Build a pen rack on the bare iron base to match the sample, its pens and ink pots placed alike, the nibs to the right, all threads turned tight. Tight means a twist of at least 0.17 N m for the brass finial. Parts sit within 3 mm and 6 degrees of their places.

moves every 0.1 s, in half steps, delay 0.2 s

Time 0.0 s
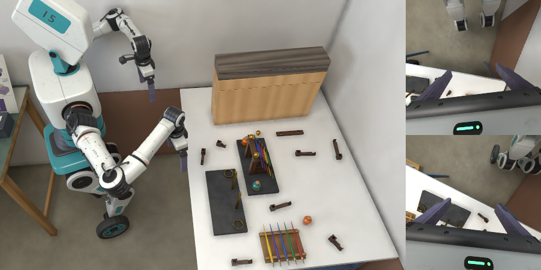C553 R479786429500600500456500590128e434733371 L441773513500600500456500590128e404721577

hold
B500500496
B500500487
B500500475
R500500498 B500500463
L500500498 B500500452
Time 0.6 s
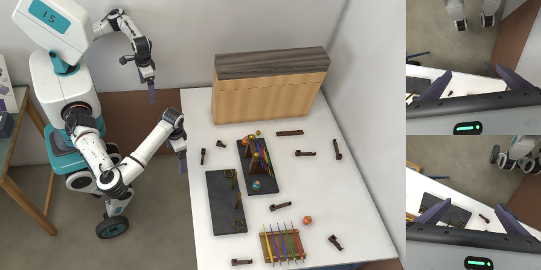C553 R477786425500600500460500592128e429733368 L442773510500600500460500592128e408721575

R500500498 B500500443
R498500498 B500500436
R498500499 L500500498 B500500430
B500500426
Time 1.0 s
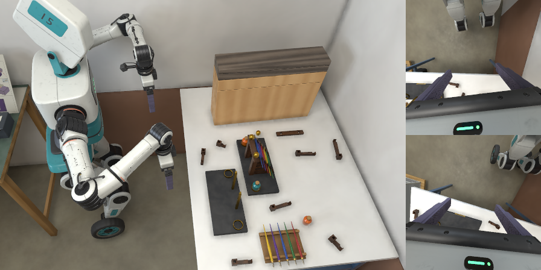C553 R465786404500600500476500597128e408733356 L445773494500600500476500597128e423721564

B500500425
B500500427
R500500500 B500500431
B500500436
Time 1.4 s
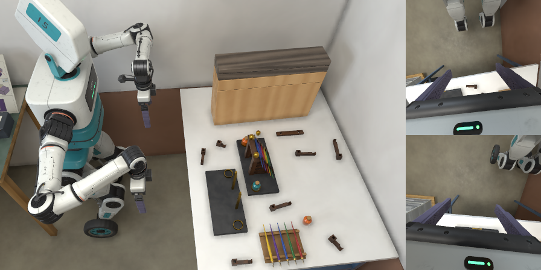C553 R446786383500600500496500600128e385734349 L445773475500600500496500600128e436721550

B500500442
B500500451
B500500462
R501500502 L501500502 B500500474
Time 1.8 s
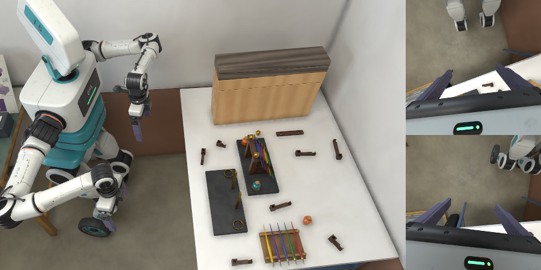C553 R425786367500600500515500599128e357734345 L442773457500600500515500599128e447721532

B500500487
R504500502 L501500501
L501500501
hold
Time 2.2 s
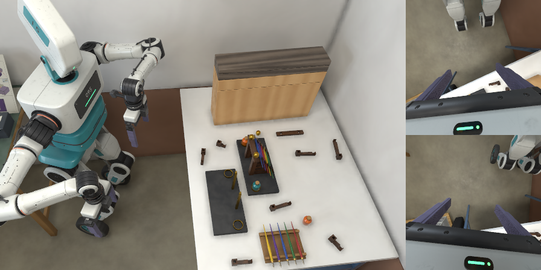C553 R417786362500600500522500598128e346733345 L440773451500600500522500598128e451721524

hold
hold
E507500
E527500
E557501
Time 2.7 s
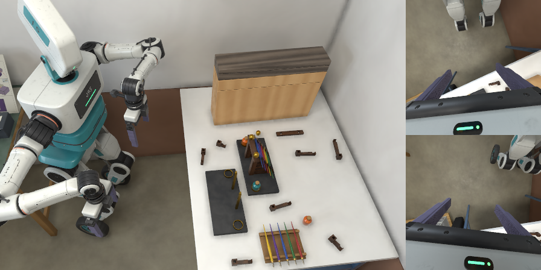C553 R418786362500600500522500598128e346733345 L440773452500600500522500598128e451721524

E590501
E618501
E638501
E646501
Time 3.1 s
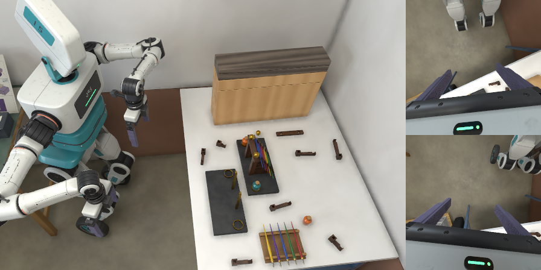C553 R418786362500600500522500598128e346733345 L440773452500600500522500598128e451721524

E643501
E629501
E604501
E571501
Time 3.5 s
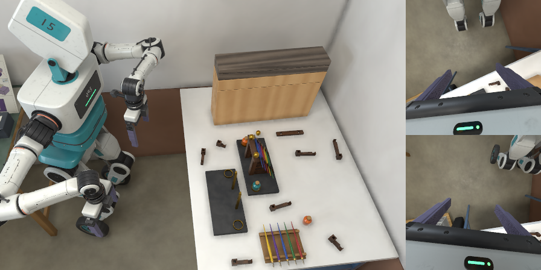C553 R418786362500600500522500598128e346733345 L440773452500600500522500598128e451721524

hold
hold
hold
hold
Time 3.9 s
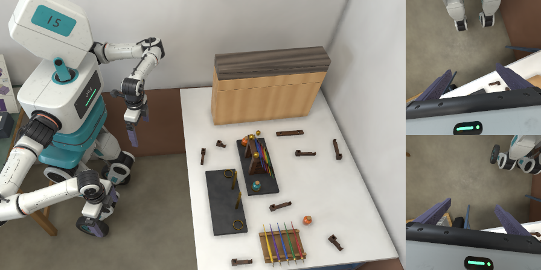C553 R418786362500600500522500598128e346733345 L440773452500600500522500598128e451721524

hold
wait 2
B502500501
B509500505
B520500510
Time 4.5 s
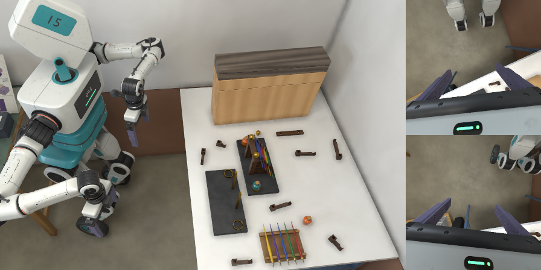C553 R418786362500600500522500598128e346733345 L440773452500600500522500598128e451721524

B531500516
B541501521
B549501525
R503500502 B556502528
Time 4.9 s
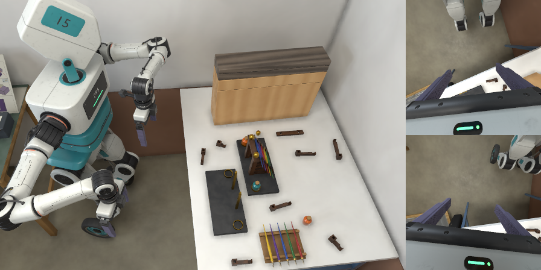C553 R436786363500600500517500599128e365733342 L454773453500600500517500599128e462721526

B561502530
B564502532
B564502533
B563502532
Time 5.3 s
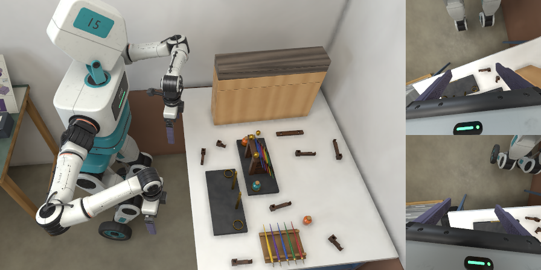C553 R468786366500600500509500600128e394733340 L479773457500600500509500600128e478721530

B560502531
B556501528
L499500502 B549501525
B541501521
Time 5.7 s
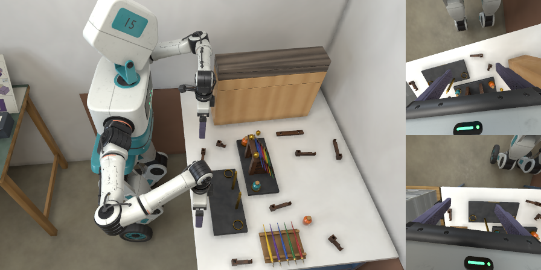C553 R507786374500600500499500600128e436733340 L508773465500600500499500600128e500721538

B532501517
R496498499 B522500511
L499498499 B511500505
L497498497 B502500496
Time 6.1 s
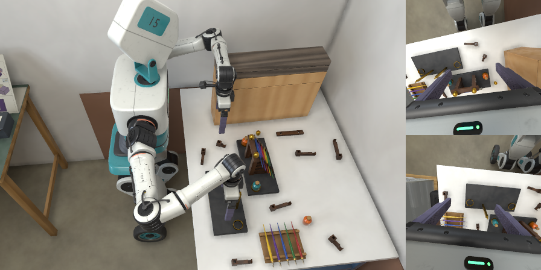C553 R531786380499600500493500600128e468733343 L527773472500600500493500600128e517721545

B499500482
B499500465
R500502497 B500500450
L500500497 B501500441
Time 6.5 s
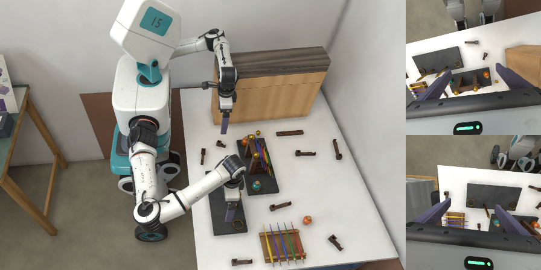C553 R526786375500600500498500600128e460733341 L526773467500600500498500600128e520721540

R498500499 B501500437
B501500438
B500500445
B500500458
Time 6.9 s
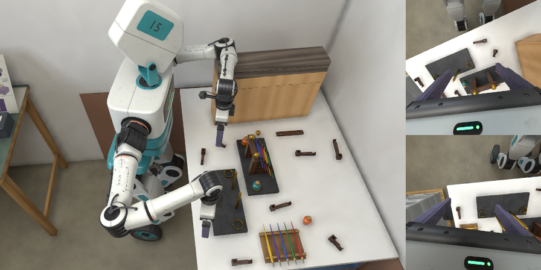C553 R505786360500600500517500599128e434733339 L523773450500600500517500599128e531721523

B500500474
R502500501 B500500490
R504500502 L503500503
L501500503
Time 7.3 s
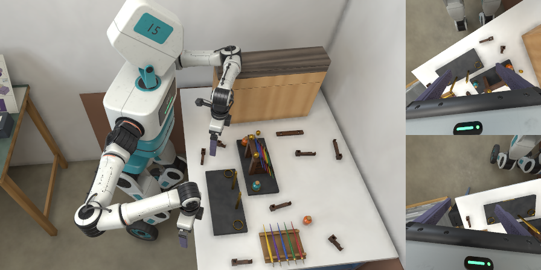C553 R494786354500600500526500597128e422733339 L520773442500600500526500597128e534721514

hold
hold
hold
L505500498498500499500
L516498489495498496500
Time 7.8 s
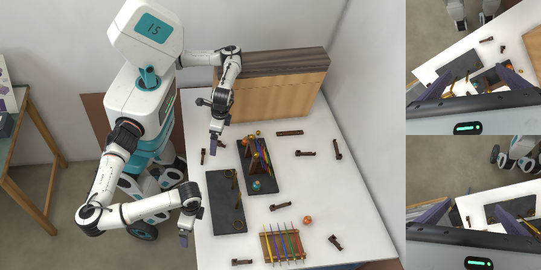C553 R495786354500600500526500597128e422733339 L520773442500600500526500597128e534721514

L529496480489496491500
L545492472483496488500
L561486466479494484500
L577480460473494477500e503492523
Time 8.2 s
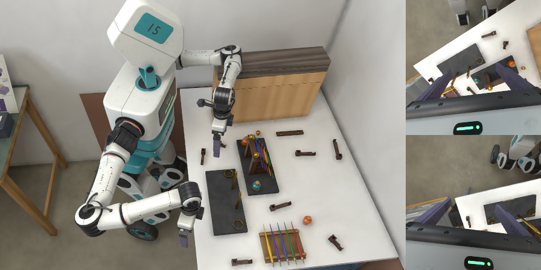C553 R495786354500600500526500597128e422733339 L527772438506600492524506597128e535721516

L593468454469496471500e501486527
L608454454465496465500
L623436456463496460500
L632416460461498454500e503492538
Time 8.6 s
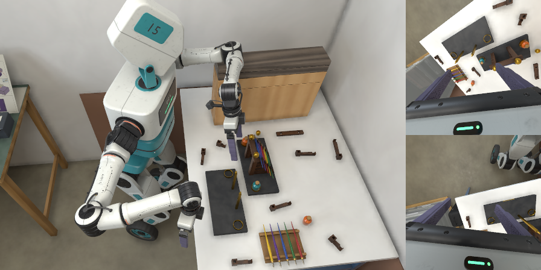C553 R495786354500600500526500597128e422733339 L547765428527592471523523595128e535719521

L637396469462500448500e501488542
L635376482463504440500e500492544
L630356492467506433500e499494546
L618338506471508428500e498492549
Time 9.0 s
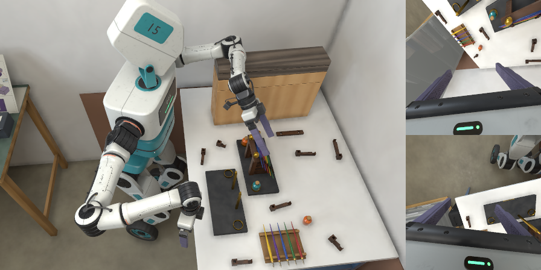C553 R495786354500600500526500597128e422733339 L573747422553569451533536587128e536718527

L598326520477510424500e496494553
L576322532483512420500e494494552
L550326540492512415500e492496551
L523338546499512414500e492498553
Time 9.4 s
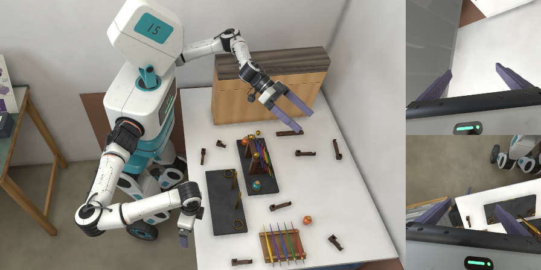C553 R495786354500600500526500597128e422733339 L597711424574522437557528577128e535716537

L499356548507512416500e490498552
L480378546518510416500e489500550
L468408543525508419500e489506550
L463440538532506424500e488504547
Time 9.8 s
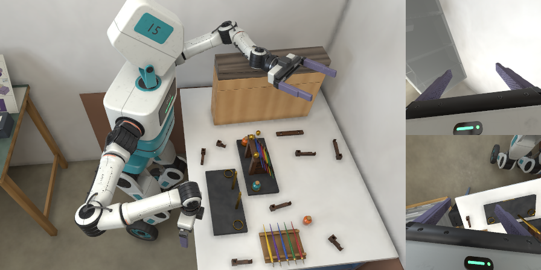C553 R495786354500600500526500597128e422733339 L600675435564474428568476569128e532714551

L465470535536504429500e487506544
L470496533543502434500
L478520534547500440500
L488538536548498447500e485508539
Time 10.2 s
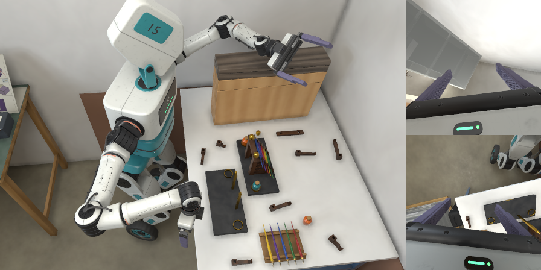C553 R495786354500600500526500597128e422733339 L593667442546465418547432556128e530714559

L501554538549496454500e485508535
L510562542548494462500e484506532
L516564547545492468500e484504530
L522562549543490473500e483500528
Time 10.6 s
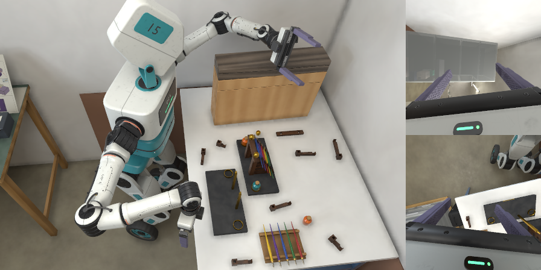C553 R495786354500600500526500597128e422733339 L591676451537482409513404524128e526716568

L525560548540490479500e486502522
L525556548536492483500e490504517
L523546546530492487500e491504516
L520538538524492491500
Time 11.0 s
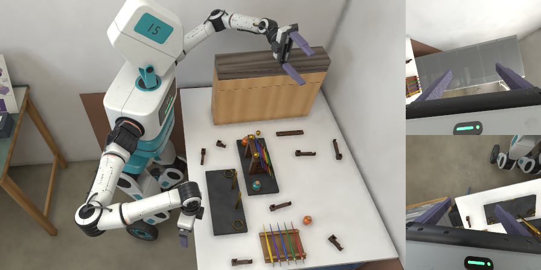C553 R495786354500600500526500597128e422733339 L597691463543506410491401490128e522717575

L516528529518494493500
L511518520513496495500
hold
L501502503
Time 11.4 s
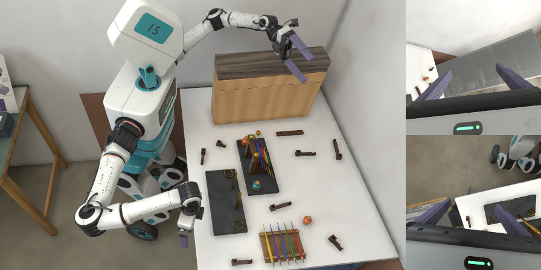C553 R495786354500600500526500597128e422733339 L600698470548516413486404475128e520717578

hold
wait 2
R500508500e500508500 L500508500e503512499
R500524500e500524500 L500524500e503528499
R500540500e500538500 L500542500e500540500
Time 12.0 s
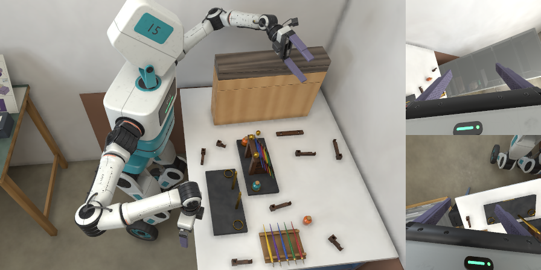C553 R495786354500600500526500597128e422733339 L600698470548516414486404474128e520717578

R500548500e500546500 L500548500e499546502
R500548500e500546500 L500546500e500546500
R500542500e500544500 L500540500e500542500
R502530501e500536500 L500530500e501534498
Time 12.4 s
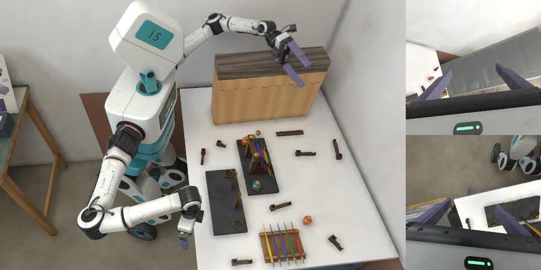C553 R495796354500600500526500597128e422743339 L600708470548516414486404474128e520728578

R500514500 Le501518498
hold
hold
hold
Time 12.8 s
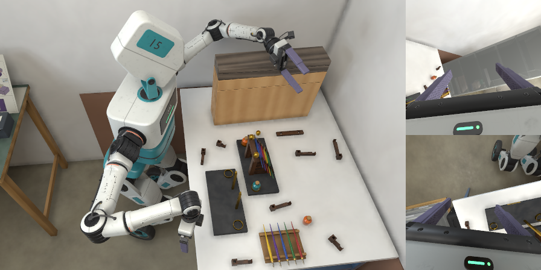C553 R495801354500600500526500597128e422748339 L600713470548516414486404474128e520732578

hold
L503504517507498499460
L505508537516498498460
L510512566528496497460
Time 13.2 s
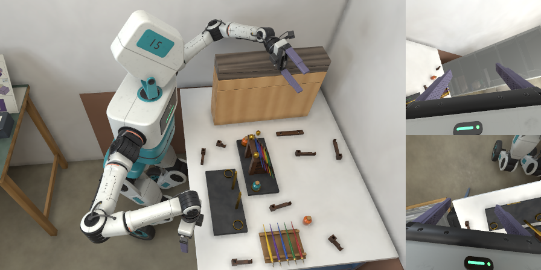C553 R495801354500600500526500597128e422748339 L600713470548516414486404474128e520732578

L513518589537496495460
L514520605544496494460
L517522615546494494460
L517524619548494495467
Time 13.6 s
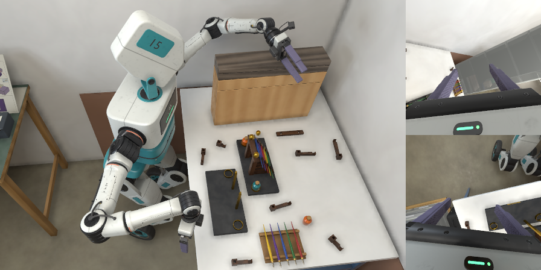C553 R495801354500600500526500597128e422748339 L603716487551535421484414452074e516729581

L517524619551496494500e486470496
L517522619552498497500
L514520620552498497500
L516520621549496498500
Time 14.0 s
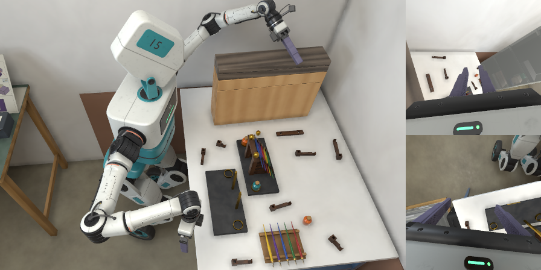C553 R495801354500600500526500597128e422748339 L606721510555555438483434426030e514725581

L515522623548494501500
L514526627543488506500
L511530628536480512500
L509536627526472516500
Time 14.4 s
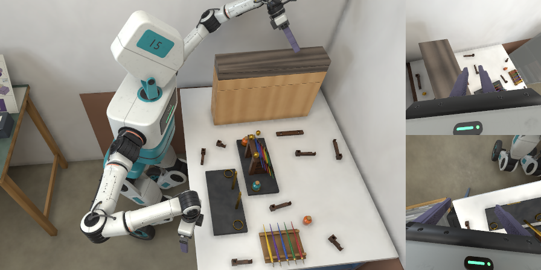C553 R495801354500600500526500597128e422748339 L609725537557574463484466407030e513721579

L507540621519462517500
L506546619512450518500
L502548613503442517500
L499548605499438513500
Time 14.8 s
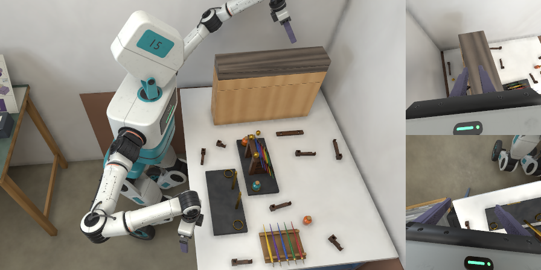C553 R495801354500600500526500597128e422748339 L611734568551586493511486402030e515718575

L498544593498438510500
L498534567497452507500
L499522541498468504500
L499510522500482500500
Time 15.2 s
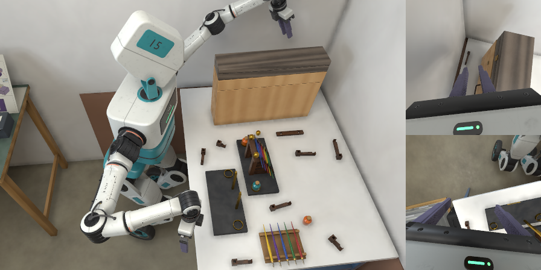C553 R495801354500600500526500597128e422748339 L610743588542590511551487415030e518720572

hold
hold
hold
L509516500501502498503
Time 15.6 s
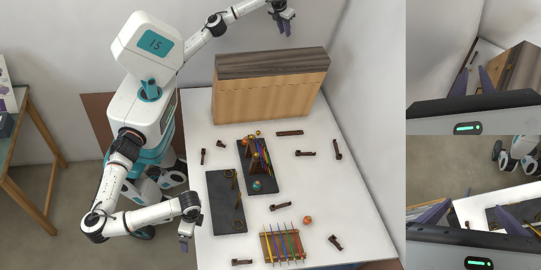C553 R495801354500600500526500597128e422748339 L610746594538591516563487424030e519720571

L518536499499504497500
L528560501496506494500e493526534
L537576501495508491500e492534538
R500500500 L541586501495508491500
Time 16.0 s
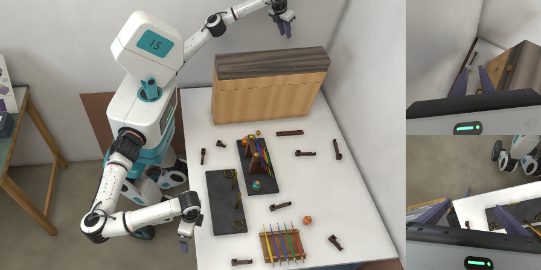C553 R495801354500600500526500597128e422748339 L612750594539591516562486423030e519722573

L544590500494508489500
L542590499494508489500
L542590499492506488500
L540588498491504490500
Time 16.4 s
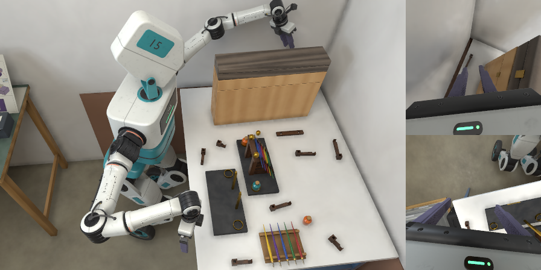C553 R495801354500600500526500597128e422748339 L621768594546588510556480420033e518731580

L536586498491502490500
L532582497490500489500
L530580496489500491500
L528580497491498491500
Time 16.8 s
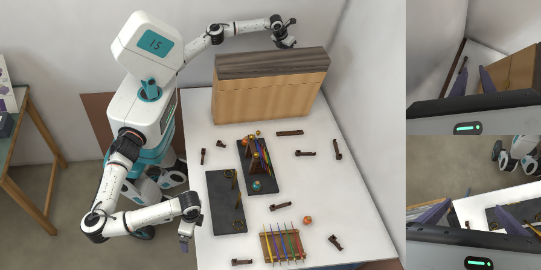C553 R495801354500600500526500597128e422748339 L630790594554584503552469420033e520744582

L525582498492498492500
L516578507503502493500
L510572513514508493500
L502564521522512495500
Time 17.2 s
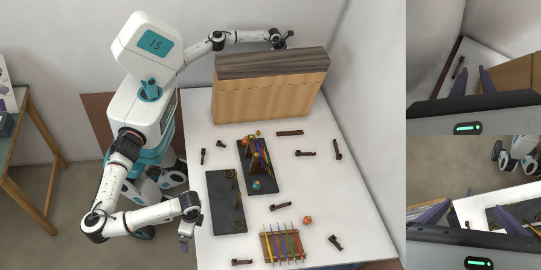C553 R495801354500600500526500597128e422748339 L636809593559581498550462423033e523753581

L498562525530514496500
L491558529538516497500
L488556532542516499500
L490548528537514501500e497500501
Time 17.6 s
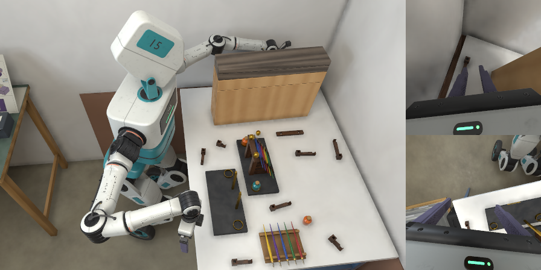C553 R495801354500600500526500597128e422748339 L636823598562578508541477412033e521757583

L494536519528510501500
L496518509515506500500
hold
hold
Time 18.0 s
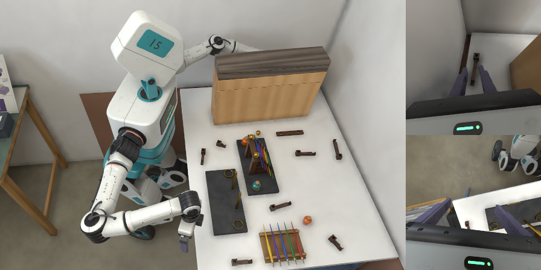C553 R495801354500600500526500597128e422748339 L635832603563575520533498406033e521758583

hold
L500512500
L498526499
L496536498500498500500
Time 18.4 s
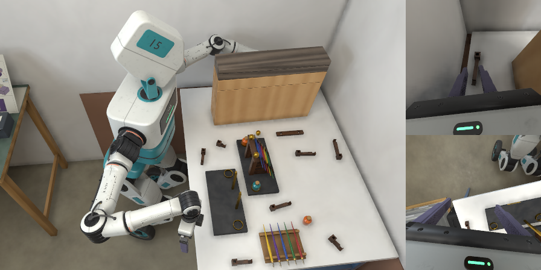C553 R495801354500600500526500597128e422748339 L634833603563574521532500405033e521758583

L498538499
L501536498
L501528498500500500467
L500514500
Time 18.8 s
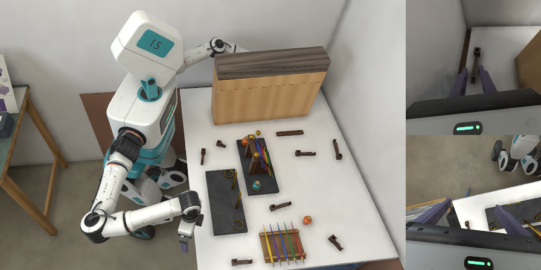C553 R495801354500600500526500597128e422748339 L634840603563574522533500406033e522761582

hold
L500500500
hold
hold
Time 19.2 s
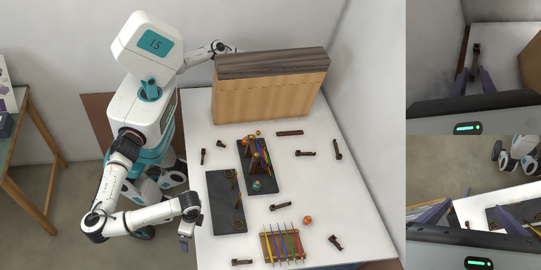C553 R495801354500600500526500597128e422748339 L634844603563574522533500406030e523764580

L499498502
L500486500498500499500
L502468495492498499500
L509446480475490498500
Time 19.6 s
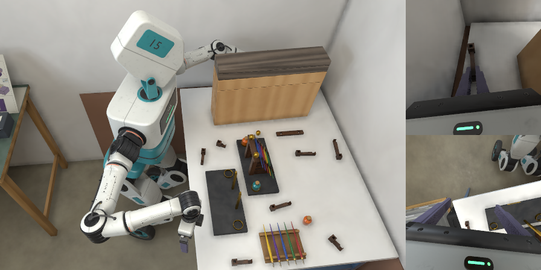C553 R495801354500600500526500597128e422748339 L634844603563575522533500406013e523763580

L517430466455484498500
L517418457447482501500
L510410458451484502500
L498398471467490505500
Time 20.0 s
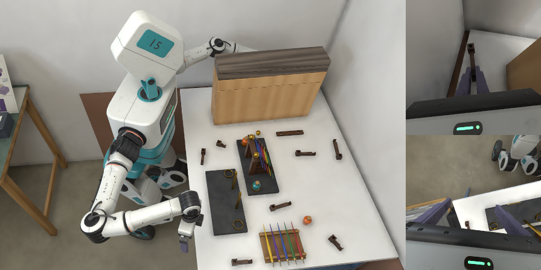C553 R495801354500600500526500597128e422748339 L636833599563577512539482410013e521760582

L487390485485496509500
L479386493498502510500
L475388498506504511500
L473390497509506510500
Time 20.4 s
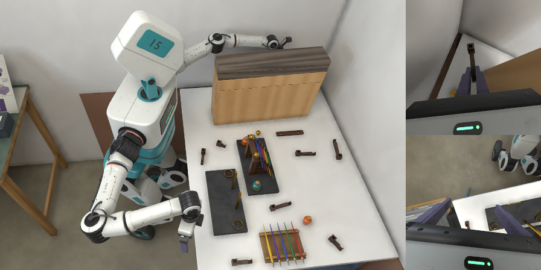C553 R495801354500600500526500597128e422748339 L636810593560580497547462421013e521752582

L472390494510506511500
L472388490514506508500
L473388486519508506500
L474388480524510506500e494438475
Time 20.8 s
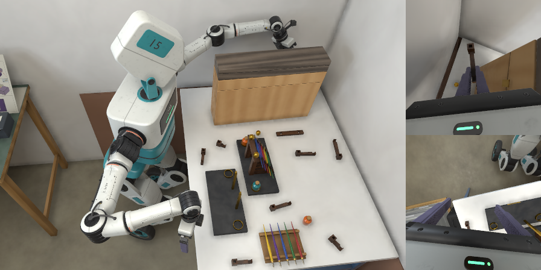C553 R495801354500600500526500597128e422748339 L630785591553585498547469417013e521741581

L475388473526510505500
L474388469530510502500
L473390468532510501500
L473390466531510503500
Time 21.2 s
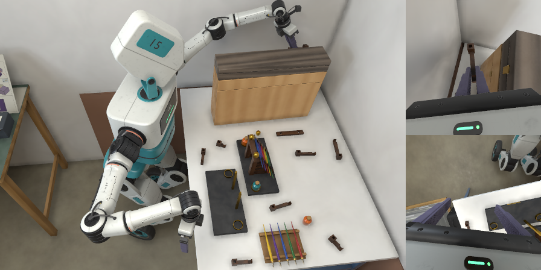C553 R495801354500600500526500597128e422748339 L624760587550586509542485410013e520728576

L473390466531510505500
L476400470529510504500
L479414473525508502500
L487436481517506501500
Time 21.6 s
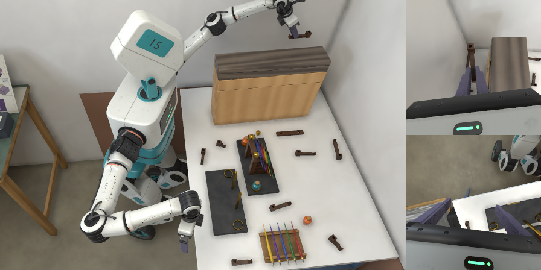C553 R495801354500600500526500597128e422748339 L617732579550583527533511406013e519713564

L492458488511504500500
L496482494
L498496499502500501500
hold
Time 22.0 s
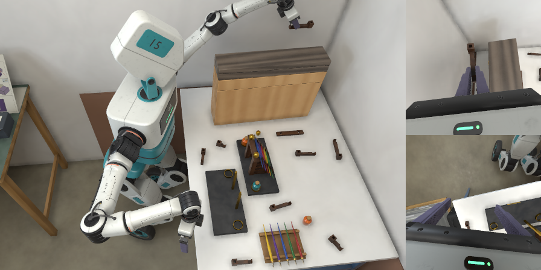C553 R495801354500600500526500597128e422748339 L614720575550580534529522407013e518709558

hold
hold
B500500495
B500500485
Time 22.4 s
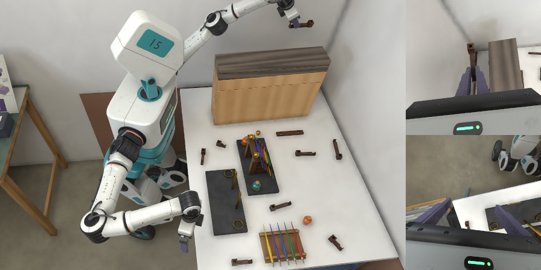C553 R495801354500600500526500597128e422748339 L614720575550579535529523407013e518709557

L501498498 B500500473
L502498496 B499500463
R498500499 L501500496 B499500454
L501500498 B499500446
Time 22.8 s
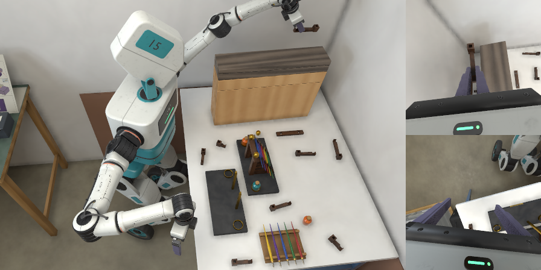C553 R485801350500600500533500594128e412748341 L621720561552580531522523405013e524709550

R498500499 L501500498 B500500439
B499500433
L500498498 B499500428
R498500500 B499500424
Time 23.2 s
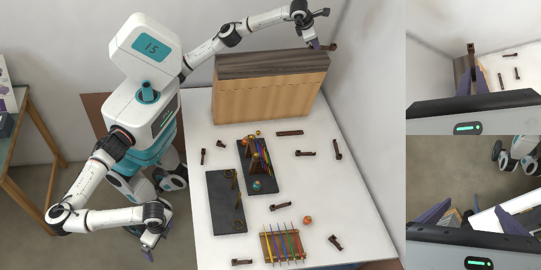C553 R464801343500600500547500588128e393748345 L631720530556580523507523403013e533709537

L500500498 B499500423
B499500423
B499500425
B499500428
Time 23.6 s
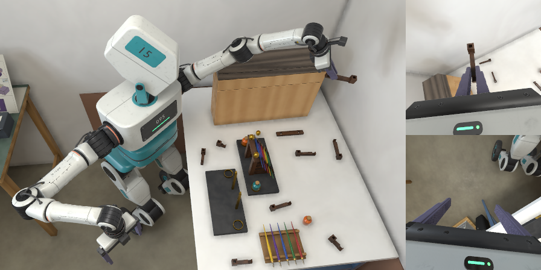C553 R427801341500600500569500572128e356748363 L638720476560580507481523405013e545709506

B499500432
B499500438
B500500446
L501498502 B500500454
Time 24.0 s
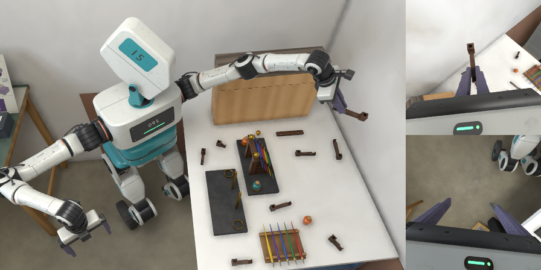C553 R400801345500600500581500558128e338748377 L633720438560580496463523410013e548709487

R502500499 B499500463
L501500504 B499500473
B500500484
R504500498 L503500503
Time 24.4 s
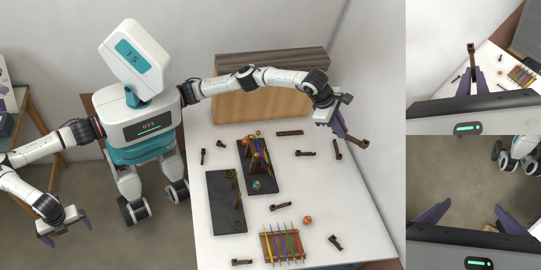C553 R382801351500600500589500546128e322748394 L625720411559579487451523416013e548709469

hold
hold
hold
hold
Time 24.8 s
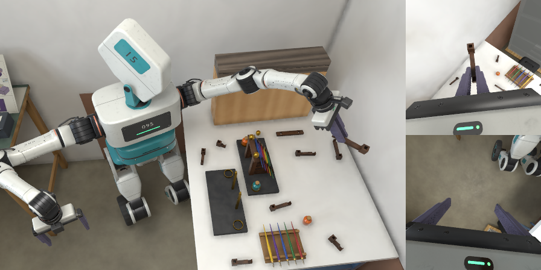C553 R381801351500600500589500545128e322748395 L625720409559580486450523416013e548709468

hold
L497502499
L486510498500498500500
L471522498498494501500
L449538494496490500500
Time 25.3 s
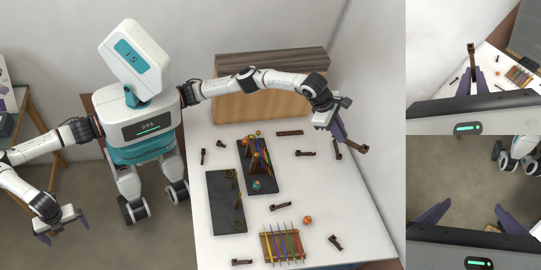C553 R381801351500600500589500545128e322748395 L625720409559579486450523417013e548709468

L429554493494486501500
L414562488495484502500
L407568487495482502500
L404570486495482502500
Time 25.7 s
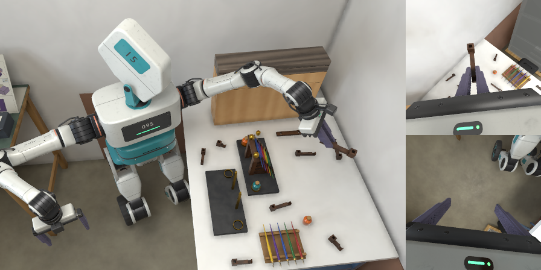C553 R381801351500600500589500545128e322748395 L612730407561578489458520411013e555711480

L405572488495482502500
L405572488495482502500e498500486
L406572485495482502500
L406570485494482501500
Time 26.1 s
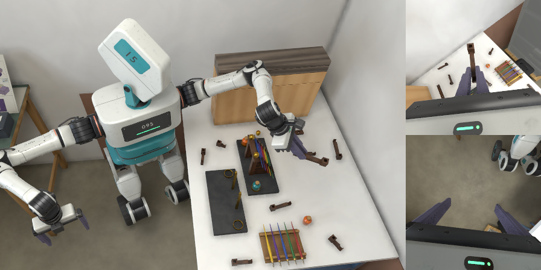C553 R381801351500600500589500545128e322748395 L591745405563578493471516406013e556713481

L404570486494482501500
L405570488494482501500e476490452
L407570487493482499500e464480448
L407568487493482499500e460486439
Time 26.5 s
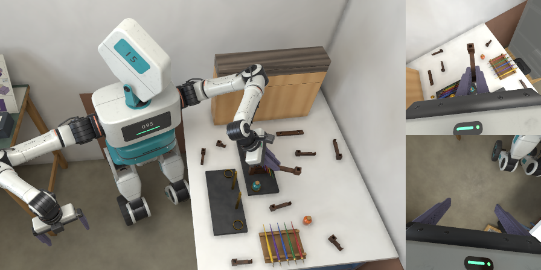C553 R381801351500600500589500545128e322748395 L573759402564577498482512402013e554713474

L407568487493482499500
L407570487493482499500
L407568487493484499500
L413564487493484499500
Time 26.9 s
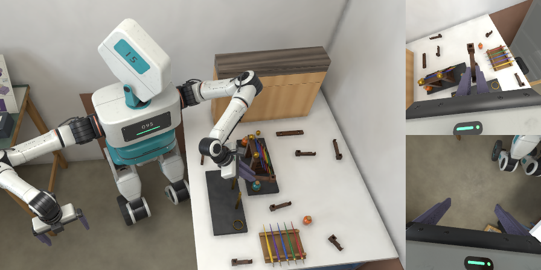C553 R381801351500600500589500545128e322748395 L549776399566575503498506400013e544711457

L421558490493486499500e444506438
L441544491495490498500e444492457
L463526495497494499500e462496473
L481512497498496501500
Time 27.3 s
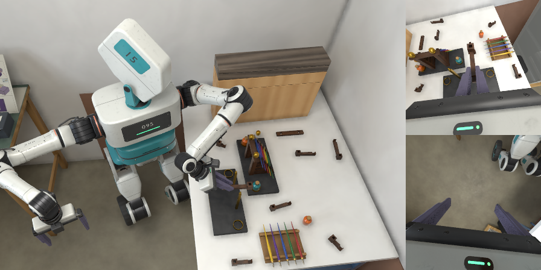C553 R381801351500600500589500545128e322748395 L532788397566574507509502400013e535713445

hold
L500500500
hold
L500502500
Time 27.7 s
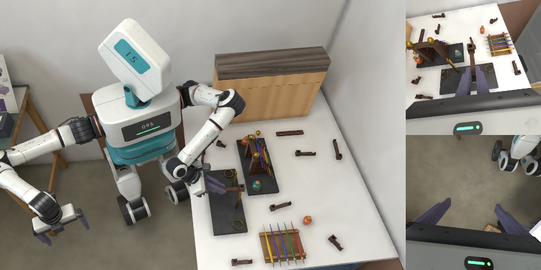C553 R381801351500600500589500545128e322748395 L527792396567574508512500401013e529713441

L502514499
L503528501
L501534502
L501532502
L500530500
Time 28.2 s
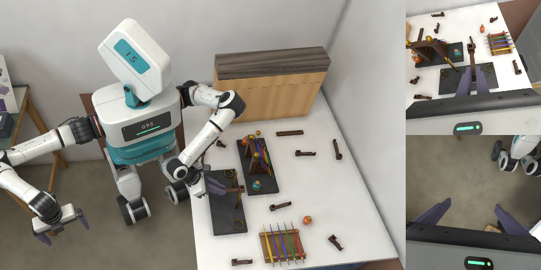C553 R381801351500600500589500545128e322748395 L527795396567574508512500401013e530714440

L498530501
L500530500
L502532499
L500528500
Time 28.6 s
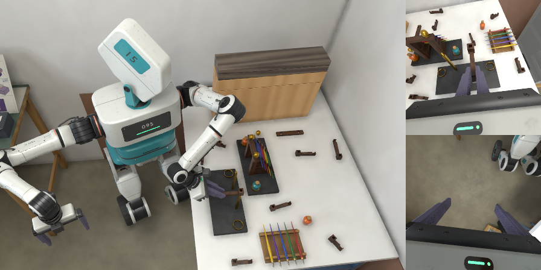C553 R381801351500600500589500545128e322748395 L527803396567574508512500401013e530719437

L501524502
L501516502
hold
hold
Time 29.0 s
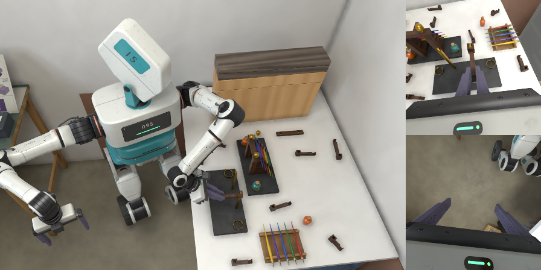C553 R381801351500600500589500545128e322748395 L527808396567574508512500401013e529721436

hold
L500498500501500506500
L500498500500500509500
L500514500499500507500
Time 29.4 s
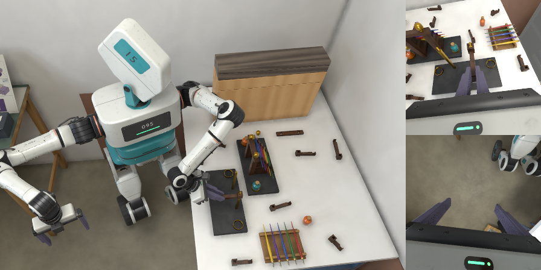C553 R381801351500600500589500545128e322748395 L527809396566575508512500401013e530721436

L500534500
L500554500
L500564500
L500568500
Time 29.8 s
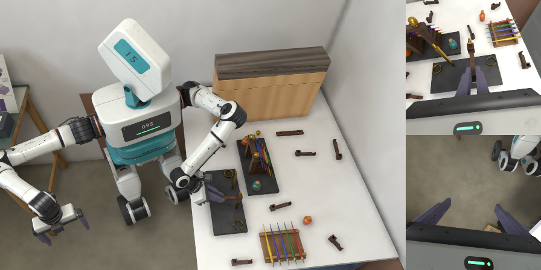C553 R381801351500600500589500545128e322748395 L527814396564577507511500401013e532723436

L500568500
L500566500
L500562500e504554485
L500548500500500500500e507548490
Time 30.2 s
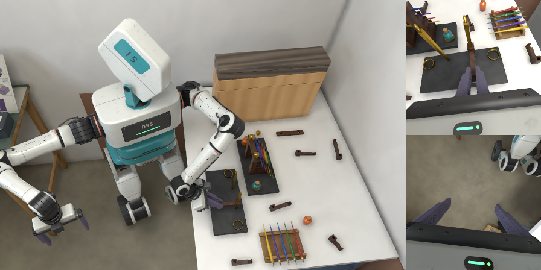C553 R381801351500600500589500545128e322748395 L527831396564576508512500401013e530734430

L500532500499500498500
L500516500
hold
hold
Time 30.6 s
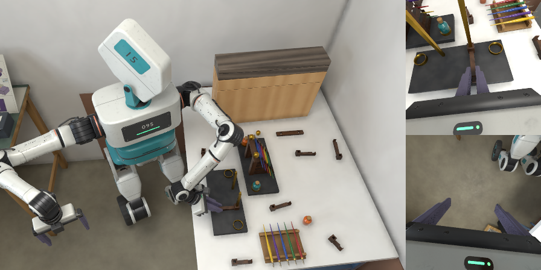C553 R381801351500600500589500545128e322748395 L527838396565576508512500401013e530741428

hold
L500502500500500500511
hold
hold
hold
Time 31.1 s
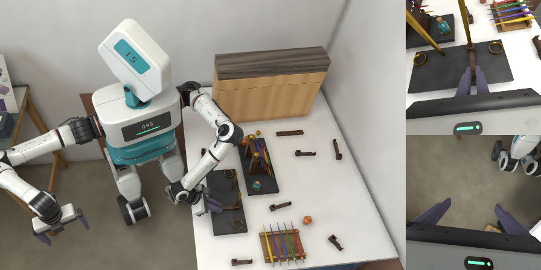C553 R381801351500600500589500545128e322748395 L527838396565576508512500401013e530741428

L493492499
L481480497
L468462497
L454440496
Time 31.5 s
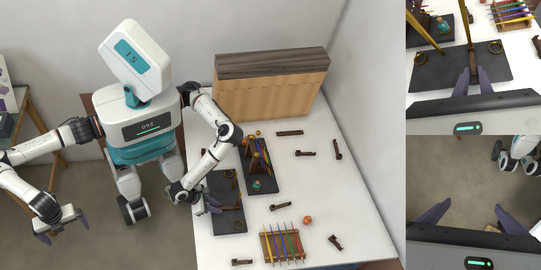C553 R381801351500600500589500545128e322748395 L526837396565576508512500401024e530741428

L472426497500500500516
L516422506501502497500
L551424512501502497500
L566426514499502498500
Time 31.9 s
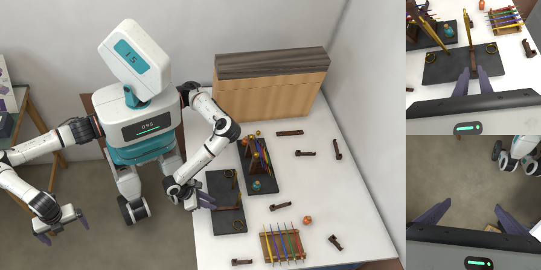C553 R381801351500600500589500545128e322748395 L522821396565575507511500401024e529732430

L570428515499502498500
L570430515500502496500
L573434516500502496500
L576440518
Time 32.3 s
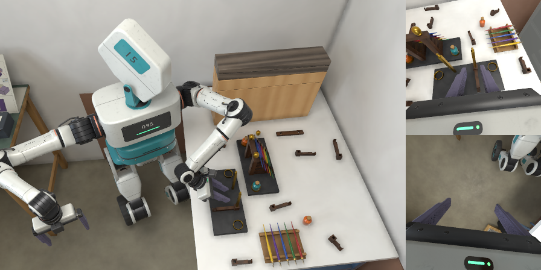C553 R381801351500600500589500545128e322748395 L537805399566575505509499400040e539721443

L582460522499502498500e540480565
L587490529
L592510533501502497500
L594516533
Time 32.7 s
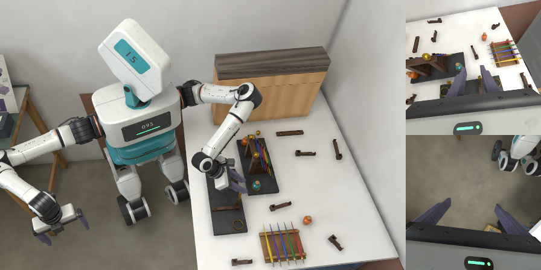C553 R381801351500600500589500545128e322748395 L555797404567574504507498400040e549718458

L592514533501502497500e549534566
L592514533e548542568
L593516535e545550570
L594514533498502496500e538554571
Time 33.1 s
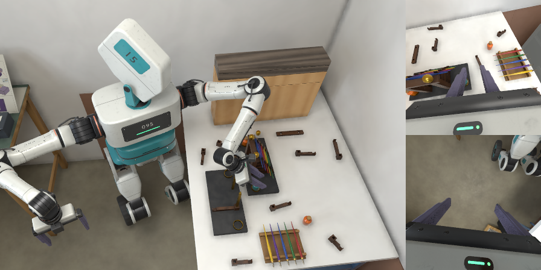C553 R381801351500600500589500545128e322748395 L575800412568573503506499400040e560725473

L594514533e531556569
L593512535e525558565
L593512535501502497500e518554560
L592514533e511544554
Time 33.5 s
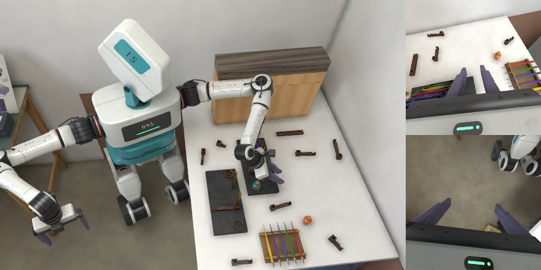C553 R381801351500600500589500545128e322748395 L594803418569573502505498400040e566734485

L594514533e506534548
L594514533499502498500e502522543
L591514536e499514538
L591514536498502496500e500518533
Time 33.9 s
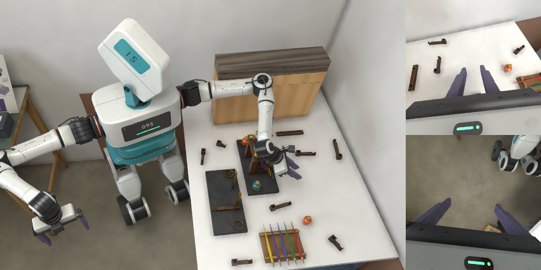C553 R381801351500600500589500545128e322748395 L615806426569572502504499400040e569744497

L590518539e500528533
L587520542501504497500
L586520545
L584522546498502496500
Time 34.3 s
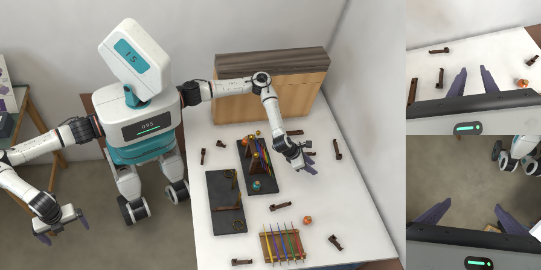C553 R381801351500600500589500545128e322748395 L635810435570571501503499400040e569748505

L581526549498502496500
L578526551499504498500
L575528554499504498500
L572530558500504496500
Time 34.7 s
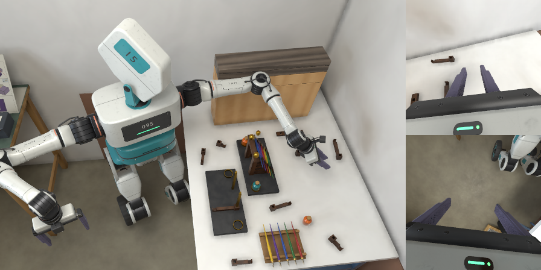C553 R381801351500600500589500545128e322748395 L654815446571570500501500400040e569752509

L570532558500504496500
L567534562
L565534561499504498500
L561534558498504496500
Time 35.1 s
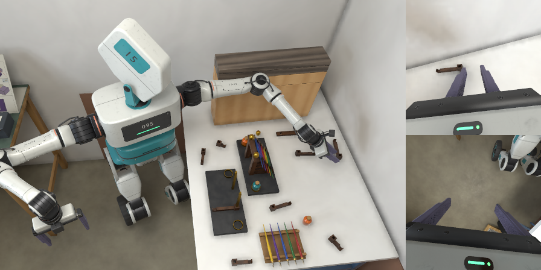C553 R381801351500600500589500545128e322748395 L670822459573569499498500400040e569754510

L551530550
L538522536499502498500
L523512516
L509504505
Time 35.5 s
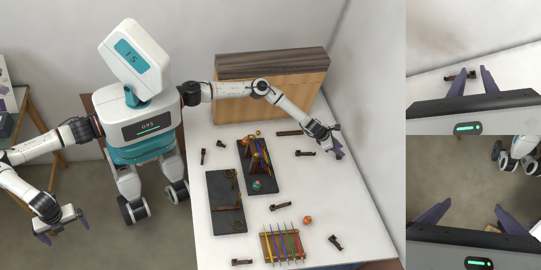C553 R381801351500600500589500545128e322748395 L683829473574567497495500400040e569759505

L502500499
hold
hold
L497514497
L496528495
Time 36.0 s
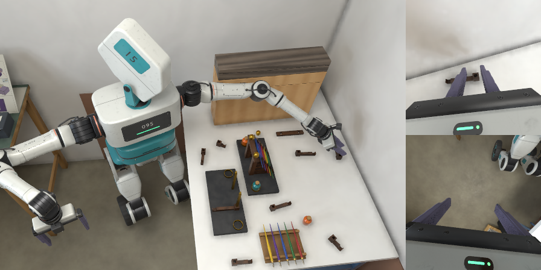C553 R381801351500600500589500545128e322748395 L684830473574567496495500400040e569759504

L497536497
L497538499
L498536501
L500528500500500500460
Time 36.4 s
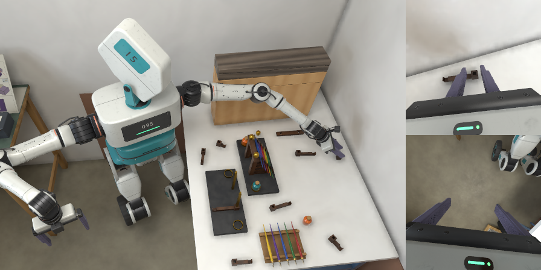C553 R381801351500600500589500545128e322748395 L684835473574567496495500400040e570761502

L500516500
L500504500
hold
hold
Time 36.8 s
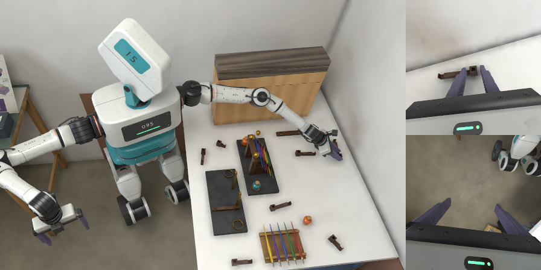C553 R381801351500600500589500545128e322748395 L684841473574567496495500400022e569765499

hold
L500498500
L500484500
L497468497500498500500
L481458482500492500500
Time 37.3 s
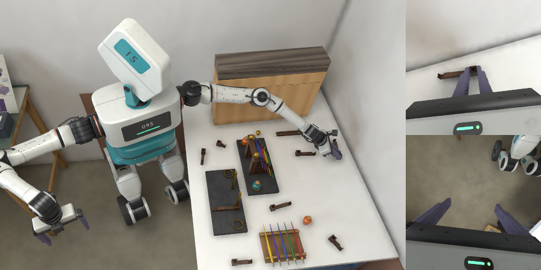C553 R381801351500600500589500545128e322748395 L684840473574567496495500400021e570764500

L463456462501488502500
L443466442501484502500
L430480428499480503500
L425490422499480503500
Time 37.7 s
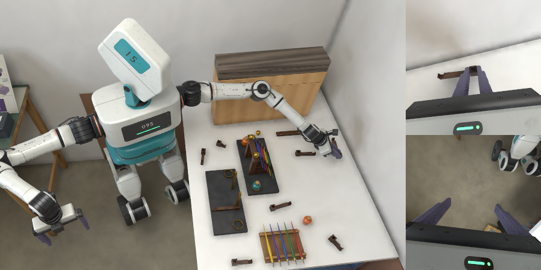C553 R381801351500600500589500545128e322747395 L678832467574568501502500400021e570759504

L422496419501482502500
L422500419501482502500
L422502419501482502500
L422504419501482502500
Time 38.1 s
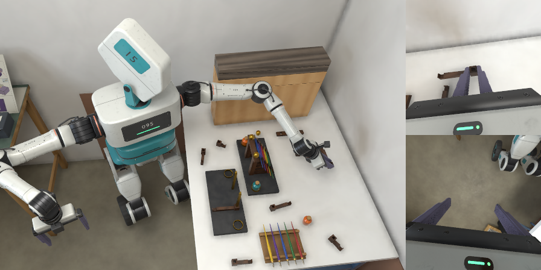C553 R381801351500600500589500545128e322747395 L661829450572568512516500401021e570756500

Re500502500 L422504419500482500500e493498416
L421506422502480499500
L424508423502480499500
L429514429502482499500
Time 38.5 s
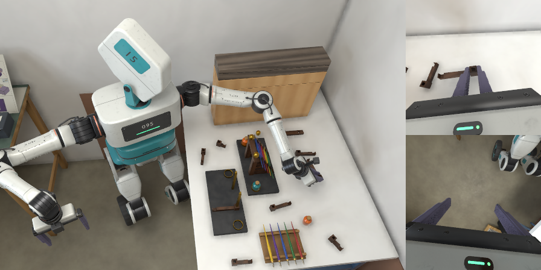C553 R381801351500600500589500545128e322748395 L641830430569568523532500405021e569756479

L439518437501484497500
L457522458501488497500
L477524478500492500500
L491516491
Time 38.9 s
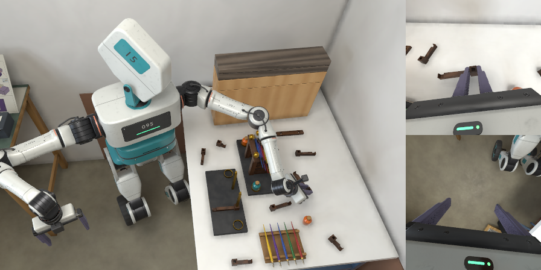C553 R381801351500600500589500545128e322748395 L628834416567567533543500410021e563761461

hold
hold
hold
hold
L500510500
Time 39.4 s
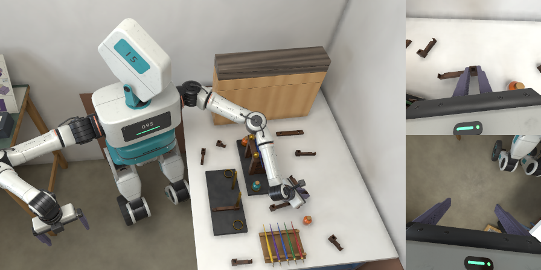C553 R381801351500600500589500545128e322748395 L627836415566567533545500411021e561762459

L500522500
L500526500
L500522500
L500512500499500498500
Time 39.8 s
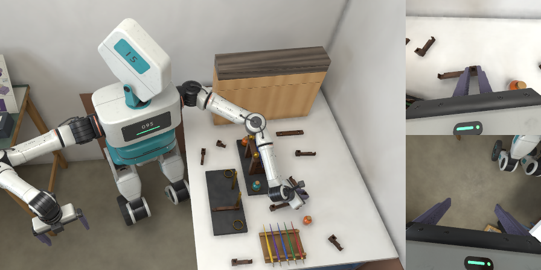C553 R381801351500600500589500545128e322748395 L627840415566567533545500411021e561764458

hold
hold
L500500500500500500519
hold
hold
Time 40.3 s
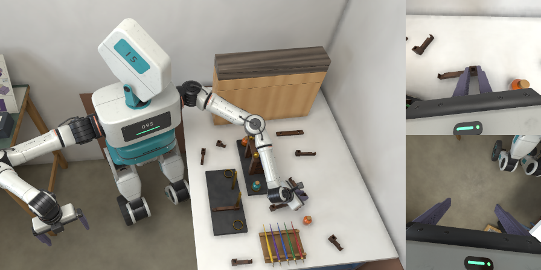C553 R381801351500600500589500545128e322748395 L627841415567567533545500411021e560765458

hold
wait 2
L500498500
L500482500
L499464498502502504500
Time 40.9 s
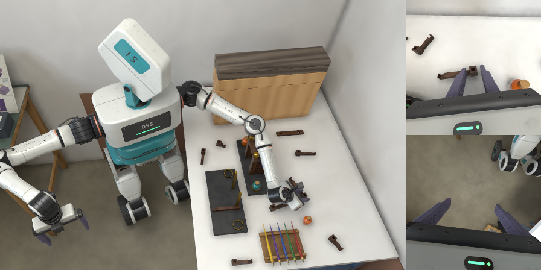C553 R381801351500600500589500545128e322748395 L627841415567567533545500411040e560765458

L498448496506520517500
L497444497511540534500
L498456496513556543500
L498472496513566543500
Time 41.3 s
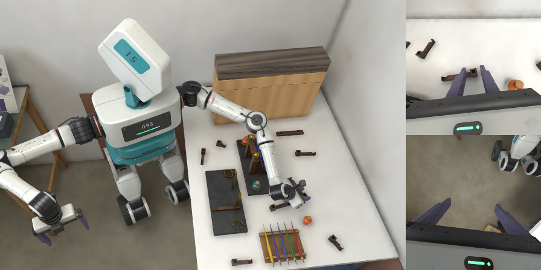C553 R381801351500600500589500545128e322748395 L627834415565570530539504408040e563760462

L503486503509572540500
L509494509506574537500e514486575
L509504511501576532500e510492566
L506514508496580526500
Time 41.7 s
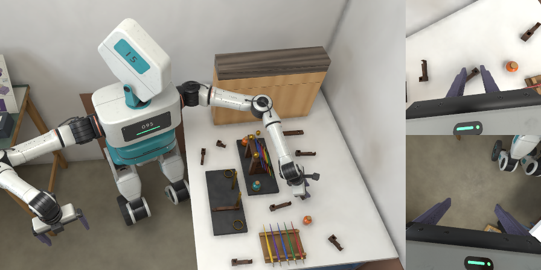C553 R381801351500600500589500545128e322748395 L627827415547588506480517403040e569752481

L503520503493580519500
L499524498490578516500
L496522495489564509500
L496518495491544504500
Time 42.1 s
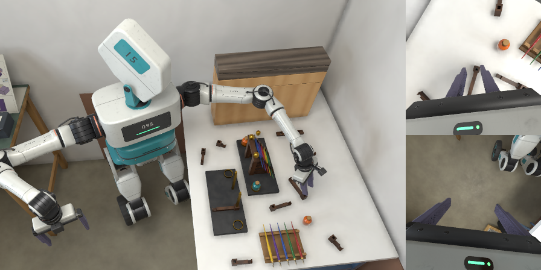C553 R381801351500600500589500545128e322748395 L628829416529594484432508427040e570754491

L498510496495522502500
L500504500498508501500
L500500500
hold
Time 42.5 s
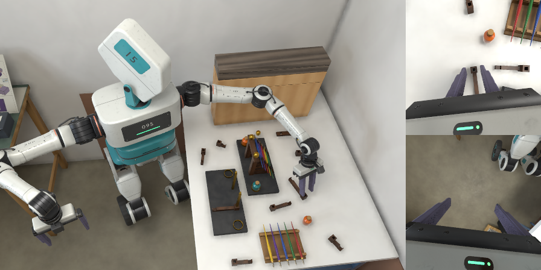C553 R381801351500600500589500545128e322748395 L627833415516594470411500454040e570757493

L500502500
L500512500
L498526501
L498536501
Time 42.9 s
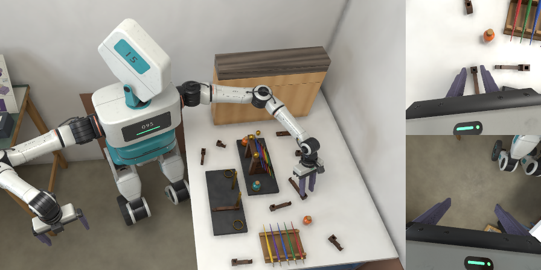C553 R381801351500600500589500545128e322748395 L627834415516594469411500455040e570757494

L500540500
L502536499
L502528499500500500460
L498516501
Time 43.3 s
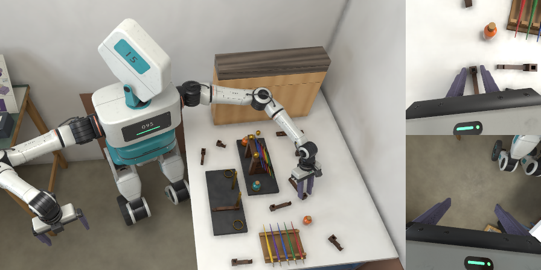C553 R381801351500600500589500545128e322748395 L627842415515594470411500455040e570760492

hold
L501500502
hold
hold
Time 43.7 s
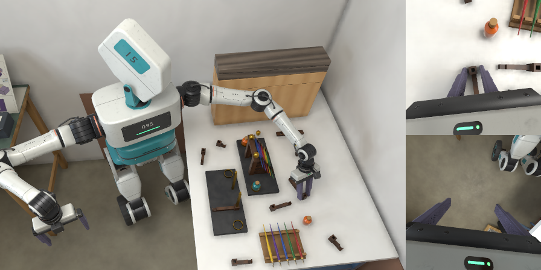C553 R381801351500600500589500545128e322748395 L627844416515594470411500455021e570761491

L500498500
L500484500
L500464500500496500500
L500438500501490502500
L500416500503486501500
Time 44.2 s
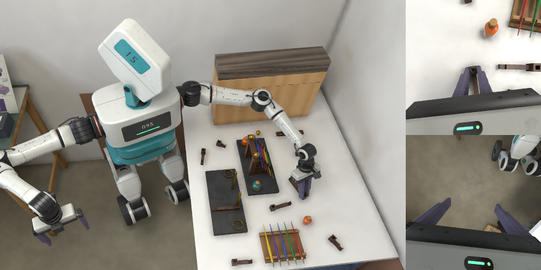C553 R381801351500600500589500545128e322748395 L627842416516594470411500454021e570760492

L496400502503478503500
L491392504504472505500
L482392504504470505500e498460501
L469394503503466503500e497456503
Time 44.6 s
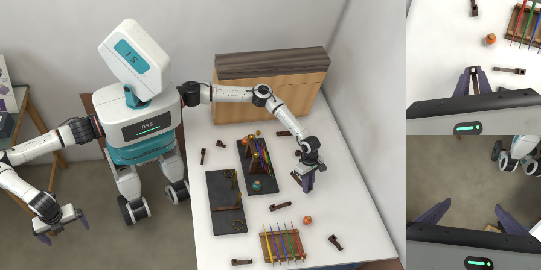C553 R381801351500600500589500545128e322748395 L627825416518594472417500445021e570755494

L452402506503464503500
L437412506503464503500
L422428507503462503500
L407442509503462501500
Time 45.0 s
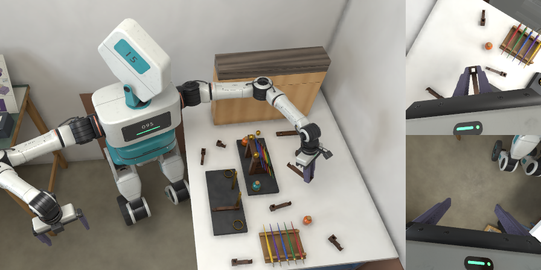C553 R381801351500600500589500545128e322748395 L620802417522595480433499425021e570746496

L398460508503464501500
L392474509503468501500
L389488506503470501500
L387496507501472502500
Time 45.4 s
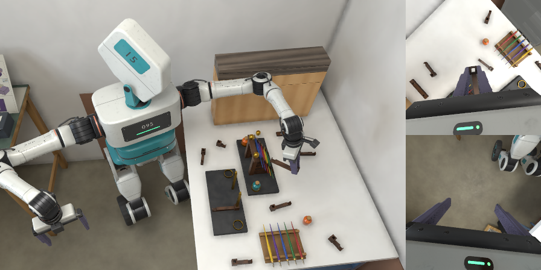C553 R381801351500600500589500545128e322748395 L601788419527595488457500410021e569742498

L385502508501472502500e497482484
L385506508500472500500
L385508508502472499500
L385512508502472499500
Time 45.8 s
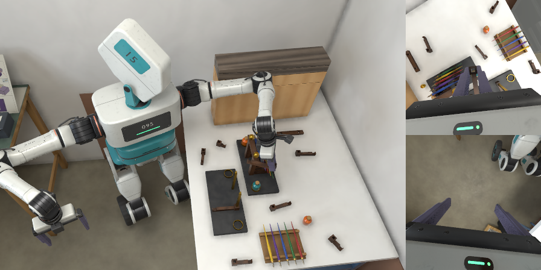C553 R381801351500600500589500545128e322748395 L573786421531595495482500402021e568738495

L394516508500472500500e490474448
L408520506499474498500e485464452
L436524505500480500500e485472463
L464526503501488502500e491490475
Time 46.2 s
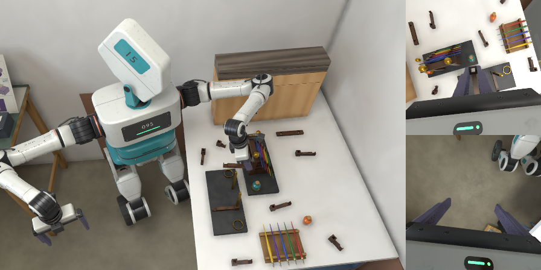C553 R381801351500600500589500545128e322748395 L550789422534594501503500400021e566732484

L483518501501494502500
hold
hold
hold
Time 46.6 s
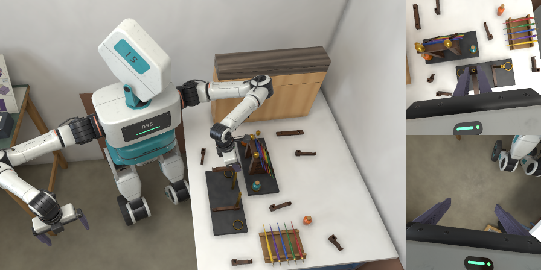C553 R381801351500600500589500545128e322748395 L543793423534594504512500401021e565731481

L500516500
L500532500
L502538499
L500538500
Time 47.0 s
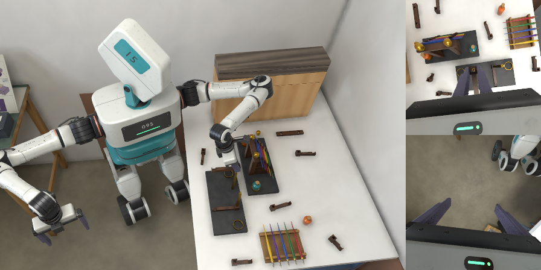C553 R381801351500600500589500545128e322748395 L543795423534594504512500401021e565732480

L500540500498500501500
L500546500
L500564500
L500584500
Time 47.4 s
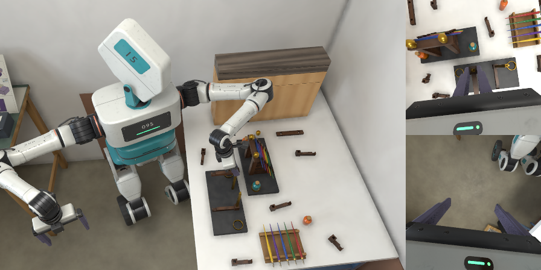C553 R381801351500600500589500545128e322748395 L543804423534594504512500401021e566736480

L502596499e504534485
L502598499e501530482
L502588499e501536482
L502576499e499534483
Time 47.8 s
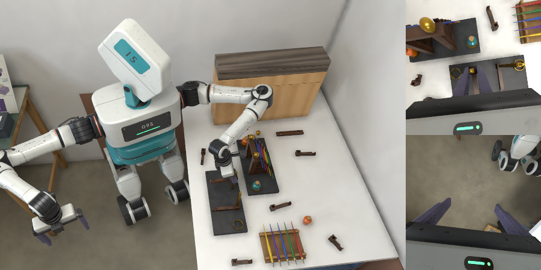C553 R381801351500600500589500545128e322748395 L543820423534594504512500401021e567742477

L502556499
L502536499
L503518501
hold
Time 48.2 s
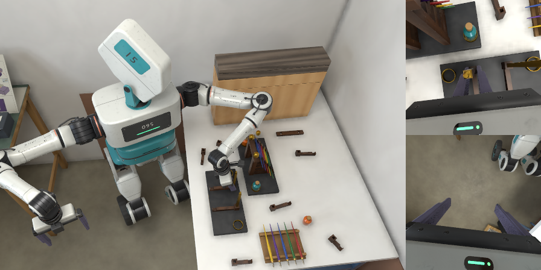C553 R381801351500600500589500545128e322748395 L543837423534594504512500401021e567748474

hold
L500504500500500500515
hold
hold
hold
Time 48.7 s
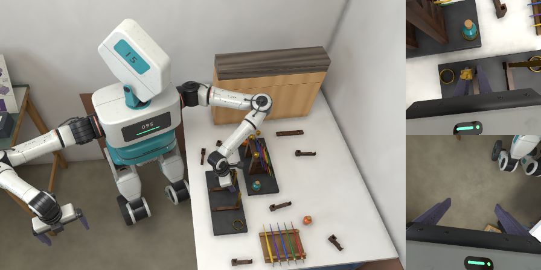C553 R381801351500600500589500545128e322748395 L543839423534594504512500401021e567749473

L500498500
hold
L494492501
L484480498
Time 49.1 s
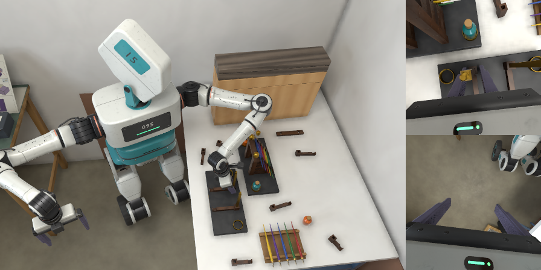C553 R381801351500600500589500545128e322748395 L543839423534594504512500401036e567750473

L467462495
L451442493
L452422495500498504504
L468402497498498510500e493454510
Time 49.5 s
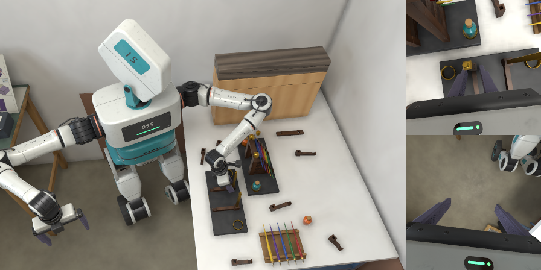C553 R381801351500600500589500545128e322748395 L539835422534594503512499401036e566748471

L484390498497496512500e502450534
L493386499496496515500e501458541
L512394492497496519500
L539406485496494521500
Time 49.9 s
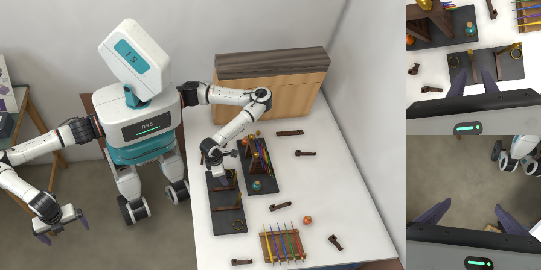C553 R381801351500600500589500545128e322748395 L532814422529596502513498401040e565738473

L568432476496494521500
L591466468497496519500
L604490464496496515500
L610500462496494515500
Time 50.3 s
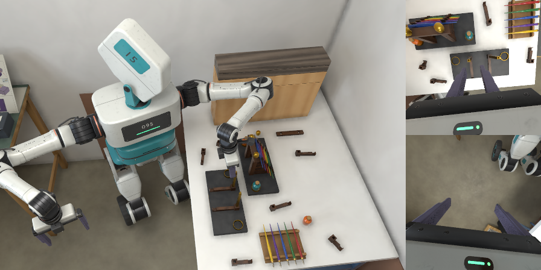C553 R381801351500600500589500545128e322748395 L542793417512599499517497402040e567736485

L610502462496496515500
L610502462495496513500
L608506462495496513500e496502467
L604514464496496515500e492502453
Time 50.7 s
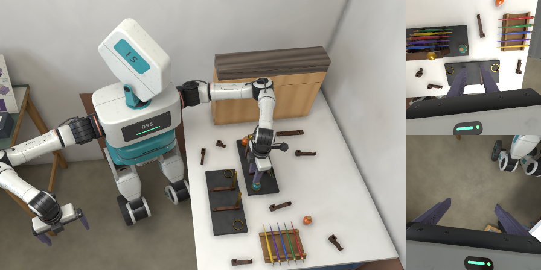C553 R381801351500600500589500545128e322748395 L565792409498600497521497402040e568740484

L591534468496494515500
L565570475497494517500
L541600484497494517500
L518614492498494514500
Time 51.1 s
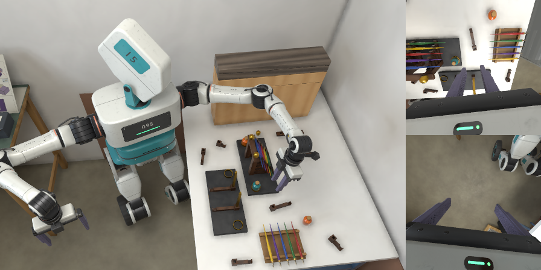C553 R381801351500600500589500545128e322748395 L586797402484599494525498403040e566743473

L503614497497496512500
L497606499497496512500
L498590501498496510500
L499564498499498507500
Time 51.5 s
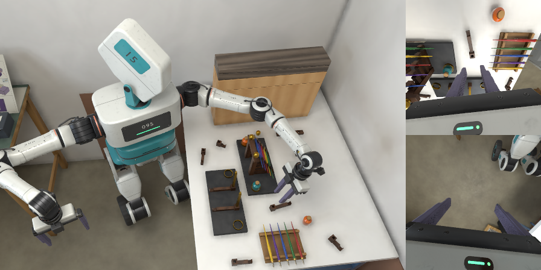C553 R381801351500600500589500545128e322748395 L589821400472596491528500404040e566755468

L499536498
L500514500498500501500
hold
hold
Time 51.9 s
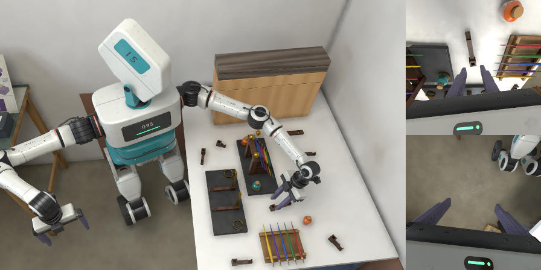C553 R381801351500600500589500545128e322748395 L588833400468594490529500404040e565760466

hold
L500514500
L500528500500498500500
L499536498
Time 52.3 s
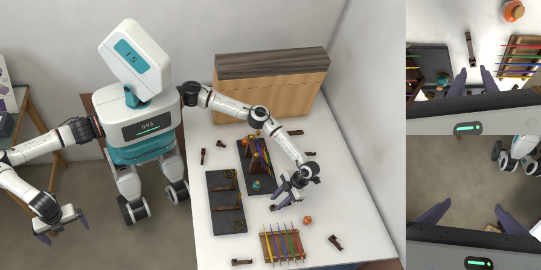C553 R381801351500600500589500545128e322748395 L589833400468594490529500404040e565761466

L499538498
L500536500
L501530502500500500460
L500516500
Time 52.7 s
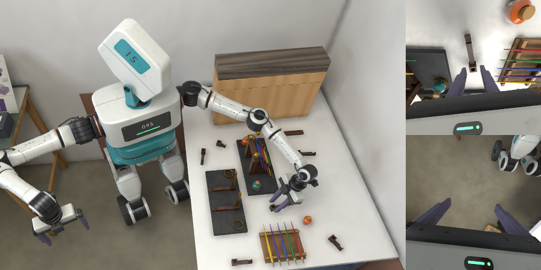C553 R381801351500600500589500545128e322748395 L588840400467594490530500405040e564764465

hold
L500500500
hold
hold
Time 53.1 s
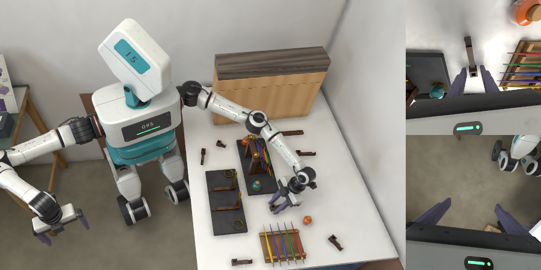C553 R381801351500600500589500545128e322748395 L588844400467594490530500405022e563766464

L500498500
L500484500500502500500
L500464500498508496500
L502438499493528490500
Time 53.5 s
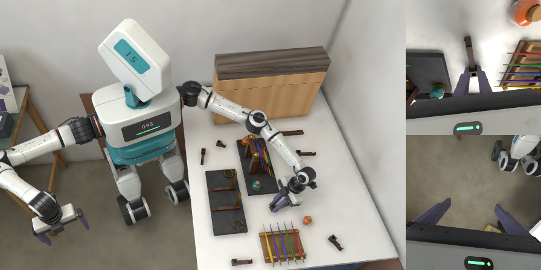C553 R381801351500600500589500545128e322748395 L588844400467594490530500405021e563766464

L503418501486550484500
L503406501485568481500
L505402502484578479500
L503402503486580478500
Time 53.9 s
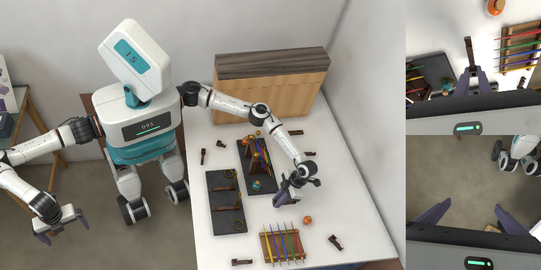C553 R381801351500600500589500545128e322748395 L589829400474596491502491400021e566759469

L500406504490582478500e500450509
L494414505493582479500
L485422507495582478500
L478432514497584479500
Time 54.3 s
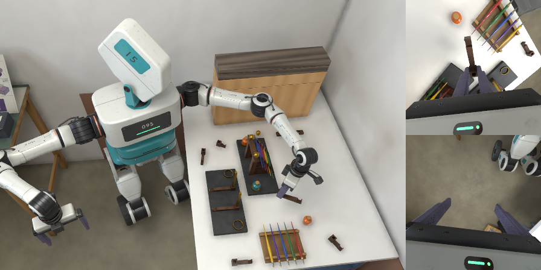C553 R381801351500600500589500545128e322748395 L589805401488599494435488425021e567746473

L468440517500584480500
L459450521503584481500
L450460525505584482500
L441472529508582483500
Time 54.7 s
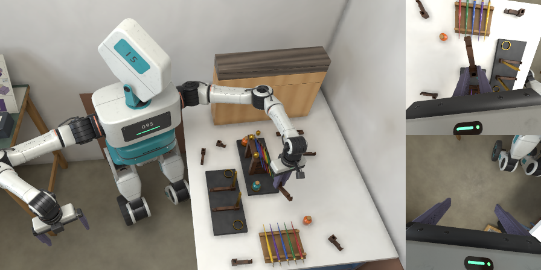C553 R381801351500600500589500545128e322748395 L582792405502600497402501481021e567741479

L431480531512582484500e500486520
L422490535515582485500e499486518
L416498538518582486500
L417504540520582487500
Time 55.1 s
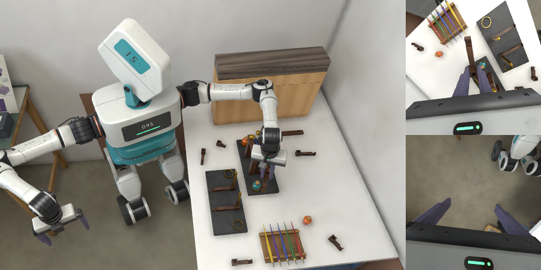C553 R381801351500600500589500545128e322748395 L567787412515599499411514544021e567738484

L418506537523580488500e494482492
L423512534527578486500e491472484
L432518530527574488500e486460482
L456524520523560492500e488472483
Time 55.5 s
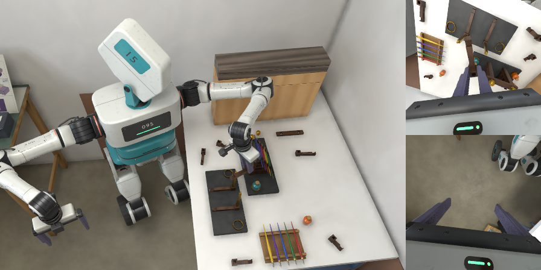C553 R381801351500600500589500545128e322748395 L551788419526596502449513585021e567736485

L476524511517540494500
L492518506510520498500
L498506501503506501500
hold
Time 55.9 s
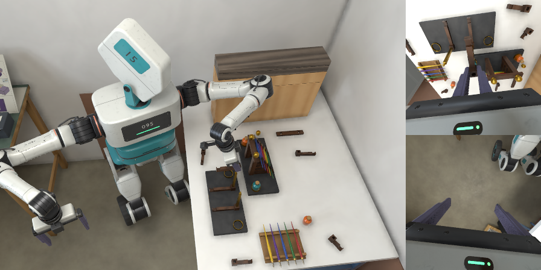C553 R381801351500600500589500545128e322748395 L543793423535594504487500599021e565731481

hold
L498514501
L496528502500498500500
L497534499
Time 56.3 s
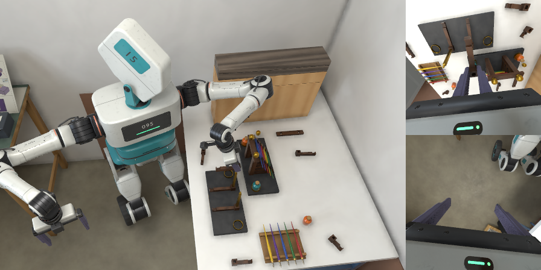C553 R381801351500600500589500545128e322748395 L543793423534594504488500599021e565731481

L497536499
L500536500
L500538500
L500550500
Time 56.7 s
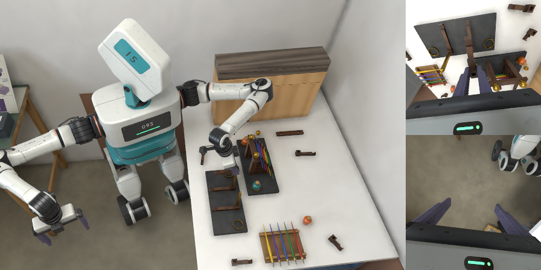C553 R381801351500600500589500545128e322748395 L543802423534594505487500599021e566735479

L498566501
L497580499e505528491
L497586499e502528486
L497578499e504530489
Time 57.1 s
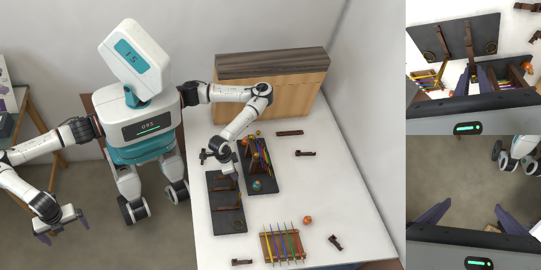C553 R381801351500600500589500545128e322748395 L543816423534594505487499599021e567740477

L498564501e502526490
L498546501
L498530501
L497516499
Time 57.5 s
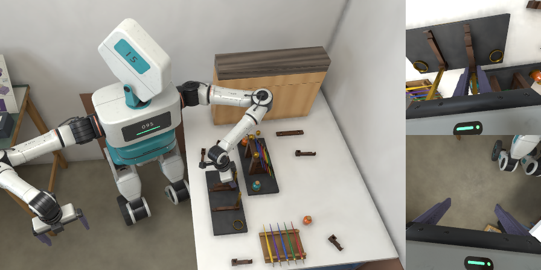C553 R381801351500600500589500545128e322748395 L543829423534594505488500599021e567745475

hold
hold
L498502501500500500515
hold
hold
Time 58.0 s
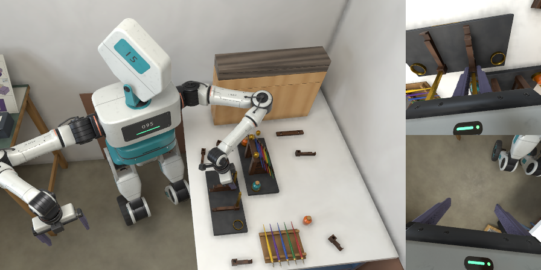C553 R381801351500600500589500545128e322748395 L543832423534594504488500599021e567746474

hold
hold
hold
L495492498
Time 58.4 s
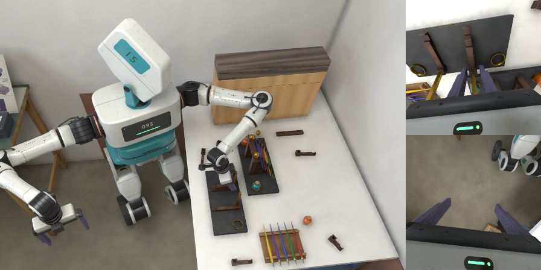C553 R381801351500600500589500545128e322748395 L543832423534594504488500599036e567747474

L483478497
L467458495500500500504
L454436494
L484424498501500502500
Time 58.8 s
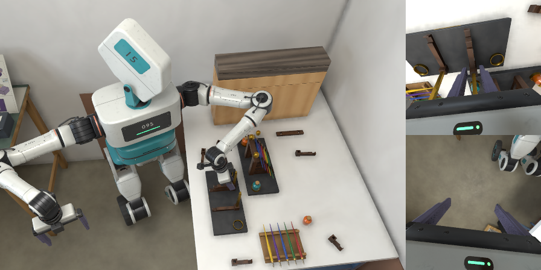C553 R381801351500600500589500545128e322748395 L539827423534594504488500599036e566744472

L546424506504500505500
L593432513506496508500
L611442514508490512500e513494578
L616454514511482515500e507498554
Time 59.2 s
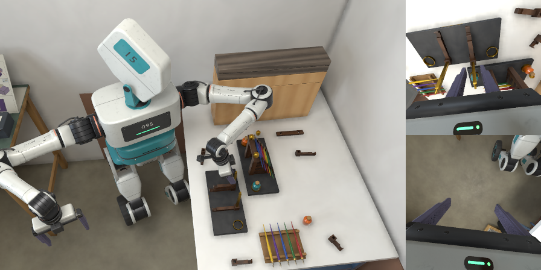C553 R381801351500600500589500545128e322748395 L546811423531595506487498599040e567740481

L618468513514472516500e503502527
L618486515516462517500e500504496
L614502519520452515500e498504470
L609514528521444508500
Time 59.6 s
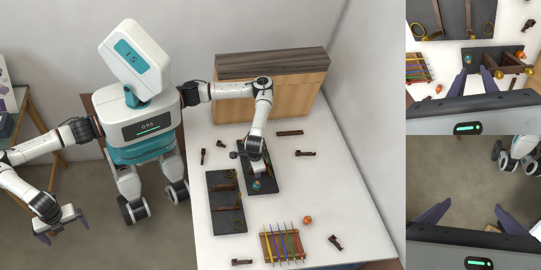C553 R381801351500600500589500545128e322748395 L568804426517597518472487595040e568740488

L610524545521438493500
L607532564521432478500
L600538580517428464500
L592542592513428455500
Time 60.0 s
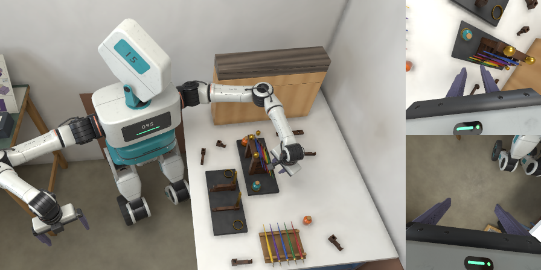C553 R381801351500600500589500545128e322748395 L595808436501592538429474565040e568743480

L583544601509430446500
L576546602505434443500
L572548601497442449500e507518565
L569550596491454465500e502514563
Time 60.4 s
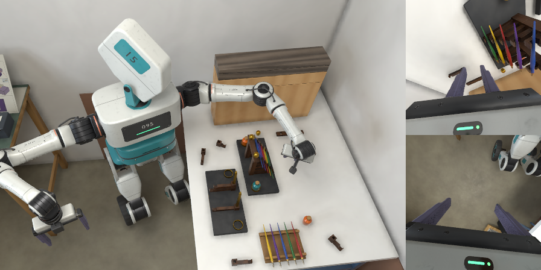C553 R381801351500600500589500545128e322748395 L614817458511587548401503517040e570747490

L563548581485472491500
L553544559480490513500
L540532535479506527500
L524520515485514524500
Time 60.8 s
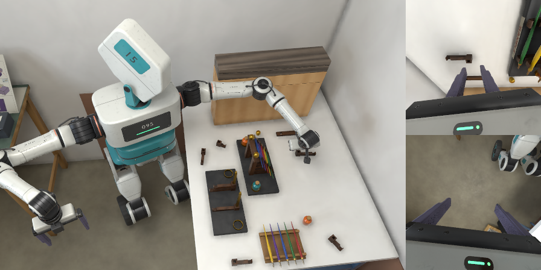C553 R381801351500600500589500545128e322748395 L628828476508591541401512492040e570751499

L511508504492510512500
hold
L500500500500500500500
L500500500
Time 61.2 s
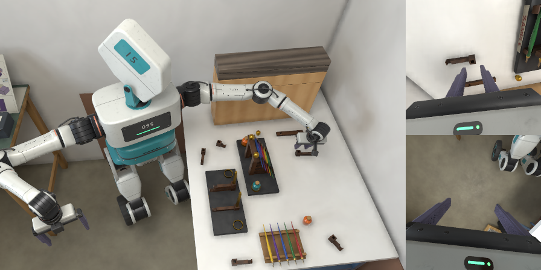C553 R381801351500600500589500545128e322748395 L631831478499594534400500498040e570753496

hold
L499504498
L499516498
L501530497
L502536499
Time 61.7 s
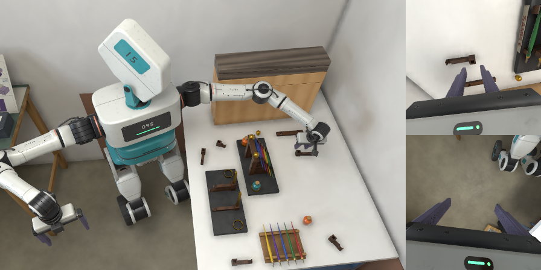C553 R381801351500600500589500545128e322748395 L631831478499594534400500497040e570754495

L501538497
L500534500
L500526500500500500460
L500512500
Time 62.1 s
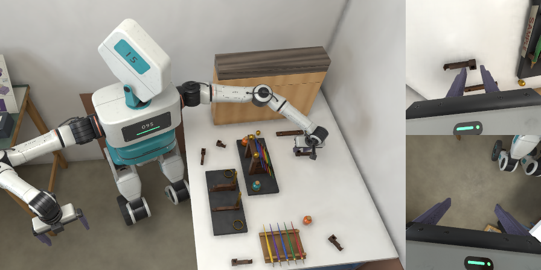C553 R381801351500600500589500545128e322748395 L631838477499594534400500497040e570756493

hold
L500500500
hold
hold
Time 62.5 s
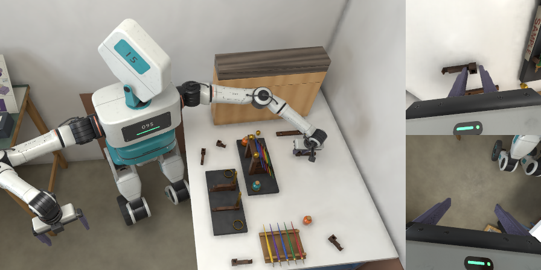C553 R381801351500600500589500545128e322748395 L631842477499594534400500497021e570758492

L500494500
L500478500498502501500
L499458494497510503500
L499434483495526509500
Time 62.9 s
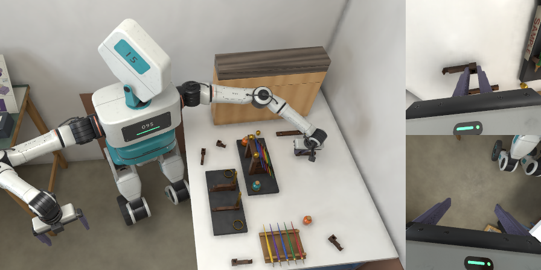C553 R381801351500600500589500545128e322748395 L631840477499594534400500498021e570757493

L497414473491542513500
L489404461486558517500
L481402452484570518500
L468408444484576518500
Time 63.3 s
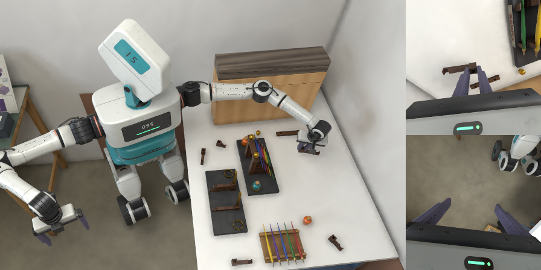C553 R381801351500600500589500545128e322748395 L630825473500596528403493523021e570752497

L458416440483578516500
L448426433483580512500
L438438431483582510500e496482520
L429448429484582507500
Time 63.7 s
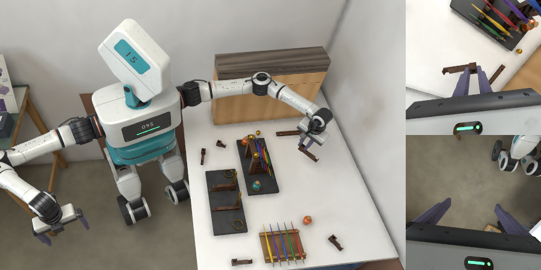C553 R381801351500600500589500545128e322748395 L621803458502599513440491579021e569746503

L421458426483580506500
L416468426484578503500
L412478426485576500500
L408486427486572498500
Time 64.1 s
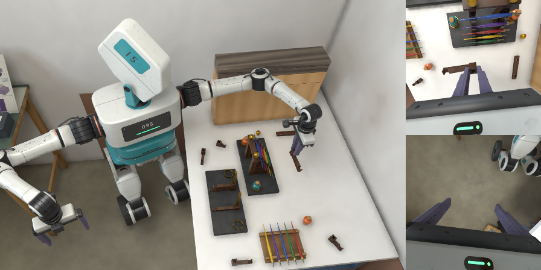C553 R381801351500600500589500545128e322748395 L604793442503600499498501600021e568744507

L408492427485570496500
L406496428487568495500e500494491
L404500429486566493500e501490487
L404500429487564491500e501488482
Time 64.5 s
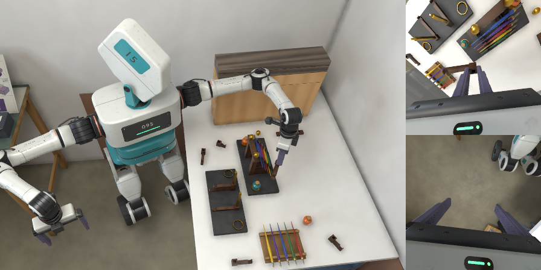C553 R381801351500600500589500545128e322748395 L587791428504599488545509589021e568744507

L404500429486562489500e501488473
L406500428487564486500e500486467
L410500431486562484500
L415500437487556486500
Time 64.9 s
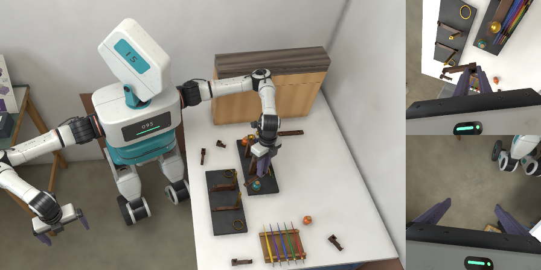C553 R381801351500600500589500545128e322748395 L565790412504597477583509556021e568741502

L428500447490548487500
L450500461493534490500
L468500477495520494500
L485500491497508497500
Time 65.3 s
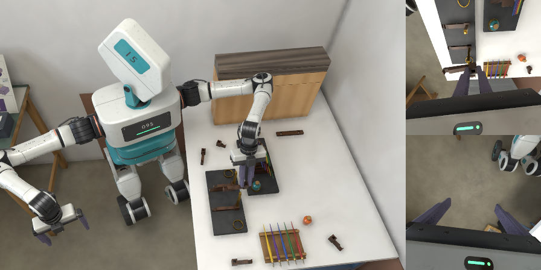C553 R381801351500600500589500545128e322748395 L547790399504594468599501516021e568738491

hold
hold
L503514501500502500500
L503528501
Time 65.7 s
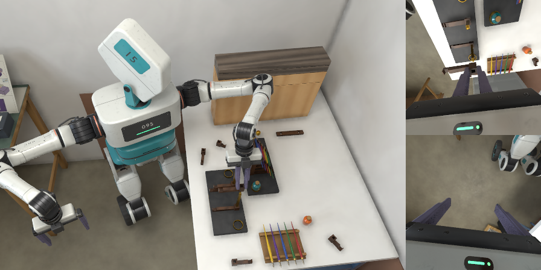C553 R381801351500600500589500545128e322748395 L545790398504594466599500512021e568738491

L503534501
L501536502
L501536502e502508504
L500538500e502506504
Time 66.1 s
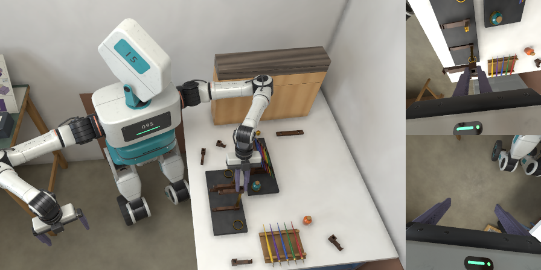C553 R381801351500600500589500545128e322748395 L546797398504594466599500511021e569741491

L501550502e503512501
L501566502e504520498
L501580502e504522498
L499588503
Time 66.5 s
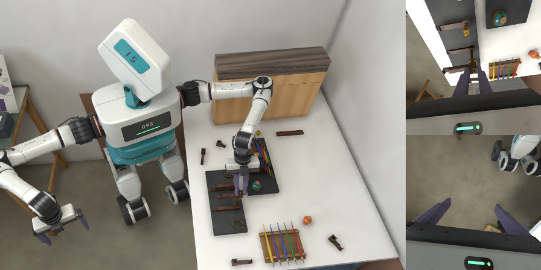C553 R381801351500600500589500545128e322748395 L546808398504594465599500511021e569743492

L499580503
L501564502
L499548503
L499534503
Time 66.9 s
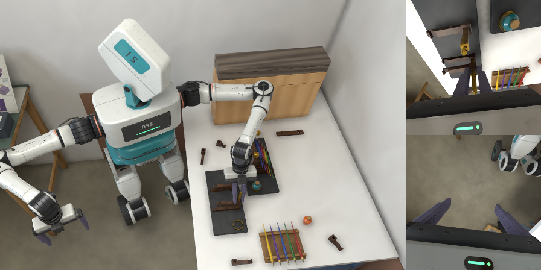C553 R381801351500600500589500545128e322748395 L546824398504594465599500511021e570748491

hold
L499504503
hold
hold
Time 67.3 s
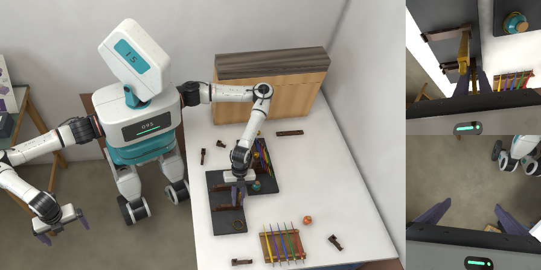C553 R381801351500600500589500545128e322748395 L546829398504594465599500511021e570750490

L499504503503500501515
hold
hold
hold
hold
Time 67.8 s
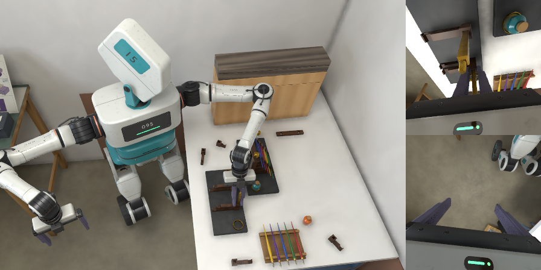C553 R381801351500600500589500545128e322748395 L546830398504594466599500511034e570750489

hold
L501490506
L499478518
L498458534
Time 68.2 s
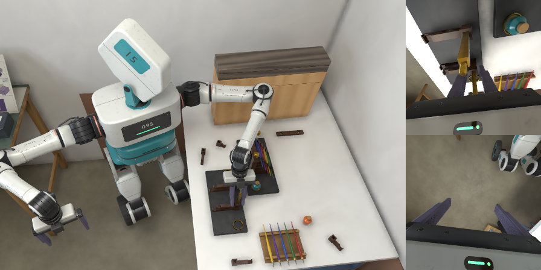C553 R381801351500600500589500545128e322748395 L546830398504594466599500511036e570750489

L495438548
L493418547504502500464
L492398532511504500500e496464515
L478390519516504502500
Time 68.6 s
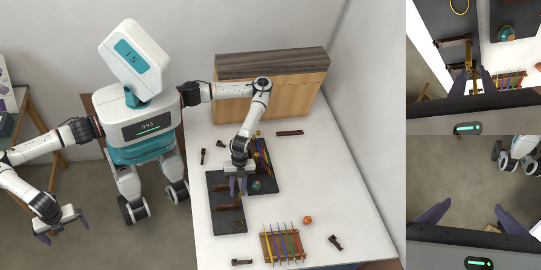C553 R381801351500600500589500545128e322748395 L545819407504594466599500511036e570749498

L456394513521504502500
L430414514522504501500
L404440515522506501500
L387464518521506502500e476444421
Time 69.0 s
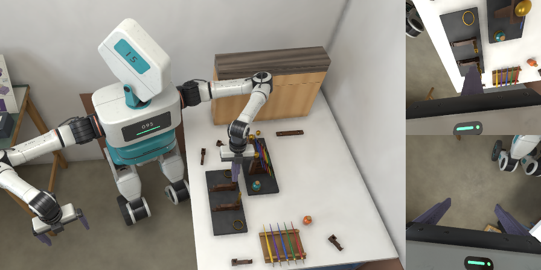C553 R381801351500600500589500545128e322748395 L535794412502598479600499507000e568737492

L381484518519504503500e469448422
L383496518516504502500e465456422
L389500517514504502500e461464423
L408502515512502503500e464472435
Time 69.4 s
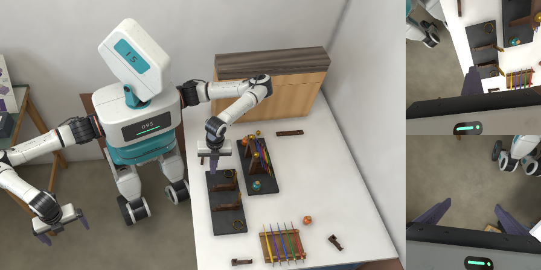C553 R381801351500600500589500545128e322748395 L514789415501600492600499504000e563728479

L434502510508502503500e471482454
L460502505505502502500
L484500503
hold
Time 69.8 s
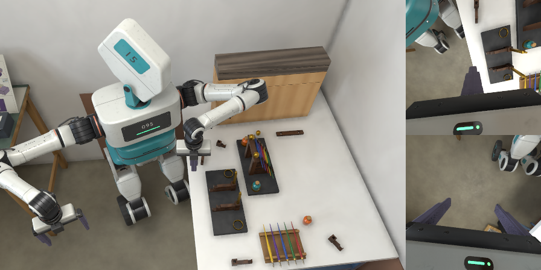C553 R381801351500600500589500545128e322748395 L496789418501600499600499502000e555721465

L500500500
hold
B500500496
B500500483
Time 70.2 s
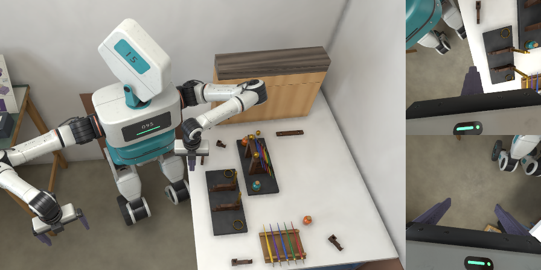C553 R381801351500600500589500545128e322748395 L495789418501600500600499502000e554721463

B500500466
R496502502 L497500499 B500500451
B500500441
B500500437
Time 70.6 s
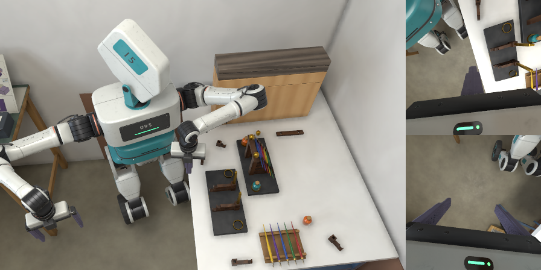C553 R369801357500600500593500536128e315748406 L489789412500600500600500492000e552721452

B500500439
B500500447
B500500461
B500500478
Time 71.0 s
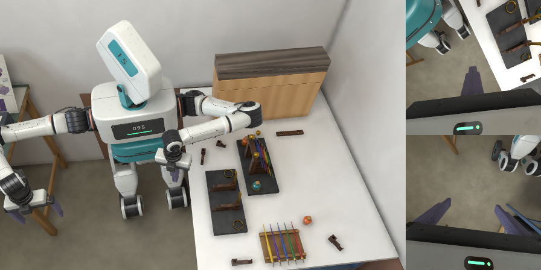C553 R348801370500600500598500519128e303748429 L476789403501600500597500474000e545721430

R501498499 B503500494
R503498497 L503500500 B511500501
B524500501
B538500500
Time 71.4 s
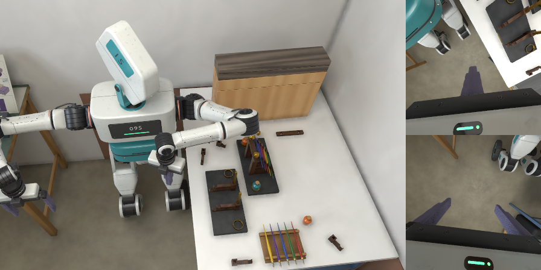C553 R344801372500600500599500515128e302748432 L473789400501600500596499471000e544721424

B549500500
B556500501
B559500501
B560500500
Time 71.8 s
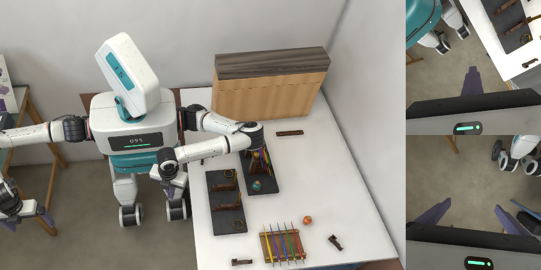C553 R348801351500600500599500515128e305748412 L476789380500600500596499471000e547721405

B557500500
B551500500
B542500501
B531500501
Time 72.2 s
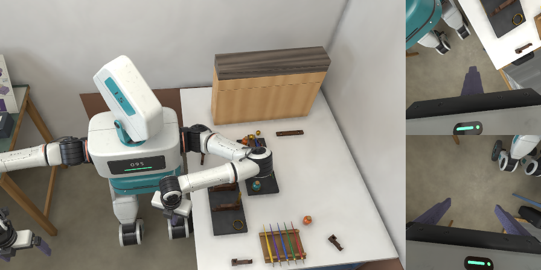C553 R352801326500600500599500515128e309748386 L480789355500600500596500471000e551721380

B519500500
B506500500
B499500504
B498500511
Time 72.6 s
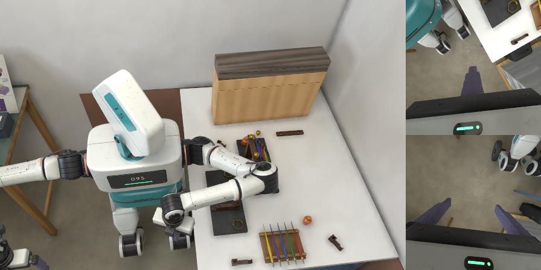C553 R353801316500600500599500515128e311748377 L482789345500600500596500471000e553721370

R500500500 B499500518
B498500524
R502500499 B498500530
B498500536
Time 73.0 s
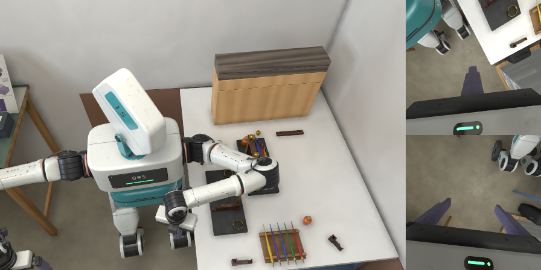C553 R357801314500600500598500519128e312748374 L485789348500600500597500475000e554721375

B497500542
B496500547
L501500502 B495500553
L501500502 B495500558
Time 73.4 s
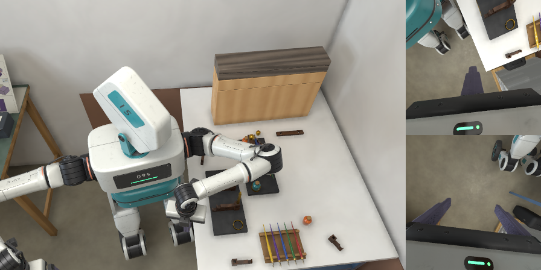C553 R373801305500600500594500533128e320748356 L494789356500600500599500488000e560721393

B495499562
R502500499 B495499566
B494500570
B493500574
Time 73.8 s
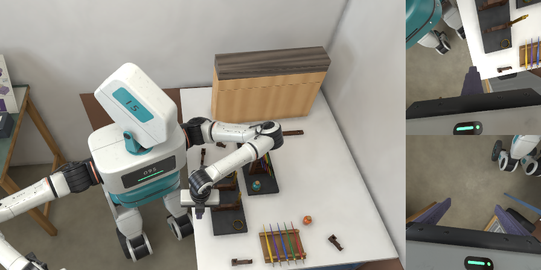C553 R393801297500600500588500548128e330748342 L504789368500600500600500505000e562721412

L501500502500498500500 B493499577
B494499579
B494500580
B493500581
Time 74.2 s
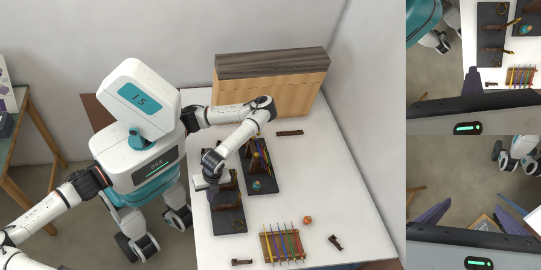C553 R422801292500600500574500567128e351747321 L514789387500600500596500529000e561721442

B493499582
B493499583
B493500582
B493500581
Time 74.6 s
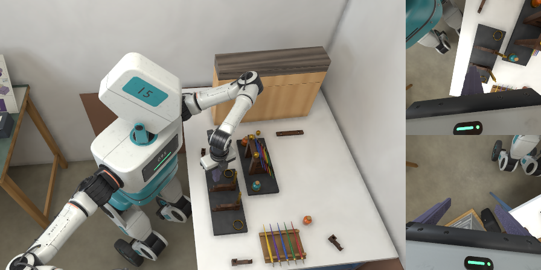C553 R459801295500600500552500585128e386747301 L520789412500600500584500555000e547721482

B493499580
L500500500 B493499579
B493500576
B494500573
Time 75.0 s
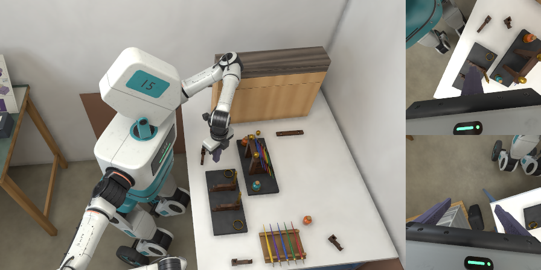C553 R486801304500600500533500595128e409747295 L520789432500600500570500572000e534721503

L500500500 B494500569
B495499566
B495499562
B495500557
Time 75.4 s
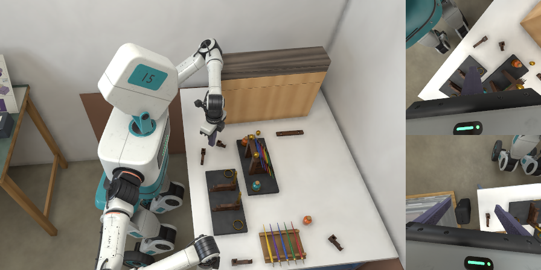C553 R513801322500600500508500600128e444747294 L514789454500600500550500587000e507721529

B495500552
B496500547
R499500499 B497500541
L501500499 B497500535
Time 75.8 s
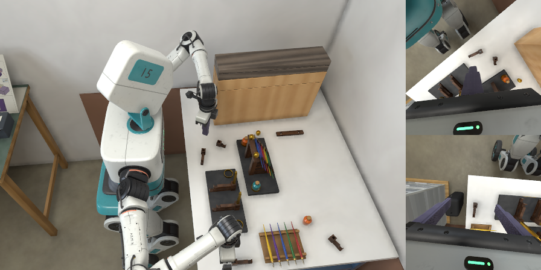C553 R526801335500600500493500600128e460747297 L508789466500600500537500593000e492721538

B497500529
L499500499500502500500 B498500523
B499500516
R499500498 L502500499 B500500509
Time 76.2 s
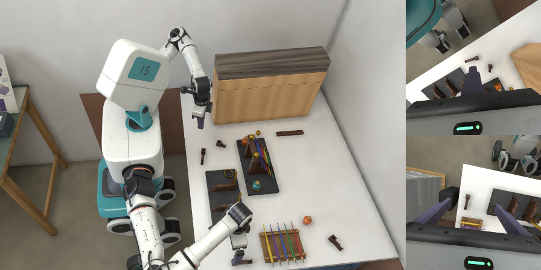C553 R534801345500600500483500599128e474748302 L503789474500600500527500596000e478721544

hold
hold
hold
hold
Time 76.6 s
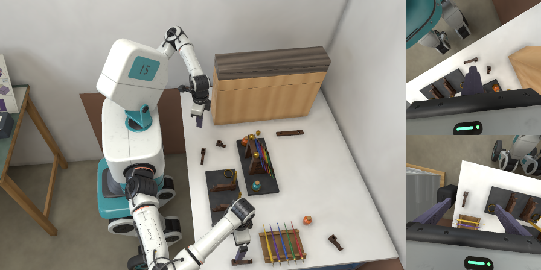C553 R536801348500600500481500598128e478748303 L502789475500600500525500597000e475721545

E497500
E481502
E452505
E418508
E390510
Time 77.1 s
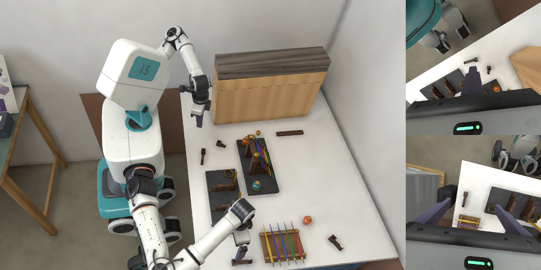C553 R536801348500600500481500598128e477748303 L502789475500600500525500597000e475721545

E373512
E370512
E382511
E407509
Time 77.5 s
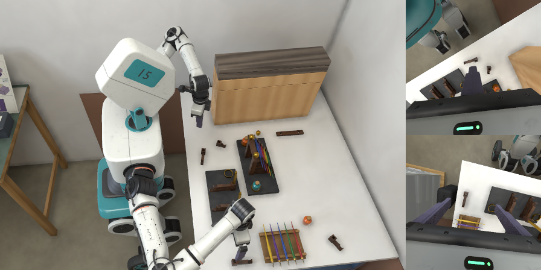C553 R536801348500600500481500598128e477748303 L502789475500600500525500597000e475721545

E443505
hold
hold
hold
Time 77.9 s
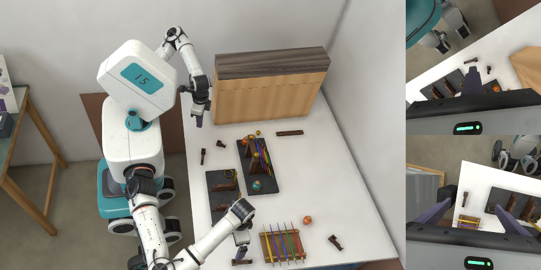C553 R536801348500600500481500598128e477748303 L502789475500600500525500597000e475721545

hold
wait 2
R495500518502506500460 L493500518500492500500
R490500541502514500460 L486500541500484500500
R482498571504524500460 L477500569500472500500
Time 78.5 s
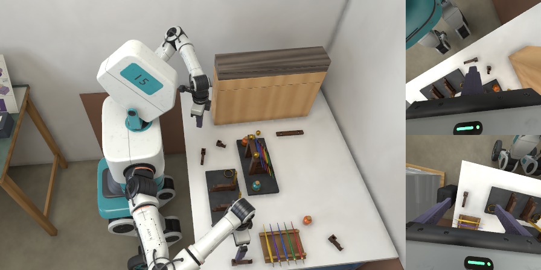C553 R536801348500600500482500598128e478748303 L502789476500600500525500597000e473721547

R477500595506534500460 L469500592500462500500e419524566
R473500609508540502460 L463500606500456500500e401534569
R470498618510542501463 L462500612500454500500e393546563
R470498622510542501500 L461500610500456502500e396552551
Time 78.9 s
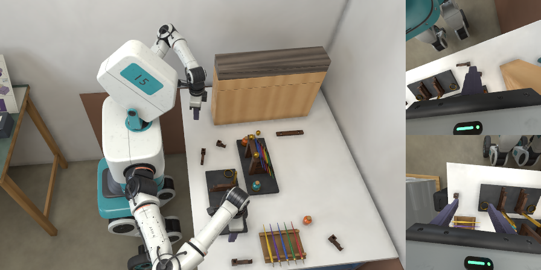C553 R532801362500600503499497600077e482744305 L497789490500600500505500600000e462725556

R470500624510542503500 L465500602502458502500
R470500622512542503500e551444560 L474500577502468502500
R470500622512542503500 L483500551502480502500
R470502622512544505500 L493498526502490500500
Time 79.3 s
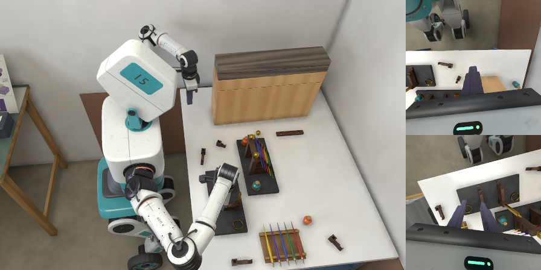C553 R525801392501600509534491593040e497729319 L488789515500600499469501595000e436739569

R470506624512544507500e550454588 L498500508502496500500
R472508622512544507500e545456596 L500500500
R474512621512546505500e541464602
R474520623512546507500e535470606
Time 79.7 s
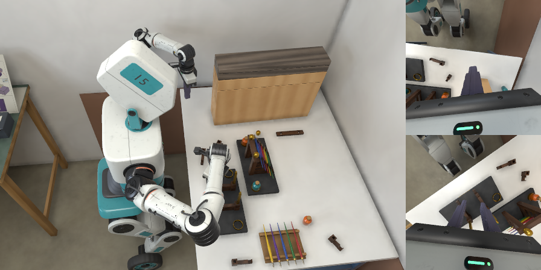C553 R519802415501599515560488579040e506721333 L487789520500600500462501593000e433741570

R476526621512546509500
R478534619512548509500
R480544615515550511500
R483556609515550511500e512504612
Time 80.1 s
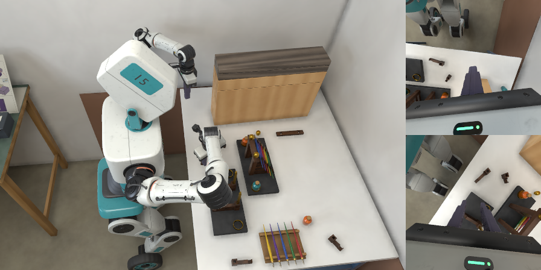C553 R512807445502598522587488548040e515713364 L487789520500600500462500593000e434741570

R489566603515550511500e504510612
R494574588513546511500e501522600
R497578568513540511500e500530584
R500562546510528509500e499524560
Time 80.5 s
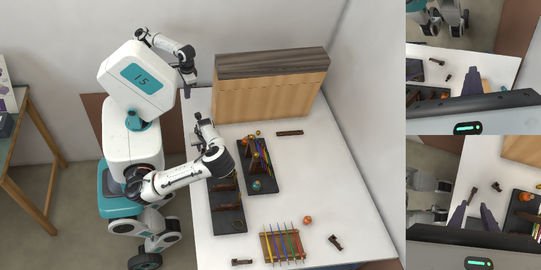C553 R508821468502596529599494511040e517716389 L487789520500600500462500593000e434741570

R503542526506518506500e500518538
R505522512
hold
hold
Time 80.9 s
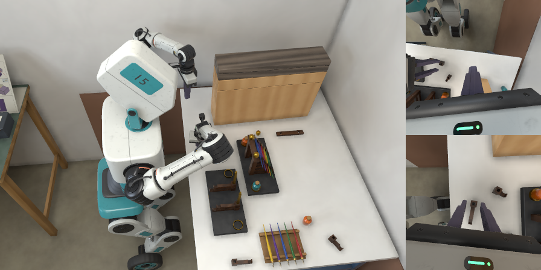C553 R508832476502594533600500492040e517720397 L487789520500600500462500593000e434740570

hold
hold
R502514500502502500500
R502528500
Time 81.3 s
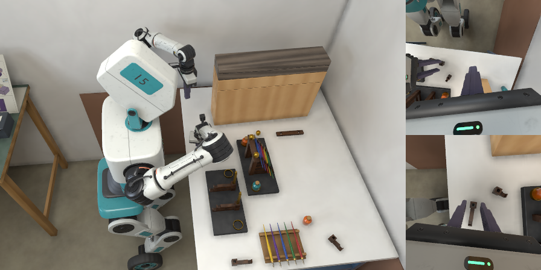C553 R508833477503594534600500492040e517721398 L487789520500600500462500593000e434741570

R498536500
R500538500e507526514
R500534500e514536503
R500528500500502500460e512530503
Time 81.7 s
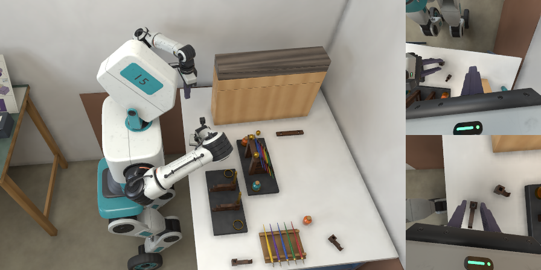C553 R508841477503594534600500491040e518725401 L487789520500600500462500593000e434741570

R502516500
hold
hold
hold
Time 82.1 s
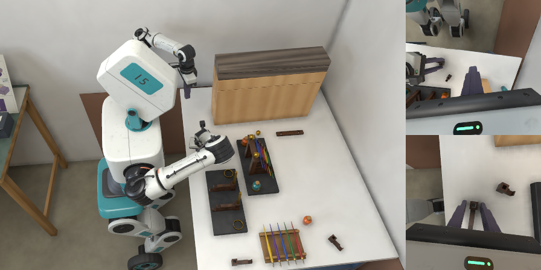C553 R508845477503594534600500490039e519729402 L487789520500600500462500593000e434740570

hold
R500498500
R500484500
R500464496498504500500
R499438488496516502500
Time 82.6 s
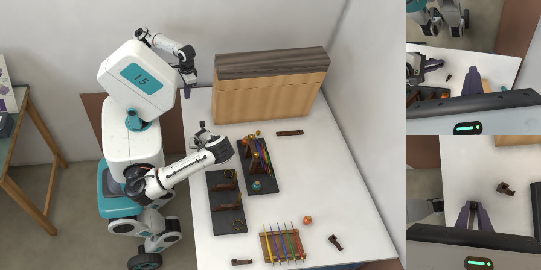C553 R508844477503594534600500490021e519728401 L487789520500600500462500593000e434741570

R499416478496526502500
R500402468494536502500
R502396462492544504500
R508396456492550504500e458428452
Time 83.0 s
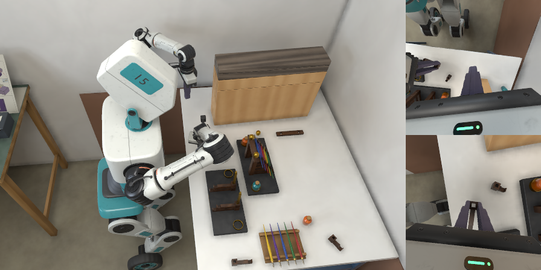C553 R508828473507595532597501475021e515715394 L487789520500600500462500593000e434741570

R515400447494552502500
R529410434494556500500
R544422426496558500500
R558440417498558498500
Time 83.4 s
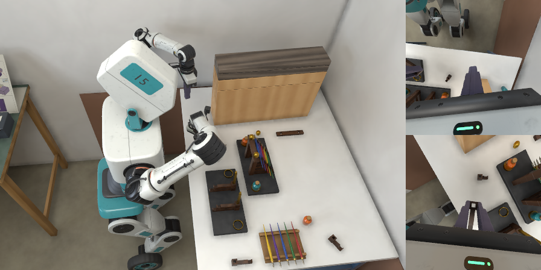C553 R510808464515596524584501445021e508704385 L487789520500600500462500593000e434741570

R568458410498558496500
R576476410500554496500
R580490412502550496500
R578496416502544494500e501512448
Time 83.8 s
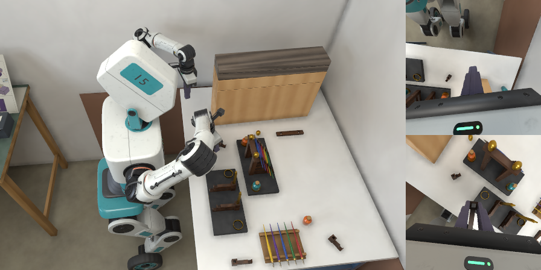C553 R524794444526596513548499412021e499696366 L487789520500600500462500593000e434741570

R568498426502538492500e517528445
R551502443502530494500e516528459
R534502464500520496500e511520475
R517500483e507510490
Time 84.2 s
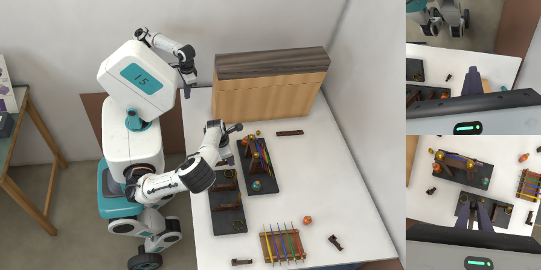C553 R538793428532595507521500402021e500699357 L487789520500600500462500593000e434741570

R506498496500502498500e502502498
hold
hold
R500516500
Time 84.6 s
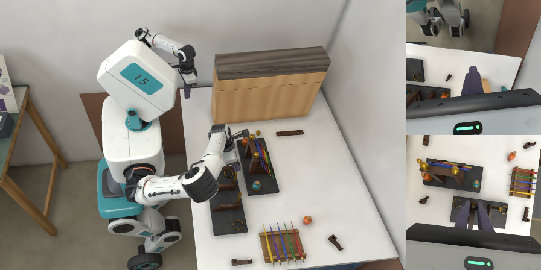C553 R543793423534594504512500401021e502702353 L487789520500600500462500593000e434741570

R500532500
R500538502500502500500
R500536500e520518507
R500536500e526530499
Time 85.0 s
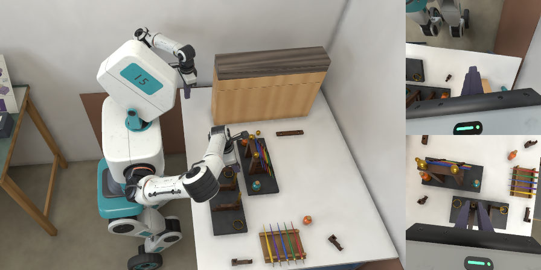C553 R543797423534594504511500401021e504703355 L487789520500600500462500593000e434741570

R500540500e524526501
R500566500e531532510
R498600498e547556512
R498606498e550568507
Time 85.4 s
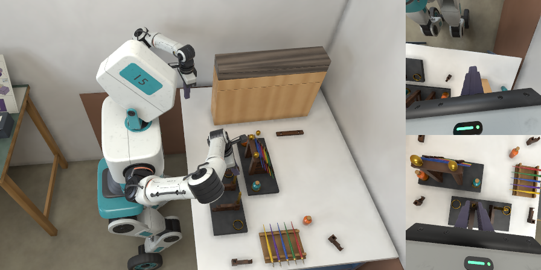C553 R543803424537593504510500401022e509707356 L486789520500600500462500593000e434740570

R498584504e544568498
R498572504e534556502
R498542504
R498516504
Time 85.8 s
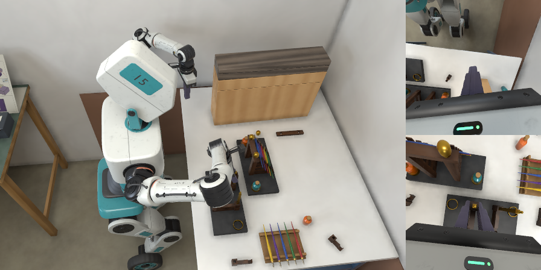C553 R543822423534594503510500401021e518721357 L487789520500600500462500593000e434741570

hold
hold
hold
R498500504500498500510
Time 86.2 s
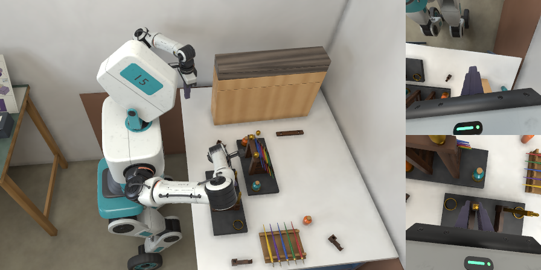C553 R543825423534594504510500401021e518722357 L487789520500600500462500593000e434741570

R498500504500498500505
hold
hold
hold
hold
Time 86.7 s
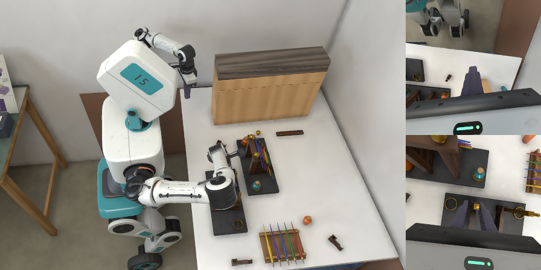C553 R543825424534594504511500401031e519722357 L487789520500600500462500593000e434741570

hold
hold
R500500500500500500510
hold
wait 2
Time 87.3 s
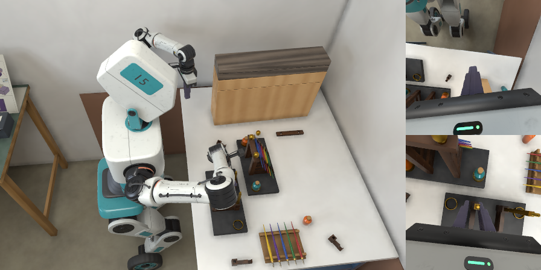C553 R543825423534594504511500401026e519722357 L487789520500600500462500593000e434741570

R494494498
R484482497
R468462494
R451444488500502502500
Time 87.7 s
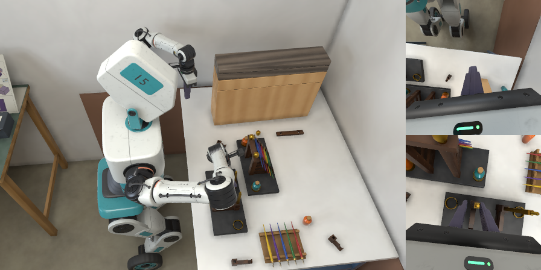C553 R542824423534594504511500401036e518721357 L487789520500600500462500593000e434741570

R456448464500502508504
R480470423499500516500e457498408
R501488394497500520500e456536380
R510498383497500522500e456574374
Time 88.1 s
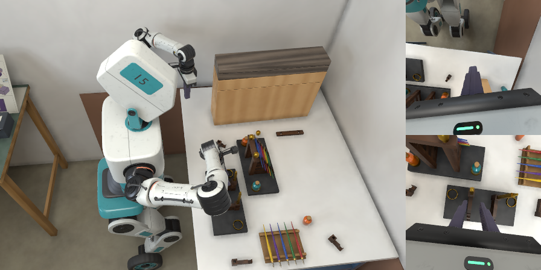C553 R533813414529596504511501401036e510717344 L487789520500600500462500593000e434741570

R514504381497502524500e450582388
R514504381497502524500e448568415
R514504381495500524500e451560432
R514506381495500524500e455554448
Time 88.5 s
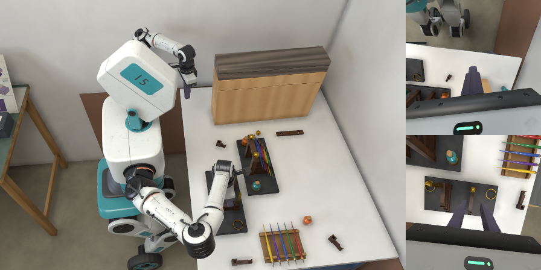C553 R536813392515599503510502401040e502729323 L487789520500600500462500593000e434741570

R514510381495502524500e462538464
R514512381495502524500e473530475
R512522383495502526500e485530485
R510536385495502528500e504526498
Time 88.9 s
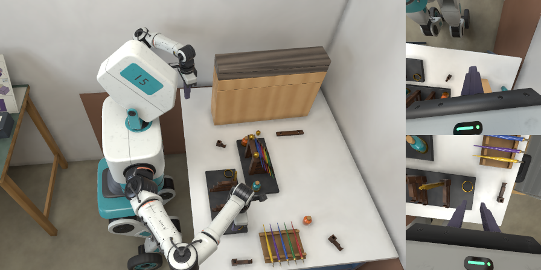C553 R539814366496600501509502400040e491740311 L487789520500600500462500593000e434741570

R509552401493500528500
R504568424493500528500
R501568450495500522500
R501554476497500514500
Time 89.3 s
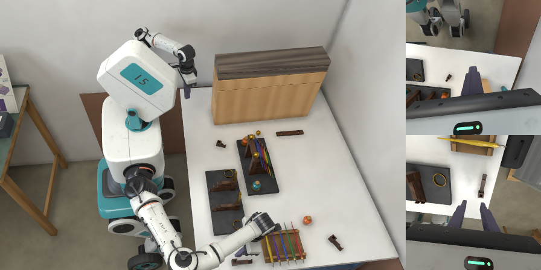C553 R541825342472596499508501400040e493746311 L487789520500600500462500593000e434741570

R500534492496500506500e516518509
R500516498
hold
hold
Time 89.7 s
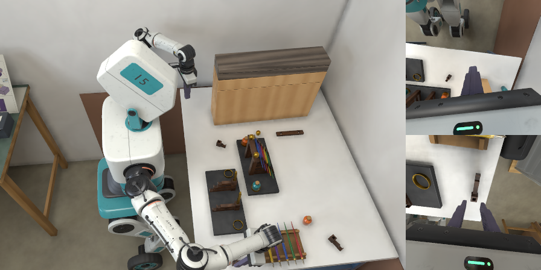C553 R541834339465594497508500400040e497749313 L487789520500600500462500593000e434741570

hold
R500512500
R498526500
R498534500
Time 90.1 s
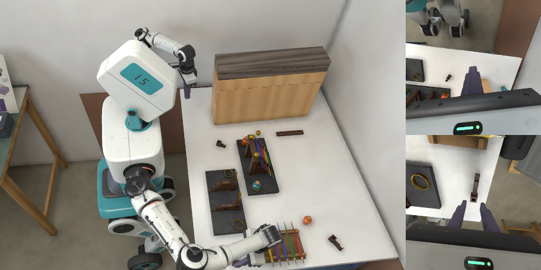C553 R541834339466594497508500400040e497749313 L487789520500600500462500593000e434741570

R500538502
R500536502
R500530500500500500460
R500516500
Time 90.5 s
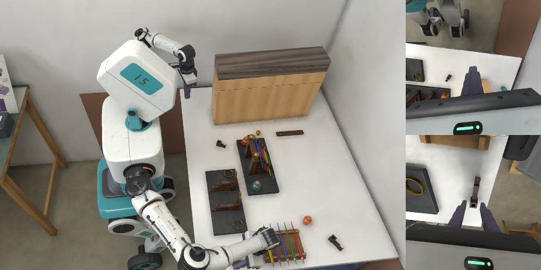C553 R540842339466594497508500400040e499752314 L487789520500600500462500593000e434741570

hold
hold
hold
hold
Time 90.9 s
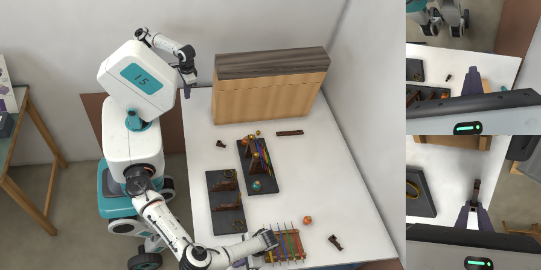C553 R540844339466594497508500400021e499753315 L487789520500600500462500593000e434741570

R500496500
R500482500502498500500
R500462500504492498500
R502432500512468493500
R504408500517444489500
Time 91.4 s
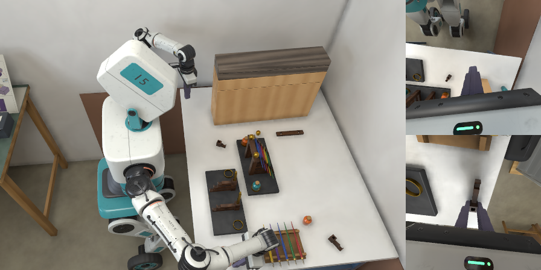C553 R541840339467594498511501401021e498752313 L487789520500600500462500593000e434741570

R504396500521428487500
R504392502523418485500e463482480
R504394506521414485500e467484484
R505400512517414485500e475486489
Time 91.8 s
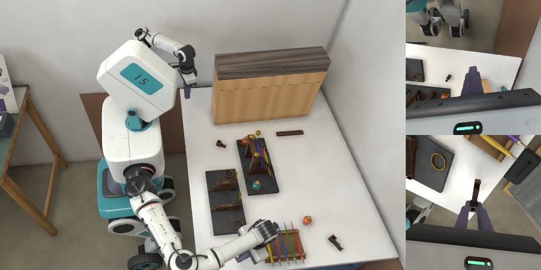C553 R541821339477597498553511416021e491749309 L487789520500600500462500593000e434741570

R505412524513414483500
R506422536511412483500
R506434548507412484500
R505446560503412482500
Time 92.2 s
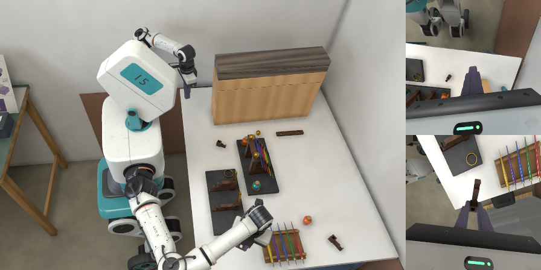C553 R543798344493600500597507477021e484745306 L487789520500600500462500593000e434741570

R506458572501412480500
R504470584499412480500e517478513
R505484596495412482500e527472521
R505492604493412480500e533468528
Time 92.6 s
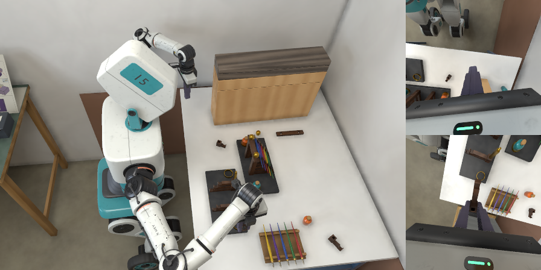C553 R544788360508600501590492544021e487741308 L487789520500600500462500593000e434741570

R505500608489412481500e540470534
R505504608487414479500
R505510602483416479500
R505516590481420481500
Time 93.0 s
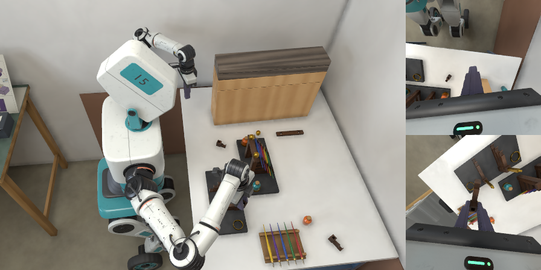C553 R545787381521598501548489587021e494736314 L487789520500600500462500593000e434741570

R505522564485436485500
R504526534489456489500
R501518512494478494500
R500506504498492498500 L500500500
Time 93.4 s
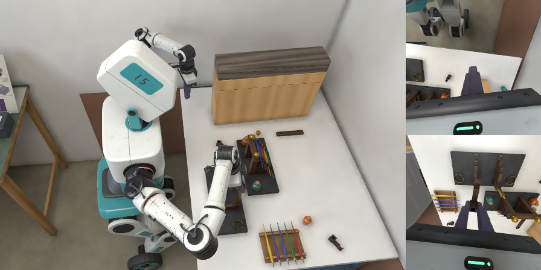C553 R546791398532595503495498600021e503733323 L487789520500600500462500593000e434741570

R500500500
hold
hold
hold
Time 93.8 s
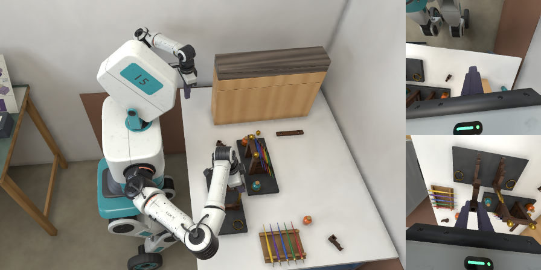C553 R546793398534594504488500599021e504733323 L487789520500600500462500593000e434741570

R500514498500504500500e498496498
R500530498500506500500
R500536500
R500538500
R498538498
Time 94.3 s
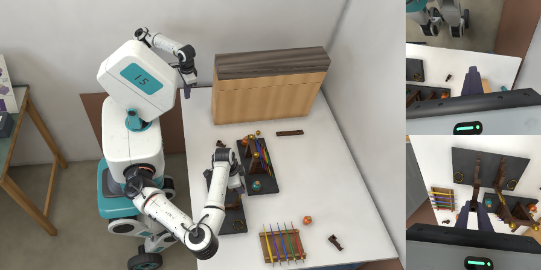C553 R546796398534594503491500600021e504733323 L487789520500600500462500593000e434741570

R498540498
R500558500
R500576500
R500576500
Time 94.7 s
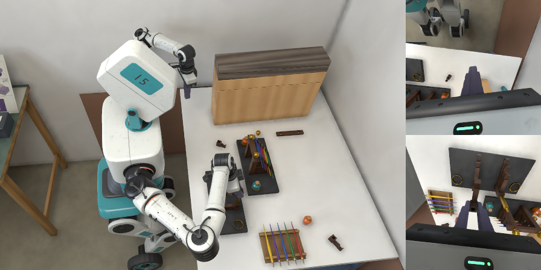C553 R546804398534594503491500600021e505737323 L487789520500600500462500593000e434741570

R500566500502500500500
R500550500e506514506
R500534500
R500516500
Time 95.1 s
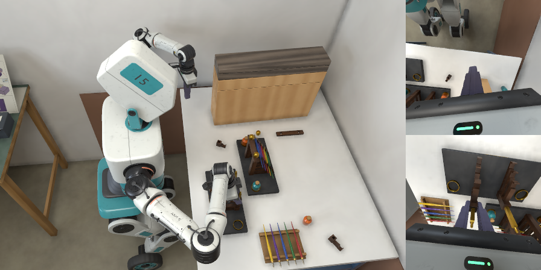C553 R546822398534594503491500600021e508744324 L487789520500600500462500593000e434741570

hold
hold
hold
R500500500500500500515 L509508514496482498540
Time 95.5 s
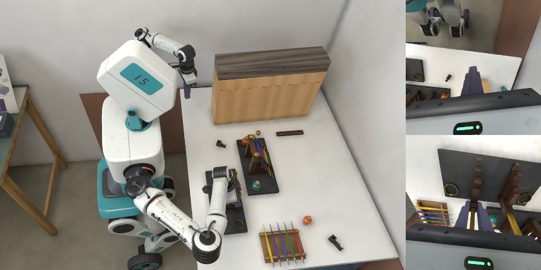C553 R546825398534594504491500600021e508745324 L487789520500600500462500593000e434741570

R498498500 L518520531492462494540
R488488499 L524532549486440491540
R476474497 L533538560480422491540
R452454494 L535540566476414493540
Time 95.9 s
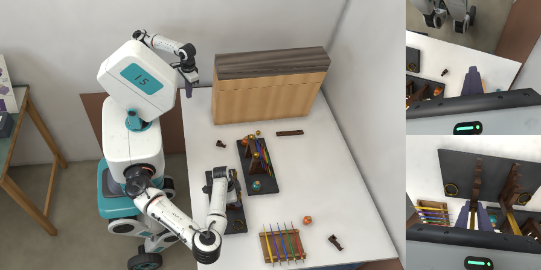C553 R546825398534594504491500600021e508745324 L489792525503600496445505583000e431744571

R445436491500504502500 L535540568474412495526
R440432471503514512500 L537542568472412497500
R439428451505524522500 L537542568470414500500
R439428437505532528500 L537540566468416504500
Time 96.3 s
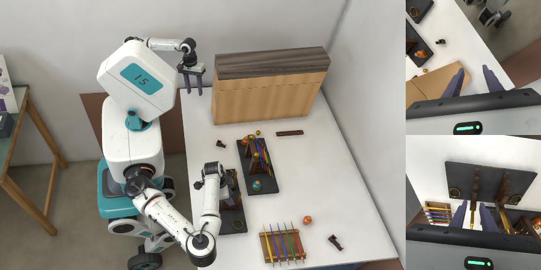C553 R536814396533594503493499600036e504741321 L497801539515597481406520529053e419754571

R440430431504538532500 L537538564466418506500
R447434435502536532500 L537532554468416510500
R451440442501532528500 L536526542473416513500
R464456454499526520500 L540526544483416513500
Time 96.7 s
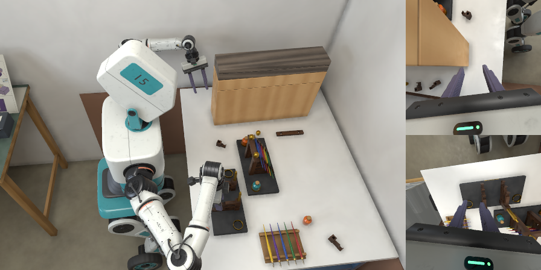C553 R523798382514599502519496598036e492741311 L505810554526592471409514462053e413758570

R476472469499518514500 L547530552490416508500
R489484485498508508500 L553534561500416502500
L558538569508420496500
L558538571512426491500
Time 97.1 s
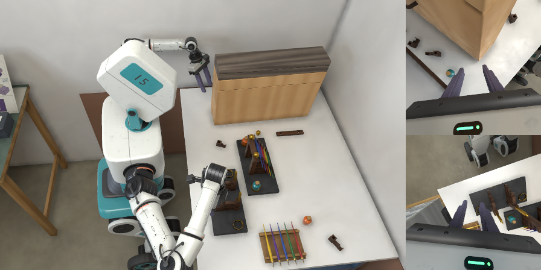C553 R516789374501600501535499594036e485742307 L515817565536591480451500413053e415757571

L554536569510430494500
Re500500500 L539530554498428506500e566472503
L524524537487428521500
L515512527487438523500
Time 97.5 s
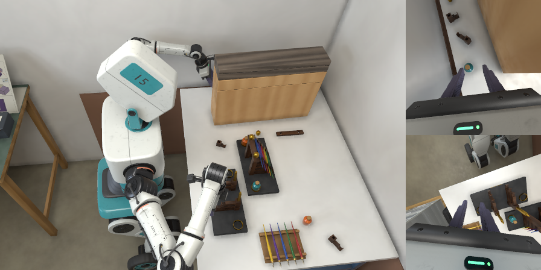C553 R515789373500600500535500594036e485742307 L527826580539592508512504401053e426754571

L507512514489456519500
L502506506494476508500
R498500500 L502500502
hold
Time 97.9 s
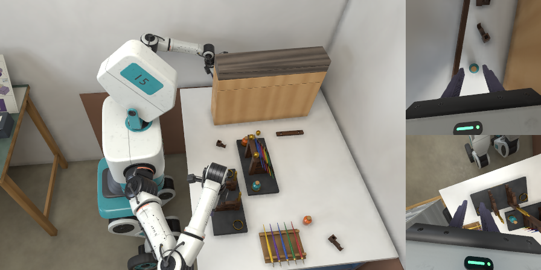C553 R516789373500600500535500594036e486742307 L529828585523597511545499411053e440749570

hold
L500518498
L502534498
L502544500
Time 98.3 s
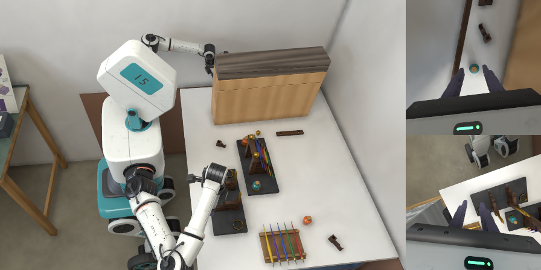C553 R515789373500600500535500594036e485742307 L529830585524596512545500411053e440749570

L502548500
L500544500
L500534500500500502460
L500520500500500500460
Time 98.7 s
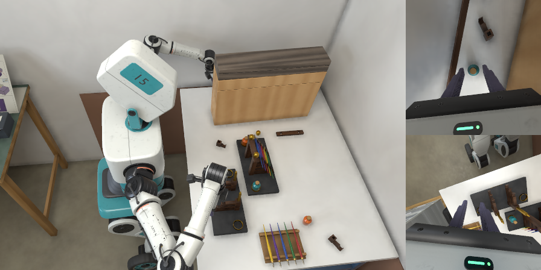C553 R515789373500600500535500594036e485742307 L530839584523597512545500411053e442751570

L500506500500500500460
L498500500500500500460
L500498500500502500490
L502498500500500500490
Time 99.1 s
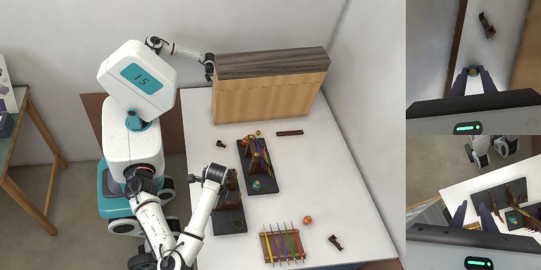C553 R515789373500600500535500594036e485742307 L529842585523597512545500411034e444752570

L502496500500500500490
L500482500500500500500
L500460498498498500500
L498430494494494502500
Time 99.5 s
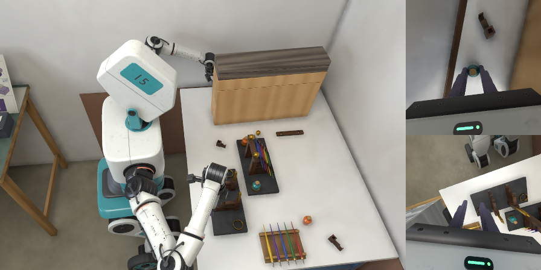C553 R515789373500600500535500594036e485742307 L530841585523597511545500411034e443752570

L495404488490488504500
L495386484486484505500
L495376480484482505500
L497372478486480505500
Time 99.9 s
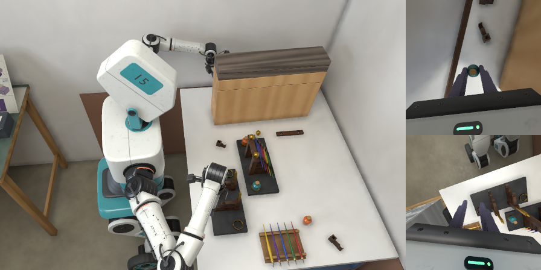C553 R515789373500600500535500594036e485742307 L529821582520598507552495415034e441748570

L499370478490480503500e510460492
L501370476492480496500e504458492
L503370474496478490500
L505372472499478486500
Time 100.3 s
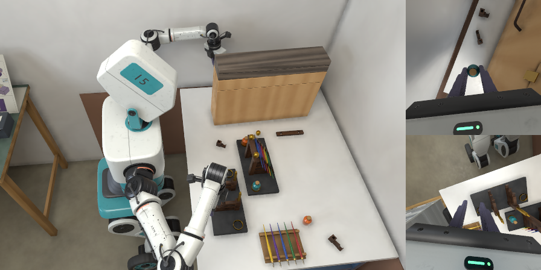C553 R515789373500600500535500594036e485742307 L529792577520598501564488424034e441740569

L507372472503478482500
L510374469507478474500
L512376467510478467500e478476495
L512386469512480461500e476482497
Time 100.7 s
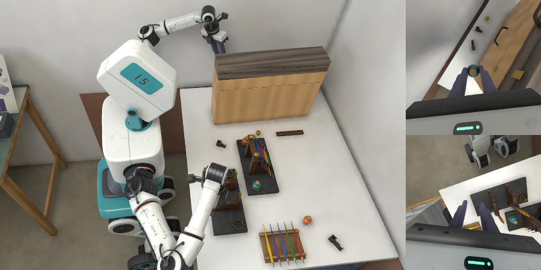C553 R515789373500600500535500594036e485742307 L530767572531595506573480435034e440735568

L514398469514484459500e476484497
L514412463514486461500e482490499
L514424451512486465500e494486496
L514448419503490480500e513468485
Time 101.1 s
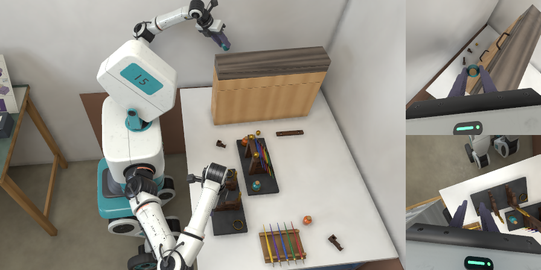C553 R515789373500600500535500594036e485742307 L533740564558578523573462443034e435730567

Re498494502 L514472387492496498500
L514490371486500509500
L511500369485502513500
L507516369487504517500
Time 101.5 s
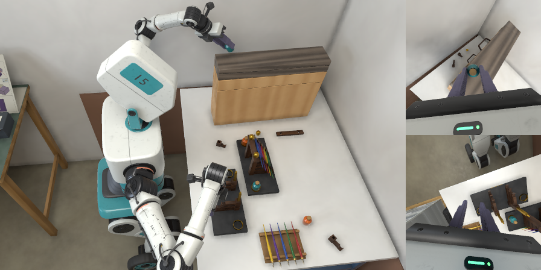C553 R515789373500600500535500594036e485741307 L536733541561575524574457448034e441720562

L508534373491508518500
L506558386497516516500e546476466
L505580398503522516500e541488474
L501594410507526514500e543500478
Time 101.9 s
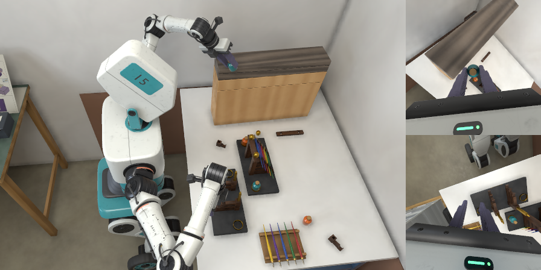C553 R515789373500600500535500594036e485741307 L538740513552584516576463446034e454712552

L502602416509528514500e547508480
L502606420509528514500e553510475
L502606422509528514500e557512469
L500604422509528514500e560514465
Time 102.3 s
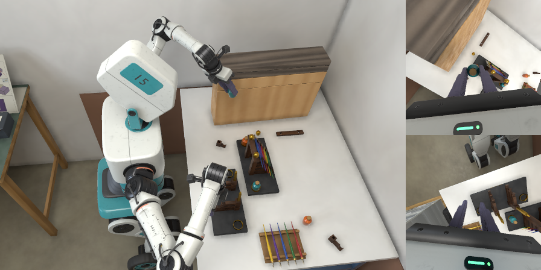C553 R515789373500600500535500594036e485741307 L538759496547588513568474431034e461712548

L500602420507528514500e564518459
L500604420507530512500e566524453
L502604420507530512500e565530449
L502602420507530512500e565534443
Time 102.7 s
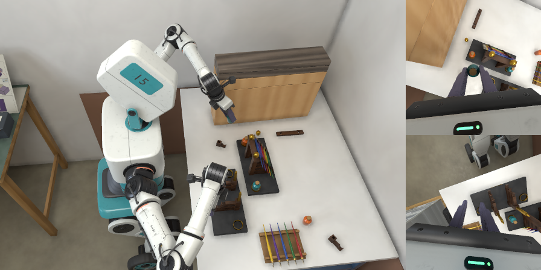C553 R515789373500600500535500594036e485741307 L538783478539591510554486417034e475715540

L502602422507530512500e563540439
L502604422504530510500e559548435
L502602422504530510500e553554433
L500594426503528510500e545554436
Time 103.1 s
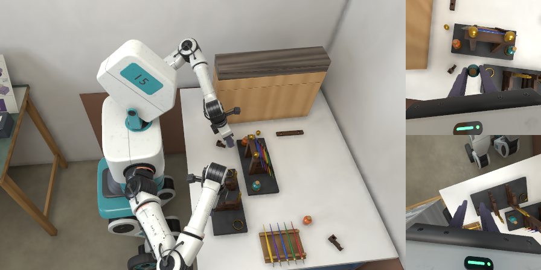C553 R515789373500600500535500594036e485741307 L538809459531595507532496405034e493725523

L501582436502524508500
L504560454502518504500
L502540470500512502500
L501518486
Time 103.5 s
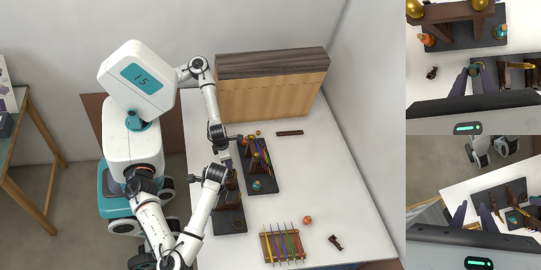C553 R515789373500600500535500594036e485741307 L538826445526596504515500401034e501734512

hold
hold
hold
hold
L502514500500500502500
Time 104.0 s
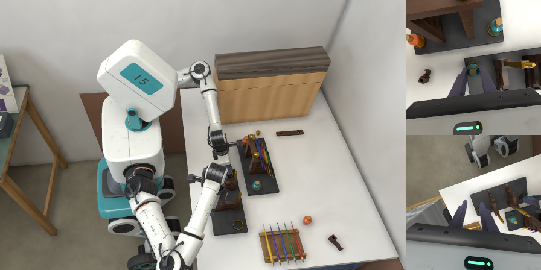C553 R515789373500600500535500594036e485741307 L538830443526597503512500401034e502738508

L504528502
L504532502
L502526500
L500516500
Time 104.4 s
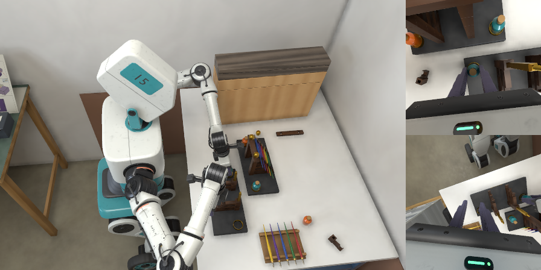C553 R515789373500600500535500594036e485741307 L539835443525597503512500401034e503741508

hold
L500500500
hold
L500500500500500500514
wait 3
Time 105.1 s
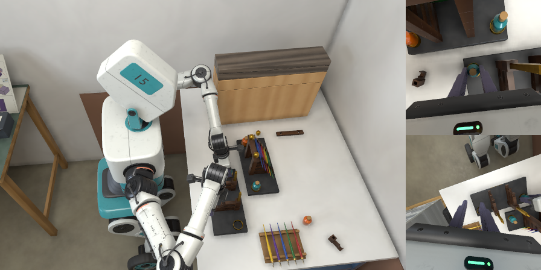C553 R515789373500600500535500594036e485741307 L539837443525597503512500401034e503742507

hold
hold
L500498500
L500482500
L498462500500502500486
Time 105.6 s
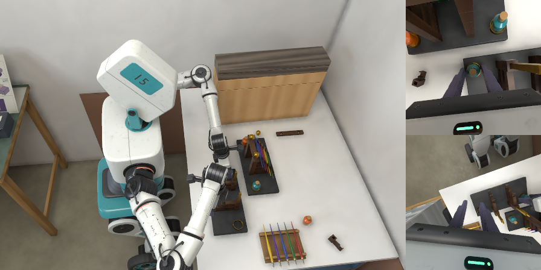C553 R515789373500600500535500594036e485741307 L539837443525597503512500401048e503742507

L490442504496510502500
L479432511490522506500
L461448520482540509500
L443474527475556511500
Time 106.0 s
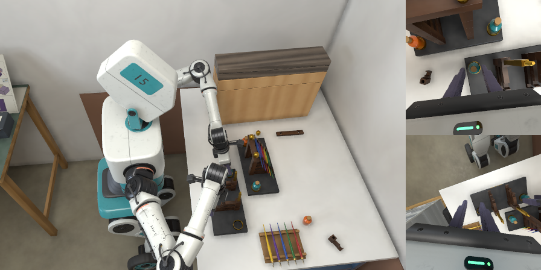C553 R515789373500600500535500594036e485741307 L537825444524597498503497400034e500736514

L437488531470564509500
L437488531468564506500
L435488531466562500500
L438488535464560496500
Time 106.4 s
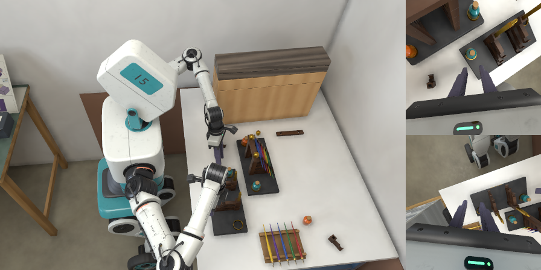C553 R515789373500600501535499594036e485741307 L524820450510594469460475412034e489743540

L442490549467558488500
L447496567475554481500e398540579
L457504592487546475500e387522568
L466512616498540468500
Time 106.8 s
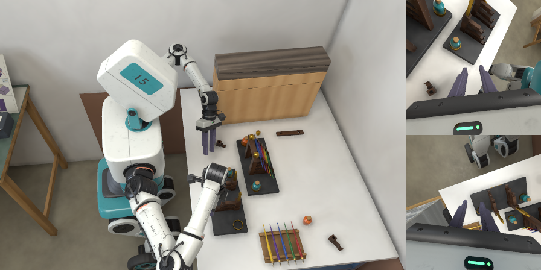C553 R515789373500600501535499594036e485741307 L511818462500584445425464445034e469754560

L470516626504538466500
L472514628506538466500
L474516627508540466500
L478516629512540467500
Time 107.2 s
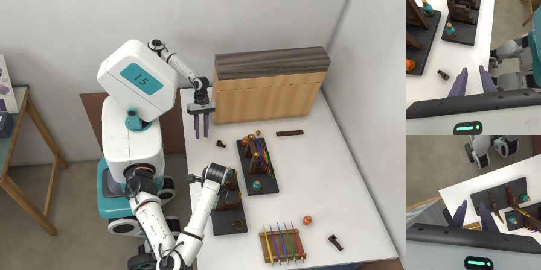C553 R515789373500600501535499594036e485741307 L504821488506583445406487470034e440757571

L483516631514540469500
L489516633516540469500
L495516632519540471500
L501516634523540473500
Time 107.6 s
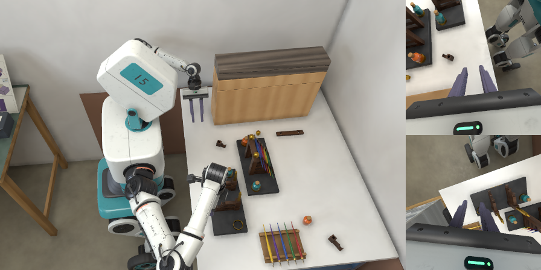C553 R515789373500600501535499594036e485741307 L500823513511585449401510496034e424757571

L511516636527542477500
L523516635533542480500
L541516632537540486500
L556514625544538492500
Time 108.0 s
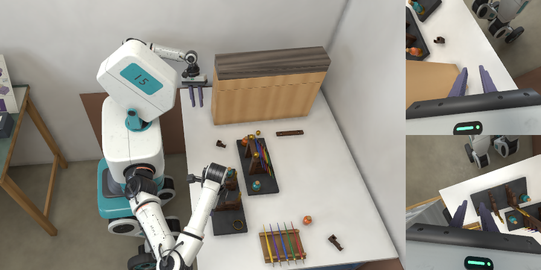C553 R515789373500600500535500594036e485741307 L502827546514591462410528534034e417757571

Re500500500 L574512610548534498500e588496504
L589510596548528504500
L606506581544522504500
L615508564536516502500
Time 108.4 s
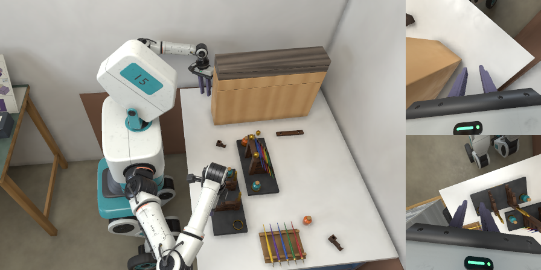C553 R515789373500600500535500594036e485741307 L517829571510599489424515563034e435756571

L616508546524510497500
L612508528514508493500
L607508517505504490500
L602508507499502486500
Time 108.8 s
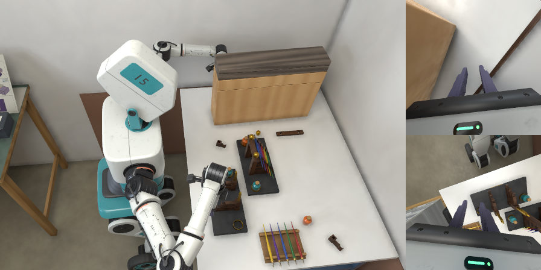C553 R515789373500600500535500594036e485741307 L538831581510599505430503571034e454757567

L582508502497500486500
L558506499497500490500
L532502496498500494500
hold
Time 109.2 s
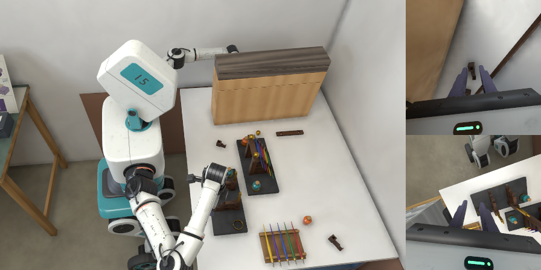C553 R515789373500600500535500594036e485741307 L557833583518598502432511572034e474760556

hold
hold
hold
hold
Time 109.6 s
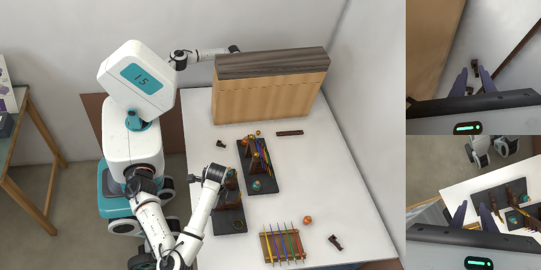C553 R515789373500600500535500594036e485741307 L559833582519598502432512572034e475761556

hold
L502498502
hold
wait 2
L498514498
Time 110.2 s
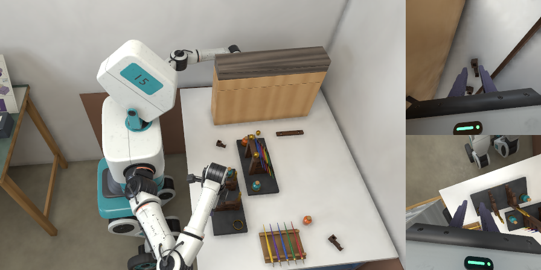C553 R515789373500600500535500594036e485741307 L559833582519598502432512572034e476761555

L498528498
L498538500
L498538500
L498536500
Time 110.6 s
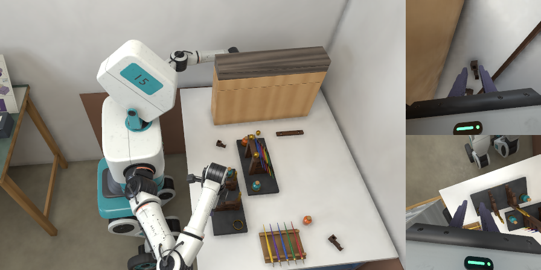C553 R515789373500600500535500594036e485741307 L559838582519598502432512572034e476763555

L500530500500498500466
L500516500
L500504500
hold
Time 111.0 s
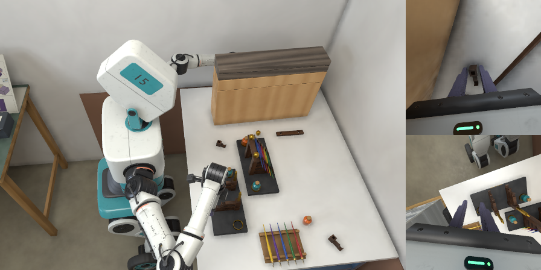C553 R515789373500600500535500594036e485741307 L558844582519598502431512572034e476766554

hold
hold
L500498500
L498484498
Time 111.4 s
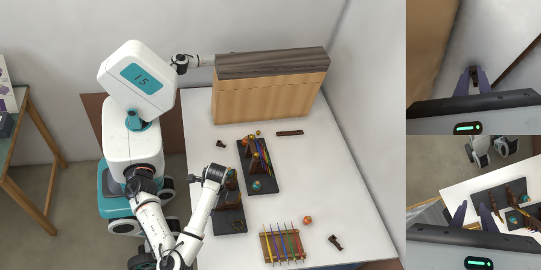C553 R515789373500600500535500594036e485741307 L558845582519598502431512572021e476766554

L488468497496494498500
L457464486484474495500
L425468474470454494500e393478565
L400470465462442494500
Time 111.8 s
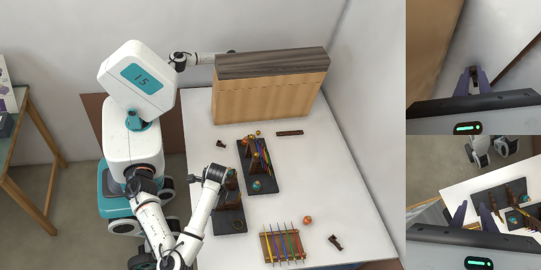C553 R515789373500600500535500594036e485741307 L554839581521598500425516564021e469763560

L386474458460438496500
L384474454464442500500
R500500500 L385474452472448501500
L391472443482456505500
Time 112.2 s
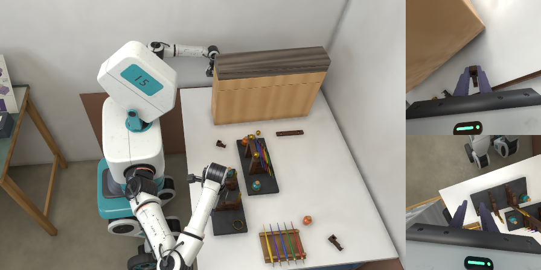C553 R515789373500600500535500594036e485742307 L531833572529595485407532519021e438759571

L400470431490460506500
L424466414496460508500
L447464399498460508500
L474464389500462506500
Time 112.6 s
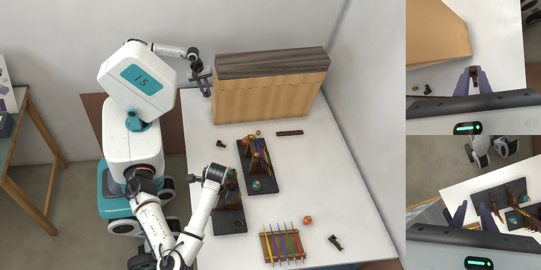C553 R515789374500600500535500594036e485742307 L510826557531594488405529485021e414757570

L494466382500464506500
L512468381500466504500e587496510
L524468383500468502500e617494508
L532468384500470502500e642492495
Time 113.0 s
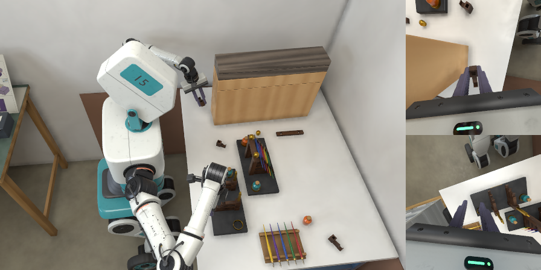C553 R515789373500600500535500594036e485742307 L507819535529596497411526463021e417757571

Re498498500 L536470386500472502500e659488476
L542470388502472502500e664480454
L546472390500472502500
L546472388498468502500
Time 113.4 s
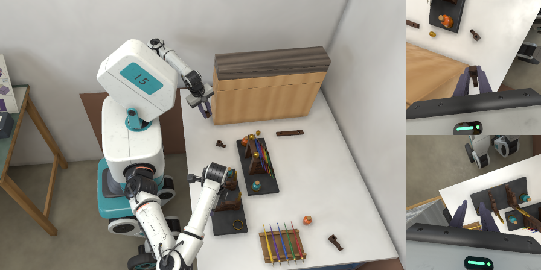C553 R515789374500600500535500594036e485741307 L515811506528596506423526442021e457753566

L546472386494464504500
L546472386490460508500
L544472386489456511500
L542472384487450513500
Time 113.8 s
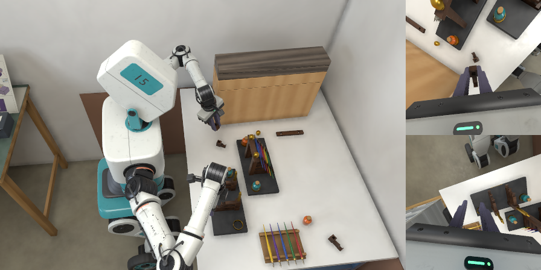C553 R515789373500600500535500594036e485741307 L526805482520597510441520422021e486749545

L542472384485446517500e560474387
L542472384485442521500e546460384
L542472386487438523500e536468378
L541474394491440520500
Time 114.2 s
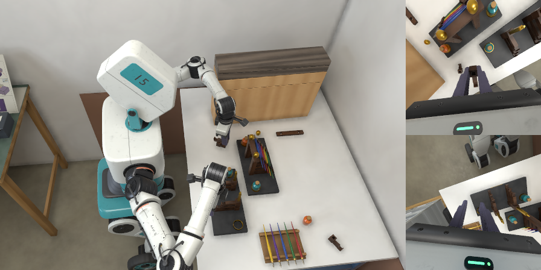C553 R515789373500600500535500594036e485741307 L534800459505600506471507405021e498745526

L535478408493448518500
L527484433495462514500
L516490457497476510500
L509494480498488504500
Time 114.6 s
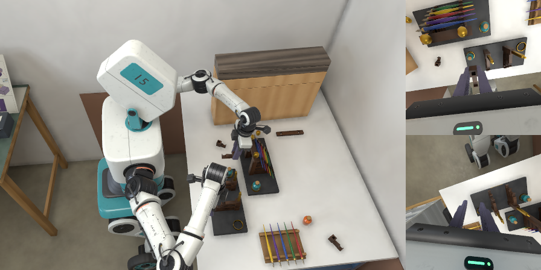C553 R515789373500600500535500594036e485741307 L542794437487599499512501401021e504741498

hold
hold
hold
B500500495
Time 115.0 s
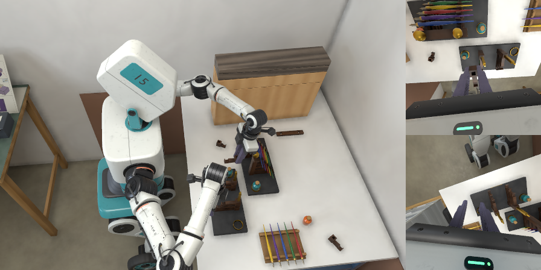C553 R515789373500600500535500594036e485741307 L543793433484599497520500402021e504740490

B500500482
B500500469
L500500496 B500500466
B500500477
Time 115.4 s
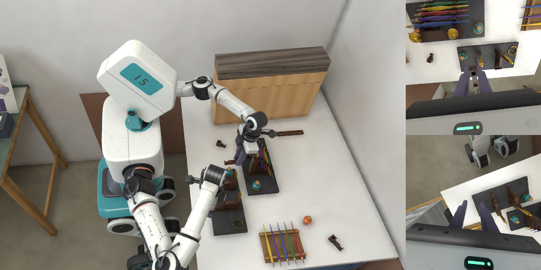C553 R513789370500600500538500592036e482741306 L543793429484599497517500401021e505740488

R500500500
L501500504
hold
R500500500
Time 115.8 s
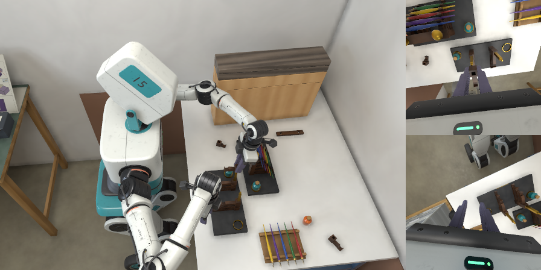C553 R510789366500600500543499590036e473741302 L543793422484599498511500401021e509740482

hold
hold
L500516502500498500500
L503532504
L503538504
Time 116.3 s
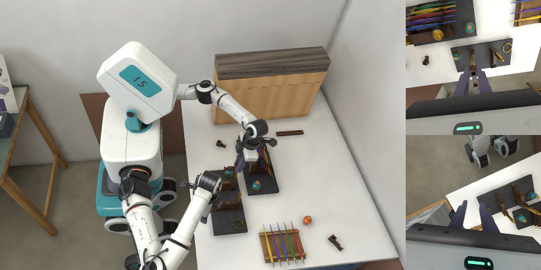C553 R510789366500600500543500590036e473741302 L543793422484599498511500401021e509740482

L500538502
L500542500
L502548500
L500558500
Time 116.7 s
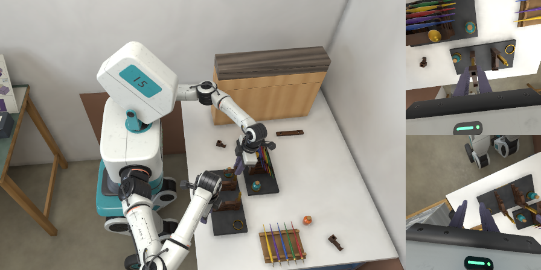C553 R510789366500600500543500590036e473741302 L543802423484599498512500401021e510746485

L502564500
L502556502
L502540500
L502520500500498498500
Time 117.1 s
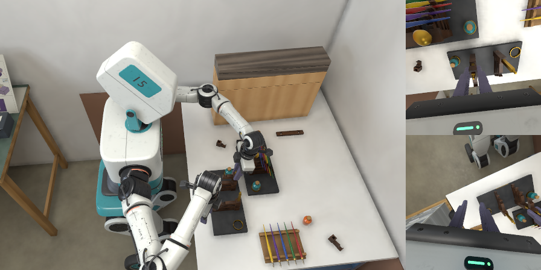C553 R510789366500600500543500590036e473741302 L543815423484599499512500401021e511752486

hold
hold
L502502502500500500515
hold
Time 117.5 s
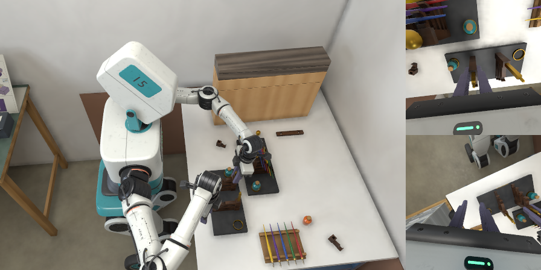C553 R510789366500600500543500590036e473741302 L543818423485599498512500401021e511753486

hold
hold
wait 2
L498496498
L492482499
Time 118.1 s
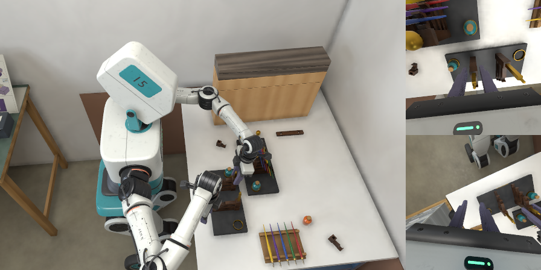C553 R510789366500600500543500590036e473741303 L543819423485599498513500401036e511753486

L486462500500500500530
L477438505502502498500
L466420519507506495500
L459424554518514485500
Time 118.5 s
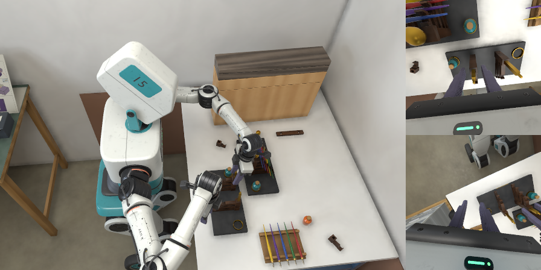C553 R510789366500600500543500590036e473741303 L541813423485599498512500401066e511749488

L458434589525520478500e485422563
L457446609527524478500e471404577
L456456617525526480500e463416582
L457468621518526483500e461448598
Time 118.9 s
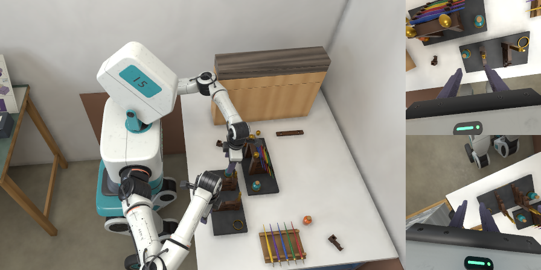C553 R510789366500600500543500590036e473741302 L532797437499599513501513401066e507732502

L459482623510526488500
L463496622503526493500
L467510622495526497500
L469522620486526498500
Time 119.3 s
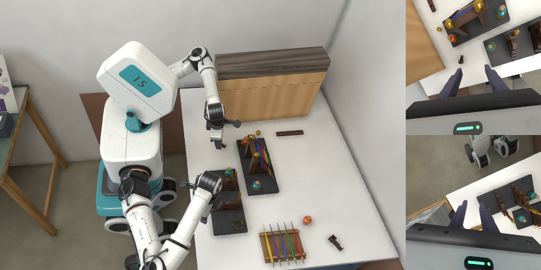C553 R510789366500600501543499590036e473741302 L524791460515596522486524404066e500725519

L470532617482526501500
L472534613480526501500
L473534609480526499500
L473532611479524497500
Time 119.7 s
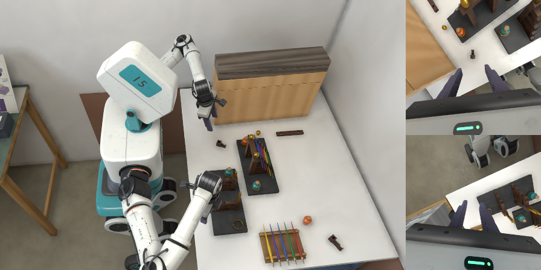C553 R510789366500600501543499590036e473741302 L517795487521597509468516407066e480735552

L474532615479524495500
L472534615479526495500
L472534615479526493500
L474532615479526491500
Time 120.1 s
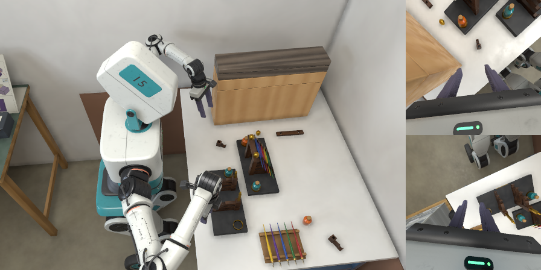C553 R510789366500600501543499590036e473741302 L510803515524596485448500415066e433754571

L474532615480524491500e415522482
L480532616483516494500e456518488
L494532616488502502500
L523532604499474520500
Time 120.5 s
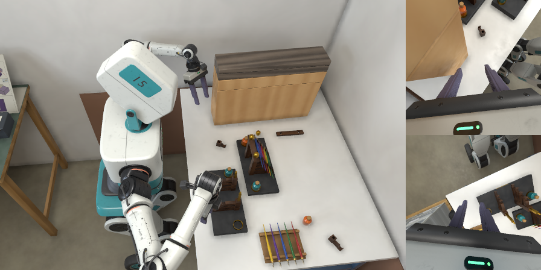C553 R510789366500600501543499590036e473741302 L505811540525590465433490426066e413759568

L553530589512444539500
L578528582522428539500
L592530580527422531500
L604532576528426514500
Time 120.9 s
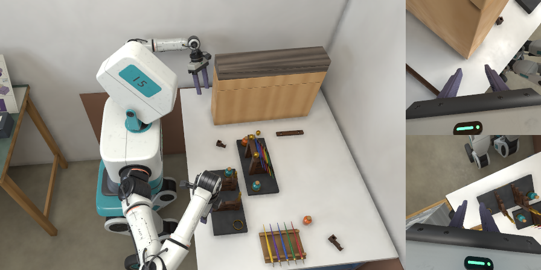C553 R510789366500600500543500590036e473741302 L509817560519593468452480415066e423757570

L613532571528432498500
L612530561524444484500
L608530549521458475500e553500490
L607528539517472465500
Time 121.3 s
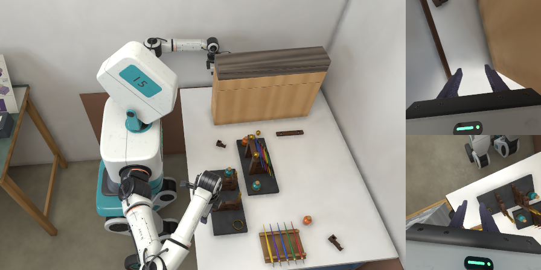C553 R510789366500600500543500590036e473741302 L534825579518598497512495401066e449755570

L607526531514482460500
L604524524514488456500
L602520518514496454500
L594518511514502454500
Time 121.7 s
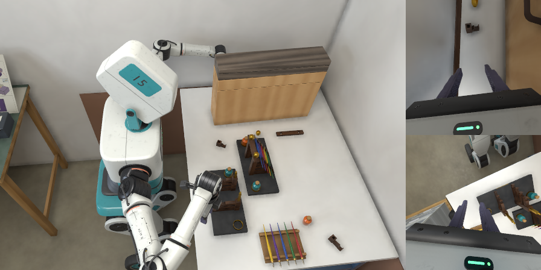C553 R510789366500600500543500590036e473740302 L556831589541590514531500405066e456758568

L588516506514506454500
L573512500512508460500e517518492
L556508494510506468500
L535502491505504481500
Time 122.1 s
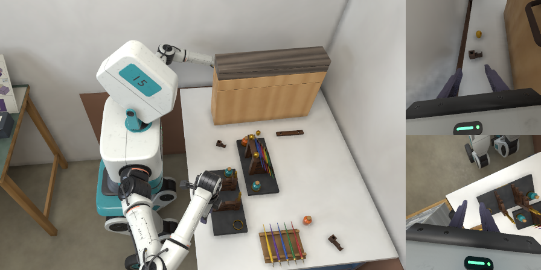C553 R510789366500600500543500590036e473740302 L573835592565573521531500405066e459762567

hold
hold
hold
hold
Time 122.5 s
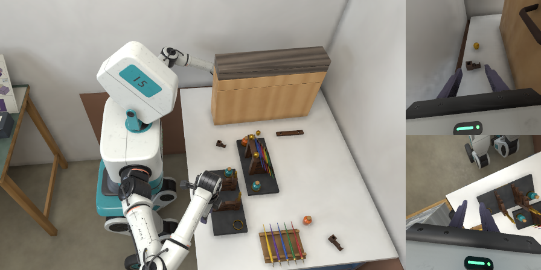C553 R510789366500600500543500590036e473741302 L581836592575562522528500404066e462765566

hold
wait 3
L510508503
L521516507
L530524510
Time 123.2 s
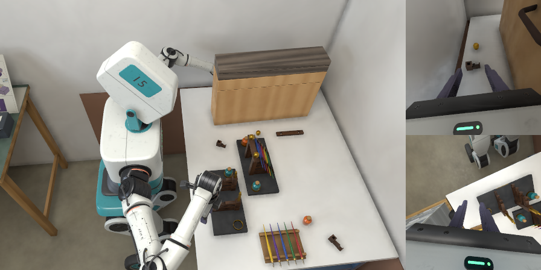C553 R510789366500600500543500590036e473741302 L582837592576562522528500404066e463765565

L532526512
L530522510
L523518507502498500460
L513510504502498498460
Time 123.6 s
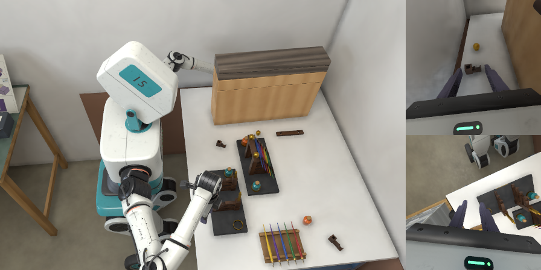C553 R510789366500600500543500590036e473741302 L588842594576562522528500404066e471769560

L505504503500500498460
L500500502500500500460
L500500500500500502490
L500500500500500500490
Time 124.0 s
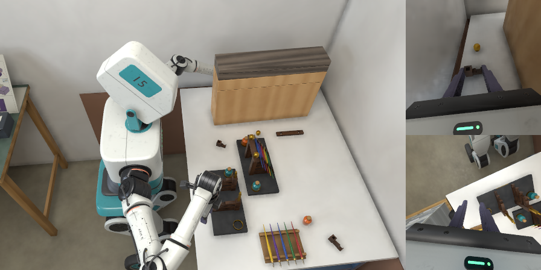C553 R510789366500600500543500590036e473741302 L590843595576561522528500404049e473771559

L498498500500500500490
L486488498503502504500
L473478492506508511500
L458482488512520529500
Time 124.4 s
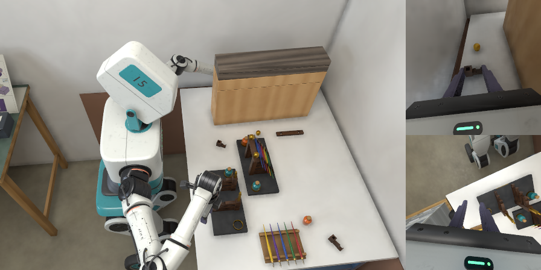C553 R510789366500600500543500590036e473741302 L589843594575562522528501404049e473771559

L449494485519534546500
L451502483519542552500
L451506481518548554500
L449504481514552553500
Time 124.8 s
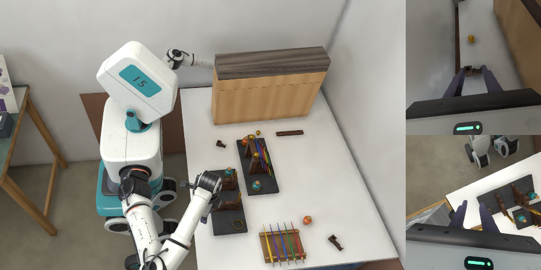C553 R510789366500600500543500590036e473741302 L578840592559579516503518402049e470763562

L445502480507552550500
L432498473500554544500
L421492469495550539500
L417482467493532523500
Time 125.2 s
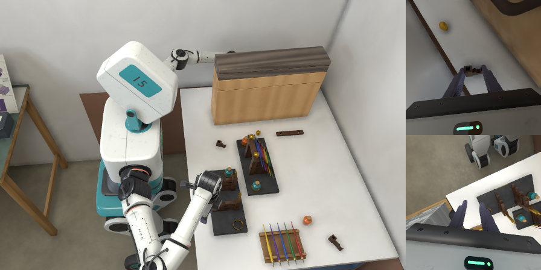C553 R510789366500600500543500590036e473741302 L566841587530595504457517411049e476761558

L414478466489514508500
L408474465485502496500
L397468458482494490500
L388462451480490487500
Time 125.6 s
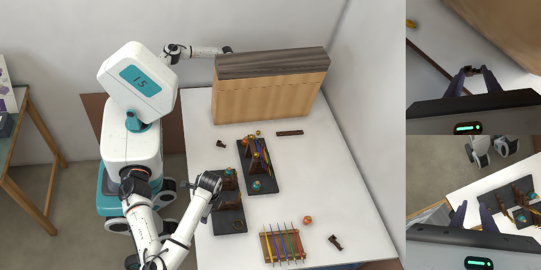C553 R510789366500600500543500590036e473741302 L549837581522598495443509418049e466758564

L386460450480490487500
L389460445480490487500
Re500502500 L396462434480490491500e364510483
L408462418483492494500
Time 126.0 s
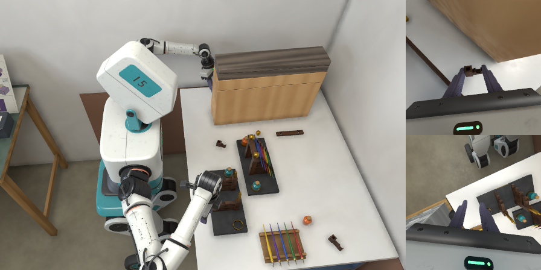C553 R510789366500600500543500590036e473741302 L525829571532594486450504414049e433756571

L429466397488494500500
L453472383493496507500
L482480373498500512500
L502484370502504514500
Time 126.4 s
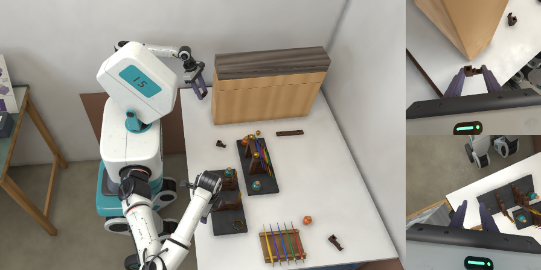C553 R510789366500600500543500590036e473741303 L507821551537591479455498411049e408758567

L514488371504504516500
L518488370505504518500
L520486372502506516500
Re500500500 L522486372500510514500e650482493
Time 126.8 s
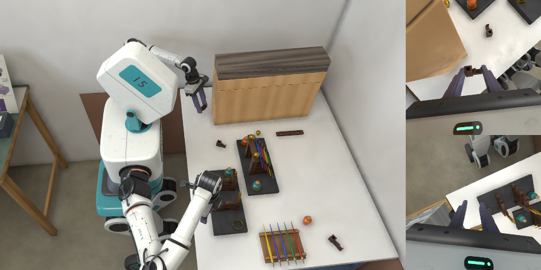C553 R510789366500600500543500590036e473741303 L507817523526595481454495411049e419756570

L524484371498512512500
L528480373497516508500
L528480371493520507500
L532476370486524504500
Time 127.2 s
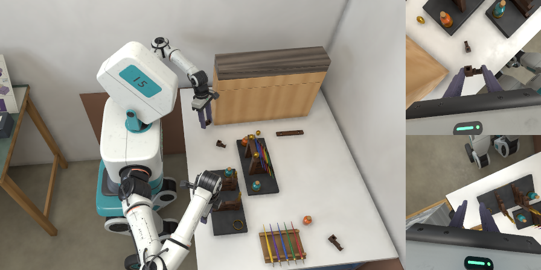C553 R510789366500600500543500590036e473741303 L513813491513597481446490416049e462751566

L536474372482528501500e594492440
L540470371477534495500e578492440
L544466370472538490500e565508446
L547462374467542482500e552520452
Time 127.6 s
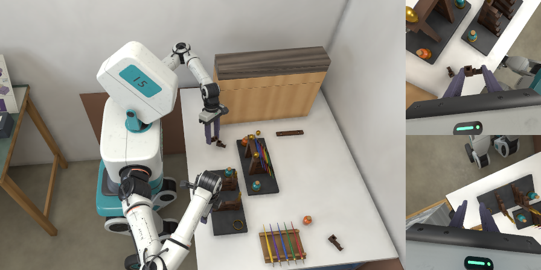C553 R510789366500600500543500590036e473741303 L521808463506595468430481431049e484749552

L552460380460546473500e537530462
L553456389457546466500
L553454404456542462500
L548460423458536462500
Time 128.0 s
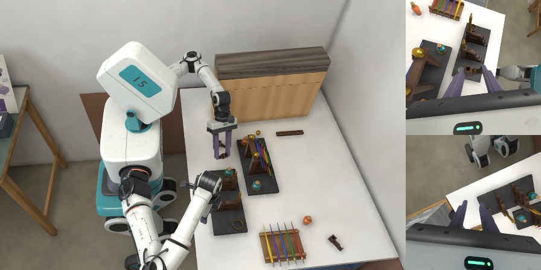C553 R510789366500600500543500590036e473741302 L531799436505581442408481465049e495755542

L538468444465526465500
L527478466476516473500
L514488486
hold
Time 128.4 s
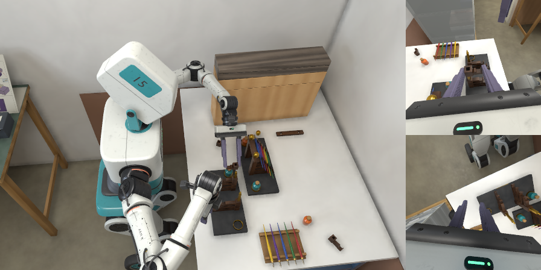C553 R510789366500600500543500590036e473741302 L539792422509563423401499488049e496764539

hold
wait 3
L500502502
hold
hold
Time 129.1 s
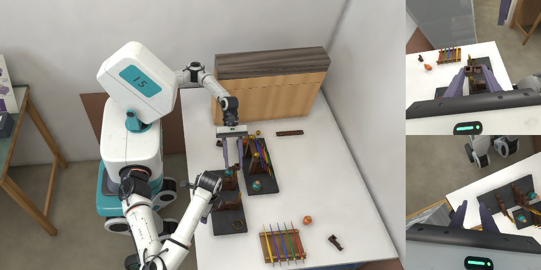C553 R510789366500600500543500590036e473741302 L539792422509562422401500488049e496764539

hold
L500512500
L500526498498502500500
L500532498
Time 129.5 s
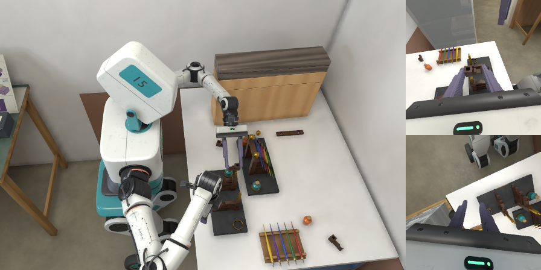C553 R510789366500600500543500590036e473741302 L539793422509562422401500488049e496765539

L500532500
L500534502
L502534500
L500538500
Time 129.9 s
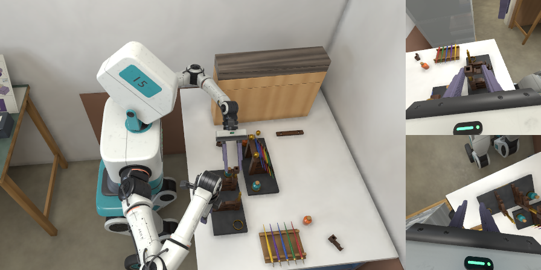C553 R510789366500600500543500590036e473741302 L539799422508561421401500489049e496768539

L500540500
L500536500
L500526500
L500514500
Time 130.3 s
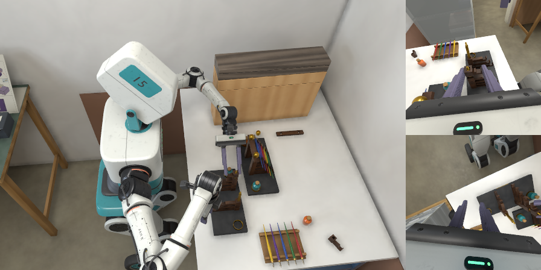C553 R510789366500600500543500590036e473741302 L540808422508561421401500489049e495773539

hold
L498502500502500500500
hold
hold
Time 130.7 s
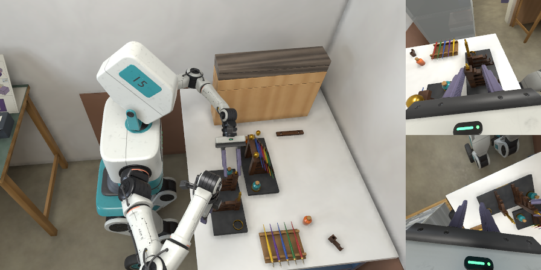C553 R510789366500600500543500590036e473741302 L540810422509561421401500489049e494774539

L500502500500500502513
hold
hold
hold
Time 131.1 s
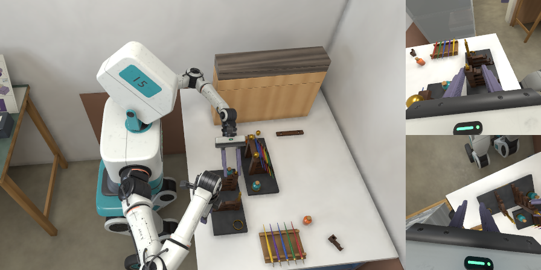C553 R510789366500600500543500590036e473741302 L540810422509561421401500489049e494774539

L500500500
hold
L500496502
L499486508
L498470514500500498500
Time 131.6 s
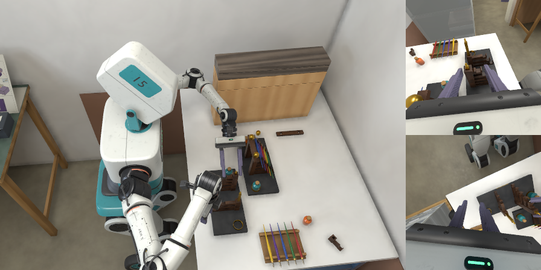C553 R510789366500600500543500590036e473741302 L539810422509562422401500489062e494774539

L497448521503498493500
L495432523508496489500e497446519
L498426514513490480500
L498428502518486473500
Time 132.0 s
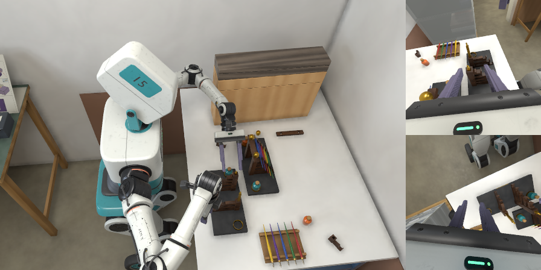C553 R510789366500600500543500590036e473741302 L539799426513563424401505487062e493767543

L497422496520484473500
L498412498521482477500
L499402504522480483500
L501396508521478491500
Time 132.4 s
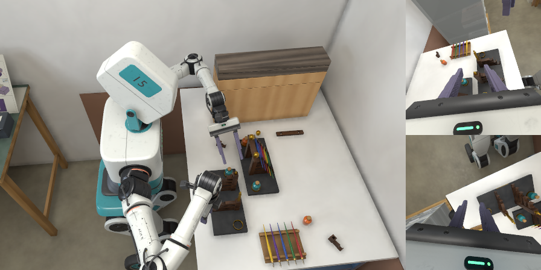C553 R510789366500600500543500590036e473741302 L538784427532568434405525479062e494755542

L502396512519476503500e502402457
L501396518514476512500e494408456
L499396524511474523500
L500400528507470533500
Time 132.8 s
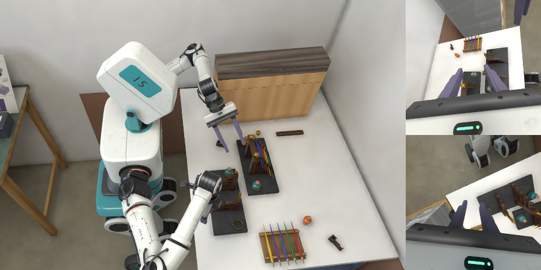C553 R510789366500600500543500590036e473741303 L539758430544577454411531465062e496729531

L500410530506470540500
L500422528504472540500
L499444522503478532500
L500464516503486522500
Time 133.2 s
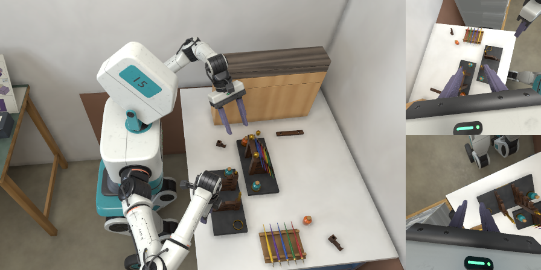C553 R510789366500600500543500590036e473741303 L538740435532588465415510449062e495718523

L501482510501492510500
hold
hold
L502500500500500500500
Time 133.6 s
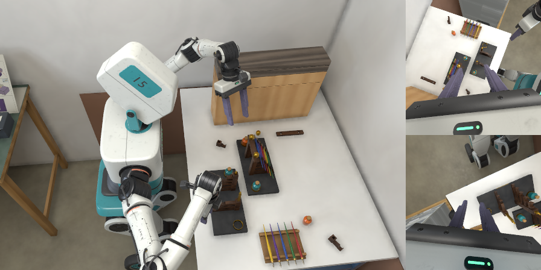C553 R510789366500600500543500590036e473741303 L538733438522592469419499441062e494712515

hold
hold
B499500501
B491500510
B477499526
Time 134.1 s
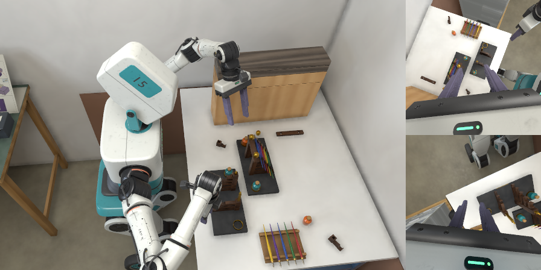C553 R510789366500600500543500590036e473741303 L538733438522592469419499441062e494712515

B462499543
R496498502 B451498553
L496498502 B448498557
B451497554
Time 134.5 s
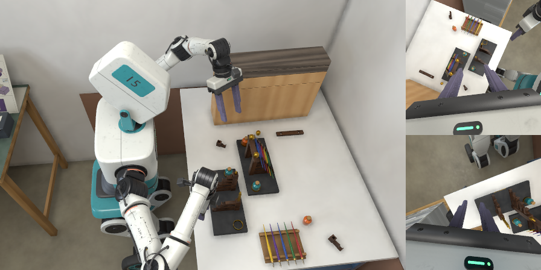C553 R504789372500600500535500594036e474741307 L526733447524593471425499434062e469712520

B461498544
B475499528
B492500512
R504502498 L506504499 B509500509
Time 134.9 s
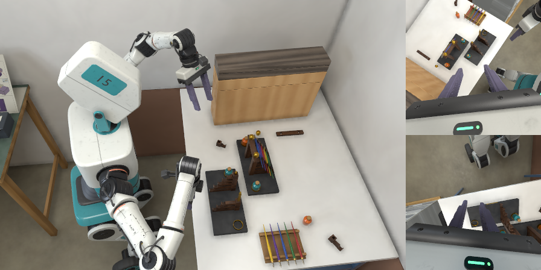C553 R493789380500600500521500598036e473741311 L503733458529592475435499424062e443712522

B524500520
B537501536
R501500504 L503502507 B547502548
R501500504 B554503556
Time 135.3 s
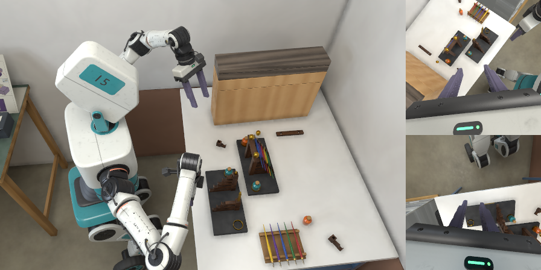C553 R497789385500600501516499599036e480741315 L504733463530592476439500421062e440712524

R502500502 B557503560
B557503560
B554503556
L498498499 B547503548
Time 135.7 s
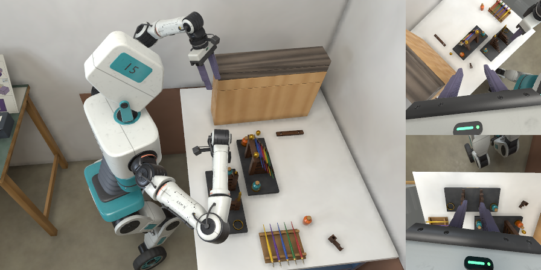C553 R527789417500600500497500600036e528741348 L519733495534592482455499411062e445712545

B536502538
B523501525
B510500511
R498498495 L498498495
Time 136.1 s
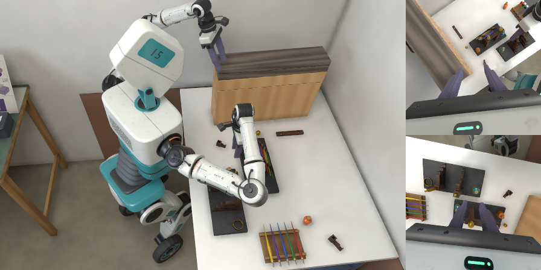C553 R544789444500600500484500599036e552741372 L526733520536592486468499405062e445712557

hold
hold
hold
hold
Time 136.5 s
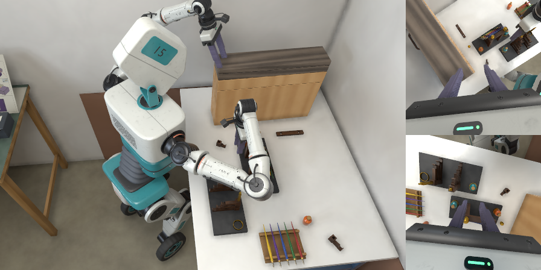C553 R545789444500600500483500599036e552741372 L526733520536592487468499405062e445712557

hold
E498500
E483500
E457500
E430500
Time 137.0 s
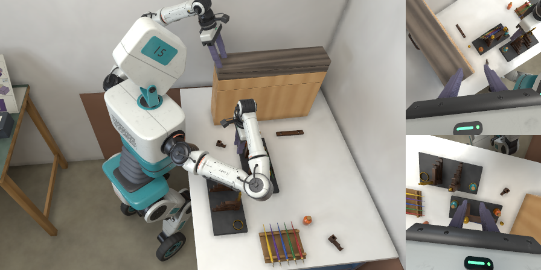C553 R545789445500600500483500598036e552741372 L526733521536592487468499405062e445712557

E418500
E428500
hold
hold
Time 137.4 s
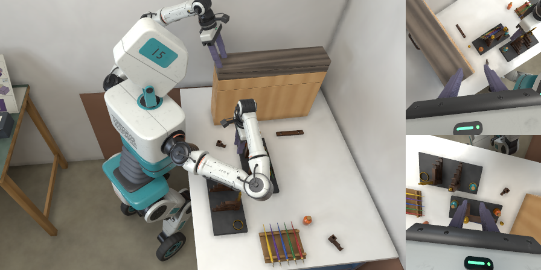C553 R545789445500600500483500598036e552741372 L526733521536592487468499405062e446712557

hold
hold
hold
hold
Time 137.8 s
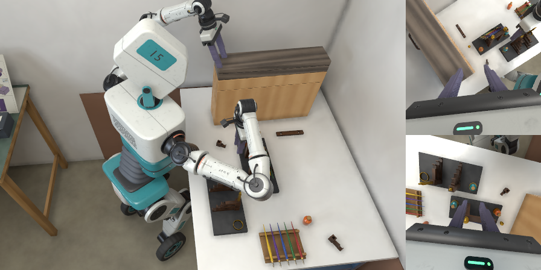C553 R545789445500600500483500598036e552741372 L526733521536592487469499405062e446712557

hold
R515504491510514497518
R533510483523530494500
R550514472533544493500
R561514465541554493500
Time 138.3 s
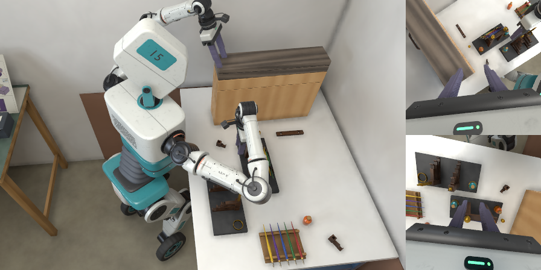C553 R548790443503600509494491599036e549747366 L526733521536592487469499405062e445712557

R567516463546558496500
R569518459542560501500e406596442
R575528446519566512500e444554471
R582542432496574522500e487506493
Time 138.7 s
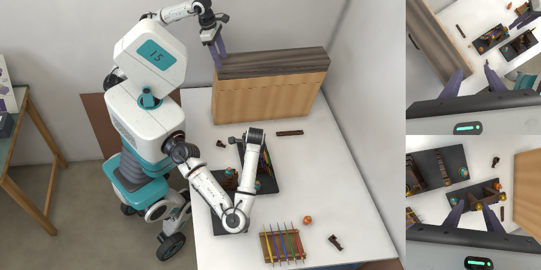C553 R563793435515592537535461585054e529768349 L526733521536592487468499405062e446712557

R586552423482578527500e516476505
R589554419476578526500e533466515
R591554417474576524500e542462521
R591554417478568522500
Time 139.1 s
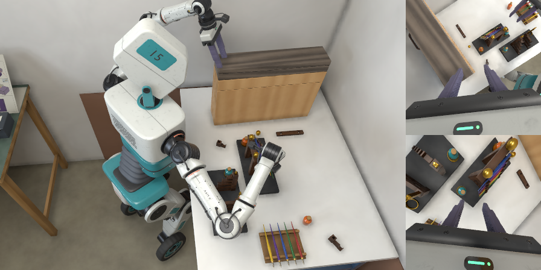C553 R582804418514597520582478552054e530766349 L526733521536592487469499405062e445712557

R589556421488548523500
R588556427498534524500
R590554431507544515500
R593552437512562503500
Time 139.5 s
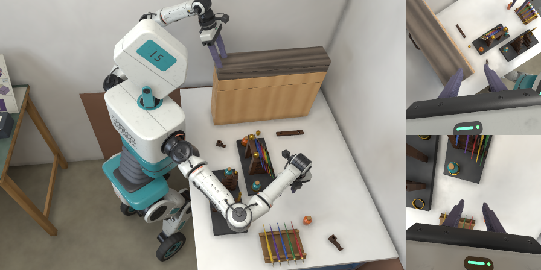C553 R601817401499600508599500517054e539759355 L526733521536592487468499405062e446712557

R587544445516574495500
R576534456517578489500
R557524470515566489500
R538514481511548493500
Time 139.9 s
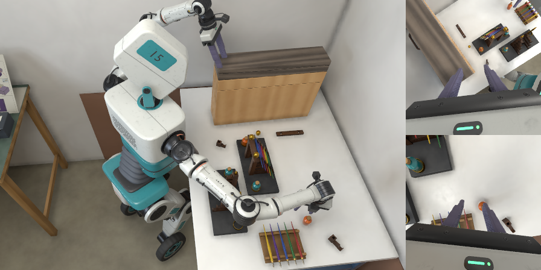C553 R618826389504598518596501471054e542757358 L526733521536592487469499405062e446712557

R521506494506526494500
hold
hold
hold
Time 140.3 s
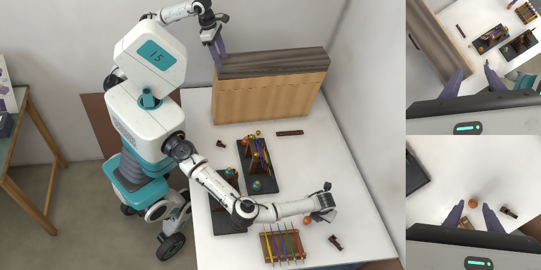C553 R625829385514597522583500444054e541758357 L526733521536592487469499405062e446712557

R500516500
R500534500
R500544500
R500546500
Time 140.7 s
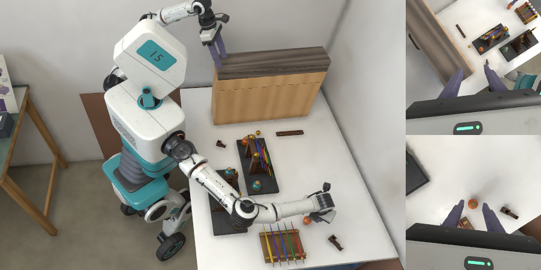C553 R625831385515597522583500444054e541758357 L526733521536592487469499405062e446712557

R500542500
R500534500500500500460
R500520500500500500460
R500506500500500500460
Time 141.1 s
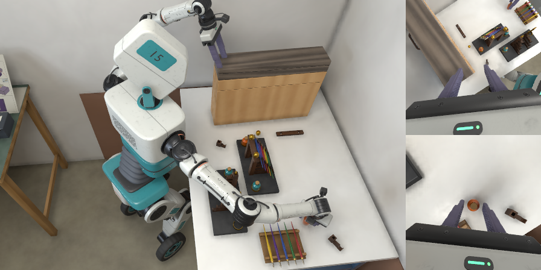C553 R625841385514597522583500444054e543758359 L526733521536592487468499405062e446712557

hold
R500500500500500500465
hold
R500496500
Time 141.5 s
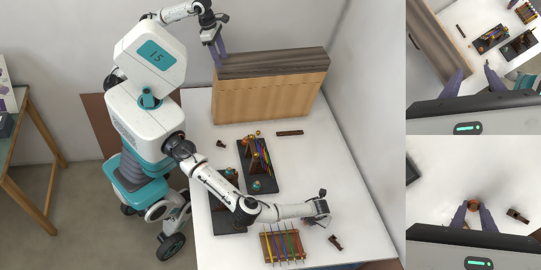C553 R625842385514597522583500444034e543758359 L526733521536592487468499405062e446712557

R500482500
R494466500498494500500
R468454497496472500500
R438450495492450501500
R408464493492436503500
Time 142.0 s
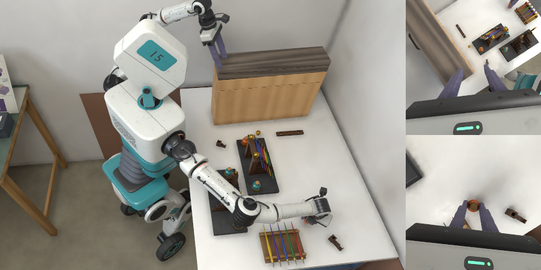C553 R623837385514597521586499448034e540758356 L526733521536592487469499405062e446712557

R386480491492430503500e439524457
R377492488496430504500e427530456
R377496488498432506500e427522462
R375498488498434506500e428518468
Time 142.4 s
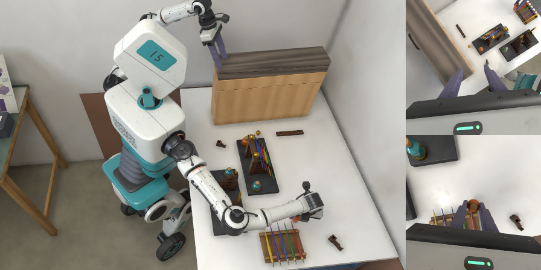C553 R606830383505598519599497488034e530762349 L526733521536592487468499405062e446712557

R374500490500434506500e426516472
R374500490503434508500e429514478
R376500490505434508500e427510482
R384500491507438509500
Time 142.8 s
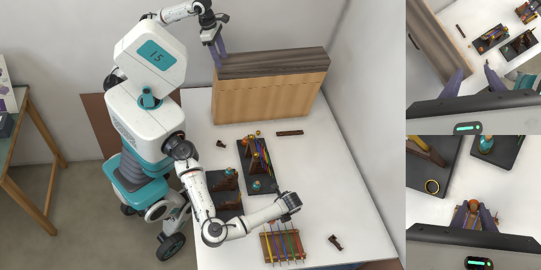C553 R579830381494598517593499537034e513766341 L526733521536592487468499405062e446713557

R396500492507444507500e435480487
R420500494506458506500e451474490
R446500496504474504500e470474496
R474500498502486504500
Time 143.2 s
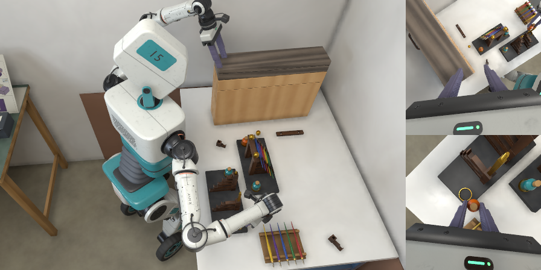C553 R552830378482597515563500578034e495765337 L526733521536592487469499405062e446713557

R492500499
hold
hold
hold
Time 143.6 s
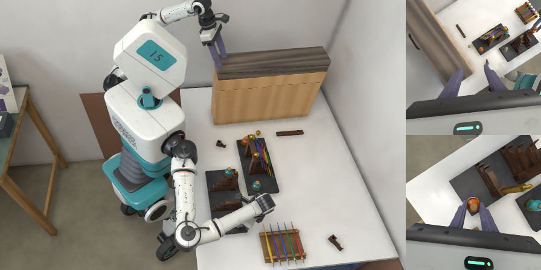C553 R547830378478597514556501583034e493763337 L526733521536592487469499405062e446712557

hold
R500510500
R498520502
R498522502
R500520500
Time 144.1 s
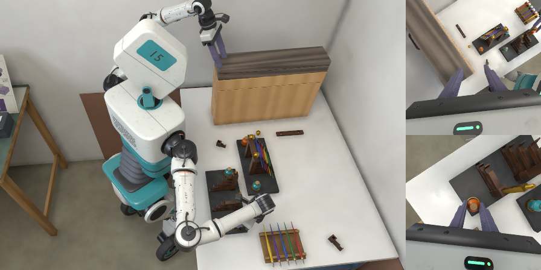C553 R546832378478597514556501583034e493763337 L526733521536592487469499405062e446712557

R500520498
R500518500
R500510500
R500504500
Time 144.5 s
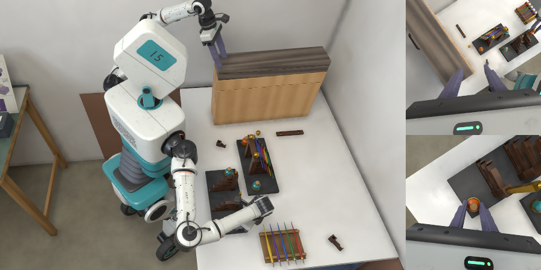C553 R546836378478597514556501583034e493763337 L526733521536592487469499405062e446712557

hold
hold
R500502500500500500514
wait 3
R500500500
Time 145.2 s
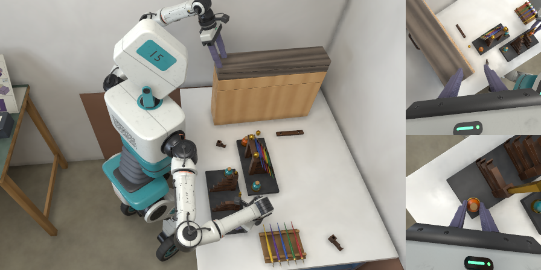C553 R546837378478597514556500583037e493763337 L526733521536592487469499405062e446712557

hold
R500488500
R500472500e494506500
R510452499500502498486
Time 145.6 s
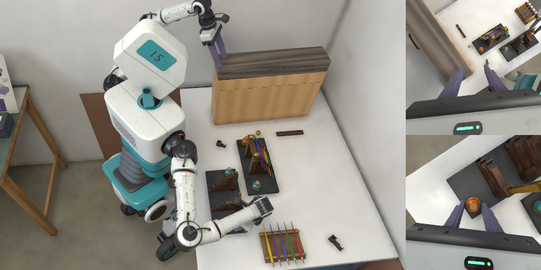C553 R546836378478597514556500583048e493763337 L526733521536592487469499405062e446712557

R528434496498502496500
R559442493494504494500e542468501
R595474490489508489500e572466508
R619496487487512487500e585482515
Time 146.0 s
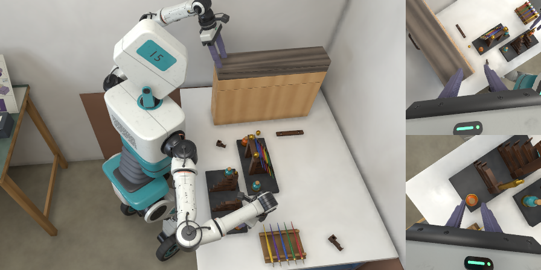C553 R553824377482598513558500582034e497760337 L526733521536592487468499405062e446712557

R628502486489512485500e585492521
R628502484487512485500e582496527
R628502484487512483500e580498530
R630502484487512481500e576498534
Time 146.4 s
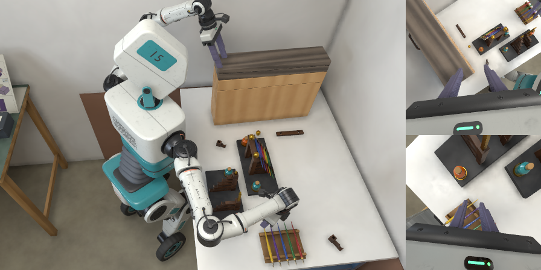C553 R580823374492600505565501576034e516757342 L526733521536592487468499405062e446712557

R628500482487512481500
R628502482487512481500
R630504484487512481500
R630506484488512479500
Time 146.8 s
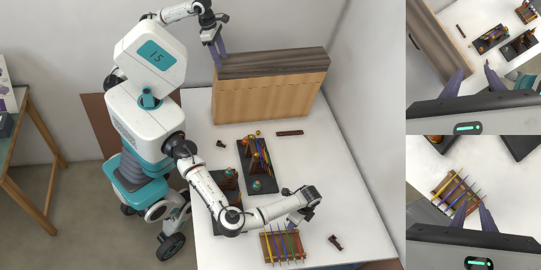C553 R605823371503600498571499571034e529757348 L526733521536592487469499405062e446713557

R630510482488512477500
R624516482488512477500
R614524485488512479500
R587532487489510481500
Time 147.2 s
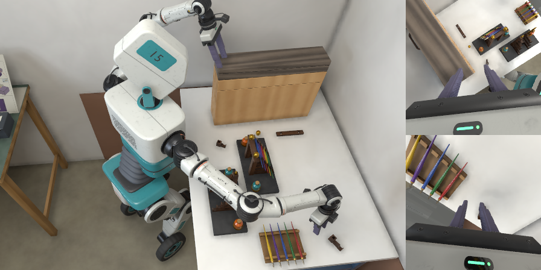C553 R636826368518598488577493563034e549757366 L526733521536592487469499405062e446712557

R553534490491506483500
R527526492495504490500
R510512495
hold
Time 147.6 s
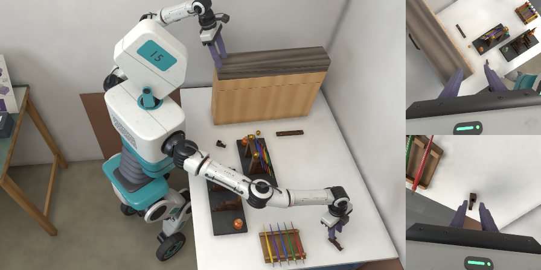C553 R649833366526595482580489559034e556760376 L526733521536592487469499405062e446713557

hold
hold
hold
R500514500
R500528498
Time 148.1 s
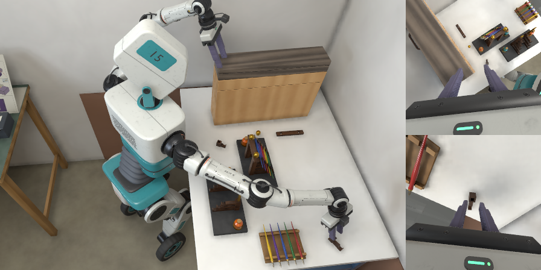C553 R649833366527595482580489559034e556760376 L526733521536592487469499405062e446713557

R500536498
R500538500500500498500
R500534502
R498528500500500500466
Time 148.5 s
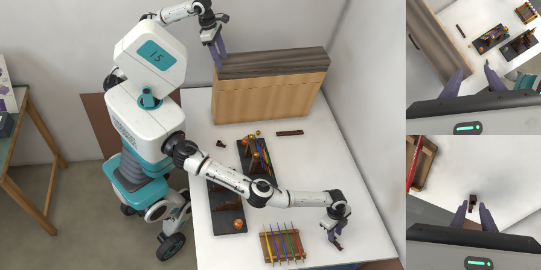C553 R649839365527594482580488559034e557763377 L526733521536592487468499405062e446713557

R500516500
hold
R500500500
hold
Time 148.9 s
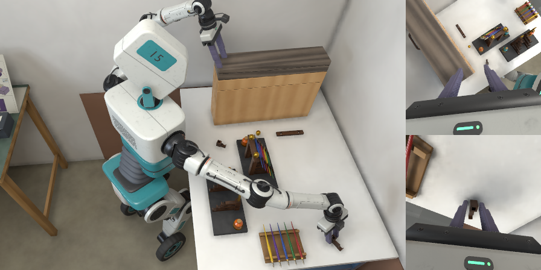C553 R649844365527594482580488559034e557765378 L526733521536592487468499405062e446713557

hold
R500498500
R496482502502502498500
R488466505506508496500
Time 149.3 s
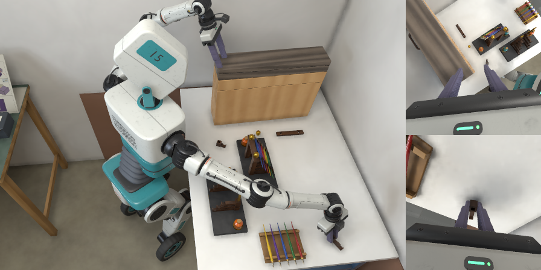C553 R649844365528594482580488559021e557764378 L526733521536592487469499405062e446713557

R465460515521520494500
R442462527537532491500
R421460536549544490500
R400454544557556490500e392472397
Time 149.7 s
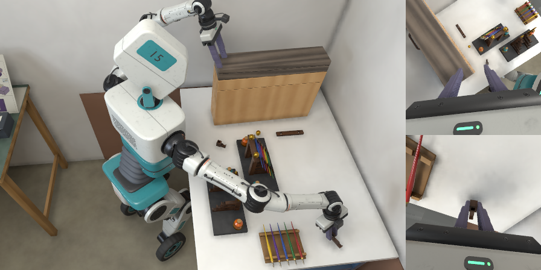C553 R645838367529595486584482551021e552761370 L526733521536592487469499405062e446713557

R388448547559564493500e381480408
R384446545554566498500e381488428
R384444541538562507500
R385444535515556515500
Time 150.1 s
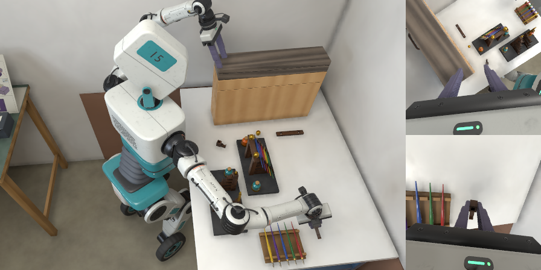C553 R625828376537592509593462503021e529755348 L526733521536592487468499405062e446713557

R383444531500550522500
R379446528494542528500e480486494
R375448528493538534500e502492502
R375448532495542538500e516494505
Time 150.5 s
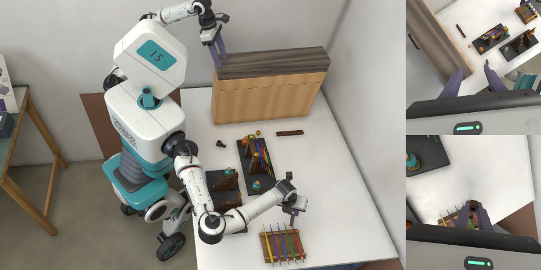C553 R596814385532594505585473455021e511750340 L526733521536592487469499405062e446712557

R375450532495552540500
R375448532495562542500e533478515
R381452531495570544500e525452516
R395458530495576544500e515430519
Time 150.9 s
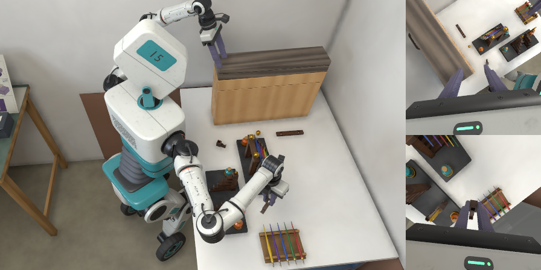C553 R568802391506600495568492427021e514747342 L526733521536592487469499405062e446712557

R420466526493570538500e503426518
R448476520494556528500e497434518
R473486512497536518500e495454514
R490494505
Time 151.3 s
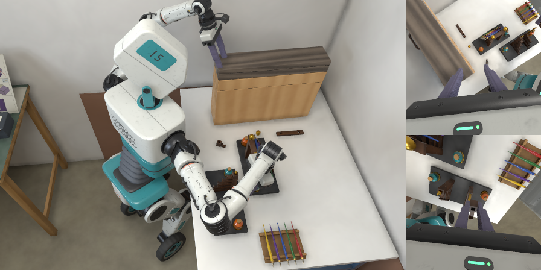C553 R549794396478597494528500404021e515736344 L526733521536592487469499405062e446712557

hold
R500500500500500500500
hold
R500510500
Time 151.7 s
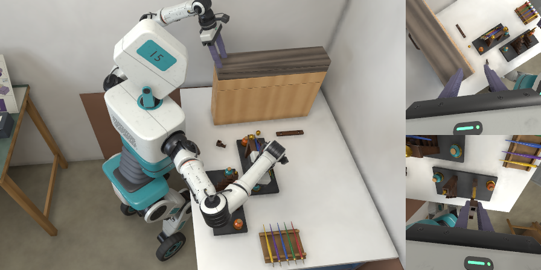C553 R546792398470595496512500401021e515730346 L526733521536592487469499405062e446712557

R502526502
R502536502
R502538500
R500540500
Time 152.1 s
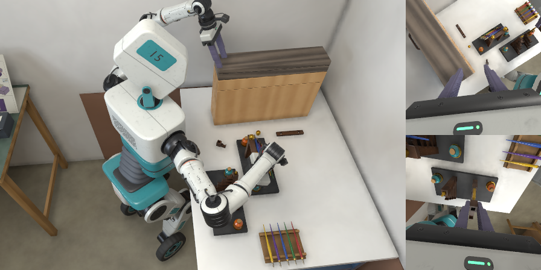C553 R546796398469595496512500401021e515730346 L526733521536592487468499405062e446712557

R500544500
R502552500
R502562500
R502560500
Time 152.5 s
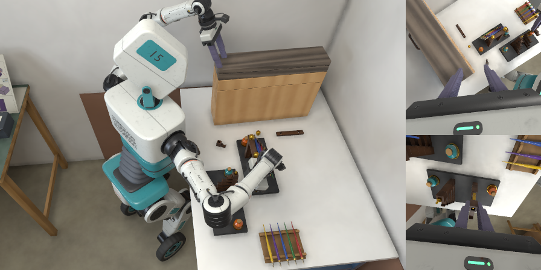C553 R546808398469595496512500401021e516731346 L526733521536592487468499405062e446712557

R502546500
R502528500
R502510500
hold
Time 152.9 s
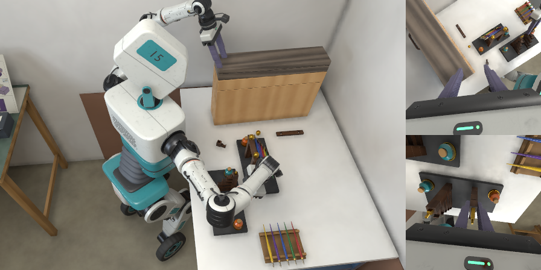C553 R546818398470595496512500401021e519732347 L526733521536592487468499405062e446712557

hold
R500502500500500500515
hold
hold
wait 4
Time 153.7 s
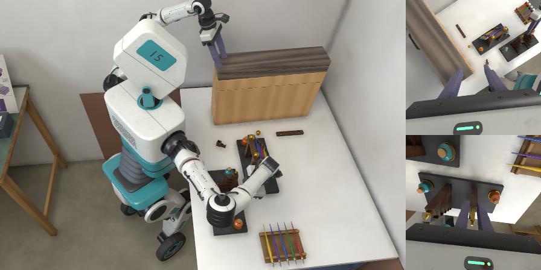C553 R546818398469595496512500401021e519732347 L526733521536592487469499405062e446712557

R500500500
R508492501
R520478504
R534460505500500500504
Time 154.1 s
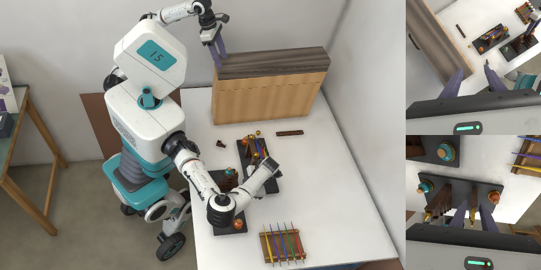C553 R546818398469595496512500401036e519732347 L526733521536592487469499405062e446712557

R552442506
R542456527506496500500
R511498563516490499500
R491522594521490492500e526530506
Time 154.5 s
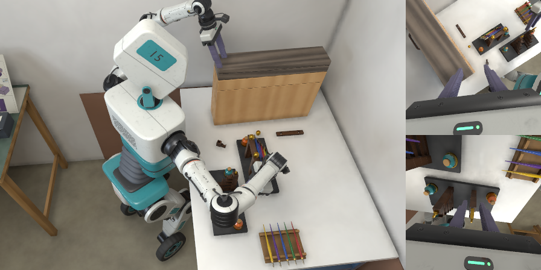C553 R554809399469595496512500401037e523734348 L526733521536592487469499405062e446712557

R489516613522500478500e518528503
R490504624522496470500
R484498627521478468500
R478494625515462469500
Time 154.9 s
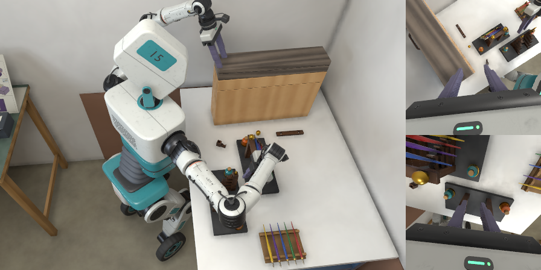C553 R554811421480598510518513402040e530742350 L526733521536592487469499405062e446712557

R477492617506452470500
R475492612502446472500e605602617
R473488616498438472500e597562646
R471486618494432471500e583524667
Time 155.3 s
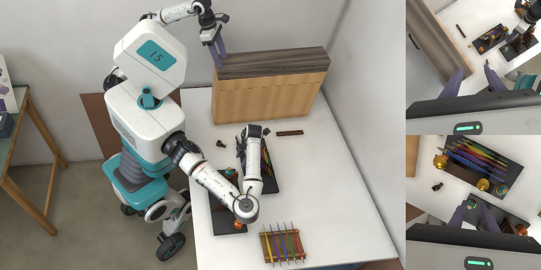C553 R549810448499599515550514414040e551763369 L526733521536592487469499405062e446712557

R467490618488426473500e562488675
R467494612484420473500e539454664
R466506594482416476500e520434632
R468524572477414484500e502452606
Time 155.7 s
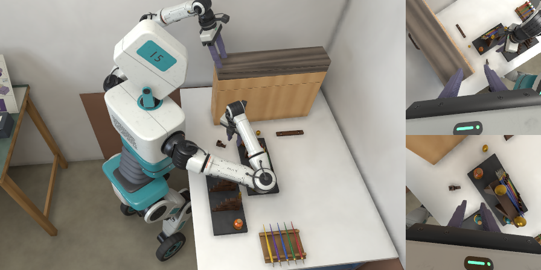C553 R543807471511599511584497446040e564765398 L526733521536592487469499405062e446713557

R472538552475412490500e495486584
R473548538474412494500e493508568
R474556524474414496500
R477562514474414500500
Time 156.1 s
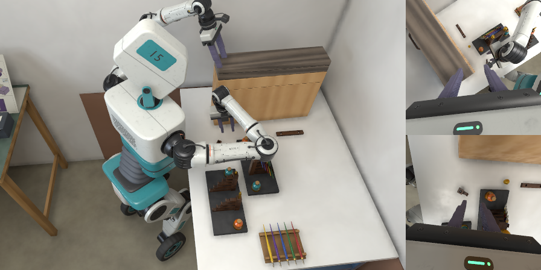C553 R536813488521598503596479520040e565756427 L526733521536592487469499405062e446712557

R478566504472414504500
R478564498473418506500
R484552497479434506500
R488538495486456505500
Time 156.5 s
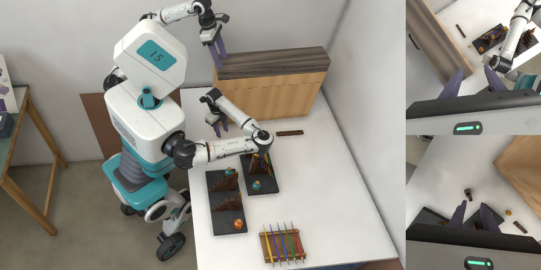C553 R531827491521598495562491578040e563761435 L526733521536592487469499405062e446712557

R494520498494478502500
hold
R500500500500500502500
hold
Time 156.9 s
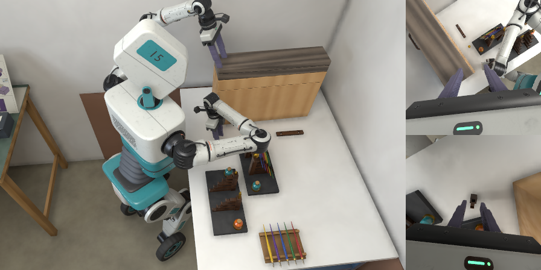C553 R529834490520598492538500593040e562763437 L526733521536592487469499405062e446712557

hold
R500512500
R500526498
R500536498
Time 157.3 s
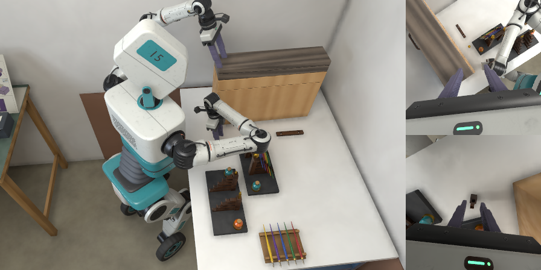C553 R529834490519598492538500593040e562764437 L526733521536592487469499405062e446712557

R500538500
R500536500
R500528500500500500460
R500516500
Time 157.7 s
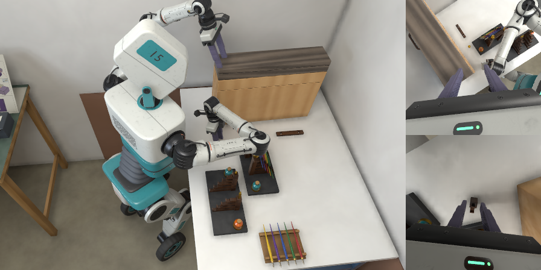C553 R529841490519598492538500593040e562767437 L526733521536592487469499405062e446712557

hold
hold
hold
hold
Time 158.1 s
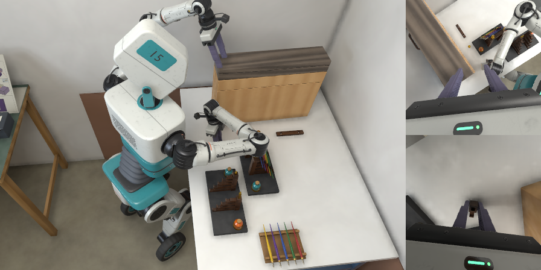C553 R529845490519598492538500593021e562769437 L526733521536592487469499405062e446712557

R500496500
R500480498
R499462492502504500500
R497446466506520504500
R499436436511536513500
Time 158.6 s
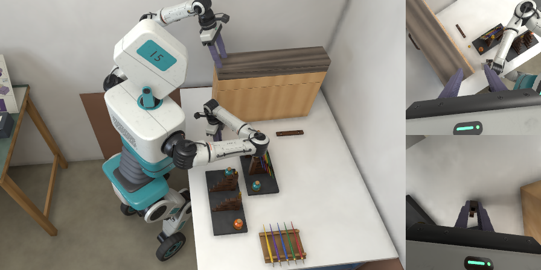C553 R529843490519598492538500593021e562768437 L526733521536592487469499405062e446712557

R509430418518554524500
R517428411522570532500
R525430416519578540500e478468302
R530434422515578543500
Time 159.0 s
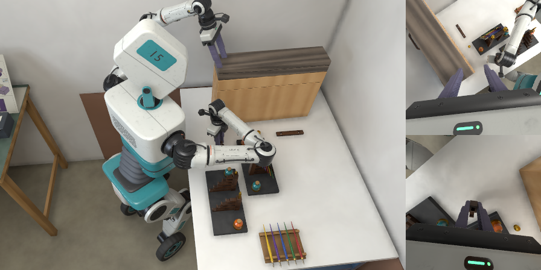C553 R529829478508600498561496579021e566763417 L526733521536592487468499405062e446713557

R534436430512576547500
R532436430510576549500
R513434419511576543500
R493432407509576535500
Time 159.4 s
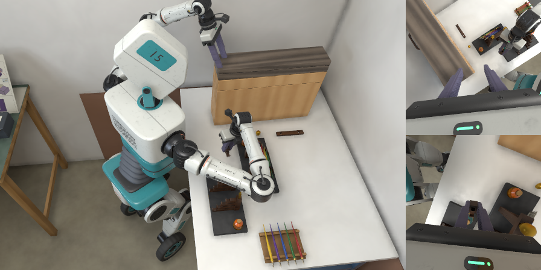C553 R537813459476596518595519525021e551757368 L526733521536592487468499405062e446713557

R484434396503576534500
R486438393493576536500e356498414
R497450389479576534500
R507464386465574533500
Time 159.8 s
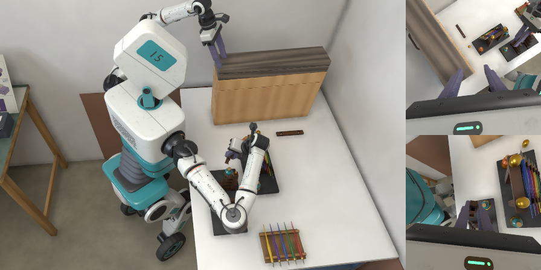C553 R536799440468587538588542478021e527754347 L526733521536592487468499405062e446713557

R519480391452570526500
R528494400442566517500
R533504416439556507500e503440508
R533512432442544499500e511420517
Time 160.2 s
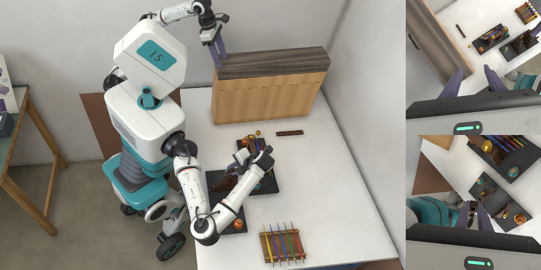C553 R537791416471588537549547426021e507751339 L526733521536592487468499405062e446712557

R532514448448532494500e514420521
R527512464460522493500e518442522
R516508481478512494500
hold
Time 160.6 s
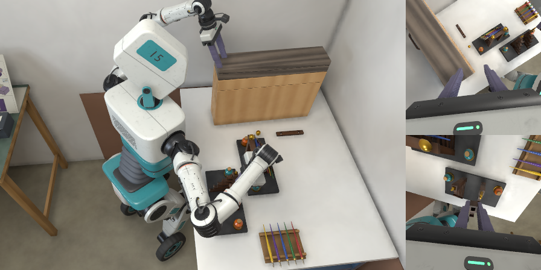C553 R545792400478598503515506401021e509733343 L526733521536592487469499405062e446712557

R500500498
hold
hold
hold
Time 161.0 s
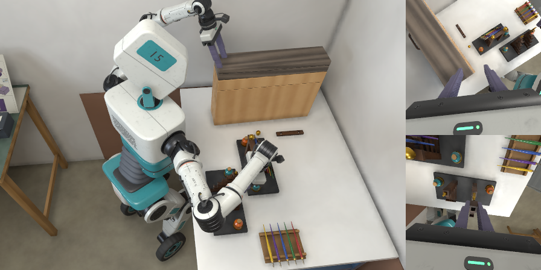C553 R546793398480598498511500401021e510732344 L526733521536592487468499405062e446713557

R500514500
R500526500500500502500
R500532500
R500534500
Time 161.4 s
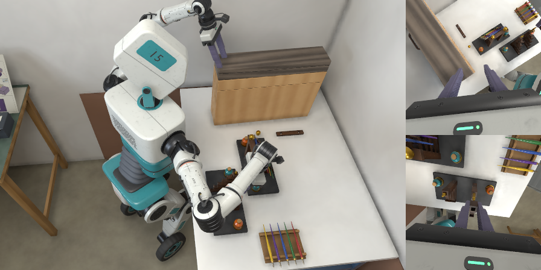C553 R546796398479598498511500401021e510733344 L526733521536592487468499405062e446713557

R502532500
R502532500
R500536500
R500540500
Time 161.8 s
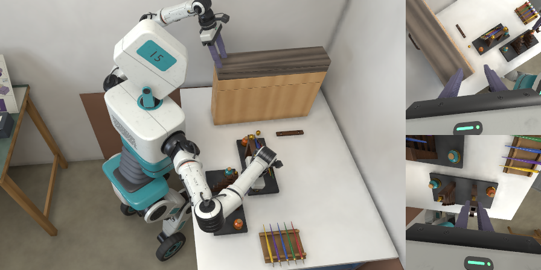C553 R546803398479598498512500401021e510733344 L526733521536592487468499405062e446713557

R500536500
R500528500
R500514500
hold
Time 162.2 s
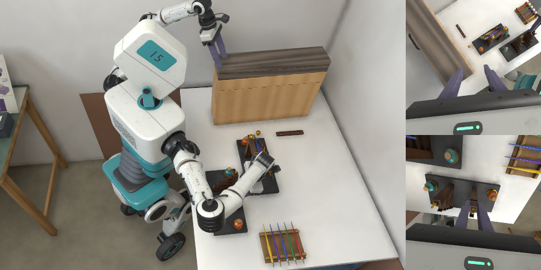C553 R546811398479598498512500401021e511733344 L526733521536592487469499405062e446713557

hold
R500502500500500500515
hold
hold
hold
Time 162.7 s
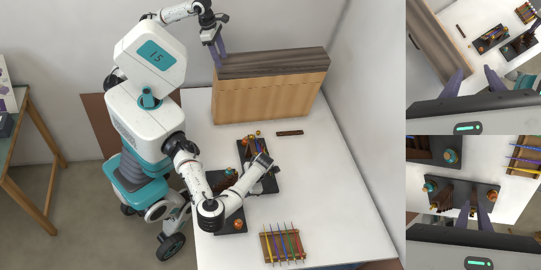C553 R546812398479598498512500401022e511733344 L526733521536592487469499405062e446713557

R502498500
R512486503
R526472504
R546454508
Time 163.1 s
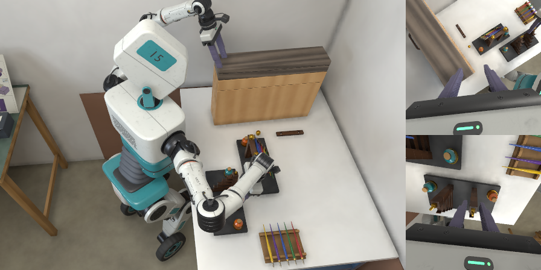C553 R546811398479598498512500401036e511733344 L526733521536592487469499405062e446713557

R563444517504502496506
R575464546515502489500e545530510
R580490575528502480500e538534507
R583506593534502475500e531530509
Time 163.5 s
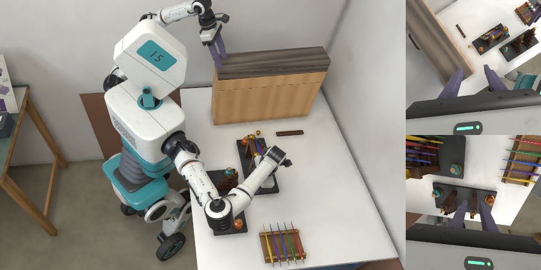C553 R558801402482598501511503401036e518735346 L526733521536592487469499405062e446713557

R582512599534504473500
R580514607530504476500
R577514613526502480500
R571514614517502483500
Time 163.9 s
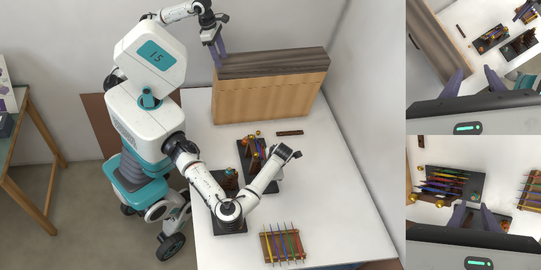C553 R576803422499597525511525404042e526742348 L526733521536592487469499405062e446713557

R563512615511502489500
R555512619502502494500e595584596
R549512618492502499500e594582626
R539512619484500505500e588564657
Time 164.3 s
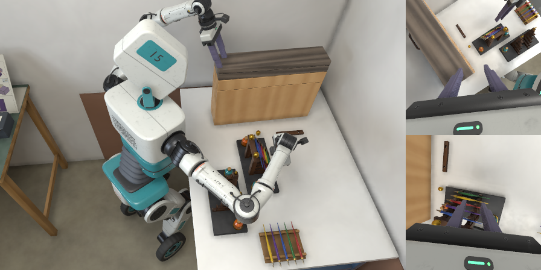C553 R590805447508593535513534407042e543755359 L526733521536592487469499405062e446713557

R531512617477500510500e572534674
R522510606471500514500
R514506595469498514500
R519522588475498510500e510466647
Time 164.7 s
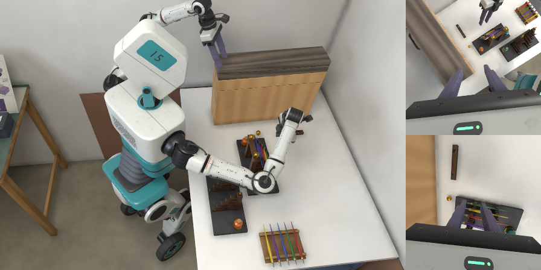C553 R598808473501598522511522403042e562769392 L526733521536592487469499405062e446712557

R538552581488500505500e494476620
R554570573496502494500e488486597
R565576567500502478500e486498577
R569566560501500464500
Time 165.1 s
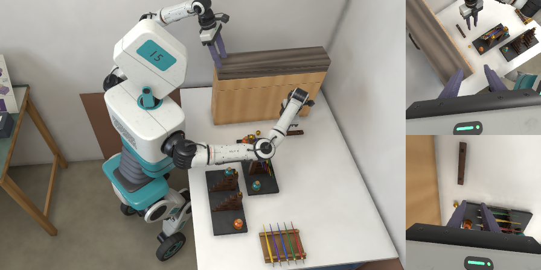C553 R606818494493600507511507401042e564763431 L526733521536592487469499405062e446712557

R566554549499500458500
R561540541500502454500
R555530535502502452500
R548524530502500454500
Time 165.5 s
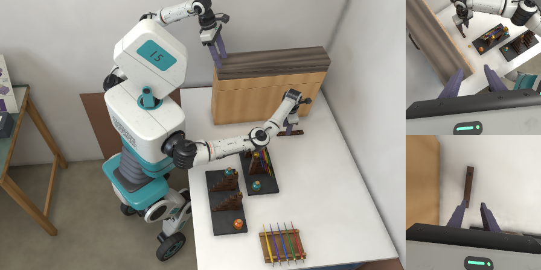C553 R620830505521598506511503401042e561766440 L526733521536592487469499405062e446712557

R540520525499500460500
R526514520500500472500
R513506511501498486500
hold
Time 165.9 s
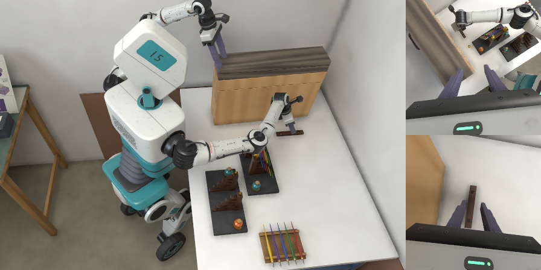C553 R628835511548588505511500401042e560770441 L526733521536592487469499405062e446712557

hold
hold
hold
hold
hold
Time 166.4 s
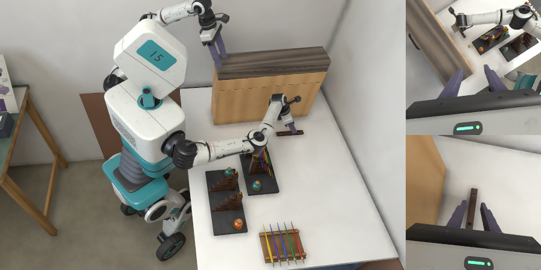C553 R629835511549587506512500401042e560771440 L526733521536592487468499405062e446712557

hold
R500512500
R500522502500502500500
R500532502
R500534502
R500532500
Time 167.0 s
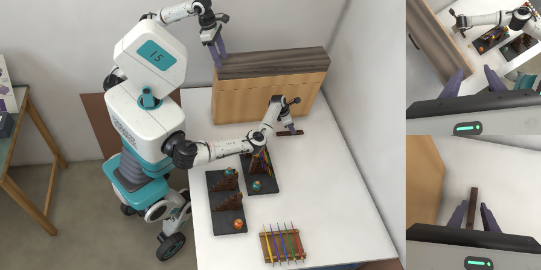C553 R629839511549587506511500401042e559772442 L526733521536592487469499405062e446712557

R500526502500500498460
R500516500500500500460
R500504500500500500460
R500498500500500500467
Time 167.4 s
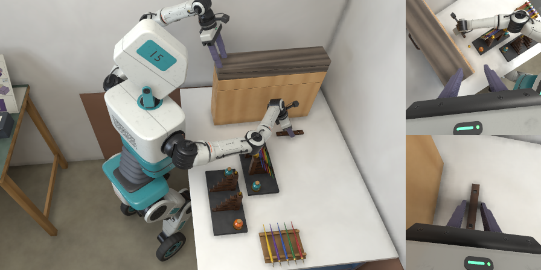C553 R628845511550587505511500401042e558775443 L526733521536592487469499405062e446712557

hold
hold
R500496500
R500482500500498500500
R500462500
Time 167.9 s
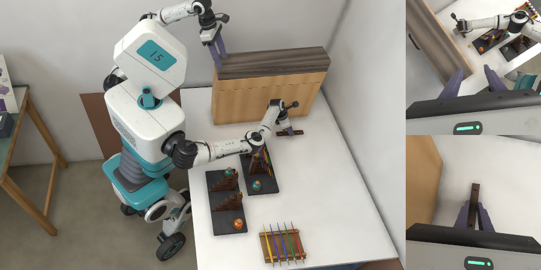C553 R628845511550587505511500401022e558775443 L526733521536592487469499405062e446712557

R500436500498492502500
R496412500496484506500
R491396493495476508500
R485390489495472510500
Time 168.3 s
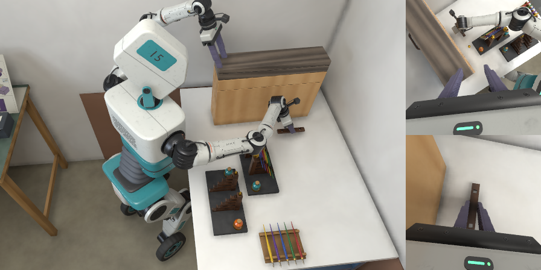C553 R628834511549587507516499401022e561769440 L526733521536592487468499405062e446712557

R478390478495470510500
R466394467495466510500
R458404452495464508500
R450416442495464508500
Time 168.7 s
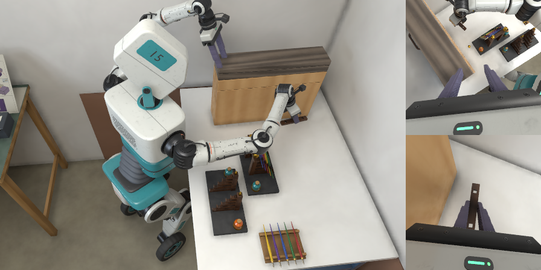C553 R625812509542590513534497406022e564760433 L526733521536592487468499405062e446712557

R441428433497462510500
R434440426497462508500
R430454418498464506500
R429464414499466508500
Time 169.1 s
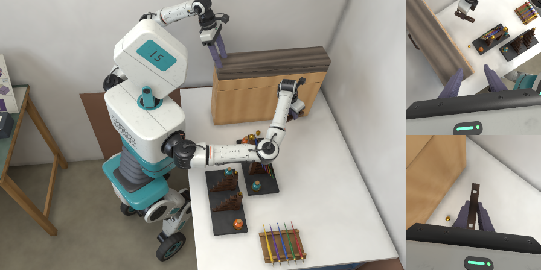C553 R612791494531592522562498422022e566753410 L526733521536592487468499405062e446712557

R427474412500468506500
R425484412500470504500
R423490410502470506500
R423496410502472506500
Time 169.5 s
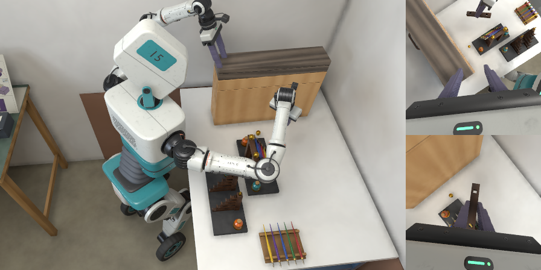C553 R597783475523593529580499440022e561754388 L526733521536592487468499405062e446712557

R423500410502472504500
R423502410504472502500
R423506410504472502500
R423506410504472502500
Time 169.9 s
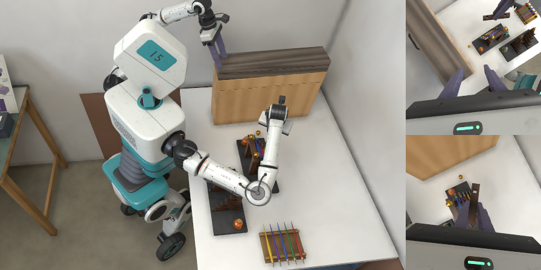C553 R582782458516592535590501457022e553754370 L526733521536592487468499405062e446712557

R423508410504472502500e391500413
R423512410506470500500e383512427
R425516410506470500500e377522436
R427522412508470501500e371526454
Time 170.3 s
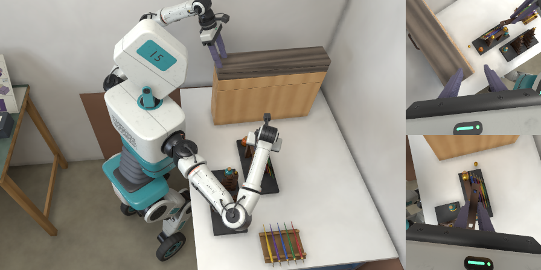C553 R563784435507591541598502480022e523755345 L526733521536592487468499405062e446713557

R432532420508470501500e380536468
R443540433508472499500
R463542459506478498500
R483536483502486500500
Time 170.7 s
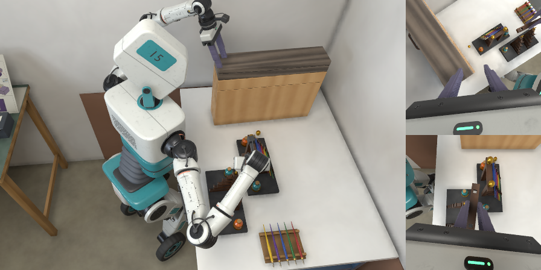C553 R547789417498588548600501502022e496763337 L526733521536592487468499405062e446713557

R496522494500494500500
hold
hold
R500500500
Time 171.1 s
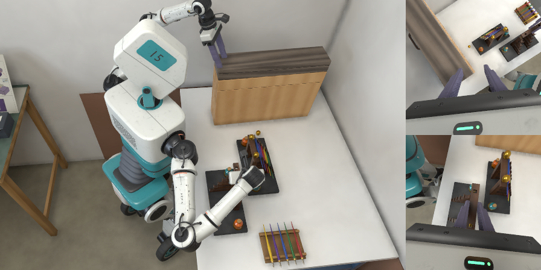C553 R544796413494587550599500511022e492764337 L526733521536592487469499405062e446712557

R500502500
R500510498
R500520496500502500500
R500526498
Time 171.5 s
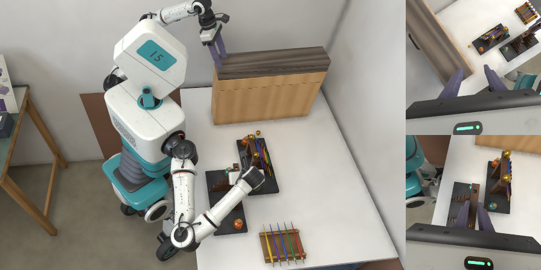C553 R544796413494587550599500511022e492764337 L526733521536592487469499405062e446712557

R500526500
R500524500
R500522500
R498516500
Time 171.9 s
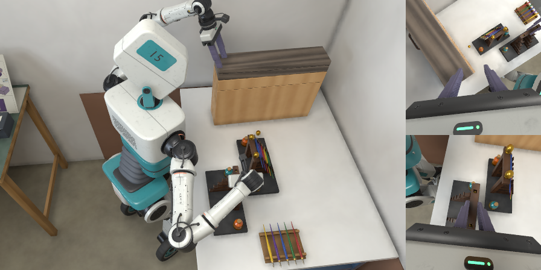C553 R544801413495587550599500510022e489765337 L526733521536592487469499405062e446712557

hold
hold
R498500500500500502513
hold
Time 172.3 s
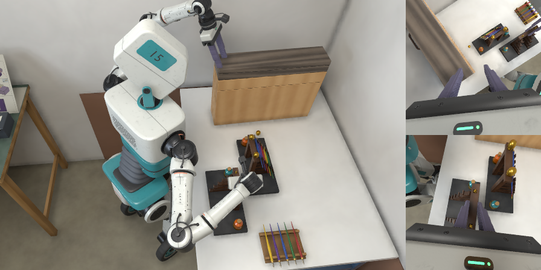C553 R544804413495587550599499511022e488765337 L526733521536592487469499405062e446712557

hold
hold
hold
hold
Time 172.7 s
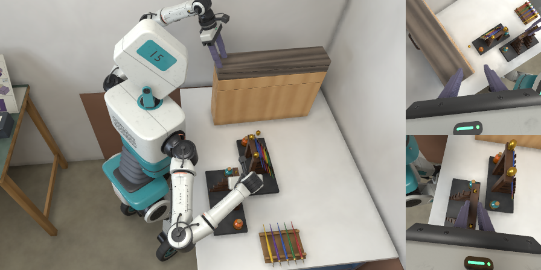C553 R544804413495587550599500511034e488765337 L526733521536592487469499405062e446712557

R500498500
R500482500
R502462500500500498503e514500501
R505442508498492496500e540496501
R510428525497482492500
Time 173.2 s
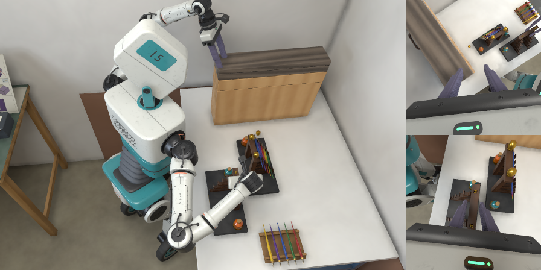C553 R544803413495587550599500511035e489765337 L526733521536592487469499405062e446712557

R523446558493468483500
R535472591492456475500
R542488606492452475500
R542492608492452477500
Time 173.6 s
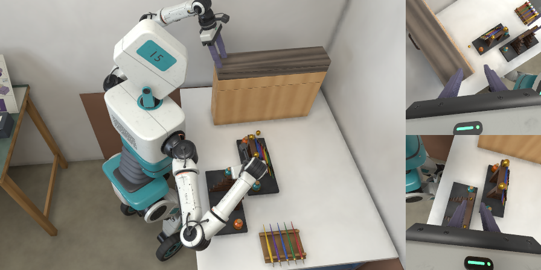C553 R547790419495589546597493524038e504762338 L526733521536592487469499405062e446713557

R541496610492454477500
R543498610492454477500
R544500608492454479500
R544500608493454481500e591484616
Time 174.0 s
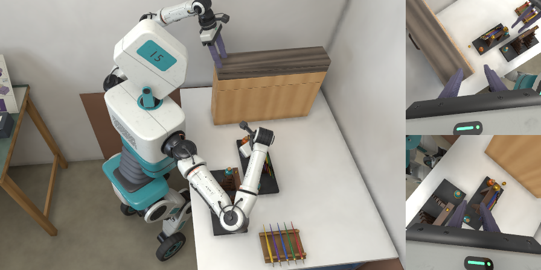C553 R557788446496593537576479562038e542754358 L526733521536592487469499405062e446712557

R544504608493452481500e575484616
R546508608491450481500e562484623
R544520606489448481500
R544528604489444481500
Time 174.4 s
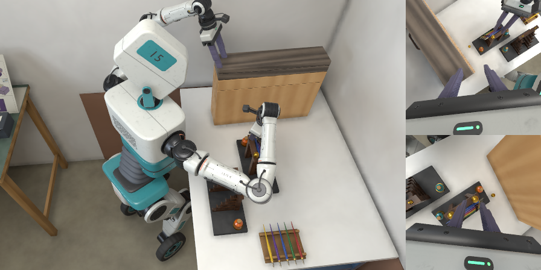C553 R565788467496595530550476583038e557752378 L526733521536592487469499405062e446712557

R542540600489440483500
R541556594489438483500
R536572581489434485500
R533586569487432487500
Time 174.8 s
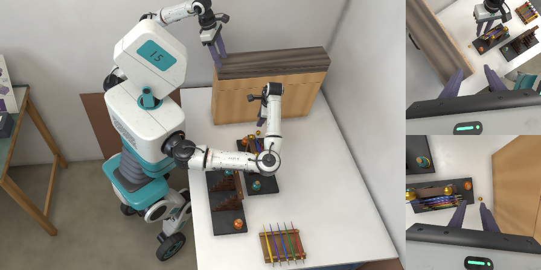C553 R575795492497598518501482598038e566752412 L526733521536592487469499405062e446712557

R528598554487434489500
R521606540489438489500
R514606523491444491500
R509600511490452495500
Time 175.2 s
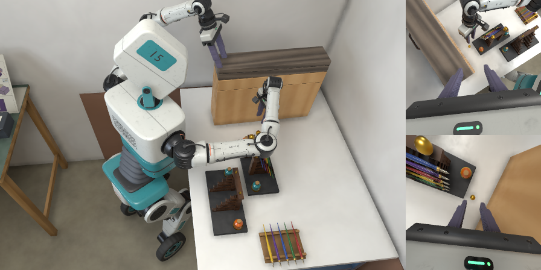C553 R580812506497600508457492590038e565756428 L526733521536592487469499405062e446712557

R508576503494466498500
R504550498496480498500
R502524496498490498500
hold
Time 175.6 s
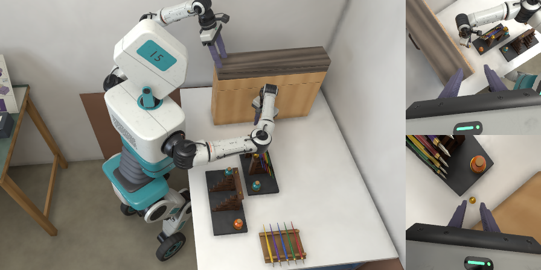C553 R582833509499600500427499568038e562764437 L526733521536592487469499405062e446712557

hold
R500500500
R500502500
R500512500
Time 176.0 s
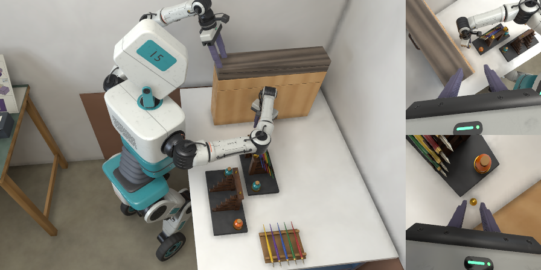C553 R582835509500600500425500566038e562765437 L526733521536592487468499405062e446712557

R500522502
R500532502
R502534500
R502532500
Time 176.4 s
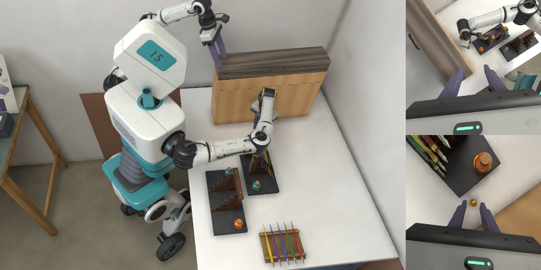C553 R582840509499600500425500566038e562767437 L526733521536592487469499405062e446712557

R500526500
R500514500
R500504500
hold
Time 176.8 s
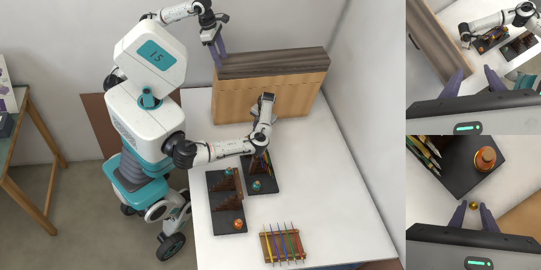C553 R583845509500600500425500566038e562769438 L526733521536592487469499405062e446712557

R500500500500500498461
hold
R500500500
hold
hold
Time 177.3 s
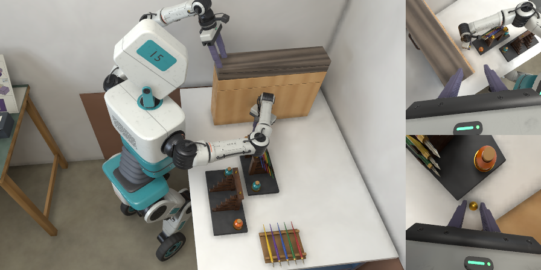C553 R583845509501600500425500566038e562769437 L526733521536592487469499405062e446712557

hold
R500496500
R500482500
R500460500
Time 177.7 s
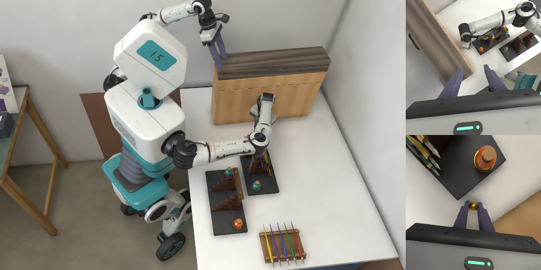C553 R583845509501600500425501566024e562769437 L526733521536592487469499405062e446712557

R500430500
R500404500
R500394500
R500398500
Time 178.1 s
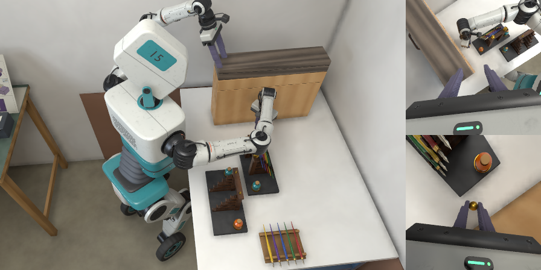C553 R583831509501600500425500566024e563763436 L526733521536592487468499405062e446712557

R500422500
R498450500
R500476500
hold
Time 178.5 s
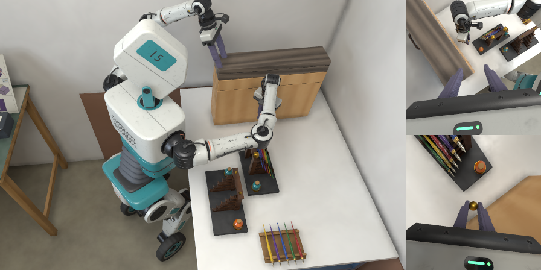C553 R582813509501600500425500566024e563755437 L526733521536592487469499405062e446712557

hold
hold
B499500497
B499500490
B500500480
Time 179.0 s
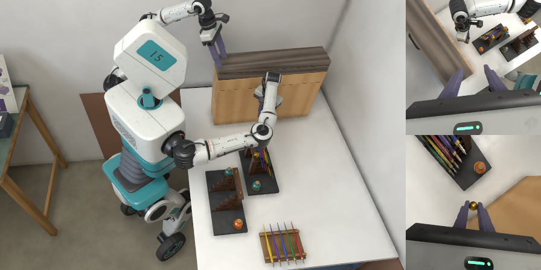C553 R583812509500600500425501566024e563754437 L526733520536592487468499405062e446712557

B501500469
R502500498 L502500498 B500500459
B500500451
B500500443
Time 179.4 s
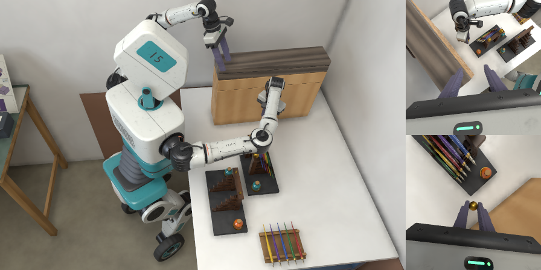C553 R587812495501600500431501572024e561754426 L532733512535592484460499408062e455712556

R500500498 B500500436
R500500498500502502500 B500500430
L500500498 B500500426
R500500500500500500500 B500500424
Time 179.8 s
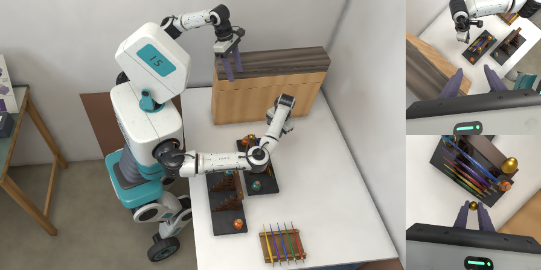C553 R593812465500600500447500585024e554754402 L542733493531592478443499418062e475712550

B500500423
L500500500 B500500423
B500500425
B500500428
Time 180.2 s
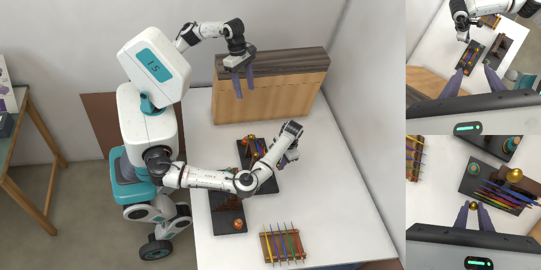C553 R593812433500600500466500594024e543754382 L549733470525592472427499432062e493712542

R498498501 B500500433
B500500439
B500500447
B500500455
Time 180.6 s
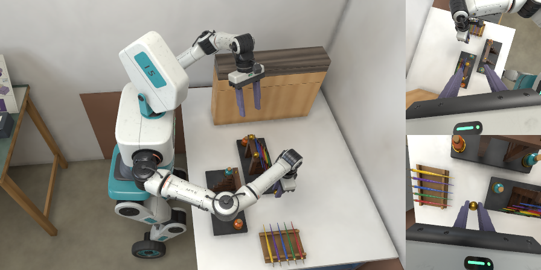C553 R585812400500600500487500599024e525754361 L550733446519593467414499449062e512712528

R501500502 B500500464
B500500474
R500500503 L500500503 B500500484
R501498504 L501500504
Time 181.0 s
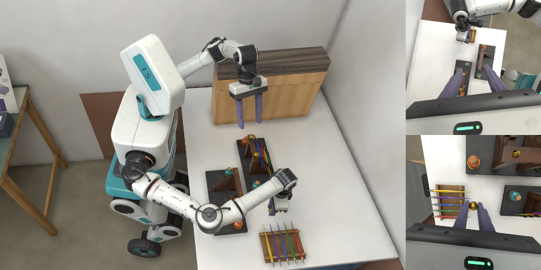C553 R577812382500600500500500600024e511754350 L549733432514593465408499461062e522712517

hold
hold
hold
R500496500 L500500503500498500476
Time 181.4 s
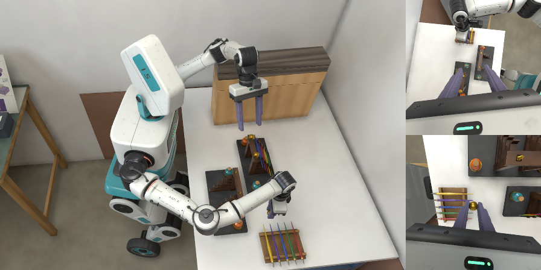C553 R576812380500600500502500600024e509754348 L548733430514592464407499462062e524712515

R499482501500494500500 L507500518501492501500
R493464504500486500500 L514500540504484501500
R476442516500476500500 L525500571506472500500
R456430527500466500500 L534500599508460500500
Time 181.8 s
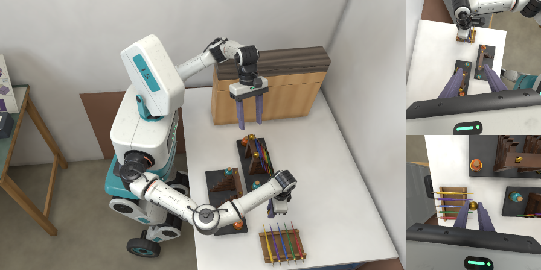C553 R576809380500600500498500600024e509753348 L550733433515593466409499458058e524712516

R429444542500460500500 L540500619510452499500e470484569
R409470554500460503500e476482470 L544502626510450496500e460480574
R405488555500466503500e476480473 L547504629510450493500e456482572
R414496552500470503500e483488480 L548506630510452487500e460492565
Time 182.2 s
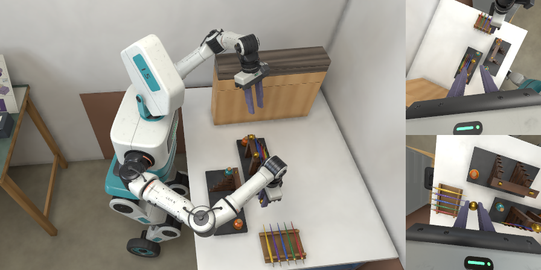C553 R564797387501600500472501596024e506748344 L558733456525594478427503432038e520711528

R434500541501478504500e490498490 L545506624513460482500e469504559
R456502527501486504500e494500494 L541508617514470480500e475512557
R479502513 L540504619507472484500e475520559
R493502504501498501500 L535498626499470490500e473528561
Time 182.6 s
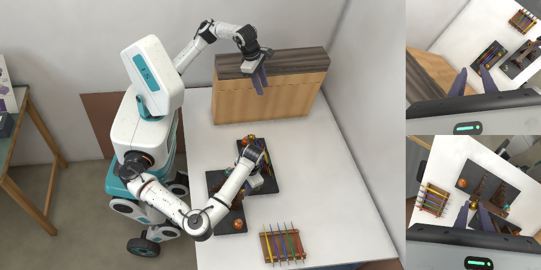C553 R546796398500600500453500588024e502745340 L569735487541591497456517412038e510711547

L534494630492470494500e472530557
L531492627489472497500e473528550
L531494627487470499500e476526541
L531494627487470499500
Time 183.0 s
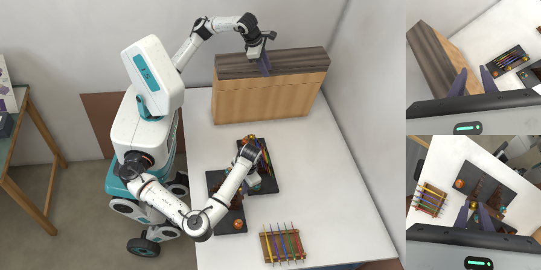C553 R546796398500600500452500588024e501746340 L576734512546589502475515404038e505715557

L530498629489474497500
L528504627492476497500
L528510627494478497500
L528514627496482496500
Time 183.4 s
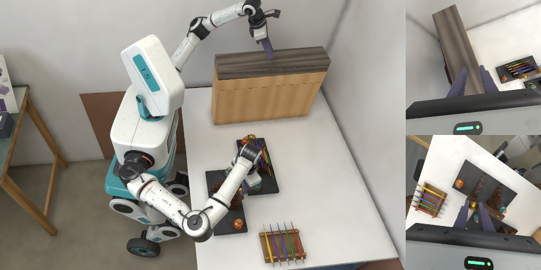C553 R546796398500600500452500588024e501746340 L583734544546589503498504400038e500723566

L527520629499484496500
L524526629503486494500e487514516
L523528616504492493500
L518528600506496494500
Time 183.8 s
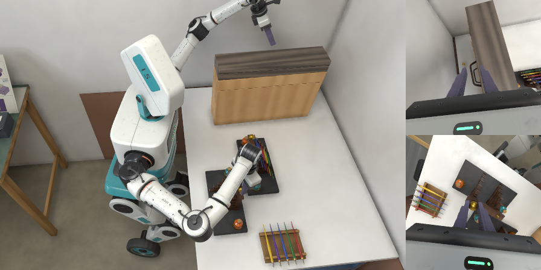C553 R546796398500600500452500588024e501746340 L589738573548588507511502401038e498727570

L514524576507498496500
L510516549
L506506523
hold
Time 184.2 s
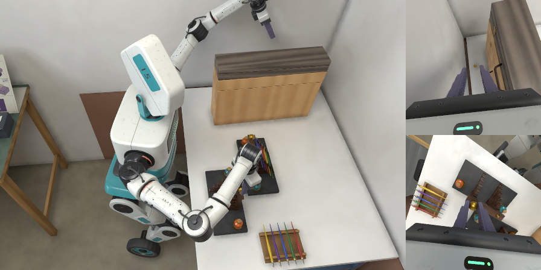C553 R546796398500600500452500588024e501746340 L591744590550586510513505401038e498729571

hold
hold
L500500500
hold
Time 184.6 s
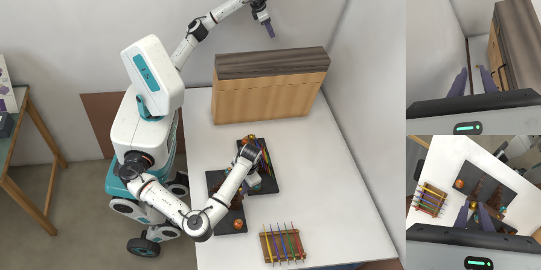C553 R546796398500600500452500588024e501746340 L592744591550586511513505401038e498729571

hold
R501498501
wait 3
R501510499
R501520499
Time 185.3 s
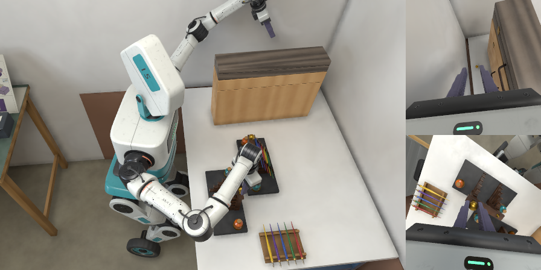C553 R546796398500600500452500588024e502746340 L592744591550586511513505401038e498729571

R499524499
R500520500
hold
hold
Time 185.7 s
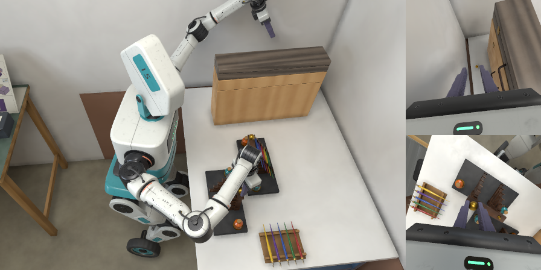C553 R546800398500600500452500588024e502748339 L592744591550586511513505401038e498729571

hold
R501504499499548499500
R500504500499596499500
R500502500500610500500
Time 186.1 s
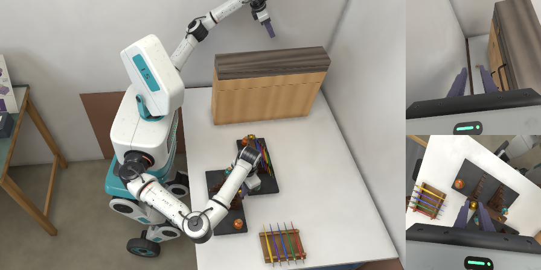C553 R546801398500600500465500594024e501748339 L592744591550586511513505401038e498729571

R500502500500612500500
R500502500500612500500e499486501
R500502500500610500500
R500502500500612500500
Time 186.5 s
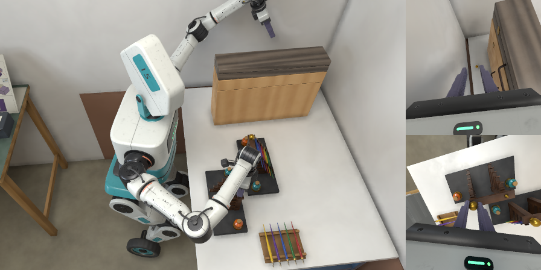C553 R546801398500600500547500588024e501746339 L592744591550586511513505401038e498729571

R500502500500612500500
R500502500500610500500
R500502500500610500500
R500502500501612499500e496488499
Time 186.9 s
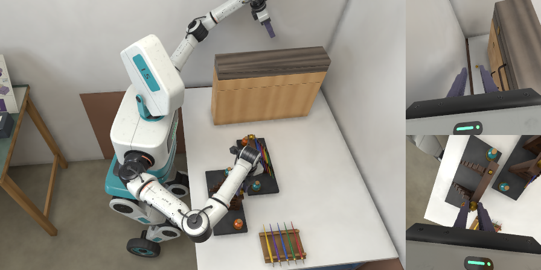C553 R546801398500600500597500522024e501745339 L592744591550586511513505401038e498729571

R500502500501612499500
R500502500500612500500
R500500500500612500500
R500500500500610500500
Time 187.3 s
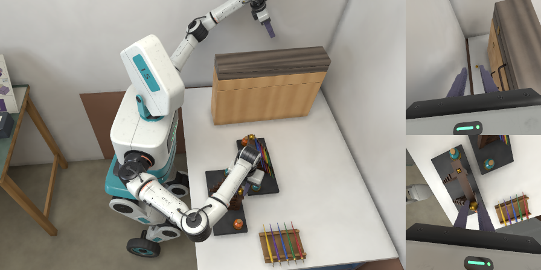C553 R546801398500600500587500450024e500743339 L592744591550586511513505401038e498729571

R500500500500610500500e497486500
R500500500500612500500
R500500500500612500500
R501500501500610500500
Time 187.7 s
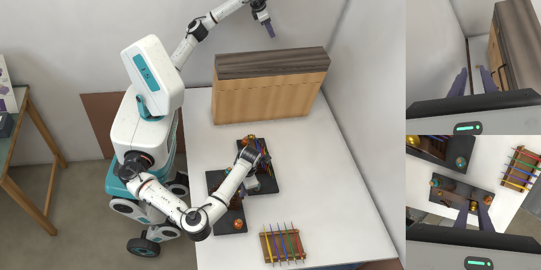C553 R546801398500600500508500400024e500740339 L592744591550586511513505401038e498729571

R501500501500610500500
R500500500500612500500e496484501
R500500500500612500500
R500500500500610500500
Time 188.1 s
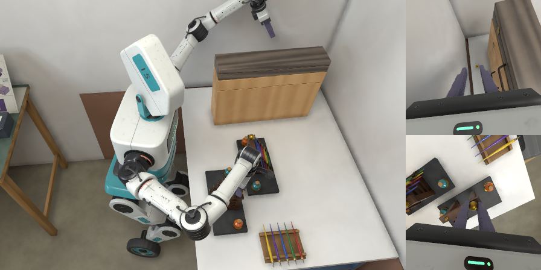C553 R546801398500600500430500428024e499738339 L592744591550586511513505401038e498729571

R500500500500610500500
R500500500500612500500
R501498499500604500500e496482504
R503498500500562500500
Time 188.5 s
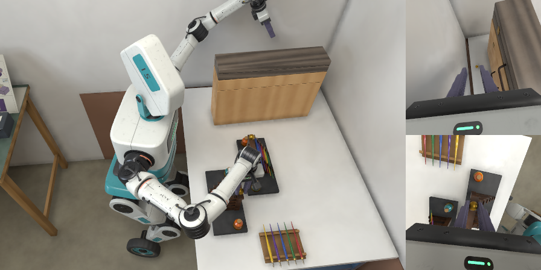C553 R546801398500600500400500505024e499735340 L592744591550586511513505401038e498729571

R503498500500522500500
hold
hold
R501500499500498500510
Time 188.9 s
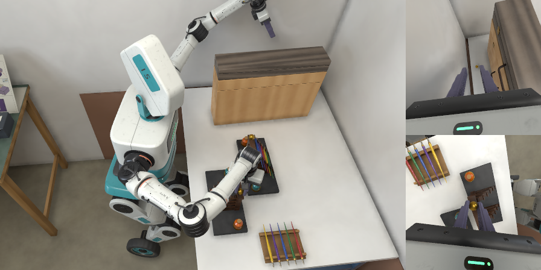C553 R546801398500600500406500533024e498733340 L592744591550586511513505401038e498729571

R501500499500498500507
hold
R500500500500500500500
R499500501500492500500
R499500501500450500500
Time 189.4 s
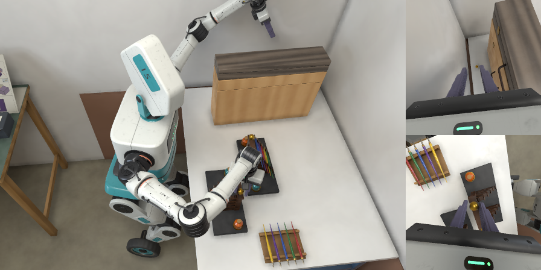C553 R546801398500600500406500533031e498734340 L592744591550586511513505401038e498729571

R500500500500406500500
R500500500500388500500
R500500500500386500500
R500500500500384500500
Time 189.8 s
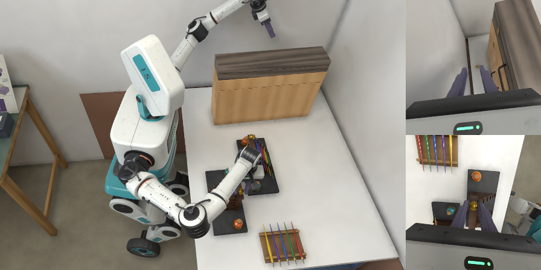C553 R546801398500600500403500475031e499736340 L592744591550586511513505401038e498729571

R500500500500384500500e501508499
R500500500500386500500
R500500500500386500500
R500500500500384500500
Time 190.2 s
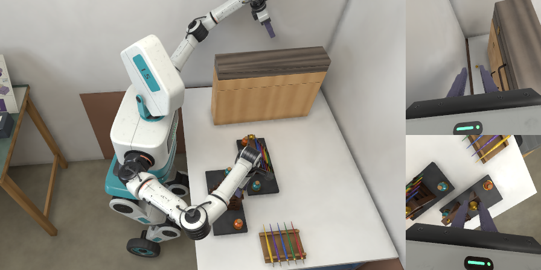C553 R546801398500600500458500409031e500739339 L592744591550586511513505401038e498729571

R500500500501384499500
R500500500500384500500e500506497
R500500500500384500500
R500500500500386500500
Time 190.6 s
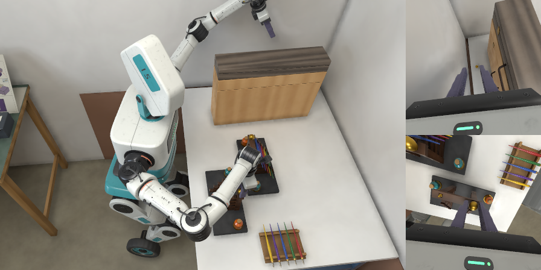C553 R546801398500600500534500406031e500741339 L592744591550586511513505401038e498729571

R500502500500386500500
R500500500500384500500
R500500500500384500500
R500500500500384500500e501502501
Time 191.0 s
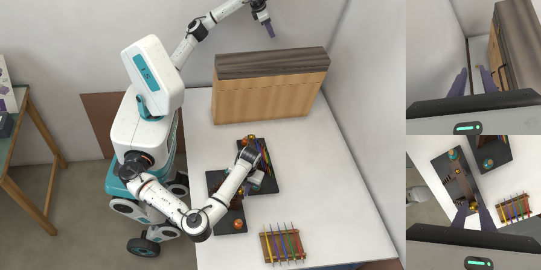C553 R546801398500600500598500478031e501744339 L592744591550586511513505401038e498729571

R501500499500386500500
R501500499500386500500
R500500500500384500500
R500500500500384500500
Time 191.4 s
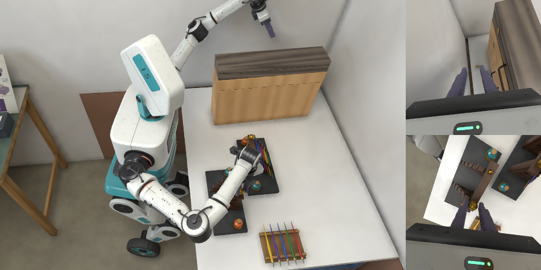C553 R546801398500600500579500561031e501745339 L592744591550586511513505401038e498729571

R499500501497384500500
R501500501499384499500
R500500500500394500469e500502500
R499500499500434500500
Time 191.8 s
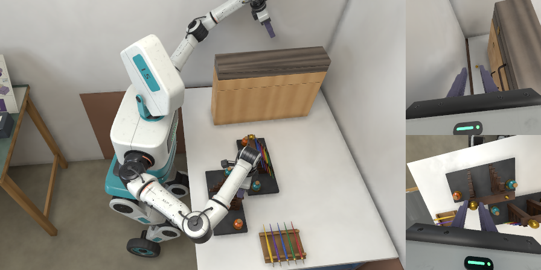C553 R546801398500600500513500599031e501747339 L592744591550586511513505401038e498729571

hold
hold
hold
hold
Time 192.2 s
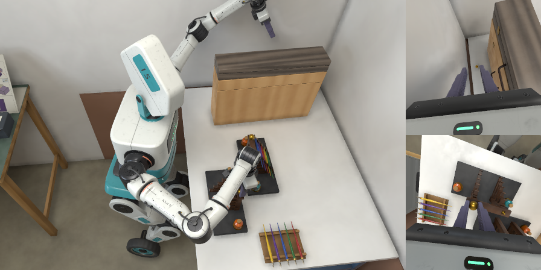C553 R546801398500600500473500596024e501748339 L592744591550586511513505401038e498729571

R500500500499508501500
R500500500500548500500
R500500500500592500500
R500500500500612500500
R500500500500616500500e499486501
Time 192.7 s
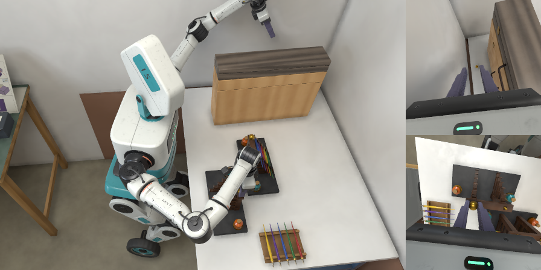C553 R546801398500600500509500600024e501747339 L592744591550586511513505401038e498729571

R500500500500616500500
R500500500500616500500
R500500500500614500500
R500500500500614500500
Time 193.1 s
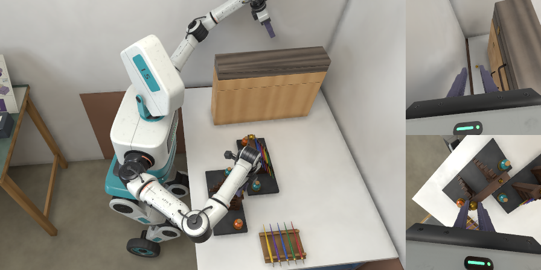C553 R546801398500600500583500555024e501745339 L592744591550586511513505401038e498729571

R500500500500616500500
R501500501501616499500e496486499
R501500501501616499500
R501500501500616500500
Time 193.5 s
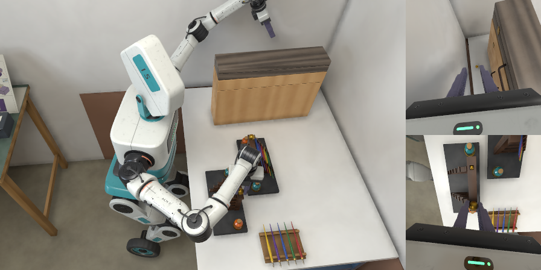C553 R546801398500600500596500471024e500743339 L592744591550586511513505401038e498729571

R501500501500616500500
R501500501501616499500
R501500501501614499500
R503500500500614500500e497482503
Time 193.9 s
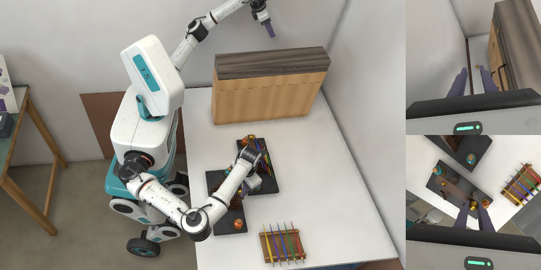C553 R546801398500600500537500407024e500741339 L592744591550586511513505401038e498729571

R503500500500616500500
R503500500499616499500
R501500499499616499500
R501500499500616500500
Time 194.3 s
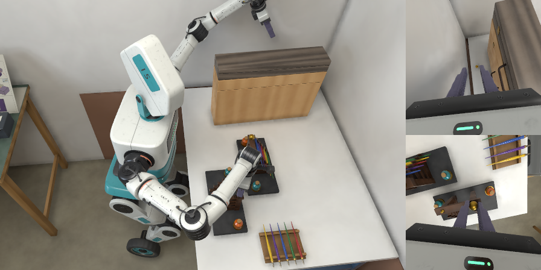C553 R546801398500600500452500412024e499738339 L592744591550586511513505401038e498729571

R501500499500616500500
R501500499499616499500
R501500499499614499500e497478506
R501500499500606500500
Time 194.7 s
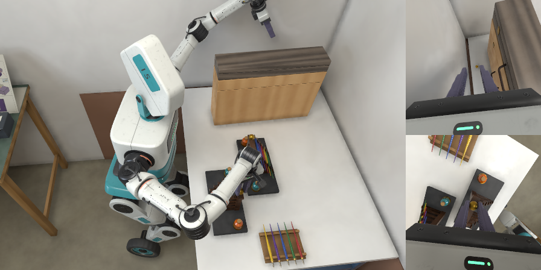C553 R546801398500600500402500482024e499736339 L592744591550586511513505401038e498729571

R501500499500566500500
R501500499500524500500
hold
hold
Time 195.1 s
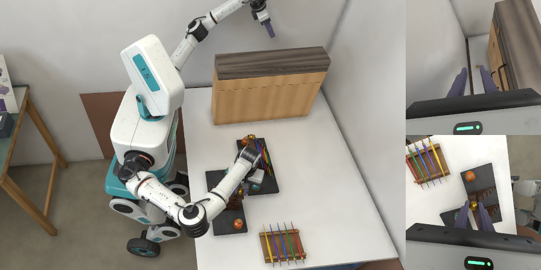C553 R546801398500600500405500532024e498734340 L592744591550586511513505401038e498729571

R500500500500498500510
R500500500500498500507
hold
hold
R500500500500492500500
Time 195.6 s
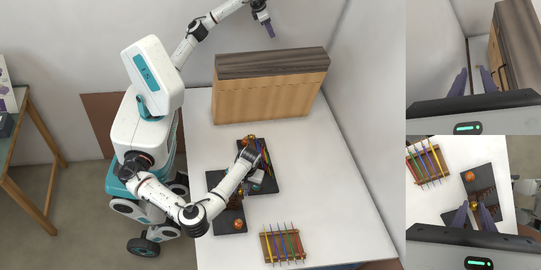C553 R546801398500600500406500533034e498734340 L592744591550586511513505401038e498729571

R500500500500452500500
R500500500500408500500
R500500500499388499500
R500500500499384499500
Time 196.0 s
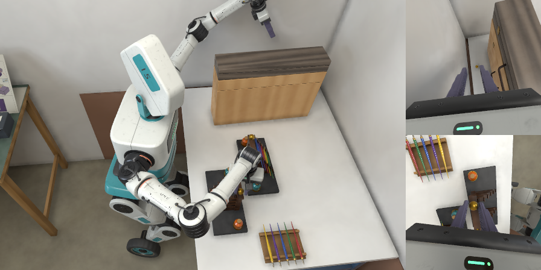C553 R546801398500600500400500497031e499735340 L592744591550586511513505401038e498729571

R500500500500384500500
R500500500500384500500e503508500
R500500500500384500500
R500500500500386500500
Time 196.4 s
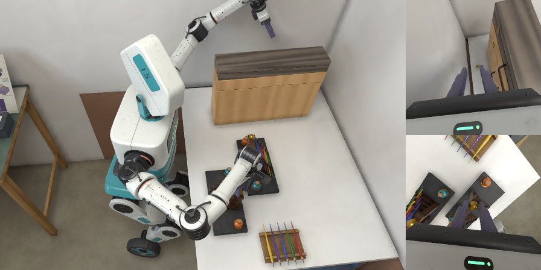C553 R546801398500600500431500427031e499738339 L592744591550586511513505401038e498729571

R500500500500386500500
R500500500500384500500
R500500500500384500500
R500500500500384500500e501502501
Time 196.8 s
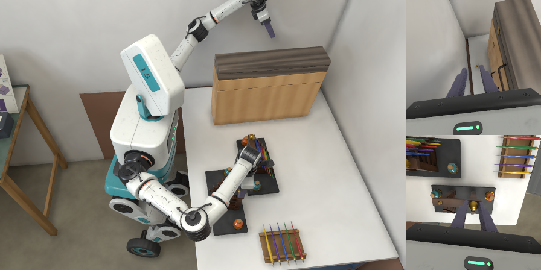C553 R546801398500600500513500401031e500740339 L592744591550586511513505401038e498729571

R500502500500384500500
R500500500500386500500
R500500500500386500500
R500500500500384500500
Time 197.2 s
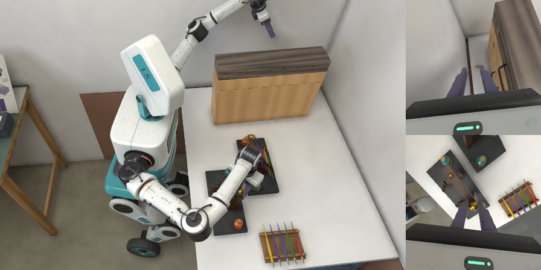C553 R546801398500600500590500457031e500743339 L592744591550586511513505401038e498729571

R500500500500384500500
R500500500500384500500
R500500500500384500500e500500500
R500500500500386500500
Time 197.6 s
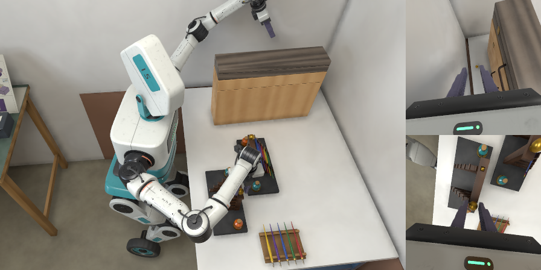C553 R546801398500600500595500533031e501745339 L592744591550586511513505401038e498729571

R500500500500386500500
R500500500500384500500
R500500500500384500500
R500500500499394499469
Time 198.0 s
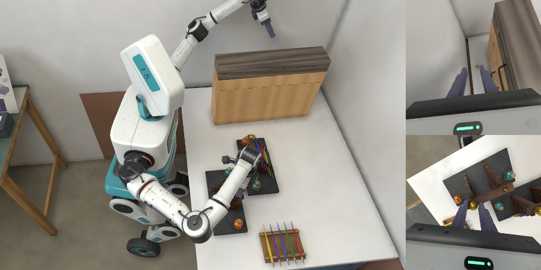C553 R546801398500600500524500597031e501747339 L592744591550586511513505401038e498729571

R500500500499434499500
R500500500
hold
R500500500500508500500
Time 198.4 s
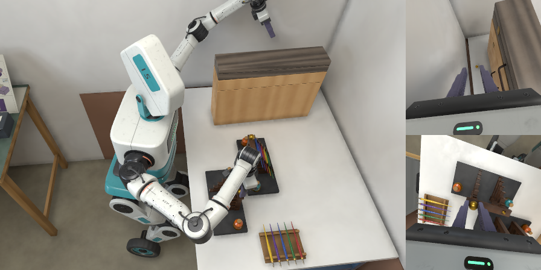C553 R546801398500600500473500596024e501748339 L592744591550586511513505401038e498729571

R500500500500548500500
R500500500500594500500e500486503
R500500500500612500500
R500500500500614500500
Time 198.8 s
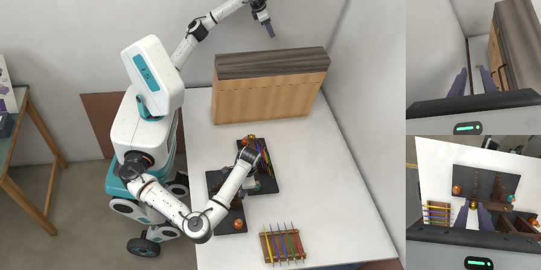C553 R546801398500600500510500600024e501747339 L592744591550586511513505401038e498729571

R500500500501616501500
R500500500501616501500
R500500500500616500500
R500500500500616500500e497486500
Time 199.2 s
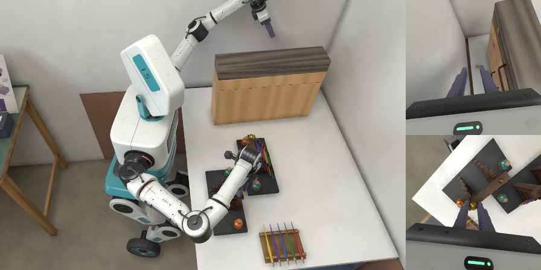C553 R546801398500600500576500565024e501746339 L592744591550586511513505401038e498729571

R501500501500616500500
R501500501500616500500
R501500501500614500500
R501500501500614500500
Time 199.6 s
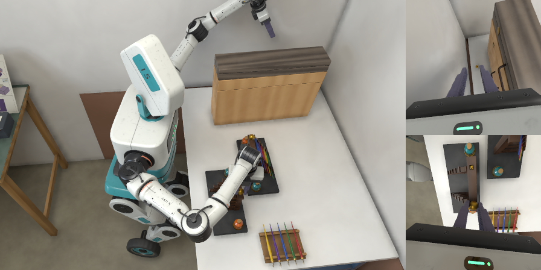C553 R546801398500600500596500470024e501743339 L592744591550586511513505401038e498729571

R501500501500616500500e497488500
R501500501500616500500
R503500500500616500500
R503500500500616500500
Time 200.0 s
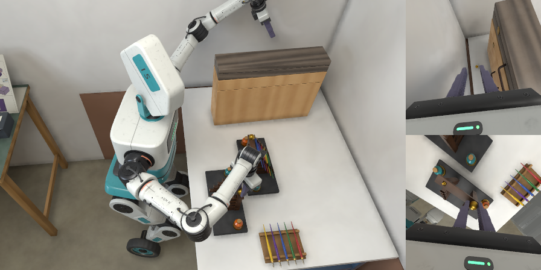C553 R546801398500600500538500407024e500741339 L592744591550586511513505401038e498729571

R503500500499616499500e497482503
R503500500499616499500
R503500500499614499500
R503500500499614499500
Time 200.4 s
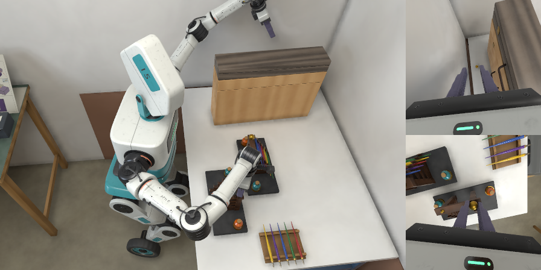C553 R546801398499600500462500408024e500739339 L592744591550586511513505401038e498729571

R501500499499616499500
R501500499500616500500
R501498499500616500500e496484501
R501498499500608500500
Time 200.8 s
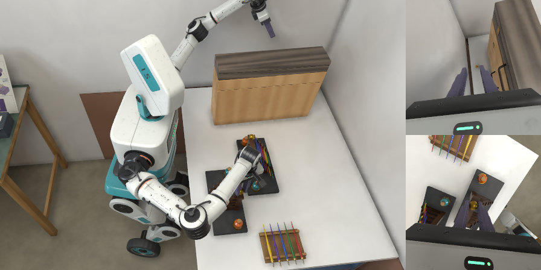C553 R546801398500600500402500482024e499736339 L592744591550586511513505401038e498729571

R501498499500566500500
R501498499500522500500
hold
hold
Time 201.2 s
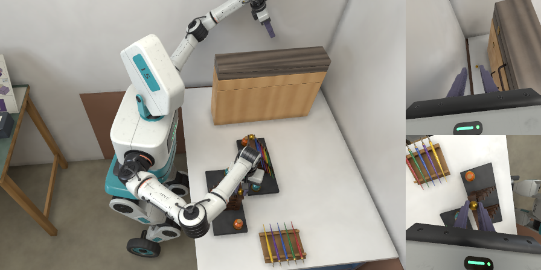C553 R546801398500600500406500533024e498734340 L592744591550586511513505401038e498729571

R501498499500500500510
R501498499500500500507
hold
hold
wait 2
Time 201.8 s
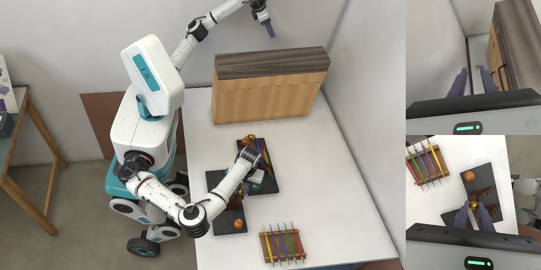C553 R546801398500600500406500534031e498734340 L592744591550586511513505401038e498729571

R499500501500472500500
R499502501500426500500
R500502500500394500500
R500500500500386500500e503508500
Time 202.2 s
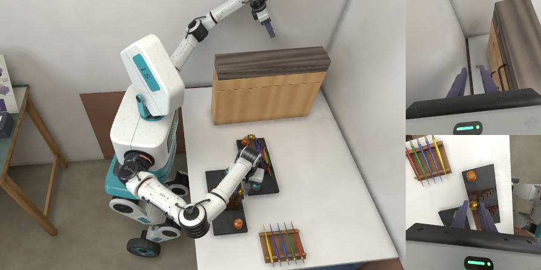C553 R546801398500600500400500507031e499736340 L592744591550586511513505401038e498729571

R500500500499386499500
R500500500499384499500
R500500500500384500500
R500500500500384500500
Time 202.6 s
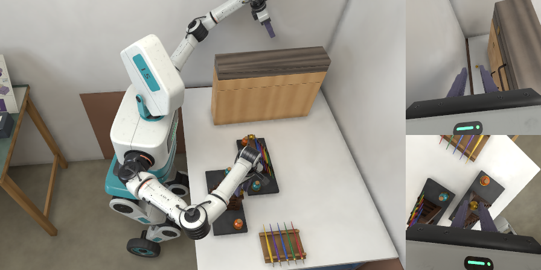C553 R546801398500600500423500436031e499737339 L592744591550586511513505401038e498729571

R500500500500384500500
R500500500500386500500e500504500
R500500500500386500500
R500500500500384500500
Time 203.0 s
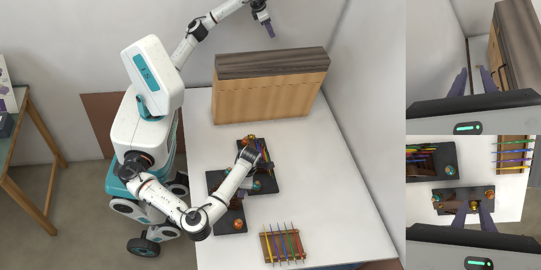C553 R546801398500600500512500401031e500740339 L592744591550586511513505401038e498729571

R500500500500384500500
R500500500500384500500
R500500500500384500500
R500500500500386500500e500506497
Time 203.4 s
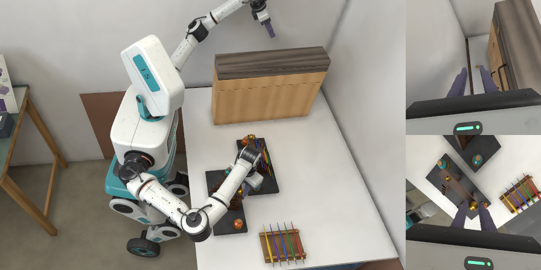C553 R546801398500600500585500447031e500743339 L592744591550586511513505401038e498729571

R500500500500386500500
R500500500500384500500
R500502500500384500500
R500500500500384500500
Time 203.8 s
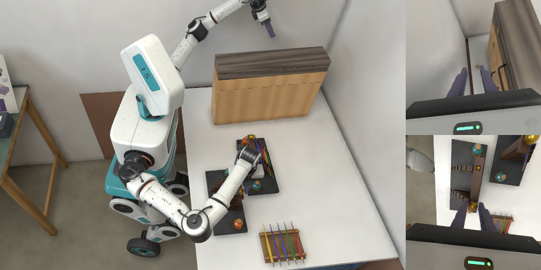C553 R546801398500600500595500533031e501745339 L592744591550586511513505401038e498729571

R500500500500384500500e501502501
R500500500499386499500
R500500500499386499500
R500500500499384501500
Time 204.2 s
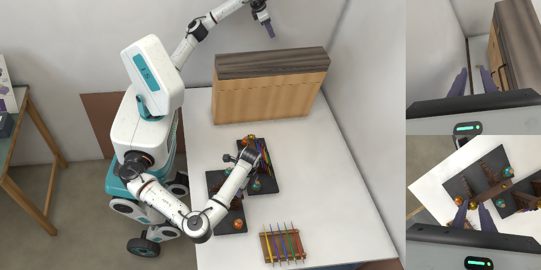C553 R546801398500600501545500589031e501746339 L592744591550586511513505401038e498729571

R500500500499410501469
R500500500500458500500
hold
hold
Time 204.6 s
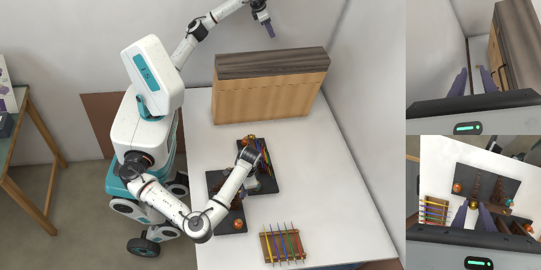C553 R546801398500600500474500596031e502748339 L592744591550586511513505401038e498729571

hold
hold
R500500500500526500500
R500500500500574500500
R500500500500606500500e499486501
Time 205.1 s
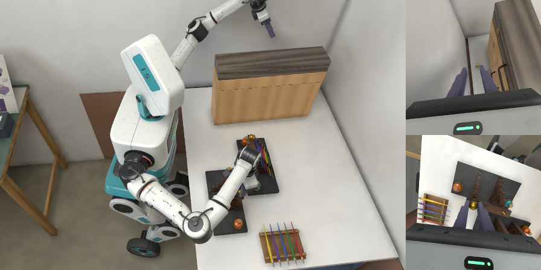C553 R546801398500600500473500596024e502748339 L592744591550586511513505401038e498729571

R500500500500614500500
R500500500500614500500
R500500500500616500500
R500500500500616500500
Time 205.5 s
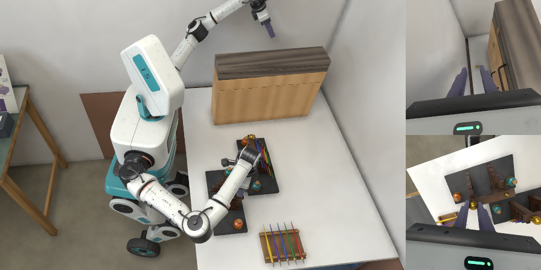C553 R546801398500600500551500586024e501746339 L592744591550586511513505401038e498729571

R500500500500616500500
R500500500500616500500e497486500
R501500501500616500500
R501500501500616500500
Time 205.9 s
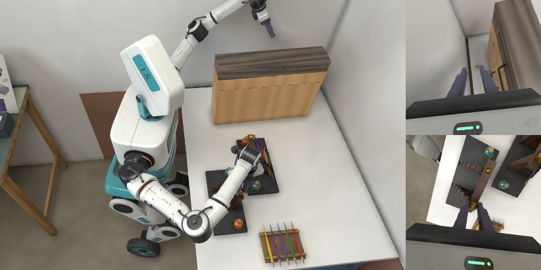C553 R546801398500600500597500525024e501745339 L592744591550586511513505401038e498729571

R501500501500614500500
R501500501500614500500
R501500501500616500500
R501500501500616500500e494486497
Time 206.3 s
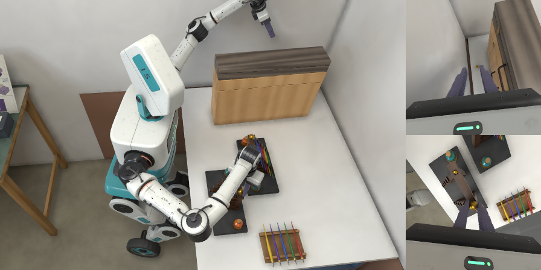C553 R546801398500600500574500433024e500743339 L592744591550586511513505401038e498729571

R501500501501616499500
R503500500500616500500
R503500500500616500500
R503498500499616499500
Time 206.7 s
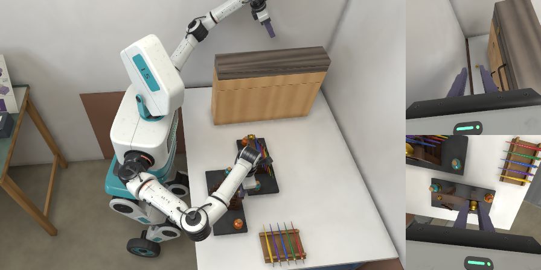C553 R546801398500600500494500400024e500740339 L592744591550586511513505401038e498729571

R503498500499614499500e496482501
R503498500499614499500
R501498499499616499500
R501498499499616499500
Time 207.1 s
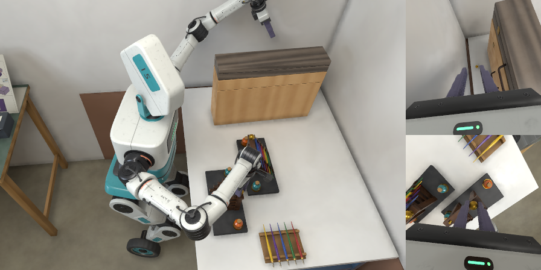C553 R546801398500600500419500441024e499737339 L592744591550586511513505401038e498729571

R501498499500616500500
R501498499500590500500e497482506
R501498499500542500500
hold
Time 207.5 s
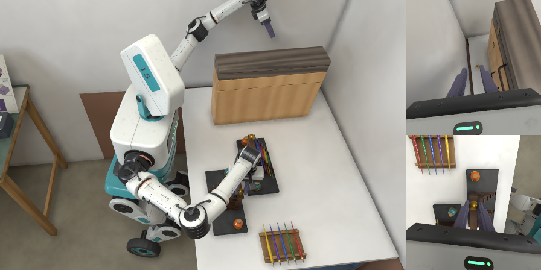C553 R546801398500600500403500523024e498734340 L592744591550586511513505401038e498729571

hold
R501498499500500500510
R501498499500500500507
hold
hold
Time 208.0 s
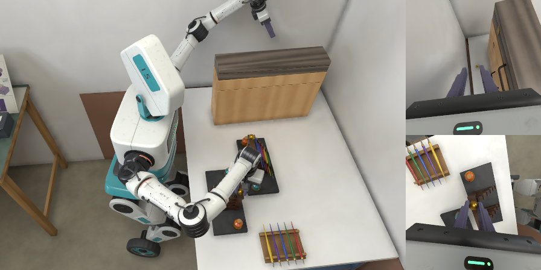C553 R546801398500600500406500533024e498734340 L592744591550586511513505401038e498729571

R499500501500492500500
R499500501500450500500
R500502500500406500500
R500502500500388500500
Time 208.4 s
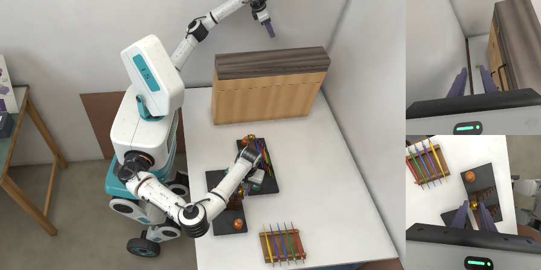C553 R546801398500600500403500526031e498735340 L592744591550586511513505401038e498729571

R500500500500386500500
R500500500499384499500
R500500500499384499500
R500500500500384500500e501506499
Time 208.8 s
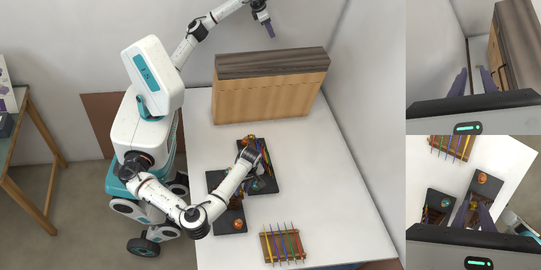C553 R546801398500600500411500454031e499737339 L592744591550586511513505401038e498729571

R499500499500384500500
R500500500500386500500
R500500500500386500500
R500502500500384500500
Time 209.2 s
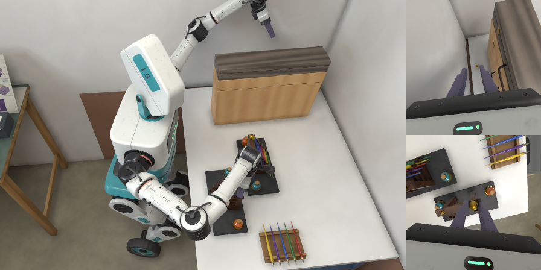C553 R546801398500600500480500402031e500740339 L592744591550586511513505401038e498729571

R500500500500384500500
R500500500500384500500e501504501
R500500500500384500500
R500500500500386500500
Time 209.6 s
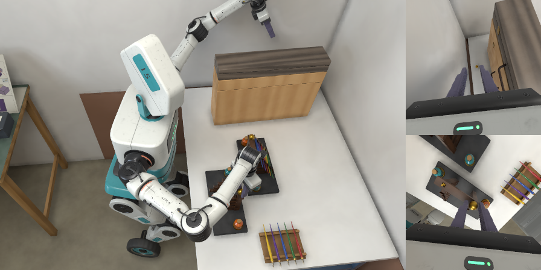C553 R546801398500600500563500422031e500743339 L592744591550586511513505401038e498729571

R500500500500386500500
R500500500500384500500
R500500500500384500500
R500500500500384500500e501500501
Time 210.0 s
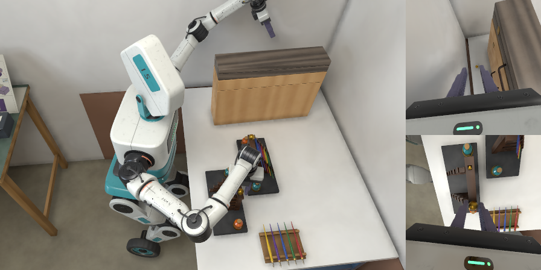C553 R546801398500600500600500500031e501744339 L592744591550586511513505401038e498729571

R500500500500386500500
R500500500500386500500
R500502500499384499500
R500500500499384499500
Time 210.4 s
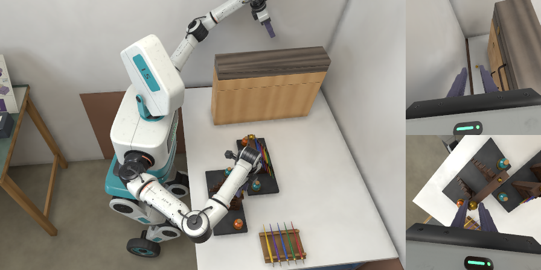C553 R546801398500600501555499584031e501746339 L592744591550586511513505401038e498729571

R500498500499392501469
R500500500499434501500
R500500500500478500500
R500500500
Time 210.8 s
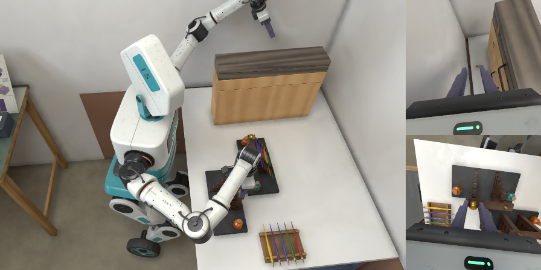C553 R546801398500600500482500598031e502748339 L592744591550586511513505401038e498729571

hold
hold
R500500500500508500500
R500500500500550500500
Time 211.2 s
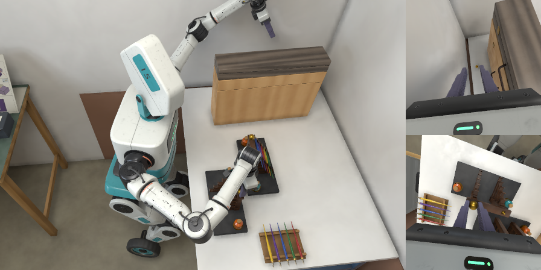C553 R546801398500600500472500596024e502748339 L592744591550586511513505401038e498729571

R500500500500594500500e499486501
R500500500500612500500
R500500500500614500500
R500500500500614500500
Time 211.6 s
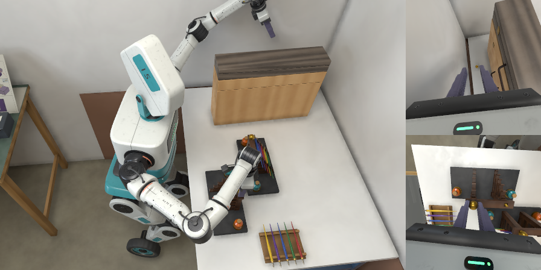C553 R546801398500600500510500600024e501747339 L592744591550586511513505401038e498729571

R500500500500616500500
R500500500500616500500
R500500500500616500500
R501500501500616500500e499486501
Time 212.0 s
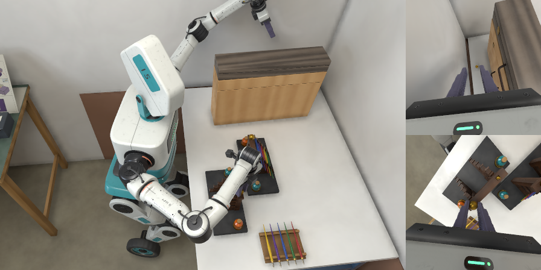C553 R546801398500600500589500546024e501746339 L592744591550586511513505401038e498729571

R501500501500616500500
R501500501500616500500
R501500501500614500500
R501500501500614500500
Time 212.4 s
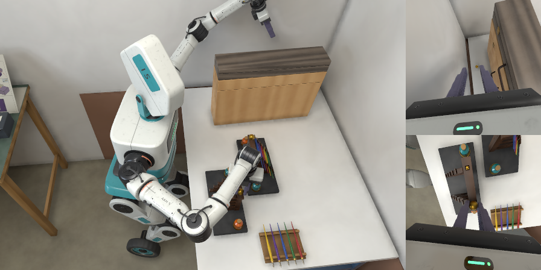C553 R546801398500600500596500471024e501744339 L592744591550586511513505401038e498729571

R501500501501616499500e497488500
R501500501501616499500
R503500500500616500500
R503500500500616500500e497484503
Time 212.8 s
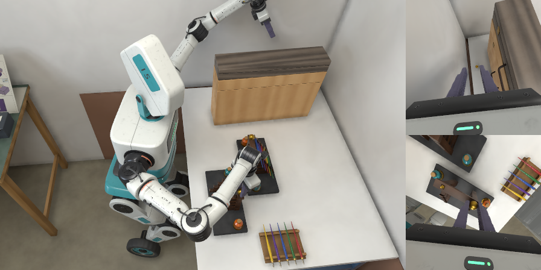C553 R546801398500600500538500407024e500742339 L592744591550586511513505401038e498729571

R503500500500616500500
R503500500499616499500
R500500500500616500500
R499500501500618500500
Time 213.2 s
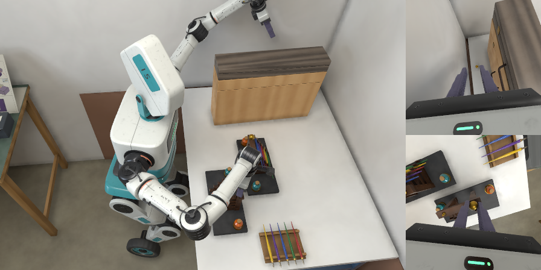C553 R546801398500600500453500412024e500739339 L592744591550586511513505401038e498729571

R500500503500618500500
R501498501500618500500e496482501
R501498499500610500500
R501500499500570500500
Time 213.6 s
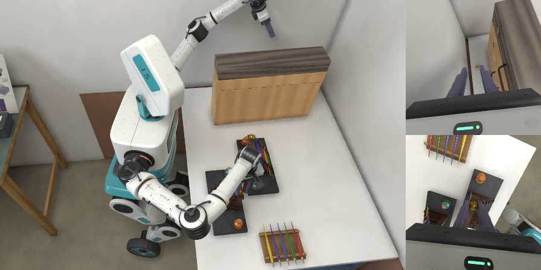C553 R546801398500600500400500491024e499736340 L592744591550586511513505401038e498729571

hold
hold
R501500499499502499500
hold
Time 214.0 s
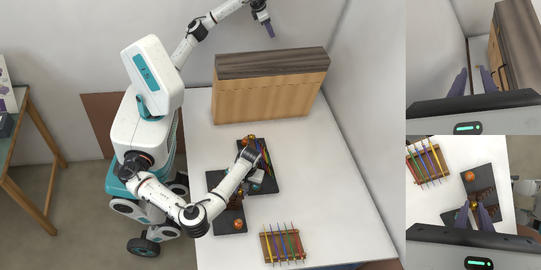C553 R546801398500600500405500532024e499735340 L592744591550586511513505401038e498729571

hold
R501500499500500500512 L504518501
R501496499 L507538504
R501482499 L508562508496502501500
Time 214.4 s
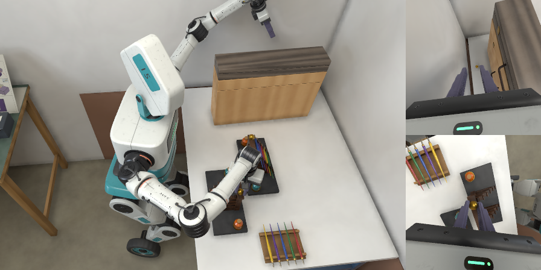C553 R546801398500600500405500533024e499734340 L592744591550586511513505401038e498729571

R504464496500500500497 L510580510493502501500
R521448479500496500500 L508588511494502500500
R542458455500492500500 L508588508496502501500
R562478432500488500500 L507586504
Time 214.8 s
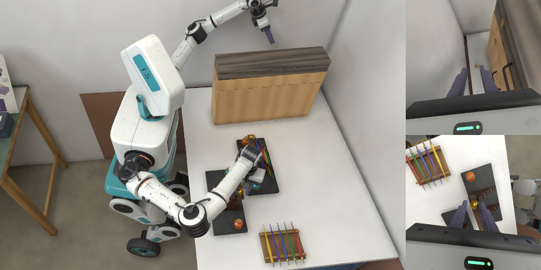C553 R547796397500600500405500532036e498732340 L594759593550587508512502401038e495738576

R574494418500486500500 L507586501499500501500
R578502414499484499500 L508586503
R581506414499484499500 L510586504497500500500
R581518414499482499500 L513586504499498499500
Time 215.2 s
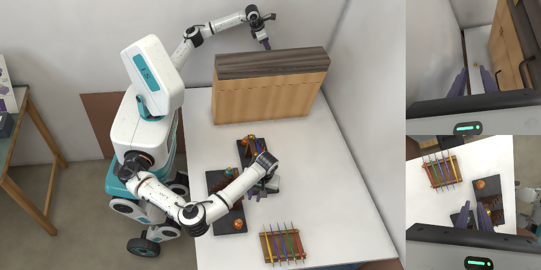C553 R561791382499600501403499523021e499734341 L596779594548587506511501401038e493745579

R578532417499482499500 L518584501500498497500
R569558428497480497500 L524582501500500494500
R557582441497478497500 L528580503500500492500e501510499
R540600458497480497500 L531580503501500490500
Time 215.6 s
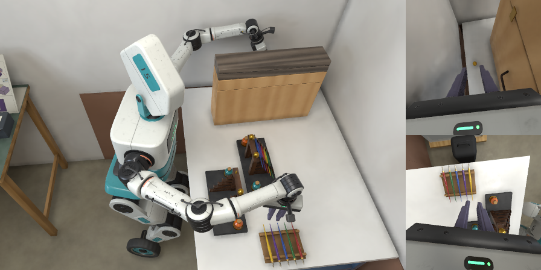C553 R576795365499600501401499512021e505738346 L598795594549587506512500401038e492749579

R525610475497482497500 L534576503501500490500
R514610489499484499500 L531574503503500492500
R506600497499486499500 L533570504503500492500
R501574499499490499500 L533566504500502492500
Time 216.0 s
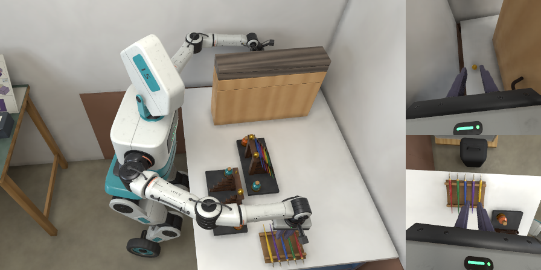C553 R585815355499600500400499497021e511749352 L605813595554584507513500401038e494752578

R501548499500494497500 L531562506500502492500
R501524501 L527552504501500493500
R500508500500498500500 L520538503
L510520501500500497500
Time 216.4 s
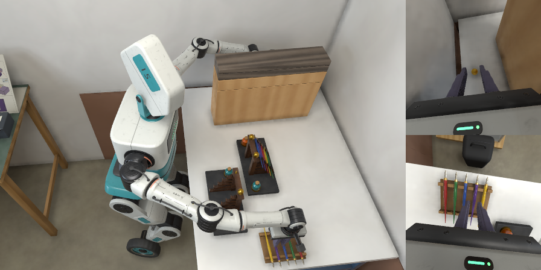C553 R586832355500600500401500489021e511757352 L612829596559580507512500401038e501757575

hold
hold
hold
L499512501
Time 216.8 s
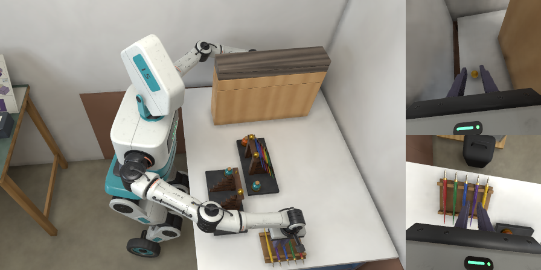C553 R586833355500600500401500488021e511758352 L615834596561579507512500401038e504760573

L499524501
L500532500
L499534499
L500532500
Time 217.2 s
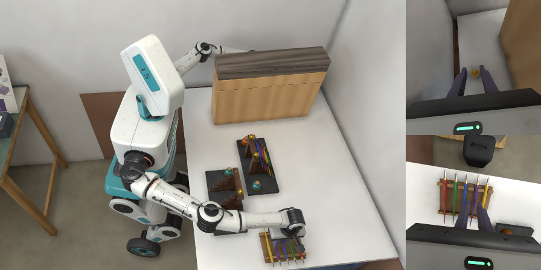C553 R586833355500600500401500488021e511758352 L615837597561579508512500401038e504761573

L500526500500500500462
L500514500
hold
hold
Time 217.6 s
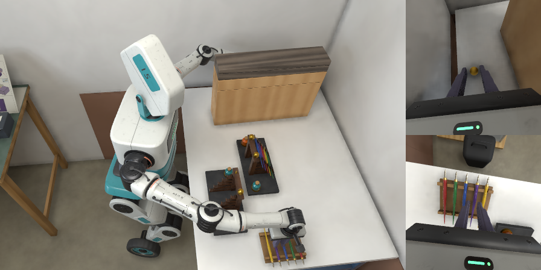C553 R586833355500600500401500488021e511758352 L615843596561579507512500401038e506764571

hold
hold
L500498500
L499482499
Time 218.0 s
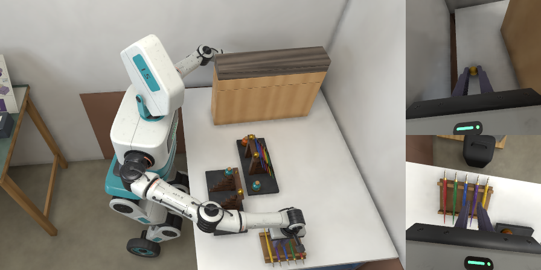C553 R586833355500600500401500488021e511758352 L615844597561579507512500401024e506765571

L496460499
L484432499499500504500
L472408497497500508500
L460390494497498511500
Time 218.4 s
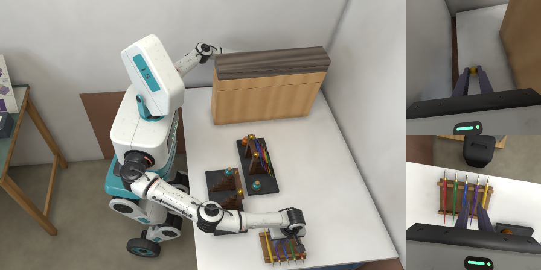C553 R586833355500600500401500488021e511758352 L613835596560579507512500401024e503760574

L455382494499498513500
L453380496499500513500
L455378494497500511500e476470510
L460374494497500508500e484468504
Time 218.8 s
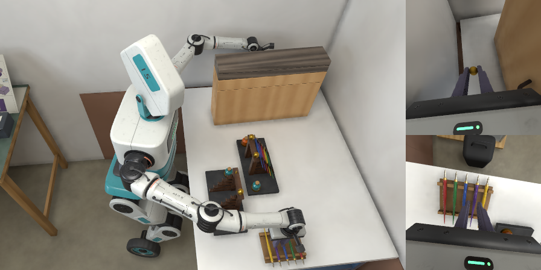C553 R586833355500600500401500488021e511758352 L605813595554584507513500401024e495754578

L469372494500500506500e496468499
L477372497501502504500e507464490
L486370497501502501500
L493368496503502497500
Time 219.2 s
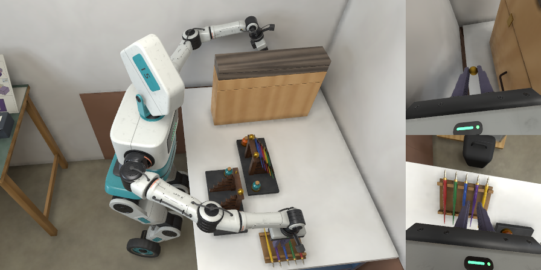C553 R586833355500600500401500488021e511758353 L597782594550586506512500401024e492745579

L499366496504504493500
L503366497506504492500
L506368494506504492500
L503372477504504490500
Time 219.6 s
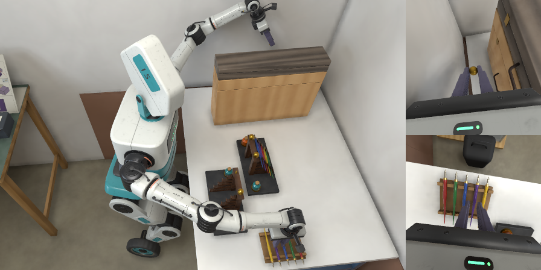C553 R586833355500600500401500488021e511758352 L596753594554584507510502401024e497734574

L494384455504502490500
L482418422503502492500e486470497
L470454394e473494516
L466486381496502499500e475510520
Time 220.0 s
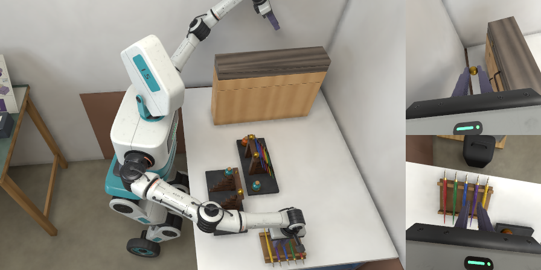C553 R586833355500600500401500488021e511758352 L594728584559580508508504400024e498724568

L465506374
L462516371493502501500
L460516373493502501500
L460520373493502501500
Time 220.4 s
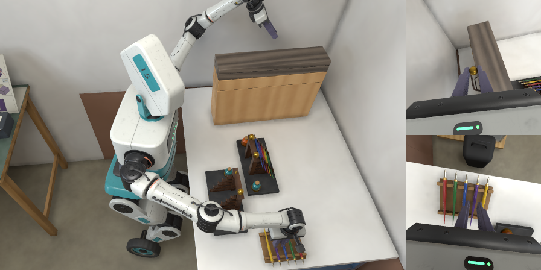C553 R586833355500600500401500488021e511758353 L586727556561579506508502400024e494726571

L463522373496504501500e504490493
L462528374496504501500e507484487
L462534374494504503500e513484484
L463540376496506501500
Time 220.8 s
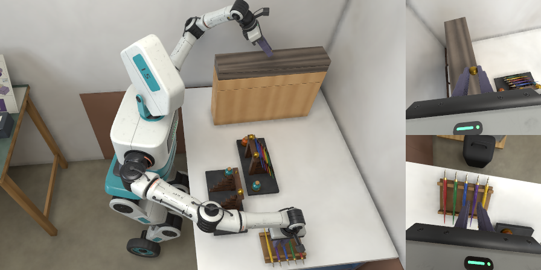C553 R586833355500600500401500488021e511758353 L579731532561579504506500400024e495725571

L463544378496506501500
L462550380496508501500
L463554381499508501500e528476463
L465558385499508501500e530474456
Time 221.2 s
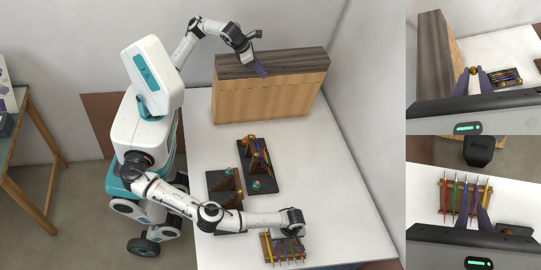C553 R586833355500600500401500488021e511758352 L571740505561579500503498400024e499721566

L463562387499510501500e534478452
L465568391499510501500e538480445
L466572395499510501500e541482436
L466574395500510500500e544486428
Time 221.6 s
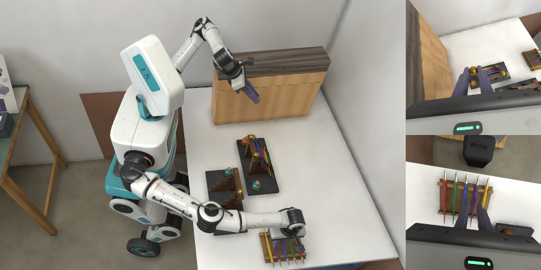C553 R586833355500600500401500488021e511758352 L562755477561579496496498400024e508714553

L465576397500512500500e544490419
L466576398500512500500e542492409
L469576398500510500500e541498400
L467576397501510499500e538506391
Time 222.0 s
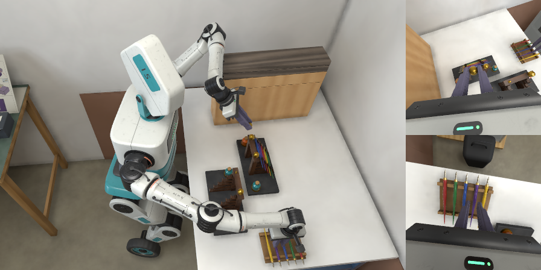C553 R586833355500600500401500488021e511758352 L554772454560579492488499401024e518711535

L467574400501512499500e530512391
L469570407500512500500e523516398
L475562418500510500500
L482544439
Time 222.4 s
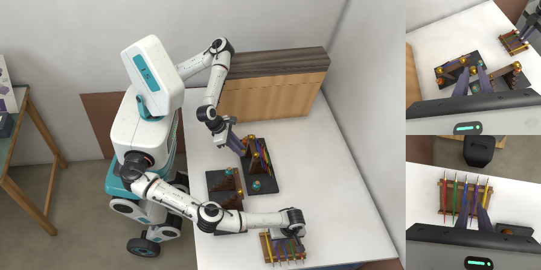C553 R586833355500600500401500488021e511758352 L548787435560579489482500402024e524713516

L489528460499504499500
L494512480
hold
hold
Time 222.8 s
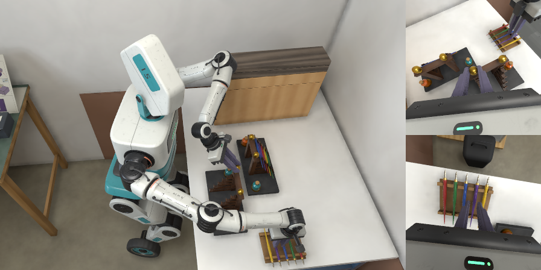C553 R586833355500600500401500488021e511758352 L544796423560579486477500403024e526717499

hold
L501510501
L503518503
L501522501
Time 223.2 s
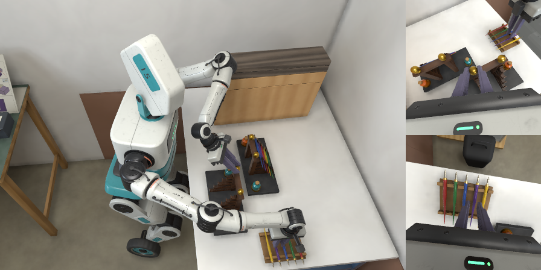C553 R586833355500600500401500488021e511758352 L544796423560579486477500403024e526717499

L500520500
hold
L499520501
hold
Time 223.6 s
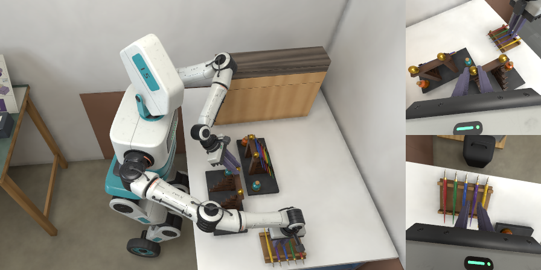C553 R586833355500600500401500488021e511758353 L545798423562577486478500403024e527718498

hold
L494516503501500501500
L494514503500500497500
L494512503500502494500
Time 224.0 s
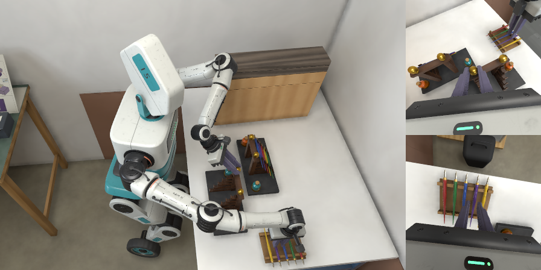C553 R586833355500600500401500488021e511758352 L545798423562577485478500403024e527718498

L493510501500502494500
L493508501500500494500
L493508501500500494500
hold
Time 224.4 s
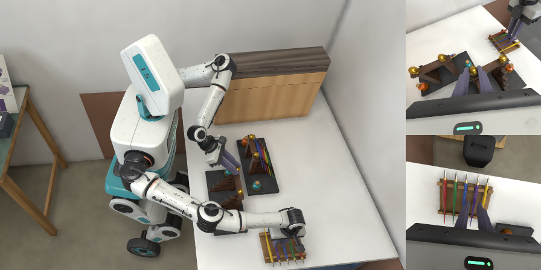C553 R586833355500600500401500488021e511758352 L544798423568571484477500403024e526718496

L496508501
hold
hold
hold
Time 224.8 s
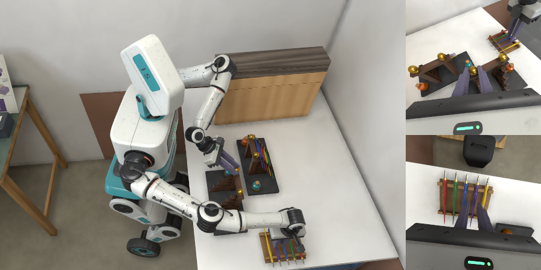C553 R586833355500600500401500488021e511758352 L544799423569571484477500403024e526718495

hold
L500502500
L501506501500500497500
L501506501
L501506501500500497500
hold
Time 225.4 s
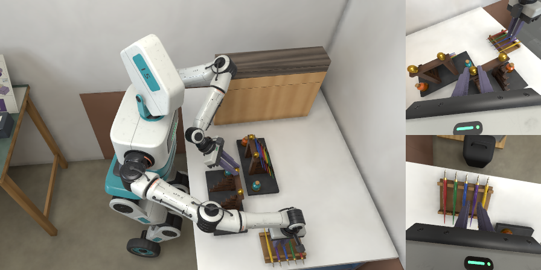C553 R586833355500600500401500488021e511758352 L544799423570570484477500403024e526718494

hold
L501506501500500500510
L501506501500500500509
hold
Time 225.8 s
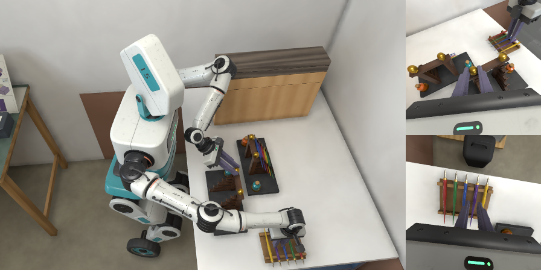C553 R586833355500600500401500488021e511758352 L544799423570569483477500403024e526718494

hold
hold
hold
L500500500500500503500
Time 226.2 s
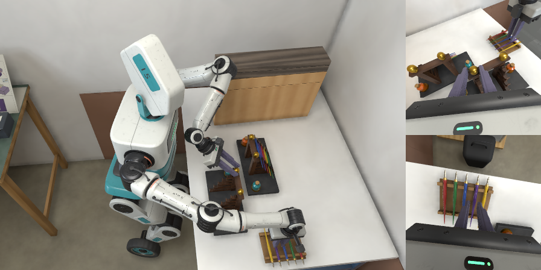C553 R586833355500600500401500488021e511758352 L544800423570569483477500403033e526718494

L500500500504498516500
L500502500507498530500e506502528
L500502500510500538500
L499500499508502542500
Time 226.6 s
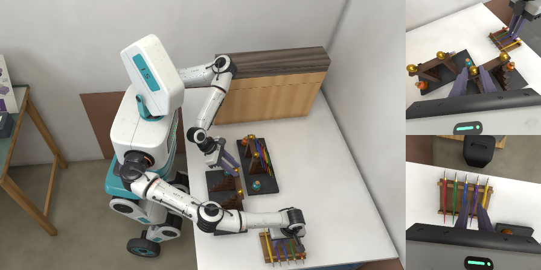C553 R586833355500600500401500488021e511758352 L544800423564575486478501402033e527719495

L499502499508500545500
L497502500510500544500
L497502500510500544500
L497502500510500544500
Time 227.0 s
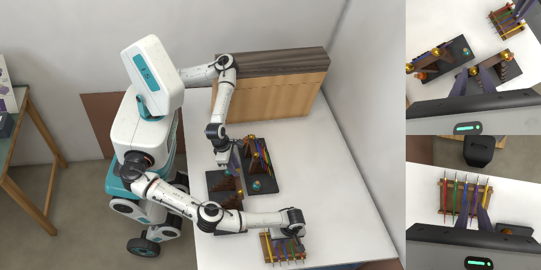C553 R586833355500600500401500488021e511758352 L544801423536593492478500403033e529722501

L499502501510500538500
L497502500507494533497
L497502500503456520500
L500500500500416506500
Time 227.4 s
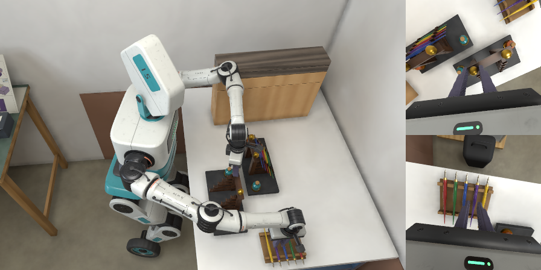C553 R586833355500600500401500488021e511758352 L543801423506600499478500402033e532730499

L501498501500398500500
L500500500500396500500
L500500500500396500500
L500500500501402499470
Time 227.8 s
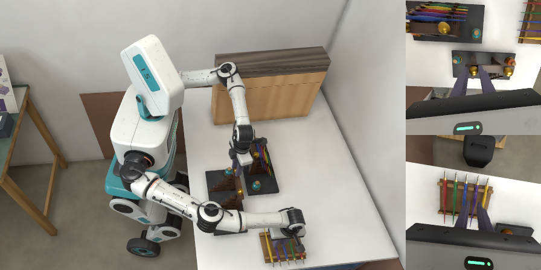C553 R586833355500600500401500488021e511758352 L543801423500600500540500408030e532729497

L500500500501440499500
L500500500500478500500
hold
L501500501500506500500
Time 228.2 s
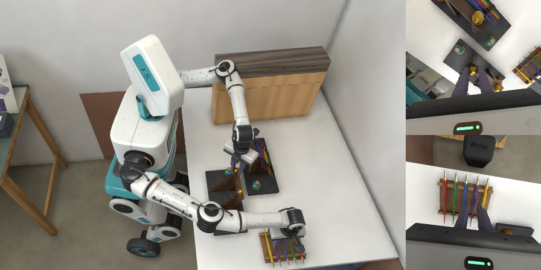C553 R586833355500600500401500488021e511758352 L543801423500600500583500444024e530726496

L500500500500546500500
L500500500500586500500e506512503
L500500500500604500500
L501500501500608500500
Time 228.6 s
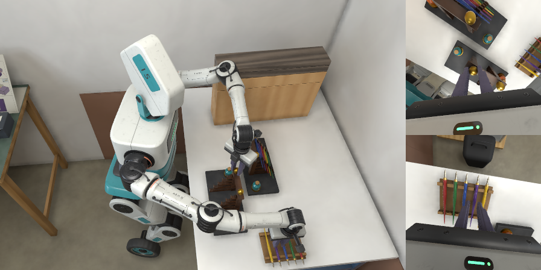C553 R586833355500600500401500488021e511758352 L543801423500600500560500420024e531727497

L501500501500608500500
L500500500500606500500
L500500500500606500500
L500500500500608500500
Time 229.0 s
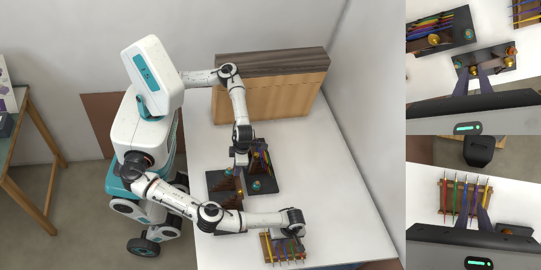C553 R586833355500600500401500488021e511758352 L543801423500600500482500402024e533732497

L500500500500608500500
L500500500500608500500
L500500500500608500500
L500500500500606500500
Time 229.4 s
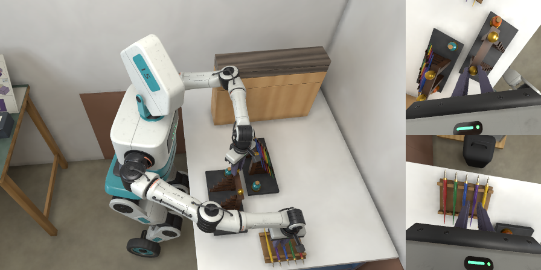C553 R586833355500600500401500488021e511758352 L543801423500600500415500447024e534736498

L500500500500606500500
L500500500500608500500
L500500500500608500500
L500500500500608500500
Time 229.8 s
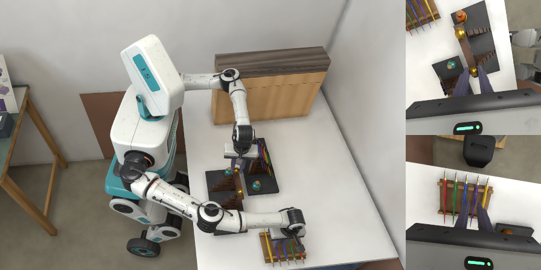C553 R586833355500600500401500488021e511758352 L543801423500600500404500526024e535739498

L500500500500608500500
L500500500500608500500
L500500500500608500500
L499500501500606500500e500500497
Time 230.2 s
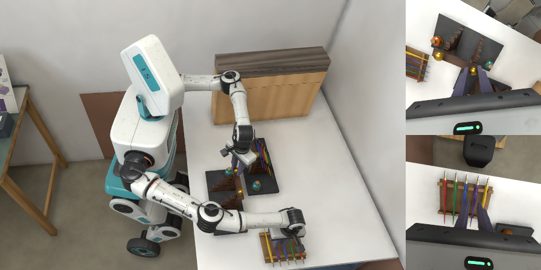C553 R586833355500600500401500488021e511758352 L543801423500600500454500589024e535742497

L499500501500606500500
L499500501500608500500
L499500501500608500500
L499498501500608500500
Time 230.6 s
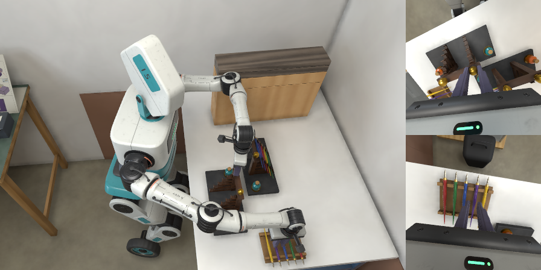C553 R586833355500600500401500488021e511758352 L543801423500600500534500594024e536743497

L499498501500608500500
L499498501500600500500
L499498501500562500500
hold
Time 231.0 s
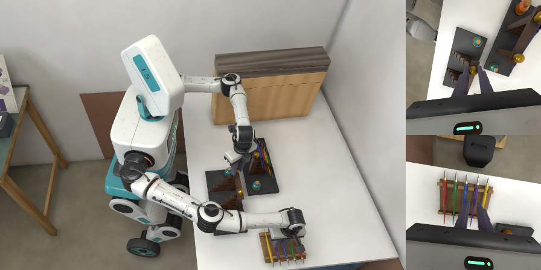C553 R586833355500600500401500488021e511758352 L543801423500600500591500541024e536745497

hold
hold
L499498501500500500510
L499498501500500500507
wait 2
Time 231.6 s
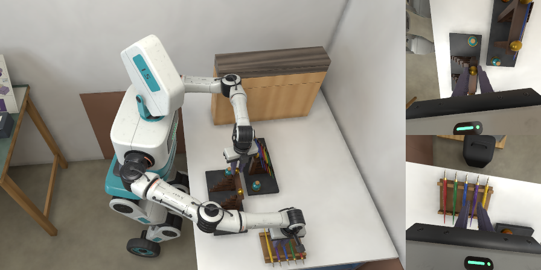C553 R586833355500600500401500488021e511758352 L543801423500600500595500532024e536745497

L500500500500474500500
L500500500500430500500
L500500500500402500500
L500500500500394500500
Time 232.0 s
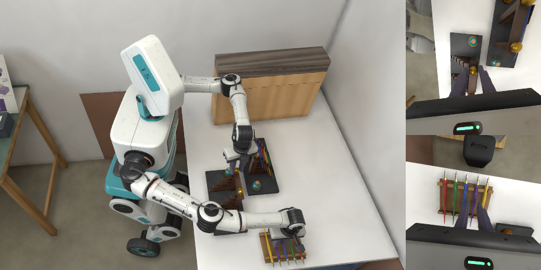C553 R586833355500600500401500488021e511758352 L543801423500600500589500546031e536745497

L500500500500392500500
L500500500500392500500
L500500500500394500500
L500500500500394500500
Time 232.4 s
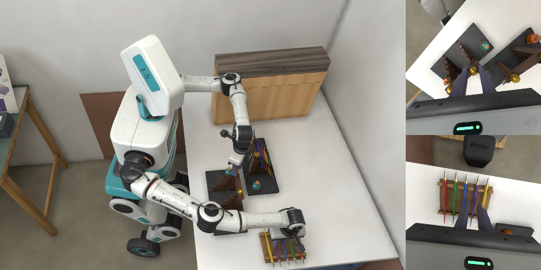C553 R586833355500600500401500488021e511758352 L543801423500600500527500596031e535743497

L500500500500392500500
L500500500500392500500
L500500500500392500500e497484503
L500500500499392499500
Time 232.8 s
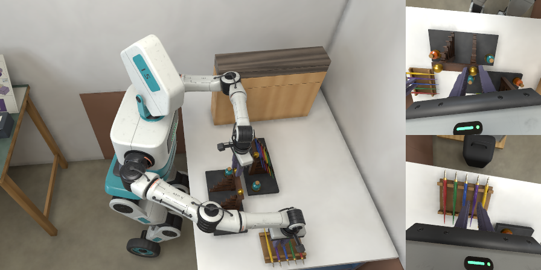C553 R586833355500600500401500488021e511758352 L543801423500600501448499585031e535741497

L500498500499394499500
L500500500500394500500
L500500500500392500500
L500500500500392500500
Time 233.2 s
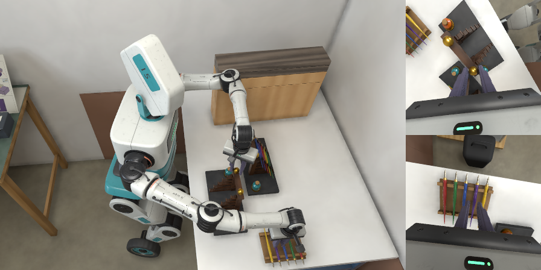C553 R586833355500600500401500488021e511758352 L543801423500600500405500530031e535738497

L500500500500394500500
L500500500500394500500
L500500500499392499500e494480503
L500498500499392499500
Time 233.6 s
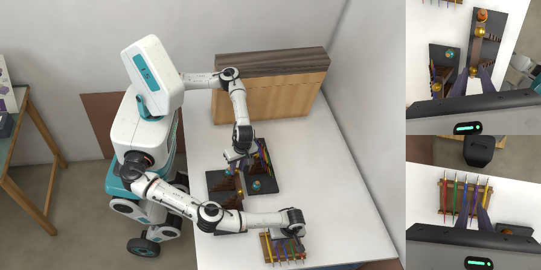C553 R586833355500600500401500488021e511758352 L543801423500600501413500450031e534736497

L500498500500392500500
L500500500500392500500
L500500500500394500500
L500498500500394500500
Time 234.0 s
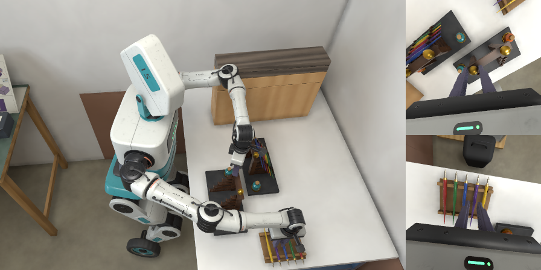C553 R586833355500600500401500488021e511758352 L543801423500600500489500401031e532731497

L500500500500392500500
L500500500500392500500
L500500500500418500469
L501500499500462500500
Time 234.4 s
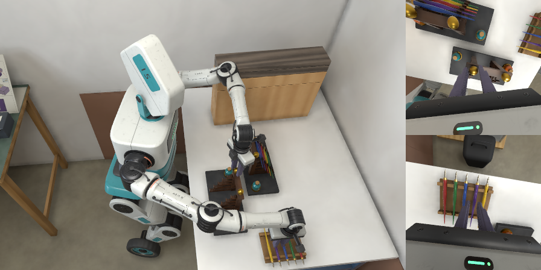C553 R586833355500600500401500488021e511758352 L543801423500600500557500418031e531728497

L500500500
hold
hold
hold
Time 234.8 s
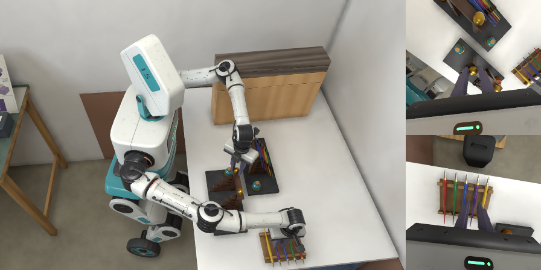C553 R586833355500600500401500488021e511758352 L543801423500600500583500445024e530726497

L500500500500524500500
L500500500500568500500
L500500500500598500500
L500500500500606500500
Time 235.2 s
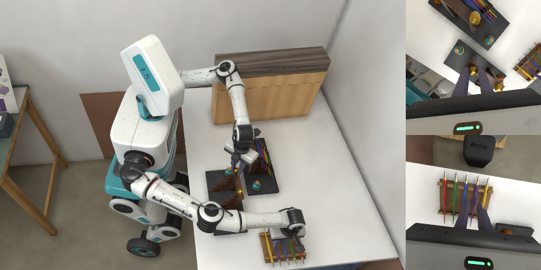C553 R586833355500600500401500488021e511758352 L543801423500600500567500426024e531728497

L500500500500608500500e504512501
L500500500500608500500
L500500500500606500500
L500500500500606500500
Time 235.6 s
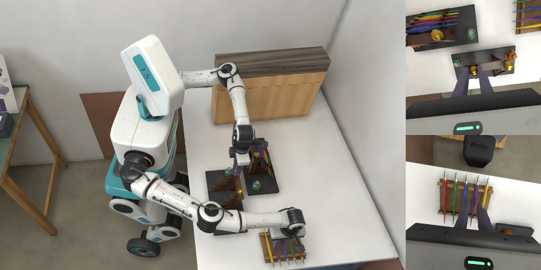C553 R586833355500600500401500488021e511758352 L543801423500600500492500400024e532731497

L500500500500608500500
L500500500500608500500
L500500500500608500500
L500500500500608500500
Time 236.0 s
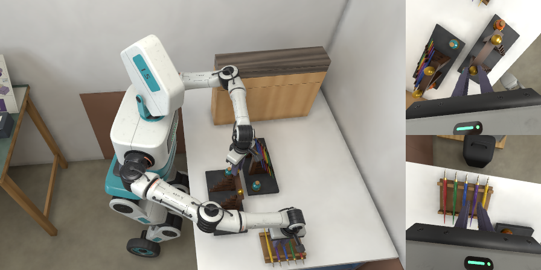C553 R586833355500600500401500488021e511758352 L543801423500600500421500438024e534735497

L500500500500608500500
L500500500500606500500
L500500500500606500500
L500500500500608500500
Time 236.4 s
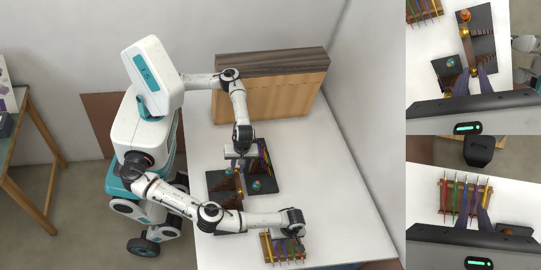C553 R586833355500600500401500488021e511758352 L543801423500600500401500516024e535739498

L500500500500608500500
L500500500500608500500
L500500500500608500500
L500500500500608500500
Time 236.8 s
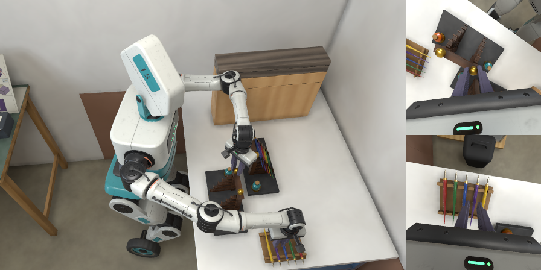C553 R586833355500600500401500488021e511758352 L543801423500600500437500577024e535741497

L500500500500606500500
L500498500500606500500
L500498500500608500500
L500498500500608500500
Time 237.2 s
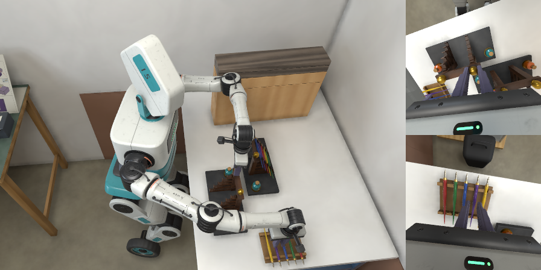C553 R586833355500600500401500488021e511758352 L543801423500600500524500597024e536744497

L500498500500608500500
L500498500500608500500
L500498500500582500500
L500498500500538500500
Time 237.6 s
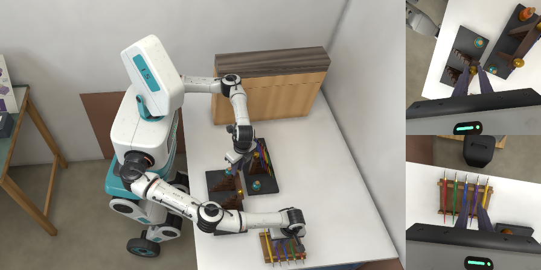C553 R586833355500600500401500488021e511758352 L543801423500600500588500548024e536746497

hold
hold
L500498500500500500500
hold
L500498500500500500510
L500498500500500500506
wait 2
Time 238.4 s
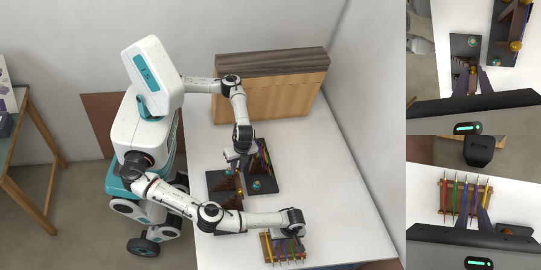C553 R586833355500600500401500488021e511758352 L543801423500600500595500532024e536746497

hold
hold
L500502500500476500500
L500502500500432500500e499488501
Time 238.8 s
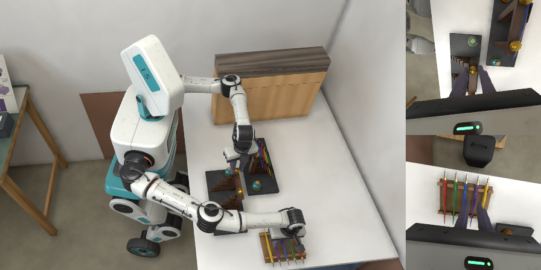C553 R586833355500600500401500488021e511758352 L543800423500600500595500532030e536746497

L499500501500402500500
L499498501500394500500
L500500500500392500500
L500500500500392500500
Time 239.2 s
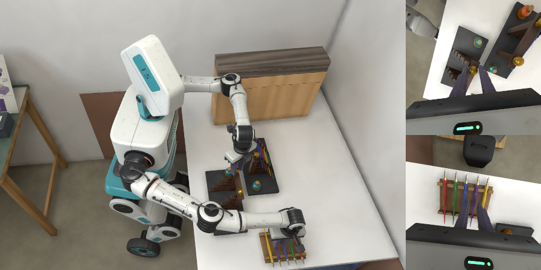C553 R586833355500600500401500488021e511758352 L543801423500600500564500577030e536743497

L500500500500392500500
L500500500500392500500
L500500500500394500500
L500500500500394500500
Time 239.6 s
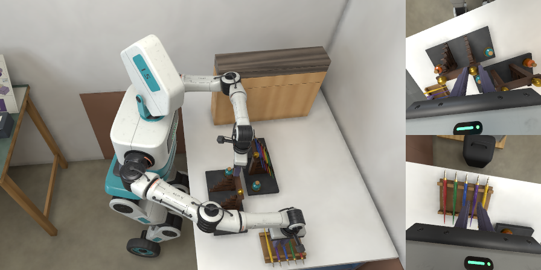C553 R586833355500600500401500488021e511758352 L543801423500600500486500599030e535742497

L500500500500392500500
L500500500500392500500
L500500500499392499500
L500500500499394499500
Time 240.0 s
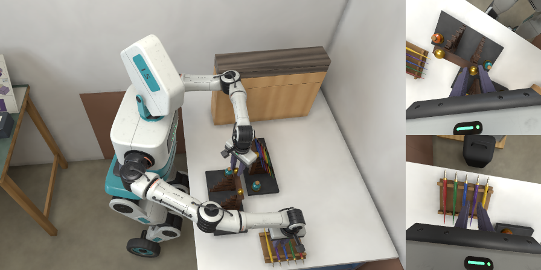C553 R586833355500600500401500488021e511758352 L543801423500600501418499557030e535740497

L500500500500394500500
L500500500500392500500e496482501
L500500500500392500500
L500498500500392500500
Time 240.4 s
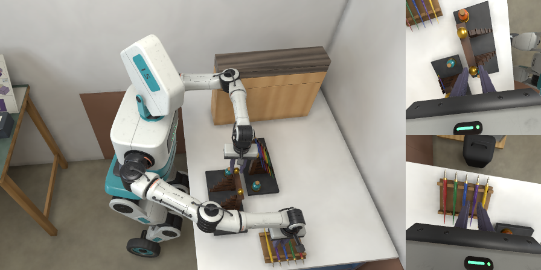C553 R586833355500600500401500488021e511758352 L543801423500600501402500479030e534737497

L501500499500392500500
L500500500499394499500
L499500501500394500500
L500498500500392500500
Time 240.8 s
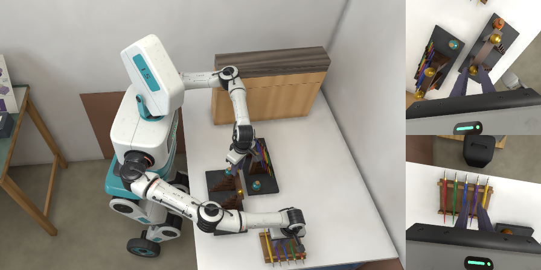C553 R586833355500600500401500488021e511758352 L543801423500600500450500414030e533733497

L501500499500392500500
L500500500500394500500
L500500500500394500500e489474497
L500500500500392500500
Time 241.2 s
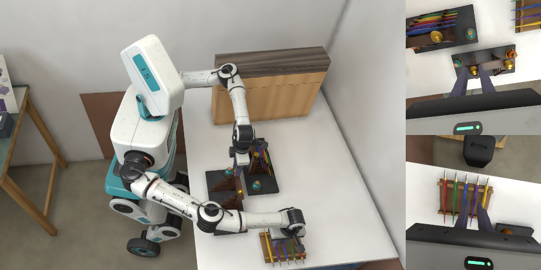C553 R586833355500600500401500488021e511758352 L543801423500600500519500402030e532731497

L500500500500416500470
L500500500500462500500
hold
hold
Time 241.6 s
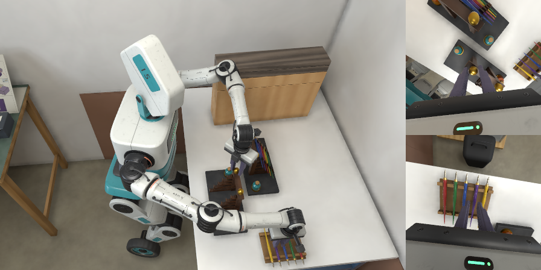C553 R586833355500600500401500488021e511758352 L543801423500600500581500442030e530726497

hold
hold
L500500500500524500500
L500500500500568500500
L500500500500598500500
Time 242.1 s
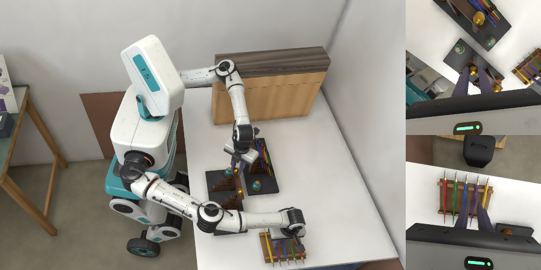C553 R586833355500600500401500488021e511758352 L543801423500600500583500445024e530726497

L500500500500606500500
L500500500500608500500
L499500501500608500500
L499500501500606500500
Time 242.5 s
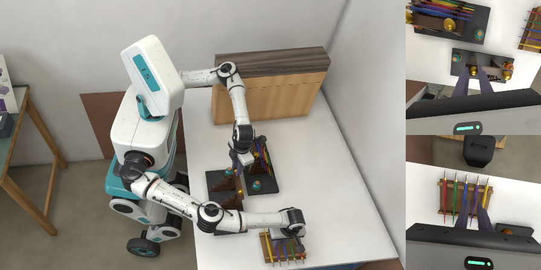C553 R586833355500600500401500488021e511758352 L543801423500600500523500403024e532731497

L499500501500606500500
L499500501500608500500
L499500501500608500500
L499500501500608500500
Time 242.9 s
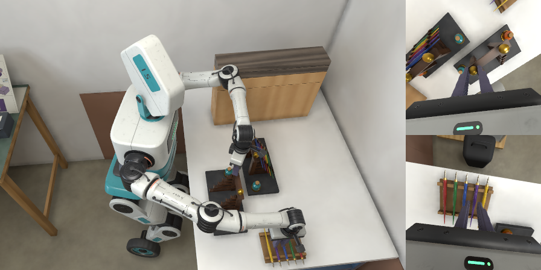C553 R586833355500600500401500488021e511758352 L543801423500600500444500417024e534735498

L499500501500608500500
L499500501500608500500
L499498501500606500500
L500498500500606500500
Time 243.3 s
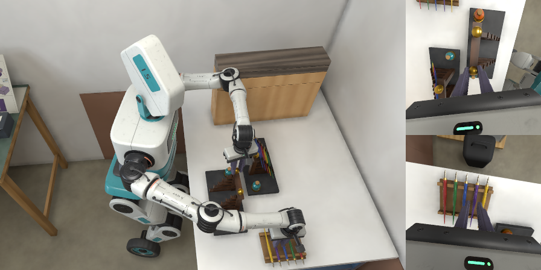C553 R586833355500600500401500488021e511758352 L543801423500600500401500486024e535738498

L500498500500608500500
L500498500500608500500
L500498500500608500500
L500498500500608500500
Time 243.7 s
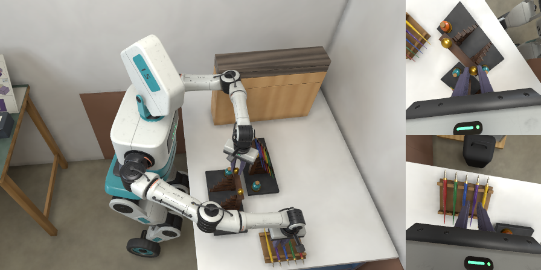C553 R586833355500600500401500488021e511758352 L543801423500600500416500554024e535741497

L500498500500606500500
L500498500500606500500e500500500
L500498500500608500500
L500498500500608500500
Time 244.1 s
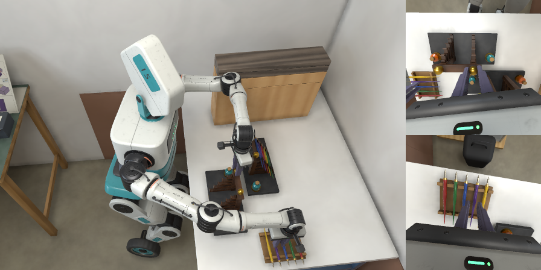C553 R586833355500600500401500488021e511758352 L543801423500600500483500599024e536743497

L500498500500608500500
L500498500500608500500
L500498500500608500500
L500498500500582500500
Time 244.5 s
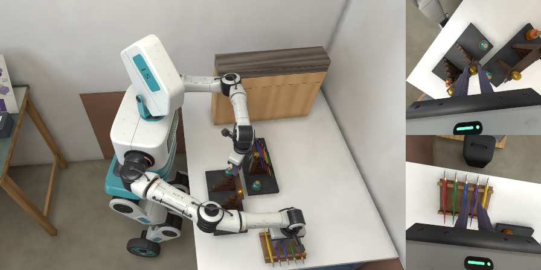C553 R586833355500600500401500488021e511758352 L543801423500600500569500572024e536745497

L500498500500538500500
L500498500500510500500
hold
hold
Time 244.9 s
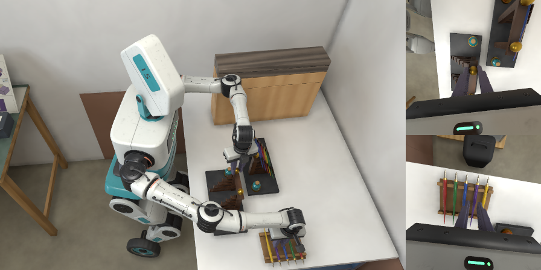C553 R586833355500600500401500488021e511758352 L543801423500600500595500533024e536745497

hold
hold
L500496500
hold
hold
L500496500500500500510
L500496500500500500507
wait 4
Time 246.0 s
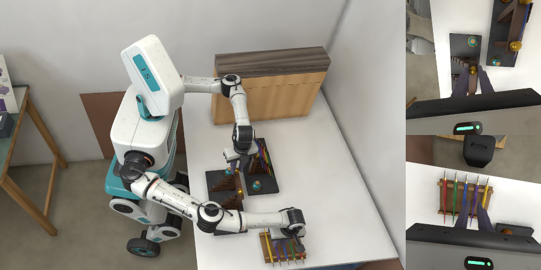C553 R586833355500600500401500488021e511758352 L543800423500600500595500532031e536745497

L500500500500476500500
L500500500500432500500
L499500501500402500500
L499500501500392500500
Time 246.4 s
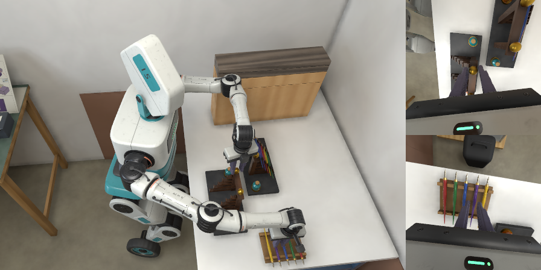C553 R586833355500600500401500488021e511758352 L543800423500600500589500546031e536745497

L500500500500392500500
L501500499500392500500
L500500500500392500500
L500500500500394500500
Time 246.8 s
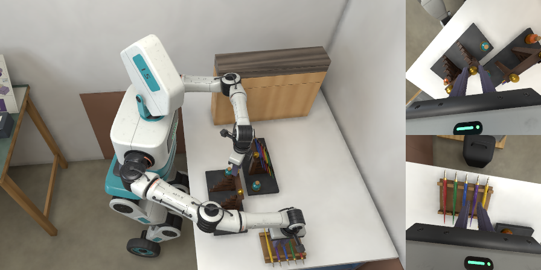C553 R586833355500600500401500488021e511758352 L543800423500600501537499593031e536743497

L500500500500394500500
L499500499500392500500
L500500500499392499500e497484503
L500500500499394499500
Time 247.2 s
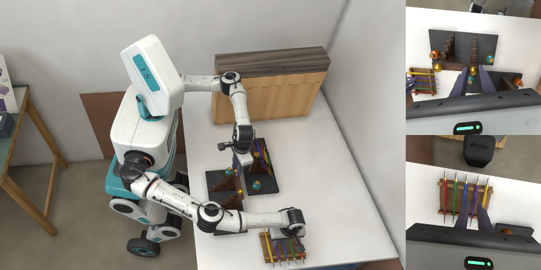C553 R586833355500600500401500488021e511758352 L543800423500600501448499585031e535741497

L500500500500394500500
L500500500500392500500
L500500500500392500500
L500500500500392500500
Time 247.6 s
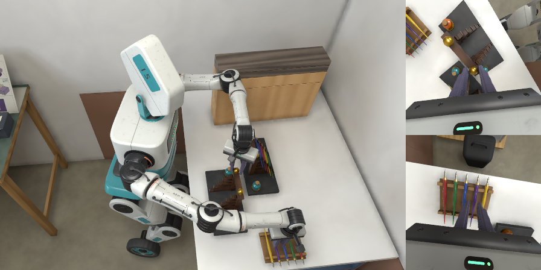C553 R586833355500600500401500488021e511758352 L543800423500600501402500520031e534738497

L500500500500392500500
L500500500499394499500
L500500500499394499500
L500500500500392500500e494480500
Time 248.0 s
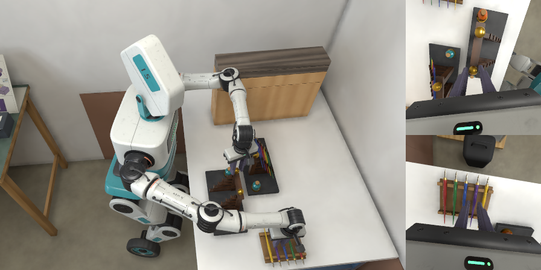C553 R586833355500600500401500488021e511758352 L543800423500600501414500450031e534736497

L500498500500392500500
L500498500500394500500
L500500500500394500500
L500500500500392500500
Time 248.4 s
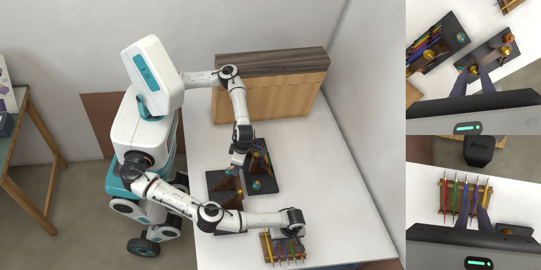C553 R586833355500600500401500488021e511758352 L543800423500600500478500402031e533732497

L500500500500392500500
L499500501500392500500
L500500500500418500469
L500500500500462500500
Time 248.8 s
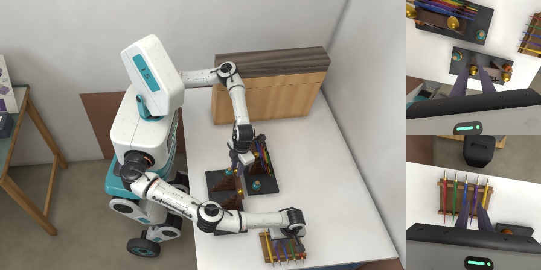C553 R586833355500600500401500488021e511758352 L543800423500600500565500424031e531727497

hold
hold
hold
hold
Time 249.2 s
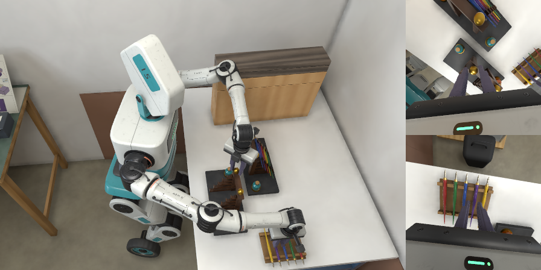C553 R586833355500600500401500488021e511758352 L543800423500600500583500445024e531727497

L500500500501524501500
L500500500501568501500
L500500500500598500500
L500500500500606500500
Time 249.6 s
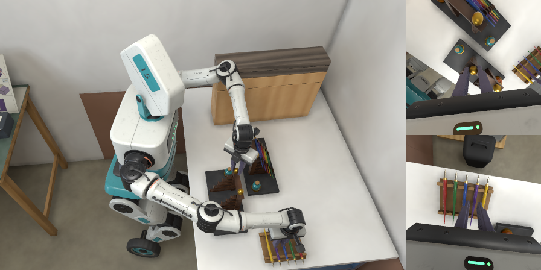C553 R586833355500600500401500488021e511758352 L543800423500600500574500433024e531728497

L500500500500608500500
L500500500500608500500
L499500501500608500500
L499500501500608500500
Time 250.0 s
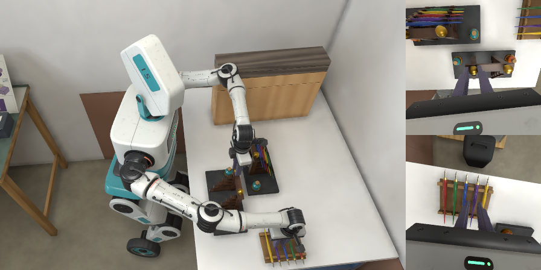C553 R586833355500600500401500488021e511758352 L543800423500600500502500400024e533732497

L499500501501606501500
L499500501501606501500e501508499
L499500501500608500500
L499500501500608500500
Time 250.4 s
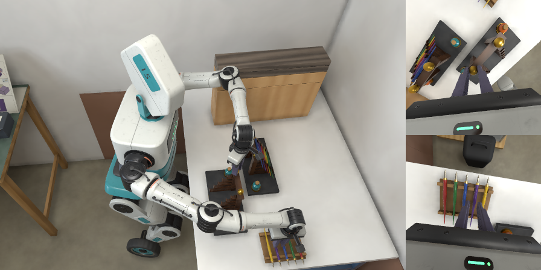C553 R586833355500600500401500488021e511758352 L543800423500600500436500423024e534735497

L499500501501608501500
L499500501501608501500
L499500501500608500500
L499500501500606500500
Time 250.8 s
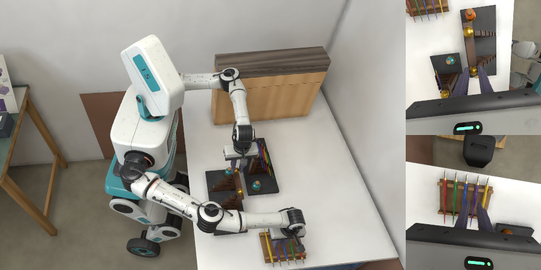C553 R586833355500600500401500488021e511758352 L543800423500600500400500506024e535739497

L500500500500606500500
L500500500500608500500
L500498500500608500500
L500498500500608500500
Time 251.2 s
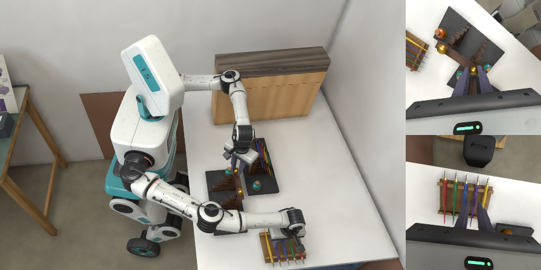C553 R586833355500600500401500488021e511758352 L543800423500600500429500570024e535741497

L500498500500608500500
L500498500500606500500
L500498500500606500500
L500498500500608500500
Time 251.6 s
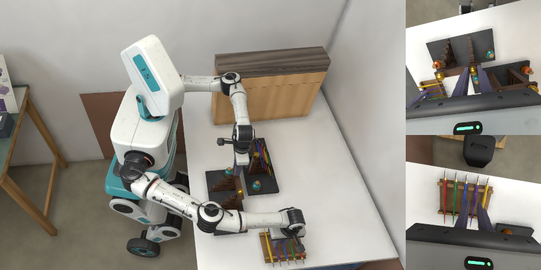C553 R586833355500600500401500488021e511758352 L543801423500600500514500599024e536744497

L500498500500608500500
L500498500500608500500
L500498500500582500500
L500498500500538500500
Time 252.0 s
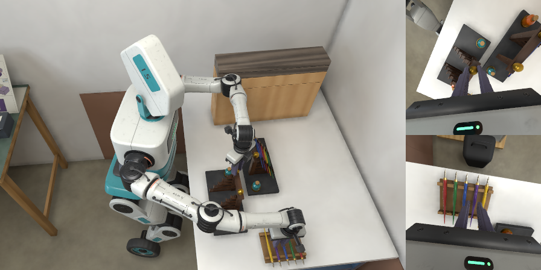C553 R586833355500600500401500488021e511758352 L543801423500600500576500565024e536745497

L500498500500510500500
hold
hold
L500498500500500500510
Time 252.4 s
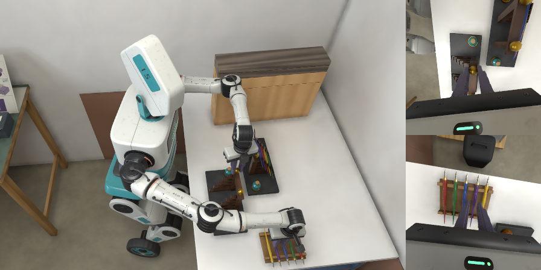C553 R586833355500600500401500488021e511758352 L543801423500600500595500532024e536746497

L500498500500500500507
hold
hold
L500502500500476500500
L500502500500432500500
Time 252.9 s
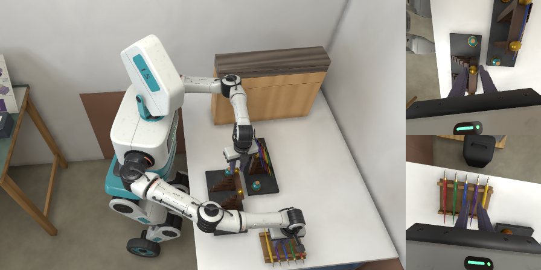C553 R586833355500600500401500488021e511758352 L543800423500600500595500532034e536746497

L500500500500402500500
L499500501500392500500
L499500501500392500500e499484501
L500500500500392500500
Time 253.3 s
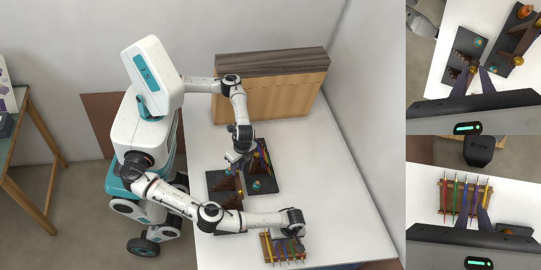C553 R586833355500600500401500488021e511758352 L543800423500600500564500577031e536745497

L501498499500392500500
L500500500500394500500
L500500500500394500500
L500500500499392501500
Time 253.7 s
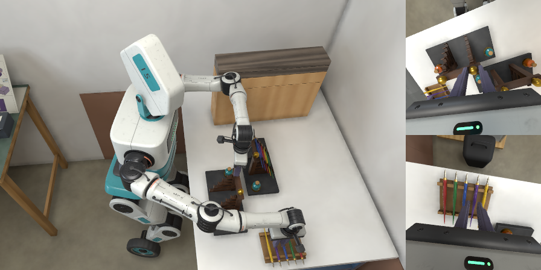C553 R586833355500600500401500488021e511758352 L543800423500600500497500600031e535742497

L500500500499392501500
L500500500500392500500
L500500500500394500500
L500500500500394500500
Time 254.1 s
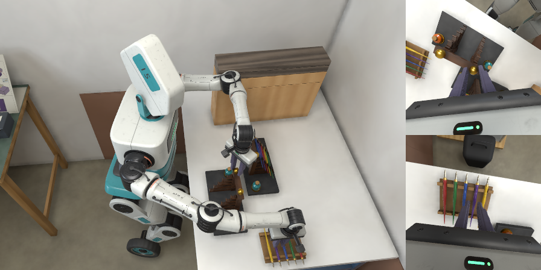C553 R586833355500600500401500488021e511758352 L543800423500600500424500565031e535741497

L500500500500392500500
L500500500500392500500e494480500
L500500500500394500500
L500498500500394500500
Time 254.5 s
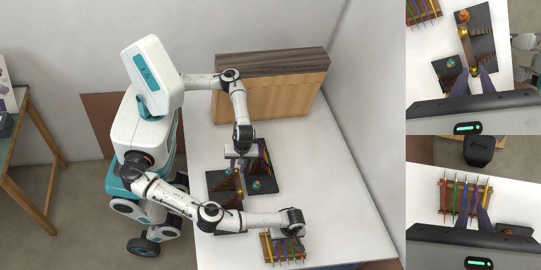C553 R586833355500600500401500488021e511758352 L543800423500600500401500489031e535738497

L500500500500392500500
L500500500500392500500
L500500500501392499500
L500500500501392499500
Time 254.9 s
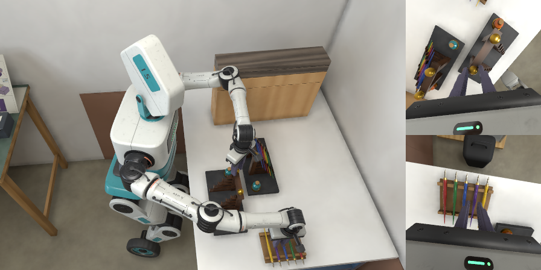C553 R586833355500600500401500488021e511758352 L543800423500600500450500414031e533734498

L499500499500394500500
L500500500500394500500
L500500500500392500500
L500500500500392500500
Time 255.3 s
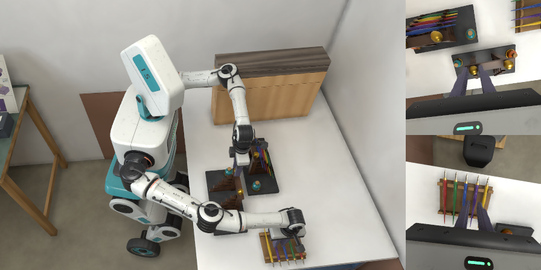C553 R586833355500600500401500488021e511758352 L543800423500600500519500402031e532731497

L500500500500418500469
L499500501500462500500
hold
hold
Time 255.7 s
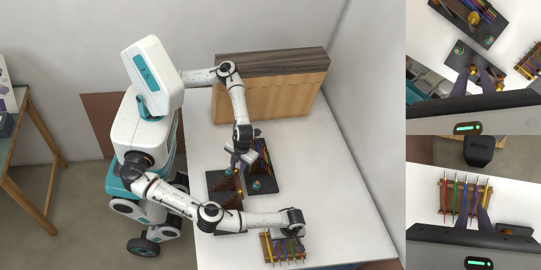C553 R586833355500600500401500488021e511758352 L543800423500600500583500444031e531727497

hold
hold
L500500500500524500500
L500500500500568500500
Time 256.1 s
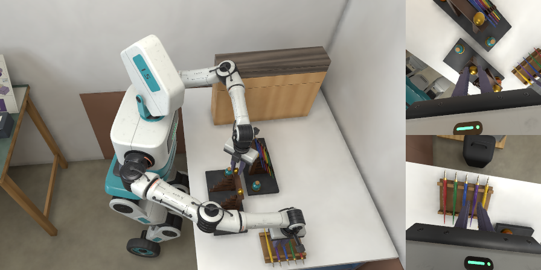C553 R586833355500600500401500488021e511758352 L543800423500600500583500445024e531727497

L500500500500598500500
L500500500500606500500
L500498500500608500500
L499498501500608500500
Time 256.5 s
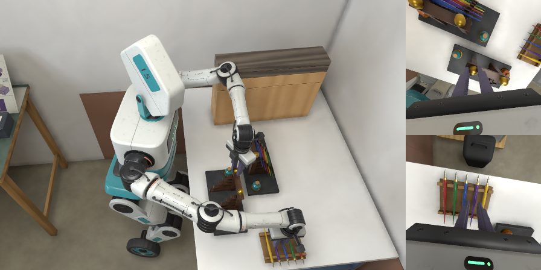C553 R586833355500600500401500488021e511758352 L543800423500600500551500414024e532729497

L499498501500606500500
L499498501501606501500
L499498501501608501500
L499498501500608500500
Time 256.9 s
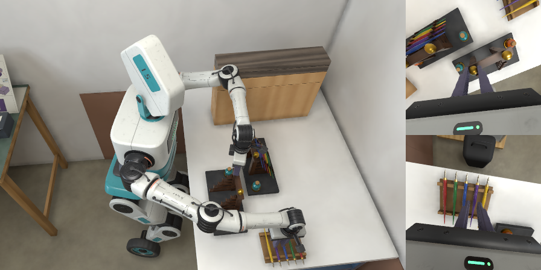C553 R586833355500600500401500488021e511758352 L543800423500600500472500404024e533734498

L499498501500608500500
L499498501500608500500
L499498501500608500500e503508497
L499498501501606501500
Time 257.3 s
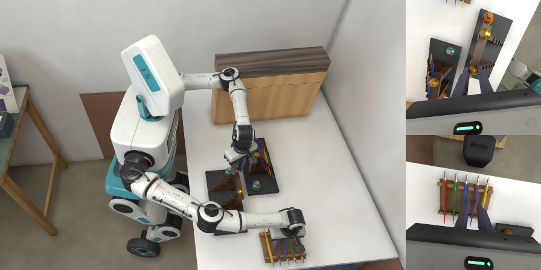C553 R586833355500600500401500488021e511758352 L543801423500600500406500466024e535738498

L499498501501606501500
L499498501500608500500
L500498500500608500500
L500498500500608500500
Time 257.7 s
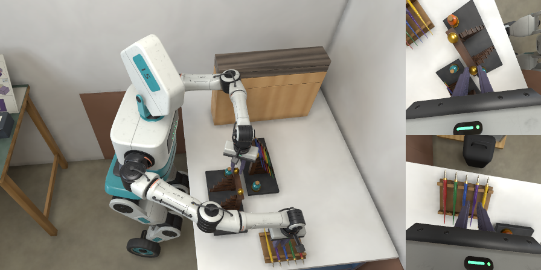C553 R586833355500600500401500488021e511758352 L543801423500600500411500545024e535741497

L500498500500608500500
L500498500500606500500
L500498500500606500500
L500498500500608500500
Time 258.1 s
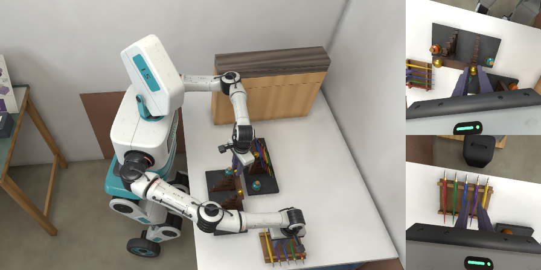C553 R586833355500600500401500488021e511758352 L543801423500600500463500593024e535742497

L500498500500610500500
L500498500500610500500
L499498501500610500500
L499498501500610500500
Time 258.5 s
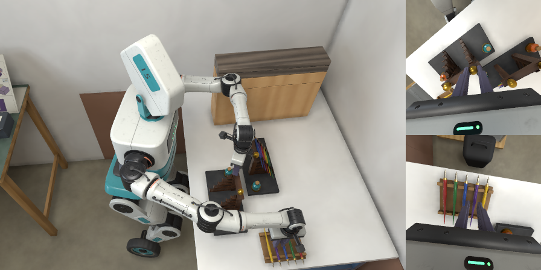C553 R586833355500600500401500488021e511758352 L543801423500600500552500586024e536745497

L500500500501584499500
L500500500501542499500
L500500500500512500500
hold
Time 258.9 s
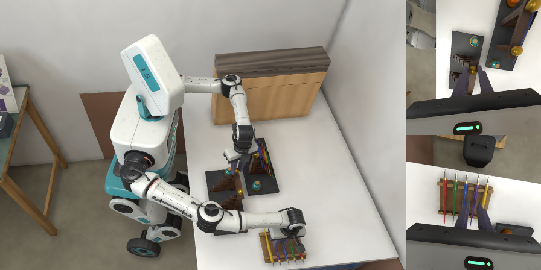C553 R586833355500600500401500488021e511758352 L543800423500600500593500537024e536746496

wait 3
L500502500
hold
hold
R499518496 L500502500500502500512
R497534492 L500500500
R497540492 L500486500
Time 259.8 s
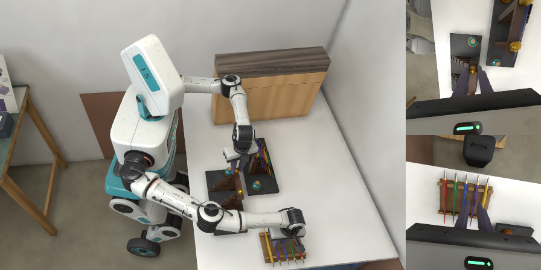C553 R586835355500600500401500488021e511758352 L543800423500600500594500533023e536746496

R500538497500502500479 L503468500500498500516
R500522500 L514442508500488497500
R499504501 L530430521501476496500e492450506
R500484500 L551426534504460493500e484432513
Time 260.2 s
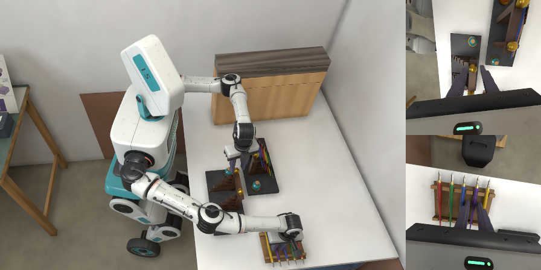C553 R585842354500600500401500488021e511762353 L544793424501600501593499536039e535742496

R500462500 L569430547506446489500e483436517
R500436500 L576432551503440486500e482440518
R500412500 L576434554501436484500e479442516
R497396503 L572434561500434483500e480452520
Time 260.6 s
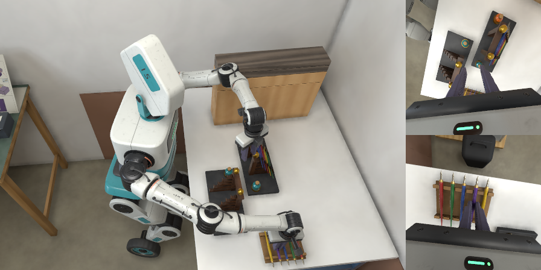C553 R586834353500600500401500489009e511758352 L558778433508600505573491568039e532728500

R494388506 L568436568497432483500e479454524
R487386513 L561440575493428482500e477454534
R477388520 L555442578492428480500
R463398534e476442482 L545448576490432482500
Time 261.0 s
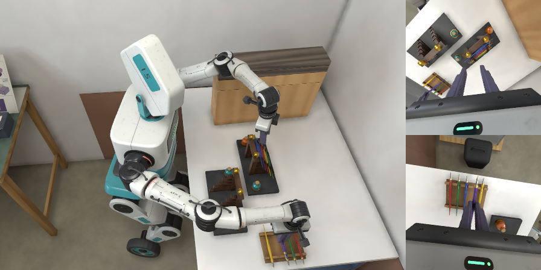C553 R585813354500600500401500489009e510749350 L572765446515598508533487593039e528720503

R451414549 L538456569489440483500
R435438562 L528468554492456486500
R425462572 L520480534494472492500
R419484578 L510492516499486496500
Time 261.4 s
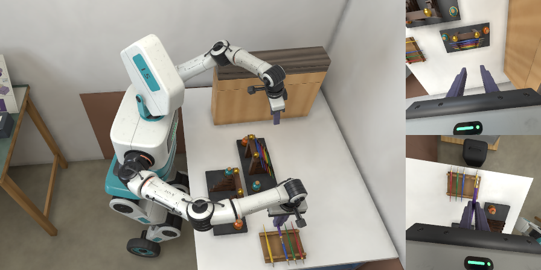C553 R574790365501600499401501488009e502735344 L582754463524596510480495598039e524713514

R417498581 L503498506
R415502582
R417502583 L500500500500500500500
R415502585e492484500
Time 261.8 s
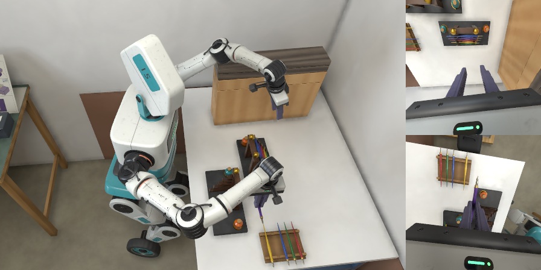C553 R555788382501600499401501488009e496733338 L583753465525596511474496596039e524713515

R415508582
R422532572
R436558561
R459582541
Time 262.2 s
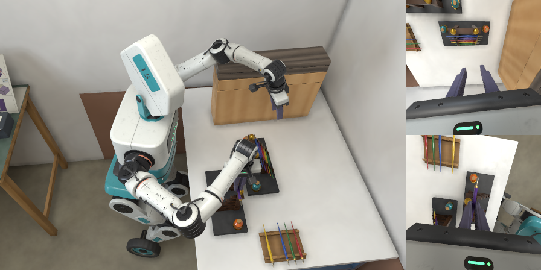C553 R537791400501600499401501489009e495730338 L583753465525596511474496596039e524713515

R479588524
R490572510
R497548503
R500524500
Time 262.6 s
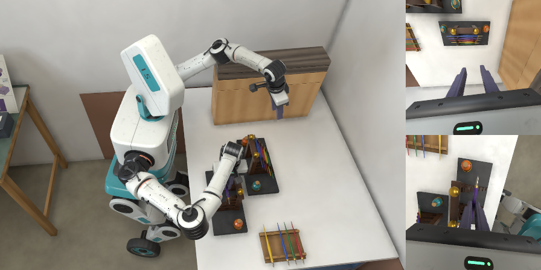C553 R531807405500600500401500488009e498735339 L583753465525596511474496596039e524713515

hold
hold
hold
R506510503
R511520503
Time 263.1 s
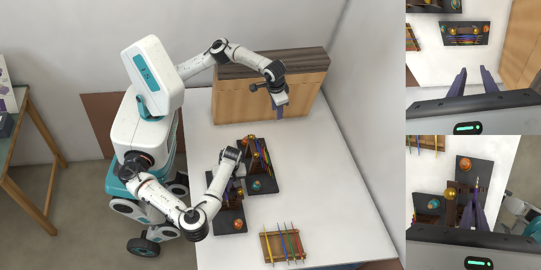C553 R531811405500600500401500489009e498738338 L583753465525596511474496596039e524713515

R510524501
R508524500
R506522500
R501518501
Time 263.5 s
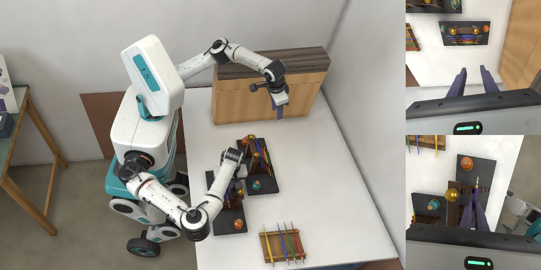C553 R533815406500600500401500488009e500741339 L583753465525596511474496596039e524713515

R500512500
R500508500
R500508500500500500500
hold
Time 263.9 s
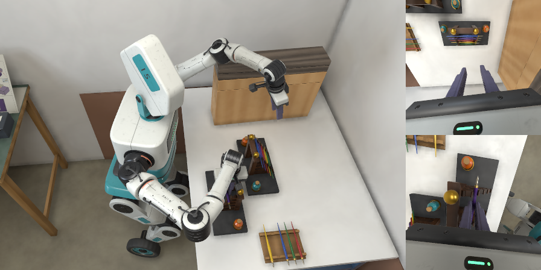C553 R534818406500600500401500488009e500741339 L583752465525596511474496596039e524713515

hold
R500504500
R500502500
hold
R500502500500500500510
R500502500500500500508
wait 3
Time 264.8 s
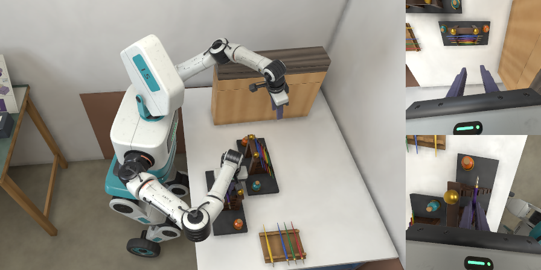C553 R534818406500600500401500488009e500741339 L583753465525596511474496596039e524713515

hold
R499496499
R496482499
R492464500500498500504e492476497
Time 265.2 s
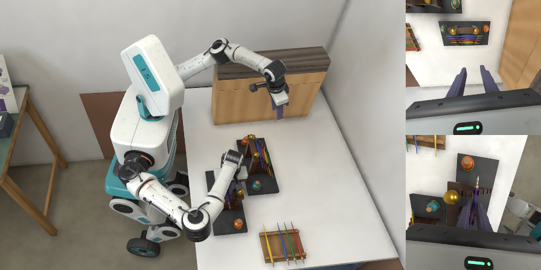C553 R534818406500600500401500488017e500741339 L583753465525596511474496596039e524713515

R492436500500484500500
R494414494500464500500 L500500500
R510410482500442500500
R528418466499422501500
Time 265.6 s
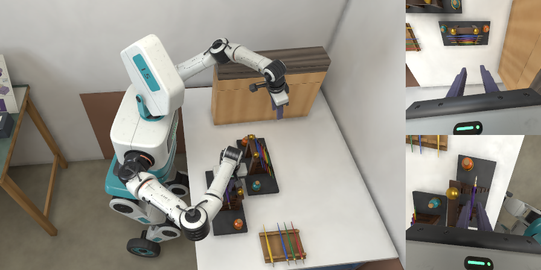C553 R532807406501600500402501479020e497735338 L583753465525596511474496596039e524713515

R544434451499414501500
R557452438500412500500
R568470424500414500500
R575482417499414499500
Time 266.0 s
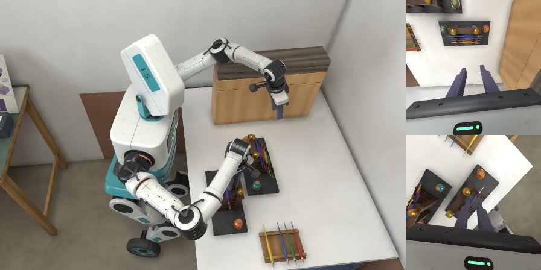C553 R538791399500600500424500435021e496733337 L583753465525596511474496596039e524713515

R576492415499416499500
R576502415499418499500
R575516417499416499500e514510511
R574528421499414499500
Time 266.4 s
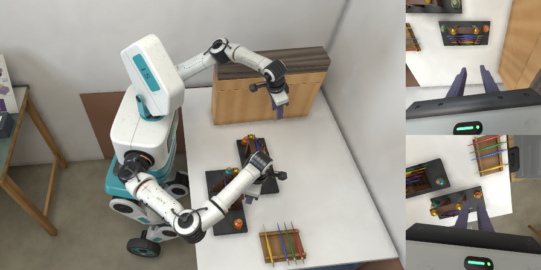C553 R553786381500600501480501402021e496737336 L583753465525596511474496596039e524713515

R565540429497414497500
R557556441497412497500
R547570451497412497500
R537584463500412497500
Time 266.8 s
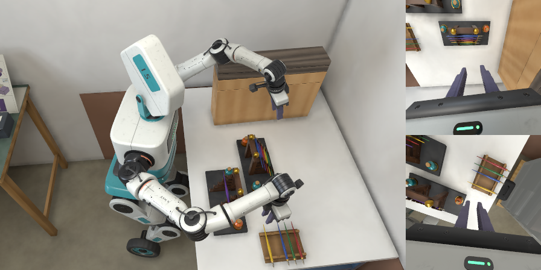C553 R569792364499600501543501410021e500740339 L583753465525596511474496596039e524713515

R527598473500412497500
R518608482497414497500
R508606492497422497500
R503596497499434499500
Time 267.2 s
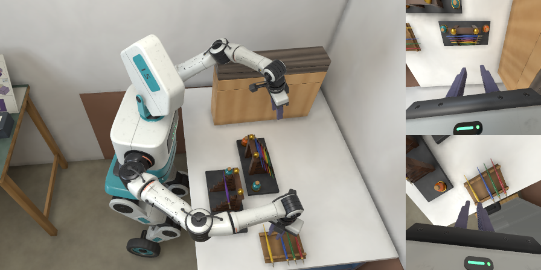C553 R577810355499600501590501456021e503749341 L583752465525596511474496596039e524713514

R501574499500452500500
R501548501500468500500
R501522501500484497500
hold
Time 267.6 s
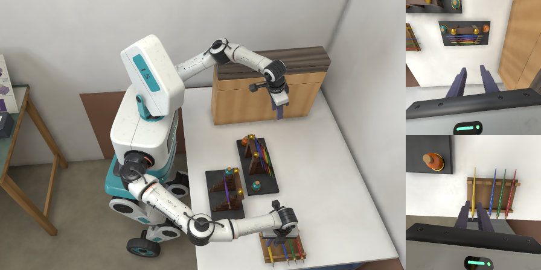C553 R578831354499600500600501505021e504758341 L583753465525596511474496596039e524713514

hold
hold
hold
R500500500
R500510497
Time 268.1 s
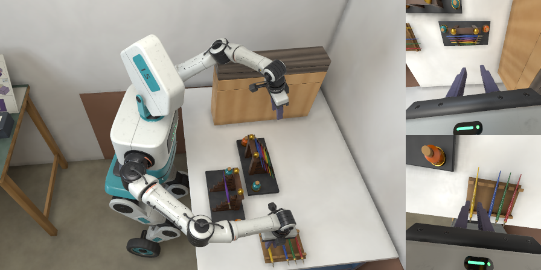C553 R578833354501600500599499512021e504760341 L583753465525596511474496596039e524713514

R500526494
R499538496500500503500
R500540497
R501530501
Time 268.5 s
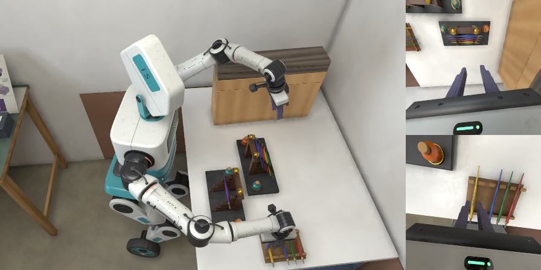C553 R578837353500600500599500512021e504761341 L583753465525596511474496596039e524713514

R500514500
R500502500500500500479
hold
R500500500
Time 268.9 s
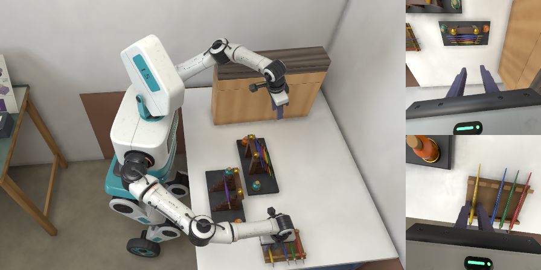C553 R578842353499600500599501512021e505764343 L583753465525596511474496596039e524713514

hold
hold
hold
R500490500
R500474500
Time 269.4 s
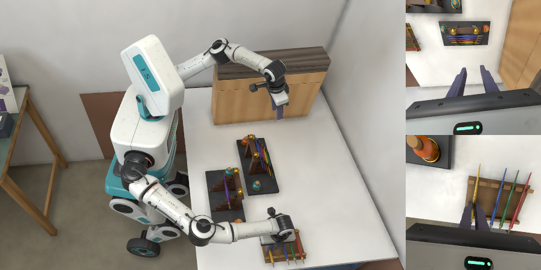C553 R578842353499600500599501512009e505764343 L583753465525596511474496596039e524713514

R500448500
R500422500
R497400503
R493390507500500500500
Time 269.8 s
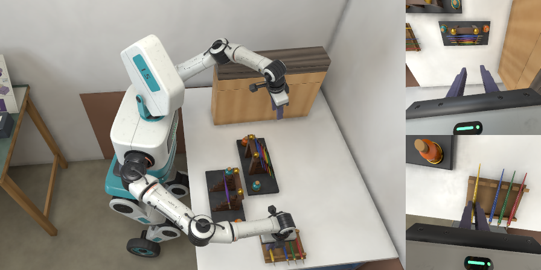C553 R578834353500600500599500512009e504759341 L583753465525596511474496596039e524713514

R483388514e487446490
R472392525e483444489
R459402538
R445418552
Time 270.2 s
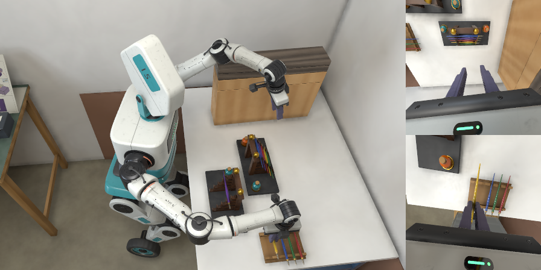C553 R576813355500600500599500512009e502750340 L583753465525596511474496596039e524713514

R431436564
R422454572
R417474578
R415488579
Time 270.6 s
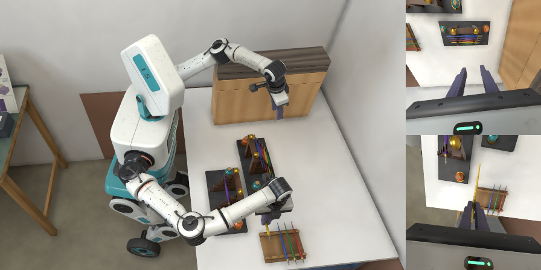C553 R564794366501600499599499512009e497742335 L583753465525596511474496596039e524713515

R414502581
R414514581
R417530578e500500500
R422546575e506506503
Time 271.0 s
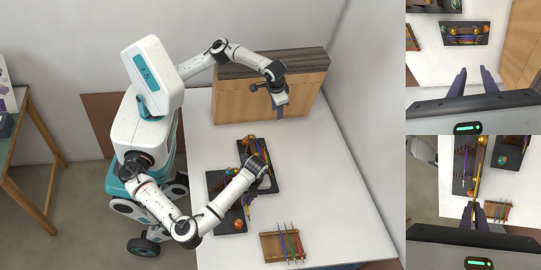C553 R546790383501600499599499512009e493740332 L583753465525596511474496596039e524713515

R431566566e511516506
R443586554
R459598541
R475598525
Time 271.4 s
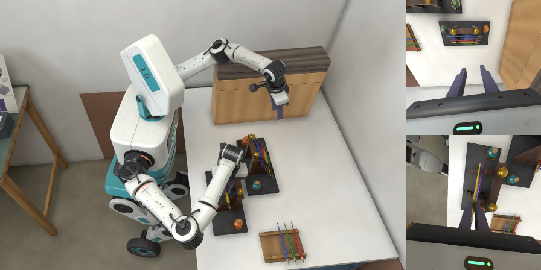C553 R527802400501600499599500512009e495743333 L583753465525596511474496596039e524713515

R487584513
R494560506
R499534501
R500514500
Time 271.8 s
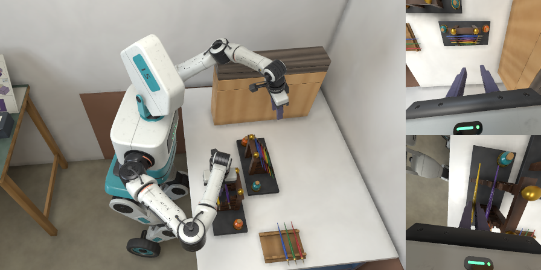C553 R522821404500600500599501512009e497751334 L583753465525596511474496596039e524713515

hold
hold
R506510500
R510520501
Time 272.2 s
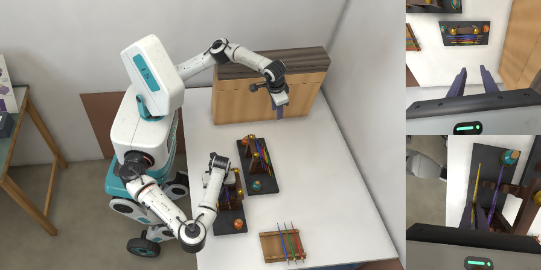C553 R522825405500600500599500512009e497753334 L583753465525596511474496596039e524713515

R510526501
R507524501
R504522501
R503518500
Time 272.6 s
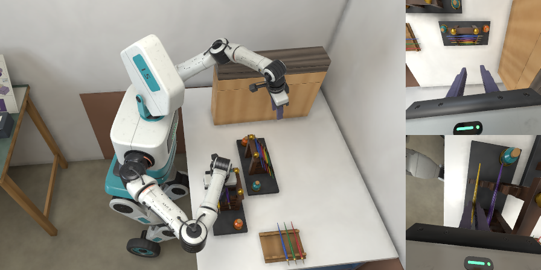C553 R524829405500600500599500512009e498755335 L583753465525596511474496596039e524713515

R501510499
hold
hold
R500500500500500500510
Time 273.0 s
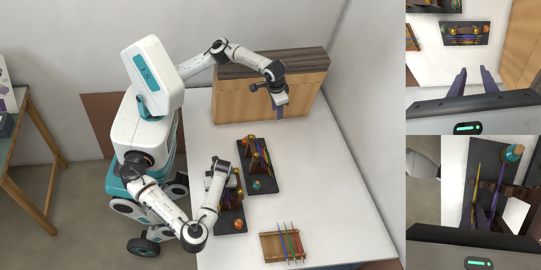C553 R524833405500600500599500512009e498757335 L583753465525596511474496596039e524713515

R500500500500500500508
hold
hold
hold
hold
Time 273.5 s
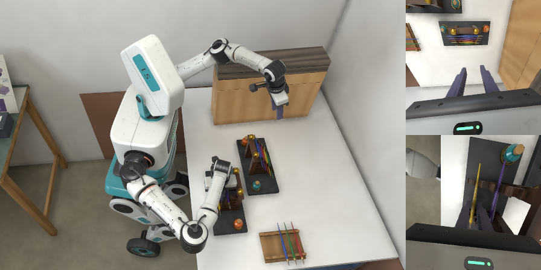C553 R524833405500600500599500512017e498757335 L583753465525596511474496596039e524713515

R497490500
R494474500e497480497
R493448499499500499504
R493418499500500497500
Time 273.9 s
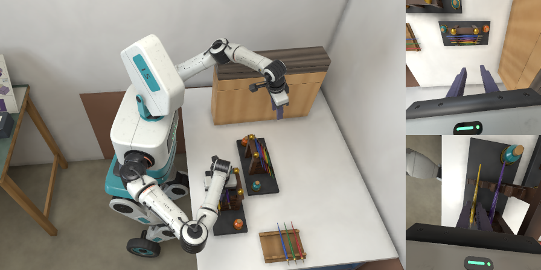C553 R524831405500600500599500512017e498756335 L583753465525596511474496596039e524713515

R500398494501500496500
R511390486501500493500
R528394472501500490500
R548404455500500489500
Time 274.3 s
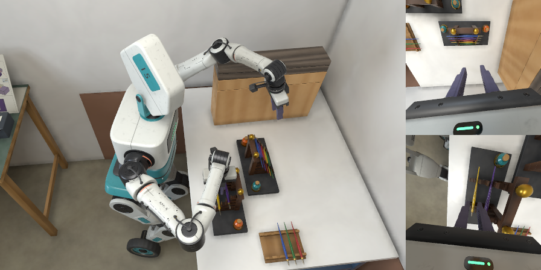C553 R524809403504600501599496512021e495745332 L583753465525596511474496596039e524713515

R564422439500500489500e467472482
R575444428501500490500
R582466418501500490500
R586482414500500489500
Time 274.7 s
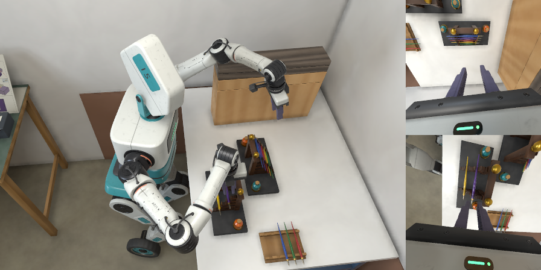C553 R537791391513599502599487512021e488740328 L583753465525596511474496596039e524713515

R586498414499500490500
R589512417499500490500
R591530421500502489500
R589546428501502487500
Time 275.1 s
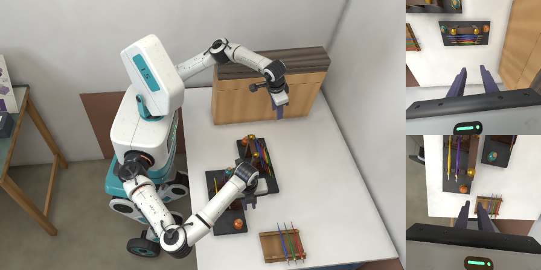C553 R554789374518598503598481512021e485742326 L583752465525596511474496596039e524713515

R585562441500500486500e507522501
R581578453499500487500e516526507
R574592466499500487500
R566604479500500489500
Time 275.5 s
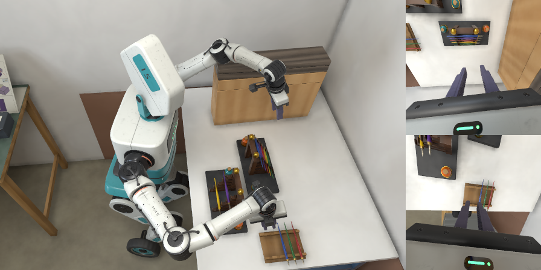C553 R575802358527596504596473511021e488748327 L583752465525596511474496596039e524713515

R557606489500500489500
R547602499500500489500
R534588503501500490500
R524564504500500492500
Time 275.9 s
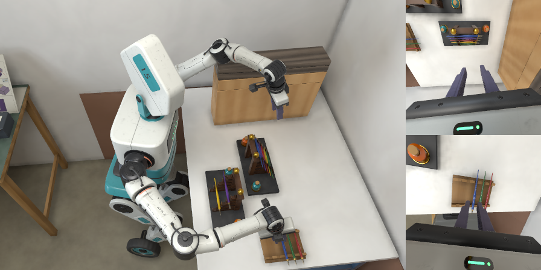C553 R587825354534594504593466511021e493758330 L583753465525596511474496596039e524713515

R513538504
R504516504
hold
hold
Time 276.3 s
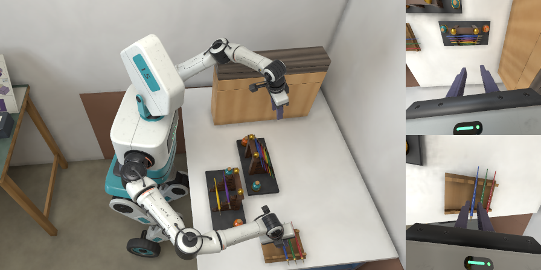C553 R591834355537593504592463511021e494763331 L583753465525596511474496596039e524713515

R507516499
R514530497
R517538500
R514534503
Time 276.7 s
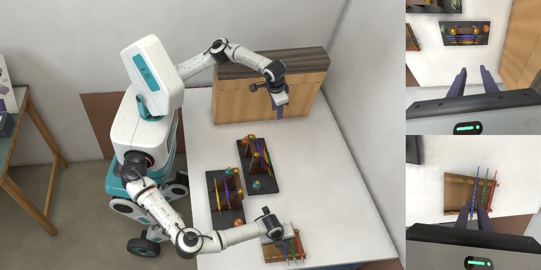C553 R592836355537593504592463511021e494763332 L583752465525596511474496596039e524713515

R507520501
R503506500500500500479
R501500499
hold
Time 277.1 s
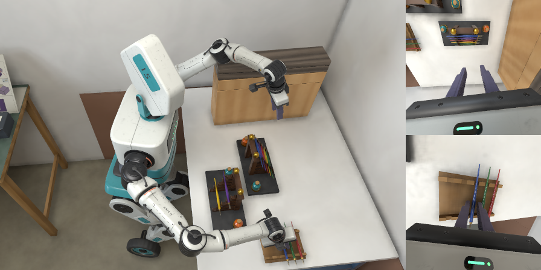C553 R594842355537593504592463511021e497767335 L583753465525596511474496596039e524713515

hold
hold
hold
R500496500
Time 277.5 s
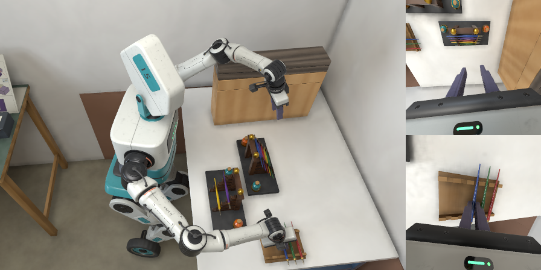C553 R594842355537593504592463511009e497767335 L583753465525596511474496596039e524713515

R500482500
R500460500
R499432499
R499406501
R494390506
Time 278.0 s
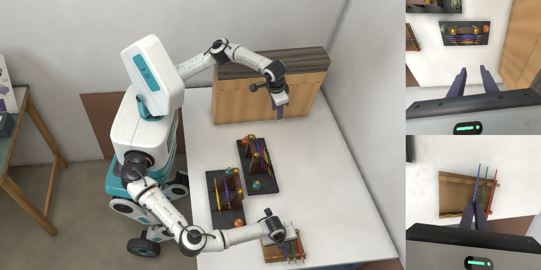C553 R594836355537593504592462511009e497763334 L583753465525596511474496596039e524713515

R490384510
R480386517e492446494
R469390528
R452404542
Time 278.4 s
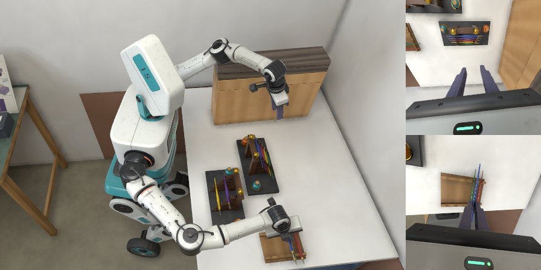C553 R593811356538593504592462511009e495752332 L583753465525596511474496596039e524713515

R436424555
R424452568
R414478575
R409494579
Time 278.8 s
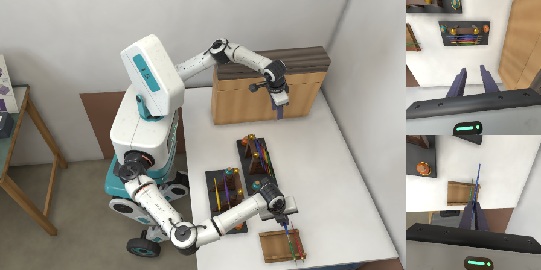C553 R583793365538592504592462511009e491746330 L583753465525596511474496596039e524713514

R408500581
R407502582e492484497
R408502583
R409506582
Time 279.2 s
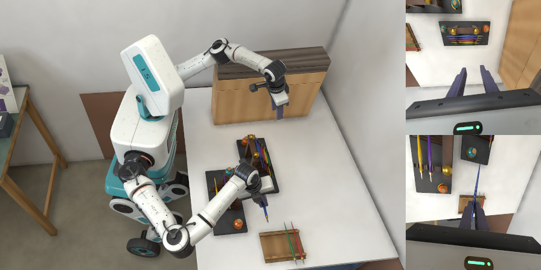C553 R563790382538592504592462511009e487744327 L583753465525596511474496596039e524713514

R412514579
R428538566
R446562548
R469564528
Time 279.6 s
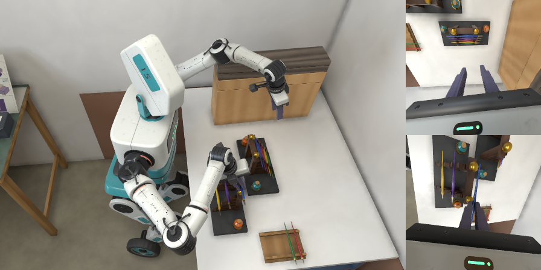C553 R541792401538592504592462511009e490740330 L583753465525596511474496596039e524713515

R489546511
R497524503
R499508501
hold
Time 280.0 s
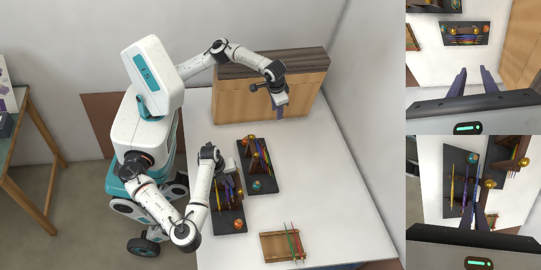C553 R536803406537593504592463511009e492745331 L583753465525596511474496596039e524713515

hold
R507510501
R511522503
R511526503
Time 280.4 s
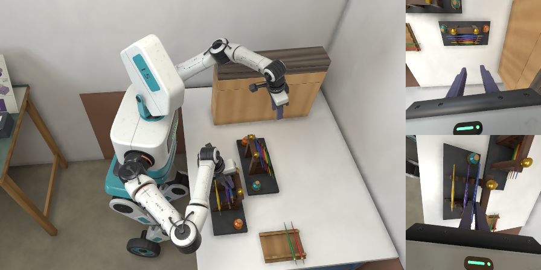C553 R536804406537593504592463511009e492745331 L583752465525596511474496596039e524713515

R507524501
R504522501e501506499
R501518501e501500501
R500510500
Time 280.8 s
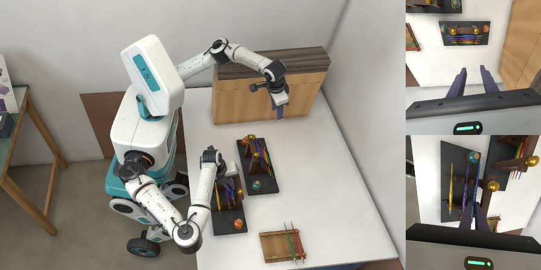C553 R538810407537593504592463511009e494747331 L583752465525596511474496596039e524713515

hold
hold
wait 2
R501500499
hold
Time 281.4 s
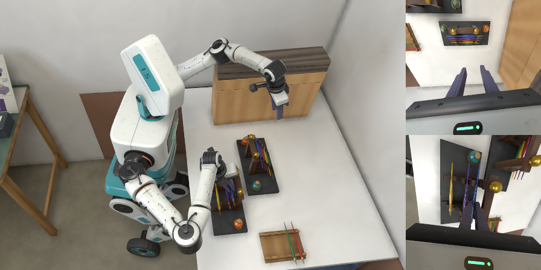C553 R538811407537593504592463511009e494747331 L583753465525596511474496596039e524713515

R501500499
R501500499500500500510
R500500500500500500506
hold
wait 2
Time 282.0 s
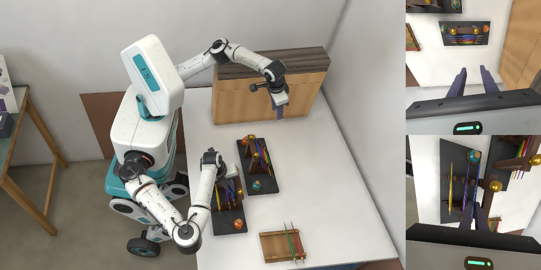C553 R538811406537593504592463511009e493748331 L583753465525596511474496596039e524713515

hold
R500498500
R493484499
R486464497500500500505
R489438492499502499500
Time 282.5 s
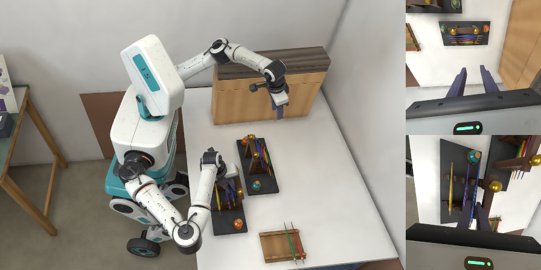C553 R538811406537593504592463511015e493747331 L583753465525596511474496596039e524713515

R504418484496502499500
R542428466493502501500
R579448446492502500500
R599468435492504500500
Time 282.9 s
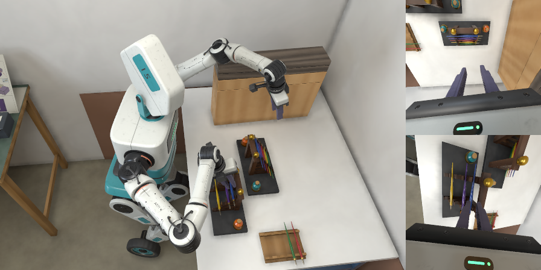C553 R538796404538592502592462511020e491740331 L583752465525596511474496596039e524713515

R603480434492504500500e508494508
R605492435492504497500
R606496434492504497500
R607504432492502497500
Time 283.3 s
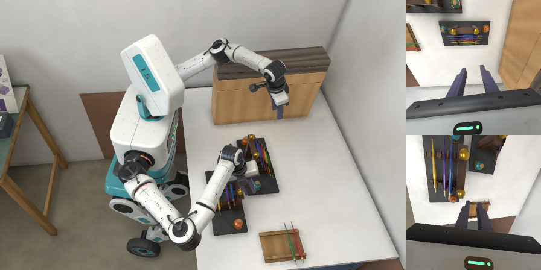C553 R557790391537593496593464511020e492740331 L583753465525596511474496596039e524713515

R606514434490502496500
R602528435490504496500
R599542438490504496500
R591562443489504497500
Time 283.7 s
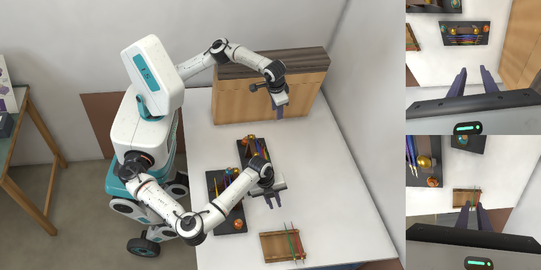C553 R580791377537592490593464511020e497741336 L583753465525596511474496596039e524713515

R578582451487504496500
R562600460489504494500
R547610470490504496500
R528610480490502496500
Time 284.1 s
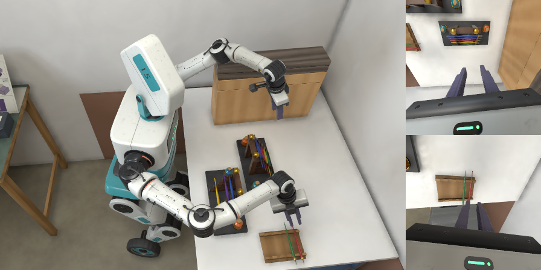C553 R601806363538591481593464510020e507750347 L583753465525596511474496596039e524713515

R516604490492502497500
R506582497494502497500
R503554500
R500526500499500499500
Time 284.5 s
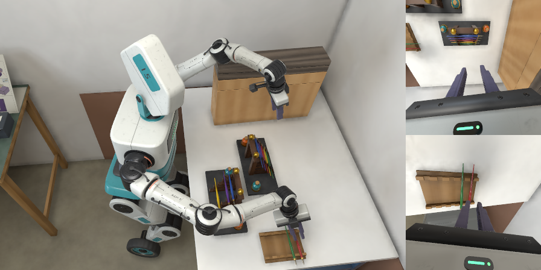C553 R606827359538589475592463511020e510758351 L583753465525596511474496596039e524713515

R500508500
hold
hold
R506516494
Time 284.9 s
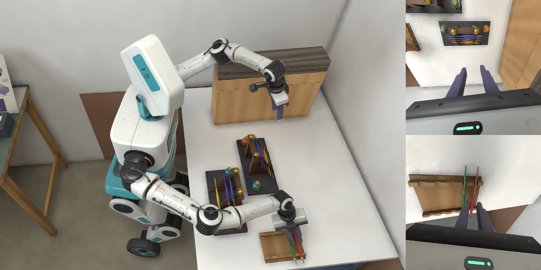C553 R607834359539588474592463511020e511762352 L583753465525596511474496596039e524713515

R511530486
R514536486
R514532489499502499500
R510520496
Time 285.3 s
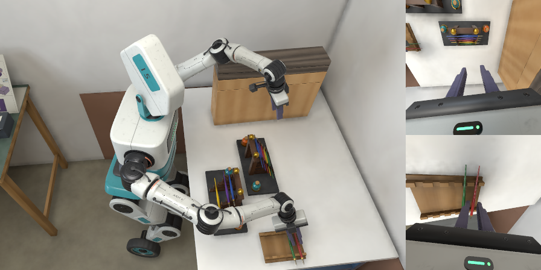C553 R608837358539588474592463511020e511764353 L583753465525596511474496596039e524713515

R503506497500500500480
R500500500
hold
hold
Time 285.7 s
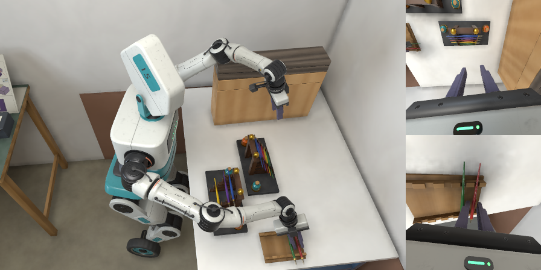C553 R610842356539588473592463510020e512766356 L583753465525596511474496596039e524713515

hold
hold
R500496500
R500482500
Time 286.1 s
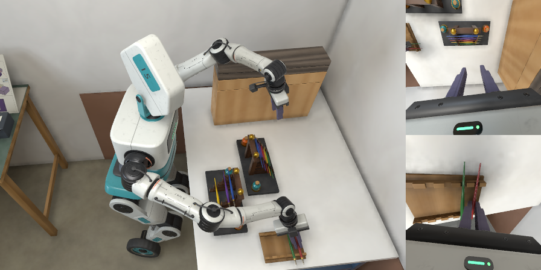C553 R610842356539588474592463510009e512766356 L583753465525596511474496596039e524713515

R500464500
R500438500
R499414501
R494398503
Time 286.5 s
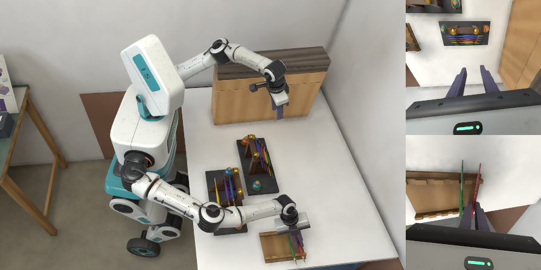C553 R610836356539588474592462510009e512764355 L583753465525596511474496596039e524713515

R487390507
R479388513
R467394518
R453402527e477442477
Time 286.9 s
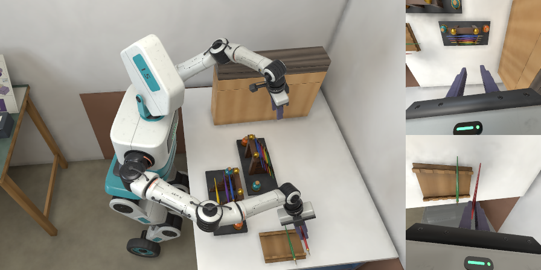C553 R608813357539588474592462510009e511754351 L583753465525596511474496596039e524713515

R439412535
R426426542
R418442548
R411458552
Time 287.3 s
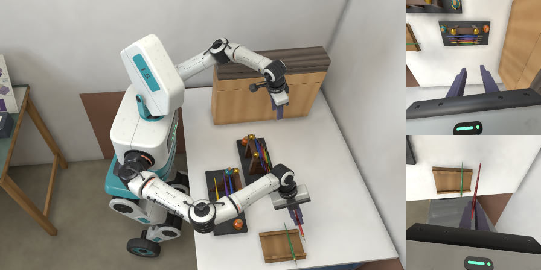C553 R597792364540588473592462511009e506742346 L583753465525596511474496596039e524713515

R405472555
R401484557500500503500
R400494558
R401504559
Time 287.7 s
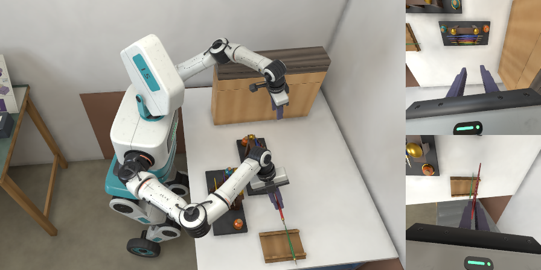C553 R574783377540588473592462511009e498735339 L583753465525596511474496596039e524713515

R401510559
R402520558e500488506
R402528558e500474514
R405542555e506472523
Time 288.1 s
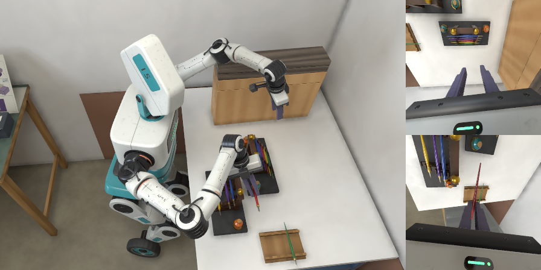C553 R555784389540588473592462511009e497733338 L583753465525596511474496596039e524713515

R412556551e518488527
R425576544e531510531
R439590538e538526533
R459594527e537538528
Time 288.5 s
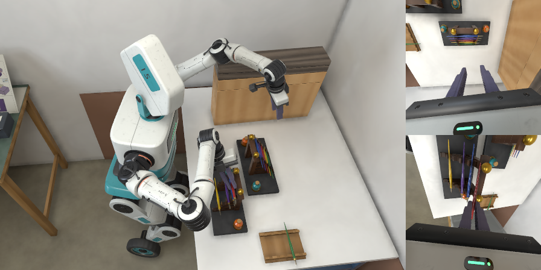C553 R535793400540588473592462511009e498729343 L583752465525596511474496596039e524713514

R476590516e531544523
R487570507
R496546501
R500522500
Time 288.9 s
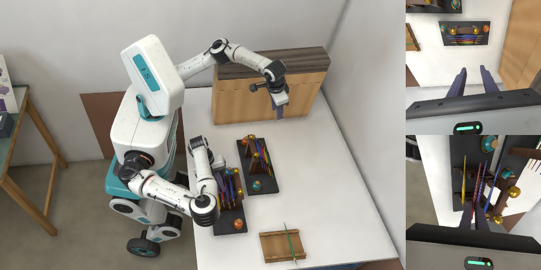C553 R527815405539588473592463511009e507738350 L583753465525596511474496596039e524713515

hold
hold
R507510501
R513522501
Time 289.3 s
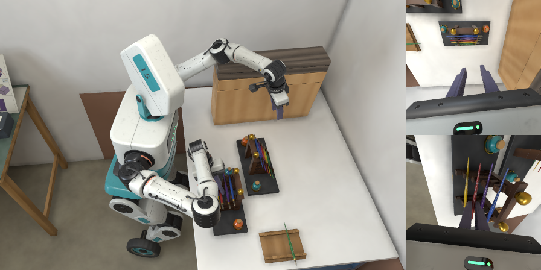C553 R527818405539588473592463511009e508740350 L583753465525596511474496596039e524713515

R513524501
R508522500
R506522500
R501520501
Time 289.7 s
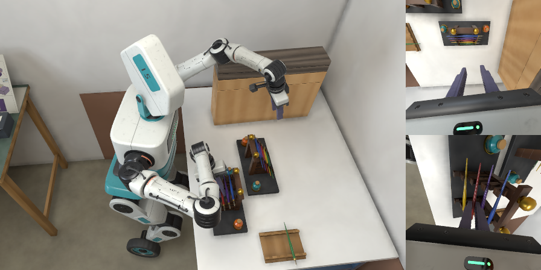C553 R529822405539588473592463511009e509742351 L583753465525596511474496596039e524713515

hold
R500502500
hold
hold
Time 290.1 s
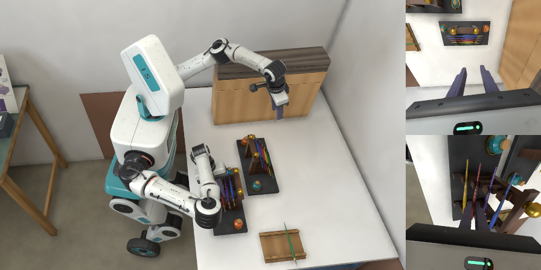C553 R530825405539588473592463511009e509745351 L583753465525596511474496596039e524713515

R500500500500500500510
R500500500500500500506
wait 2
R499498501
R490484504
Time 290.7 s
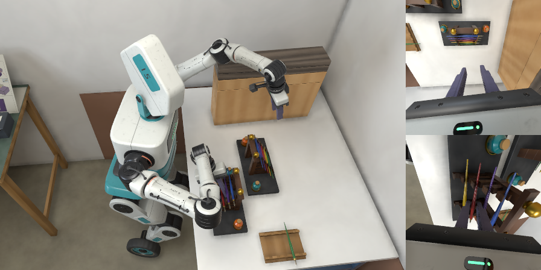C553 R530825405539588473592463511018e509745351 L583753465525596511474496596039e524713515

R483466508500500500505
R482438510
R484412507
R501396496
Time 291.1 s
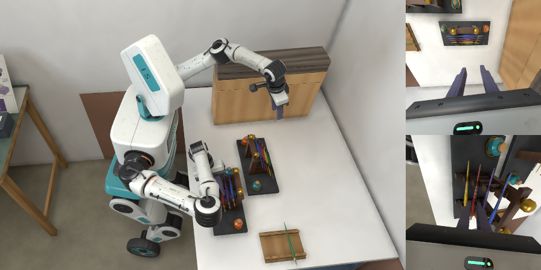C553 R527817406539588474592462511015e509740352 L583753465525596511474496596039e524713515

R525392483e460442472
R549402467
R568416455
R583436445
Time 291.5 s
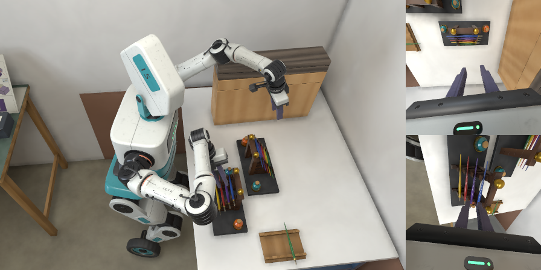C553 R531794403539588474592463511020e501729346 L583753465525596511474496596039e524713514

R592454439499500499500
R596472435
R600484434
R602494432e497512492
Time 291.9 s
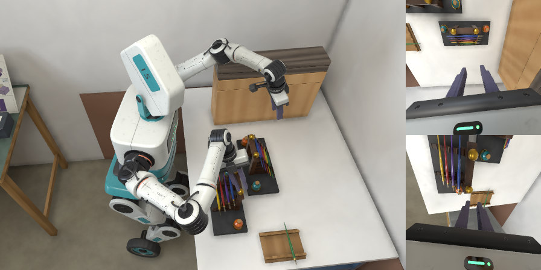C553 R548784392538589474592463511020e496729340 L583753465525596511474496596039e524713515

R602506432e503512497
R602516435
R599530435
R593548441
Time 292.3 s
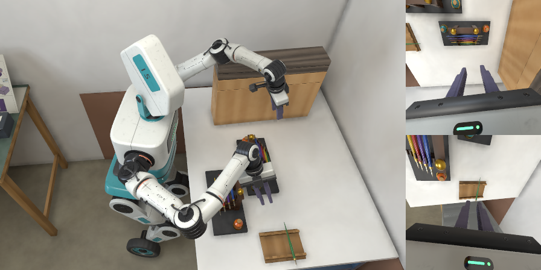C553 R573784375538589474592463510020e497733338 L583752465525596511474496596039e524713515

R586564445
R574582455
R559600463
R542612475
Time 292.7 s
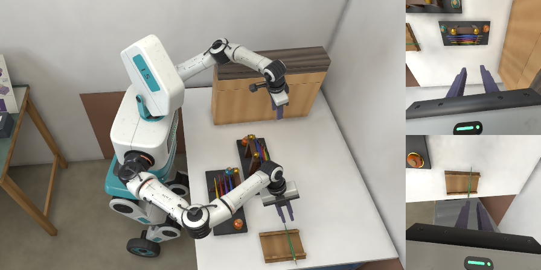C553 R590794364538589474593464510020e501739341 L583753465525596511474496596039e524713515

R528616483
R517614492
R507606499
R503580503
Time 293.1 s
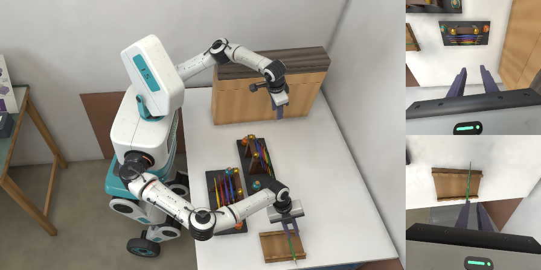C553 R599821358538588473592463511020e506753344 L583753465525596511474496596039e524713515

R500552503
R499526501
hold
hold
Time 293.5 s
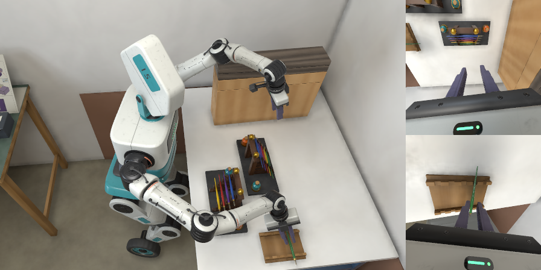C553 R599834358539588473592463511020e506759344 L583753465525596511474496596039e524713514

hold
R507514493
R513530487
R513538487
R513532490
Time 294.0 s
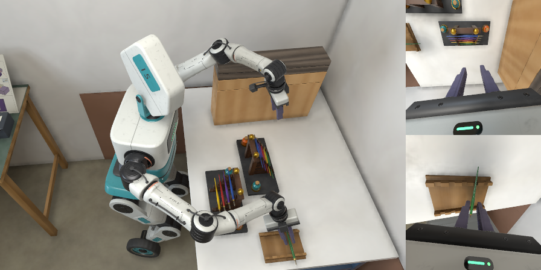C553 R599835358539588473592462511020e506760345 L583752465525596511474496596039e524713514

R508518494
R504506499500500500480
hold
hold
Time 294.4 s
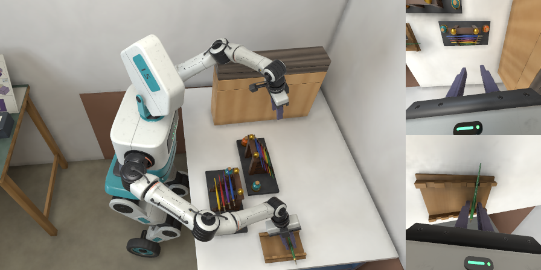C553 R602842355539588473592463511020e508763347 L583753465525596511474496596039e524713514

hold
R500496500
R499482501
R492466506
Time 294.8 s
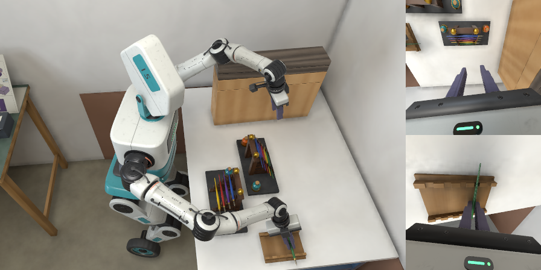C553 R602842355539588473592463511009e508763347 L583753465525596511474496596039e524713514

R472452523
R448444538e477458466
R431436549e475454466 Le500496500
R421432557501500501500e472454469
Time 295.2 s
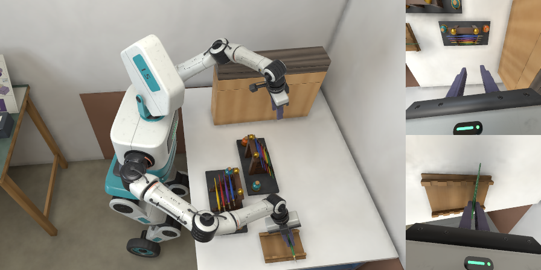C553 R599835358539588473592462511009e506760344 L583753465525596511474496596039e524713514

R418428559e477460477
R419424558e480462483
R422418555e484458490
R422416552e487456496
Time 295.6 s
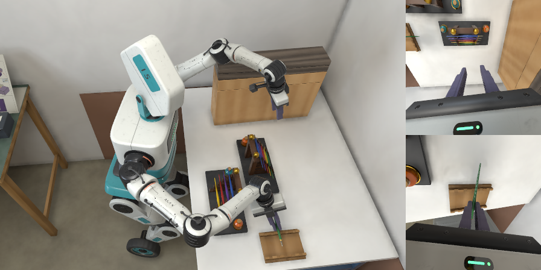C553 R581818371540588474592461511009e499748337 L583752465525596511474496596039e524713514

R421416548e489456500
R418420548e492454506
R411428549
R402446549
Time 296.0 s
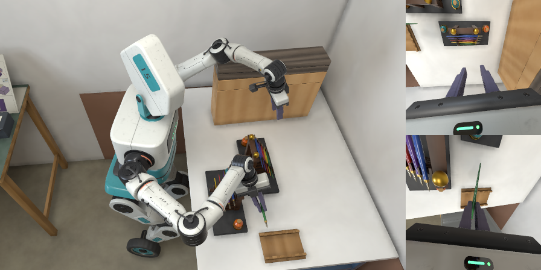C553 R563799383540588474592461511009e496738336 L583753465525596511474496596039e524713515

R398488548
R398530545
R411566538e521508521
R425592533
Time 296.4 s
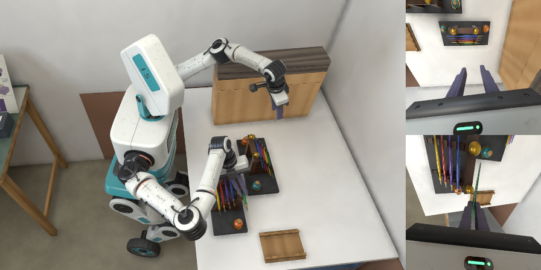C553 R542792393540588474592461511009e497733338 L583753465525596511474496596039e524713515

R436606530500500503500
R446610525
R455602520
R462590516
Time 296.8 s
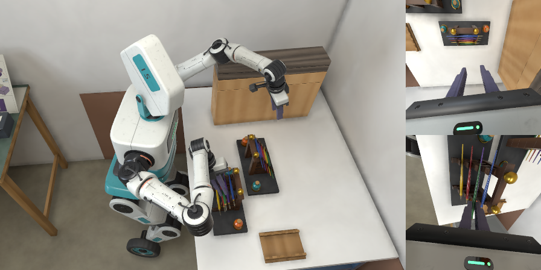C553 R526812400539588473592462511009e505742345 L583752465525596511474496596039e524713514

R473568513
R483544508
R492520503
hold
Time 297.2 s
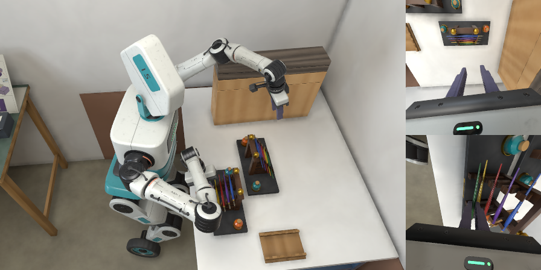C553 R519830403539588473592462511009e510752351 L583753465525596511474496596039e524713514

R500500500
hold
R501502501
R507510501
R510520501
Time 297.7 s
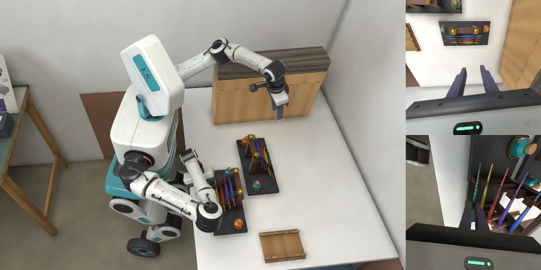C553 R518832403539588474592463511009e510753351 L583753465525596511474496596039e524713514

R508524503
R508524503e503510506
R504522501e503508506
R503518500e503508503
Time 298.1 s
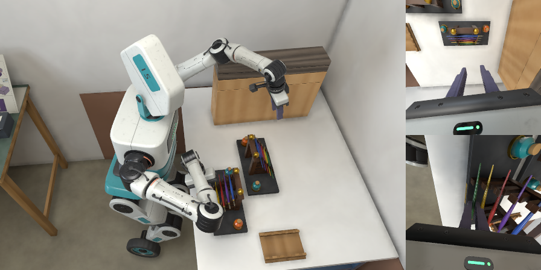C553 R520836404539588473592463511009e511756352 L583753465525596511474496596039e524713514

hold
R500504500
hold
hold
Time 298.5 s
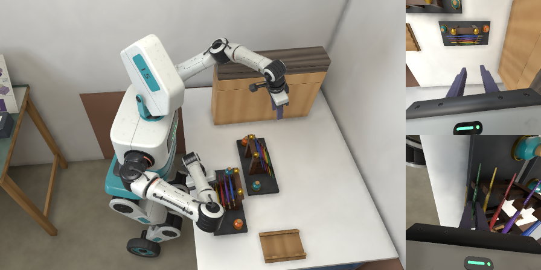C553 R520839404539588473592462511009e511757353 L583753465525596511474496596039e524713515

R500500500500500500510
R500500500500500500506
hold
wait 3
R493496501
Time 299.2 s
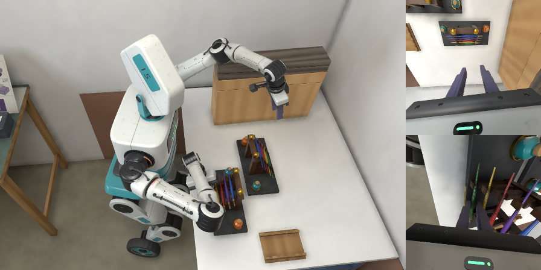C553 R521839404539588473592462511015e511756353 L583753465525596511474496596039e524713515

R486480506
R487454513500496506500
R493428518500488514500
R503408517501478521521
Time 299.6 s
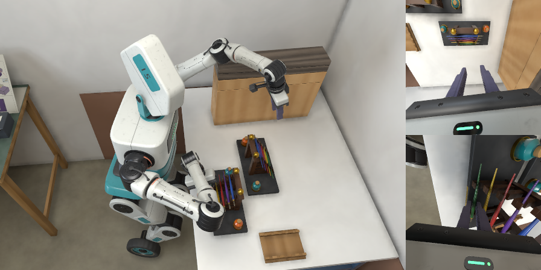C553 R519836405539588474592463511015e512754353 L583753465525596511474496596039e524713515

R510396513500468528500
R511390511500458531500
R510388513503452531500
R527402521504448530500
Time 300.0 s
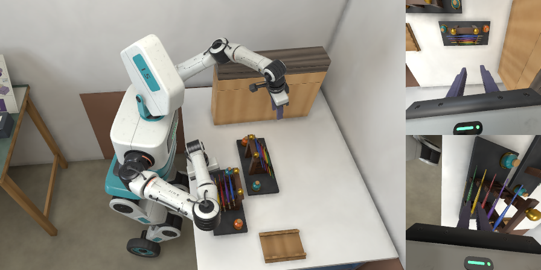C553 R519815408527594481593479530015e505740346 L583753465525596511474496596039e524713515

R557426537507442530500
R578456547507444527500
R585484548508452523500
R575498541508462514500
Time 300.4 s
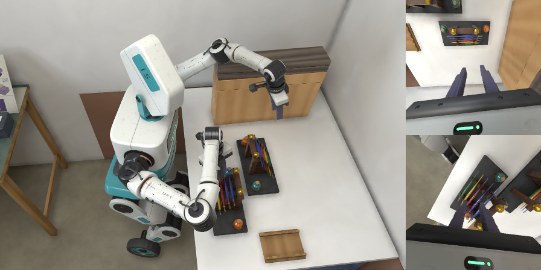C553 R526796413513599491579495561036e504736346 L583752465525596511474496596039e524713515

R554502528507474507500
R533502516503486503500
R516504507
hold
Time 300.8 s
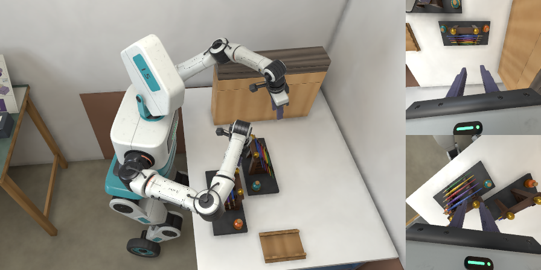C553 R542794423500600500557500582036e511740356 L583753465525596511474496596039e524713515

R501502499501500499500
hold
hold
R500514500
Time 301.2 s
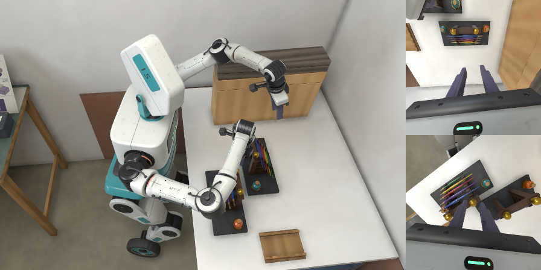C553 R543794423500600500556500583036e511740356 L583753465525596511474496596039e524713515

R500528500
R500534500
R500532500500500500464
R500520500
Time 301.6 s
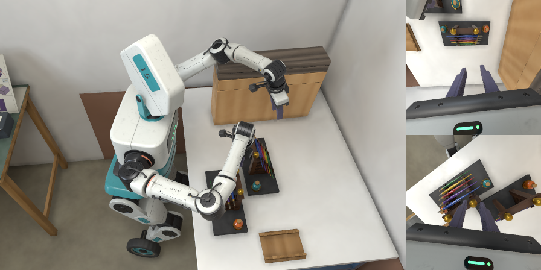C553 R543798423500600500556500583036e511743355 L583753465525596511474496596039e524713515

hold
hold
hold
hold
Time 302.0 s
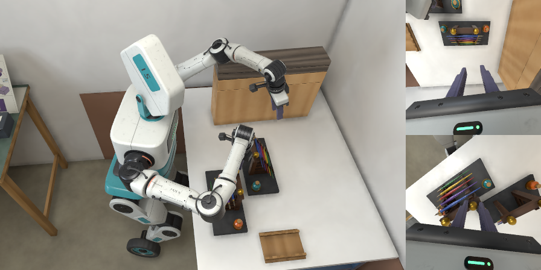C553 R543802423500600500556500583024e512744355 L583753465525596511474496596039e524713515

R500498500500508500500
R500498500500548500500e499488501
R500498500500590500500
R500500500500608500500
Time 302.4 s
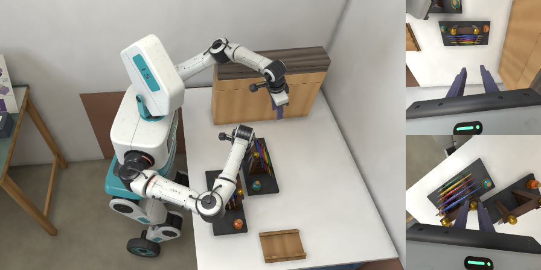C553 R543802423500600500561500579024e512744355 L583753465525596511474496596039e524713515

R500500500500612500500
R500500500500614500500
R500500500500612500500e496482501
R500500500500612500500
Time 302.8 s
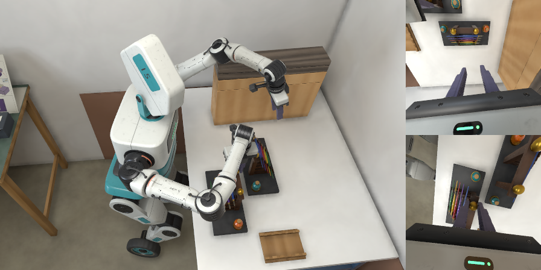C553 R543802423500600500600500500024e511741355 L583753465525596511474496596039e524713515

R500500500501614499500
R500500500501612499500
R499500499500612500500
R499500501500612500500
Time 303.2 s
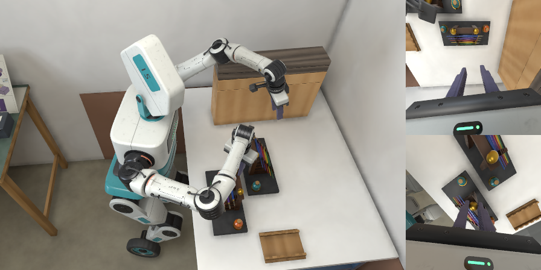C553 R543802423500600500574500432025e510738355 L583753465525596511474496596039e524713514

R499498501500612500500e494478503
R499498501500612500500
R500498500500606500500
R501500501500566500500
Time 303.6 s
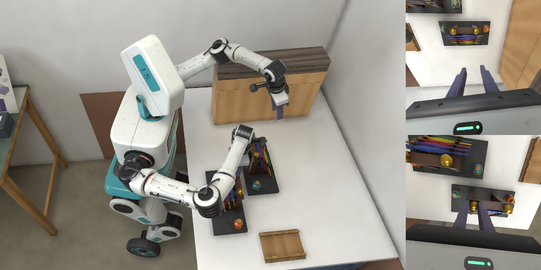C553 R543802423500600500498500400024e509734356 L583753465525596511474496596039e524713514

R501500501500524500500
hold
hold
R500500500500500500512
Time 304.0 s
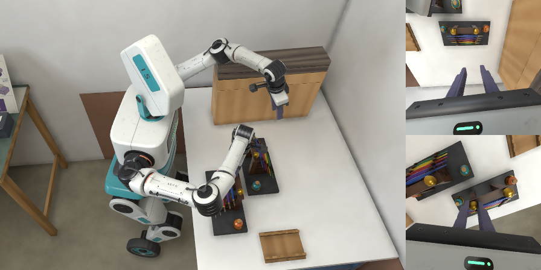C553 R543802423500600500459500409024e509732356 L583753465525596511474496596039e524713514

hold
hold
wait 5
R500496500
R500482500
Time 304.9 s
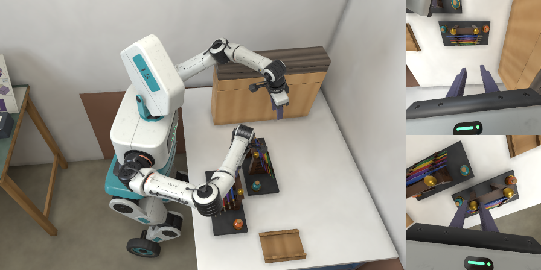C553 R543802423500600500459500409036e509732356 L583753465525596511474496596039e524713514

R500464500500496500500
R500448494500476500500
R501440484500452500500
R504454462500430500500
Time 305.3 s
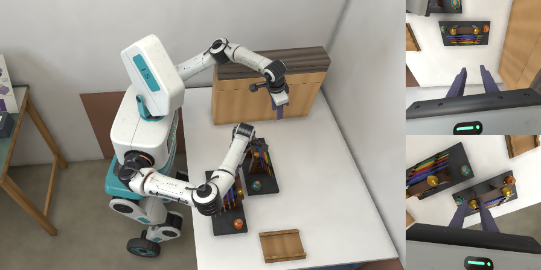C553 R543796423500600500463500407036e508730356 L583753465525596511474496596039e524713514

R507476442500418500500
R508492429500412500500
R508502426500410500500e475518452
R508512432500412500500
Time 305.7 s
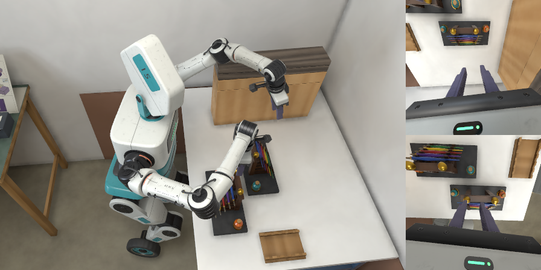C553 R544788413500600500517500401036e504732348 L583753465525596511474496596039e524713515

R507522445499418499500
R504530465497432500500
R501528484499452501500
R501516496500476500500
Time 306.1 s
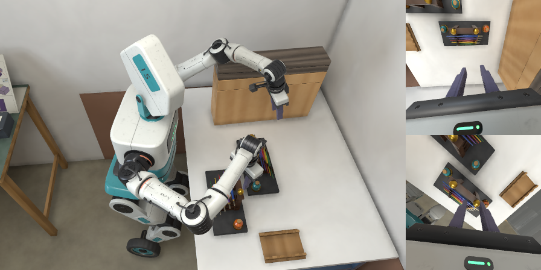C553 R546791399501600500573500431036e500737340 L583753465525596511474496596039e524713515

R501506499500492500500
R500500500
hold
R500502500
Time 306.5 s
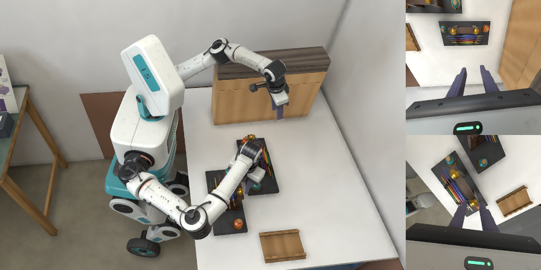C553 R546794398500600500583500445036e500739340 L583752465525596511474496596039e524713514

R500514500
R500528500
R500534500
R500532500500502500464
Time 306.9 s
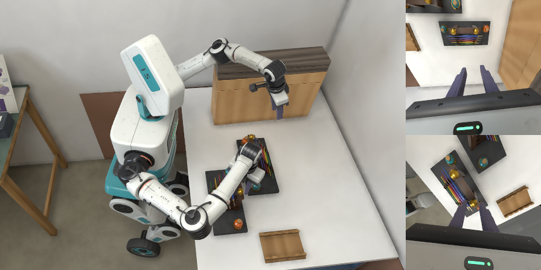C553 R546797398500600500583500444036e500740340 L583753465525596511474496596039e524713514

R499518501
hold
R500500500
hold
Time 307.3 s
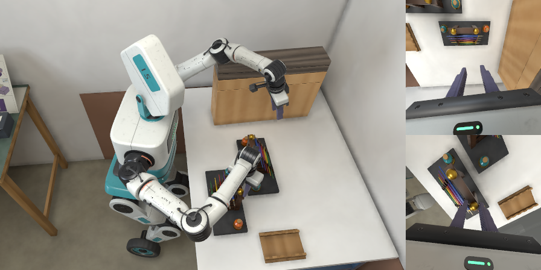C553 R546802398500600500583500444024e500742339 L583753465525596511474496596039e524713514

hold
R499500501500506500500
R499500501500544500500
R499500501500588500500
R497500500500608500500e496486499
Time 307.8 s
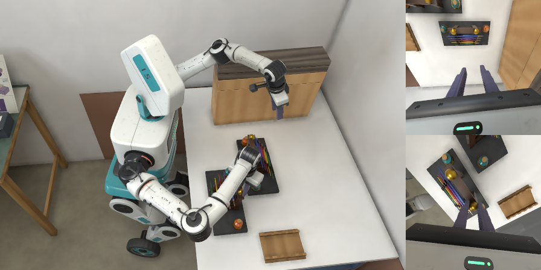C553 R546802398500600500574500433024e500742339 L583753465525596511474496596039e524713514

R499500501500612500500
R499500501500610500500
R499500501501612501500
R499500501501612499500e496484501
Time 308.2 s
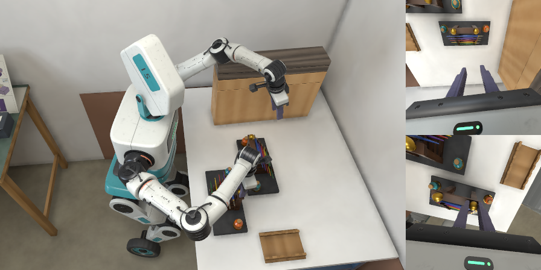C553 R546802398500600499513499401025e500740339 L583752465525596511474496596039e524712515

R500500503500612500500
R500500503500610500500
R501500501500608500500
R501500501501610499500
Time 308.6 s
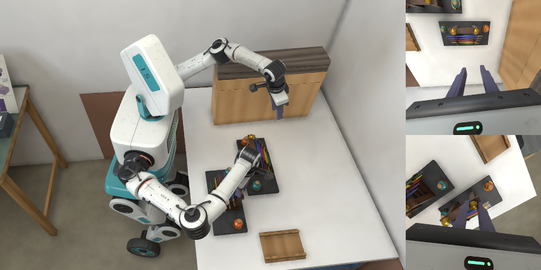C553 R546802398500600500428500431024e499737340 L583753465525596511474496596039e524713515

R501498501500612500500e494480503
R500498500500610500500
R500498500500602500500
R500500500500564500500
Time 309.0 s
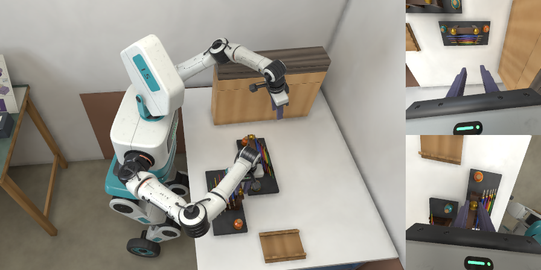C553 R546802398500600500400500496025e499734340 L583753465525596511474496596039e524713515

hold
R499500499
hold
R499500499500502500512
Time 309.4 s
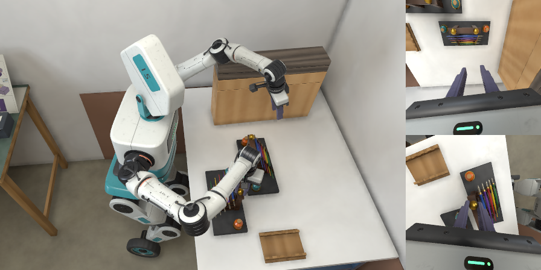C553 R546802399500600500406500534024e498732341 L583753465525596511474496596039e524713514

hold
hold
hold
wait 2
R500496500
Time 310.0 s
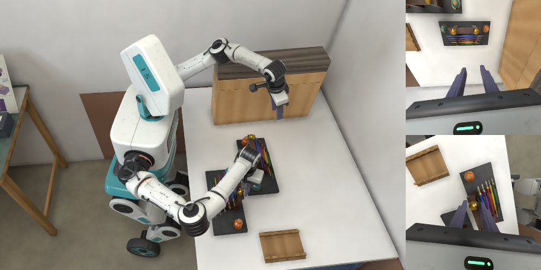C553 R546802398500600500406500534036e498732340 L583753465525596511474496596039e524713514

R500482500
R500468500500496500500
R500454503500474500500
R501448504500450500500
R499460510500432500500
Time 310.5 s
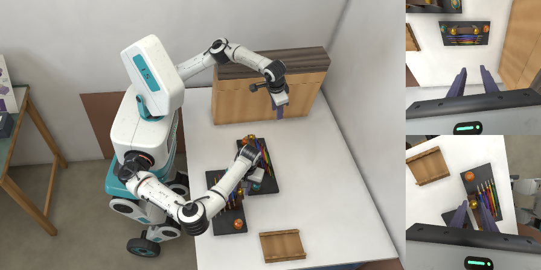C553 R546797398500600500405500531036e498730341 L583753465525596511474496596039e524713514

R499476516500422500500
R497486523499416501500
R497490528500414500500
R496494530500416500500
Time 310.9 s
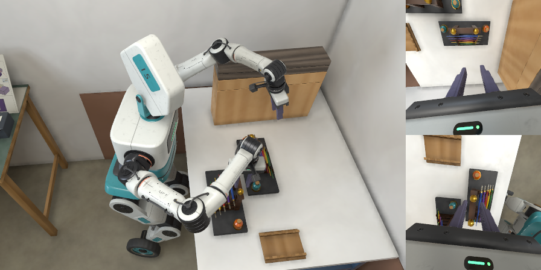C553 R546789401500600500403500477036e499730343 L583753465525596511474496596039e524713514

R496498533500416500500e514502517
R497498534500416500500
R496500535500416500500
R496502535500414500500
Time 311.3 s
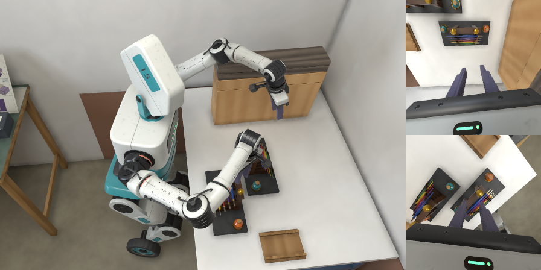C553 R545787408500600500437500423036e503731347 L583752465525596511474496596039e524713514

R496502535500414500500
R496504533500416500500
R496506530500416500500
R497510528500416500500
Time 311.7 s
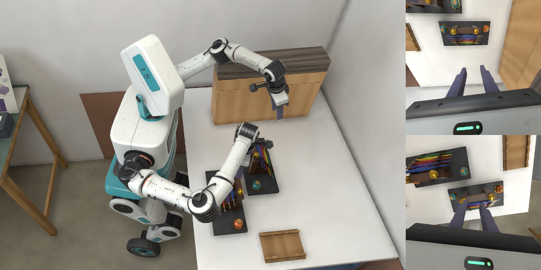C553 R544788415500600500489500401036e506733351 L583753465525596511474496596039e524713515

R499514524500416500500
R499516518500416500500
R497520514500420500500
R499520510501436501500e504512501
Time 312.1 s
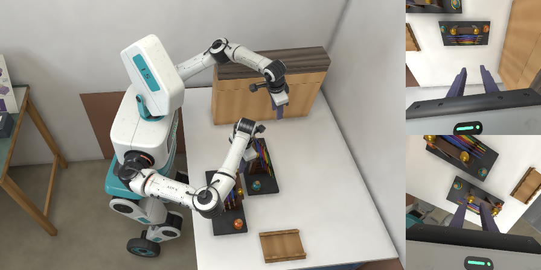C553 R543790421500600499552499414036e510736356 L583753465525596511474496596039e524713515

R499516504501456501500
R500508500500478500500
hold
hold
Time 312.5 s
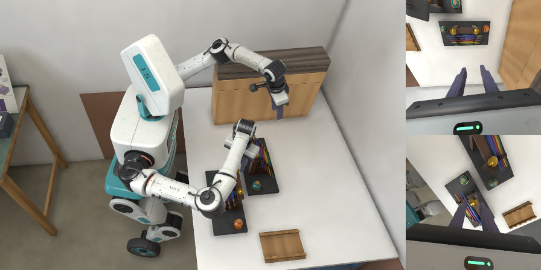C553 R543794423500600500587500451036e511739356 L583753465525596511474496596039e524713515

R500514500
R500530500
R500536500
R500530500501500499464
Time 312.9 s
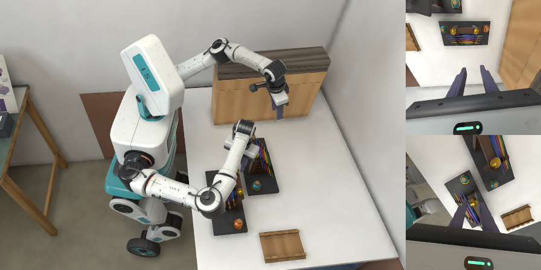C553 R543796423500600500587500451036e511741356 L583753465525596511474496596039e524713515

R500518500
hold
hold
hold
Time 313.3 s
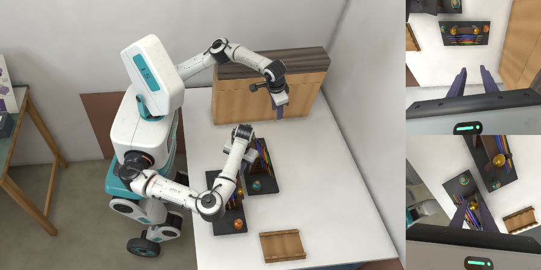C553 R543802423500600500587500452035e511743355 L583753465525596511474496596039e524713515

hold
R499500501500508500500
R499500501500544500500
R500500500501582501500
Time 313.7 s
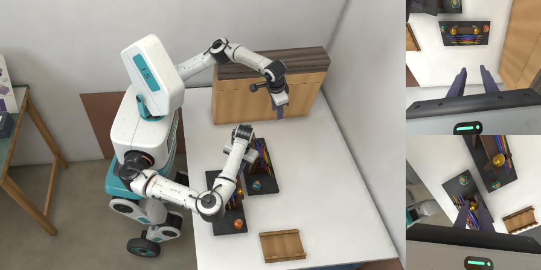C553 R543802423501600500587500451024e511743355 L583753465525596511474496596039e524713515

R499500501501602501500
R497500500500606500500
R499500501500604500500
R499498501501606501500
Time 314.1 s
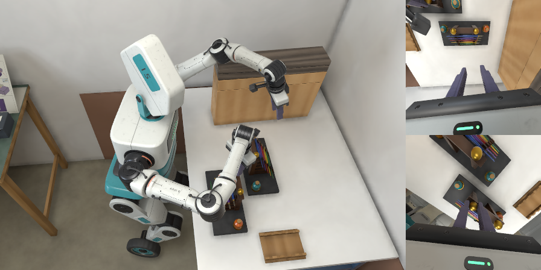C553 R543802423500600500544500410024e511741355 L583753465525596511474496596039e524713515

R500498503501606501500e496480501
R500498503500604500500
R500498503500604500500
R500500503500604500500
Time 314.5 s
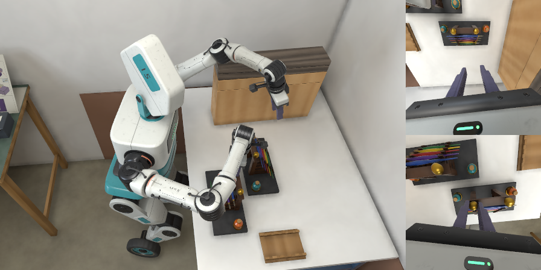C553 R543802423500600500467500406025e510738355 L583753465525596511474496596039e524713515

R501500501500606500500
R501500501500606500500
R501500501500604500500
R500500500500598500500
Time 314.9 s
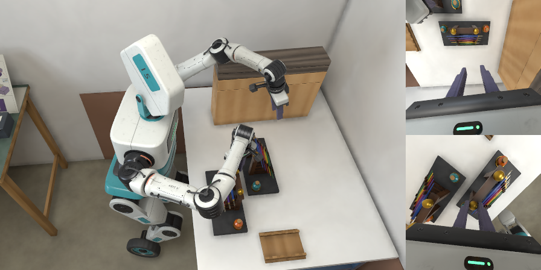C553 R543802423500600500410500457024e510735356 L583753465525596511474496596039e524713515

R500498500500562500500
hold
hold
hold
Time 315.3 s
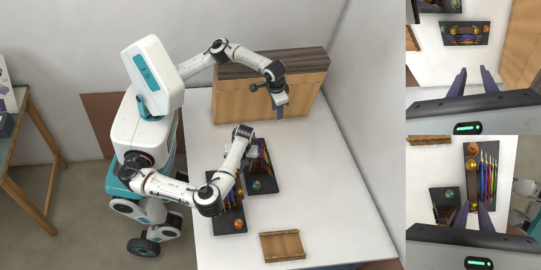C553 R543802423500600500401500511024e509733356 L583753465525596511474496596039e524713515

hold
hold
R499498499
hold
hold
R499498499500502500512
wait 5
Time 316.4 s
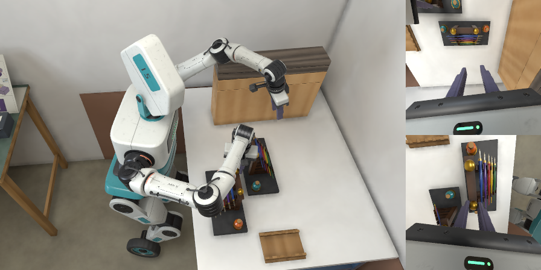C553 R543802423500600500401500512024e509733356 L583753465525596511474496596039e524713515

R500490500
R500476500
R501454493500498500524
R504434479500492500500
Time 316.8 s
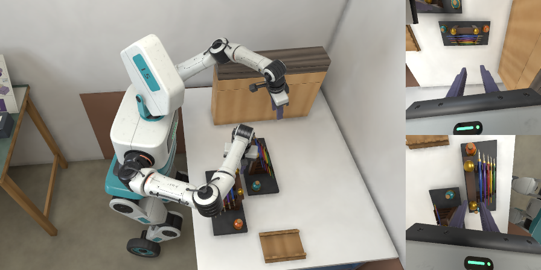C553 R543800423500600500401500512036e509732356 L583753465525596511474496596039e524713515

R511428455500484500500
R517434426500476500500
R520440409500470500500
R521442405500468500500
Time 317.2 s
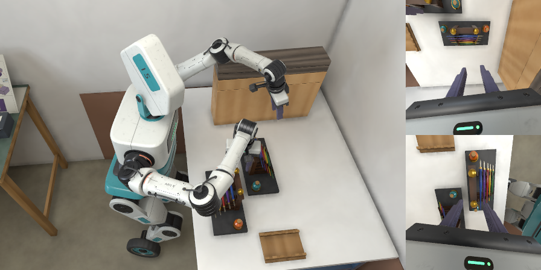C553 R545786416500600500400500503060e504728351 L583753465525596511474496596039e524713515

R520444409499470499500e469486469
R518450417497472500500e467474479
R516460431497476500500e476476487
R511470452500484500500e483484492
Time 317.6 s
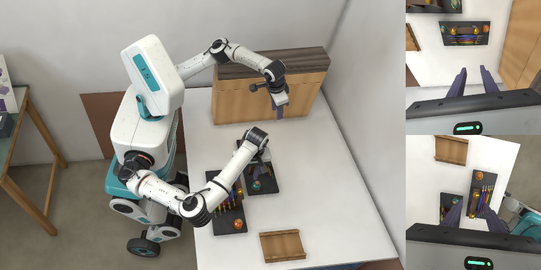C553 R549773395500600501402500480060e497725343 L583753465525596511474496596039e524713515

R507484473500492500500e489488497
R503494489497496500500
hold
hold
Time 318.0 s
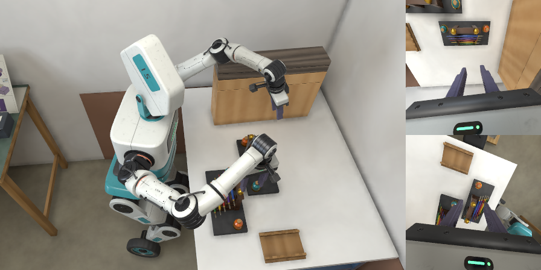C553 R551768386500600501405500470060e494722342 L583753465525596511474496596039e524713515

hold
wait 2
R501502501
hold
hold
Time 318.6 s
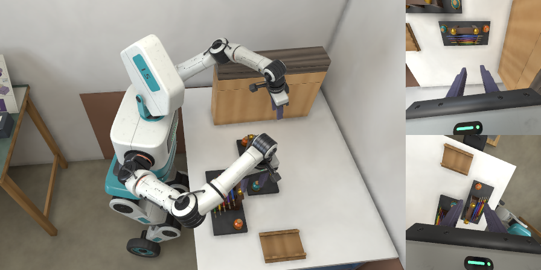C553 R551768386500600500405500469060e494722342 L583753465525596511474496596039e524713514

hold
hold
hold
hold
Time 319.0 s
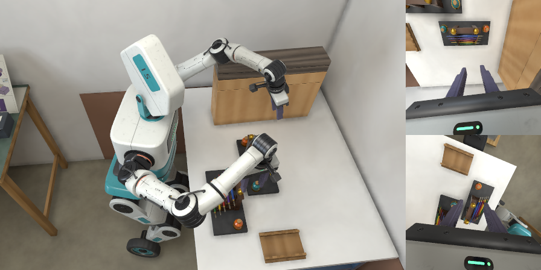C553 R551768386500600500405500469060e494722343 L583753465525596511474496596039e524713514

hold
hold
hold
hold
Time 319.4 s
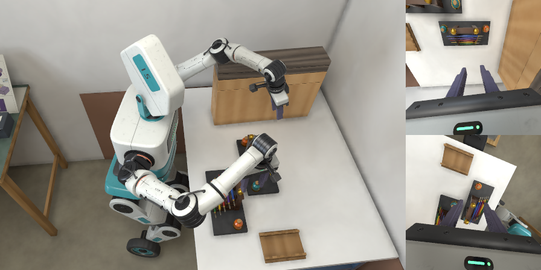C553 R551768386500600500405500469060e494722343 L583753465525596511474496596039e524713514

done
